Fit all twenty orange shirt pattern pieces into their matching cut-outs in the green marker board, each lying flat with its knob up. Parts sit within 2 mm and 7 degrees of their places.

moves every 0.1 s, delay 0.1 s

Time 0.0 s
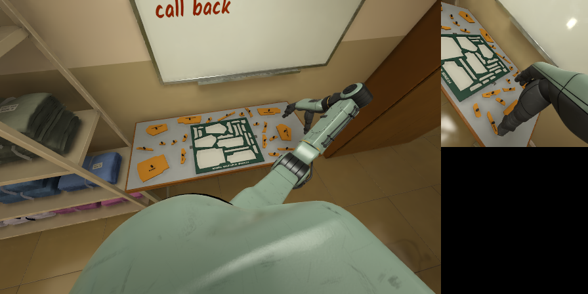C556 R597640378500600500446500584115t519487648i527625649m505626650r484626645e560616302 E468556

hold
Rm500498500
Ri497500500m500477498r500488501
Ri495500500m501448482r500451492
Ri493500499m502435455r502429465
Rm502451449r503438437
Rm502478462r503470443
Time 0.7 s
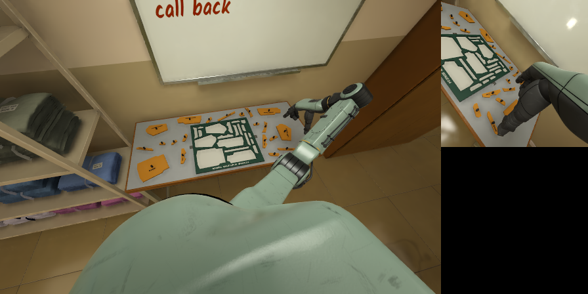C556 R597640378500600500446500584087t519487648i521623649m506564620r484565626e560616302 E468556

Rm501495484
Rm501498492r500500491
Ri499500500m500499495r500500498
R500507500t500503501i500497500
R499518500t500507501i500494500m500500498
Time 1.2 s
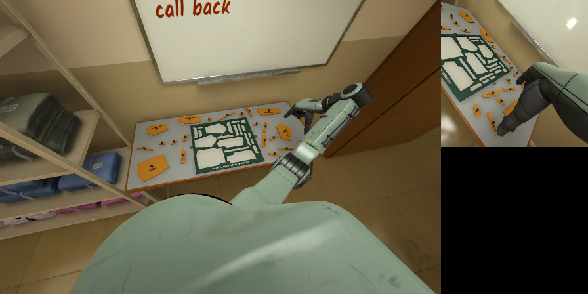C556 R597640379500600500446500584080t520487647i520620650m508552591r486548580e560616302 E468556

R499521499t500510501i500491500
R498516499t500511501i500490500
R497514498t500511500i500490500
R496518497t500511500i500489500
R496520497500501500500t500510500i500489500
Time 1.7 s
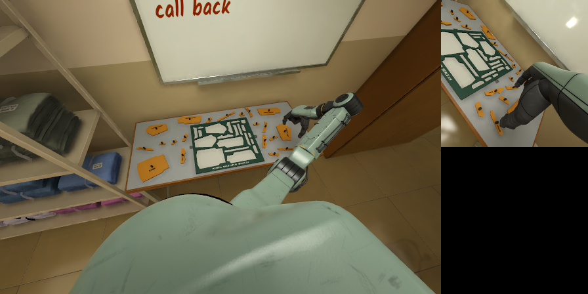C556 R596650378500600500446500584058t520502649i520606650m508552590r486549580e558620300 E468556

R496520497t500510500i500489500
R496521496t500510500i500489500
R496521497t500510500i500489500
R496521497500501500500t500509500i500489500
R496521497t500510500i501489500
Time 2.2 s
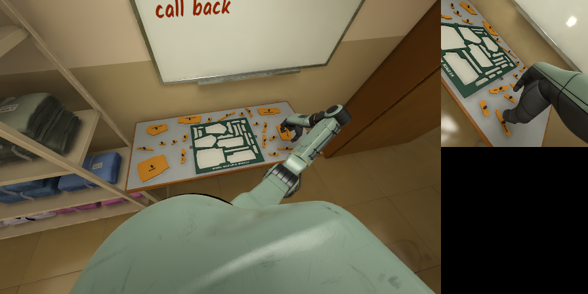C556 R594662376500600500447500585034t520517649i520589650m508552590r486549580e554627297 E468556

R496522496t500510500i500494500
R496521496t500510500i500495500
R496521497500501500500t500500499
R496520497t501509498i502487497m500500498r500500498
R496521497t500501500i500499500m500501500r500500499
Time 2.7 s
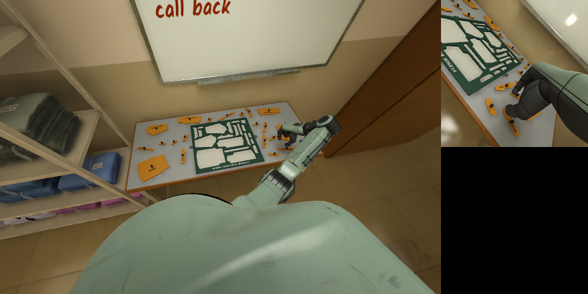C556 R592674374500600500448500586019t520528649i520579650m508552590r486549580e551632294 E468556

R496521497t500503500
R496521497500501500500i499505501m500500501r500500501
R496521497t500511498i501490497m500500498r500500499
R496518497t500502500i500501500m500499500r500500501
R496516497
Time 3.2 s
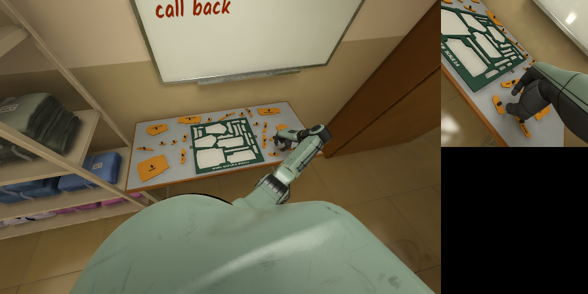C556 R590685373500600500449500586008t520535648i521573649m508553588r486549579e548637291 E468556

R496514497
R497513498m500500501
R498512498
R499509499500501500500
R500505500
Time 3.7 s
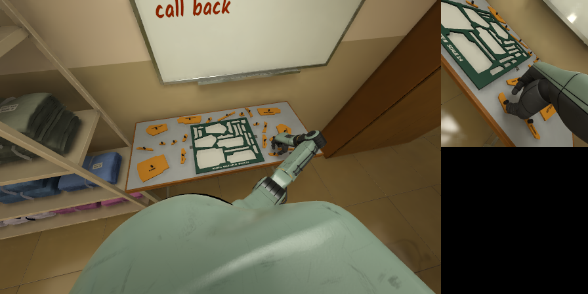C556 R588693371500600500449500586013t520533648i521579650m508552590r486549580e546639289 E468556

hold
hold
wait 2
R499508500501500499500t500502500i500498500
R499515500t499505500i500495500
R499515499t500505500
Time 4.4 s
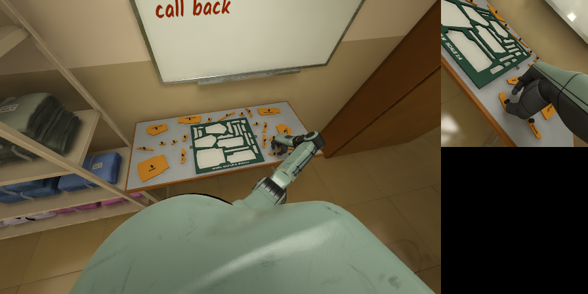C556 R588695372500600500450500587013t520533648i521579650m508552590r486549580e545640289 E468556

R500509500t500504500i501495500
R501504500t500504500i501495500
R500501500i501495500
Rt500503500i500495500
Rt500504500i500495500
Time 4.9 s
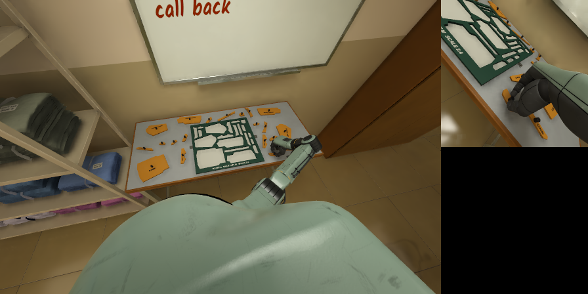C556 R588700372500600501450500587002t520540648i522571650m508552590r486549580e545640288 E468556

Rt500499500i500499500
Rt501504499i501496498m500500498r500500498
Rt501505498i501495497m500499496r500500496
Rt501507498i501494498
R500498500m500500496r500500496
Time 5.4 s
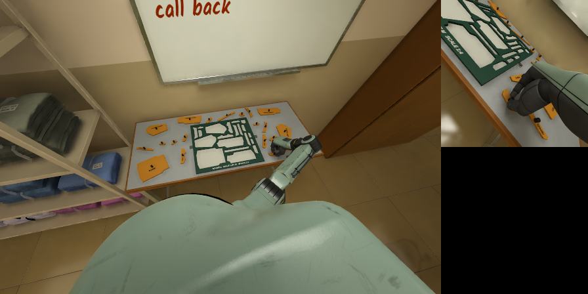C556 R588700372500600501450500587000t520541648i522568650m508552588r486549578e545641288 E468556

R500495500t500506499m500500496r500500497
R500490500m500500496r500500497
R500487500m500500496r500501497
R499485500500502500500
R496485501500505500500
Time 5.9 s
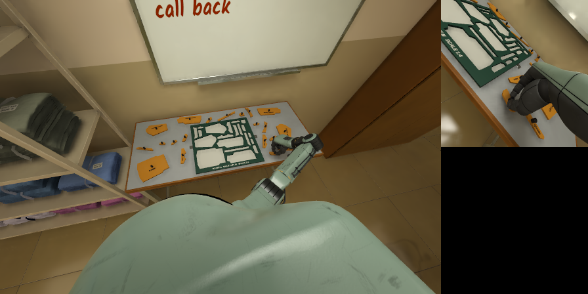C556 R588696372501600501450500587000t519542649i522568650m508552582r486549573e545641288 E468556

R490487503500512500500m500501498r500501498
R484490504500520501500
R480492506500526501500
R476494507501530500500
R476496507501531500500
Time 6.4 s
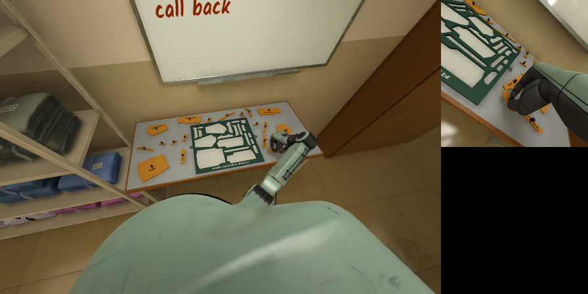C556 R582689374500600500477499597000t519542649i522569650m508553579r486550570e535649284 E468556

R477499507501530500500
R477500507500530500500
R477500507500529500500
R478500507501528499500
R479502507501527499500
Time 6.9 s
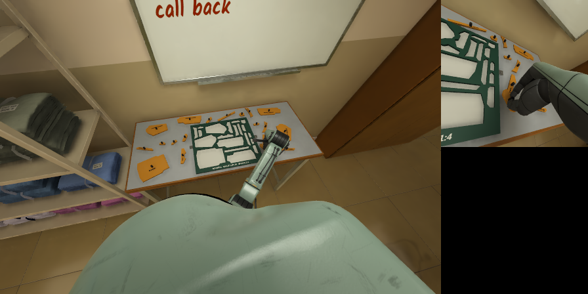C556 R569688377500600501535498594000t519542649i522569650m508553579r486550570e518657278 E468556

R480507506500525500500
R484512505500521500500
R490514504500514500500
R495513502500506500500
R499510500500502500500
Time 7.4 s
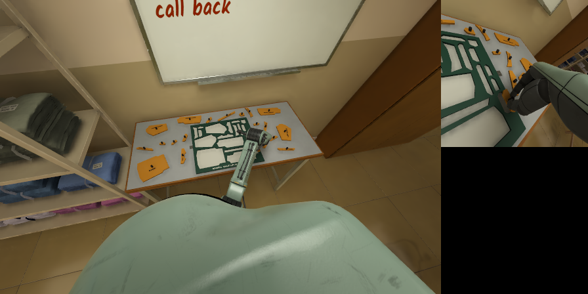C556 R560693380502600502570497571000t519542649i522569650m508553579r486550570e510659277 E468556

R500507500
hold
hold
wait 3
R500501500
R500501501499499501500
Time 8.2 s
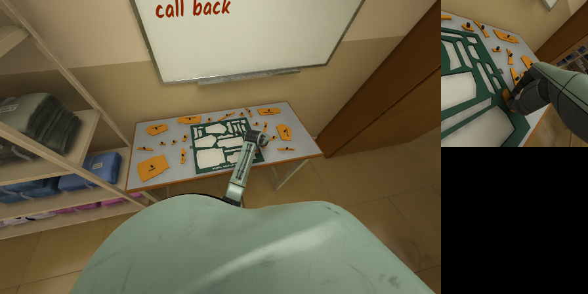C556 R559696381502600502571497570000t519542649i522569650m508553579r486550570e509659277 E468556

R500502501
R500503501
R500505500
R499506500
R500504500
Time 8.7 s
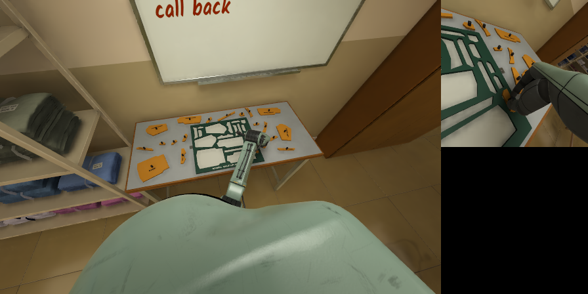C556 R559698381501600501571499571000t519542649i522569650m508553579r486550570e510659278 E468556

R500502500
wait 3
Rt500503499i500497499
R500499500t500499500i500499500
Ri500501500
R500499500t500499500
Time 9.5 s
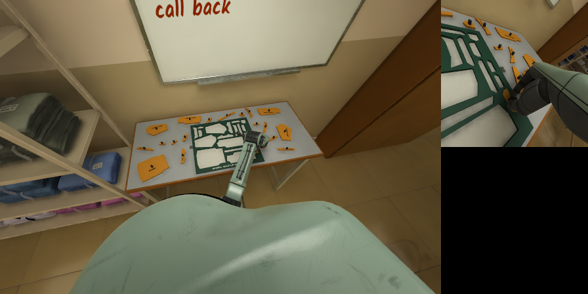C556 R559699381501600501571499571001t519541649i521569650m508553579r486550570e509659277 E468556

R500498500i500501500
R500496500t500499500i500502500
R500492500t500495500i499505500m500500501
R500487500t500493500i499509500m500499504r500499504
R503485500m500498505r500499506
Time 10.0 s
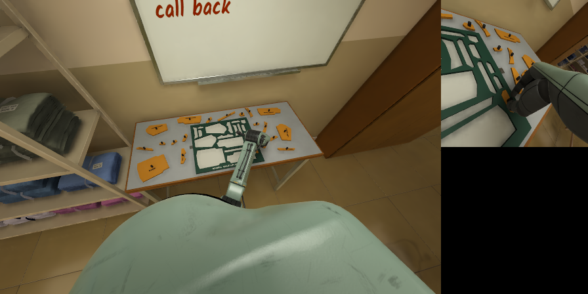C556 R559696381501600501571499571006t519538649i521573650m508553580r486550570e510659278 E468556

R508486500499498500500t500497500m500498505r500499507
R521487500499495500500m500499504r500499505
R537489500500492501500r500499504
R553493501500489501500m500500503
R564496500500486500500m500501502
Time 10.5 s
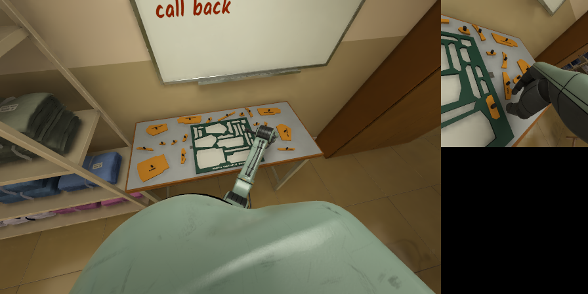C556 R572689381500600500563500577013t519533649i521579650m508551586r486548579e515657281 E468556

R566499500500485500500
R564501500500486500500m499501501
R556506501501488500500m499501502
R545511500501491499500
R527511500501494499500m500501501
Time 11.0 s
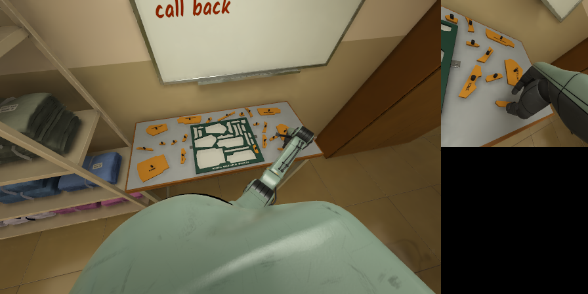C556 R605690382499600500542500591014t519533649i521579650m508552589r486548580e537645289 E468556

R512508500
R504505500500499499500
hold
hold
hold
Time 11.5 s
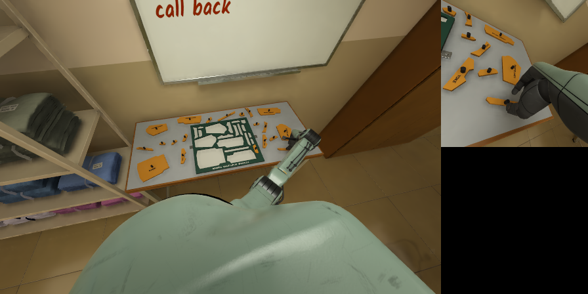C556 R611693382500600500538500593014t519533649i521579650m508552589r486548580e544640290 E468556

hold
R499508500t500504500i500496500
R499516500500501500500t500505500i500494500
R500515500t500505500i500494500
R501509500t500505500i500493500
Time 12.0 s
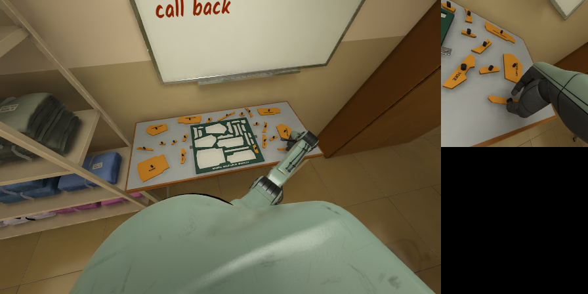C556 R611698382500600500539500592008t519537649i521575651m508552589r486548580e543640290 E468556

R500504500t500505500i501494500
Ri501493500
Rt500505500i501493500
Rt500502499i500496499
Rt501506498i501494497m500500497r500500497
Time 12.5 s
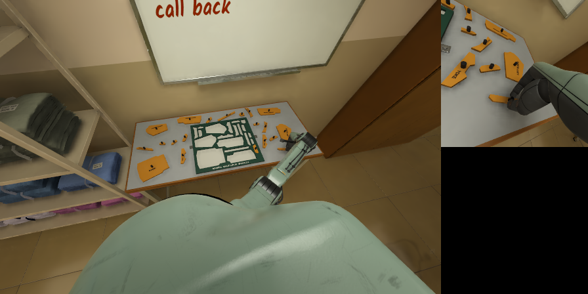C556 R611699382500600500539500592001t519541649i522569652m508553590r486548580e543640290 E468556

Rm500500496r500500496
Rt501509498i501492498
Rm500500496r500500496
R500498500
R500496500m500500496r500500497
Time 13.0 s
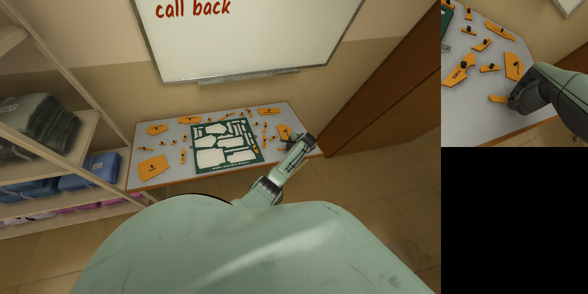C556 R611700382500600500539500592000t519542649i521568651m508553584r486548575e543640290 E468556

R500491500m500500496r500501497
R500486500
R497484500500502500500
R492485502500505501500m500500498r500501499
R479488507500512501500
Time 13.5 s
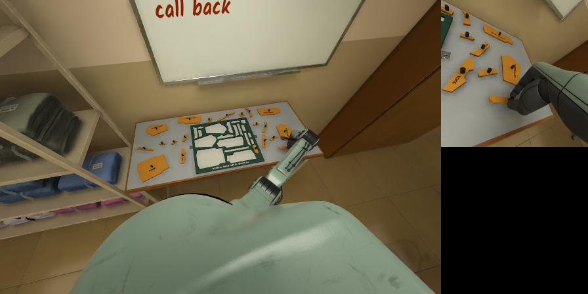C556 R610693382500600500541500591000t519542649i521568651m508553580r486549571e542641290 E468556

R467490511500520500500
R461493512500524499500
R460495513500524499500
R460496513500524500500
R460497513500525500500
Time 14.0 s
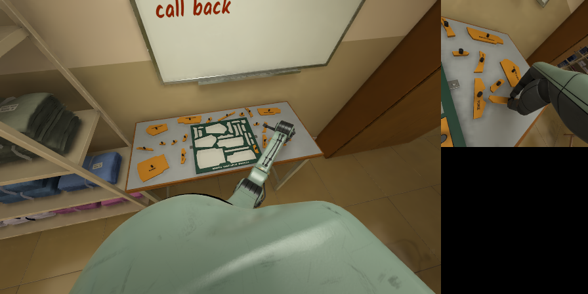C556 R592689388500600501573499569000t519542649i521568651m508553579r486550571e529647291 E468556

R458499514499527499500
R456499514499527499500
R455499515500527500500
R455501515499528500500
R455501516499528500500
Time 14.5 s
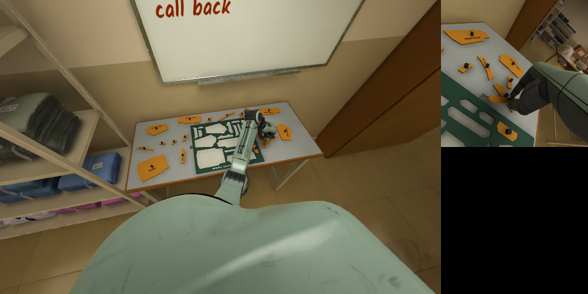C556 R568688395501600501597498523000t519542649i521568651m508553579r486550571e515646300 E468556

R458504515499526500500
R462508513499524500500
R472511509499518500500
R484512504500509500500
R494511501500504500500
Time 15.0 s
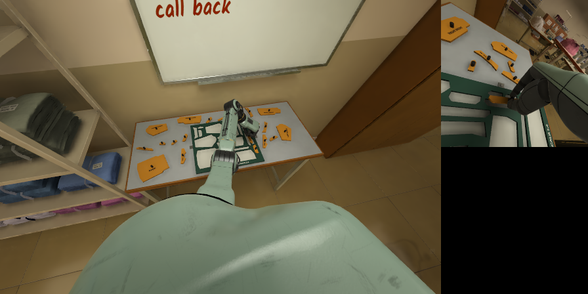C556 R549692401503600500598497482000t519542649i521568651m508553579r486550571e506633317 E468556

R498508500
R500504501
hold
R500501500
hold
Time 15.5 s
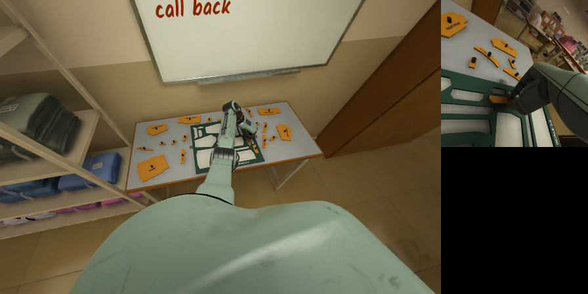C556 R548696402503600500598497479000t519542649i521568651m508553579r486550571e505630319 E468556

hold
hold
R500500500500502500500
R501501500500503499500
R501502500500502499500
R500504500
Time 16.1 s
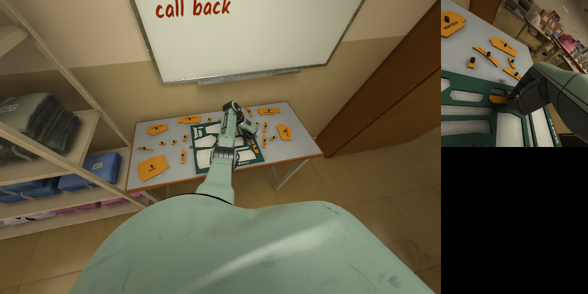C556 R548696402503600500597497477000t519542649i521568651m508553579r486550571e505629320 E468556

R500505500
R500505500
R500504500
hold
hold
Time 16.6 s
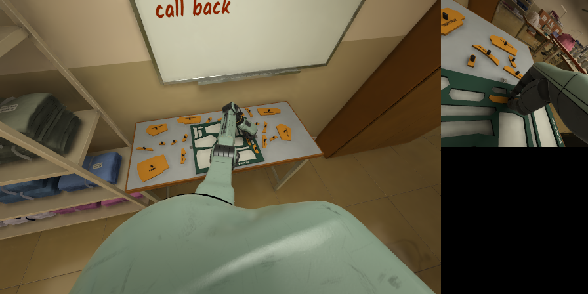C556 R548699402504600499597496477000t519542649i522568651m508553579r486550571e505628321 E468556

Rt502507498
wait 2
Rt501504499i501496499
R500499500t499500500i500501500
Rt500499500
hold
R500498500t500499500i500501500
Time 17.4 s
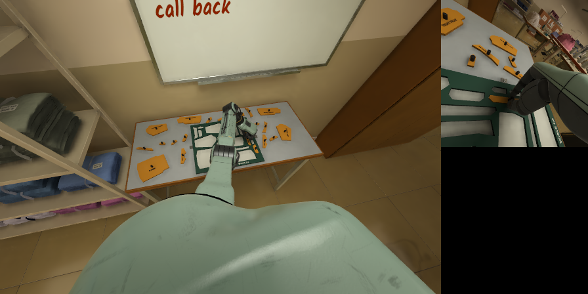C556 R548698402504600499597496477002t519540649i522569651m508553579r486550571e505628321 E468556

R500495500t500499500
R500491500t500495500i499505500m500500501
R500487500t501493500i499509499m500499505r500499504
R499482499t501492500i499509499m500499506r500499506
R499477500t500496500m500500505r500499507
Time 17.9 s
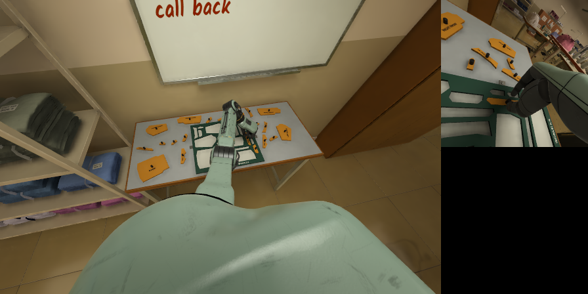C556 R548694402504600500597496477010t519535649i521575651m508552582r486549572e505629320 E468556

R500478500t500499500m500501504r500499505
R500482500t500501500m500500503
R500490500m500500503r500500502
R500496500i500499500m500500503
hold
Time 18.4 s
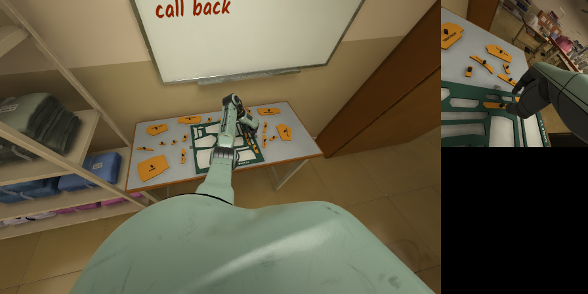C556 R548685402504600500597496477014t519533649i521580650m508552587r486548579e504630320 E468556

hold
Rm500500501 B500500499
B500500492
B500500479
R501500500 B500500464
R502501500 B500500453
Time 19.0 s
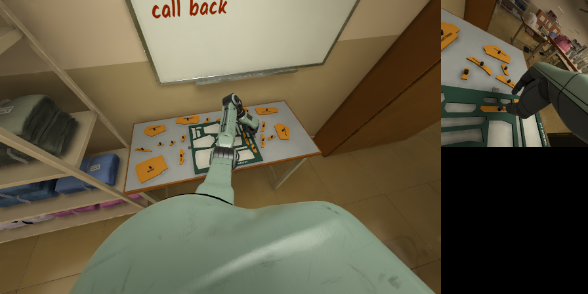C556 R548684402504600499597496477014t519533649i521579650m508552589r486549580e505630320 E468556

R503500499 B500500448
B500500448
B500500453
B500500463
R498500500 B500500476
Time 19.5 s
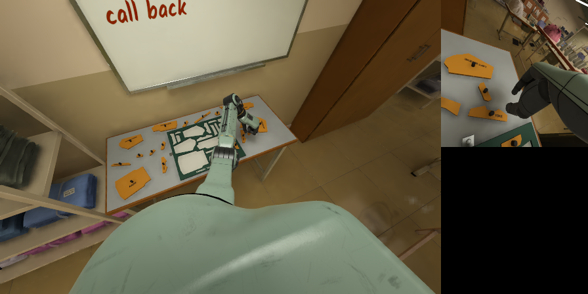C556 R548684402503600499597497477014t519533649i521579650m508552589r486549580e505630320 E468556

hold
R497500501 B506500506
B515500521
B525501534
B533501545
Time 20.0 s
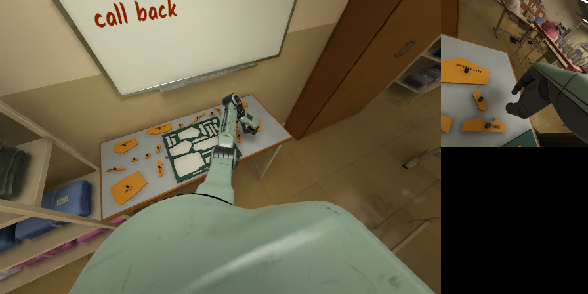C556 R547684403503600500597497477014t519533649i521579650m508552589r486549580e503630321 E468556

R497501502 B539502551
R498500500 B541502555
B540502554
B536502548
B530501540
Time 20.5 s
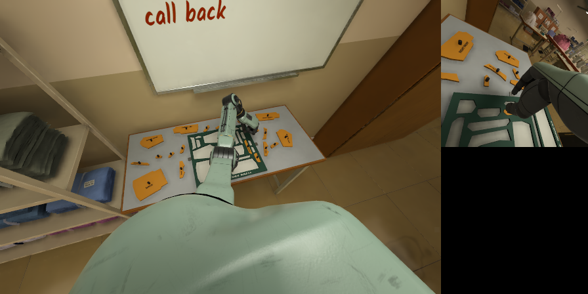C556 R548685402504600499597496477014t519533649i521579650m508552589r486549580e504630319 E468556

B522501528
B512501516
R503499498
hold
hold
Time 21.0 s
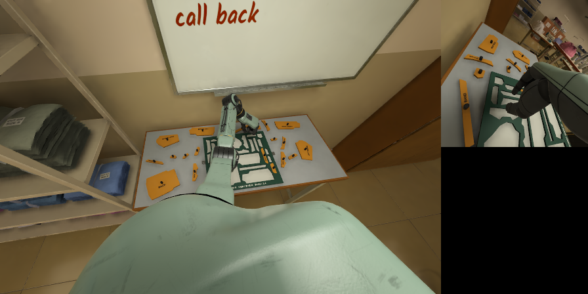C556 R548685402504600499597496477014t519533649i521579650m508552589r486549580e505630319 E468556

hold
hold
hold
hold
R501499499
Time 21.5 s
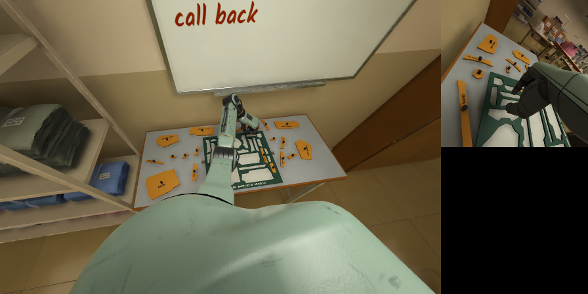C556 R548685402504600499597496477014t519533649i521579650m508552589r486549580e505630319 E468556

hold
hold
R497500499500499500500 B500500500
R493500496500496500500
R485500490500491500500
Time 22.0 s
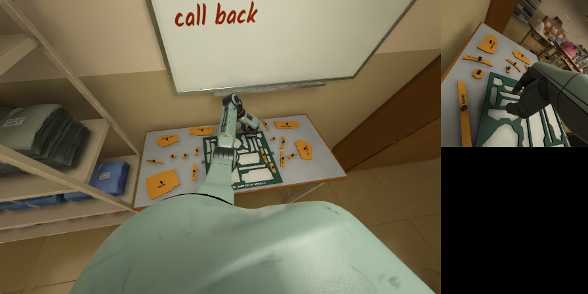C556 R548685402504600500597496477014t519533649i521579650m508552589r486549580e504630319 E468556

R477500486500487500500
R470501482500484500500
R466501480500481500500
R465502479500480500500
R463502477500479501500
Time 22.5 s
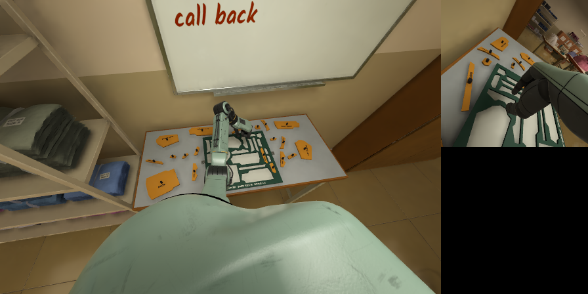C556 R534685394504600501600496503014t519533649i521579650m508552590r486549580e498646304 E468556

R457502474499476501500
R452502471499473500500
R447502468499470501500
R444502466499468501500
R443502466500467501500
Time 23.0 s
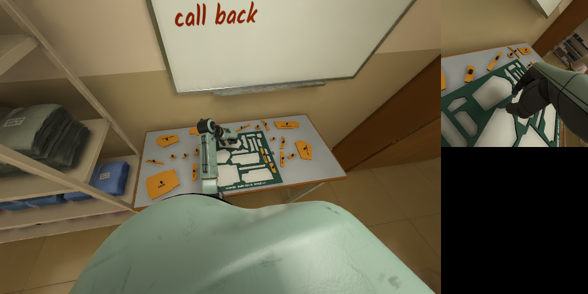C556 R510686379503600501587497550014t519533649i521579650m508552589r486549580e492660279 E468556

R443503466499467501500
R443503466499468501500
R443502466499468501500
R442502466499467502500
R442503466499467502500
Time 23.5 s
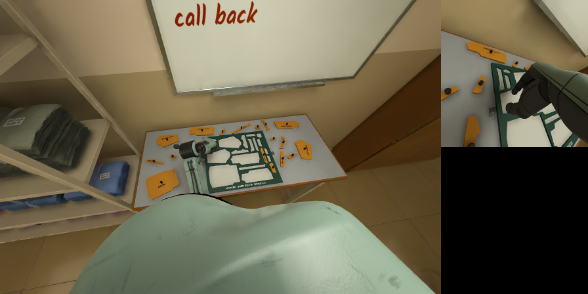C556 R478686360502600502541497591014t519533649i521579650m508552590r486549580e491666254 E468556

R442503466498467501500
R442502467498467501500
R442502467499467502500
R442504466499467502500
R443504467498468501500
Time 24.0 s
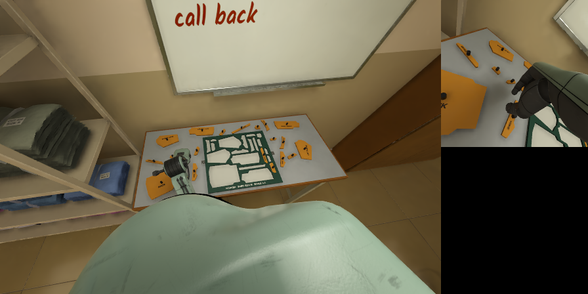C556 R446687341501600502480499598014t519533649i521579650m508552590r486549580e494667243 E468556

R446506469498470501500
R454510474499474501500
R465513481499480501500
R479511489499488502500
R490508495499495502500
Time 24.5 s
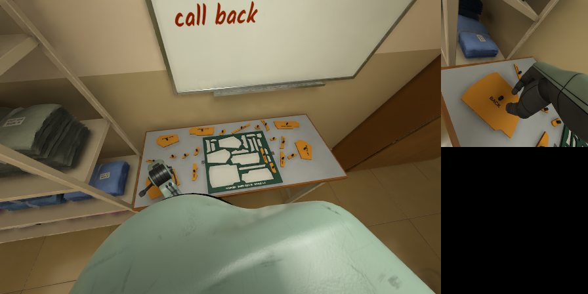C556 R421692325502600501434500575014t519533649i521579650m508552590r486549580e494667243 E468556

R496505498499498501500
hold
hold
R500500501
hold
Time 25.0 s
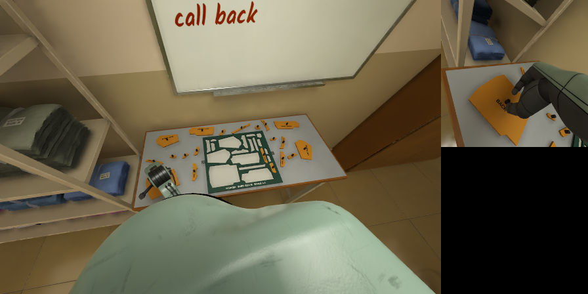C556 R418694323500600500430500571014t519533649i521579650m508552590r486549580e494667243 E468556

hold
R500502500t500502500i500499500
R500508501t500505500i500495500
R500514501500501500500t500506500i500494500
R500513501t500506500i501494500
R500509500t500506500i501494500
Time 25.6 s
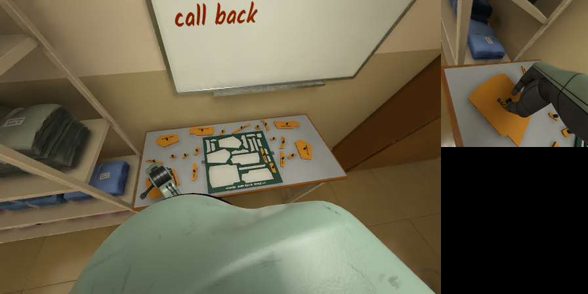C556 R418697324500600500430500572008t520537649i521575650m508552590r486549580e494667243 E468556

R500504500t500506500i501494500
Rt500501500i501494500
Rt500502499i500497499
Rt500505498i500495498m500500499r500500499
Rt501509497i501493497m500499496r500500496
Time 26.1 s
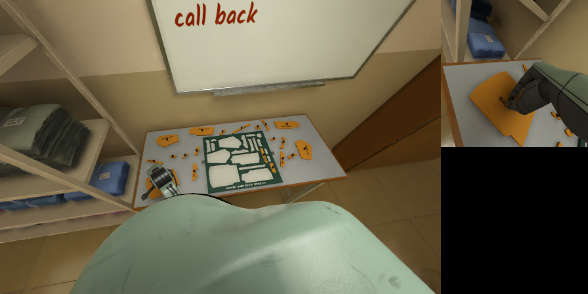C556 R418699324500600500431500572001t519541649i522569651m508552590r486549580e495667242 E468556

hold
Rm500500496r500500496
Rm500500496r500500497
R500498500m500500496r500500497
R500495500m500500496r500501497
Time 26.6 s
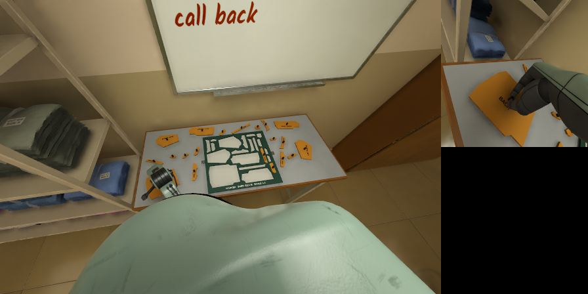C556 R418700324500600500431500572000t520542648i522569650m508552584r486549574e495667242 E468556

R500490500
R500486500m500500497r500501497
R503484501
R508484501m500501497r500501498
R519486503500502500500
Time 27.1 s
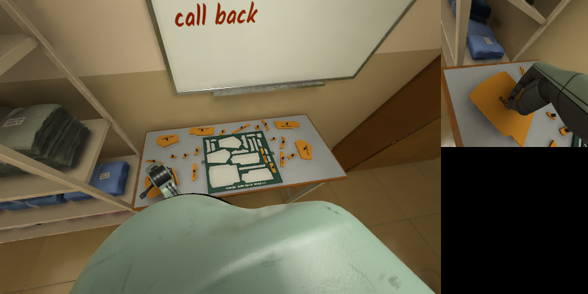C556 R419694324500600500431500572000t520542648i522569650m508552579r486550570e494667243 E468556

R532488505500504500500
R547490506500505500500
R557493507500506500500
R558496507500507500500
R556499507500507500500
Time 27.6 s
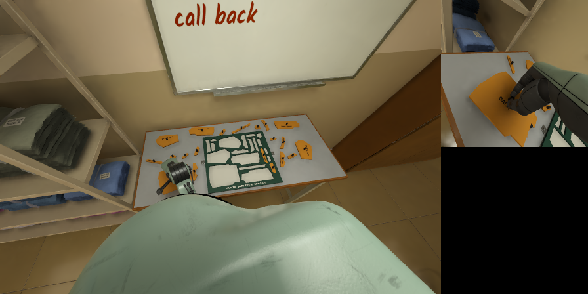C556 R442688327499600500437499578000t520542648i522569650m508553578r486551569e498667236 E468556

R554500507500506499500
R552500507500506499500
R552500507501506499500
R552500507501506499500
R551500506500506499500
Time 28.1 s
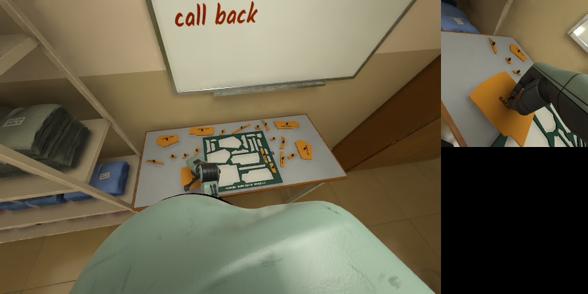C556 R471688331498600501447498585000t520542648i522569650m508553578r486551569e496666229 E468556

R552500507500506499500
R553500507500506499500
R550502507500505499500
R544506506500504499500
R533510505500504499500
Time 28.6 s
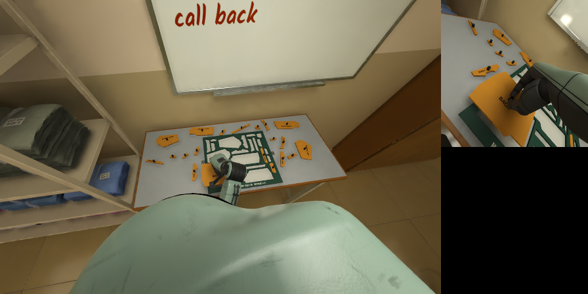C556 R499689335498600502456497590000t520542648i522569650m508553578r486551569e492666233 E468556

R518512503
R507512501
R502509500
R501505500
R500502500500501499500
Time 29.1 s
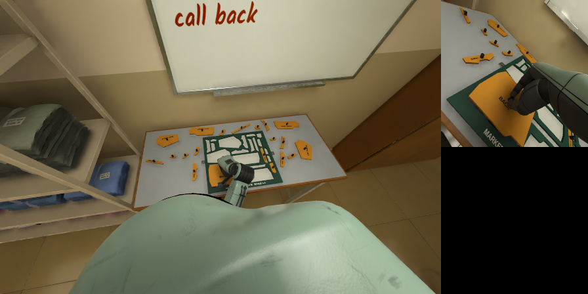C556 R506695336499600502458497591000t520542648i522569650m508553578r486551569e492667235 E468556

hold
hold
hold
hold
R501500501500499501500
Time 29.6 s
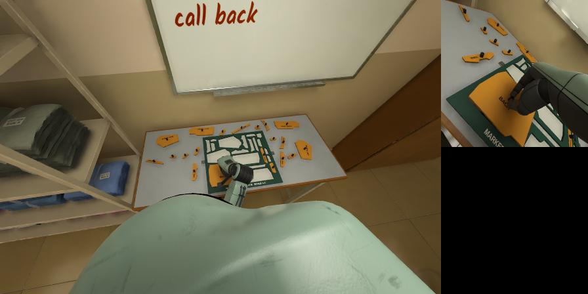C556 R506695336499600502459498591000t520542648i522569650m508553578r486551569e492667234 E468556

R501501501500498501500
R500503500500498501500
R500504500
R500505500
R500506500
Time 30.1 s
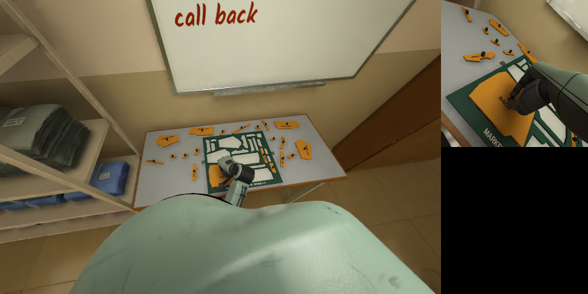C556 R507697336498600502457497590000t520542648i522569650m508553578r486551569e492667235 E468556

hold
R500501500
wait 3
Rt500503499i500496499
Rt500501500i500500501
R500499500t500499500i500501500
hold
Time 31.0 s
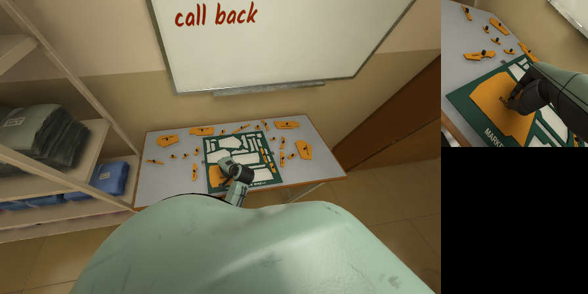C556 R507699336498600502457497590001t519542649i521570651m508553578r486551569e492667234 E468556

R500498500t500499500i500501499
R500496500t500499500
R500492500t500495500i499506500m500500501r500500501
R500488500t500492500i499508500m500500502r500498505
R498486502t500494500m500499509r500499506
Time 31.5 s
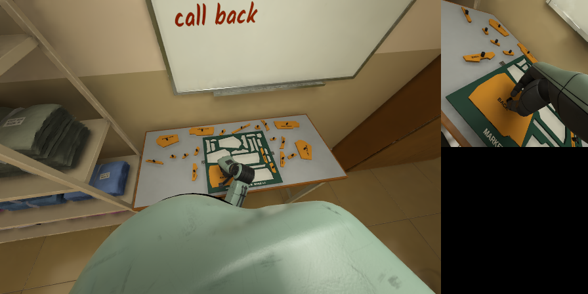C556 R507696336498600502457497590006t519538649i521573650m508553578r486551570e492667235 E468556

R494486505m500499508r500499507
R486488513m500500505r500499505
R477489523m500500503r500499504
R467493533499500499500m500500503
R459496540
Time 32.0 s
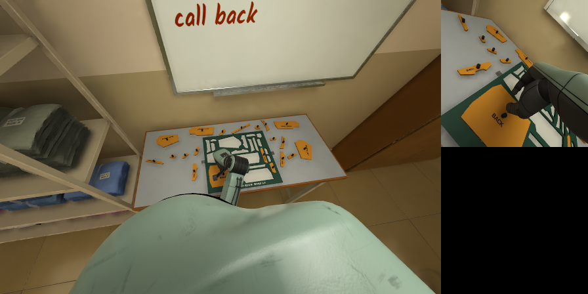C556 R499689344498600502457498590013t519534649i521579650m508552586r486548579e495667241 E468556

R455498544m499501502
R454500544500500500500
R455501543
R457502542m500500501
R463507536
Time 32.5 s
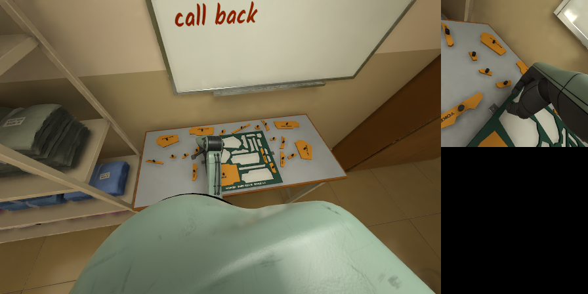C556 R474689367500600500457500590013t519534649i521579650m508553589r486548579e495665261 E468556

R472512527500501500500
R483511516
R493508507
R498504502
hold
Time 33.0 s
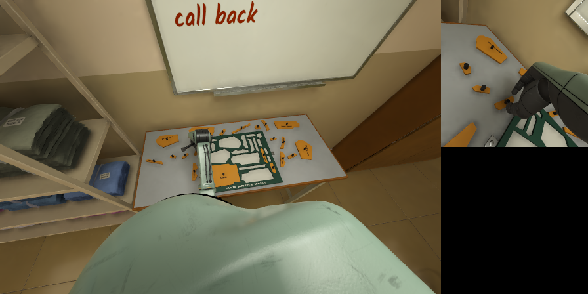C556 R463693378500600499458501591013t519534649i521579650m508552590r486548579e491662272 E468556

R501501500
hold
hold
hold
R500508500501499500500t500504500i500496500
R501516500t500505500i500495500
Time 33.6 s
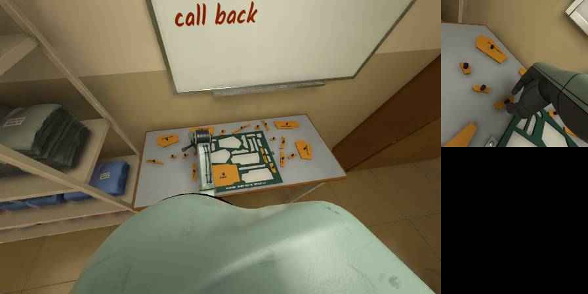C556 R463694378500600500458500591013t519534649i521579650m508552590r486548579e491662271 E468556

R501515500t500505500i500495500
R500509500t500504500i500494500
R500505500t500504500i501495500
Rt500504500i501494500
Rt500504500i501494500
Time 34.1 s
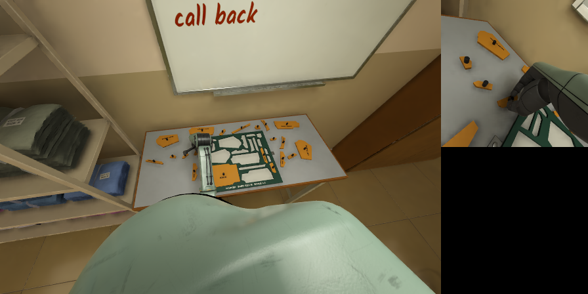C556 R463700378500600500457500590003t519540649i521571650m508552590r486548579e491663270 E468556

Rt500501500i500499500
Rt500504498i500496498m500500498r500500499
Rt501506498i501495498m500499496r500500496
Rt501507498i501493498
Rm500500496r500500496
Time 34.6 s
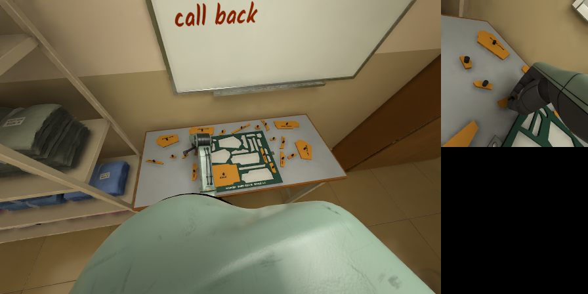C556 R463700378500600500457500590000t519542648i522569650m508552588r486548578e491663270 E468556

R500498500m500500496r500500497
R500495500m500500496r500500497
R500490500
R500487500m500500497r500501497
R502486501500499500500
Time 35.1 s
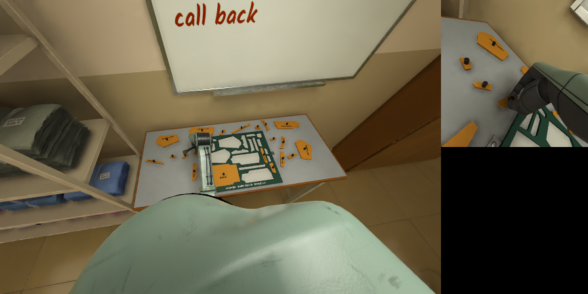C556 R463698378500600500457500590000t519542648i522568650m508552582r486548573e491663270 E468556

R506485502500498500500
R516487505500494500500m500501498r500501499
R527489509500489500500
R537491512500485501500
R542494513500483501500
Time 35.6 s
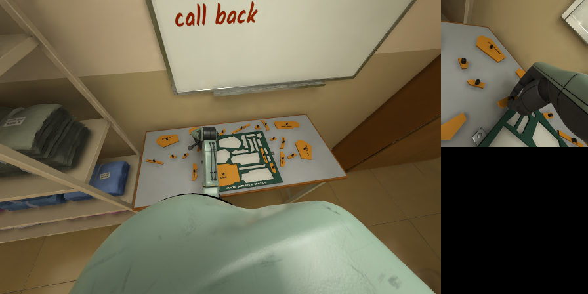C556 R470690380500600501448499586000t520542648i522568650m508553579r486550570e494661275 E468556

R539501512501484501500
R531509510501487500500
R519513506500492500500
R509513503500496500500
R503511500
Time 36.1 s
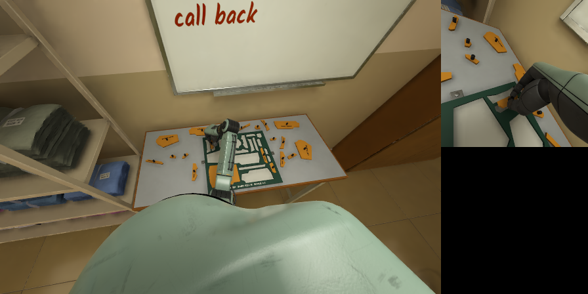C556 R488692386498600502428498569000t520542648i522568650m508553579r486550570e502657285 E468556

R501507500
R500503500
R500501500
hold
hold
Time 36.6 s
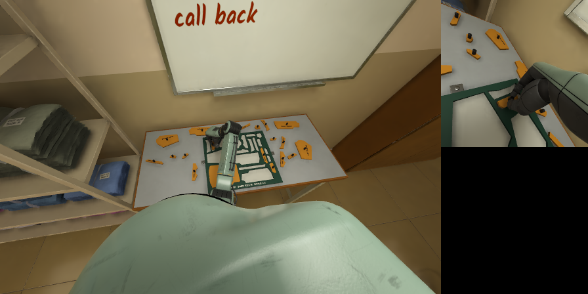C556 R489696386498600502427498568000t520542648i522568650m508553579r486550570e502657285 E468556

hold
R500501500
R500502500499500501500
R500503499
R500503500
R500505500
R500505500
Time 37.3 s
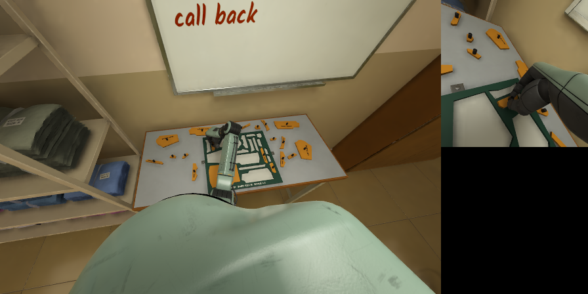C556 R489697386497600501427498569000t520542648i522568650m508553579r486550570e502657285 E468556

R500504500
hold
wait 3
Rt500503499i500497499
Rt500501500i500499500
R500499500t500499500i500501500
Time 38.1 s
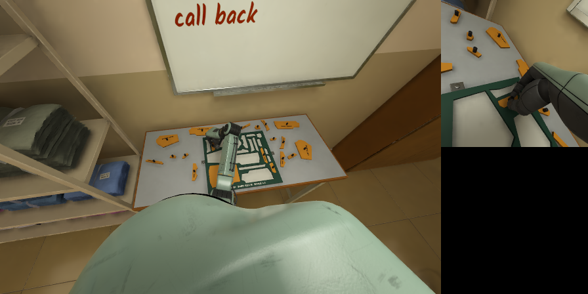C556 R489699386497600501427498569000t519542649i522569650m508553579r486550570e502657285 E468556

Rt500499500
R500498500t500499500i500501500
R500496500t500499500i500502500
R500492500t500495500i499506500m500500501
R499487500t501492500i499509500m500498504r500499505
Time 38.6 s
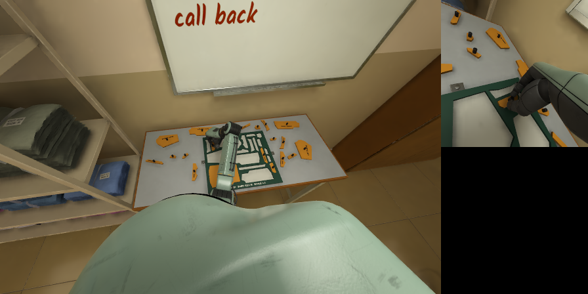C556 R489697386497600501427498569003t519540649i522571651m508553579r486550570e502657285 E468556

R497485499t500494500m500498505r500499506
R492486497500498500500t500497500m500498505r500499507
R479487494500496499500m500499504r500499505
R465489490500494499500m500500503
R451493486499491500500i500500499m500500503r500500502
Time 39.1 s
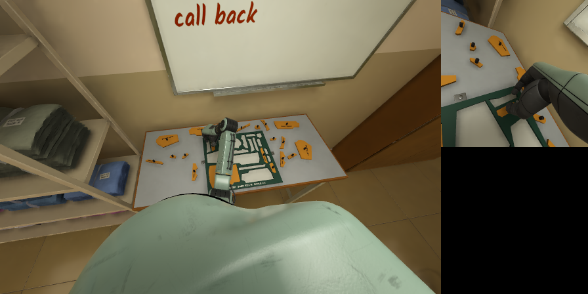C556 R482690384498600501425498566013t519533649i521579651m508550585r486549578e501657285 E468556

R440496482499489500500m500501502
R434498480500489499500m500501502r500500501
R433500480500489500500
R433501481500488500500m500501502
R437503482500489500500
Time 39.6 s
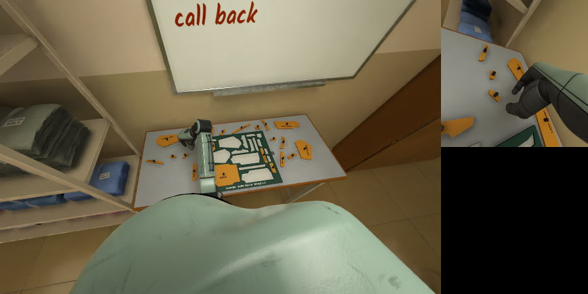C556 R449688374500600500413500549013t519533649i521579650m508551588r486548580e490658283 E468556

R447508484500491500500
R459512488500493501500
R475510493500495501500
R489507497
hold
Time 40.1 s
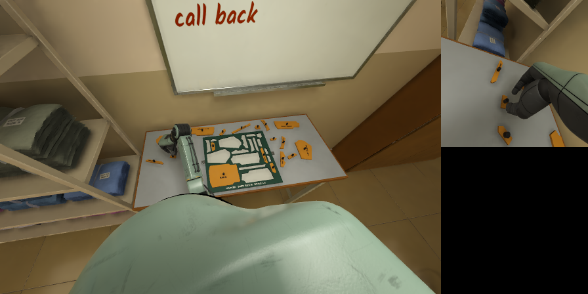C556 R426693367501600500407501536014t519533649i521579650m508552590r486548580e482658282 E468556

R500501500
hold
hold
hold
R501509500499500500500t500504500i500498500
R501516500t500505500i500497500
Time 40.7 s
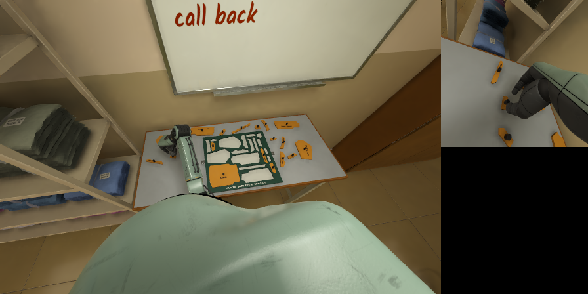C556 R425694367500600500407500536013t519533649i521579650m508552590r486548580e482658282 E468556

R500515500t500505500i500497500
R499509500t500505500i500496500
R500505500t500504500i500496500
R500501500t500504500
Rt500504500i500496500
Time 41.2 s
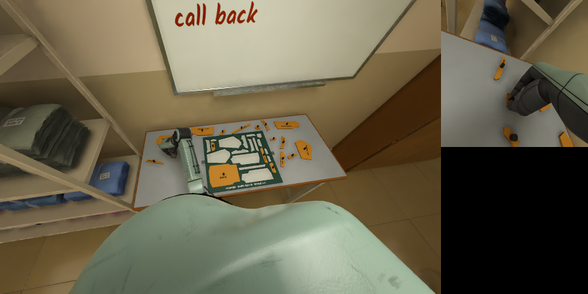C556 R425700367500600499407500536004t520540649i521574650m508552590r486548580e482658281 E468556

Rt500504500i501496500
Rt500505500
Rt500501500i500499500
Rt500505498i500496498m500500498r500500498
Ri500495498m500499496r500500496
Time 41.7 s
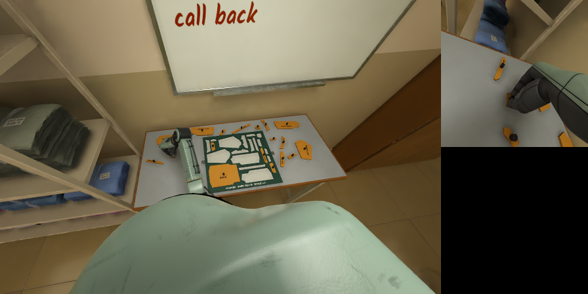C556 R425700367500600500407500536000t520543649i521572650m508552590r486548580e482658281 E468556

R500498500t501507498i501493498
R500495500m500500496r500500496
R500491500m500500496r500500497
R501487500m500500496r500500497
R503485501m500500496r500501497
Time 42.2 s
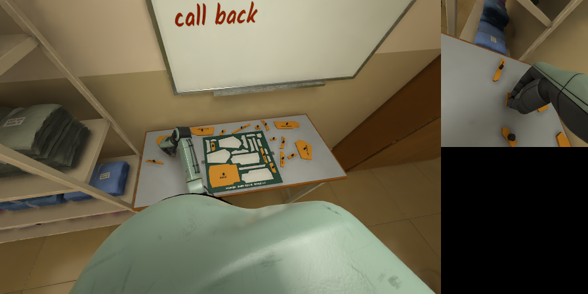C556 R425697367500600500407500536000t520544649i521571650m508552584r486548574e482658281 E468556

R506485504500499501500
R516488509500498501500
R528490514500497500500m500501498r500501498
R540492520500496500500
R549493525500496500500
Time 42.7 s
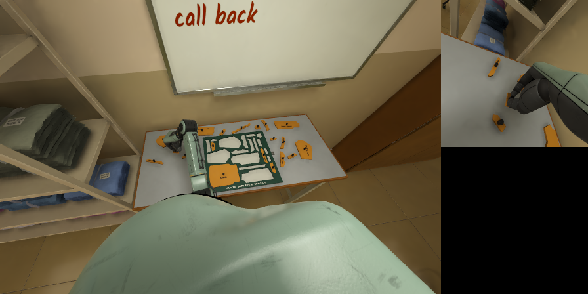C556 R435690372499600500405499533000t520544649i521571650m508553580r486550571e484656285 E468556

R553496526500495500500
R554498527500495500500
R555499528500495500500
R554500528500495500500
R553500527500495500500
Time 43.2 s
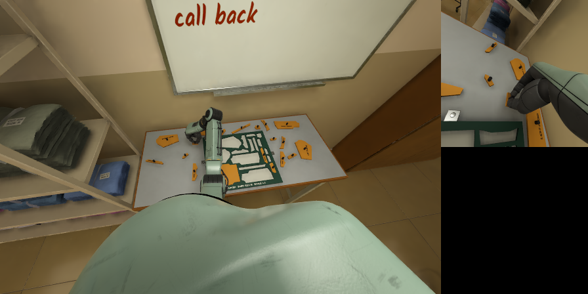C556 R465688387498600500403498523000t520544649i521571650m508553579r486550570e494649299 E468556

R551501525500496500500
R543505521501497500500
R533510516501497499500
R519513510500498499500
R509513505
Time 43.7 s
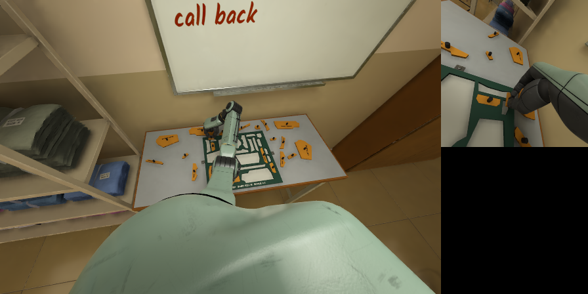C556 R488692399497600500401497516000t520544649i521571650m508553579r486550570e506637313 E468556

R503510502
R500507500
R500504500
hold
hold
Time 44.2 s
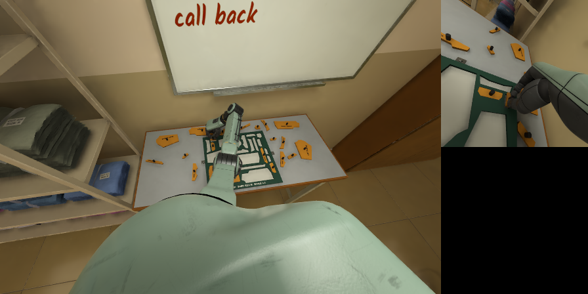C556 R489696399498600500401498516000t520544649i521571650m508553579r486550570e507635315 E468556

hold
R499500499
hold
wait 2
R501500500501498500500
R501500499501497499500
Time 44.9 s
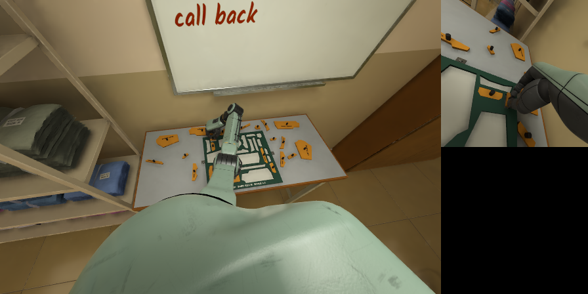C556 R489696399498600500401498516000t520544649i521571650m508553579r486550570e507635315 E468556

R501501499500498499500
R500503500
R500505500
R500506500
R500504500
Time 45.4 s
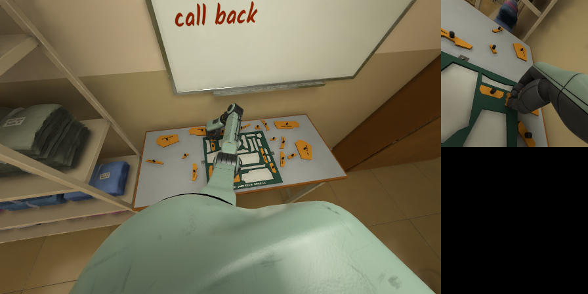C556 R490698399499600501401499513000t520544649i521571650m508553579r486550570e507634315 E468556

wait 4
Rt500503499i500497499
Rt500501500i500499500
R500499500t500499500i500501500
Rt500499500
R500498500t500499500i500501500
R500496500t500499500i500501500
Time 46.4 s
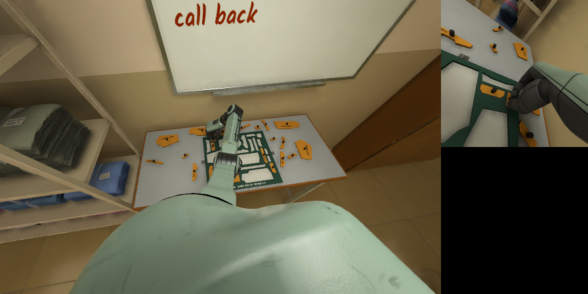C556 R490698399499600501401499513001t519543649i521572650m508553579r486550570e507634315 E468556

R500492499t500495500i499505500m500500501r500500501
R499488499t500491500i499508500m500499504r500499505
R497486500i499507500m500498505r500499506
R492485500i499503500m500498505r500499507
R479487500m500499504r500499505
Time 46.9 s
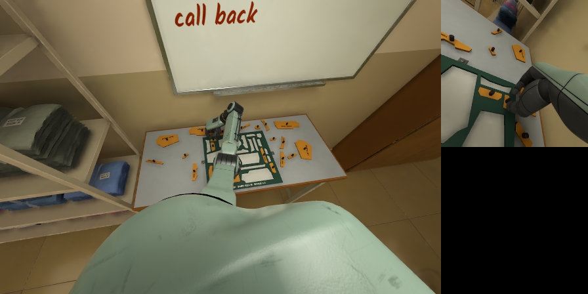C556 R489693399499600501401499513011t519535649i520579650m508552583r486549574e507635315 E468556

R464490501500501500500i500499500
R449493501500503500500m500500503r500500502
R439496501500503500500m500501502r500500501
R434499500500503499500
R432500500500503500500m499501502
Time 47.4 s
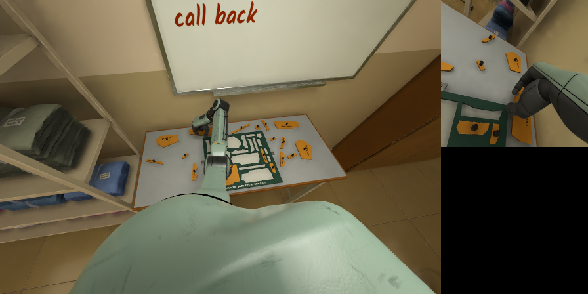C556 R467688399499600501401499516013t519533649i520579650m508551587r486549579e497637313 E468556

R432500501500503500500m499501502
R432500501500503500500
R433501501500503501500m500501501
R436502501501503501500
R446507501501503500500
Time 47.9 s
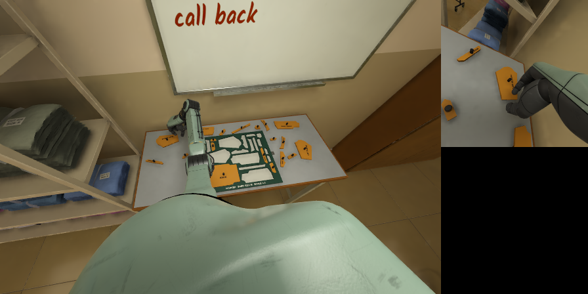C556 R429689400500600499402500522013t519533649i520579650m508552589r487548579e479634314 E468556

R458511501
R475511501501501501500
R489507501
R498504500
hold
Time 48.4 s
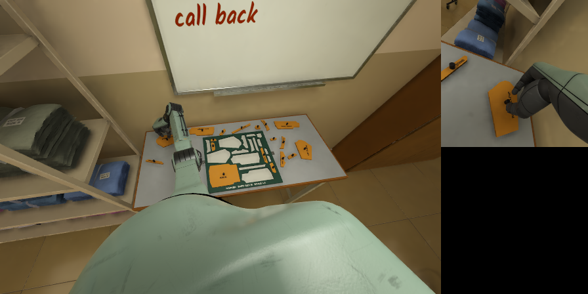C556 R410693400500600500403500525013t519533649i520579650m508552590r487548579e469629316 E468556

hold
hold
hold
R501508501t500504500i500496500
R501516501499501500500t500506500i500495500
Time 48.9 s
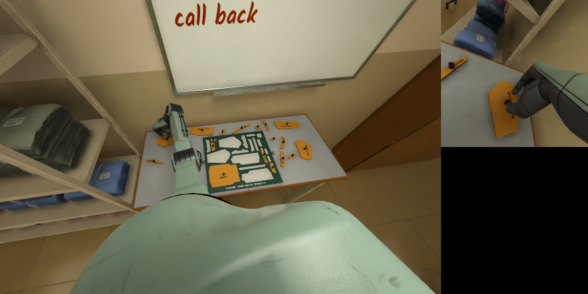C556 R410694400500600500403500525013t519533649i520579650m508552590r487548579e469629316 E468556

R500515501t500506500i500495500
R500509501t500506500i501494500
R500504500t500505500i501495500
R500501499t500505500i501494500
Rt500500499i500495500
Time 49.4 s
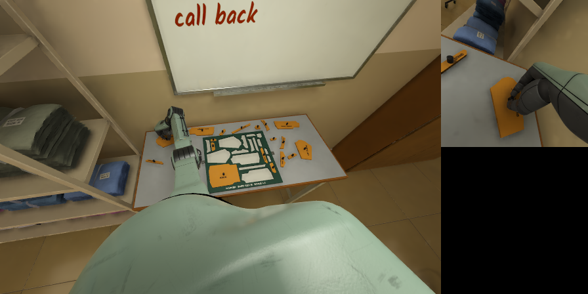C556 R410700400500600499403500526001t519542649i522571650m508553590r487548579e468627318 E468556

Rt500502499i500498499
Rt501506498i501494498m500500497r500500498
Rt501509498m500499496r500500496
Ri501495498
Ri501494498m500500496r500500496
R500498500m500500496r500500497
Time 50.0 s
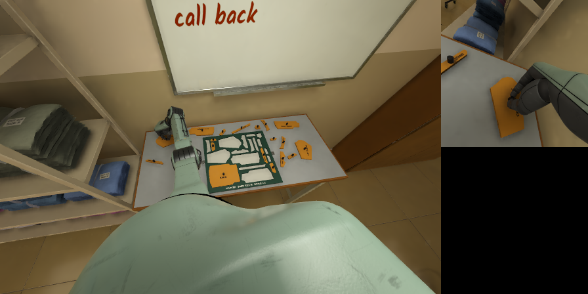C556 R410700400500600499403500526000t520543649i522569650m508552586r487548576e468628318 E468556

R500495500m500500496r500500497
R500490500m500500496r500501497
R500486500
R502484500500502500500m500500497r500501497
R505485500500505500500m500501497r500501498
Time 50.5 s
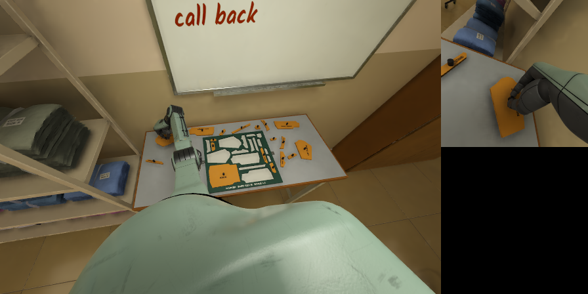C556 R410696400500600500403500526000t519543649i522570650m508552581r486549572e469629317 E468556

R513488499500511500500
R520490498500517500500
R527492498500523500500
R532493498500528500500
R535495498500531500500
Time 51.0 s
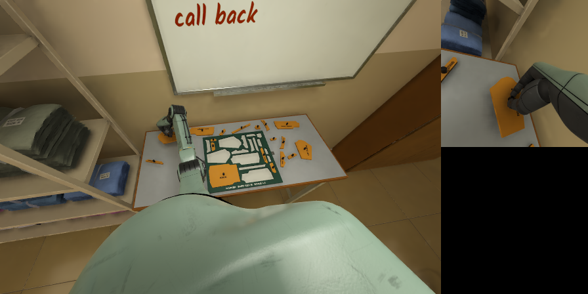C556 R418690400500600500413500550000t519543649i522570650m508553578r486550570e474640307 E468556

R539497498500535499500
R542499497500538499500
R543500497500539499500
R544500498500539499500
R545500498500540499500
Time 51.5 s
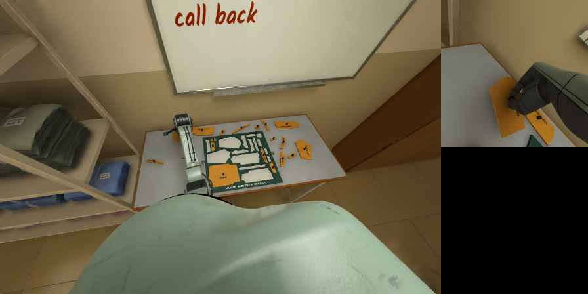C556 R440688398499600500464500593000t519543649i522570650m508553578r486550570e480652292 E468556

R545501498500541499500
R546501498500541498500
R547500498500542498500
R547499497500542498500
R547500498500542498500
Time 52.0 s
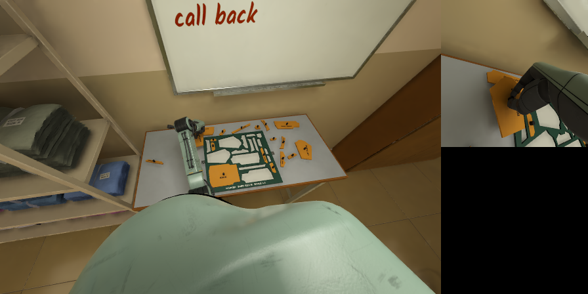C556 R466688397499600501541499591000t519543649i522570650m508553578r486550570e482655287 E468556

R547500498499543498500
R547500498499543499500
R547500498499542499500
R547500498499542498500
R547499498499542498500
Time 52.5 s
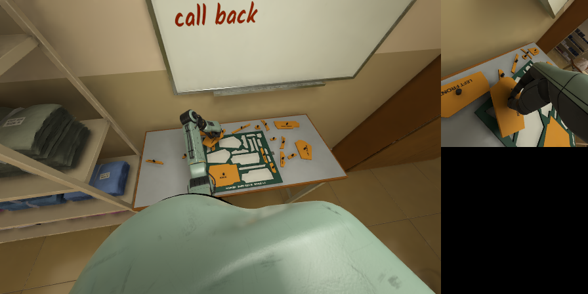C556 R492689395500600501594499533000t519543649i522570650m508553578r486550570e483649298 E468556

R546499498499541499500
R540502498498535499500
R532507498498528499500
R520511498499519500500
R510512499500510500500
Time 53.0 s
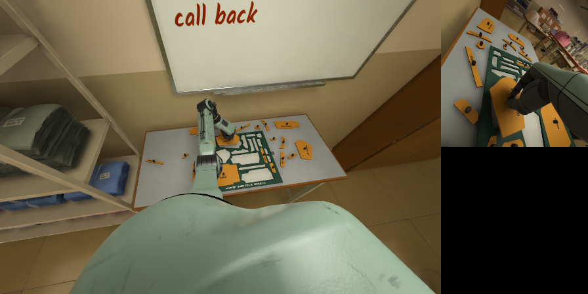C556 R515690394502600499593498465000t519543649i522570650m508553578r486550570e489635315 E468556

R504510500
R501507500500501500500
R500504500
R500502500
hold
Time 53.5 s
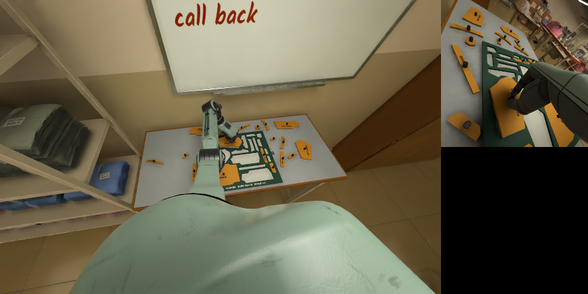C556 R518695394502600499590498456000t519543649i522570650m508553578r486550570e491631319 E468556

hold
hold
R499499499501501499500
R498500499
hold
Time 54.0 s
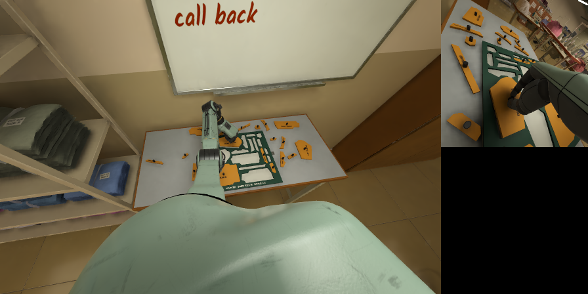C556 R517696394502600500589498455000t519543649i522570650m508553578r486550570e491632318 E468556

R499501499
R499502499
R500504500
R500506500
R500506500
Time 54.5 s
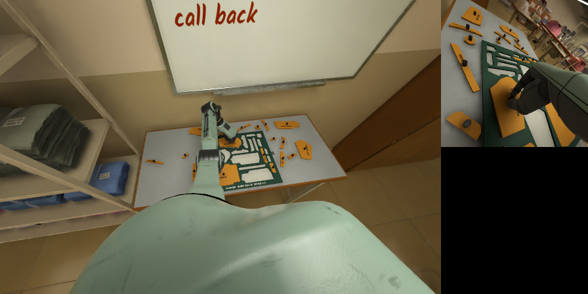C556 R517697394503600500589498455000t519543649i522570650m508553578r486550570e491632318 E468556

hold
R500501500
hold
hold
hold
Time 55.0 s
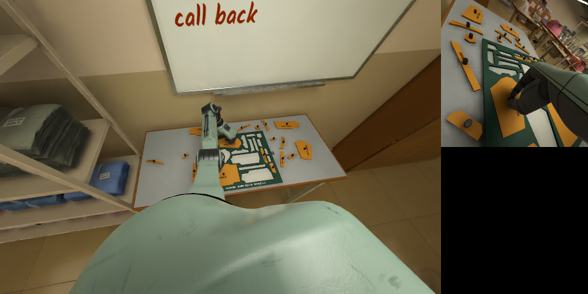C556 R517699394502600500589498455000t519543649i522570650m508553578r486550570e491632319 E468556

Rt501503499i501497499
R500499500t501500500i500499500
Rt500499500i500501500
R500499500
R500498500t500499500i500501500
R500496500t500499500i500501500
R500492499t500495500i499505500m500500501r500500501
R499488500t500492500i499508500m500500502r500499505
R498486501500499500500i499507500m500497505r500499507
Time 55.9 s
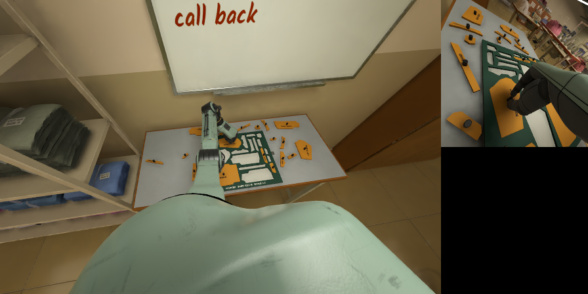C556 R517697394502600500589498455004t519540649i522572650m508553578r486550570e491632318 E468556

R494485503500496500500t500496500m500499508r500499507
R485487508500490500500m500500507r500499505
R474490514500483500500m500501505r500499503
R463493520500476500500
R454495525500470501500m500500503r500500501
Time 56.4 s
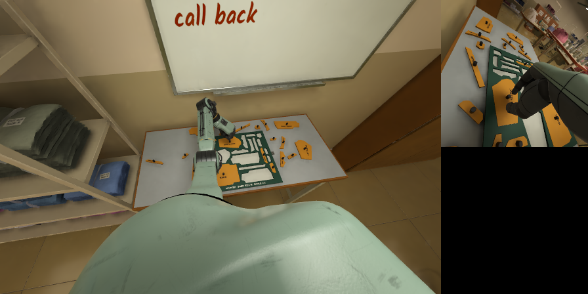C556 R510690397502600500595498469013t519534649i521579650m508552587r487548578e487633317 E468556

R450497527500467501500
R450500527500466501500
R450501527500466501500
R452503526500468501500
R460508523501473501500
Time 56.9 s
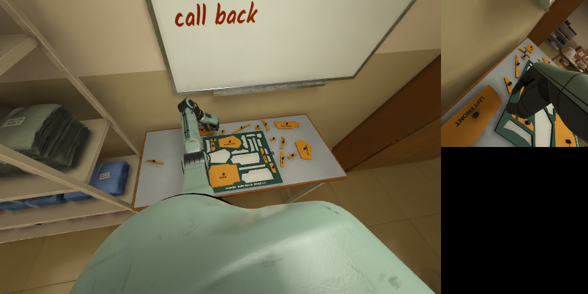C556 R484689412501600499596499530013t519533649i521579650m508552589r487548579e476633315 E468556

R470512517501479501500
R481511510501487501500
R491507505501494501500
R497504502
R500501501501499501500
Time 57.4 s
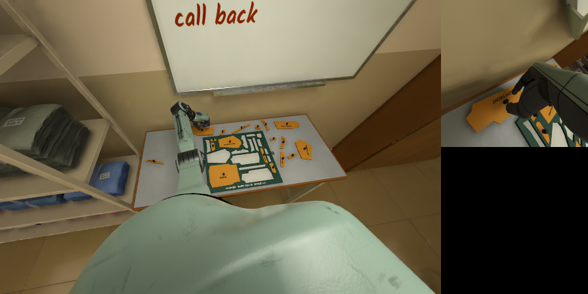C556 R469693419501600500580499560013t519533649i521579650m508552589r487548579e472631316 E468556

hold
hold
R500500500
hold
hold
hold
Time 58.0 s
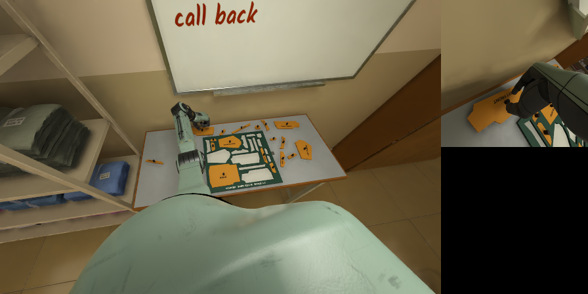C556 R469694420500600500580500560013t519533649i521579650m508552589r487548579e472631315 E468556

R500508500t500504500i500496500
R500515500499501500500t500506500i500494500
R500514500i500494500
R500509501t500505500i500494500
R500506500t500505500i501494500
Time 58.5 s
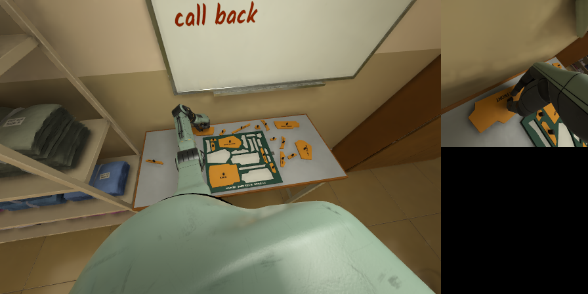C556 R469699420500600499580500560005t519539649i521574650m508552589r487548579e472630317 E468556

Rt500505500i501494500
Rt500505500i501494500
Rt500503499i500496499
R500500499t501506497i501493497m500500497r500500497
Rt501507497i501493497m500499496r500500496
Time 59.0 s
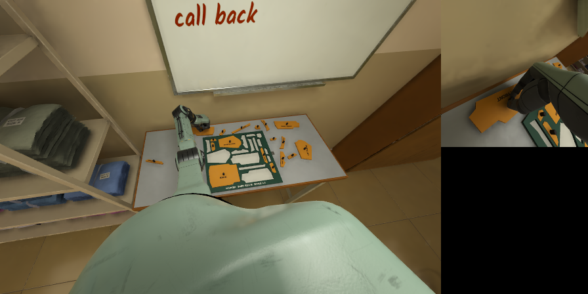C556 R469700420500600500580500560000t519542649i521569651m508552589r487548579e472629317 E468556

Rt501509498i502491498
Rm500500496r500500497
R500497500m500500496r500500497
R500495500
R500491501m500500496r500501497
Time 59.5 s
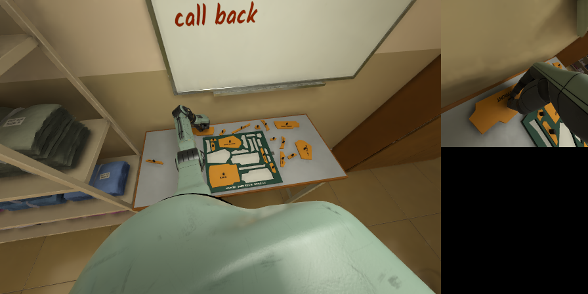C556 R469699420500600499580500560000t520542649i522568651m508552583r487548574e472630317 E468556

R500487500
R503484498m500500497r500501497
R506485495m500501498
R515487488500499500500
R525489480m500501498r500502499
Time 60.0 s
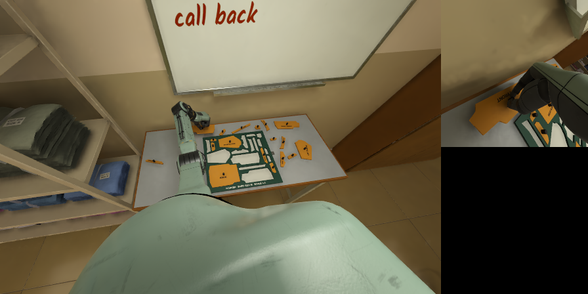C556 R471692418500600500580500560000t520542649i522568651m508552579r487550570e473632315 E468556

R533492474500499500500
R537494471
R541496468500499499500
R547498464500498499500
R551500460
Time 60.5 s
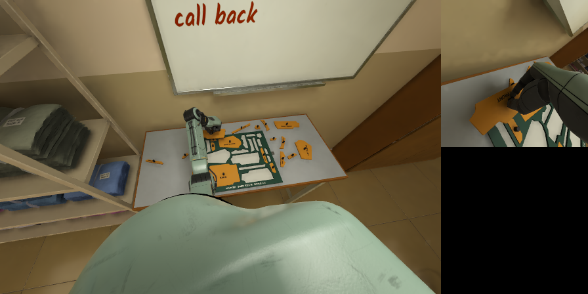C556 R491688403500600501579499562000t520542649i522568651m508553577r487551569e483648299 E468556

R553500459500499500500
R553499459500498499500
R553500459
R552500459500499499500
R551500460500499499500
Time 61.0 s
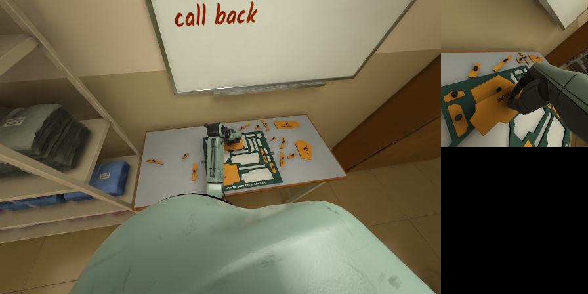C556 R520688380501600501577498564000t519542649i522568651m508553577r487551569e496660278 E468556

R547502463500499499500
R539506470500499499500
R528510478t502508498i500491497
R516512488
R507513495
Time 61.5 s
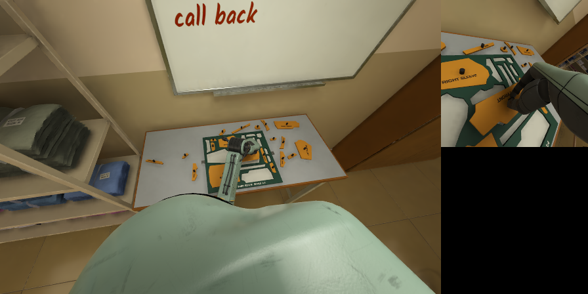C556 R542691364501600502575498566000t520542649i522568651m508553577r487551569e500665262 E468556

R501510498
R500506499
R500502500
hold
hold
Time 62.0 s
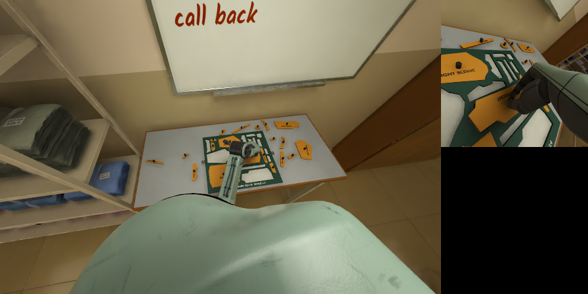C556 R543695363502600502576498565000t520542649i521568651m508553577r487551569e500665259 E468556

R500500500
R500500500500499500500
hold
hold
R499499500500498500500
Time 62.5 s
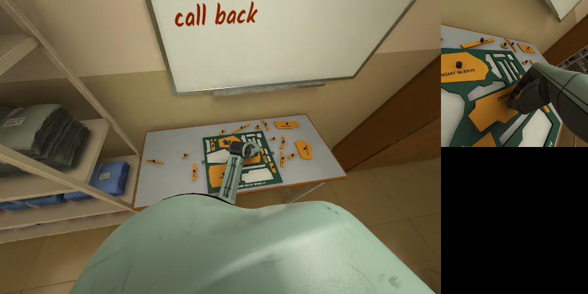C556 R543695363502600502575498566000t520542649i521568651m508553577r487551569e500665259 E468556

R499499500500495500500
R500500500
R501501500
R500503500
R499505500
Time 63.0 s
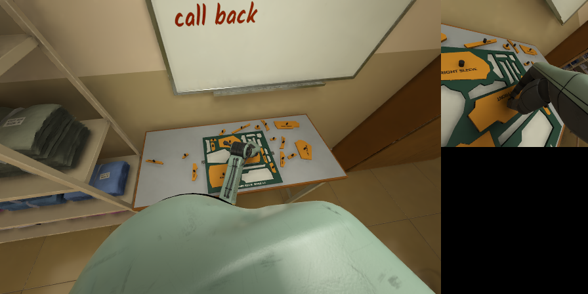C556 R543696363502600502572498569000t520542649i521568651m508553577r487551569e500665259 E468556

R499506500
R500505500
R500503500
R500501500
hold
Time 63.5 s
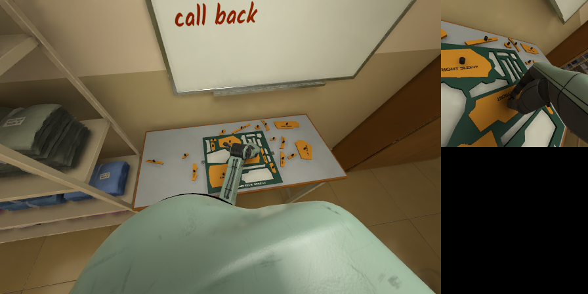C556 R542699363502600502572498569001t520541650i521569651m508553577r487551569e500665258 E468556

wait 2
Rt501504499i501496499
Rt500501500i500499500
Rt500499500i500501500
R500499500t500499500
R500498500t500499500i500501500
R500496500t500499500i500501500
R500492500t500495499i499505499m500500501
R500487500500499500500t500493499i499508499m500499506r500498505
R497485500t500492499i499509499m500499505r500499506
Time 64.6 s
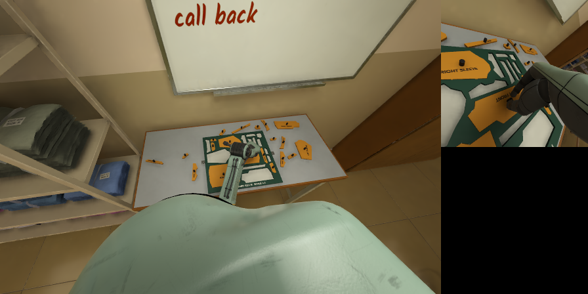C556 R542696363502600502572497569005t520538649i521572651m508553578r487551569e500665259 E468556

R492486500500498500500t499496500r500499507
R479488501500496500500t500499500m500498505r500499506
R464490502500493501500
R448493503500490501500t500501500m500499504r500499503
R438496504499488500500i500499500m500501502
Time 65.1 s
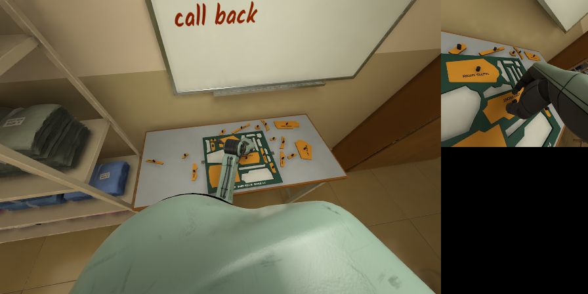C556 R530689364501600502566497575013t520533649i520580650m508550586r487549579e499665259 E468556

R433499504499487500500m500501502
R431500504499486501500
R430500504499486501500m500501502
R430500505499486501500
R430501505499486502500
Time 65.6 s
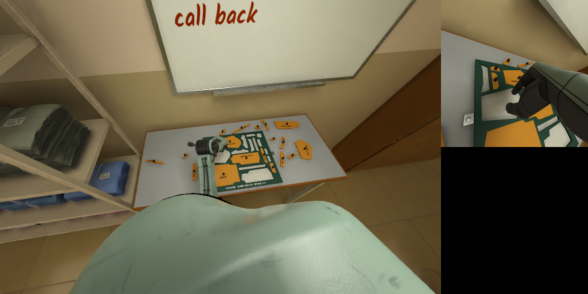C556 R493688366502600501545498590013t519533649i521579650m508551589r487549580e493666257 E468556

R430501505499486502500
R432501505500486501500
R435503504500487501500
R445508503499489501500
R457512503499492501500
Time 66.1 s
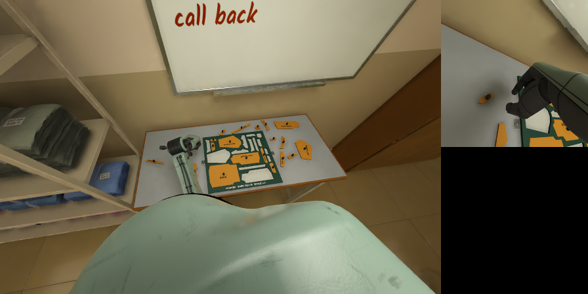C556 R456689368501600500521499598013t519533649i521579650m508552589r487549580e486664263 E468556

R474511502500495502500
R488508501500497501500
R496504501
hold
hold
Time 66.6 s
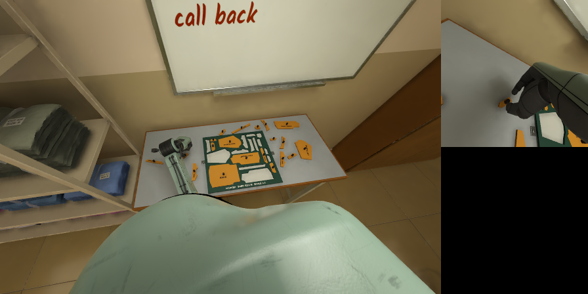C556 R445694369501600500514500599013t519533649i521579650m508552589r487549580e483663265 E468556

hold
hold
R500508500500500501500t500504500i500496500
R500515500t500505500i500495500
R500514500501501501500t500505500i500495500
R500510500t500505500i501495500
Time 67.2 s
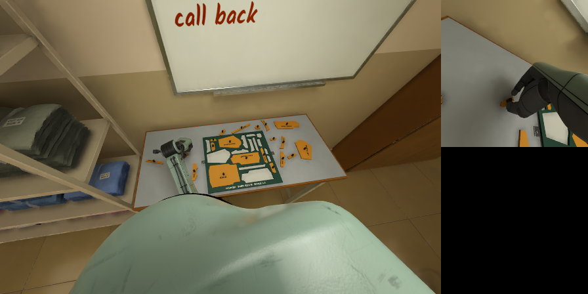C556 R445698369500600500514500599008t520537649i521575650m508552589r487549580e483664265 E468556

R500505500500500500500t500504500i501495500
Rt500504500i501495500
Rt500505500i501495500
Rt500502500
Rt500503499i500496499r500500499
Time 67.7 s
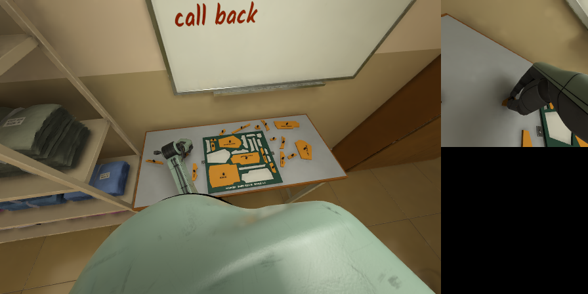C556 R445700369499600500515500599000t520542649i522570651m508552589r487549580e484664264 E468556

Rt500505498i500494498m500500497r500500496
Rm500500496
Rt501508498i501493498r500500496
R500498500m500500496r500500497
R500496500m500500496r500500497
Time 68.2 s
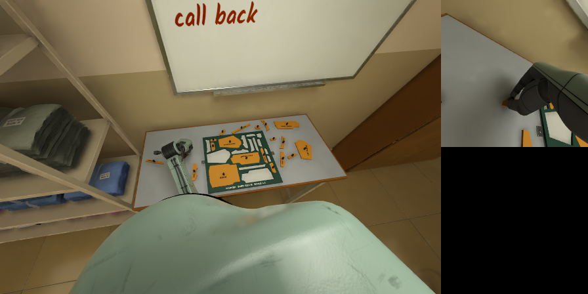C556 R445700369499600500515500599000t519542649i522569650m508552585r487549575e484664264 E468556

R500491500m500500496r500500497
R501487500
R503485500500501500500m500501497r500501498
R507486500500504500500
R519487501500510500500
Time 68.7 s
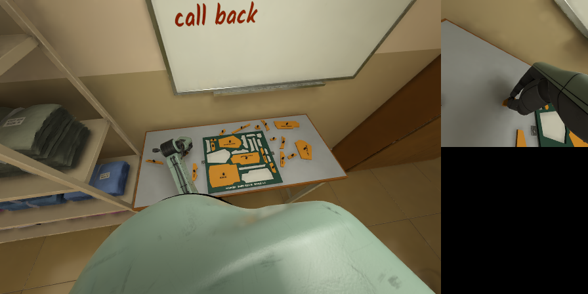C556 R446694369499600500516500599000t520542649i521569651m508553580r487549571e483663265 E468556

R532489502500516499500
R546491503500523499500
R557493504500528500500
R562496504500531500500
R563499504500532499500
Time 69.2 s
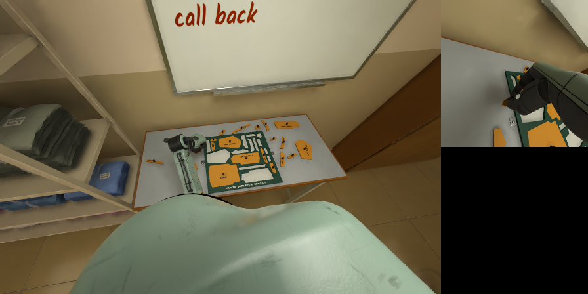C556 R470688370499600501553500585000t520542649i521569651m508553579r487550571e485663266 E468556

R563500504500532498500
R564500504500532498500
R564500504500532499500
R564500504500533499500
R564500504499533499500
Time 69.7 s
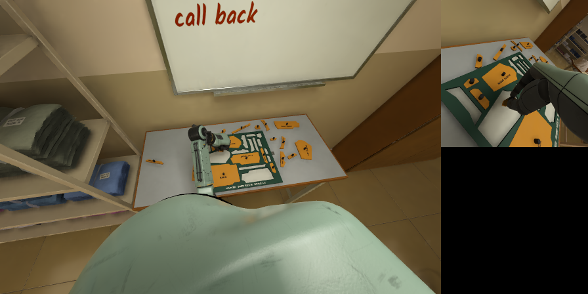C556 R505688372500600501592500538000t520542649i521569651m508553579r487550571e490661274 E468556

R564500504499532498500
R564500504500532498500
R564500504500532499500
R565499504499532499500
R563499504499531499500
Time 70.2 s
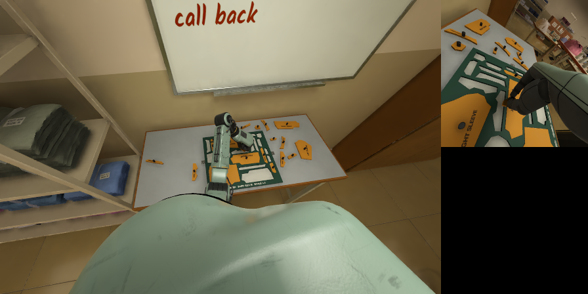C556 R540689374501600500597499478000t520542649i521569651m508553579r487550571e499654292 E468556

R556500504500528499500
R549500503500525499500
R543501502500522499500
R535504502500517499500
R529508502500514499500
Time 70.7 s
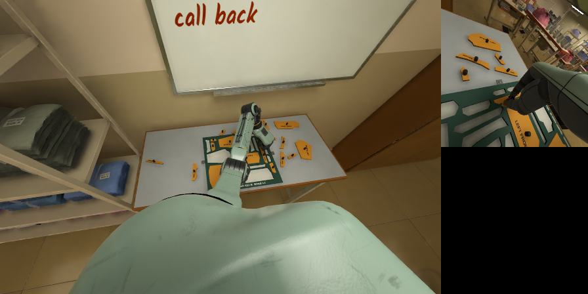C556 R568689376501600499575498434000t520542649i521569651m508553579r487550571e515638310 E468556

R521511501500510499500
R511513501500506500500
R504511500
R501507500
R499504500
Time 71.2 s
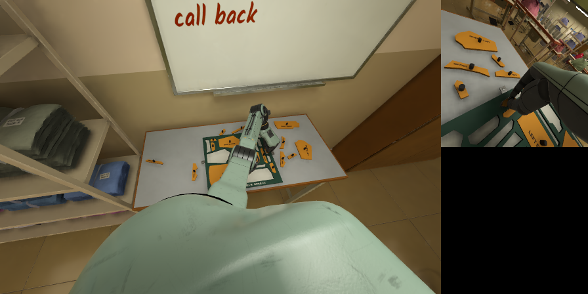C556 R576695376501600498566498425000t520542649i521569651m508553579r487550571e523627318 E468556

hold
hold
R500500500
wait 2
R500500500500500499500
R501501500
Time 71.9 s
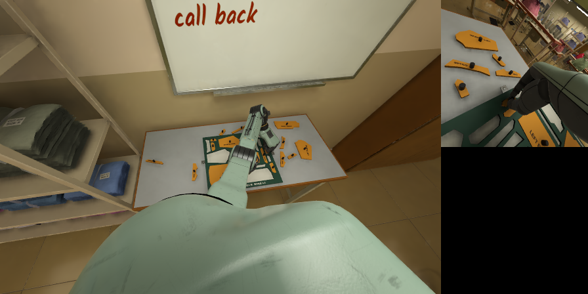C556 R576696377502600498566498425000t520542649i521569651m508553579r487550571e523627318 E468556

R500503500
R500503500
R500504500
R500505500
R500504500
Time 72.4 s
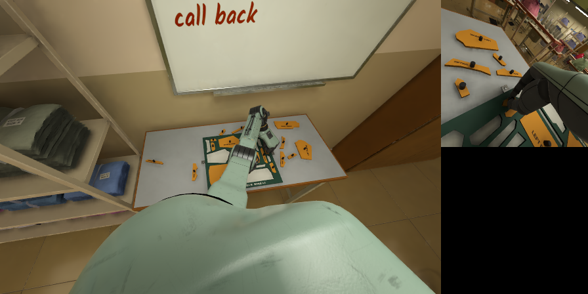C556 R576698377502600498566497425000t520542649i521569651m508553579r487550571e523626318 E468556

R500502500
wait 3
Rt500503499i500496499
R500499500t500499500i500499500
Ri500501500
hold
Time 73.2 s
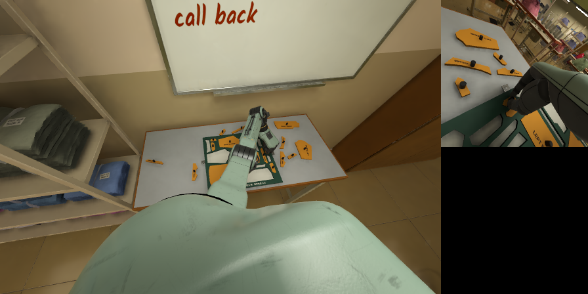C556 R576698377502600498566497425001t519541649i521569651m508553579r487550571e523626318 E468556

R500499500t500499500i500501500
R500496500i500502500
R499491500t500495500i499506500m500500501
R500487499t500493500i499509500m500499504r500499504
R502486498m500499506r500499506
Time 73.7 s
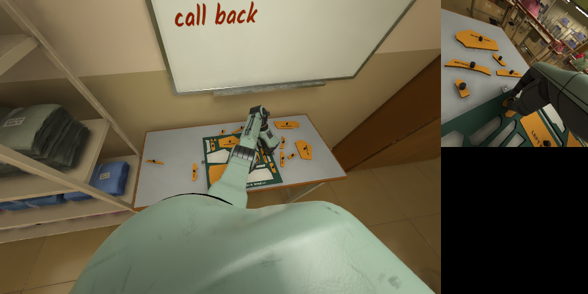C556 R576697377502600498566497425004t519539649i521572651m508553579r487550571e522627318 E468556

R506486496m499500506r500499507
R514488491m499500506
R524490485501501501500i500500499m500500503r500500503
R533494479501502501500m500500503
R537499476501502501500
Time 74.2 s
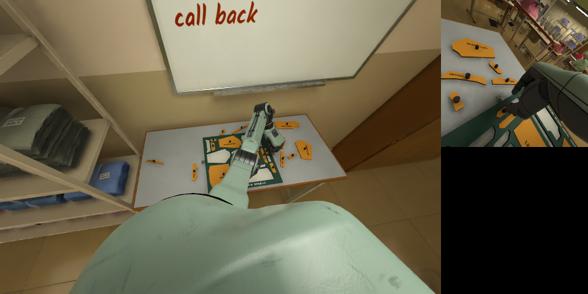C556 R583689373502600499566498425014t519533649i521579651m508552588r487549579e525630314 E468556

R534506479501502501500
R528511483
R517510489500501500500
R508507495
R503503499
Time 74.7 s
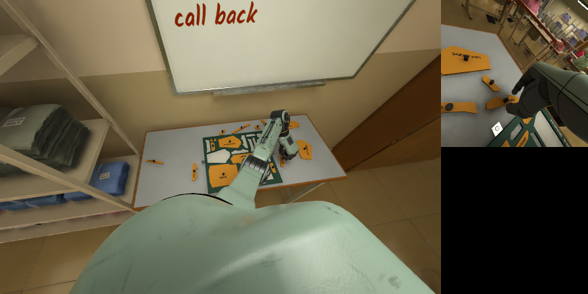C556 R598693363499600500563500423014t519533649i521579650m508552589r487549579e533631309 E468556

R501501499
hold
hold
hold
R499508500t500504500i500498500
R499515500t500506500i500496500
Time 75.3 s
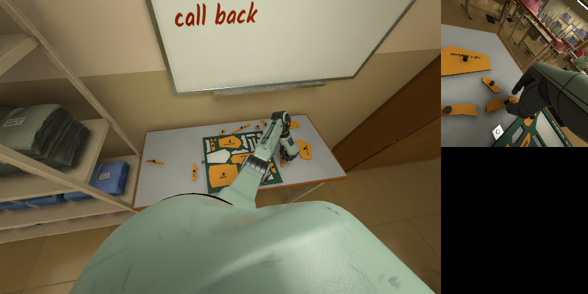C556 R600694362500600500563500422014t519533649i521579650m508552589r487549579e534631309 E468556

R500514500
R501509501t500505500i500496500
R500505500t500505500i500496500
Rt500505500i500496500
Rt500505500i500496500
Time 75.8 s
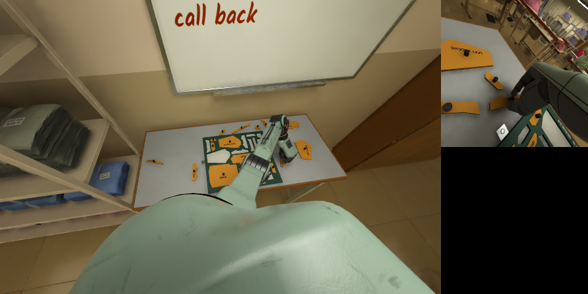C556 R599700362500600500563500422004t519540649i521574650m508552589r487549579e534630310 E468556

Rt500505500i500496500
Rt500502499i500499499
Rt501505498i501495498m500500499r500500499
Rt501506498m500500496r500500496
R500499500i501494499
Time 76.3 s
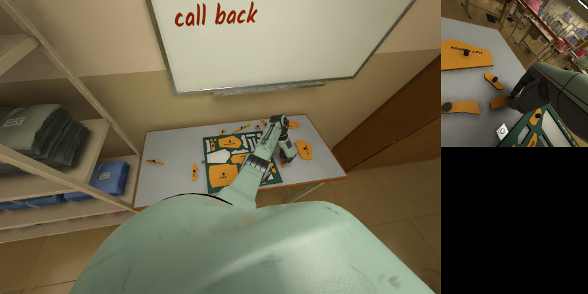C556 R599700362500600500563500422000t519544649i521572650m508552589r487549579e534630309 E468556

R500497500m500500496r500500496
R500495500m500500496r500500497
R500491500m500500496r500500497
R500487500m500500496r500501497
R499485500500498500500
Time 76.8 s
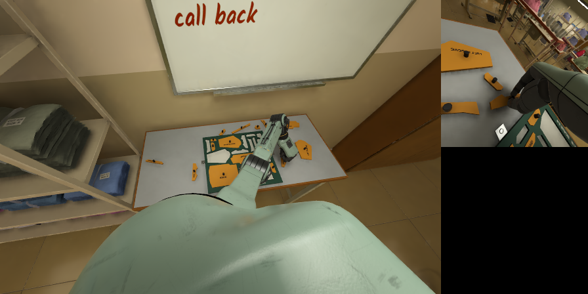C556 R599697362500600500563500422000t519544649i521571650m508553583r487549573e534631309 E468556

R497486501500495500500m500501497r500501498
R492487505499487500500
R487489508499478500500
R482492510500470499500
R479494512500465500500
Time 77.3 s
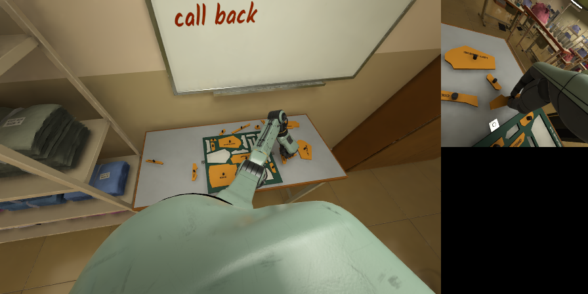C556 R596690364500600499577500437000t519544649i521571650m508554579r487550571e529637305 E468556

R477496513500462500500
R477498514501459500500
R476501514501457500500
R475501515501457500500
R476500514501458500500
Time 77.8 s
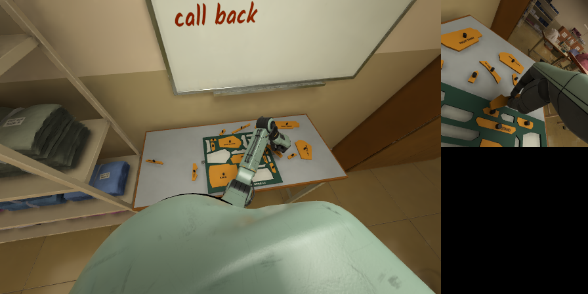C556 R584688372500600500600500506000t519544649i522571650m508554579r487550571e518652290 E468556

R477500514501460500500
R478501514501461500500
R478501514501461500500
R479500513501461501500
R479500513501462501500
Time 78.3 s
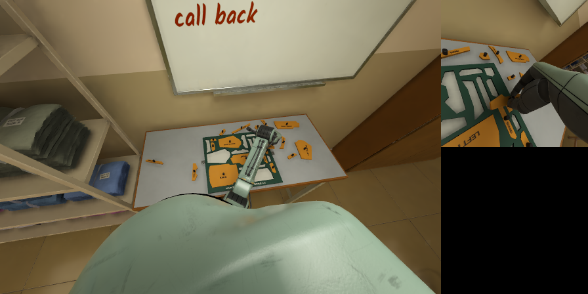C556 R571688380502600500567499574000t519544649i522571650m508554579r487550571e515657281 E468556

R479500514501462501500
R478500514500462502500
R479500514500462502500
R479501514501460502500
R477500514501459502500
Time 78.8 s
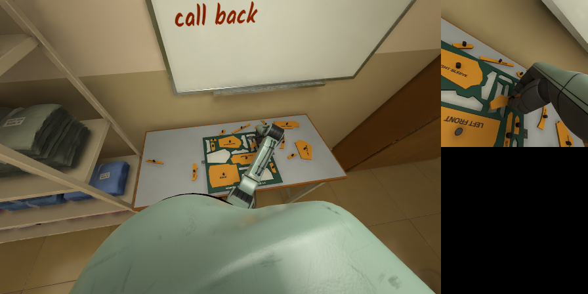C556 R559688387501600501500499600000t519544649i522571650m508554579r487550571e521654285 E468556

R477500514500459501500
R478500514500460501500
R479501513500463502500
R482505511499469502500
R486509508500476501500
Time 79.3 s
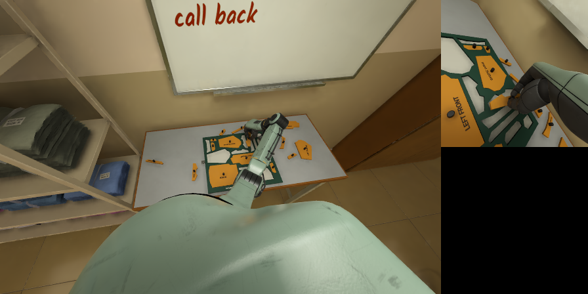C556 R547689394500600502431498572000t519544649i522571650m508554579r487550571e529641301 E468556

R492512505500486501500
R496512502500493501500
R498509500
R499506500
R500503500
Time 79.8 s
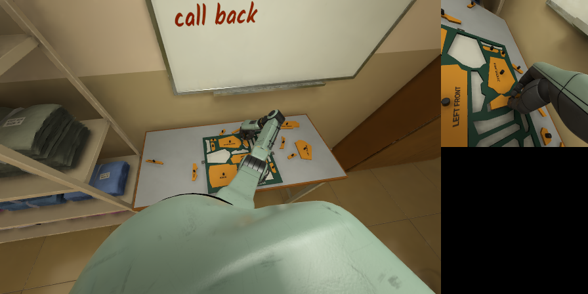C556 R543695397498600501415497552000t519544649i522571650m508554579r487550571e532632309 E468556

hold
hold
hold
hold
R501500499500502500500
R502501498500503500500
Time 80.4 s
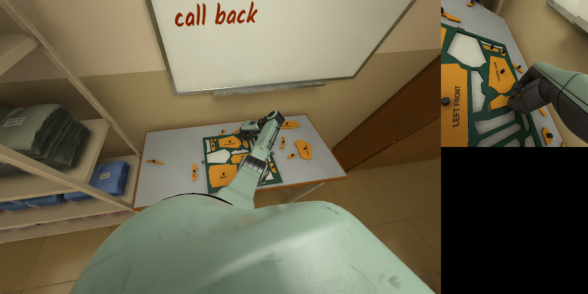C556 R543696397498600501415497553000t519544649i522571650m508554579r487550571e532632309 E468556

R502501498
hold
R500502500
R500504500
R500505500
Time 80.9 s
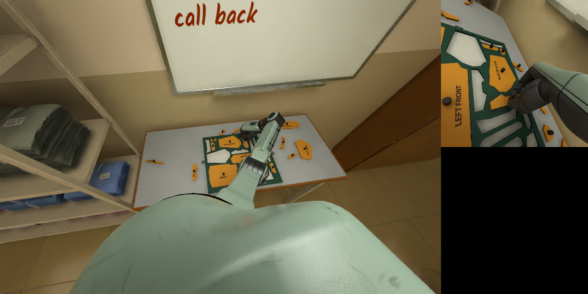C556 R543697396498600501416497555000t519544649i522571650m508554579r487550571e532633308 E468556

R500505500
R500504500
hold
R500500500
hold
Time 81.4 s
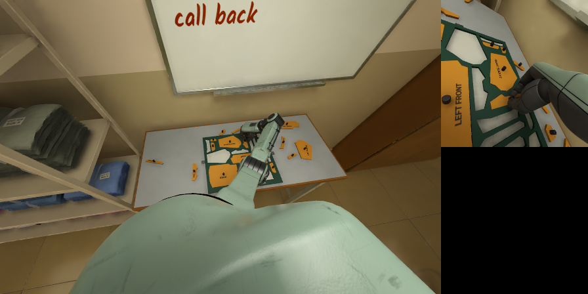C556 R543699397498600501416497555000t519544649i521571650m508554579r487550571e532632308 E468556

hold
Rt501502499i500497499
Rt500501500i500499500
R499499500t500499500i500501500
hold
R500498500t500499500i500501500
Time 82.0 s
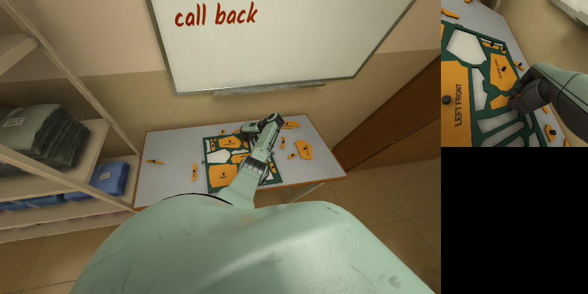C556 R543698397498600501416497555001t519543649i521572651m508554579r487550571e532633308 E468556

R500496500t500499500i500502500
R500492500t500495500i499505500m500500501
R499488499t500491500i499508500m500500502r500499504
R498485501500501500500i499506500m500502505r500499506
R494485503500502500500i499502500m500499507r500499507
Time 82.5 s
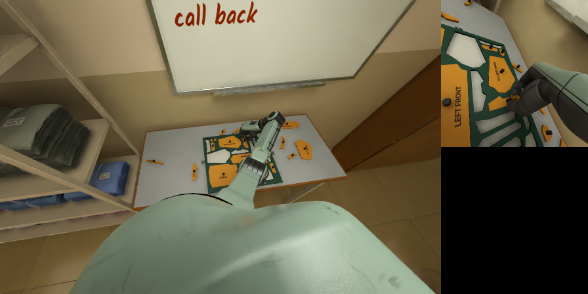C556 R543694397498600502417497555010t519537649i521578650m508554580r487549573e532633308 E468556

R484487509500505500500m500499506r500499505
R473490515500508500500m500500503
R461494521499511499500m500500503r500500502
R452496526499514499500
R449499528500515499500
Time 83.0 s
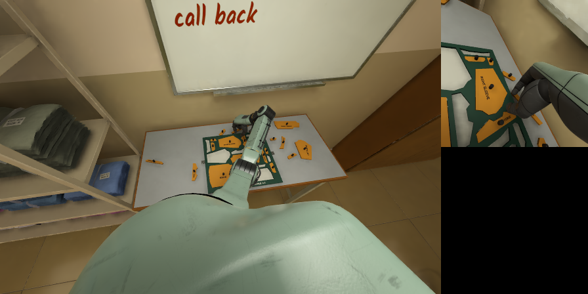C556 R529689405499600501426499567014t519533649i520579650m508553587r487548579e524637308 E468556

R451503527500514499500m500499502
R458507523500512500500
R468511518500510500500
R481511511501506500500
R491508505501503500500
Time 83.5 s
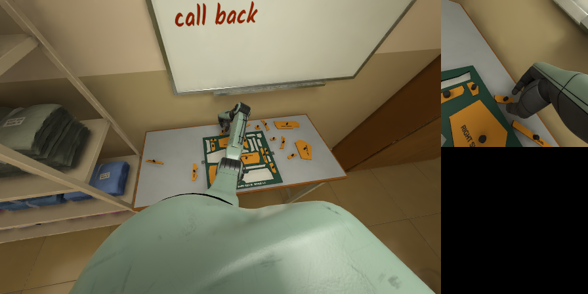C556 R507692417500600499443501582013t519533649i520579650m508552590r487548580e511638311 E468556

hold
R500501500
hold
hold
hold
R500508500t500505500i500495500
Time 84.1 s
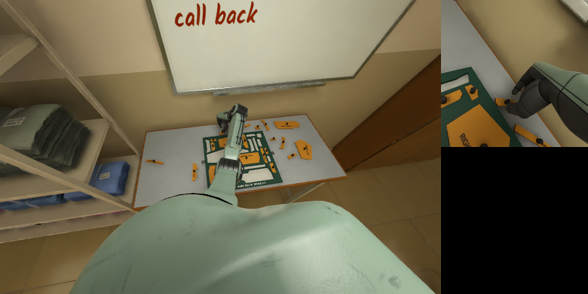C556 R505694418500600500444500583013t519533649i520579650m508552590r487548580e509638311 E468556

R500515500t500506500i501493500
R500515500500499500500t500506500i501493500
R500509501t500506500i501493500
R501504500t500505500i501493500
Rt500505500i501493500
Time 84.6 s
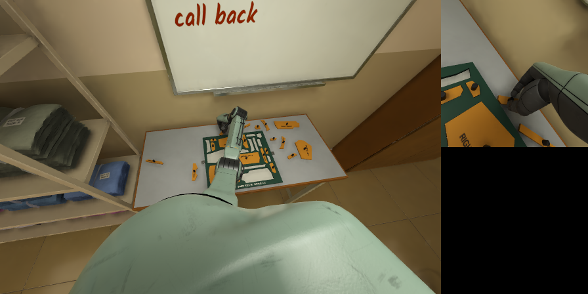C556 R505699418500600500443500582003t519540649i521572651m508552590r487548580e509638311 E468556

Rt500502499i500497499
Rt501506497i501494497m500500497r500500498
Rt501507497i501494497m500499496r500500496
Rt501509498i501492498
Rm500500496r500500496
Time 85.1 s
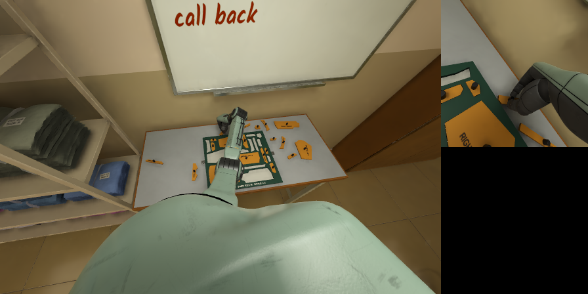C556 R505700418500600500443500582000t519542648i522569650m508552588r487549578e509638311 E468556

Rt500507499m500500496r500500497
R499498500
R500496500t501507498m500500496r500501497
R500491500
R500487500
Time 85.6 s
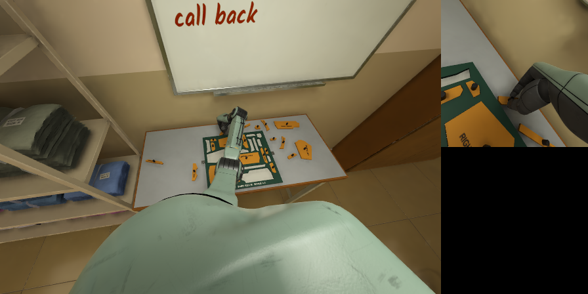C556 R505699418500600500443500582000t519542649i521568651m508552582r487549573e509638311 E468556

R501485499500502500500m500501498r500501498
R504485498500505500500
R510487496500511500500
R517490493500519500500
R525492490500528500500
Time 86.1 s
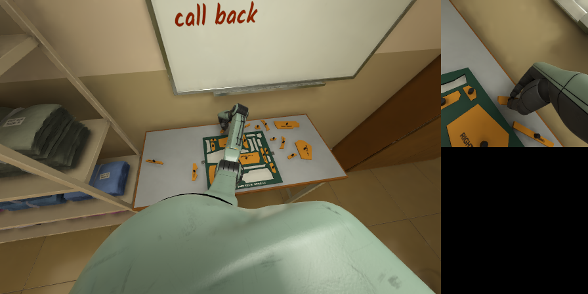C556 R508691417500600501451500587000t519542649i521568651m508553579r487550570e509640308 E468556

R530493488500534500500
R532496487500537500500
R533499487500538500500
R533500487500538499500
R533500487500538499500
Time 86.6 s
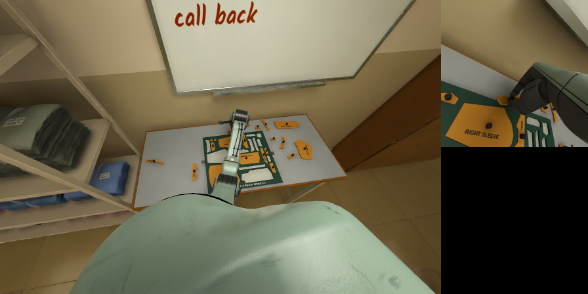C556 R524688411499600501513499599000t519542649i521568651m508553579r487550570e507649297 E468556

R533500488500538499500
R534501487499538499500
R534501487499538498500
R534501487499539498500
R533500488499539499500
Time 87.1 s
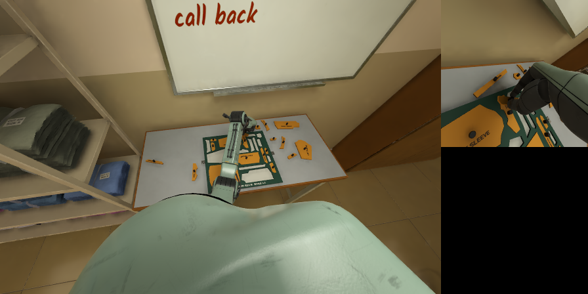C556 R543688403500600501576499565000t519542649i521568651m508553579r487550570e506650297 E468556

R533500488499538499500
R533500488499538499500
R532501488499536499500
R527505490499530499500
R520510492499523499500
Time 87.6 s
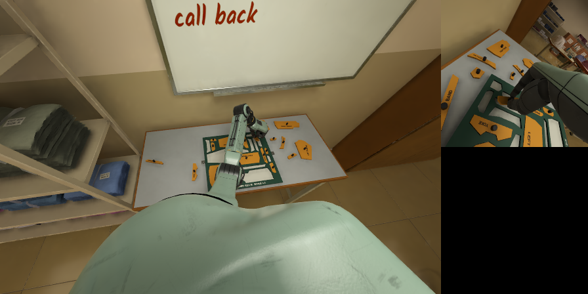C556 R561689396501600501600499499000t519542649i521568651m508553579r487550570e510641308 E468556

R512513494499515499500
R506513497499507500500
R502510499499502500500
R500507500
hold
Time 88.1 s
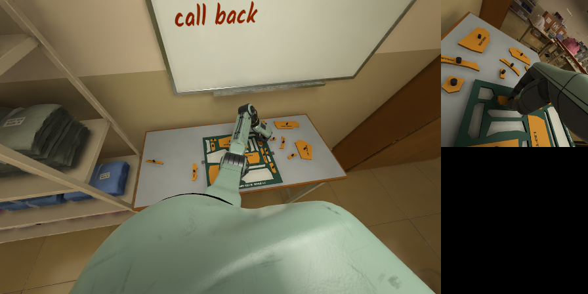C556 R568695394502600499597498474000t519542649i521568651m508553579r487550570e514634314 E468556

hold
R499500500
Rt502507498
R500500500
hold
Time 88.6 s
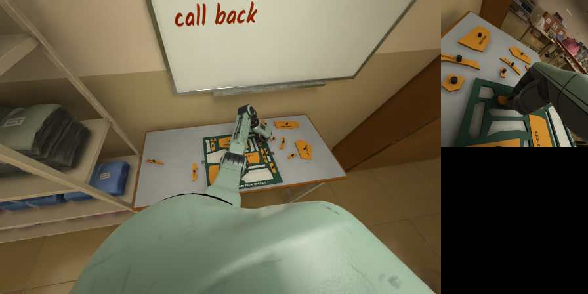C556 R567696394502600499597498474000t519542649i521568651m508553579r487550570e514633315 E468556

hold
R500500500500503499500
R500500500500506498500
R500501500
R500504500500502500500
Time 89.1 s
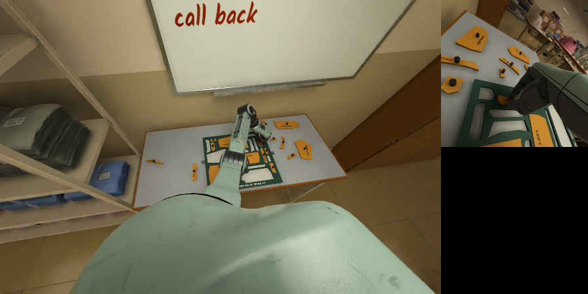C556 R568696394504600499595496470000t519542649i522568651m508553579r487550570e514632316 E468556

R500505500
R500505499
R500504500
hold
hold
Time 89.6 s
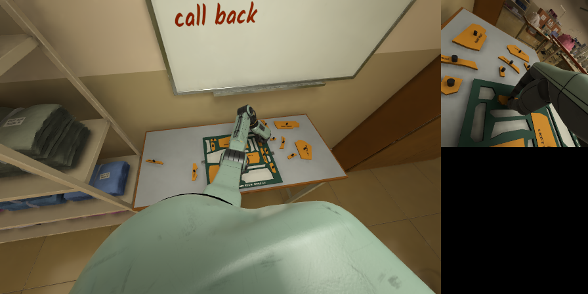C556 R568698394504600499595496468000t519542649i521568651m508553579r487550570e514631317 E468556

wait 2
R500500500
R500497500
R500494501
R500493501
R499495500498499499500
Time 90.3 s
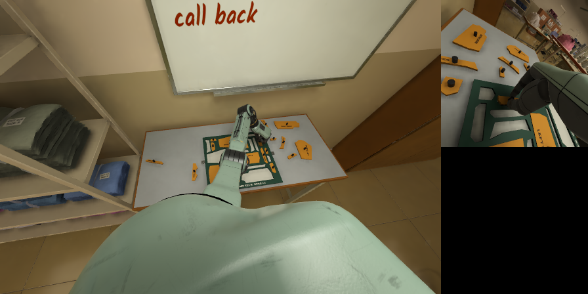C556 R568697394504600499595496468000t519542649i521568651m508553579r487550570e514631317 E468556

R499499500496499499500
hold
R500500500498500500500
hold
R500499500
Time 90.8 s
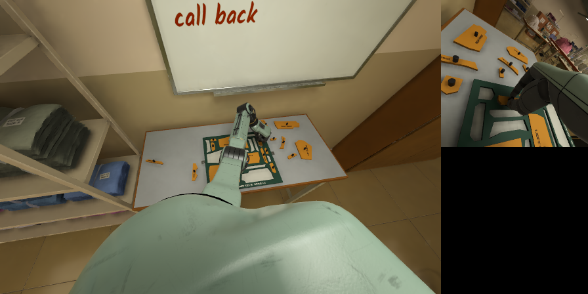C556 R568696394505600495595494470000t519542649i521568651m508553579r487550570e514628319 E468556

hold
hold
R500501499501500499500
R500501499501499499500
R499502499
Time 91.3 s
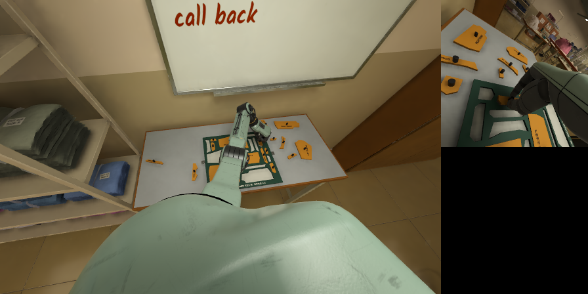C556 R568696394505600495595494470000t519542649i521568651m508553579r487550570e514629319 E468556

R500503500
R500506500
R500506500501500500500
R500504500
hold
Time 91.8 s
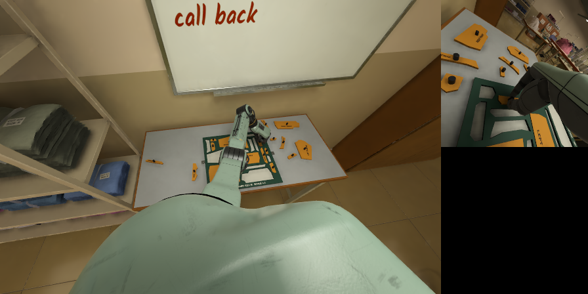C556 R567698394505600496595494470000t519542649i521568651m508553579r487550570e514629318 E468556

hold
hold
hold
Rt501503499i500496499
Rt501500500i500499500
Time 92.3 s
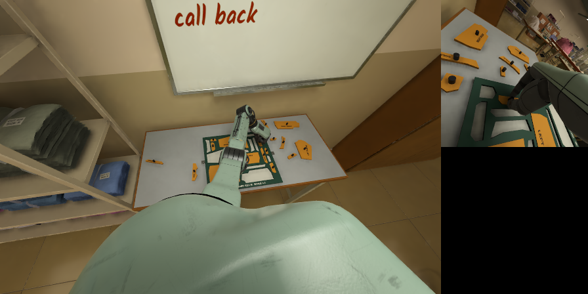C556 R568699394505600496595494470000t519542649i521568651m508553579r487550570e514630318 E468556

Rt500499500i500501500
R500499500
R500498500t500499500i500501500
R500496500t500499500i500502500
R500492499t500495500i499506500m500500501
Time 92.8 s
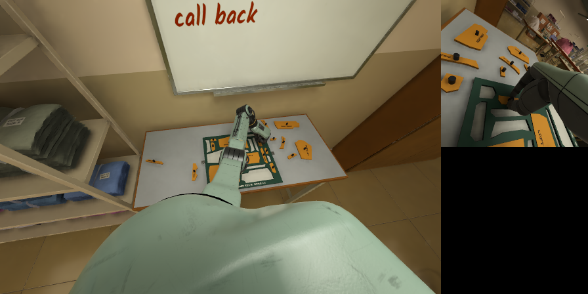C556 R568698394505600496595494470002t519540649i521570651m508553579r487550570e514630318 E468556

R500488500t500493500i499509499m500499504r500499505
R502486501500499500500t500493500i499508499m500497505r500499506
R506485502500496500500t500496499m500498505r500499507
R516487504500491501500t500499500m500499504r500499505
R527489507501485502500
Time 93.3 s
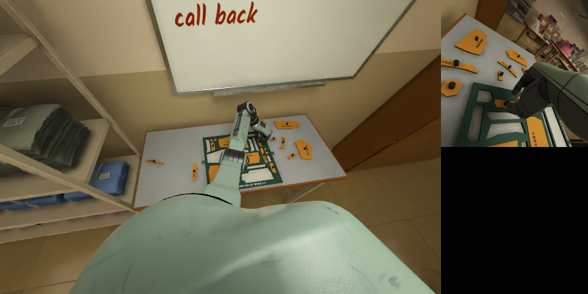C556 R569692394505600497596494473013t519533649i521579650m508550584r487549576e514631317 E468556

R537494511501480503500t500501500m500500503r500500502
R542499512501477503500m500501502r500500501
R539506511502478502500r500500501
R531511509502482502500m499501502
R519511507502488501500m499501502
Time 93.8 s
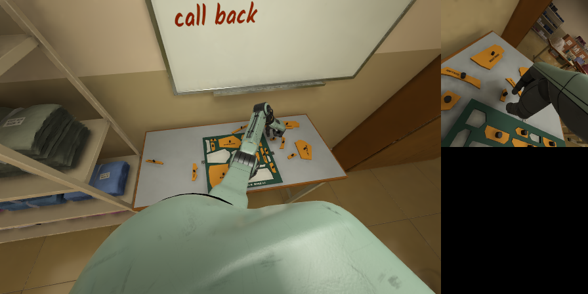C556 R588690400501600499600499509013t519534649i520580650m508551588r487549579e524631314 E468556

R509507504501494500500
R503505501m500501501
hold
R500501500501500500500
R499500500
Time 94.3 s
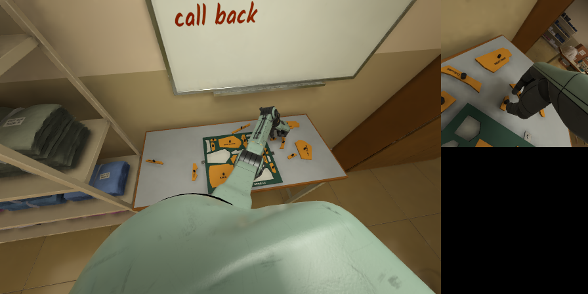C556 R593694402500600499598500520013t519534649i520580650m508552589r487548580e528629313 E468556

hold
hold
R500500500
hold
R500501500t500501500i500498500
R500508500t500504500i500495500
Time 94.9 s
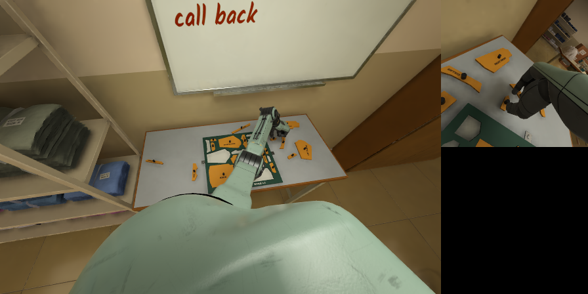C556 R593694402500600500598500520013t519534649i520580650m508552590r487548580e528630313 E468556

R500515500i500495500
R500514500t500504500i500494500
R500509500t500504500i501494500
R500504500500500500500t500504500i501494500
Rt500504500i501494500
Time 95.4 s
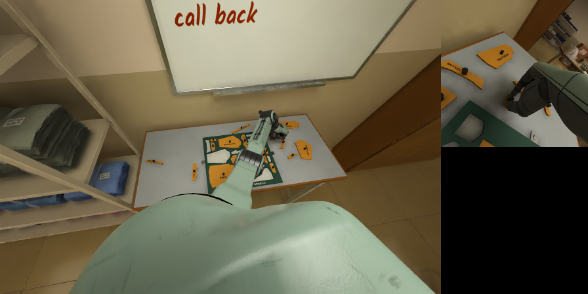C556 R593700402500600500598500520004t519539649i521572650m508552590r487548580e529628314 E468556

Rt500504500i501494500
Rt500501500i500498500
Rt500504499i500495498m500500498r500500498
Rt501506498i501495497m500499496r500500496
Rt500508498i501492498
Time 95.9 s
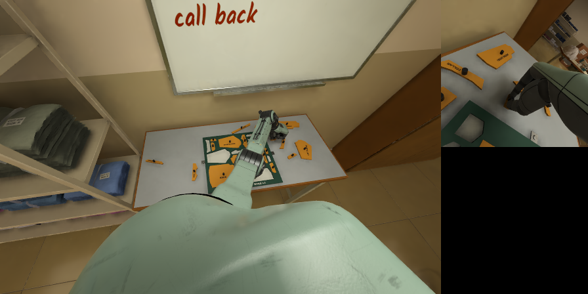C556 R593700402500600500598500520000t519541649i522568651m508552589r487549579e529628314 E468556

Rm500500496r500500496
R500498500m500500496r500500497
R500495499m500500496r500500497
R500491500t501507498m500500496r500501497
R500487500
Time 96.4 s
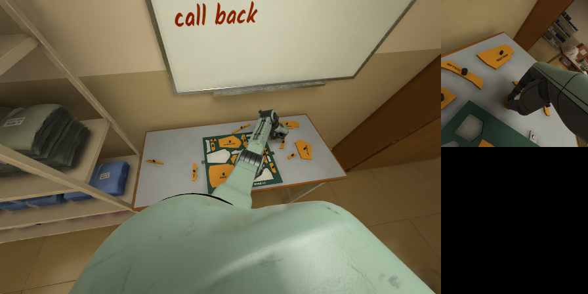C556 R593698402500600500598500520000t519541649i522568651m508552582r487549573e529629314 E468556

R499485498500498500500
R498485496500496500500m500501498r500501498
R496488491500490500500
R495490487500485500500
R493493481500480500500
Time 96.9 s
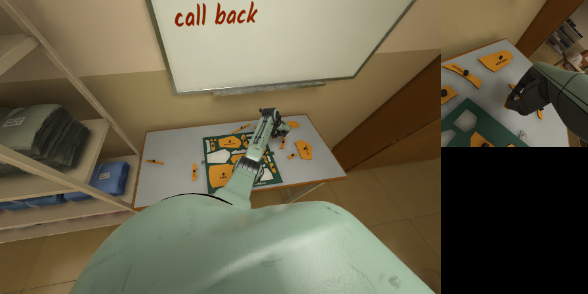C556 R592691399500600500595500531000t519541649i522568651m508553579r487550570e527634309 E468556

R492494477500475500500
R490496474500472500500
R490497474500471500500
R490499473500470500500
R490500472500469501500
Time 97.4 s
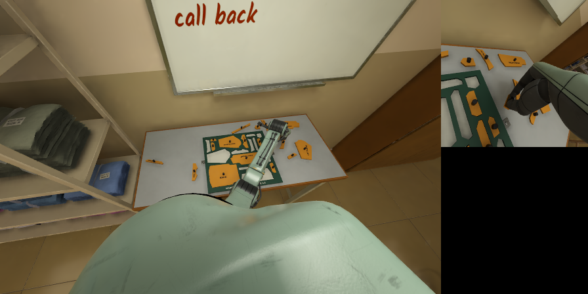C556 R587688386501600500568499573000t519541649i522568651m508553579r487550570e525649291 E468556

R490501472501469501500
R490501472501468501500
R489501471500467501500
R489503471500468501500
R491507476500473501500
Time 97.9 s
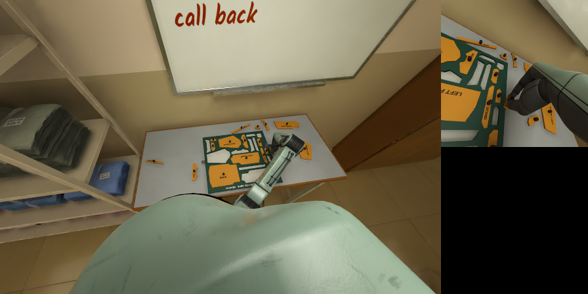C556 R581688370501600502514498599000t519541649i522568651m508553579r487550570e526655277 E468556

R493512481500479501500
R496515489499487501500
R499514495499494501500
R499510499
R500506499
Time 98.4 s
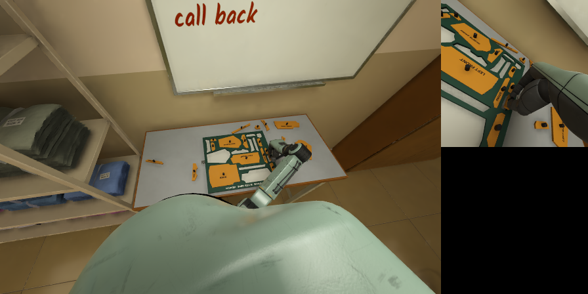C556 R579695363500600502487498599000t519541649i522568651m508553579r487550570e528656274 E468556

R500503499
R500501500
hold
hold
hold
R500500500501500501500
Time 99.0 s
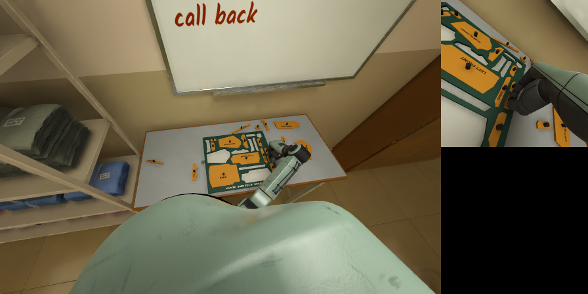C556 R579696363500600502487498599000t519541649i522568651m508553579r487550570e528656273 E468556

hold
R500502501
R500503501
R500505500
R500506500
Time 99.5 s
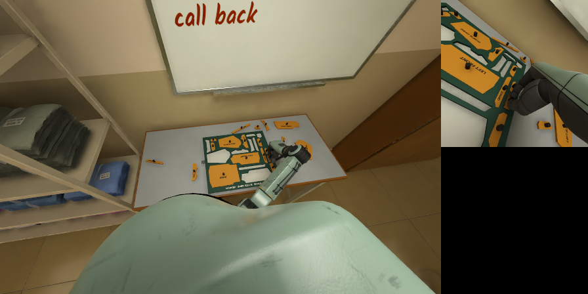C556 R579697364499600503487497599000t519541649i522568651m508553579r487550570e528656273 E468556

R499504500
R499502500
hold
hold
hold
R500499500t501503499i501496499
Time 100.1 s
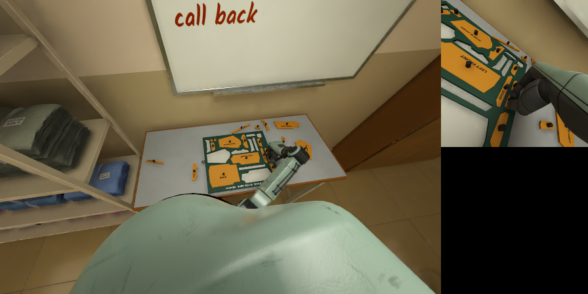C556 R579699364499600503487497599000t519541649i522568651m508553579r487550570e527656273 E468556

Rt499500500i500499500
Rt500499500i500501500
R500499499
R500498499t500499500i500501500
R500496500i500502500
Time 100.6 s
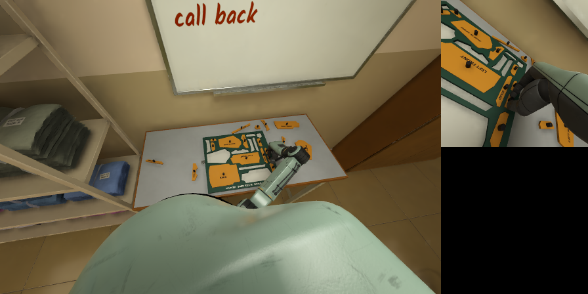C556 R579698363499600503487497599003t519539649i522569651m508553579r487550570e527656273 E468556

R500492500t500495500i499506500m500500501r500500501
R501488500t501492500i499510499m500498504r500499505
R504486501500502500500m500497505r500499506
R509485502500505500500t500496499m500498505r500499506
R523487503500513500500t500500499m500500503r500499505
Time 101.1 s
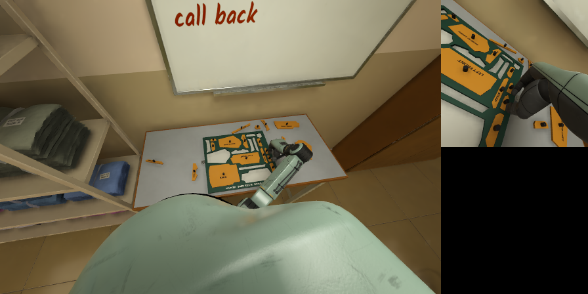C556 R580693364499600503489497599013t520532649i521578650m508551583r487549575e528656274 E468556

R539490505499521500500t500502500m500500503r500499504
R553494507498529500500m500500503
R561499508498534500500m500500503
R556506508499531499500m500501502
R546511506499525499500
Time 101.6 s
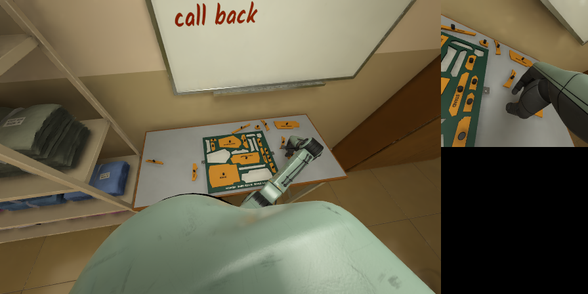C556 R605689367499600501537500593012t520534649i521580650m508550588r487548579e536650279 E468556

R529510503499516499500m500501501
R514507502500508498500m500501501
R505504501500504498500m500501501
R501502500
hold
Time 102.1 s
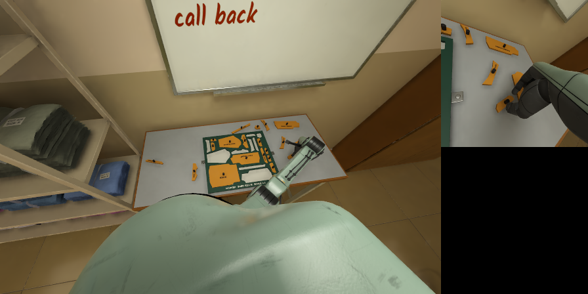C556 R617693369500600500556501583013t520534649i521580650m508552589r487548579e541646283 E468556

hold
hold
R499508500t500502500i500498500
R499515500501499500500t500505500i500494500
R499514500t500505500
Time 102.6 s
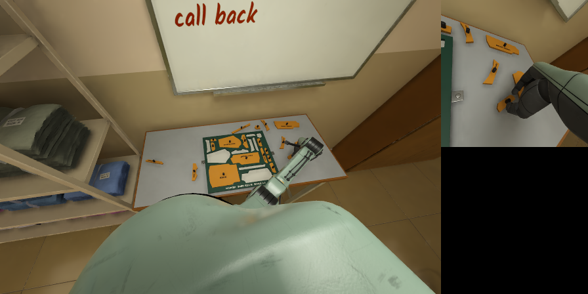C556 R616696369500600500556500583012t520534649i521579650m508552589r487548579e541646283 E468556

R500509500t500505500i501494500
R500505500t500505500i501494500
Rt500504500i501494500
Rt500505500i501494500
Rt500501500i500498500
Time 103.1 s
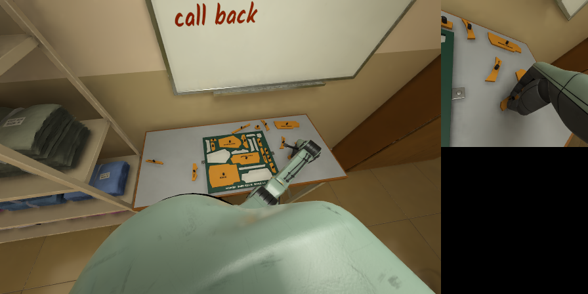C556 R616700369500600500555500583001t520541649i522570651m508552589r487548579e540647283 E468556

Rt500504498i500495498m500500499r500500499
Rt500506498i500494498m500500496r500500496
Rt500508498i501493498
Rm500500496r500500496
R500498499i501493498m500500496r500500497
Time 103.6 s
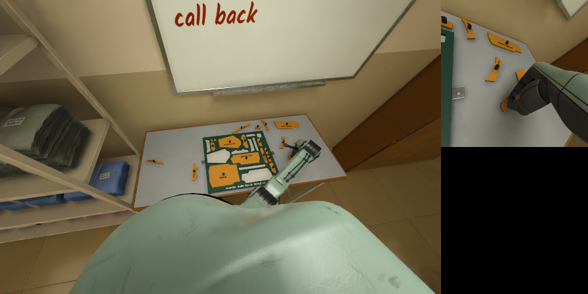C556 R616700369500600500555500583000t519542649i522569651m508552586r487548576e540647283 E468556

R500495499t501507498m500500496r500500497
R500490500
R500487501m500500497r500501498
R497485502500501500500
R493485504
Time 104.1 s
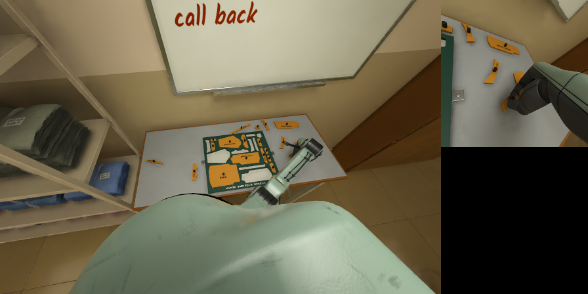C556 R616695369500600501555499583000t519543649i521569651m508552581r487549572e540647283 E468556

R484487511500503500500m500501499r500501498
R473489518500505500500
R461492526500506500500
R452494532500507500500
R448496535500508500500
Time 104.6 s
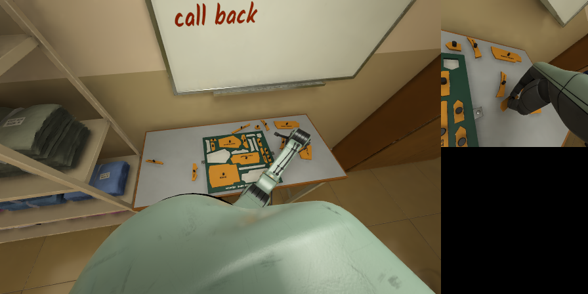C556 R602689378500600501562499578000t519543649i521569651m508553579r487550570e534648286 E468556

R448498535500509500500
R448500535500509500500
R448500535500508499500
R448500535500508499500
R451501534501508500500
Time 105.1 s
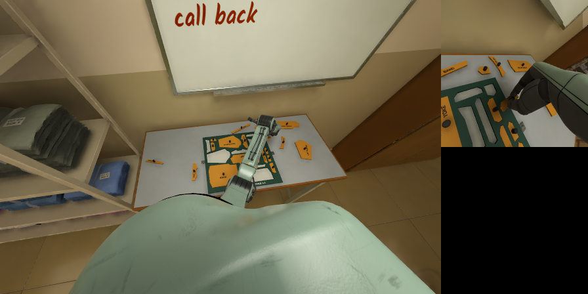C556 R573689398502600501574498567000t519543649i521569651m508553579r487550570e520648295 E468556

R458505528501507500500
R468510521500505500500
R481513513500503500500
R491513506
R497510501
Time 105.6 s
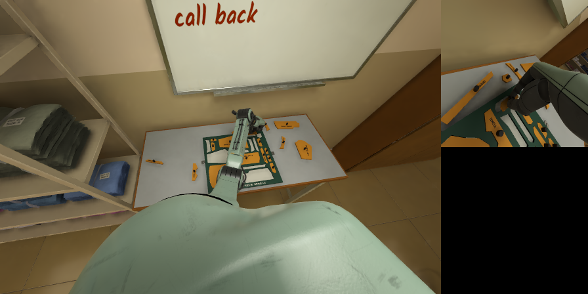C556 R556693410502600501581498559000t519543649i521569651m508553579r487550570e511644304 E468556

R499507500
R500504500
hold
R500500500500501500500
hold
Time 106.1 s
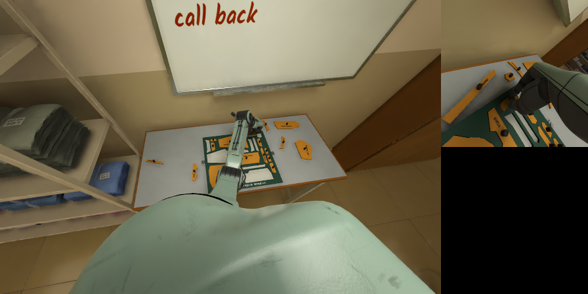C556 R555696410502600501581498559000t519543649i521569651m508553579r487550570e511644304 E468556

hold
hold
R500500500501500500500
R500501500502501500500
R499502499
R499503499
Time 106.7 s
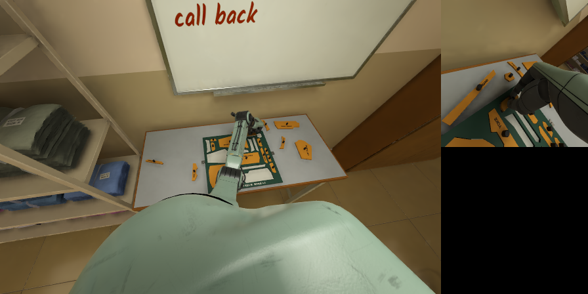C556 R555696410502600503582497557000t519543649i521569651m508553579r487550570e511644304 E468556

R500505500
R500506500
hold
R500502500
hold
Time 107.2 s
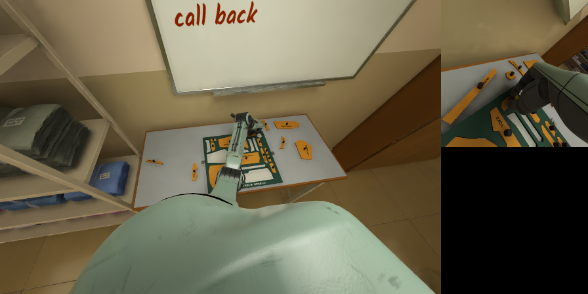C556 R555699410502600503582497557000t519543649i521569651m508553579r487550570e510644304 E468556

hold
hold
R500499500t501503499i501496499
Rt500501500i500500501
R500499500t500499500i500501500
R500499500
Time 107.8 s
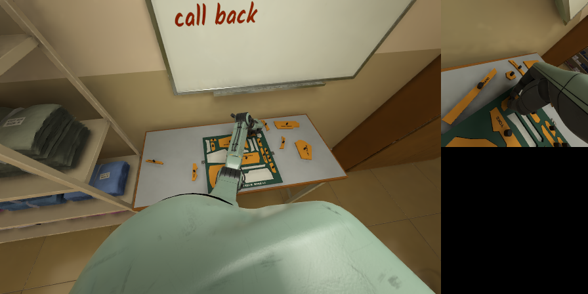C556 R555699410502600503582497557001t519542649i522570652m508553579r487550570e510644304 E468556

R500498500t500499500i500501499
R500496500t500499500i500502500
R500492500t500495500i499506500m500500501r500500501
R499487500500499500500t500492500i499508500m500499504r500499505
R497485503500497501500i499507499m500498505r500499507
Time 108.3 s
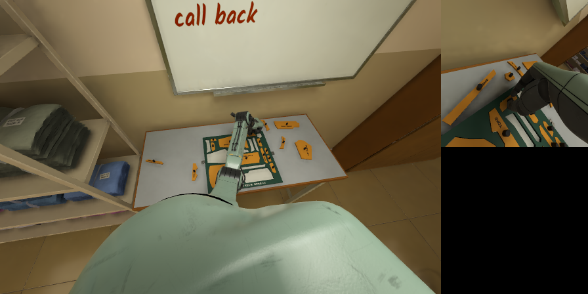C556 R555696410502600503582496558006t519538649i521573651m508553580r487550570e511644304 E468556

R494486507499493501500t500497500m500499505r500499507
R486487517499485500500m500499504r500499505
R476491526499476500500m500500503
R472500530498472501500m500500503
R474509529498473501500r500500501
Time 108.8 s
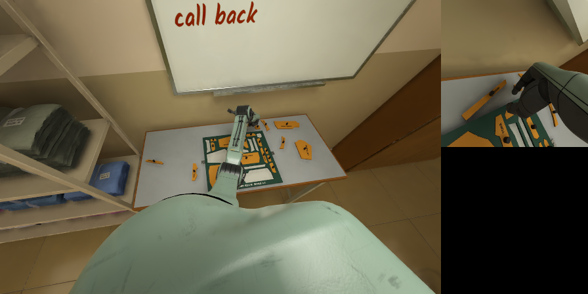C556 R547690419501600501562498578013t519534649i521579650m508551587r487548579e511641307 E468556

R482510520500482501500m500501502
R491507510501490501500
R496504503
R499501501500499500500
hold
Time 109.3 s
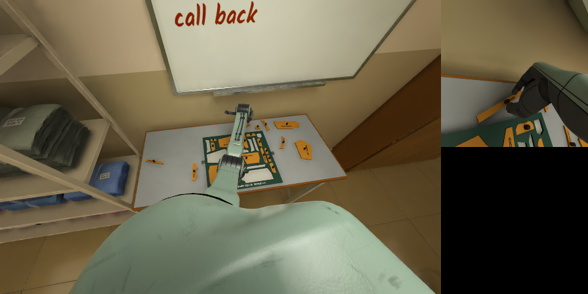C556 R540694426500600500542500591013t519534649i521579650m508552589r487548580e512636313 E468556

hold
hold
hold
hold
R499509499501500500500t500505500i500497500
R499516500t500506500i500496500
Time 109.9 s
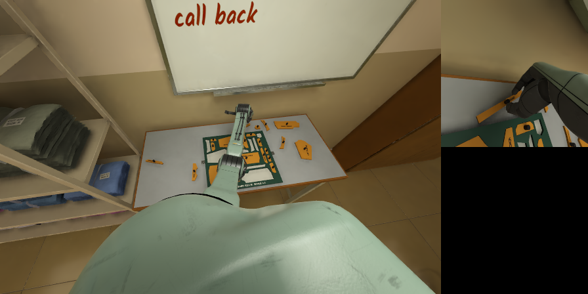C556 R540694426500600500541500591013t519534649i521579650m508552589r487548580e512635313 E468556

R500515500t500506500i500496500
R500509501t500506499i500496500
Rt500505499i500496500
R500501499t500505500i500496500
Ri500495500
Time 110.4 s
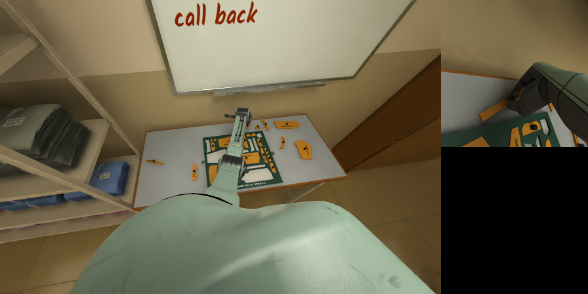C556 R540700426500600500541500591002t519542648i521574650m508552589r487548580e512636313 E468556

Rt500503500i500499500
R500500500t500501499i500497499r500500499
Rt501504498i501495498m500500497r500500497
Rm500500496r500500496
Rt501506499i501494499
R500498500m500500496r500500496
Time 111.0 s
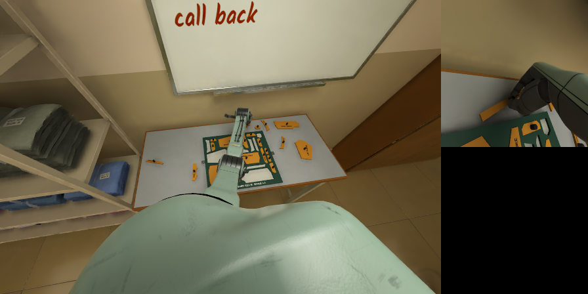C556 R540700426500600500541500591000t520544648i521571650m508553586r487548576e512636313 E468556

R500495500m500500496
R500491500t500506498m500500496r500500497
R500487499m500500496r500501497
R500484497
R501485492500501500500
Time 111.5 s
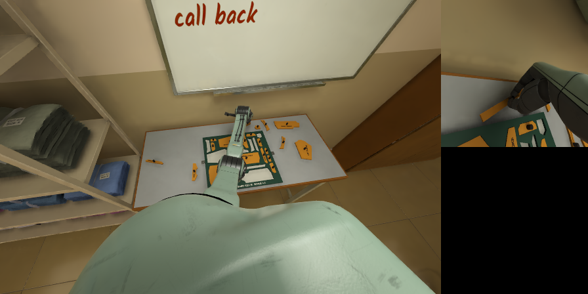C556 R540695426500600501541499591000t519544648i521571651m508553580r487549572e512636312 E468556

R503487480500503500500r500502499
R504490466500505500500
R505492457500507500500
R506494452499508500500
R507496448499508500500
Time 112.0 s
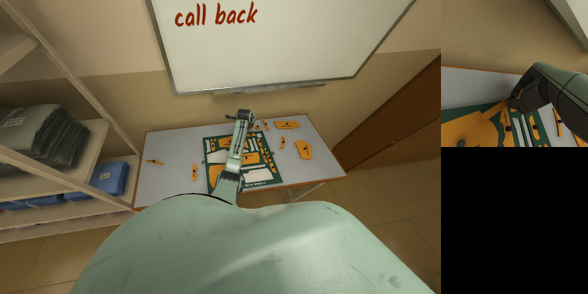C556 R542689410500600502549498587000t519544648i521571651m509553579r487551570e510647301 E468556

R508499442499509500500
R508500436499510500500
R508500433500510500500
R508501433499510500500
R509501434499511500500
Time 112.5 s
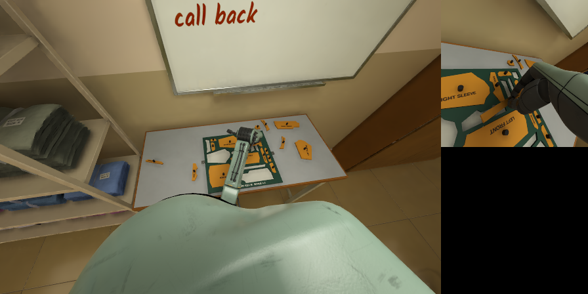C556 R546688376501600503564497577000t519544648i521571651m509553579r487551570e506661275 E468556

R508503439499510500500
R507507450499508500500
R505511464499505499500
R503514479498503499500
R501514491499502500500
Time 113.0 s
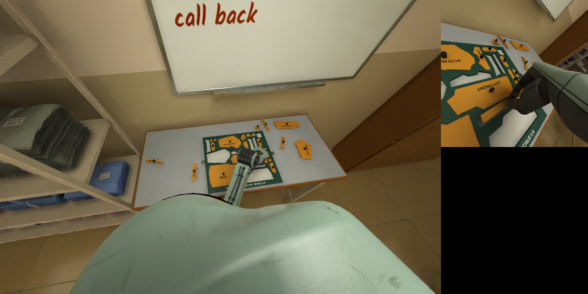C556 R550691350502600503574497567000t519544648i521571651m509553579r487551570e499666252 E468556

R501511497t502505499
R500506499499500500500
R500503500
hold
hold
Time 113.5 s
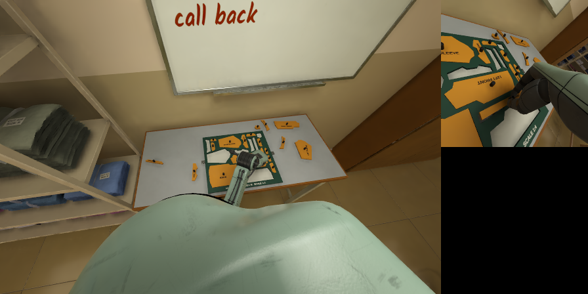C556 R550696348502600501575498566000t520544649i521571651m509553579r487551570e498667249 E468556

hold
hold
R499500499501497500500
R499499499502494499500
R500500499502495499500
R499501500
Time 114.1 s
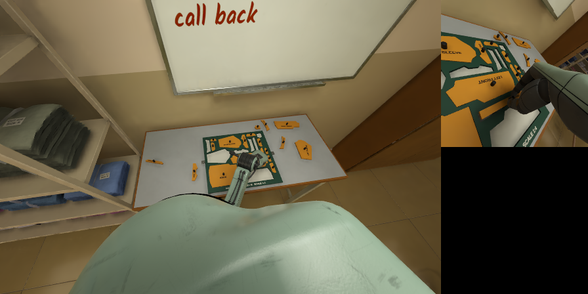C556 R550695348502600503572497569000t520544649i521571651m509553579r487551570e498667247 E468556

R499503500
R500505500
R500506500
R500506500
R500504500
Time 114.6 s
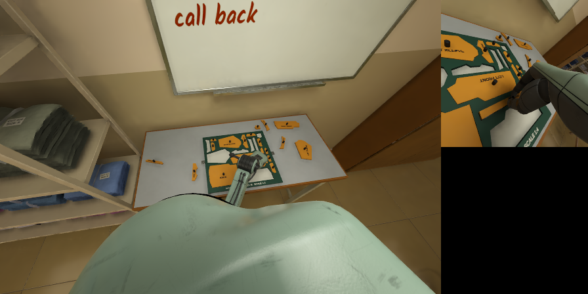C556 R550698348502600503571496571000t520544649i521571651m509553579r487551570e497667246 E468556

R500502500
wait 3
R500499500t500503499i500497499
Rt499500500i500499500
R500499500t500499500i500501500
R500499500
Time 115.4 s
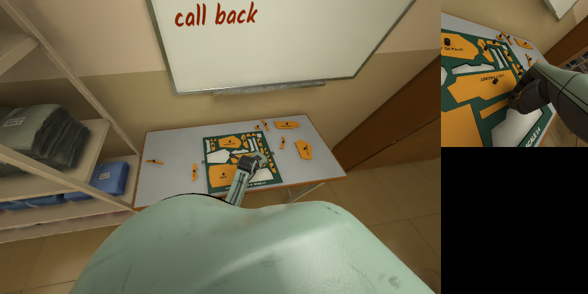C556 R550699348502600503571496571000t520543649i521572651m509553579r487551570e497667246 E468556

R500498500t501499500i500501500
R500496500i500502500
R500492500t500495500i499505500m500500501
R500488500t500491500i499508500m500500503r500498504
R497486500499498500500t499492500i499505500r500499506
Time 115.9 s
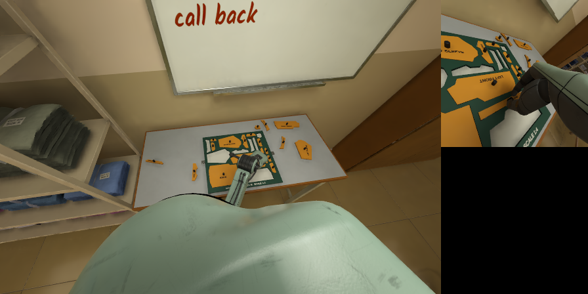C556 R550696348503600504571496571005t520540649i521575651m509553580r487551570e497667246 E468556

R492485500500495500500r500498507
R480487501500488501500m499500503r500499505
R466490502499480501500r500499504
R451493503499471500500
R441496504500465500500m500500503
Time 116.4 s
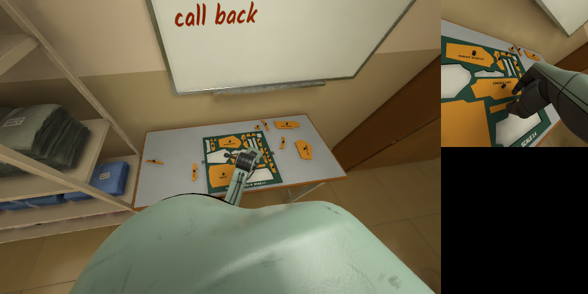C556 R538689349502600503552497585013t520534649i520579651m508552584r487548579e497667246 E468556

R435499504500461501500
R434500505499460501500m500500503
R433500505499460501500m500500503
R433500505500459502500
R433501505499459502500m500500502
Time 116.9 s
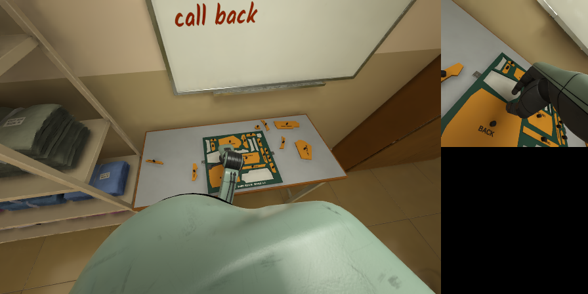C556 R502688351501600502481498598013t520533649i520579651m508552588r487548580e496667244 E468556

R432501505499459501500
R432500505499459501500
R432500505499460502500
R433500505500460502500
R433500505500460501500
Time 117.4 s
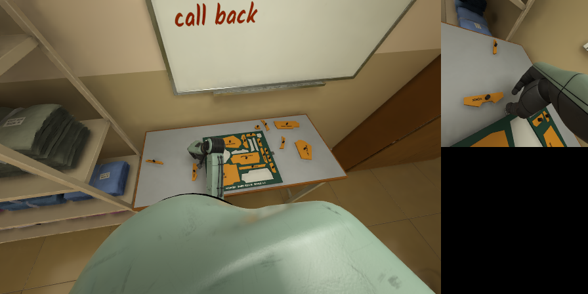C556 R465689353500600501418499557013t520533649i520579651m508552589r487548580e495665259 E468556

R432499505499460501500
R433499505499460501500
R437500504500462501500
R441500504500465501500
R447499503500469501500
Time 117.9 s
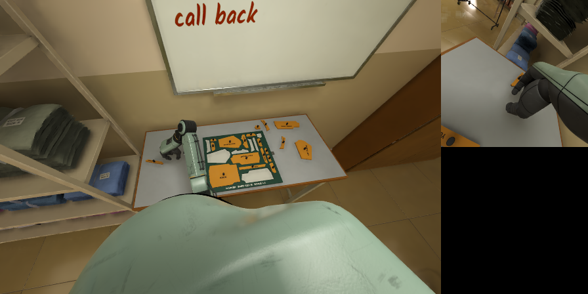C556 R430689355500600500401500485013t520533649i520579651m508552589r487548580e484657283 E468556

R454500503500473501500
R459501503500476500500
R462503503500478500500
R467507502500481501500
R471509502500483501500
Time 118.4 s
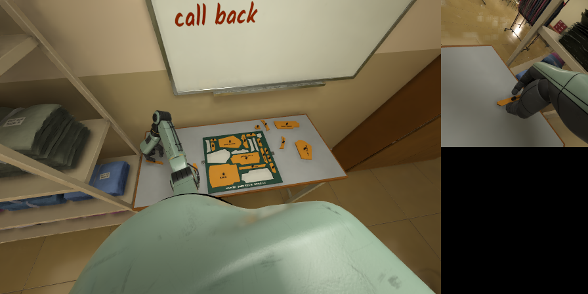C556 R406690357501600500420500440013t520533649i520579651m508552589r487548580e466642302 E468556

R479508501501487500500
R488506501501493500500
R495504500500497501500
R499501500
hold
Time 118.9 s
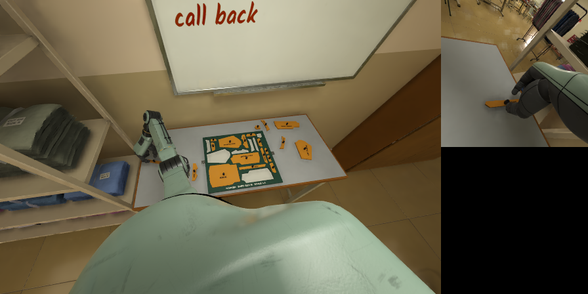C556 R398694357500600500431500428013t520533649i520579651m508552589r487548580e457632309 E468556

hold
hold
R500509500t500503500i501495500
R501516501t500506500i501493500
R501515501i501493500
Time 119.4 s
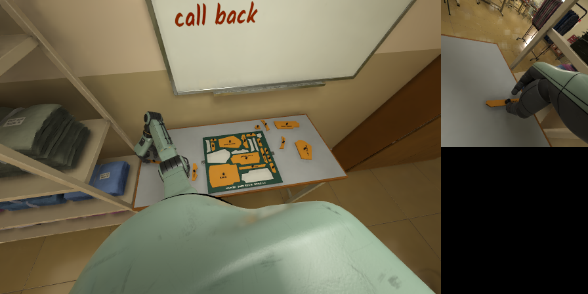C556 R398696357500600500431500428011t520535649i521577651m508552589r487548580e457632309 E468556

R500509501501500500500t500505500i501493500
R500504499t500505500i501493500
Rt500505500i501493500
R500500500t500501499
Rt500504498i500494497m500500499r500500499
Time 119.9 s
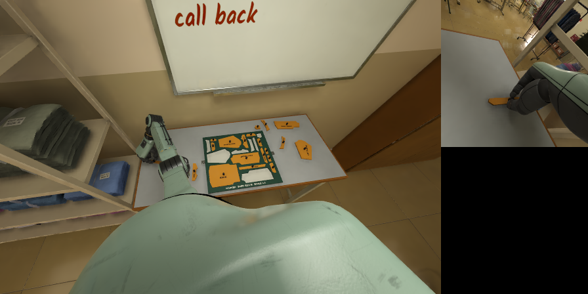C556 R398700358500600500431500428000t520541649i522568652m508552589r487548580e457632309 E468556

Rt501507498i501493497m500500496r500500496
Rt501510498i501493498
Rt501509498i501493498m500500496r500500496
R500499500m500500496r500500497
R500498500i501492497m500500496r500500497
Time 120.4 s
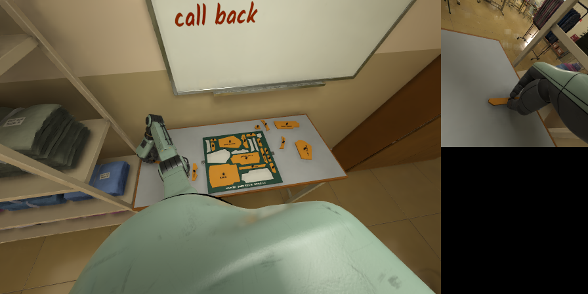C556 R398700358500600500431500428000t520541649i522568651m508552585r487548575e457632309 E468556

R500496500m500500496r500500497
R500491500
R501487500500501500500t500507498m500501497r500501498
R503485500500503500500
R508486501499506500500
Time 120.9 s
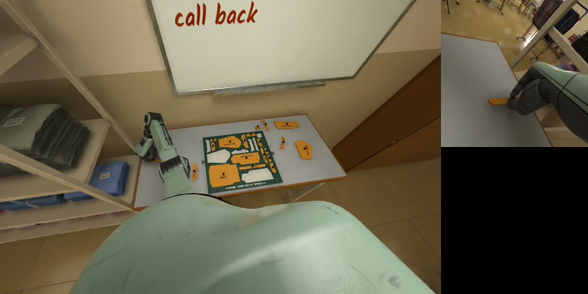C556 R398695358500600501430500429000t519541649i522568651m508553580r487549571e458632308 E468556

R517488504499513500500t501507498r500501499
R527491505500520500500
R534493506500526500500
R539495507500530500500
R542496508499532500500
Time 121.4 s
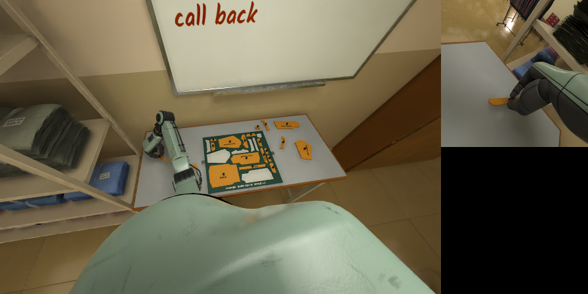C556 R411689360500600500409500458000t519541649i522568651m508553579r487550570e468643301 E468556

R545497509499535500500
R552499511500541500500
R560500512500546500500
R566500513500551499500
R569500514500554499500
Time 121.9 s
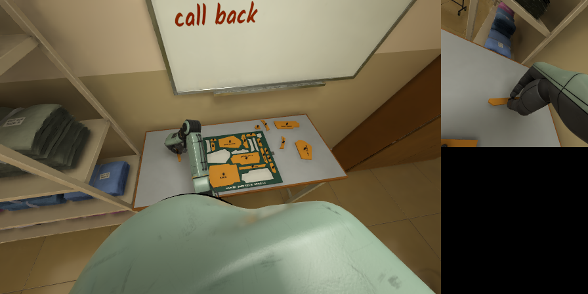C556 R440688366499600499406499534000t519541649i522568651m508553579r487550570e486657283 E468556

R567501514501553499500
R564501513501550499500
R562501513501548499500
R561500513501547498500
R560500512500547498500
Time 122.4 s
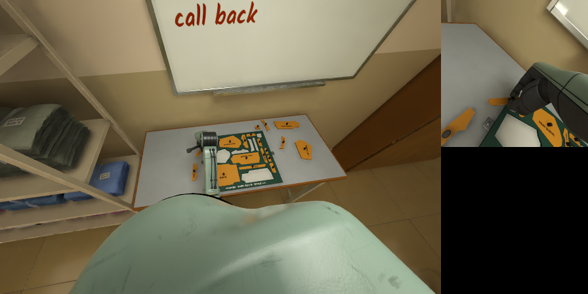C556 R476688374498600501475499597000t519541649i522568651m508553579r487550570e494664266 E468556

R559501513500547498500
R559501513500547498500
R560500513500547498500
R562500514500548498500
R561500514499548498500
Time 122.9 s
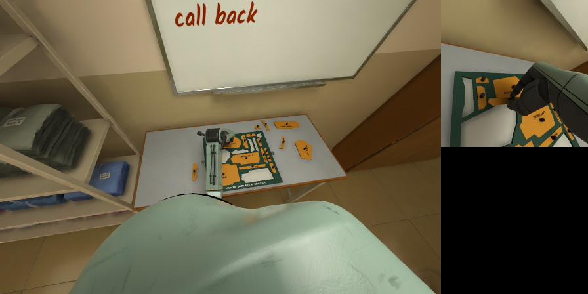C556 R510688380499600501560500580000t519541649i522568651m508553579r487550570e495663271 E468556

R559500513499546498500
R556500513499544497500
R549500511499539497500
R542499509499533498500
R538499508499530499500
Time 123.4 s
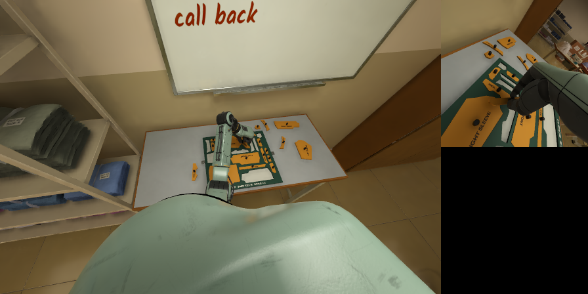C556 R540689387501600501599499510000t519541649i522568651m508553579r487550570e500653293 E468556

R535500508499527499500
R530503507500523499500
R526506506500521499500
R522508504500518499500
R515510503500512500500
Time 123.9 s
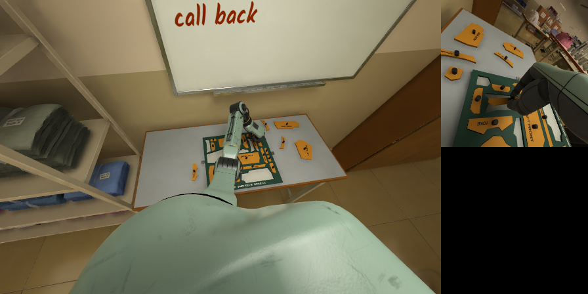C556 R557691390502600499593498464000t519541649i522568651m508553579r487550570e508638312 E468556

R508512501500506500500
R503509500
R500506500500501500500
hold
hold
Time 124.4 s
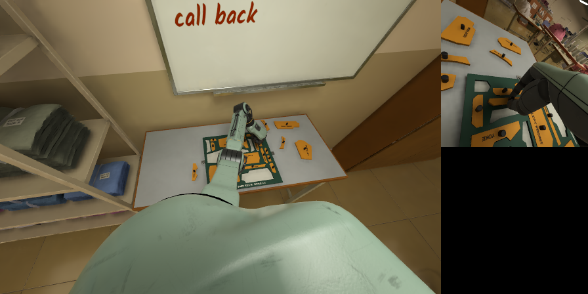C556 R560696391502600499589498455000t519541649i522568651m508553579r487550570e512631317 E468556

R500500500
hold
R500500500
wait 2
R501500500501499500500
R501501500501498500500
R500503499
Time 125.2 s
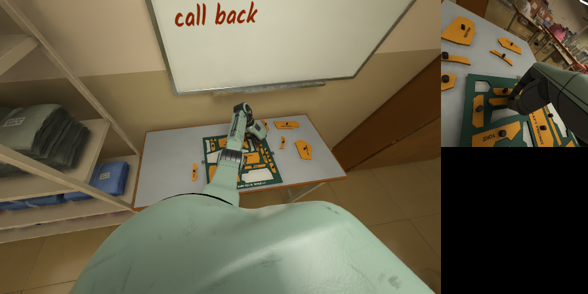C556 R560696391502600499590498456000t519541649i522568651m508553579r487550570e512631317 E468556

R500504500
R500506500
R500506500
hold
R500501500
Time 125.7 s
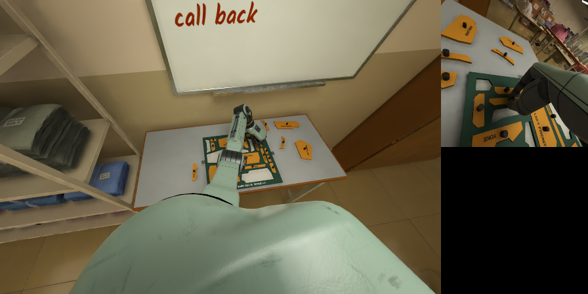C556 R561698391502600500590498457000t519541649i522568651m508553579r487550570e512632317 E468556

hold
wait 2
Rt501504499i501496499
R500499500t499500500i500499500
Rt500499500i500501500
R500499500
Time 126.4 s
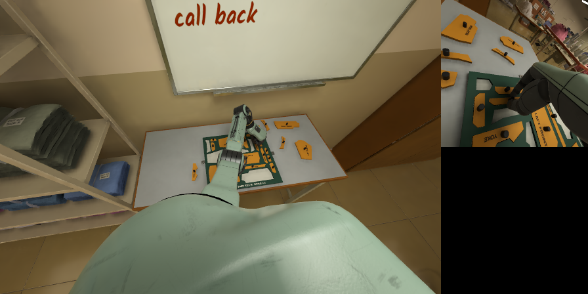C556 R561699391502600500590498457001t519541649i522568651m508553579r487550570e512632317 E468556

R500498500t501499500i500501500
R500496499i500501500
R500492499t500495500i499506500m500500501
R499488499t500492500i499510499m500500502r500499504
R497485498500499500500m500502505r500499506
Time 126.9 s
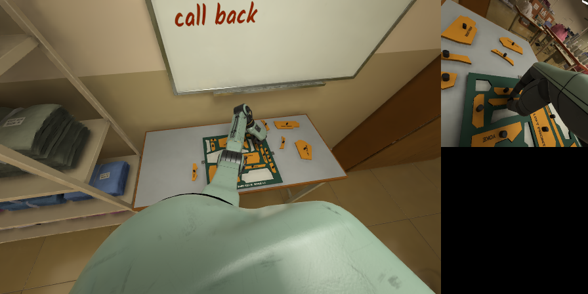C556 R561697391502600500590498457004t520539649i522570651m508553579r487550570e512632316 E468556

R495486495500498500500t500497500m500499507r500499507
R489489489500495500500m500499506r500499505
R484491482500493500500t500501500m500499505r500499504
R480493477500492500500
R476494474500490500500m500500502
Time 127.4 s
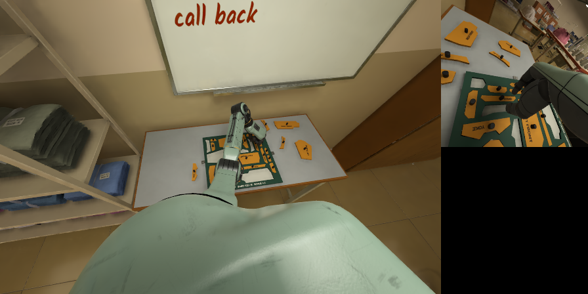C556 R556690386502600500593499463015t519532649i521580650m508553587r487548578e508640309 E468556

R474496473500489500500m500500502
R473497471499489500500
R470498468499487500500
R467498465499486500500
R463498460499485500500
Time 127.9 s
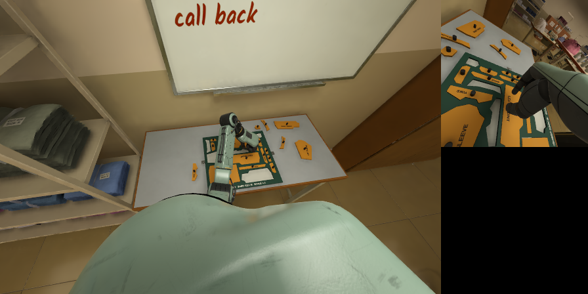C556 R542687371502600501599498484014t519533649i521580650m508553590r487548580e500655288 E468556

R459498456499483501500
R457498454500482501500
R457498454500482500500
R458498455499482500500
R459498457499482501500
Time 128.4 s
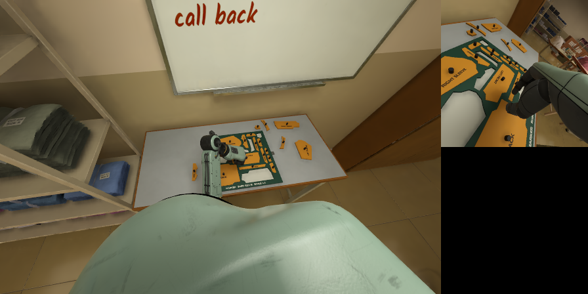C556 R520685347502600502599498516014t519533649i521580650m508553590r487548580e494665258 E468556

R465499463499485501500
R472500470499488501500
R482500481499492501500
R491500492499496501500
R496501498
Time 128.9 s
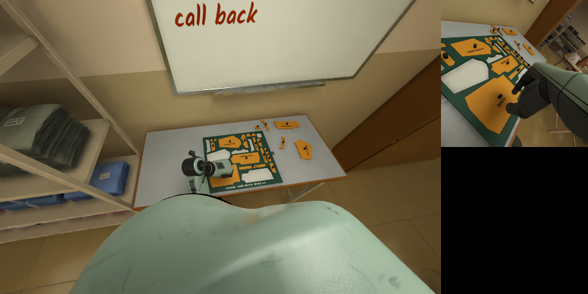C556 R503684329502600502591498541014t519533649i521580650m508553590r487548580e496667237 E468556

hold
R500500500
hold
hold
B500500502
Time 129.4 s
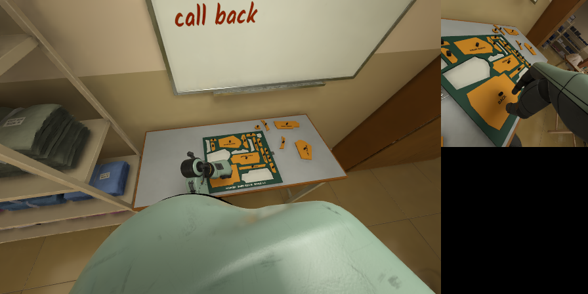C556 R502685328501600502591499542014t519533649i521580650m508553590r487548580e497667237 E468556

B500500508
B500500515
B500500521
B500500526
R499500500 B500500532
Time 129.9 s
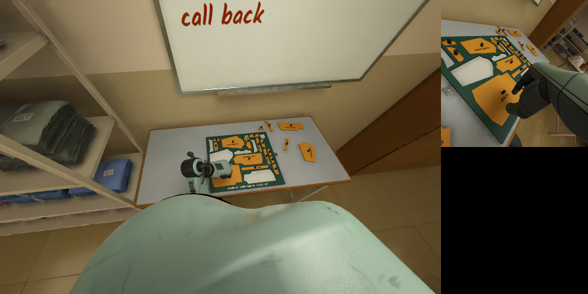C556 R502685328501600501591499542014t519533649i521580650m508553590r487548580e497667237 E468556

B500500538
B500500543
B500500547
B500500551
B500500556
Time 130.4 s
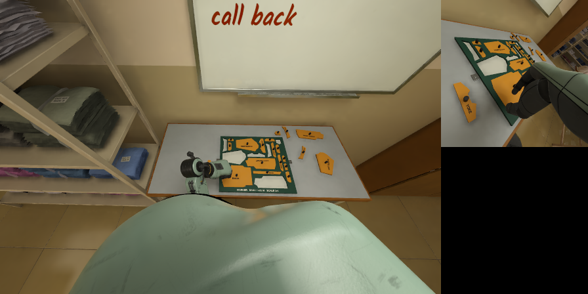C556 R502685328501600501591499542014t519533649i521580650m508553590r487548580e497667237 E468556

B500500560
B500500562
B500500564
B500500566
B500500567
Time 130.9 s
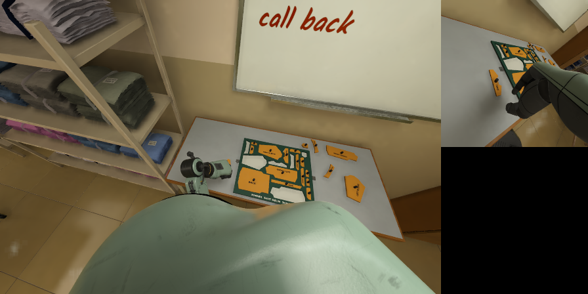C556 R502685328501600501591499542014t519533649i521580650m508553590r487548580e497667237 E468556

B500500568
B500500568
B500500567
B500500566
B500500564
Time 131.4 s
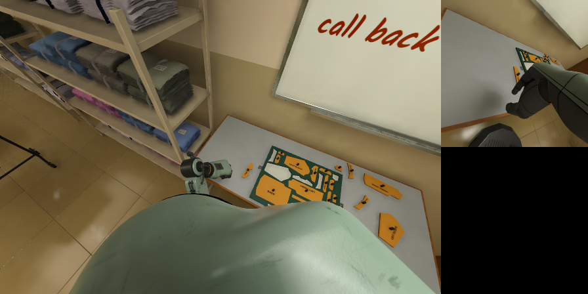C556 R502685328501600501591499542014t519533649i521580650m508553590r487548580e497667237 E468556

B500500563
B500500560
B500500556
B500500552
B500500548
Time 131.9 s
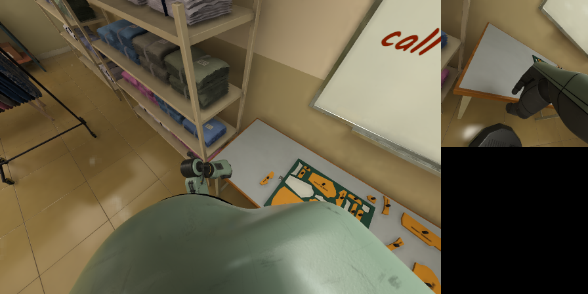C556 R502685328501600501591498542014t519533649i521580650m508553590r487548580e497667237 E468556

B500500543
B500500538
B500500533
B500500527
B500500521
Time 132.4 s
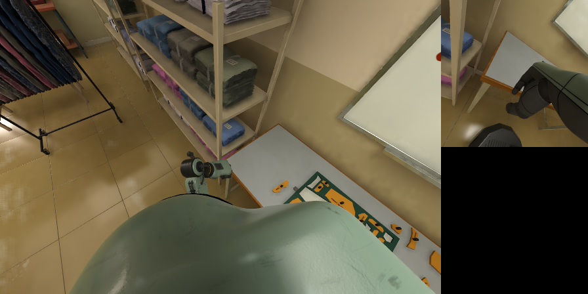C556 R502685328501600501591498542014t519533649i521580650m508553590r487548580e497667237 E468556

B500500515
R501500500 B500500508
B499500503
B495500500
B488500500
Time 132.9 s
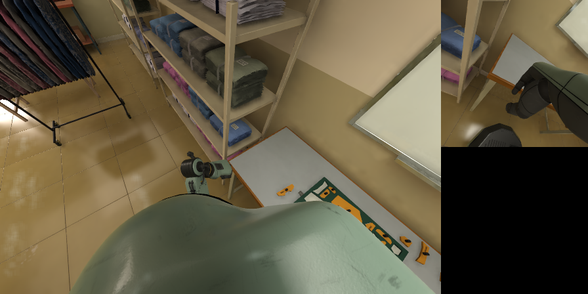C556 R502685328501600501591499542014t519533649i521580650m508553590r487548580e497667236 E468556

B481500500
B473500500
B466500500
B460500500
B455500500
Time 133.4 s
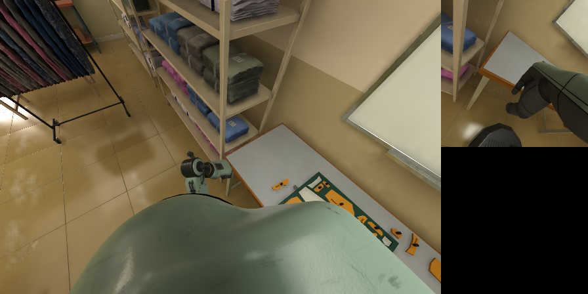C556 R502685328501600501591499542014t519533649i521580650m508553590r487548580e497667236 E468556

B450500500
B446500500
B443500500
B440500500
B438500500
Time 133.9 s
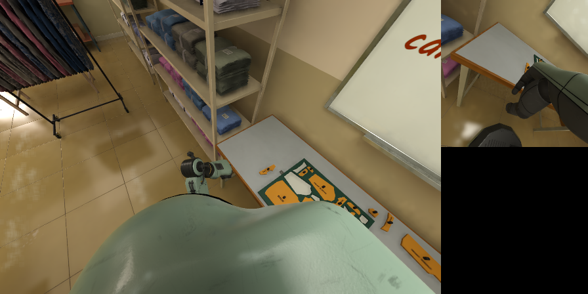C556 R502685328501600501591499542014t519533649i521580650m508553590r487548580e497667236 E468556

B438500500
B438500500
B439500500
B441500500
B444500500
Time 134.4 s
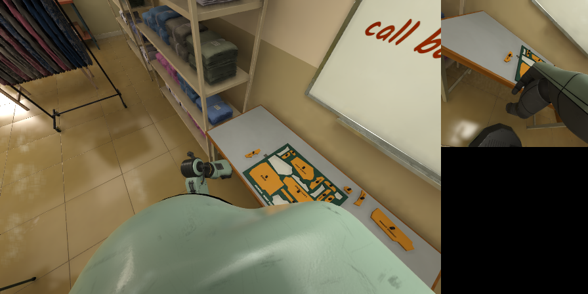C556 R502685328501600501591499542014t519533649i521580650m508553590r487548580e497667237 E468556

B448500500
B452500500
B458500500
B463500500
B470500500
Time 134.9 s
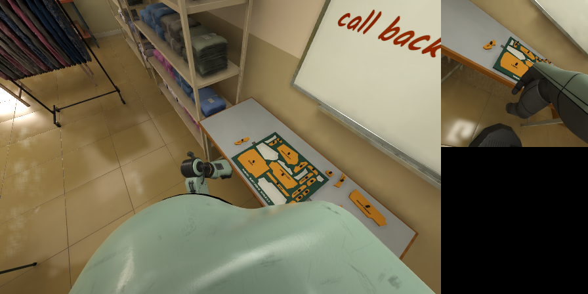C556 R502685328501600502591499542014t519533649i521580650m508553590r487548580e496667237 E468556

B477500500
B484500500
B491500500
hold
B500500497
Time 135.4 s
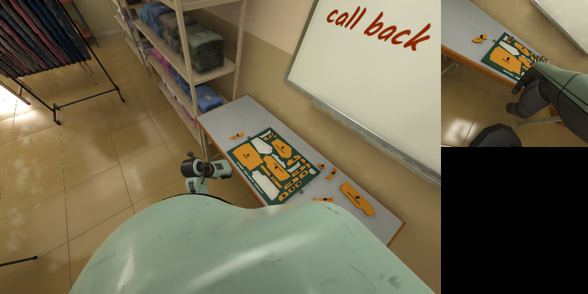C556 R502685328501600502591499542014t519533649i521580650m508553590r487548580e496667237 E468556

B500500492
B500500487
B500500483
B500500479
B500500475
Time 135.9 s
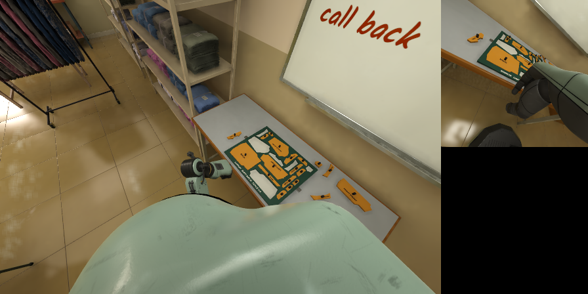C556 R502685328501600501591499542014t519533649i521580650m508553590r487548580e496667237 E468556

B500500472
B500500468
B500500464
R501500500 B500500460
B500500457
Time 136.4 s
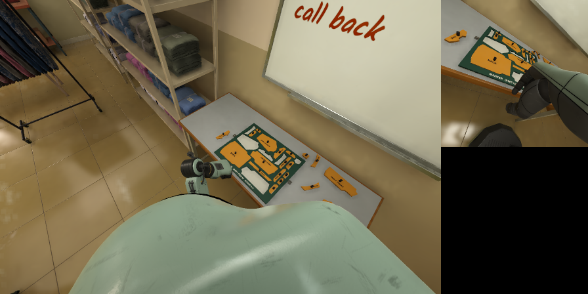C556 R502685328501600501591499542014t519533649i521580650m508553590r487548580e497667237 E468556

B500500453
B500500450
B500500447
B500500445
B500500442
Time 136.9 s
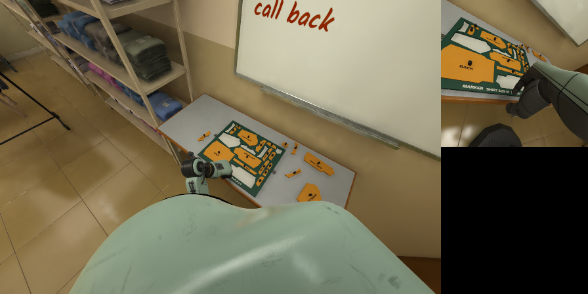C556 R502685328501600501591499542014t519533649i521580650m508553590r487548580e497667236 E468556

B500500440
B500500438
B500500436
B500500434
B500500433
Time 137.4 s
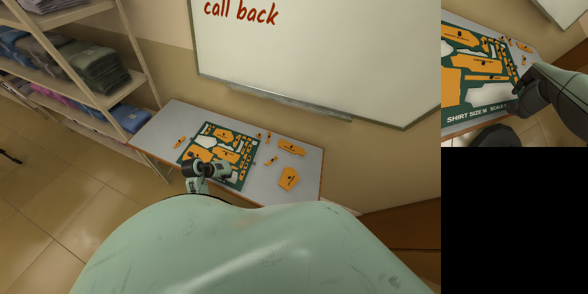C556 R502685328501600501591499542014t519533649i521580650m508553590r487548580e497667236 E468556

B500500432
B500500431
B500500430
B500500429
B500500430
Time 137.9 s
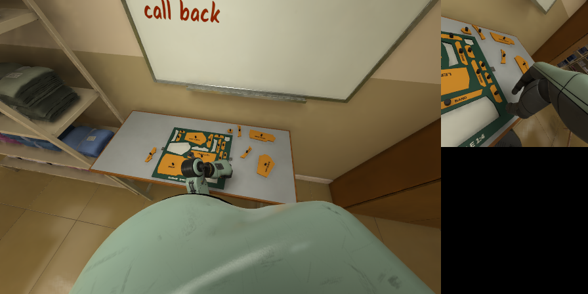C556 R502685328501600501591499542014t519533649i521580650m508553590r487548580e497667236 E468556

B500500430
B500500430
B500500430
B500500432
B500500434
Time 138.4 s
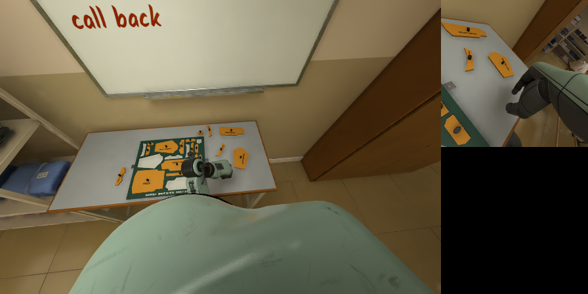C556 R502685328501600501591499542014t519533649i521580650m508553590r487548580e497667237 E468556

B500500434
B500500436
B500500438
B500500440
B500500442
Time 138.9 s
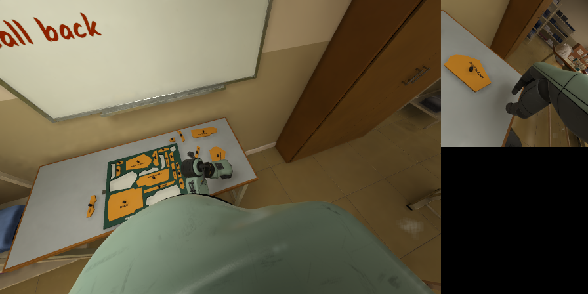C556 R502685328501600501591499542014t519533649i521580650m508553590r487548580e497667236 E468556

B500500445
B500500448
B500500451
B500500454
B500500458
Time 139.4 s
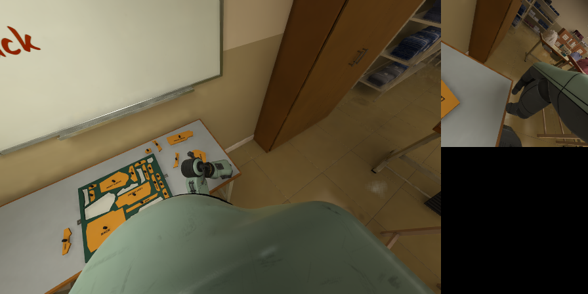C556 R502685328501600501591499542014t519533649i521580650m508553590r487548580e497667236 E468556

B500500461
B500500465
B500500468
B500500472
B500500476
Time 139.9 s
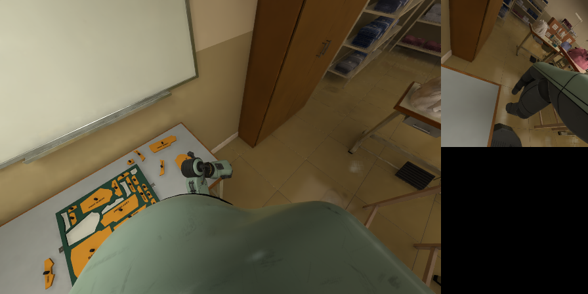C556 R502685328501600501591499542014t519533649i521580650m508553590r487548580e497667236 E468556

B500500480
B500500484
R499500500 B500500489
B500500493
hold
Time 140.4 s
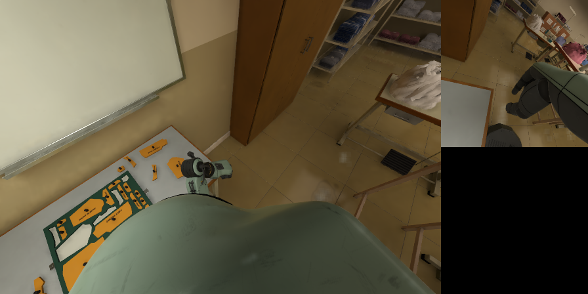C556 R502685328501600501591499542014t519533649i521580650m508553590r487548580e497667236 E468556

hold
hold
hold
R500501500e501496497
Re501490495
Re502486493
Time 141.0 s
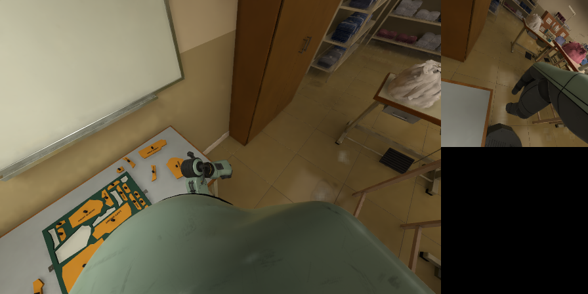C556 R502685328501600501591499542014t519533649i521580650m508553590r487548580e497667236 E468556

Re502483492
Re502482492
R500500500e502483493
Re502485494
Re501489496
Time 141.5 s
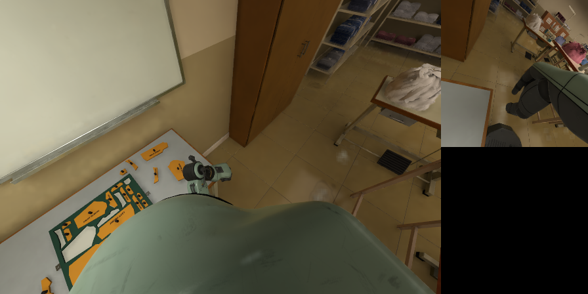C556 R502694328501600501591499542014t519533649i521580650m508553590r487548580e498666233 E468556

R500499500
hold
hold
hold
E501500
E513500
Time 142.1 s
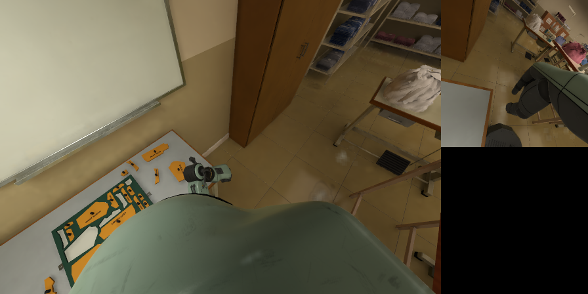C556 R502696328501600501591499542014t519533649i521580650m508553590r487548580e498666232 E468556

E538500
E569500
E601500
E626500
E643500
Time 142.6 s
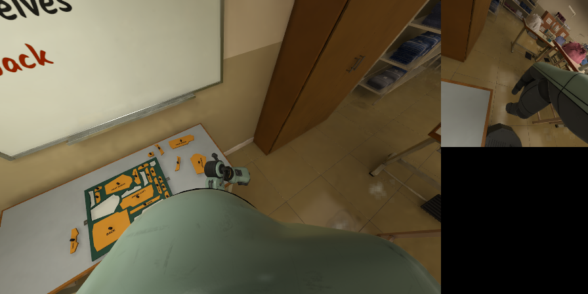C556 R532696323501600501599499511014t519533649i521580650m508553590r487548580e498666233 E486556

E650500
E646500
E631500
E606500
E574500
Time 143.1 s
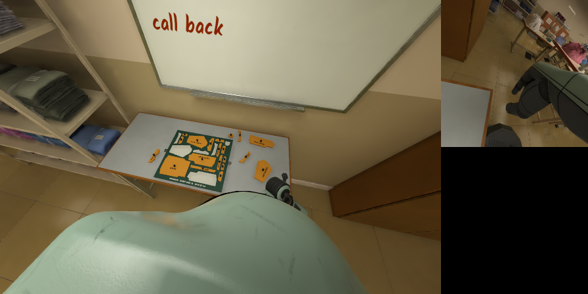C556 R588696275502600500579499438014t519533649i521580650m508553590r487548580e501666235 E530556

hold
hold
hold
hold
hold
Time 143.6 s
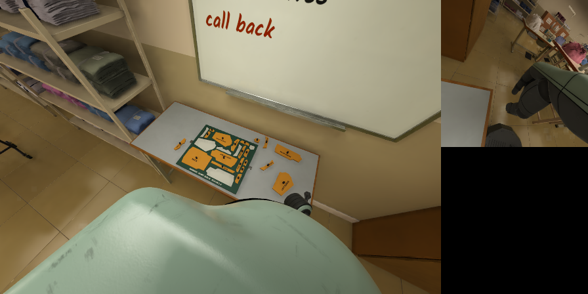C556 R595696258502600500565499424014t519533649i521580650m508553590r487548580e501666235 E542556

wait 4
R500499500e502508502
Re505515503
Re506518504
R500500500e506516504
Re505514503
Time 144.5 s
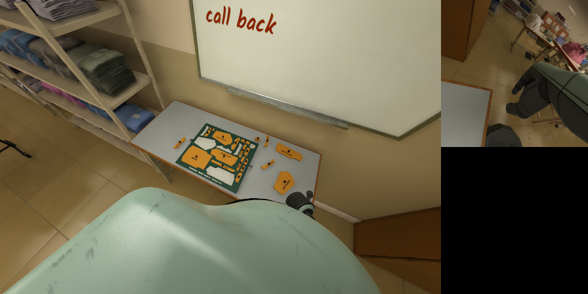C556 R595691258502600500565499424014t519533649i521580650m508553590r487548580e503667236 E542556

Re504511503
R500500500
hold
hold
hold
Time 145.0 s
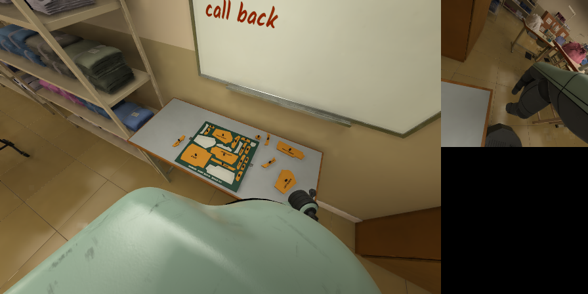C556 R595687258502600500565499424014t519533649i521580650m508553590r487548580e505667237 E542556

R501501502
R503501507500499500500
R508501517500498500500
R513501529500497500500
R518501542500495500500
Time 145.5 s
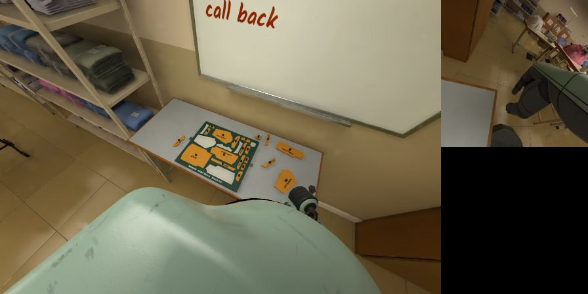C556 R598688263502600499567498425014t519533649i521580650m508553590r487548580e507667239 E542556

R522501552500494500500
R522502559501493501500
R520502562501493501500
R519502563501493500500
R517501565501493500500
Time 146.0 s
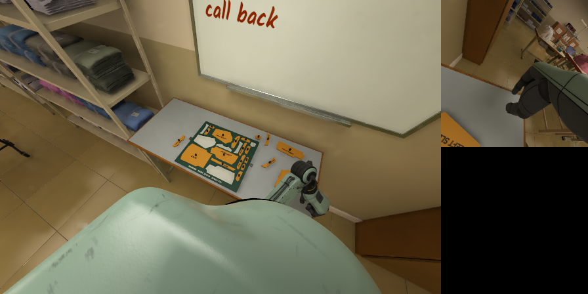C556 R608689294501600499575499434014t519533649i521580650m508553590r487548580e524665253 E542556

R515501567501493500500
R513502569501493500500
R511502570501493500500
R509502570502493500500
R507502567502493500500
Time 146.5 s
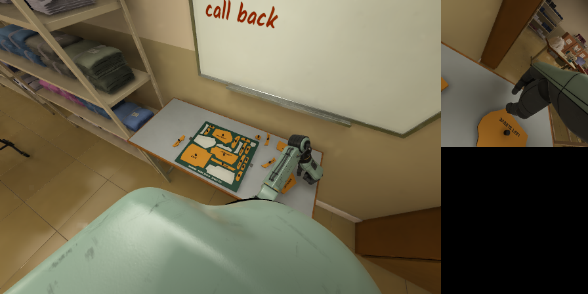C556 R616690331500600499583499444014t519533649i521580650m508553590r487548580e537656276 E542556

R505501563501493500500
R502502558501494500500
R501503552501495500500
R500504548502495500500
R499506541502496500500
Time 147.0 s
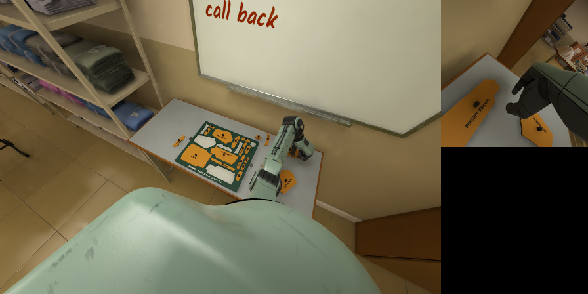C556 R617691364500600499589500454014t519533649i521580650m508553590r487548580e545641299 E542556

R499509533501497500500
R499510528501497500500
R499508520
R499506511
R500504504
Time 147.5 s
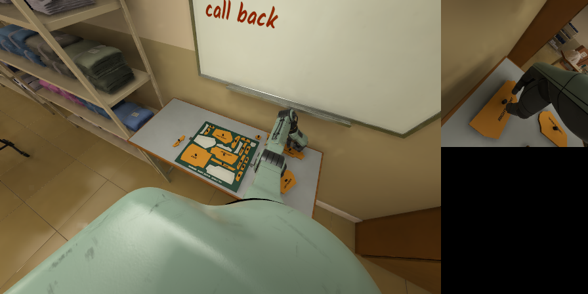C556 R616695379500600499591500458014t519533649i521580650m508553590r487548580e548626312 E542556

R501502501
hold
hold
hold
R500508500500499500500t500504500i500497500
R500515501t500506500i500495500
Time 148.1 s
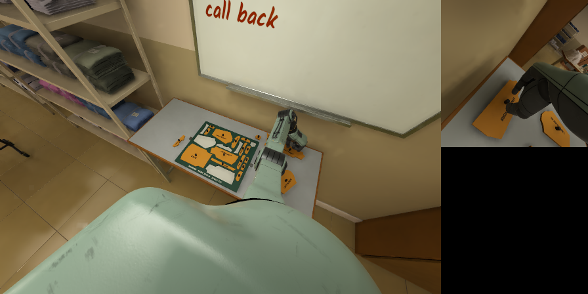C556 R616696380500600500591500458014t519533649i521580650m508553590r487548580e548625314 E542556

R501514501
R501509501t500505500i500495500
R500504500t500505500i501495500
Rt500505500i501495500
Rt500500499i501495500
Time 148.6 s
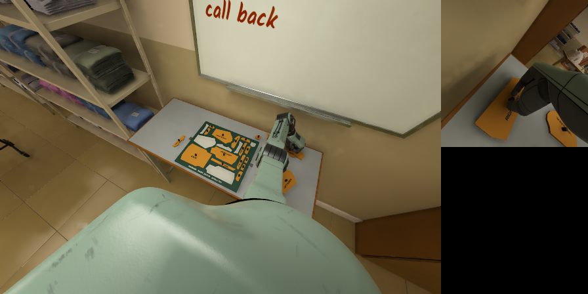C556 R617702380500600500591500459004t520540649i521573650m508553590r487548580e549622316 E542556

Ri500495500
Rt500504499i500497499m500500499
Rt501510498i501495498m500500496r500500497
Rt501510498i501498498r500500496
Ri501496498m500500496
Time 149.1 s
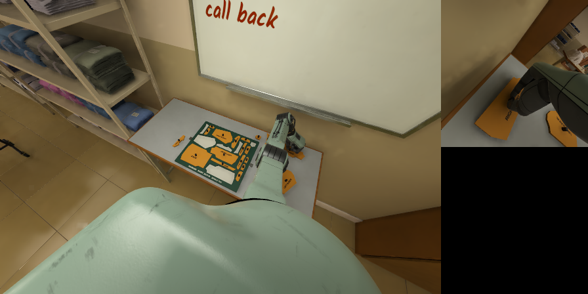C556 R617702381500600500591500459000t520542649i522569650m508553589r487548579e549622316 E542556

R500498500t500506498m500500496r500500496
R500495500t500505499i500494499m500500496
R500490500m500500496r500500497
R500487499i501493498m500500496r500501497
R498484499500498499500t501506499i501493498m500500496
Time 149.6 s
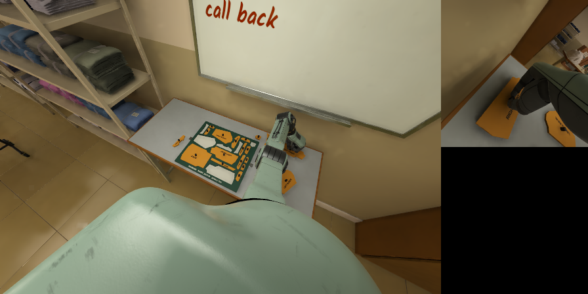C556 R616700380500600500591500459000t519544648i521570650m508553582r487548573e548623315 E542556

R495485498500496499500t501507498i501493498r500501498
R489489496500492500500r500501498
R485492495500488500500
R483494494500486500500
R481495493500484500500m500500499r499501499
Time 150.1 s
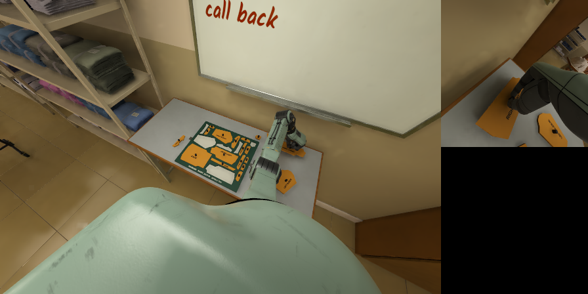C556 R612693379500600500595500470000t519544649i521570650m508553578r487550570e543635307 E542556

R477496491500481500500
R475496490500479500500
R474496490500479500500
R469498489500475500500
R464499488500471500500
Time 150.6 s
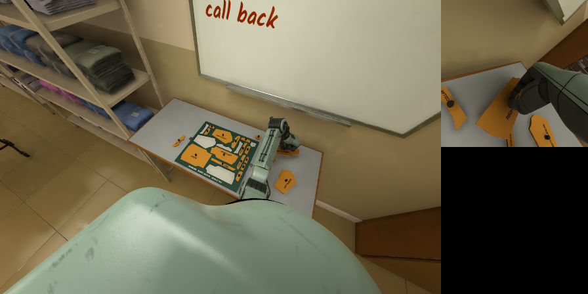C556 R600691374501600500600499506000t519544649i521570650m508553578r486551569e533650291 E542556

R460500486500467500500
R455500484500463501500
R451500482500460501500
R450500482500459500500
R450500482500459501500
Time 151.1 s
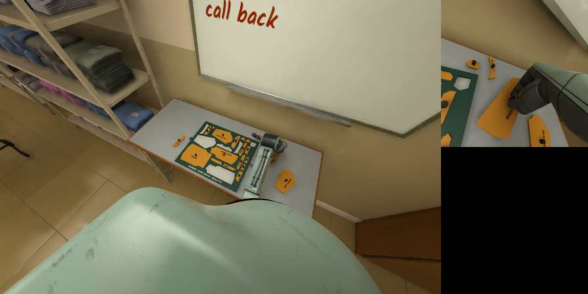C556 R576691366501600500575499566000t519544649i521570650m508553578r486551569e523662268 E542556

R450500482500459502500
R450501483500458502500
R450501483500458501500
R450500482500459501500
R450500482500459502500
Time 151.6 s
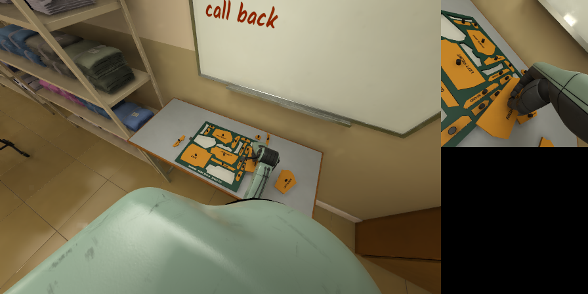C556 R548691356502600502505498600000t519544649i521570650m508553578r486551569e516666253 E542556

R450501483499458502500
R450500483499458502500
R450500483499459502500
R451500483499459502500
R455502485499462502500
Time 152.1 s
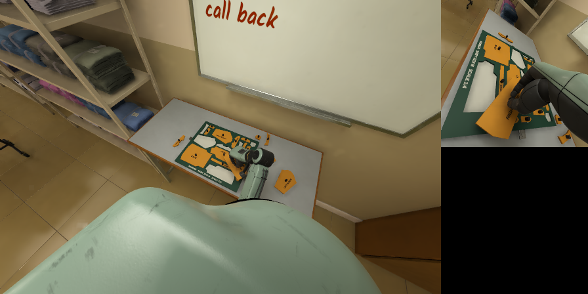C556 R520691346500600503433498574000t519544649i521570650m508553578r486551569e515666251 E542556

R463506488498469502500
R473510491498477502500
R485513495499487501500
R493513498499495501500
R497510499
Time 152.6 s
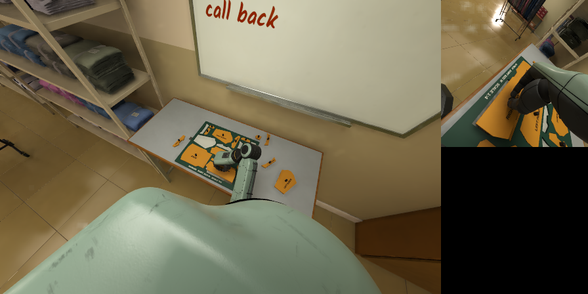C556 R503695340499600502405498531000t519544649i521570650m508553578r486551569e514666255 E542556

R500506500
R500503500500500500500
hold
hold
hold
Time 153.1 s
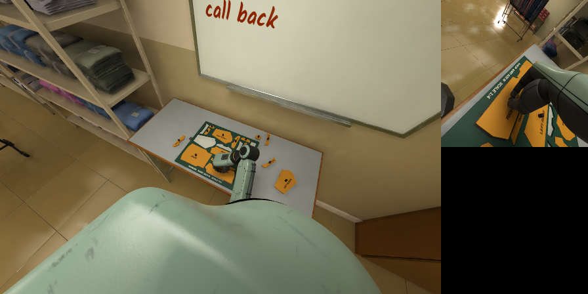C556 R502698339498600501405498530000t519544649i521570650m508553578r486551569e514666255 E542556

hold
R502499500500500501500
R502499499
R501502499
R500505499
R500506500
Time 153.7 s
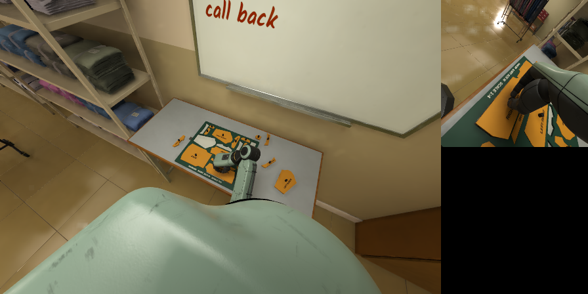C556 R502698339497600501405497530000t519544649i521570650m508553578r486551569e514666255 E542556

R500505500
R500503500
R500502500
hold
hold
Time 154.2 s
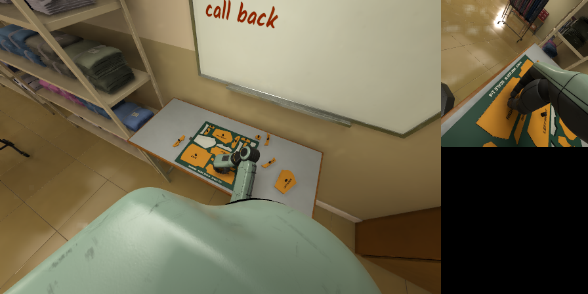C556 R502701339497600501405497530000t519544649i521570650m508553578r486551569e514666254 E542556

hold
Rt501503499i501496499
R500498500t499500500i500499500
Rt500499500i500501500
hold
R500498500t501499500i500501500
R500496500t500499500i499502500
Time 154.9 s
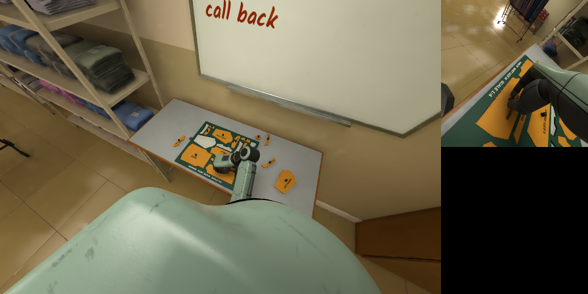C556 R502701339497600501405497530001t519542649i521571651m508553577r486551569e514666254 E542556

R500492500t500495500i499505500m500500501r500500501
R501488500t500492500i499508500m500500502r500498505
R503486500500502500500i499506500m500499509r500499506
R507486501500504500500m500499508r500499507
R516488504500511500500m500500505r501499506
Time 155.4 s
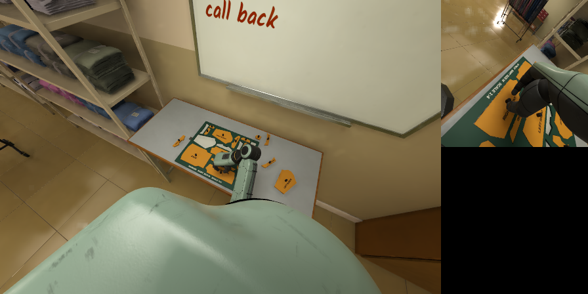C556 R503696339497600501405497531011t519535649i520578651m508553580r486549573e514666255 E542556

R528490507500519500500m500500503
R540493508499526500500m499500503
R549496511499532499500r500500501
R553499512500535499500m500501502
R554500513500536499500
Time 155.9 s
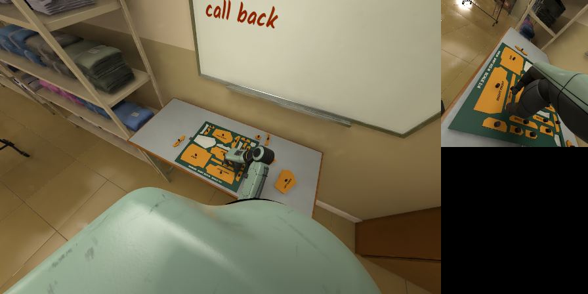C556 R521691343498600501425498566013t519534649i520579651m508552588r487548579e516666254 E542556

R555500513500537499500
R556500513500537498500m500500501
R556500513499537498500
R555500513499537499500
R554501513500536499500
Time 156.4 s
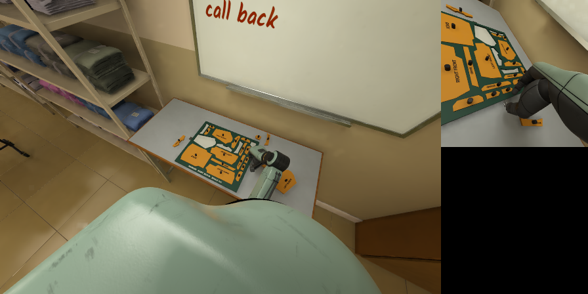C556 R551691350499600501485499599013t519534649i520579651m508553589r487548579e519666254 E542556

R552503512500535498500
R544508510500529498500
R533512508500522498500
R521511505500514498500
R509507503500507499500
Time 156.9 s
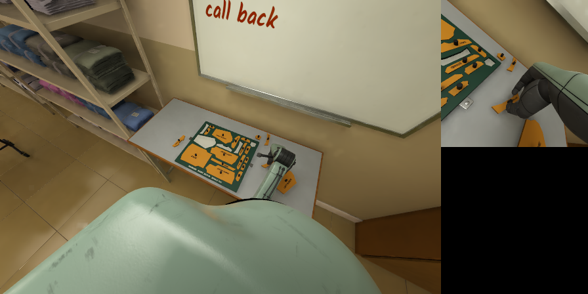C556 R577694356499600500542500591013t519534649i520579651m508552590r487548579e523664259 E542556

R503504502
hold
hold
hold
hold
R499509500t500504500i501494500
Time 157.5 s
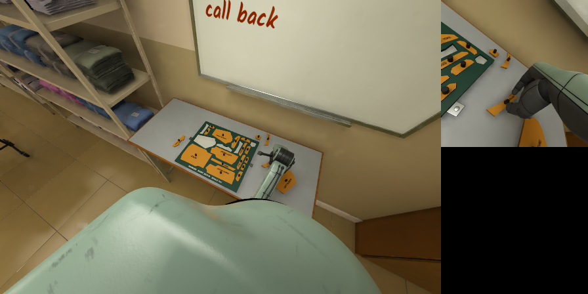C556 R579696357500600500547500588013t519534649i520579651m508552590r487548579e523664260 E542556

R499516500t500505500i501493500
R500515500500500499500t500505500i501493500
R500510500t500505500i501493500
Rt500505500i501493500
Rt500505500i501493500
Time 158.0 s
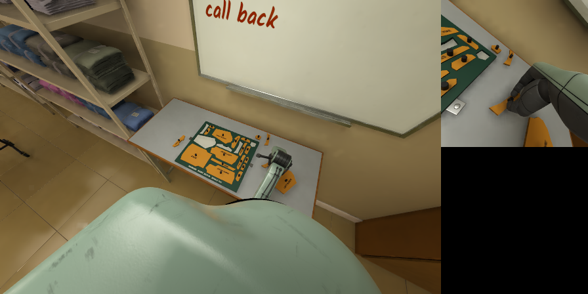C556 R579702357501600500547500588004t519539649i521572651m508552590r487548579e522665258 E542556

R500500500t500501499i500496499
Rt501504499i501494498m500500499r500500499
Rt501507498i501493497m500499496r500500496
Rt501508498i501493498
Rm500500496r500500496
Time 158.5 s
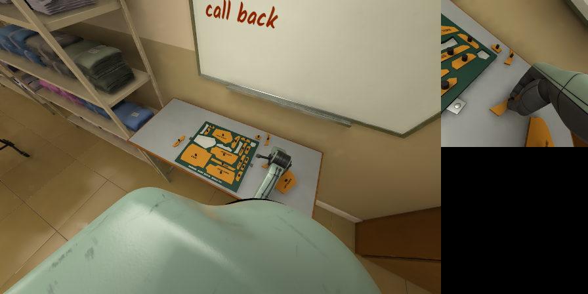C556 R579702357501600500547500588000t520540649i522567651m508552588r487549578e522665258 E542556

Rm500500496r500500497
R500498500m500500496r500500497
R500495500
R500490500m500500497r500501497
R500487500
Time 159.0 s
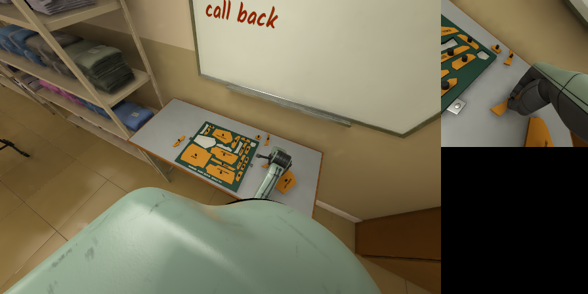C556 R579701357501600500547499588000t519541649i522568651m508552582r487549573e522665258 E542556

R498486501
R494486504499498500500m500501498r500501499
R485487509499495500500
R475489516500493500500
R464491523501490500500
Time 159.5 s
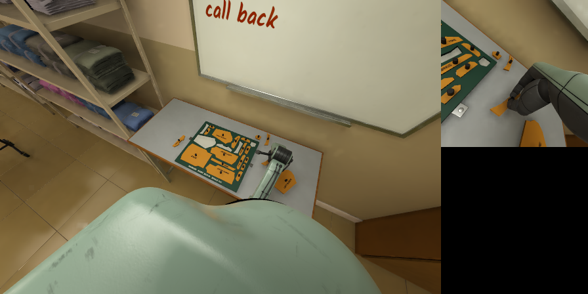C556 R576694359501600500544500590000t519541649i522568651m508553579r487550570e523664261 E542556

R456493527501487501500
R452496529501485501500
R452498530501485500500
R453499530501485500500
R454501528501486501500
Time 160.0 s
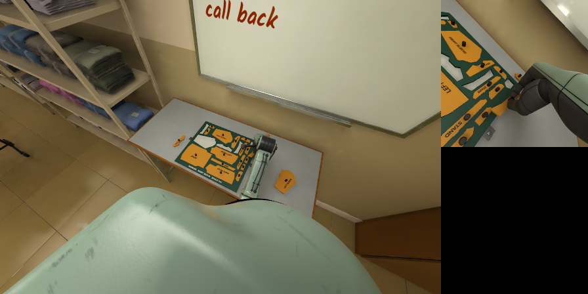C556 R552691374501600501521499598000t519541649i522568651m508553579r487550570e520663267 E542556

R461505523501488501500
R470510518501491501500
R482513511501495501500
R492513505501497501500
R498511501
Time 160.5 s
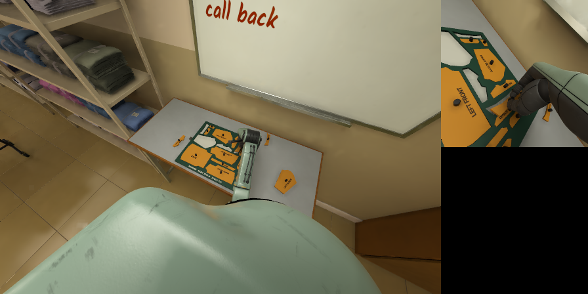C556 R533695385500600502502498600000t519541649i522568651m508553579r487550570e518661273 E542556

R500507500
R501504500
hold
hold
hold
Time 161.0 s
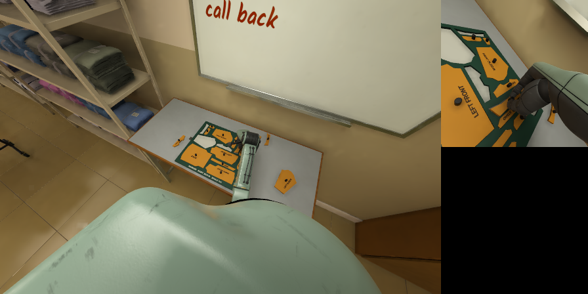C556 R533698386500600502501498600000t519541649i522568651m508553579r487550570e518661272 E542556

hold
R500500501500502500500
R500500501501504500500
hold
R499501500
R499503500
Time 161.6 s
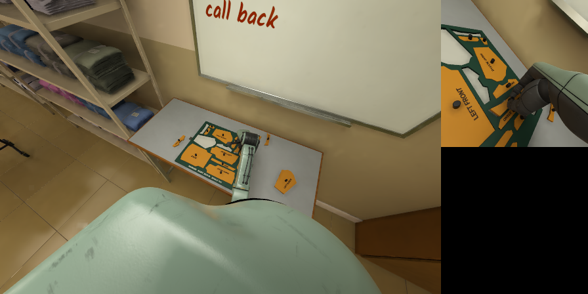C556 R533698386500600503504497600000t519541649i522568651m508553579r487550570e518662272 E542556

R500504500
R500505500
R500506500
R500504500
hold
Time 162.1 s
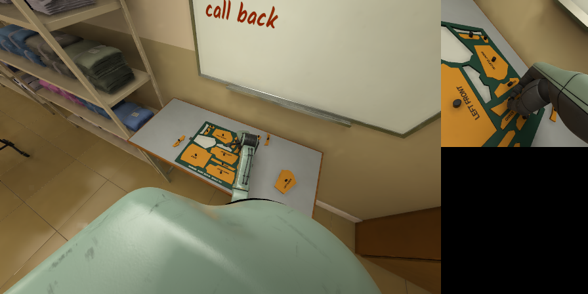C556 R533701386500600503504497600000t519541649i522568651m508553579r487550570e517662272 E542556

R500501499
hold
R500500500
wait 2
R500499500t501503499i501496499
Rt501500500i500499500
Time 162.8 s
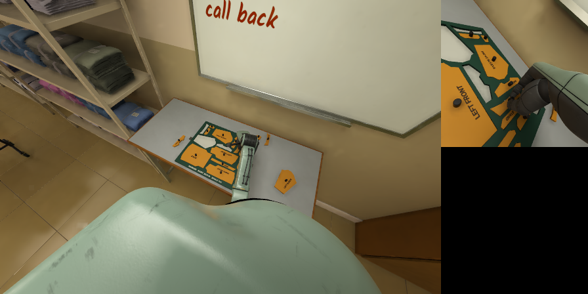C556 R533701386500600503504497600000t519541649i522568651m508553579r487550570e517662271 E542556

R500499500t500499500i500501500
R500499500
R500498500t500499500i500501500
R500496500t500499500i500502500
R500492500t500495500i499506500m500500501
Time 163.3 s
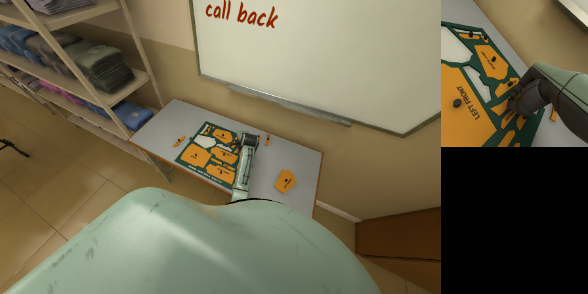C556 R533701386500600503504497600003t519539649i522569651m508553579r487550570e517662271 E542556

R500487500t500493500i499510499m500498504r500499505
R502485501500501500500t500493500m500497505r500499506
R506486503499503500500t500497500m500498505r500499507
R516487510499507500500m500500503r500499505
R526489516499512500500t500501500m500500503
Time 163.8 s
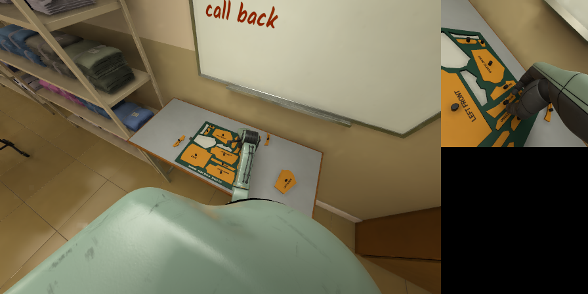C556 R534694387500600503506497600014t519532649i521579650m508550584r487549576e518661274 E542556

R536493522499517500500m500500503r500500502
R545497527499521500500r500500501
R548499529499522500500m500501502
R547502528499522500500
R540507524500519499500m499501502
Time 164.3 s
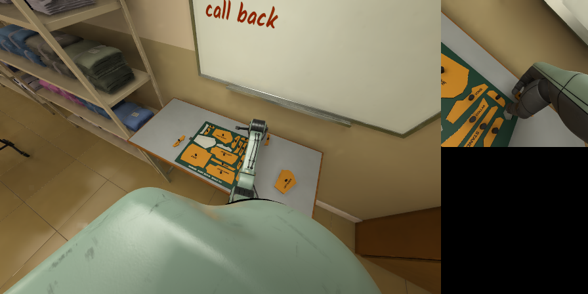C556 R554691399499600501538500592013t519533649i521580650m508551587r487549579e524654289 E542556

R530511518500514499500m499501502
R518511511500509499500
R509508505m500501501
R503504501501501499500
R501501500
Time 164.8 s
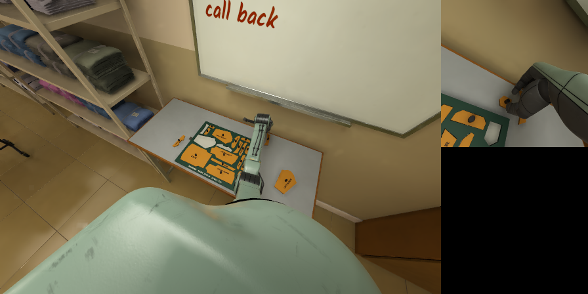C556 R568696408499600499558501581014t519533649i521580650m508552590r487548579e529646299 E542556

hold
hold
hold
R499508500t500504500i500496500
R499515501t500506500i500495500
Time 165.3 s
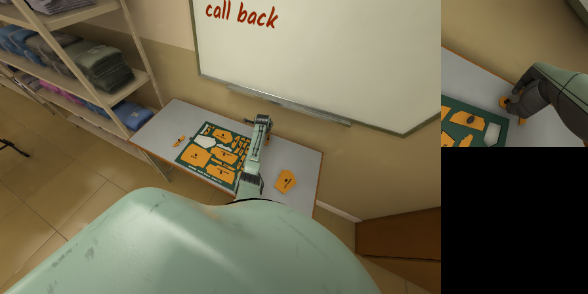C556 R569696408500600500558500581014t519533649i521580650m508552590r487548579e529646299 E542556

R499515500i500494500
R500509500t500505500i500494500
R500505500t500505500i501494500
R500501500500501500500t500505500i501494500
Rt500505500i501494500
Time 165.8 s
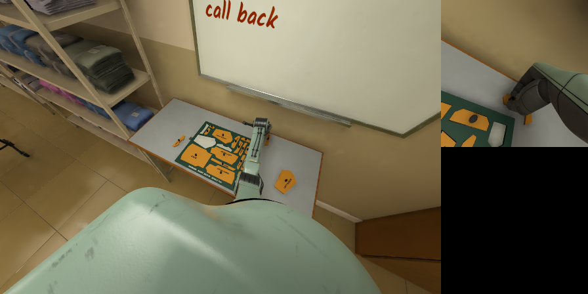C556 R568702408500600500559500581002t520541649i521571651m508552590r487548579e529647299 E542556

R500500500500500500500t500502499i500498499
Rt501505498i501494498m500500497r500500498
Rt501506497m500499496r500500496
Rt501507498i501493498
Rm500500496r500500496
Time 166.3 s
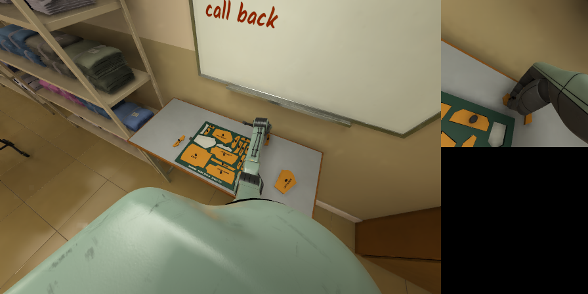C556 R568702408500600500559500581000t520542648i522569650m508552587r487549577e528647299 E542556

R500498500m500500496r500500497
R500495500m500500496r500500497
R500491500m500500496r500501497
R500487500
R500485499500498500500
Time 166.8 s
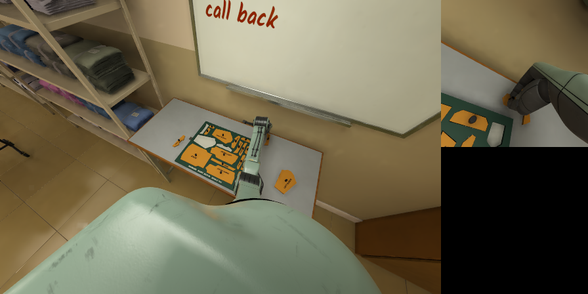C556 R568699408500600500559500581000t520542649i522569650m508552581r487549572e529647299 E542556

R499485498500495500500m500501498r500501499
R497487496500488500500
R495489494500481500500
R494492491500474500500
R493494489500470500500
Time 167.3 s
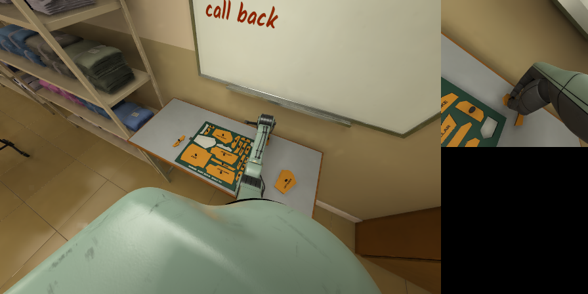C556 R567692406501600500539500592000t520542649i522569650m508553579r487550571e530648296 E542556

R492496489500468501500
R492498489500467501500
R493500489501467501500
R492500489501465501500
R492500488500464501500
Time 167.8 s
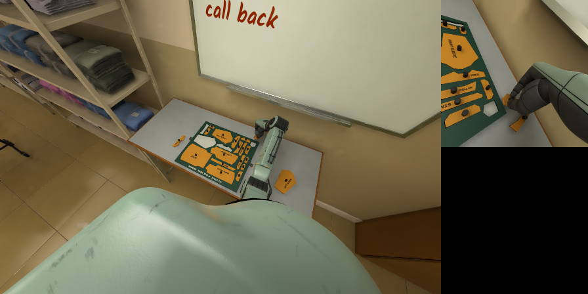C556 R562691400501600502478499598000t520542649i522569650m508553579r487550571e536648294 E542556

R492500487500463501500
R491501488500463501500
R492506490499469501500
R494511492499476501500
R496513494499485501500
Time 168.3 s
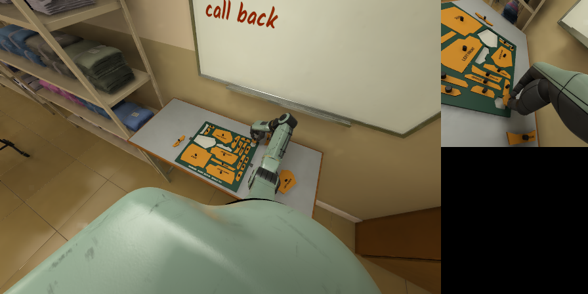C556 R558693394499600502424498565000t520542649i522569650m508553579r487550571e543640301 E542556

R498513497499493501500
R500510499
R500507500500499500500
R500504500
hold
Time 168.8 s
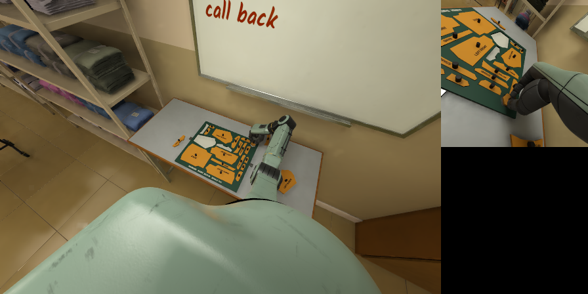C556 R557698393498600501417498556000t520542649i522569650m508553579r487550571e545637304 E542556

hold
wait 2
R499501499501502500500
R499501498501504501500
R500502498
R501503500500501500500
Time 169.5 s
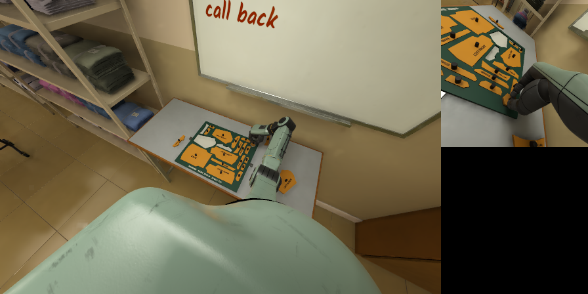C556 R557699392497600502419497559000t520542649i522569650m508553579r487550571e545638302 E542556

R500505500
R500506500
R500505500
hold
hold
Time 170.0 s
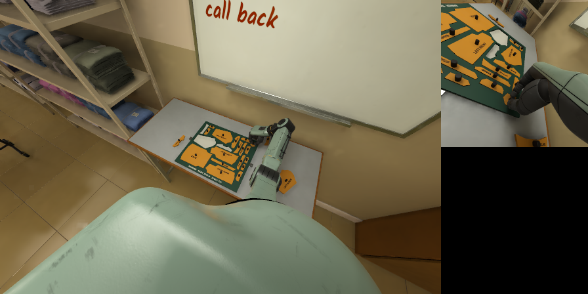C556 R557701392498600502419497559000t519542649i522569650m508553579r487550571e545638302 E542556

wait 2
Rt501503499i501497499
R500499500t501500500i500499500
Rt500499500i500501500
R500499500
R500498500t500499500i500501500
R500496500t500499500i500502500
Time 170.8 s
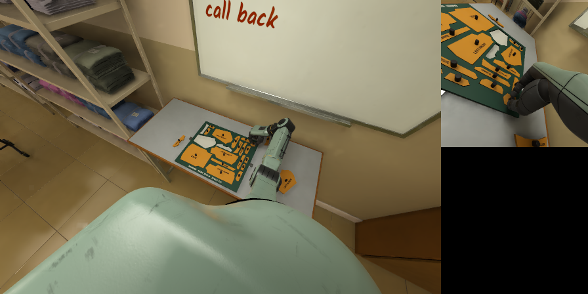C556 R557701392498600502419497559002t520541649i522570651m508553579r487550571e545638302 E542556

R500492499t500495500i499506500m500500501
R500488500t500492500i499509500m500498504r500499504
R502486501500502500500t500494500i499507500m500498505r500499506
R506485503500506500500m500498505r500499507
R517487506500514500500m500499504r500499505
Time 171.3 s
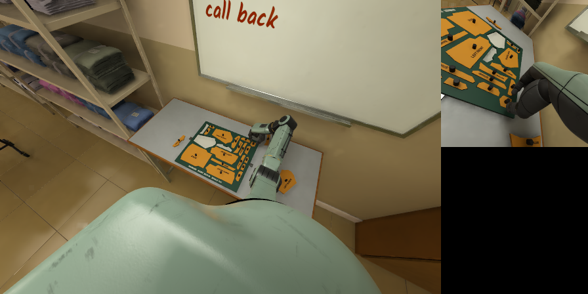C556 R558695393498600502421497561012t519534649i521579651m508551583r487549575e544639302 E542556

R528490511499523500500m500500503r500499503
R539494516499532499500m500500503
R544499518499537499500m500501502r500500501
R541506516499534499500m500501502
R534511514499528499500
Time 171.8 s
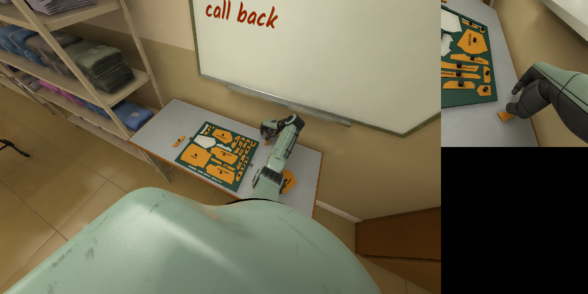C556 R576692400499600501463499593013t519533649i521579651m508551588r487548579e547639300 E542556

R521511509500518499500m500501502
R510507505501509499500
R504505501
R501502500500501499500
hold
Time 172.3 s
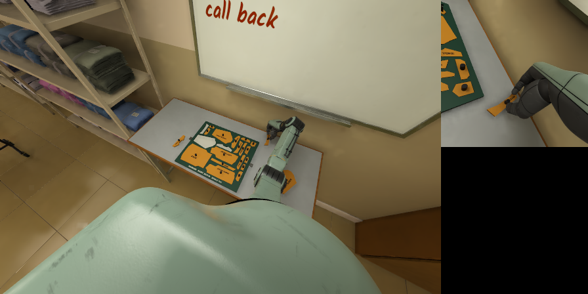C556 R585696403499600500486500599013t519533649i521579651m508552590r487548579e548637301 E542556

hold
hold
R500508500t500504500i500495500
R501515500500500499500t500505500i500493500
R501514500t500505500
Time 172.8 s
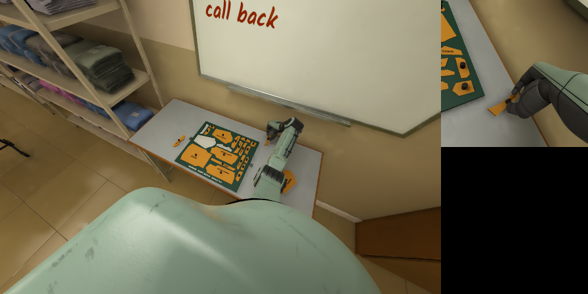C556 R584699403500600500486500599011t520535649i521577651m508552590r487548579e548637301 E542556

R500509500t500505500i501493500
Rt500505500i501493500
R500501500i501493500
R500500500i501494500
Rt500504499i501495498m500500499
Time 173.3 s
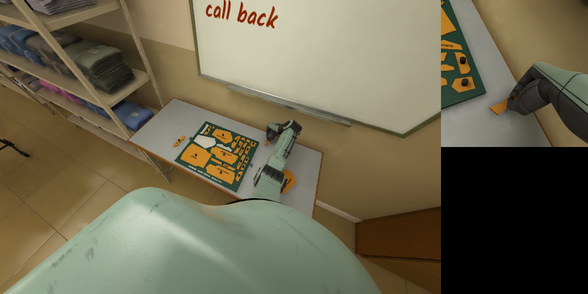C556 R585702403501600500486500599001t520540649i522569651m508552590r487548579e548637302 E542556

Rt500507498i501493497m500500496r500500497
Rr500500496
Rt501509498i501491498m500500496
Rm500500496r500500497
R500498500m500500496r500500497
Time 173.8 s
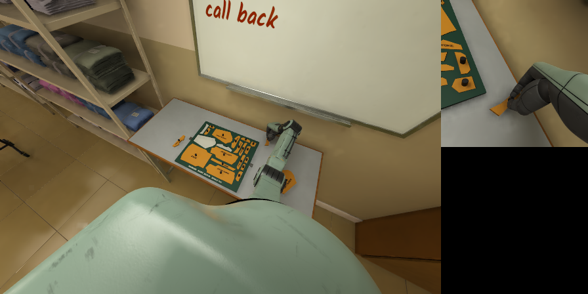C556 R585702403501600500486500599000t519541649i522568651m508552585r487548576e548637301 E542556

R500496500
R500491500m500500497r500501497
R499487500
R497485500
R493485501m500501498r500501498
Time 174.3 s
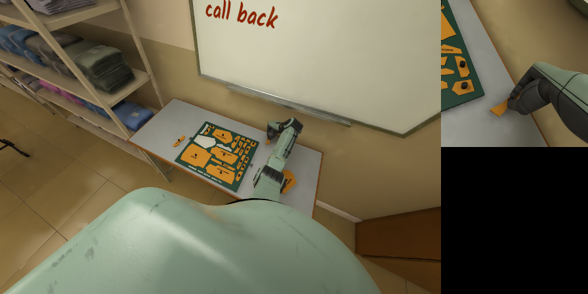C556 R584698403501600500486500599000t519541649i522567651m508552580r487549572e548638301 E542556

R482487504500501500500
R469489507500502500500
R455491510
R445493512500502500500
R440497512501502500500
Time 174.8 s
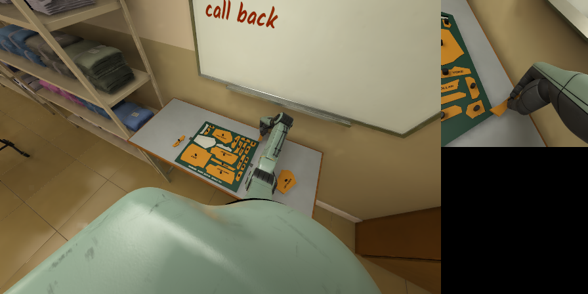C556 R568691407501600500488500599000t519541649i522567651m508553579r487550570e540642300 E542556

R439499512501502500500
R440500512500502501500
R440500513500502501500
R440500513500502500500
R439500512501502500500
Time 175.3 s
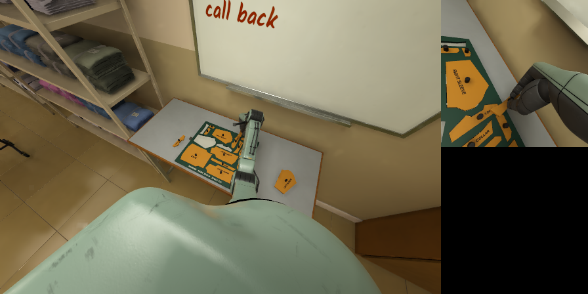C556 R534691414500600501493499600000t519541649i522567651m508553579r487550570e525646300 E542556

R439500512501502501500
R438500512501502501500
R439499513501502500500
R439499513500502500500
R441500512500502501500
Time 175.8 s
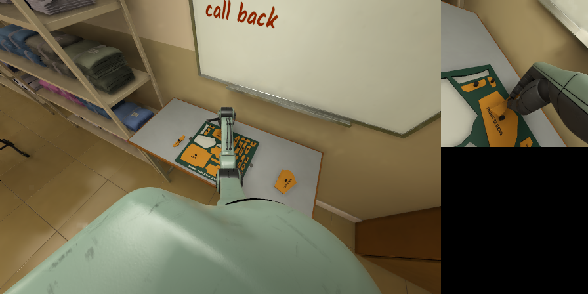C556 R500691421500600502497498600000t519541649i522567651m508553579r487550570e510645304 E542556

R443500512501502501500
R453505509501502500500
R463509507
R478513504501501500500
R491513502
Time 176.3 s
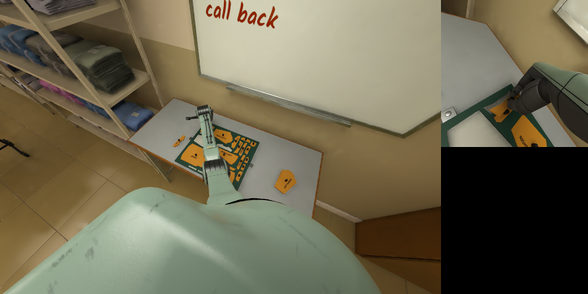C556 R474694426500600502500498600000t519541649i522567651m508553579r487550570e497638310 E542556

R498510501
R500506500
R501504499
Rt503508498
R500500500
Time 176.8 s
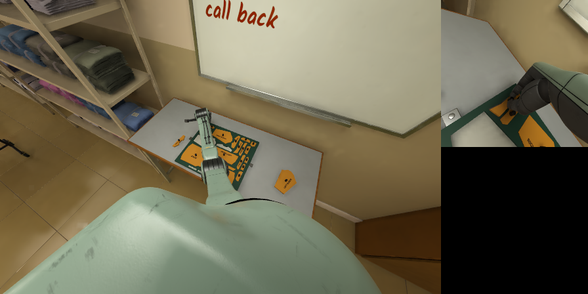C556 R473698426500600503501497600000t519541649i522567651m508553579r487550570e495637310 E542556

hold
hold
R500499501500502500500
R501499502500504501500
R501500501500503501500
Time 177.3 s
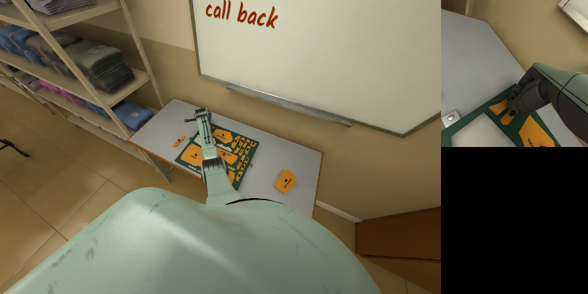C556 R473698427500600503503497600000t521541649i522567651m508553579r487550570e495637311 E542556

hold
R500502500
R500504500
R500506500
R500506500
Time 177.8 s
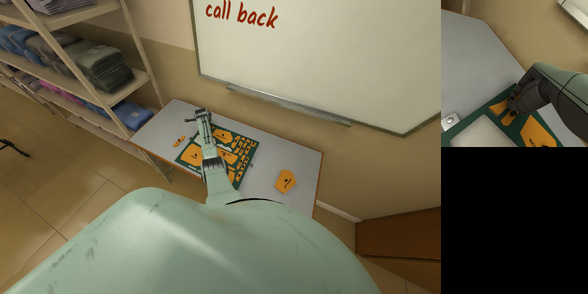C556 R473699427499600503504497600000t521541649i522567651m508553579r487550570e495637311 E542556

R500506499
R500506499
Rt500508498
R500506499
R499506499
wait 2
R500504499
R500502499
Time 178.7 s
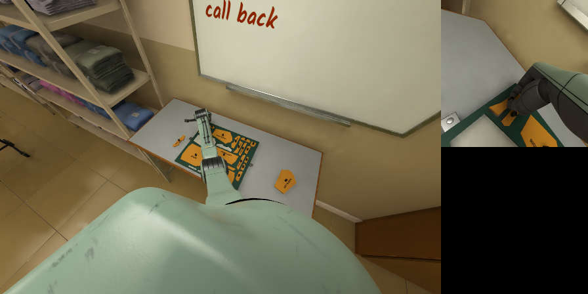C556 R472700428499600503505497600000t520541649i522567651m508553579r487550570e494637312 E542556

R500500499
R500498499499500499500
R499499500498500497500
R498499502497500496500
R498499502496500495500
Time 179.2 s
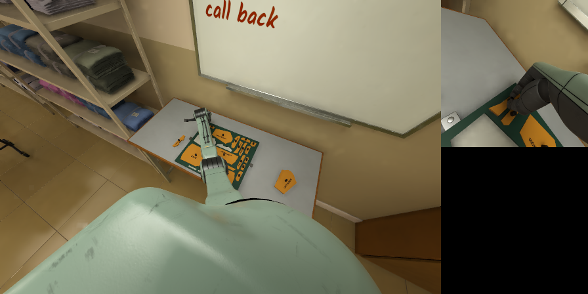C556 R472699427501600501505499600000t520541649i522567651m508553579r487550570e494636312 E542556

R498499502496500494500
R498499502496500494500
R498499502496500495500
R498500502497500495500
R498500502497500494500
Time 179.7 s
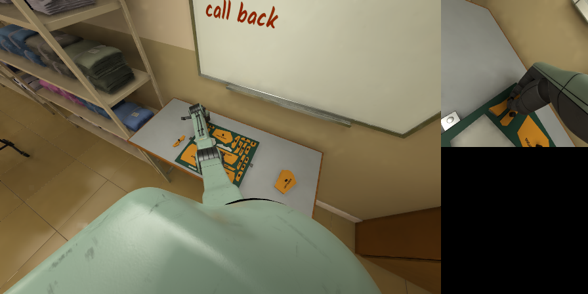C556 R472699428511599494505506600000t520541649i522567651m508553579r487550570e490627318 E542556

R497500502496500494500
R497499501496500495500
R498499501497500496500
R499500501498500496500e491466517
R499499500498499497500
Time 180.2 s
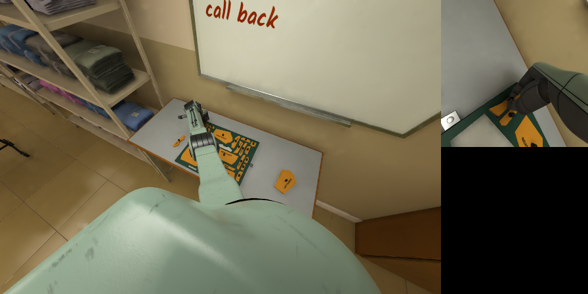C556 R471699428521597487506512599000t520541649i522567651m508553579r487550570e485614326 E542556

R499499499
hold
hold
hold
hold
hold
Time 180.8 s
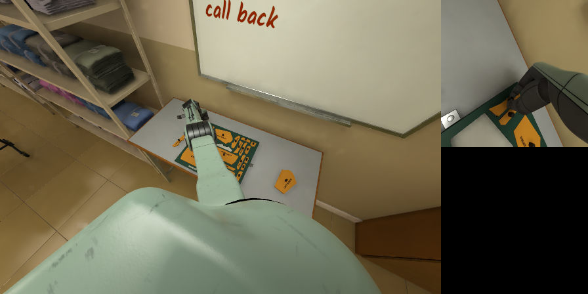C556 R471699428524596486505513599000t520541649i522567651m508553579r487550570e483606330 E542556

R500498500e501508497
R500495500
R500491500
R501487499
R503485498
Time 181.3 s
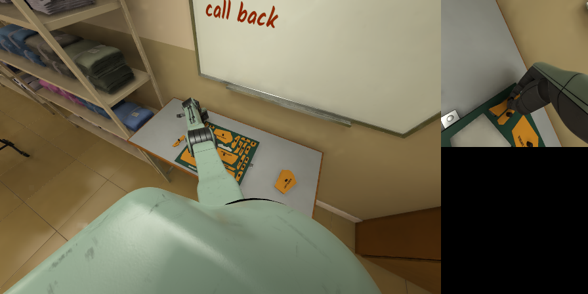C556 R471696428524596486505513599000t520541649i522567651m508553579r487550570e484611327 E542556

R507486498
R517488497501500501500
R526490494501499502500
R536493491501498502500
R546495489501498502500
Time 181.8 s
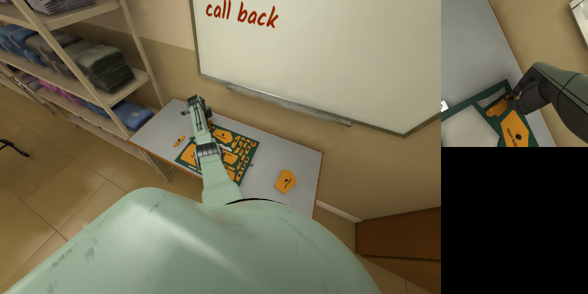C556 R480689426522597488504512599000t520541649i522567651m508553579r487550570e490625320 E542556

R553498487501498503500
R559499487501498504500
R561500486502497504500
R562501486502497504500
R563501486501498503500
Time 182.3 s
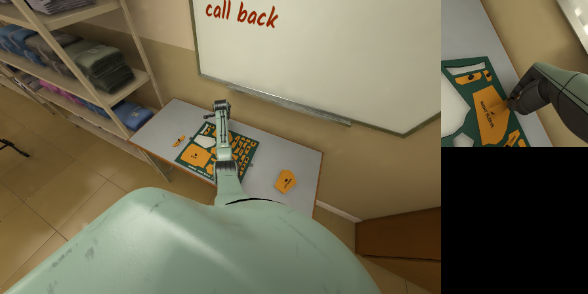C556 R510688419516598492498508600000t520541649i522567651m508553579r487550570e507640309 E542556

R563500486501498503500
R563500486502497504500
R563500486502497504500
R563502486502498504500
R563507486501498504500
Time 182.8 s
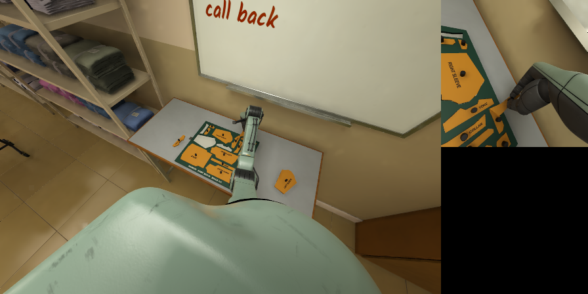C556 R545688412509600496492504600000t520541649i522567651m508553579r487550570e524645302 E542556

R562512486501498503500
R561513487502498503500t502509498
R556514487502498503500
R546513489501498503500
R533512492501498502500
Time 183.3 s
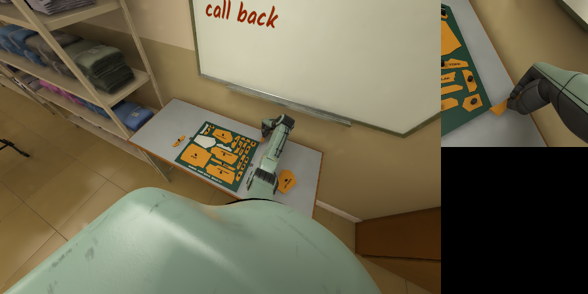C556 R577695405502600499488501599000t520541649i522567651m508553579r487550570e542641300 E542556

R518512496
R507513498500500500500
R502510500
R500505500
R500502500
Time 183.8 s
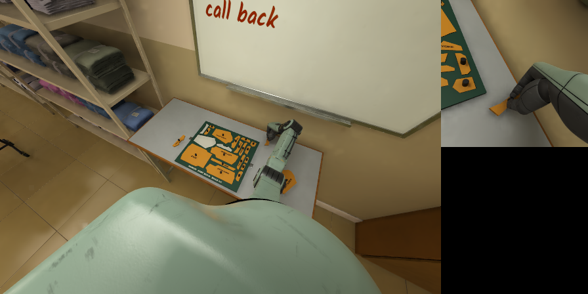C556 R585701403500600500486500599000t520541649i522567651m508553579r487550570e548638301 E542556

R500501500
hold
hold
hold
Rt501505499i501495499
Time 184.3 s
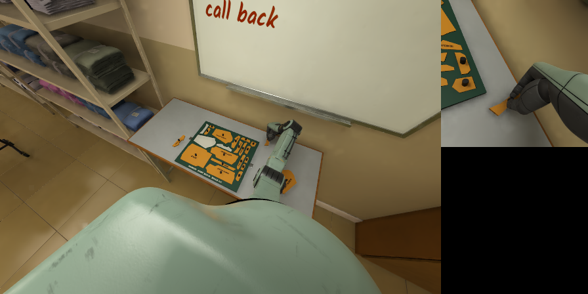C556 R585702403501600500487500599000t520541649i522567651m508553579r487550570e548638301 E542556

R499499500t500501500i500499500
Rt500499500i500501500
hold
R500498500t500499500i500501500
R500495500i499504500
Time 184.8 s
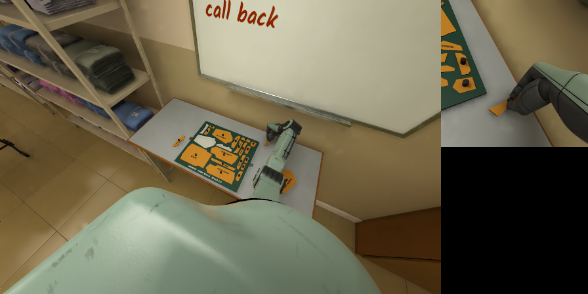C556 R584701403501600500487500599003t520538650i522566651m508553579r487550570e548638301 E542556

R501491500t501498499i499508499
R501487500t500495499i498516499m500499504r500499504
R501483500t500492499i498517497m500500507r500499506
R500480500t500494499i499509499m500498505r500499507
R500481500t500499500i500501500m500498505r500499506
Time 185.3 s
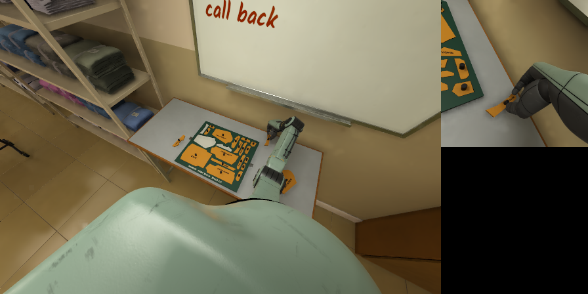C556 R585695403501600500487500599016t520532649i520581650m508553584r487549574e548638301 E542556

R500485500t500502500m500499504
R500491500m500500503
Rm500501502r500500501
Ri500499500m500501502
hold
hold
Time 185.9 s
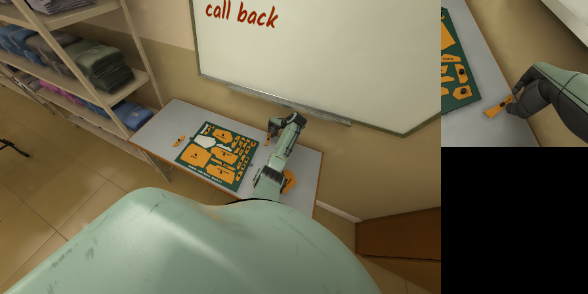C556 R585689403501600500487500599014t520533649i520580650m508552589r487548579e548638301 E542556

R500507499
R500514498500501500500
R500516498500501501500
R501513499
R501508499
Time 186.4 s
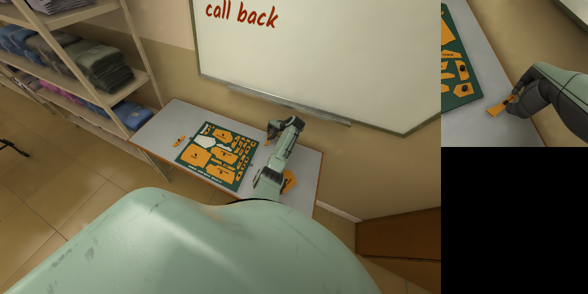C556 R585695402500600500487500599014t520533649i520579650m508552589r487548579e548638300 E542556

hold
hold
hold
hold
R499508500500501500500t500504500i500497500
R499516501t500505500i501495500
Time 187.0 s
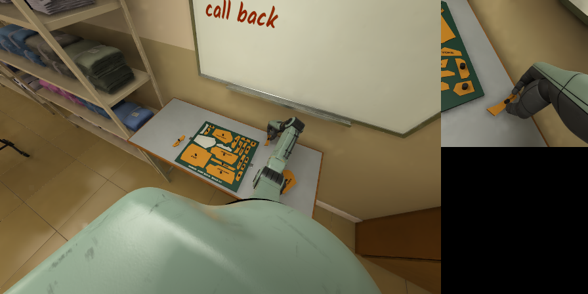C556 R585696402500600500488500599014t520533649i520579650m508552589r487548579e548639300 E542556

R500515501t500505500
R501509500t500505500i501495500
R500504500t500505500i500495500
Rt500505500i500495500
R500500500t499505500i500495500
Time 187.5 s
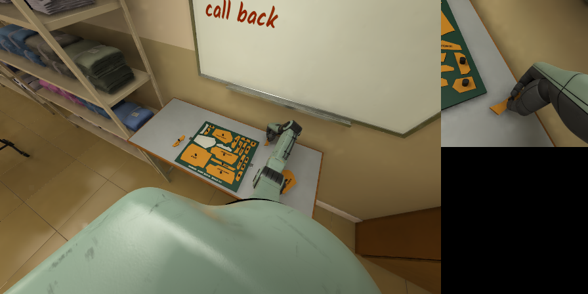C556 R585702403500600500488500599002t520541649i521572650m508552589r487548579e548638300 E542556

Rt499505500i500495500
Rt500503499i501497499
Rt501506498i501494498m500500497r500500497
Rm500499496r500500496
Rt501508498i501492498
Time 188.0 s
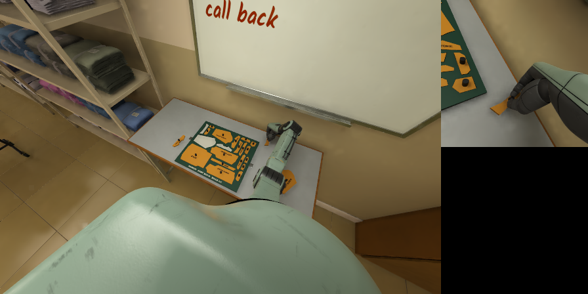C556 R585702403500600500488500599000t520543649i522570650m508552588r487548578e548638300 E542556

R500498500m500500496r500500497
R500495500m500500496r500500497
R500491500
R499487500m500500496r500501497
R497485500
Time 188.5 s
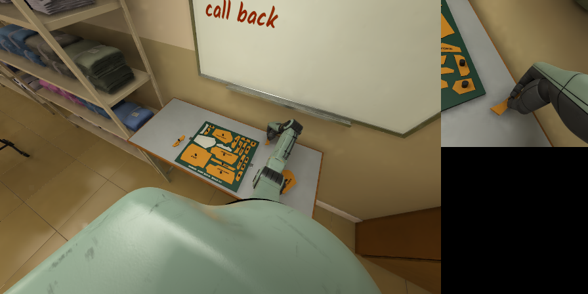C556 R585699403500600500488500599000t520543649i521569651m508552582r487549573e548639300 E542556

R493485501
R482487504500501500500m500501498r499501498
R469490507
R454492510500501500500
R445493512500502500500
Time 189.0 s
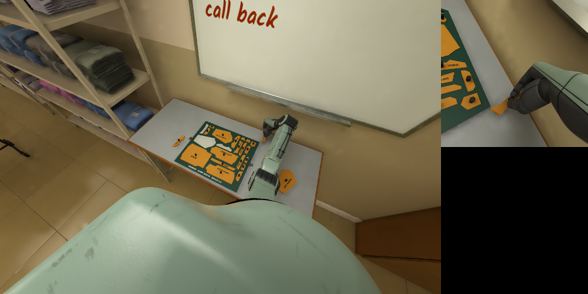C556 R574692405500600500490500599000t520543649i521569651m508553579r486550570e543641299 E542556

R441496513500502500500
R440498513500502500500
R440499513500502500500
R439500513
R439500513501501501500
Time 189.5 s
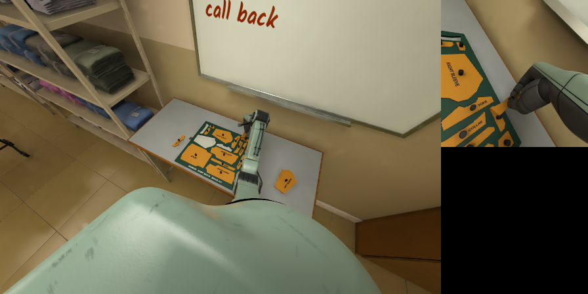C556 R541691412500600500493500600000t520543649i521569651m508553579r486550570e527646299 E542556

R439500513501502501500
R439500513501502500500
R438499513501502500500
R439499513
R440500513500502500500
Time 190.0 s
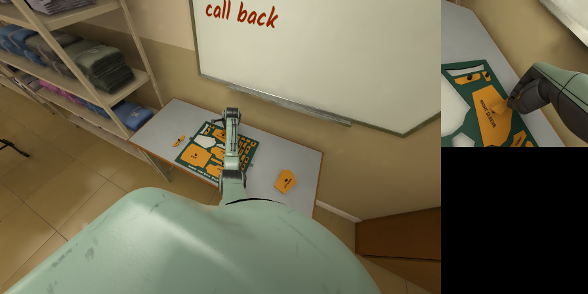C556 R507691419500600501497499600000t520543649i521569651m508553579r486550570e513646302 E542556

R441500512
R443500512501502501500
R453504510
R464510507501501500500
R479513505
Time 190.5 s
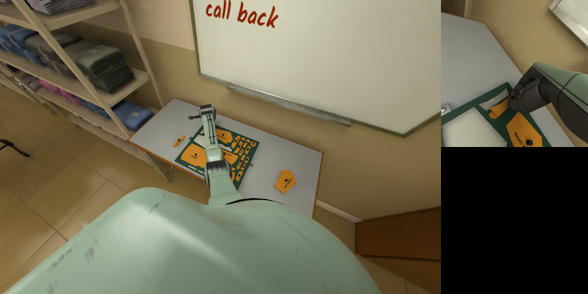C556 R477692426500600502500498600000t520543649i521569651m508553579r486550570e499639309 E542556

R490513502
R497510501
R500507500
R501504499
hold
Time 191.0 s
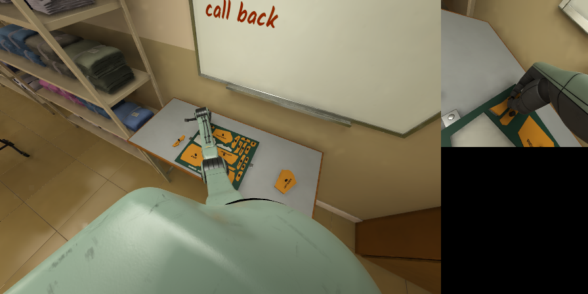C556 R473698427500600502501498600000t520543649i521569651m508553579r486550570e495637311 E542556

R500500500
hold
hold
R500500500500502500500
R500500500500504500500
R500501500
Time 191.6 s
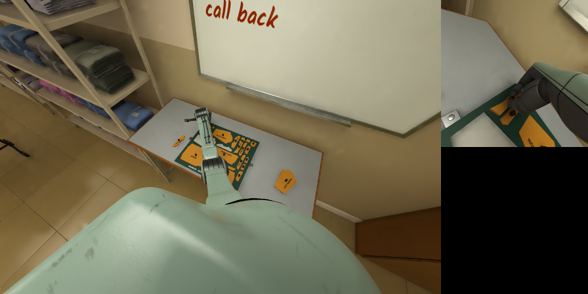C556 R473698427500600502503498600000t520543649i521569651m508553579r486550570e495637311 E542556

R500504499
R500506499
R500506500
R500504500
hold
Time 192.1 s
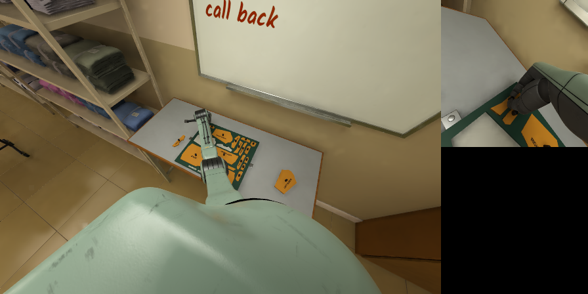C556 R473701427500600502504498600000t520543649i521569651m508553579r486550570e495637311 E542556

hold
Rt502508498
hold
R500500500
hold
hold
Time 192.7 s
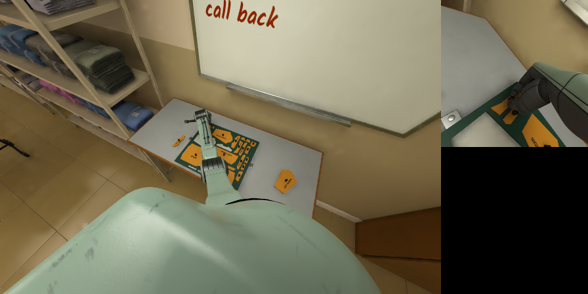C556 R473701426500600502504498600000t520543649i521569651m508553579r486550570e495637311 E542556

R500499500t502506498i501494498
Rt500502500i500498500
R500499500t500499500i500501500
R500499500
R500498500t500499500i500501500
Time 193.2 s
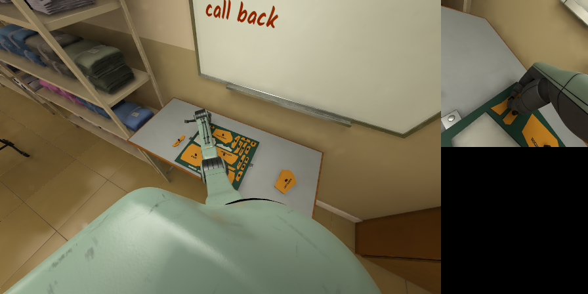C556 R473701426500600502504498600000t520542649i521570651m508553579r486550570e495637311 E542556

R500496500i500501500
R500492500t500497500i499503500
R500487499t500494499i499506499m500500502r500499503
R498485498t500492499i499508499r500499506
R493486495499501500500m500497505r500499507
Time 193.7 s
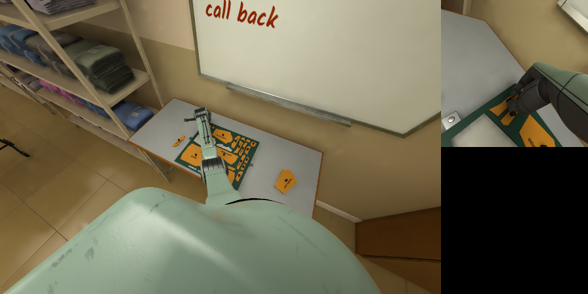C556 R473697426500600502504498600005t520539649i521573651m508553579r486550570e495637311 E542556

R482488489t500497500m500497506r501499506
R470489482i500501500r501499504
R457493473499501500500m500500503
R448497467499502500500m500501502
R444500465499502500500r500500501
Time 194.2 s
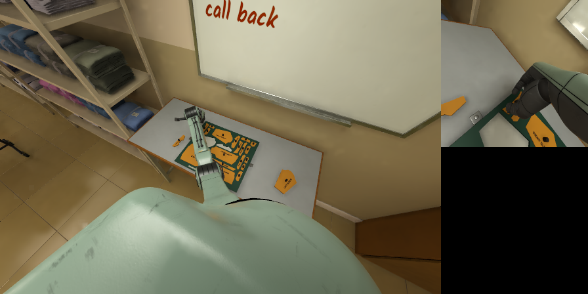C556 R459691418500600501506499600013t519533649i521580650m509550586r487548579e489641305 E542556

R446502466m499501502
R454507471499501500500
R465512478499501500500m499501502
R479511487499501500500
R490508494m500501502
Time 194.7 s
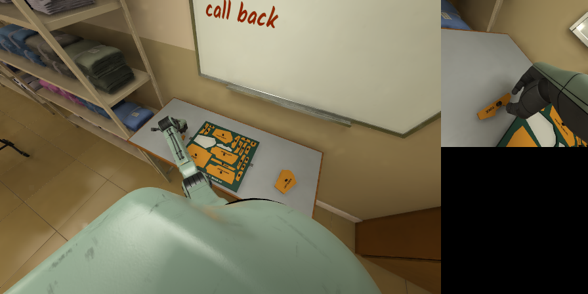C556 R433694402500600501509499600013t519533649i521580650m508551588r487548580e478644296 E542556

R496504498
R499501499
hold
hold
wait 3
R502500500
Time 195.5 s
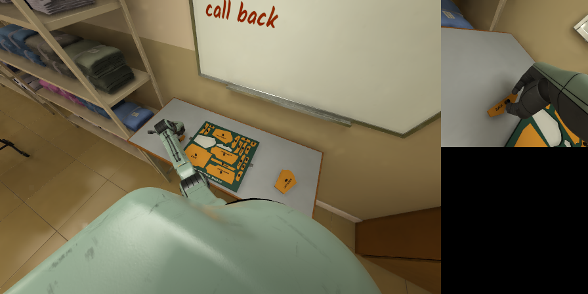C556 R430696400500600500509500600014t519533649i521580650m508552590r487548580e477644296 E542556

hold
hold
R500499501
hold
hold
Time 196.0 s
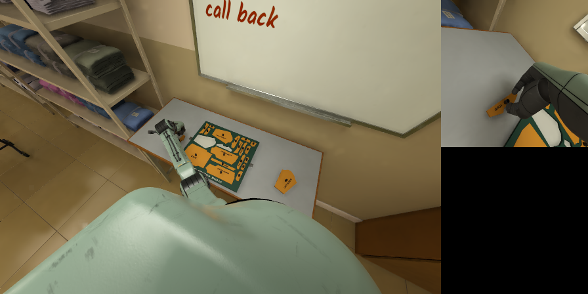C556 R430696400500600500509500600014t519533649i521580650m508552590r487548580e477644296 E542556

R500509500t500504500i500497500
R500516500t500505500i500496500
R500515499t500505500i500496500
R500509500t500504500i500496500
R500504500t500504500i500496500
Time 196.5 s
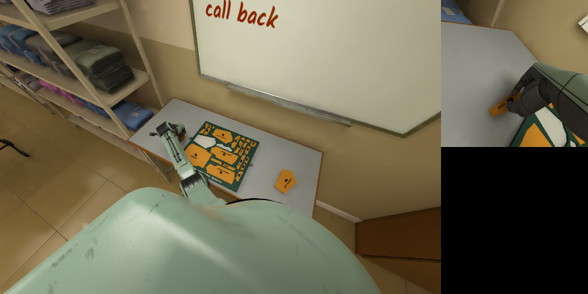C556 R430701400500600500509500600007t520538649i521576650m508552590r487548580e477644296 E542556

Rt500504500i501495500
Rt500504500i501495500
Rt500504500i501495500
Rt500502500i500497500
Rt500503499i500497499m500500499r500500499
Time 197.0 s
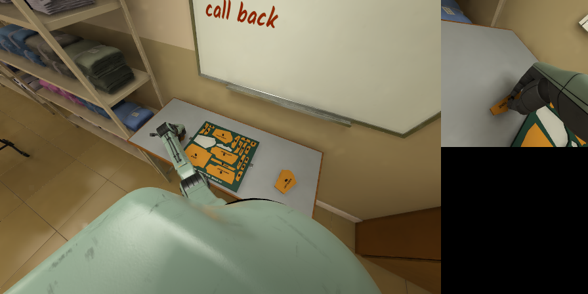C556 R430702400500600500509500600000t520542649i522570651m508552590r487548580e477644296 E542556

Rt500506498i500495498m500500496r500500497
Ri501495498r500500496
R500498500t500507498i501494498m500500496
R500496500t501507498m500500496r500500496
R500491500m500500496
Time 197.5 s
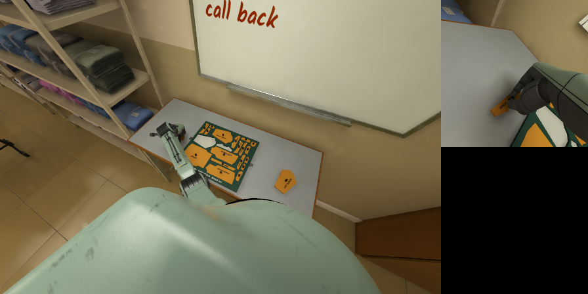C556 R430701400500600500509500600000t519543649i522570650m508552586r487548576e477644296 E542556

R501486500m500500496r500500497
R503485499500498500500m500500496r500501497
R508486498500495500500
R520487496500488500500
R532489495500481500500m500501499r499502499
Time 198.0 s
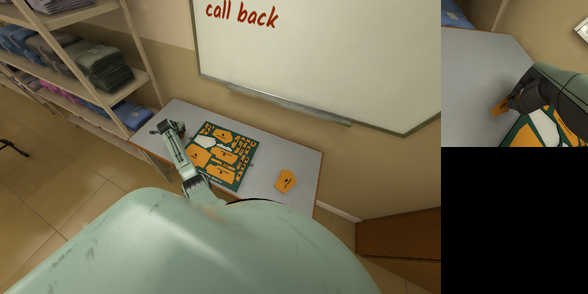C556 R433694399500600500503500600000t519543649i522570650m508553580r487549571e479645295 E542556

R540492493500477500500
R542494493500475500500
R541496493500474501500
R540498493500474501500
R541500493500475500500
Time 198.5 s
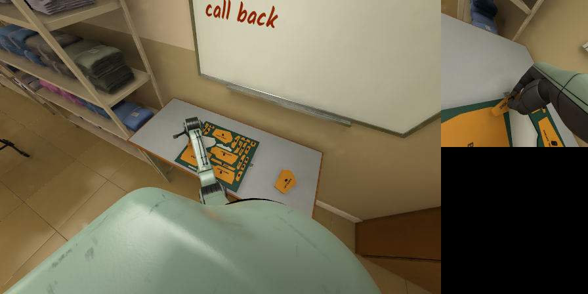C556 R455690396500600501458499591000t519543648i522570650m508553579r486551570e494653289 E542556

R542500493500475500500
R544500493499474500500
R546500493499472500500
R547500492499472501500
R549500492499470501500
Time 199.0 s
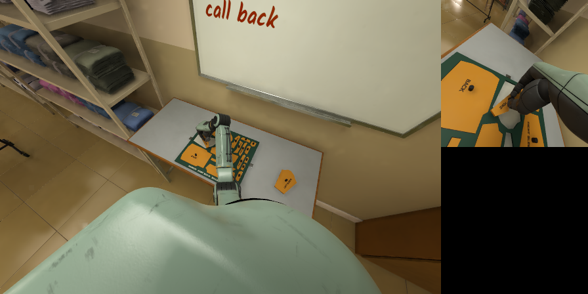C556 R478690392499600502419498559000t519543648i522570650m508553579r486551570e508653292 E542556

R552500492499468500500
R551502492499470500500
R545507492499473500500
R533512494499479499500
R519514497499488499500
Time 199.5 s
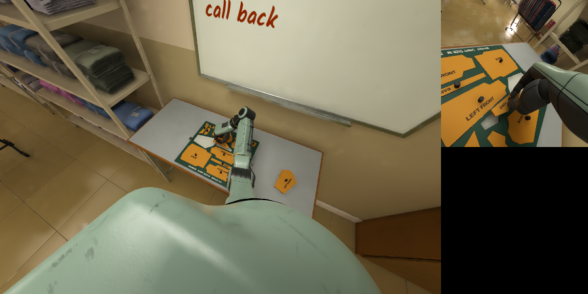C556 R504693387497600501400497509000t519543648i522570650m508553579r486551570e521644304 E542556

R508512498499495499500
R502509499
R501506500
hold
hold
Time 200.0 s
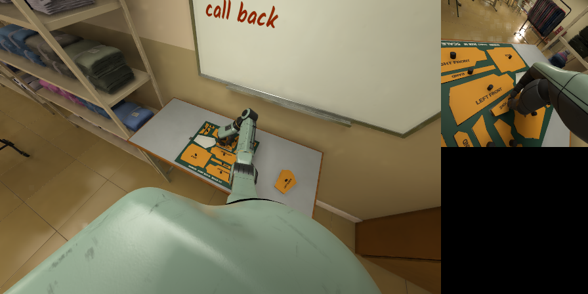C556 R508698387498600500400498501000t519543648i522570650m508553579r486551570e523641307 E542556

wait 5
R499500499
hold
hold
hold
R500500500499502500500
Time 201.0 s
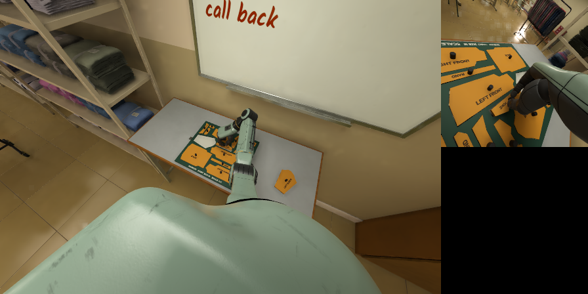C556 R508698387498600501400498501000t519543648i522570650m508553579r486551570e523641307 E542556

R499500499499505500500
hold
R500500500
R501502501500500500500t503506499
R501504500
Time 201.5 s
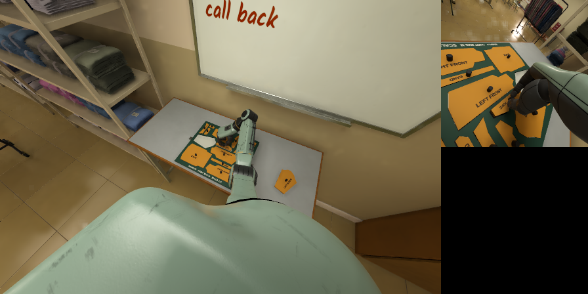C556 R508698387498600500400498506000t519543648i522570650m508553579r486551570e523642306 E542556

R500505500
R500506500
R499505499
Rt500507498
hold
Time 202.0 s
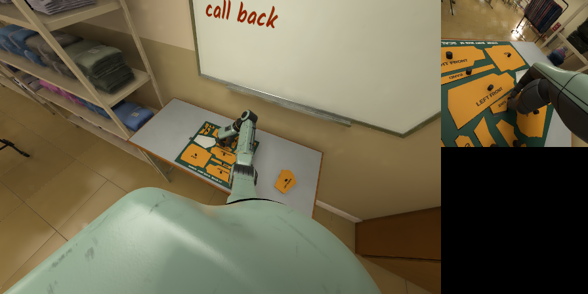C556 R508700387498600500400498506000t521543649i522569650m508553579r486551570e523642306 E542556

R500504499
R499504499
hold
hold
R500501499
R500498499
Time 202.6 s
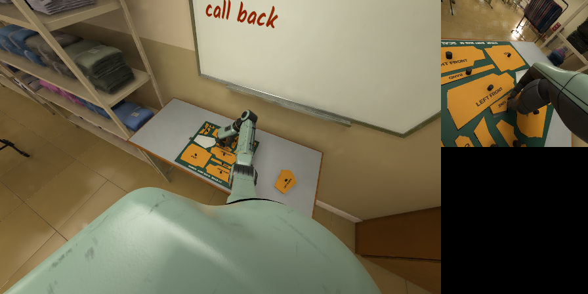C556 R507700387498600500400498506000t520542649i522569650m508553579r486551570e523642306 E542556

R499495499
R499493499
R500495499504497498500
R501498499508495496500
R500500499506497498500
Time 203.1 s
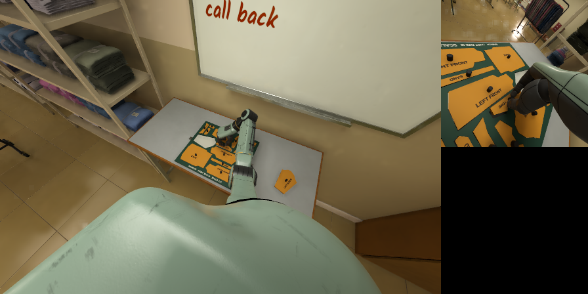C556 R507698386499600502400499504000t520543649i522569650m508553579r486551570e523643305 E542556

hold
hold
hold
R500500500
hold
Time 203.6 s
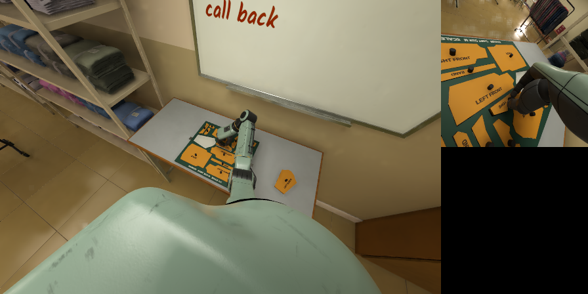C556 R507698386501600507400501501000t520543649i522569650m508553579r486551570e522645303 E542556

hold
R500501501501500499500
R500502501501500498500
R500503500
R500504500
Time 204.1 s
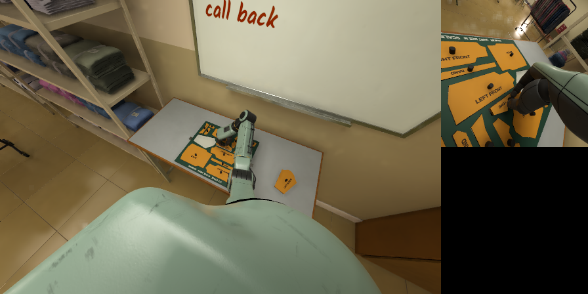C556 R507698387502600508400502501000t520543649i522569650m508553579r486551570e521645302 E542556

R500505500
R501506500
hold
R500502500
R499501500
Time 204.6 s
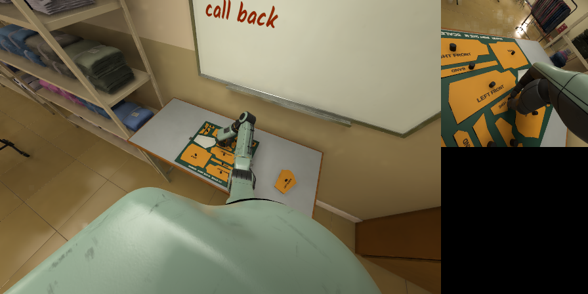C556 R508701387503600508400502501000t520543649i522569650m508553579r486551570e522645302 E542556

hold
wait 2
Rt500504499i500497500
R500499499t501500500i500499500
Rt500499500i500501500
Rt500499500
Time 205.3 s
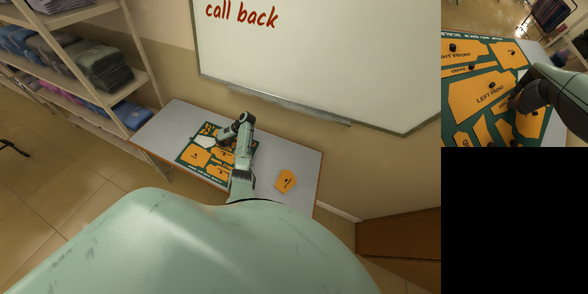C556 R508701386503600508400502501001t520542649i521570650m508553579r486551570e521645302 E542556

R500499500t500499500i500501500
R500496500t500499500i500502500
R500491500t500495500i499505500m500500501
R501487500t500492500i499508500m500500502r500498504
R503486499500501500500m500501504r500499506
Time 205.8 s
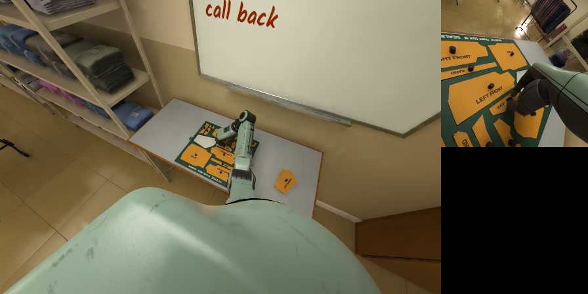C556 R508698386503600508400502501006t520538649i521574650m508554580r486551570e521645302 E542556

R507486496500503500500m500499507r500499506
R517487489499508500500r501499505
R528490481499514500500m500499505r501499504
R540493473499520500500t500500499
R549496467498524501500m500500503
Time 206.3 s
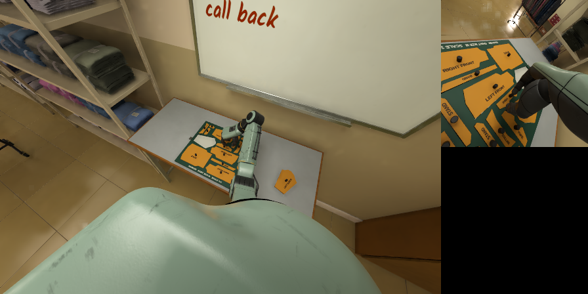C556 R517691380504600507402503517014t520533649i521579650m508552587r487549579e524649296 E542556

R554499465498527501500
R555501464499528501500
R555501464499528501500
R556501464498528501500
R556501464498528501500
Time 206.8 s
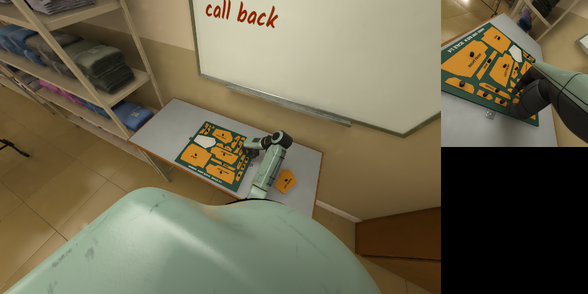C556 R547690361503600503423500564014t520533648i521579650m508552590r487549579e530659275 E542556

R556501463499528501500
R557500463499528500500
R557500464499528500500
R555502464499527501500
R553504466499526501500
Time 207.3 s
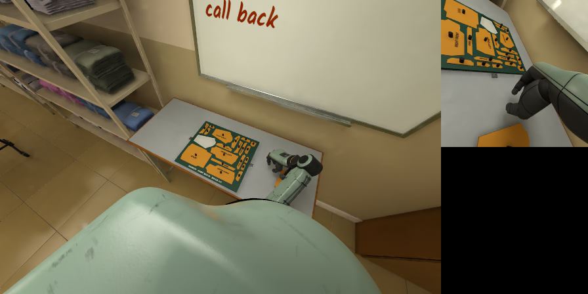C556 R578690341501600501467500594014t520533648i521579650m508552590r487549579e532663261 E542556

R545509471499523500500
R535512477499518500500
R521511486499510500500
R511508494500505499500
R504505499
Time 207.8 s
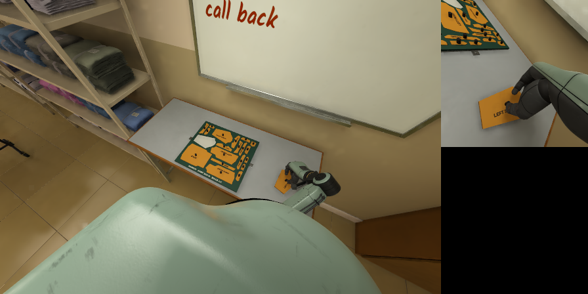C556 R596695328499600500498500600014t520533648i521579650m508552590r487549579e533663255 E542556

R501502500
hold
hold
hold
R500508500t500502501i500496500
R501516500499500499500t500504501i501494500
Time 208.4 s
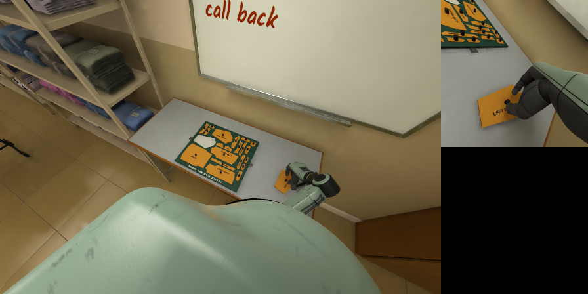C556 R597696328500600500500500600014t520533648i521579650m508552590r487549579e532663254 E542556

R500515500t500504500
R500509501500500500500t500506500i501494500
R500504500t499506500i500494500
R500501500i500494500
Rt500505500i501494500
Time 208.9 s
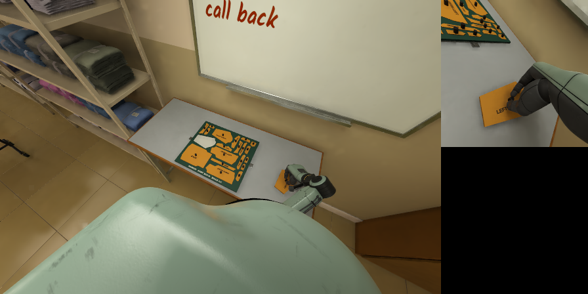C556 R597702328500600499500501600002t519540649i521570651m508552590r487549579e531664254 E542556

Rt500502499i500498499
Rt501506498i501495498m500500499r500500499
Rt501508497i501493497m500499496r500500496
hold
R500499500m500500496r500500496
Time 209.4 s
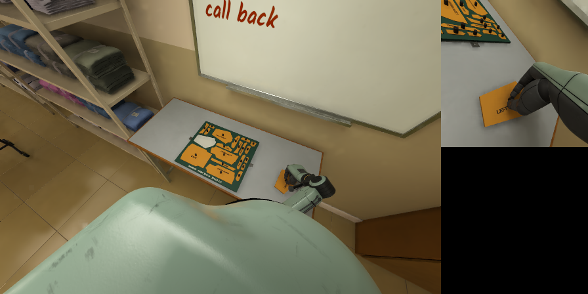C556 R597702328500600500500500600000t519542649i522568650m508552587r487549577e531664253 E542556

R500497500m500500496r500500497
R500495500m500500496r500500497
R500491500m500500496r500500497
R500487500m500500496r500501497
R498484501500501500500
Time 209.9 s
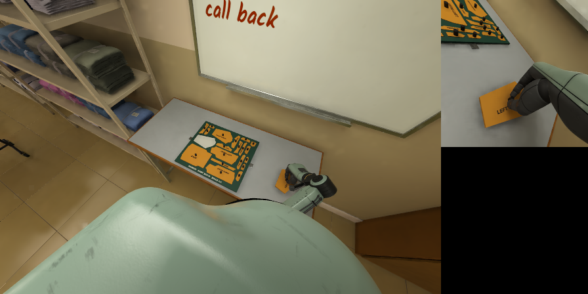C556 R597699328500600500500500600000t519542648i522568650m508552581r487549572e531664254 E542556

R494484504500502500500m500501497r500501498
R483487509500505500500
R472490515500508500500m500501498r499501498
R460491523500511500500
R453492528500514500500
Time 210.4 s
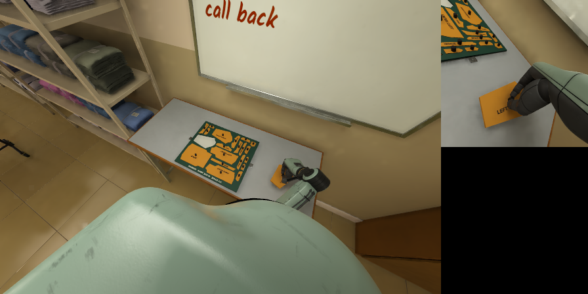C556 R588692333501600500509500600000t519542648i522568650m508553578r486550569e528664253 E542556

R452496528501515500500
R454498526501514500500
R455499525501513501500
R457500525501513501500
R457500525501513500500
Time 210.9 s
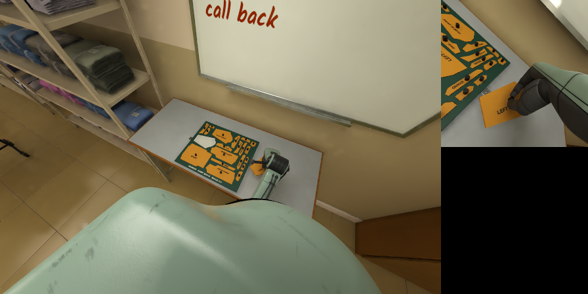C556 R562691348500600500536500593000t519542648i522568650m508553577r486551569e516666250 E542556

R456499526501513500500
R455500526501513501500
R454500526501513501500
R454500526501514500500
R453500528500514500500
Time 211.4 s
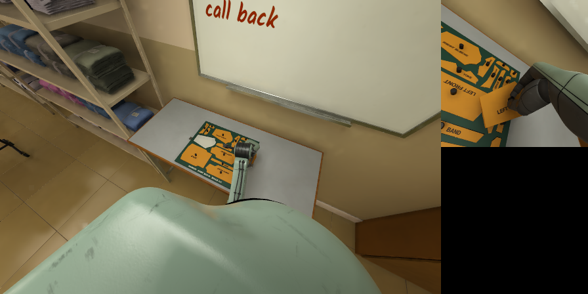C556 R537691362501600501558499581000t519542648i522568650m508553577r486551569e512666254 E542556

R450499530500515501500
R447499531501516501500
R446499531501516500500
R447499531500516500500
R448499530500516501500
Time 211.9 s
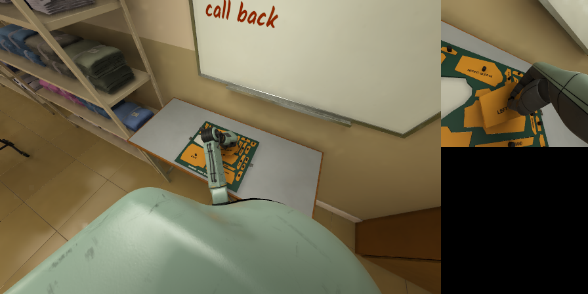C556 R509691379502600501580498560000t519542648i522568650m508553577r486551569e504661274 E542556

R451499529500514501500
R456499526500513500500
R460499523501512500500
R465502520501511501500
R470506518500509501500
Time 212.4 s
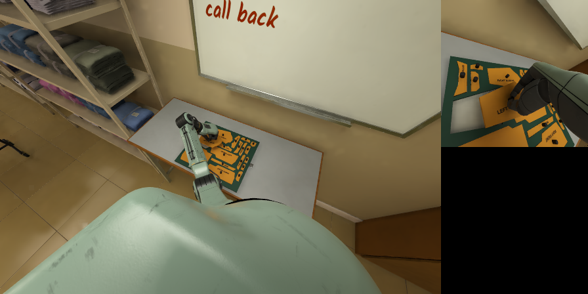C556 R483691394502600501593497537000t519542648i522568650m508553577r486551569e488647296 E542556

R478510513500506500500
R487512507500504500500
R495512502
R499508501
R501505500
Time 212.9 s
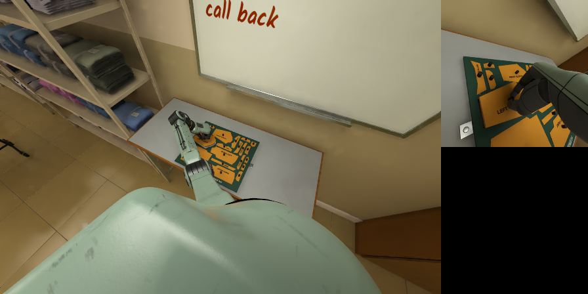C556 R475697398503600500596497528000t519542648i522568650m508553577r486551569e480636307 E542556

hold
hold
hold
R500500499
hold
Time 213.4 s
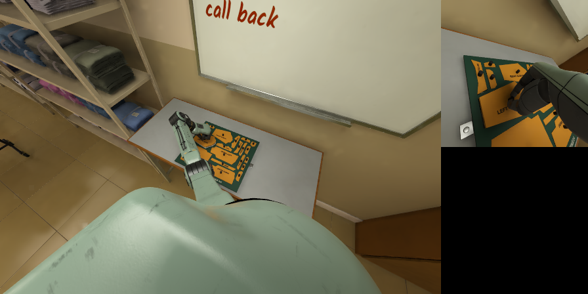C556 R475698399502600501596498529000t519542648i522568650m508553577r486551569e481636307 E542556

hold
R500499500t502506499i501493498
hold
R500499500500501500500
R500500500501502499500
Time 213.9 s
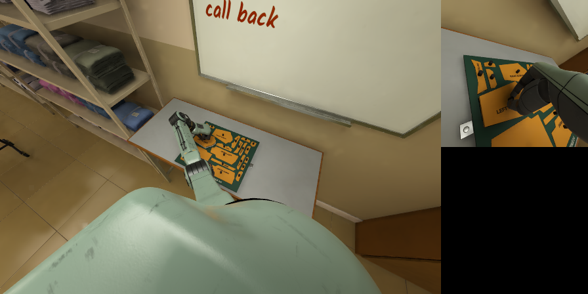C556 R475698399502600501596498528000t520542649i522568650m508553577r486551569e480636307 E542556

R500502500
R500503500
R500504500
R500505500
R500505500
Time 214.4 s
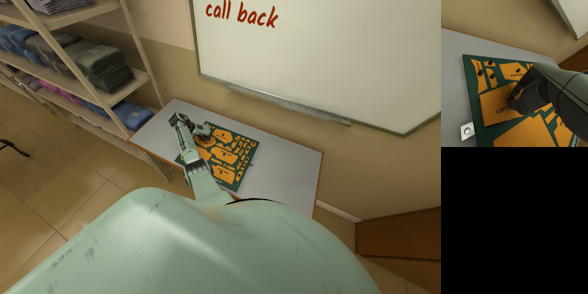C556 R475700399503600501596497527000t520542649i522568650m508553577r486551569e480636307 E542556

hold
R500503499
hold
hold
hold
R500500500
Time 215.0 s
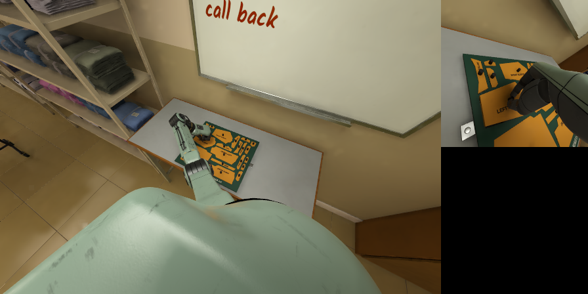C556 R475700399503600502596497527000t520542649i522569650m508553577r486551569e480636307 E542556

R500497500
R500493500
R500491500
R500494499499499499500
R500498499499498498500
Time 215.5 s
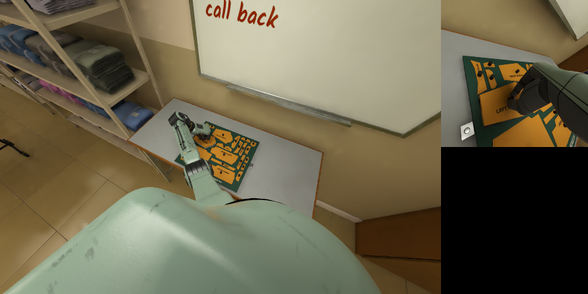C556 R475698399503600501596497527000t520542649i522569650m508553577r486551569e480636307 E542556

hold
hold
hold
hold
hold
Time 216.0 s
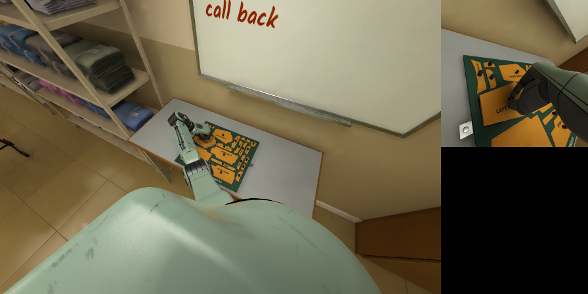C556 R475698398505600500596495529000t520542649i522569650m508553577r486551569e480636307 E542556

R501500500499498502500
R501500500499496503500
R501500500
R501501500
R500503500
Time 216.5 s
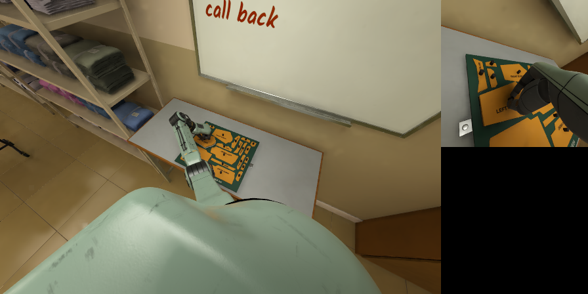C556 R475698399502600500595498532000t520542649i522569650m508553577r486551569e481637306 E542556

R500505500
R500505500t500506498
R501505500
R500504499
hold
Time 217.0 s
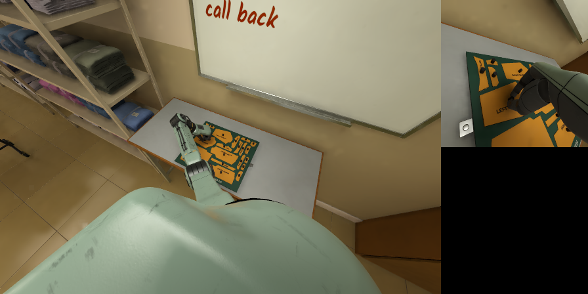C556 R475701399502600500595498532000t520542649i522568650m508553577r486551569e481637306 E542556

R500500500
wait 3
Rt500503499i500496499
Rt500501500i500501500
R500499499t500499500
Ri500501500
R500498500t500499500i500501500
R500496500t500499500
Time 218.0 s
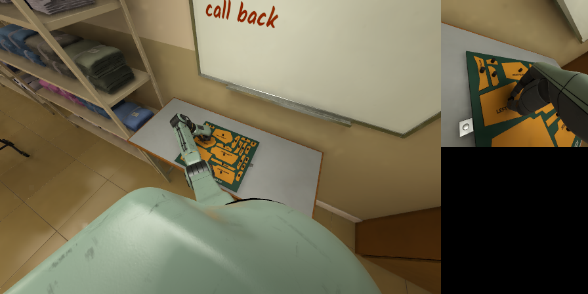C556 R475701398502600500595498532002t520540649i522570651m508553577r486551569e481637306 E542556

R500491500t500495500i499505500m500500501r500500501
R501487500t500492500i499509500m500498504r500498505
R503486499t500490500i498511500m500497505r500499506
R507486496t500489500i498512500m500500508r500499507
R517487491500498500500t500489500i499511500m500501506r501499506
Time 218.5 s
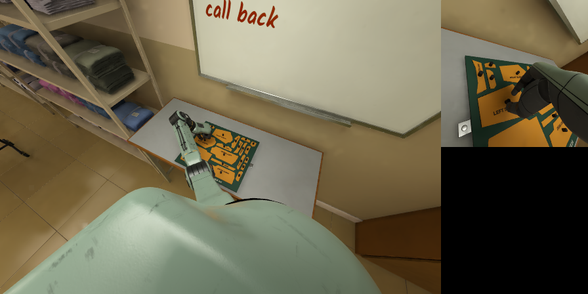C556 R475696398502600500595498532013t519533649i521578650m508551581r486549573e481638306 E542556

R529489487500497501500t500488500i499511500m500501505
R539492482500496501500t500488500i500511500r500499503
R545494479500496500500t500488500i500512500m500500503
R550494475500496500500t500491500i500510500r500500501
R554491474500495500500
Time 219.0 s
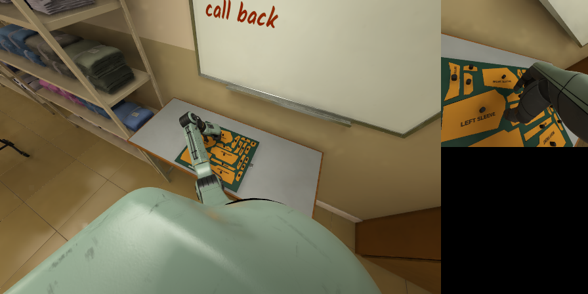C556 R492690391501600500593499537039t519516649i519595651m508552588r486548579e492649295 E542556

R555489473499495500500
R555489474499495500500
R547490477500496500500
R538490482500497500500
R525489488500498499500
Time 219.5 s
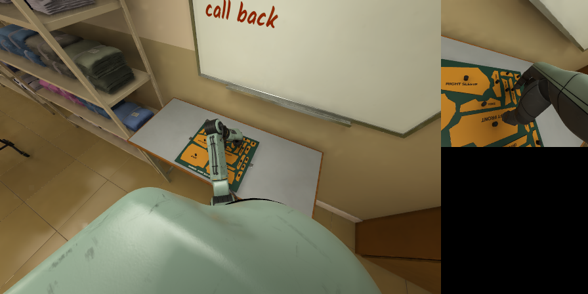C556 R521684377499600500589500546047t519511649i519602651m508552589r487548580e505659279 E542556

R512488494499499499500
R505473499
R501452501
R500458500500500500500
R499482500
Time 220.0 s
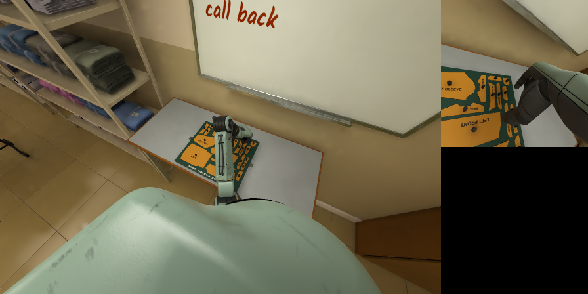C556 R529670373500600500588500548047t519511649i519602651m508552589r487548580e508658281 E542556

R500497500
hold
hold
hold
hold
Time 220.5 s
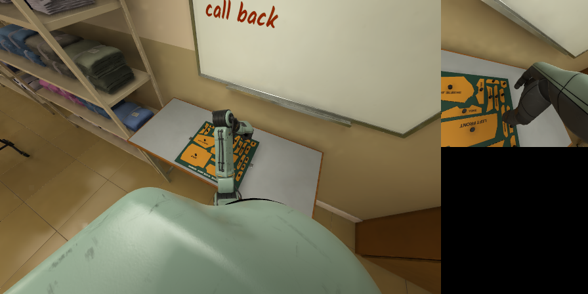C556 R529666373500600500588500548047t519511649i519602651m508552589r487548580e508657284 E542556

hold
hold
hold
hold
hold
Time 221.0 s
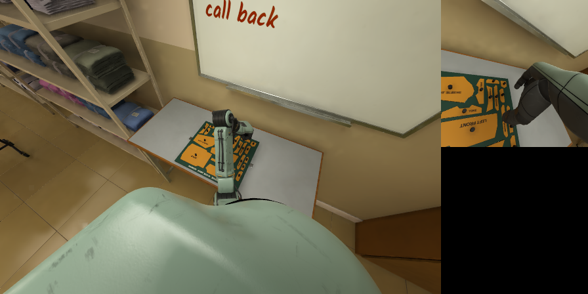C556 R529666373500600500588500548047t519511649i519602651m508552589r487548580e508657284 E542556

done
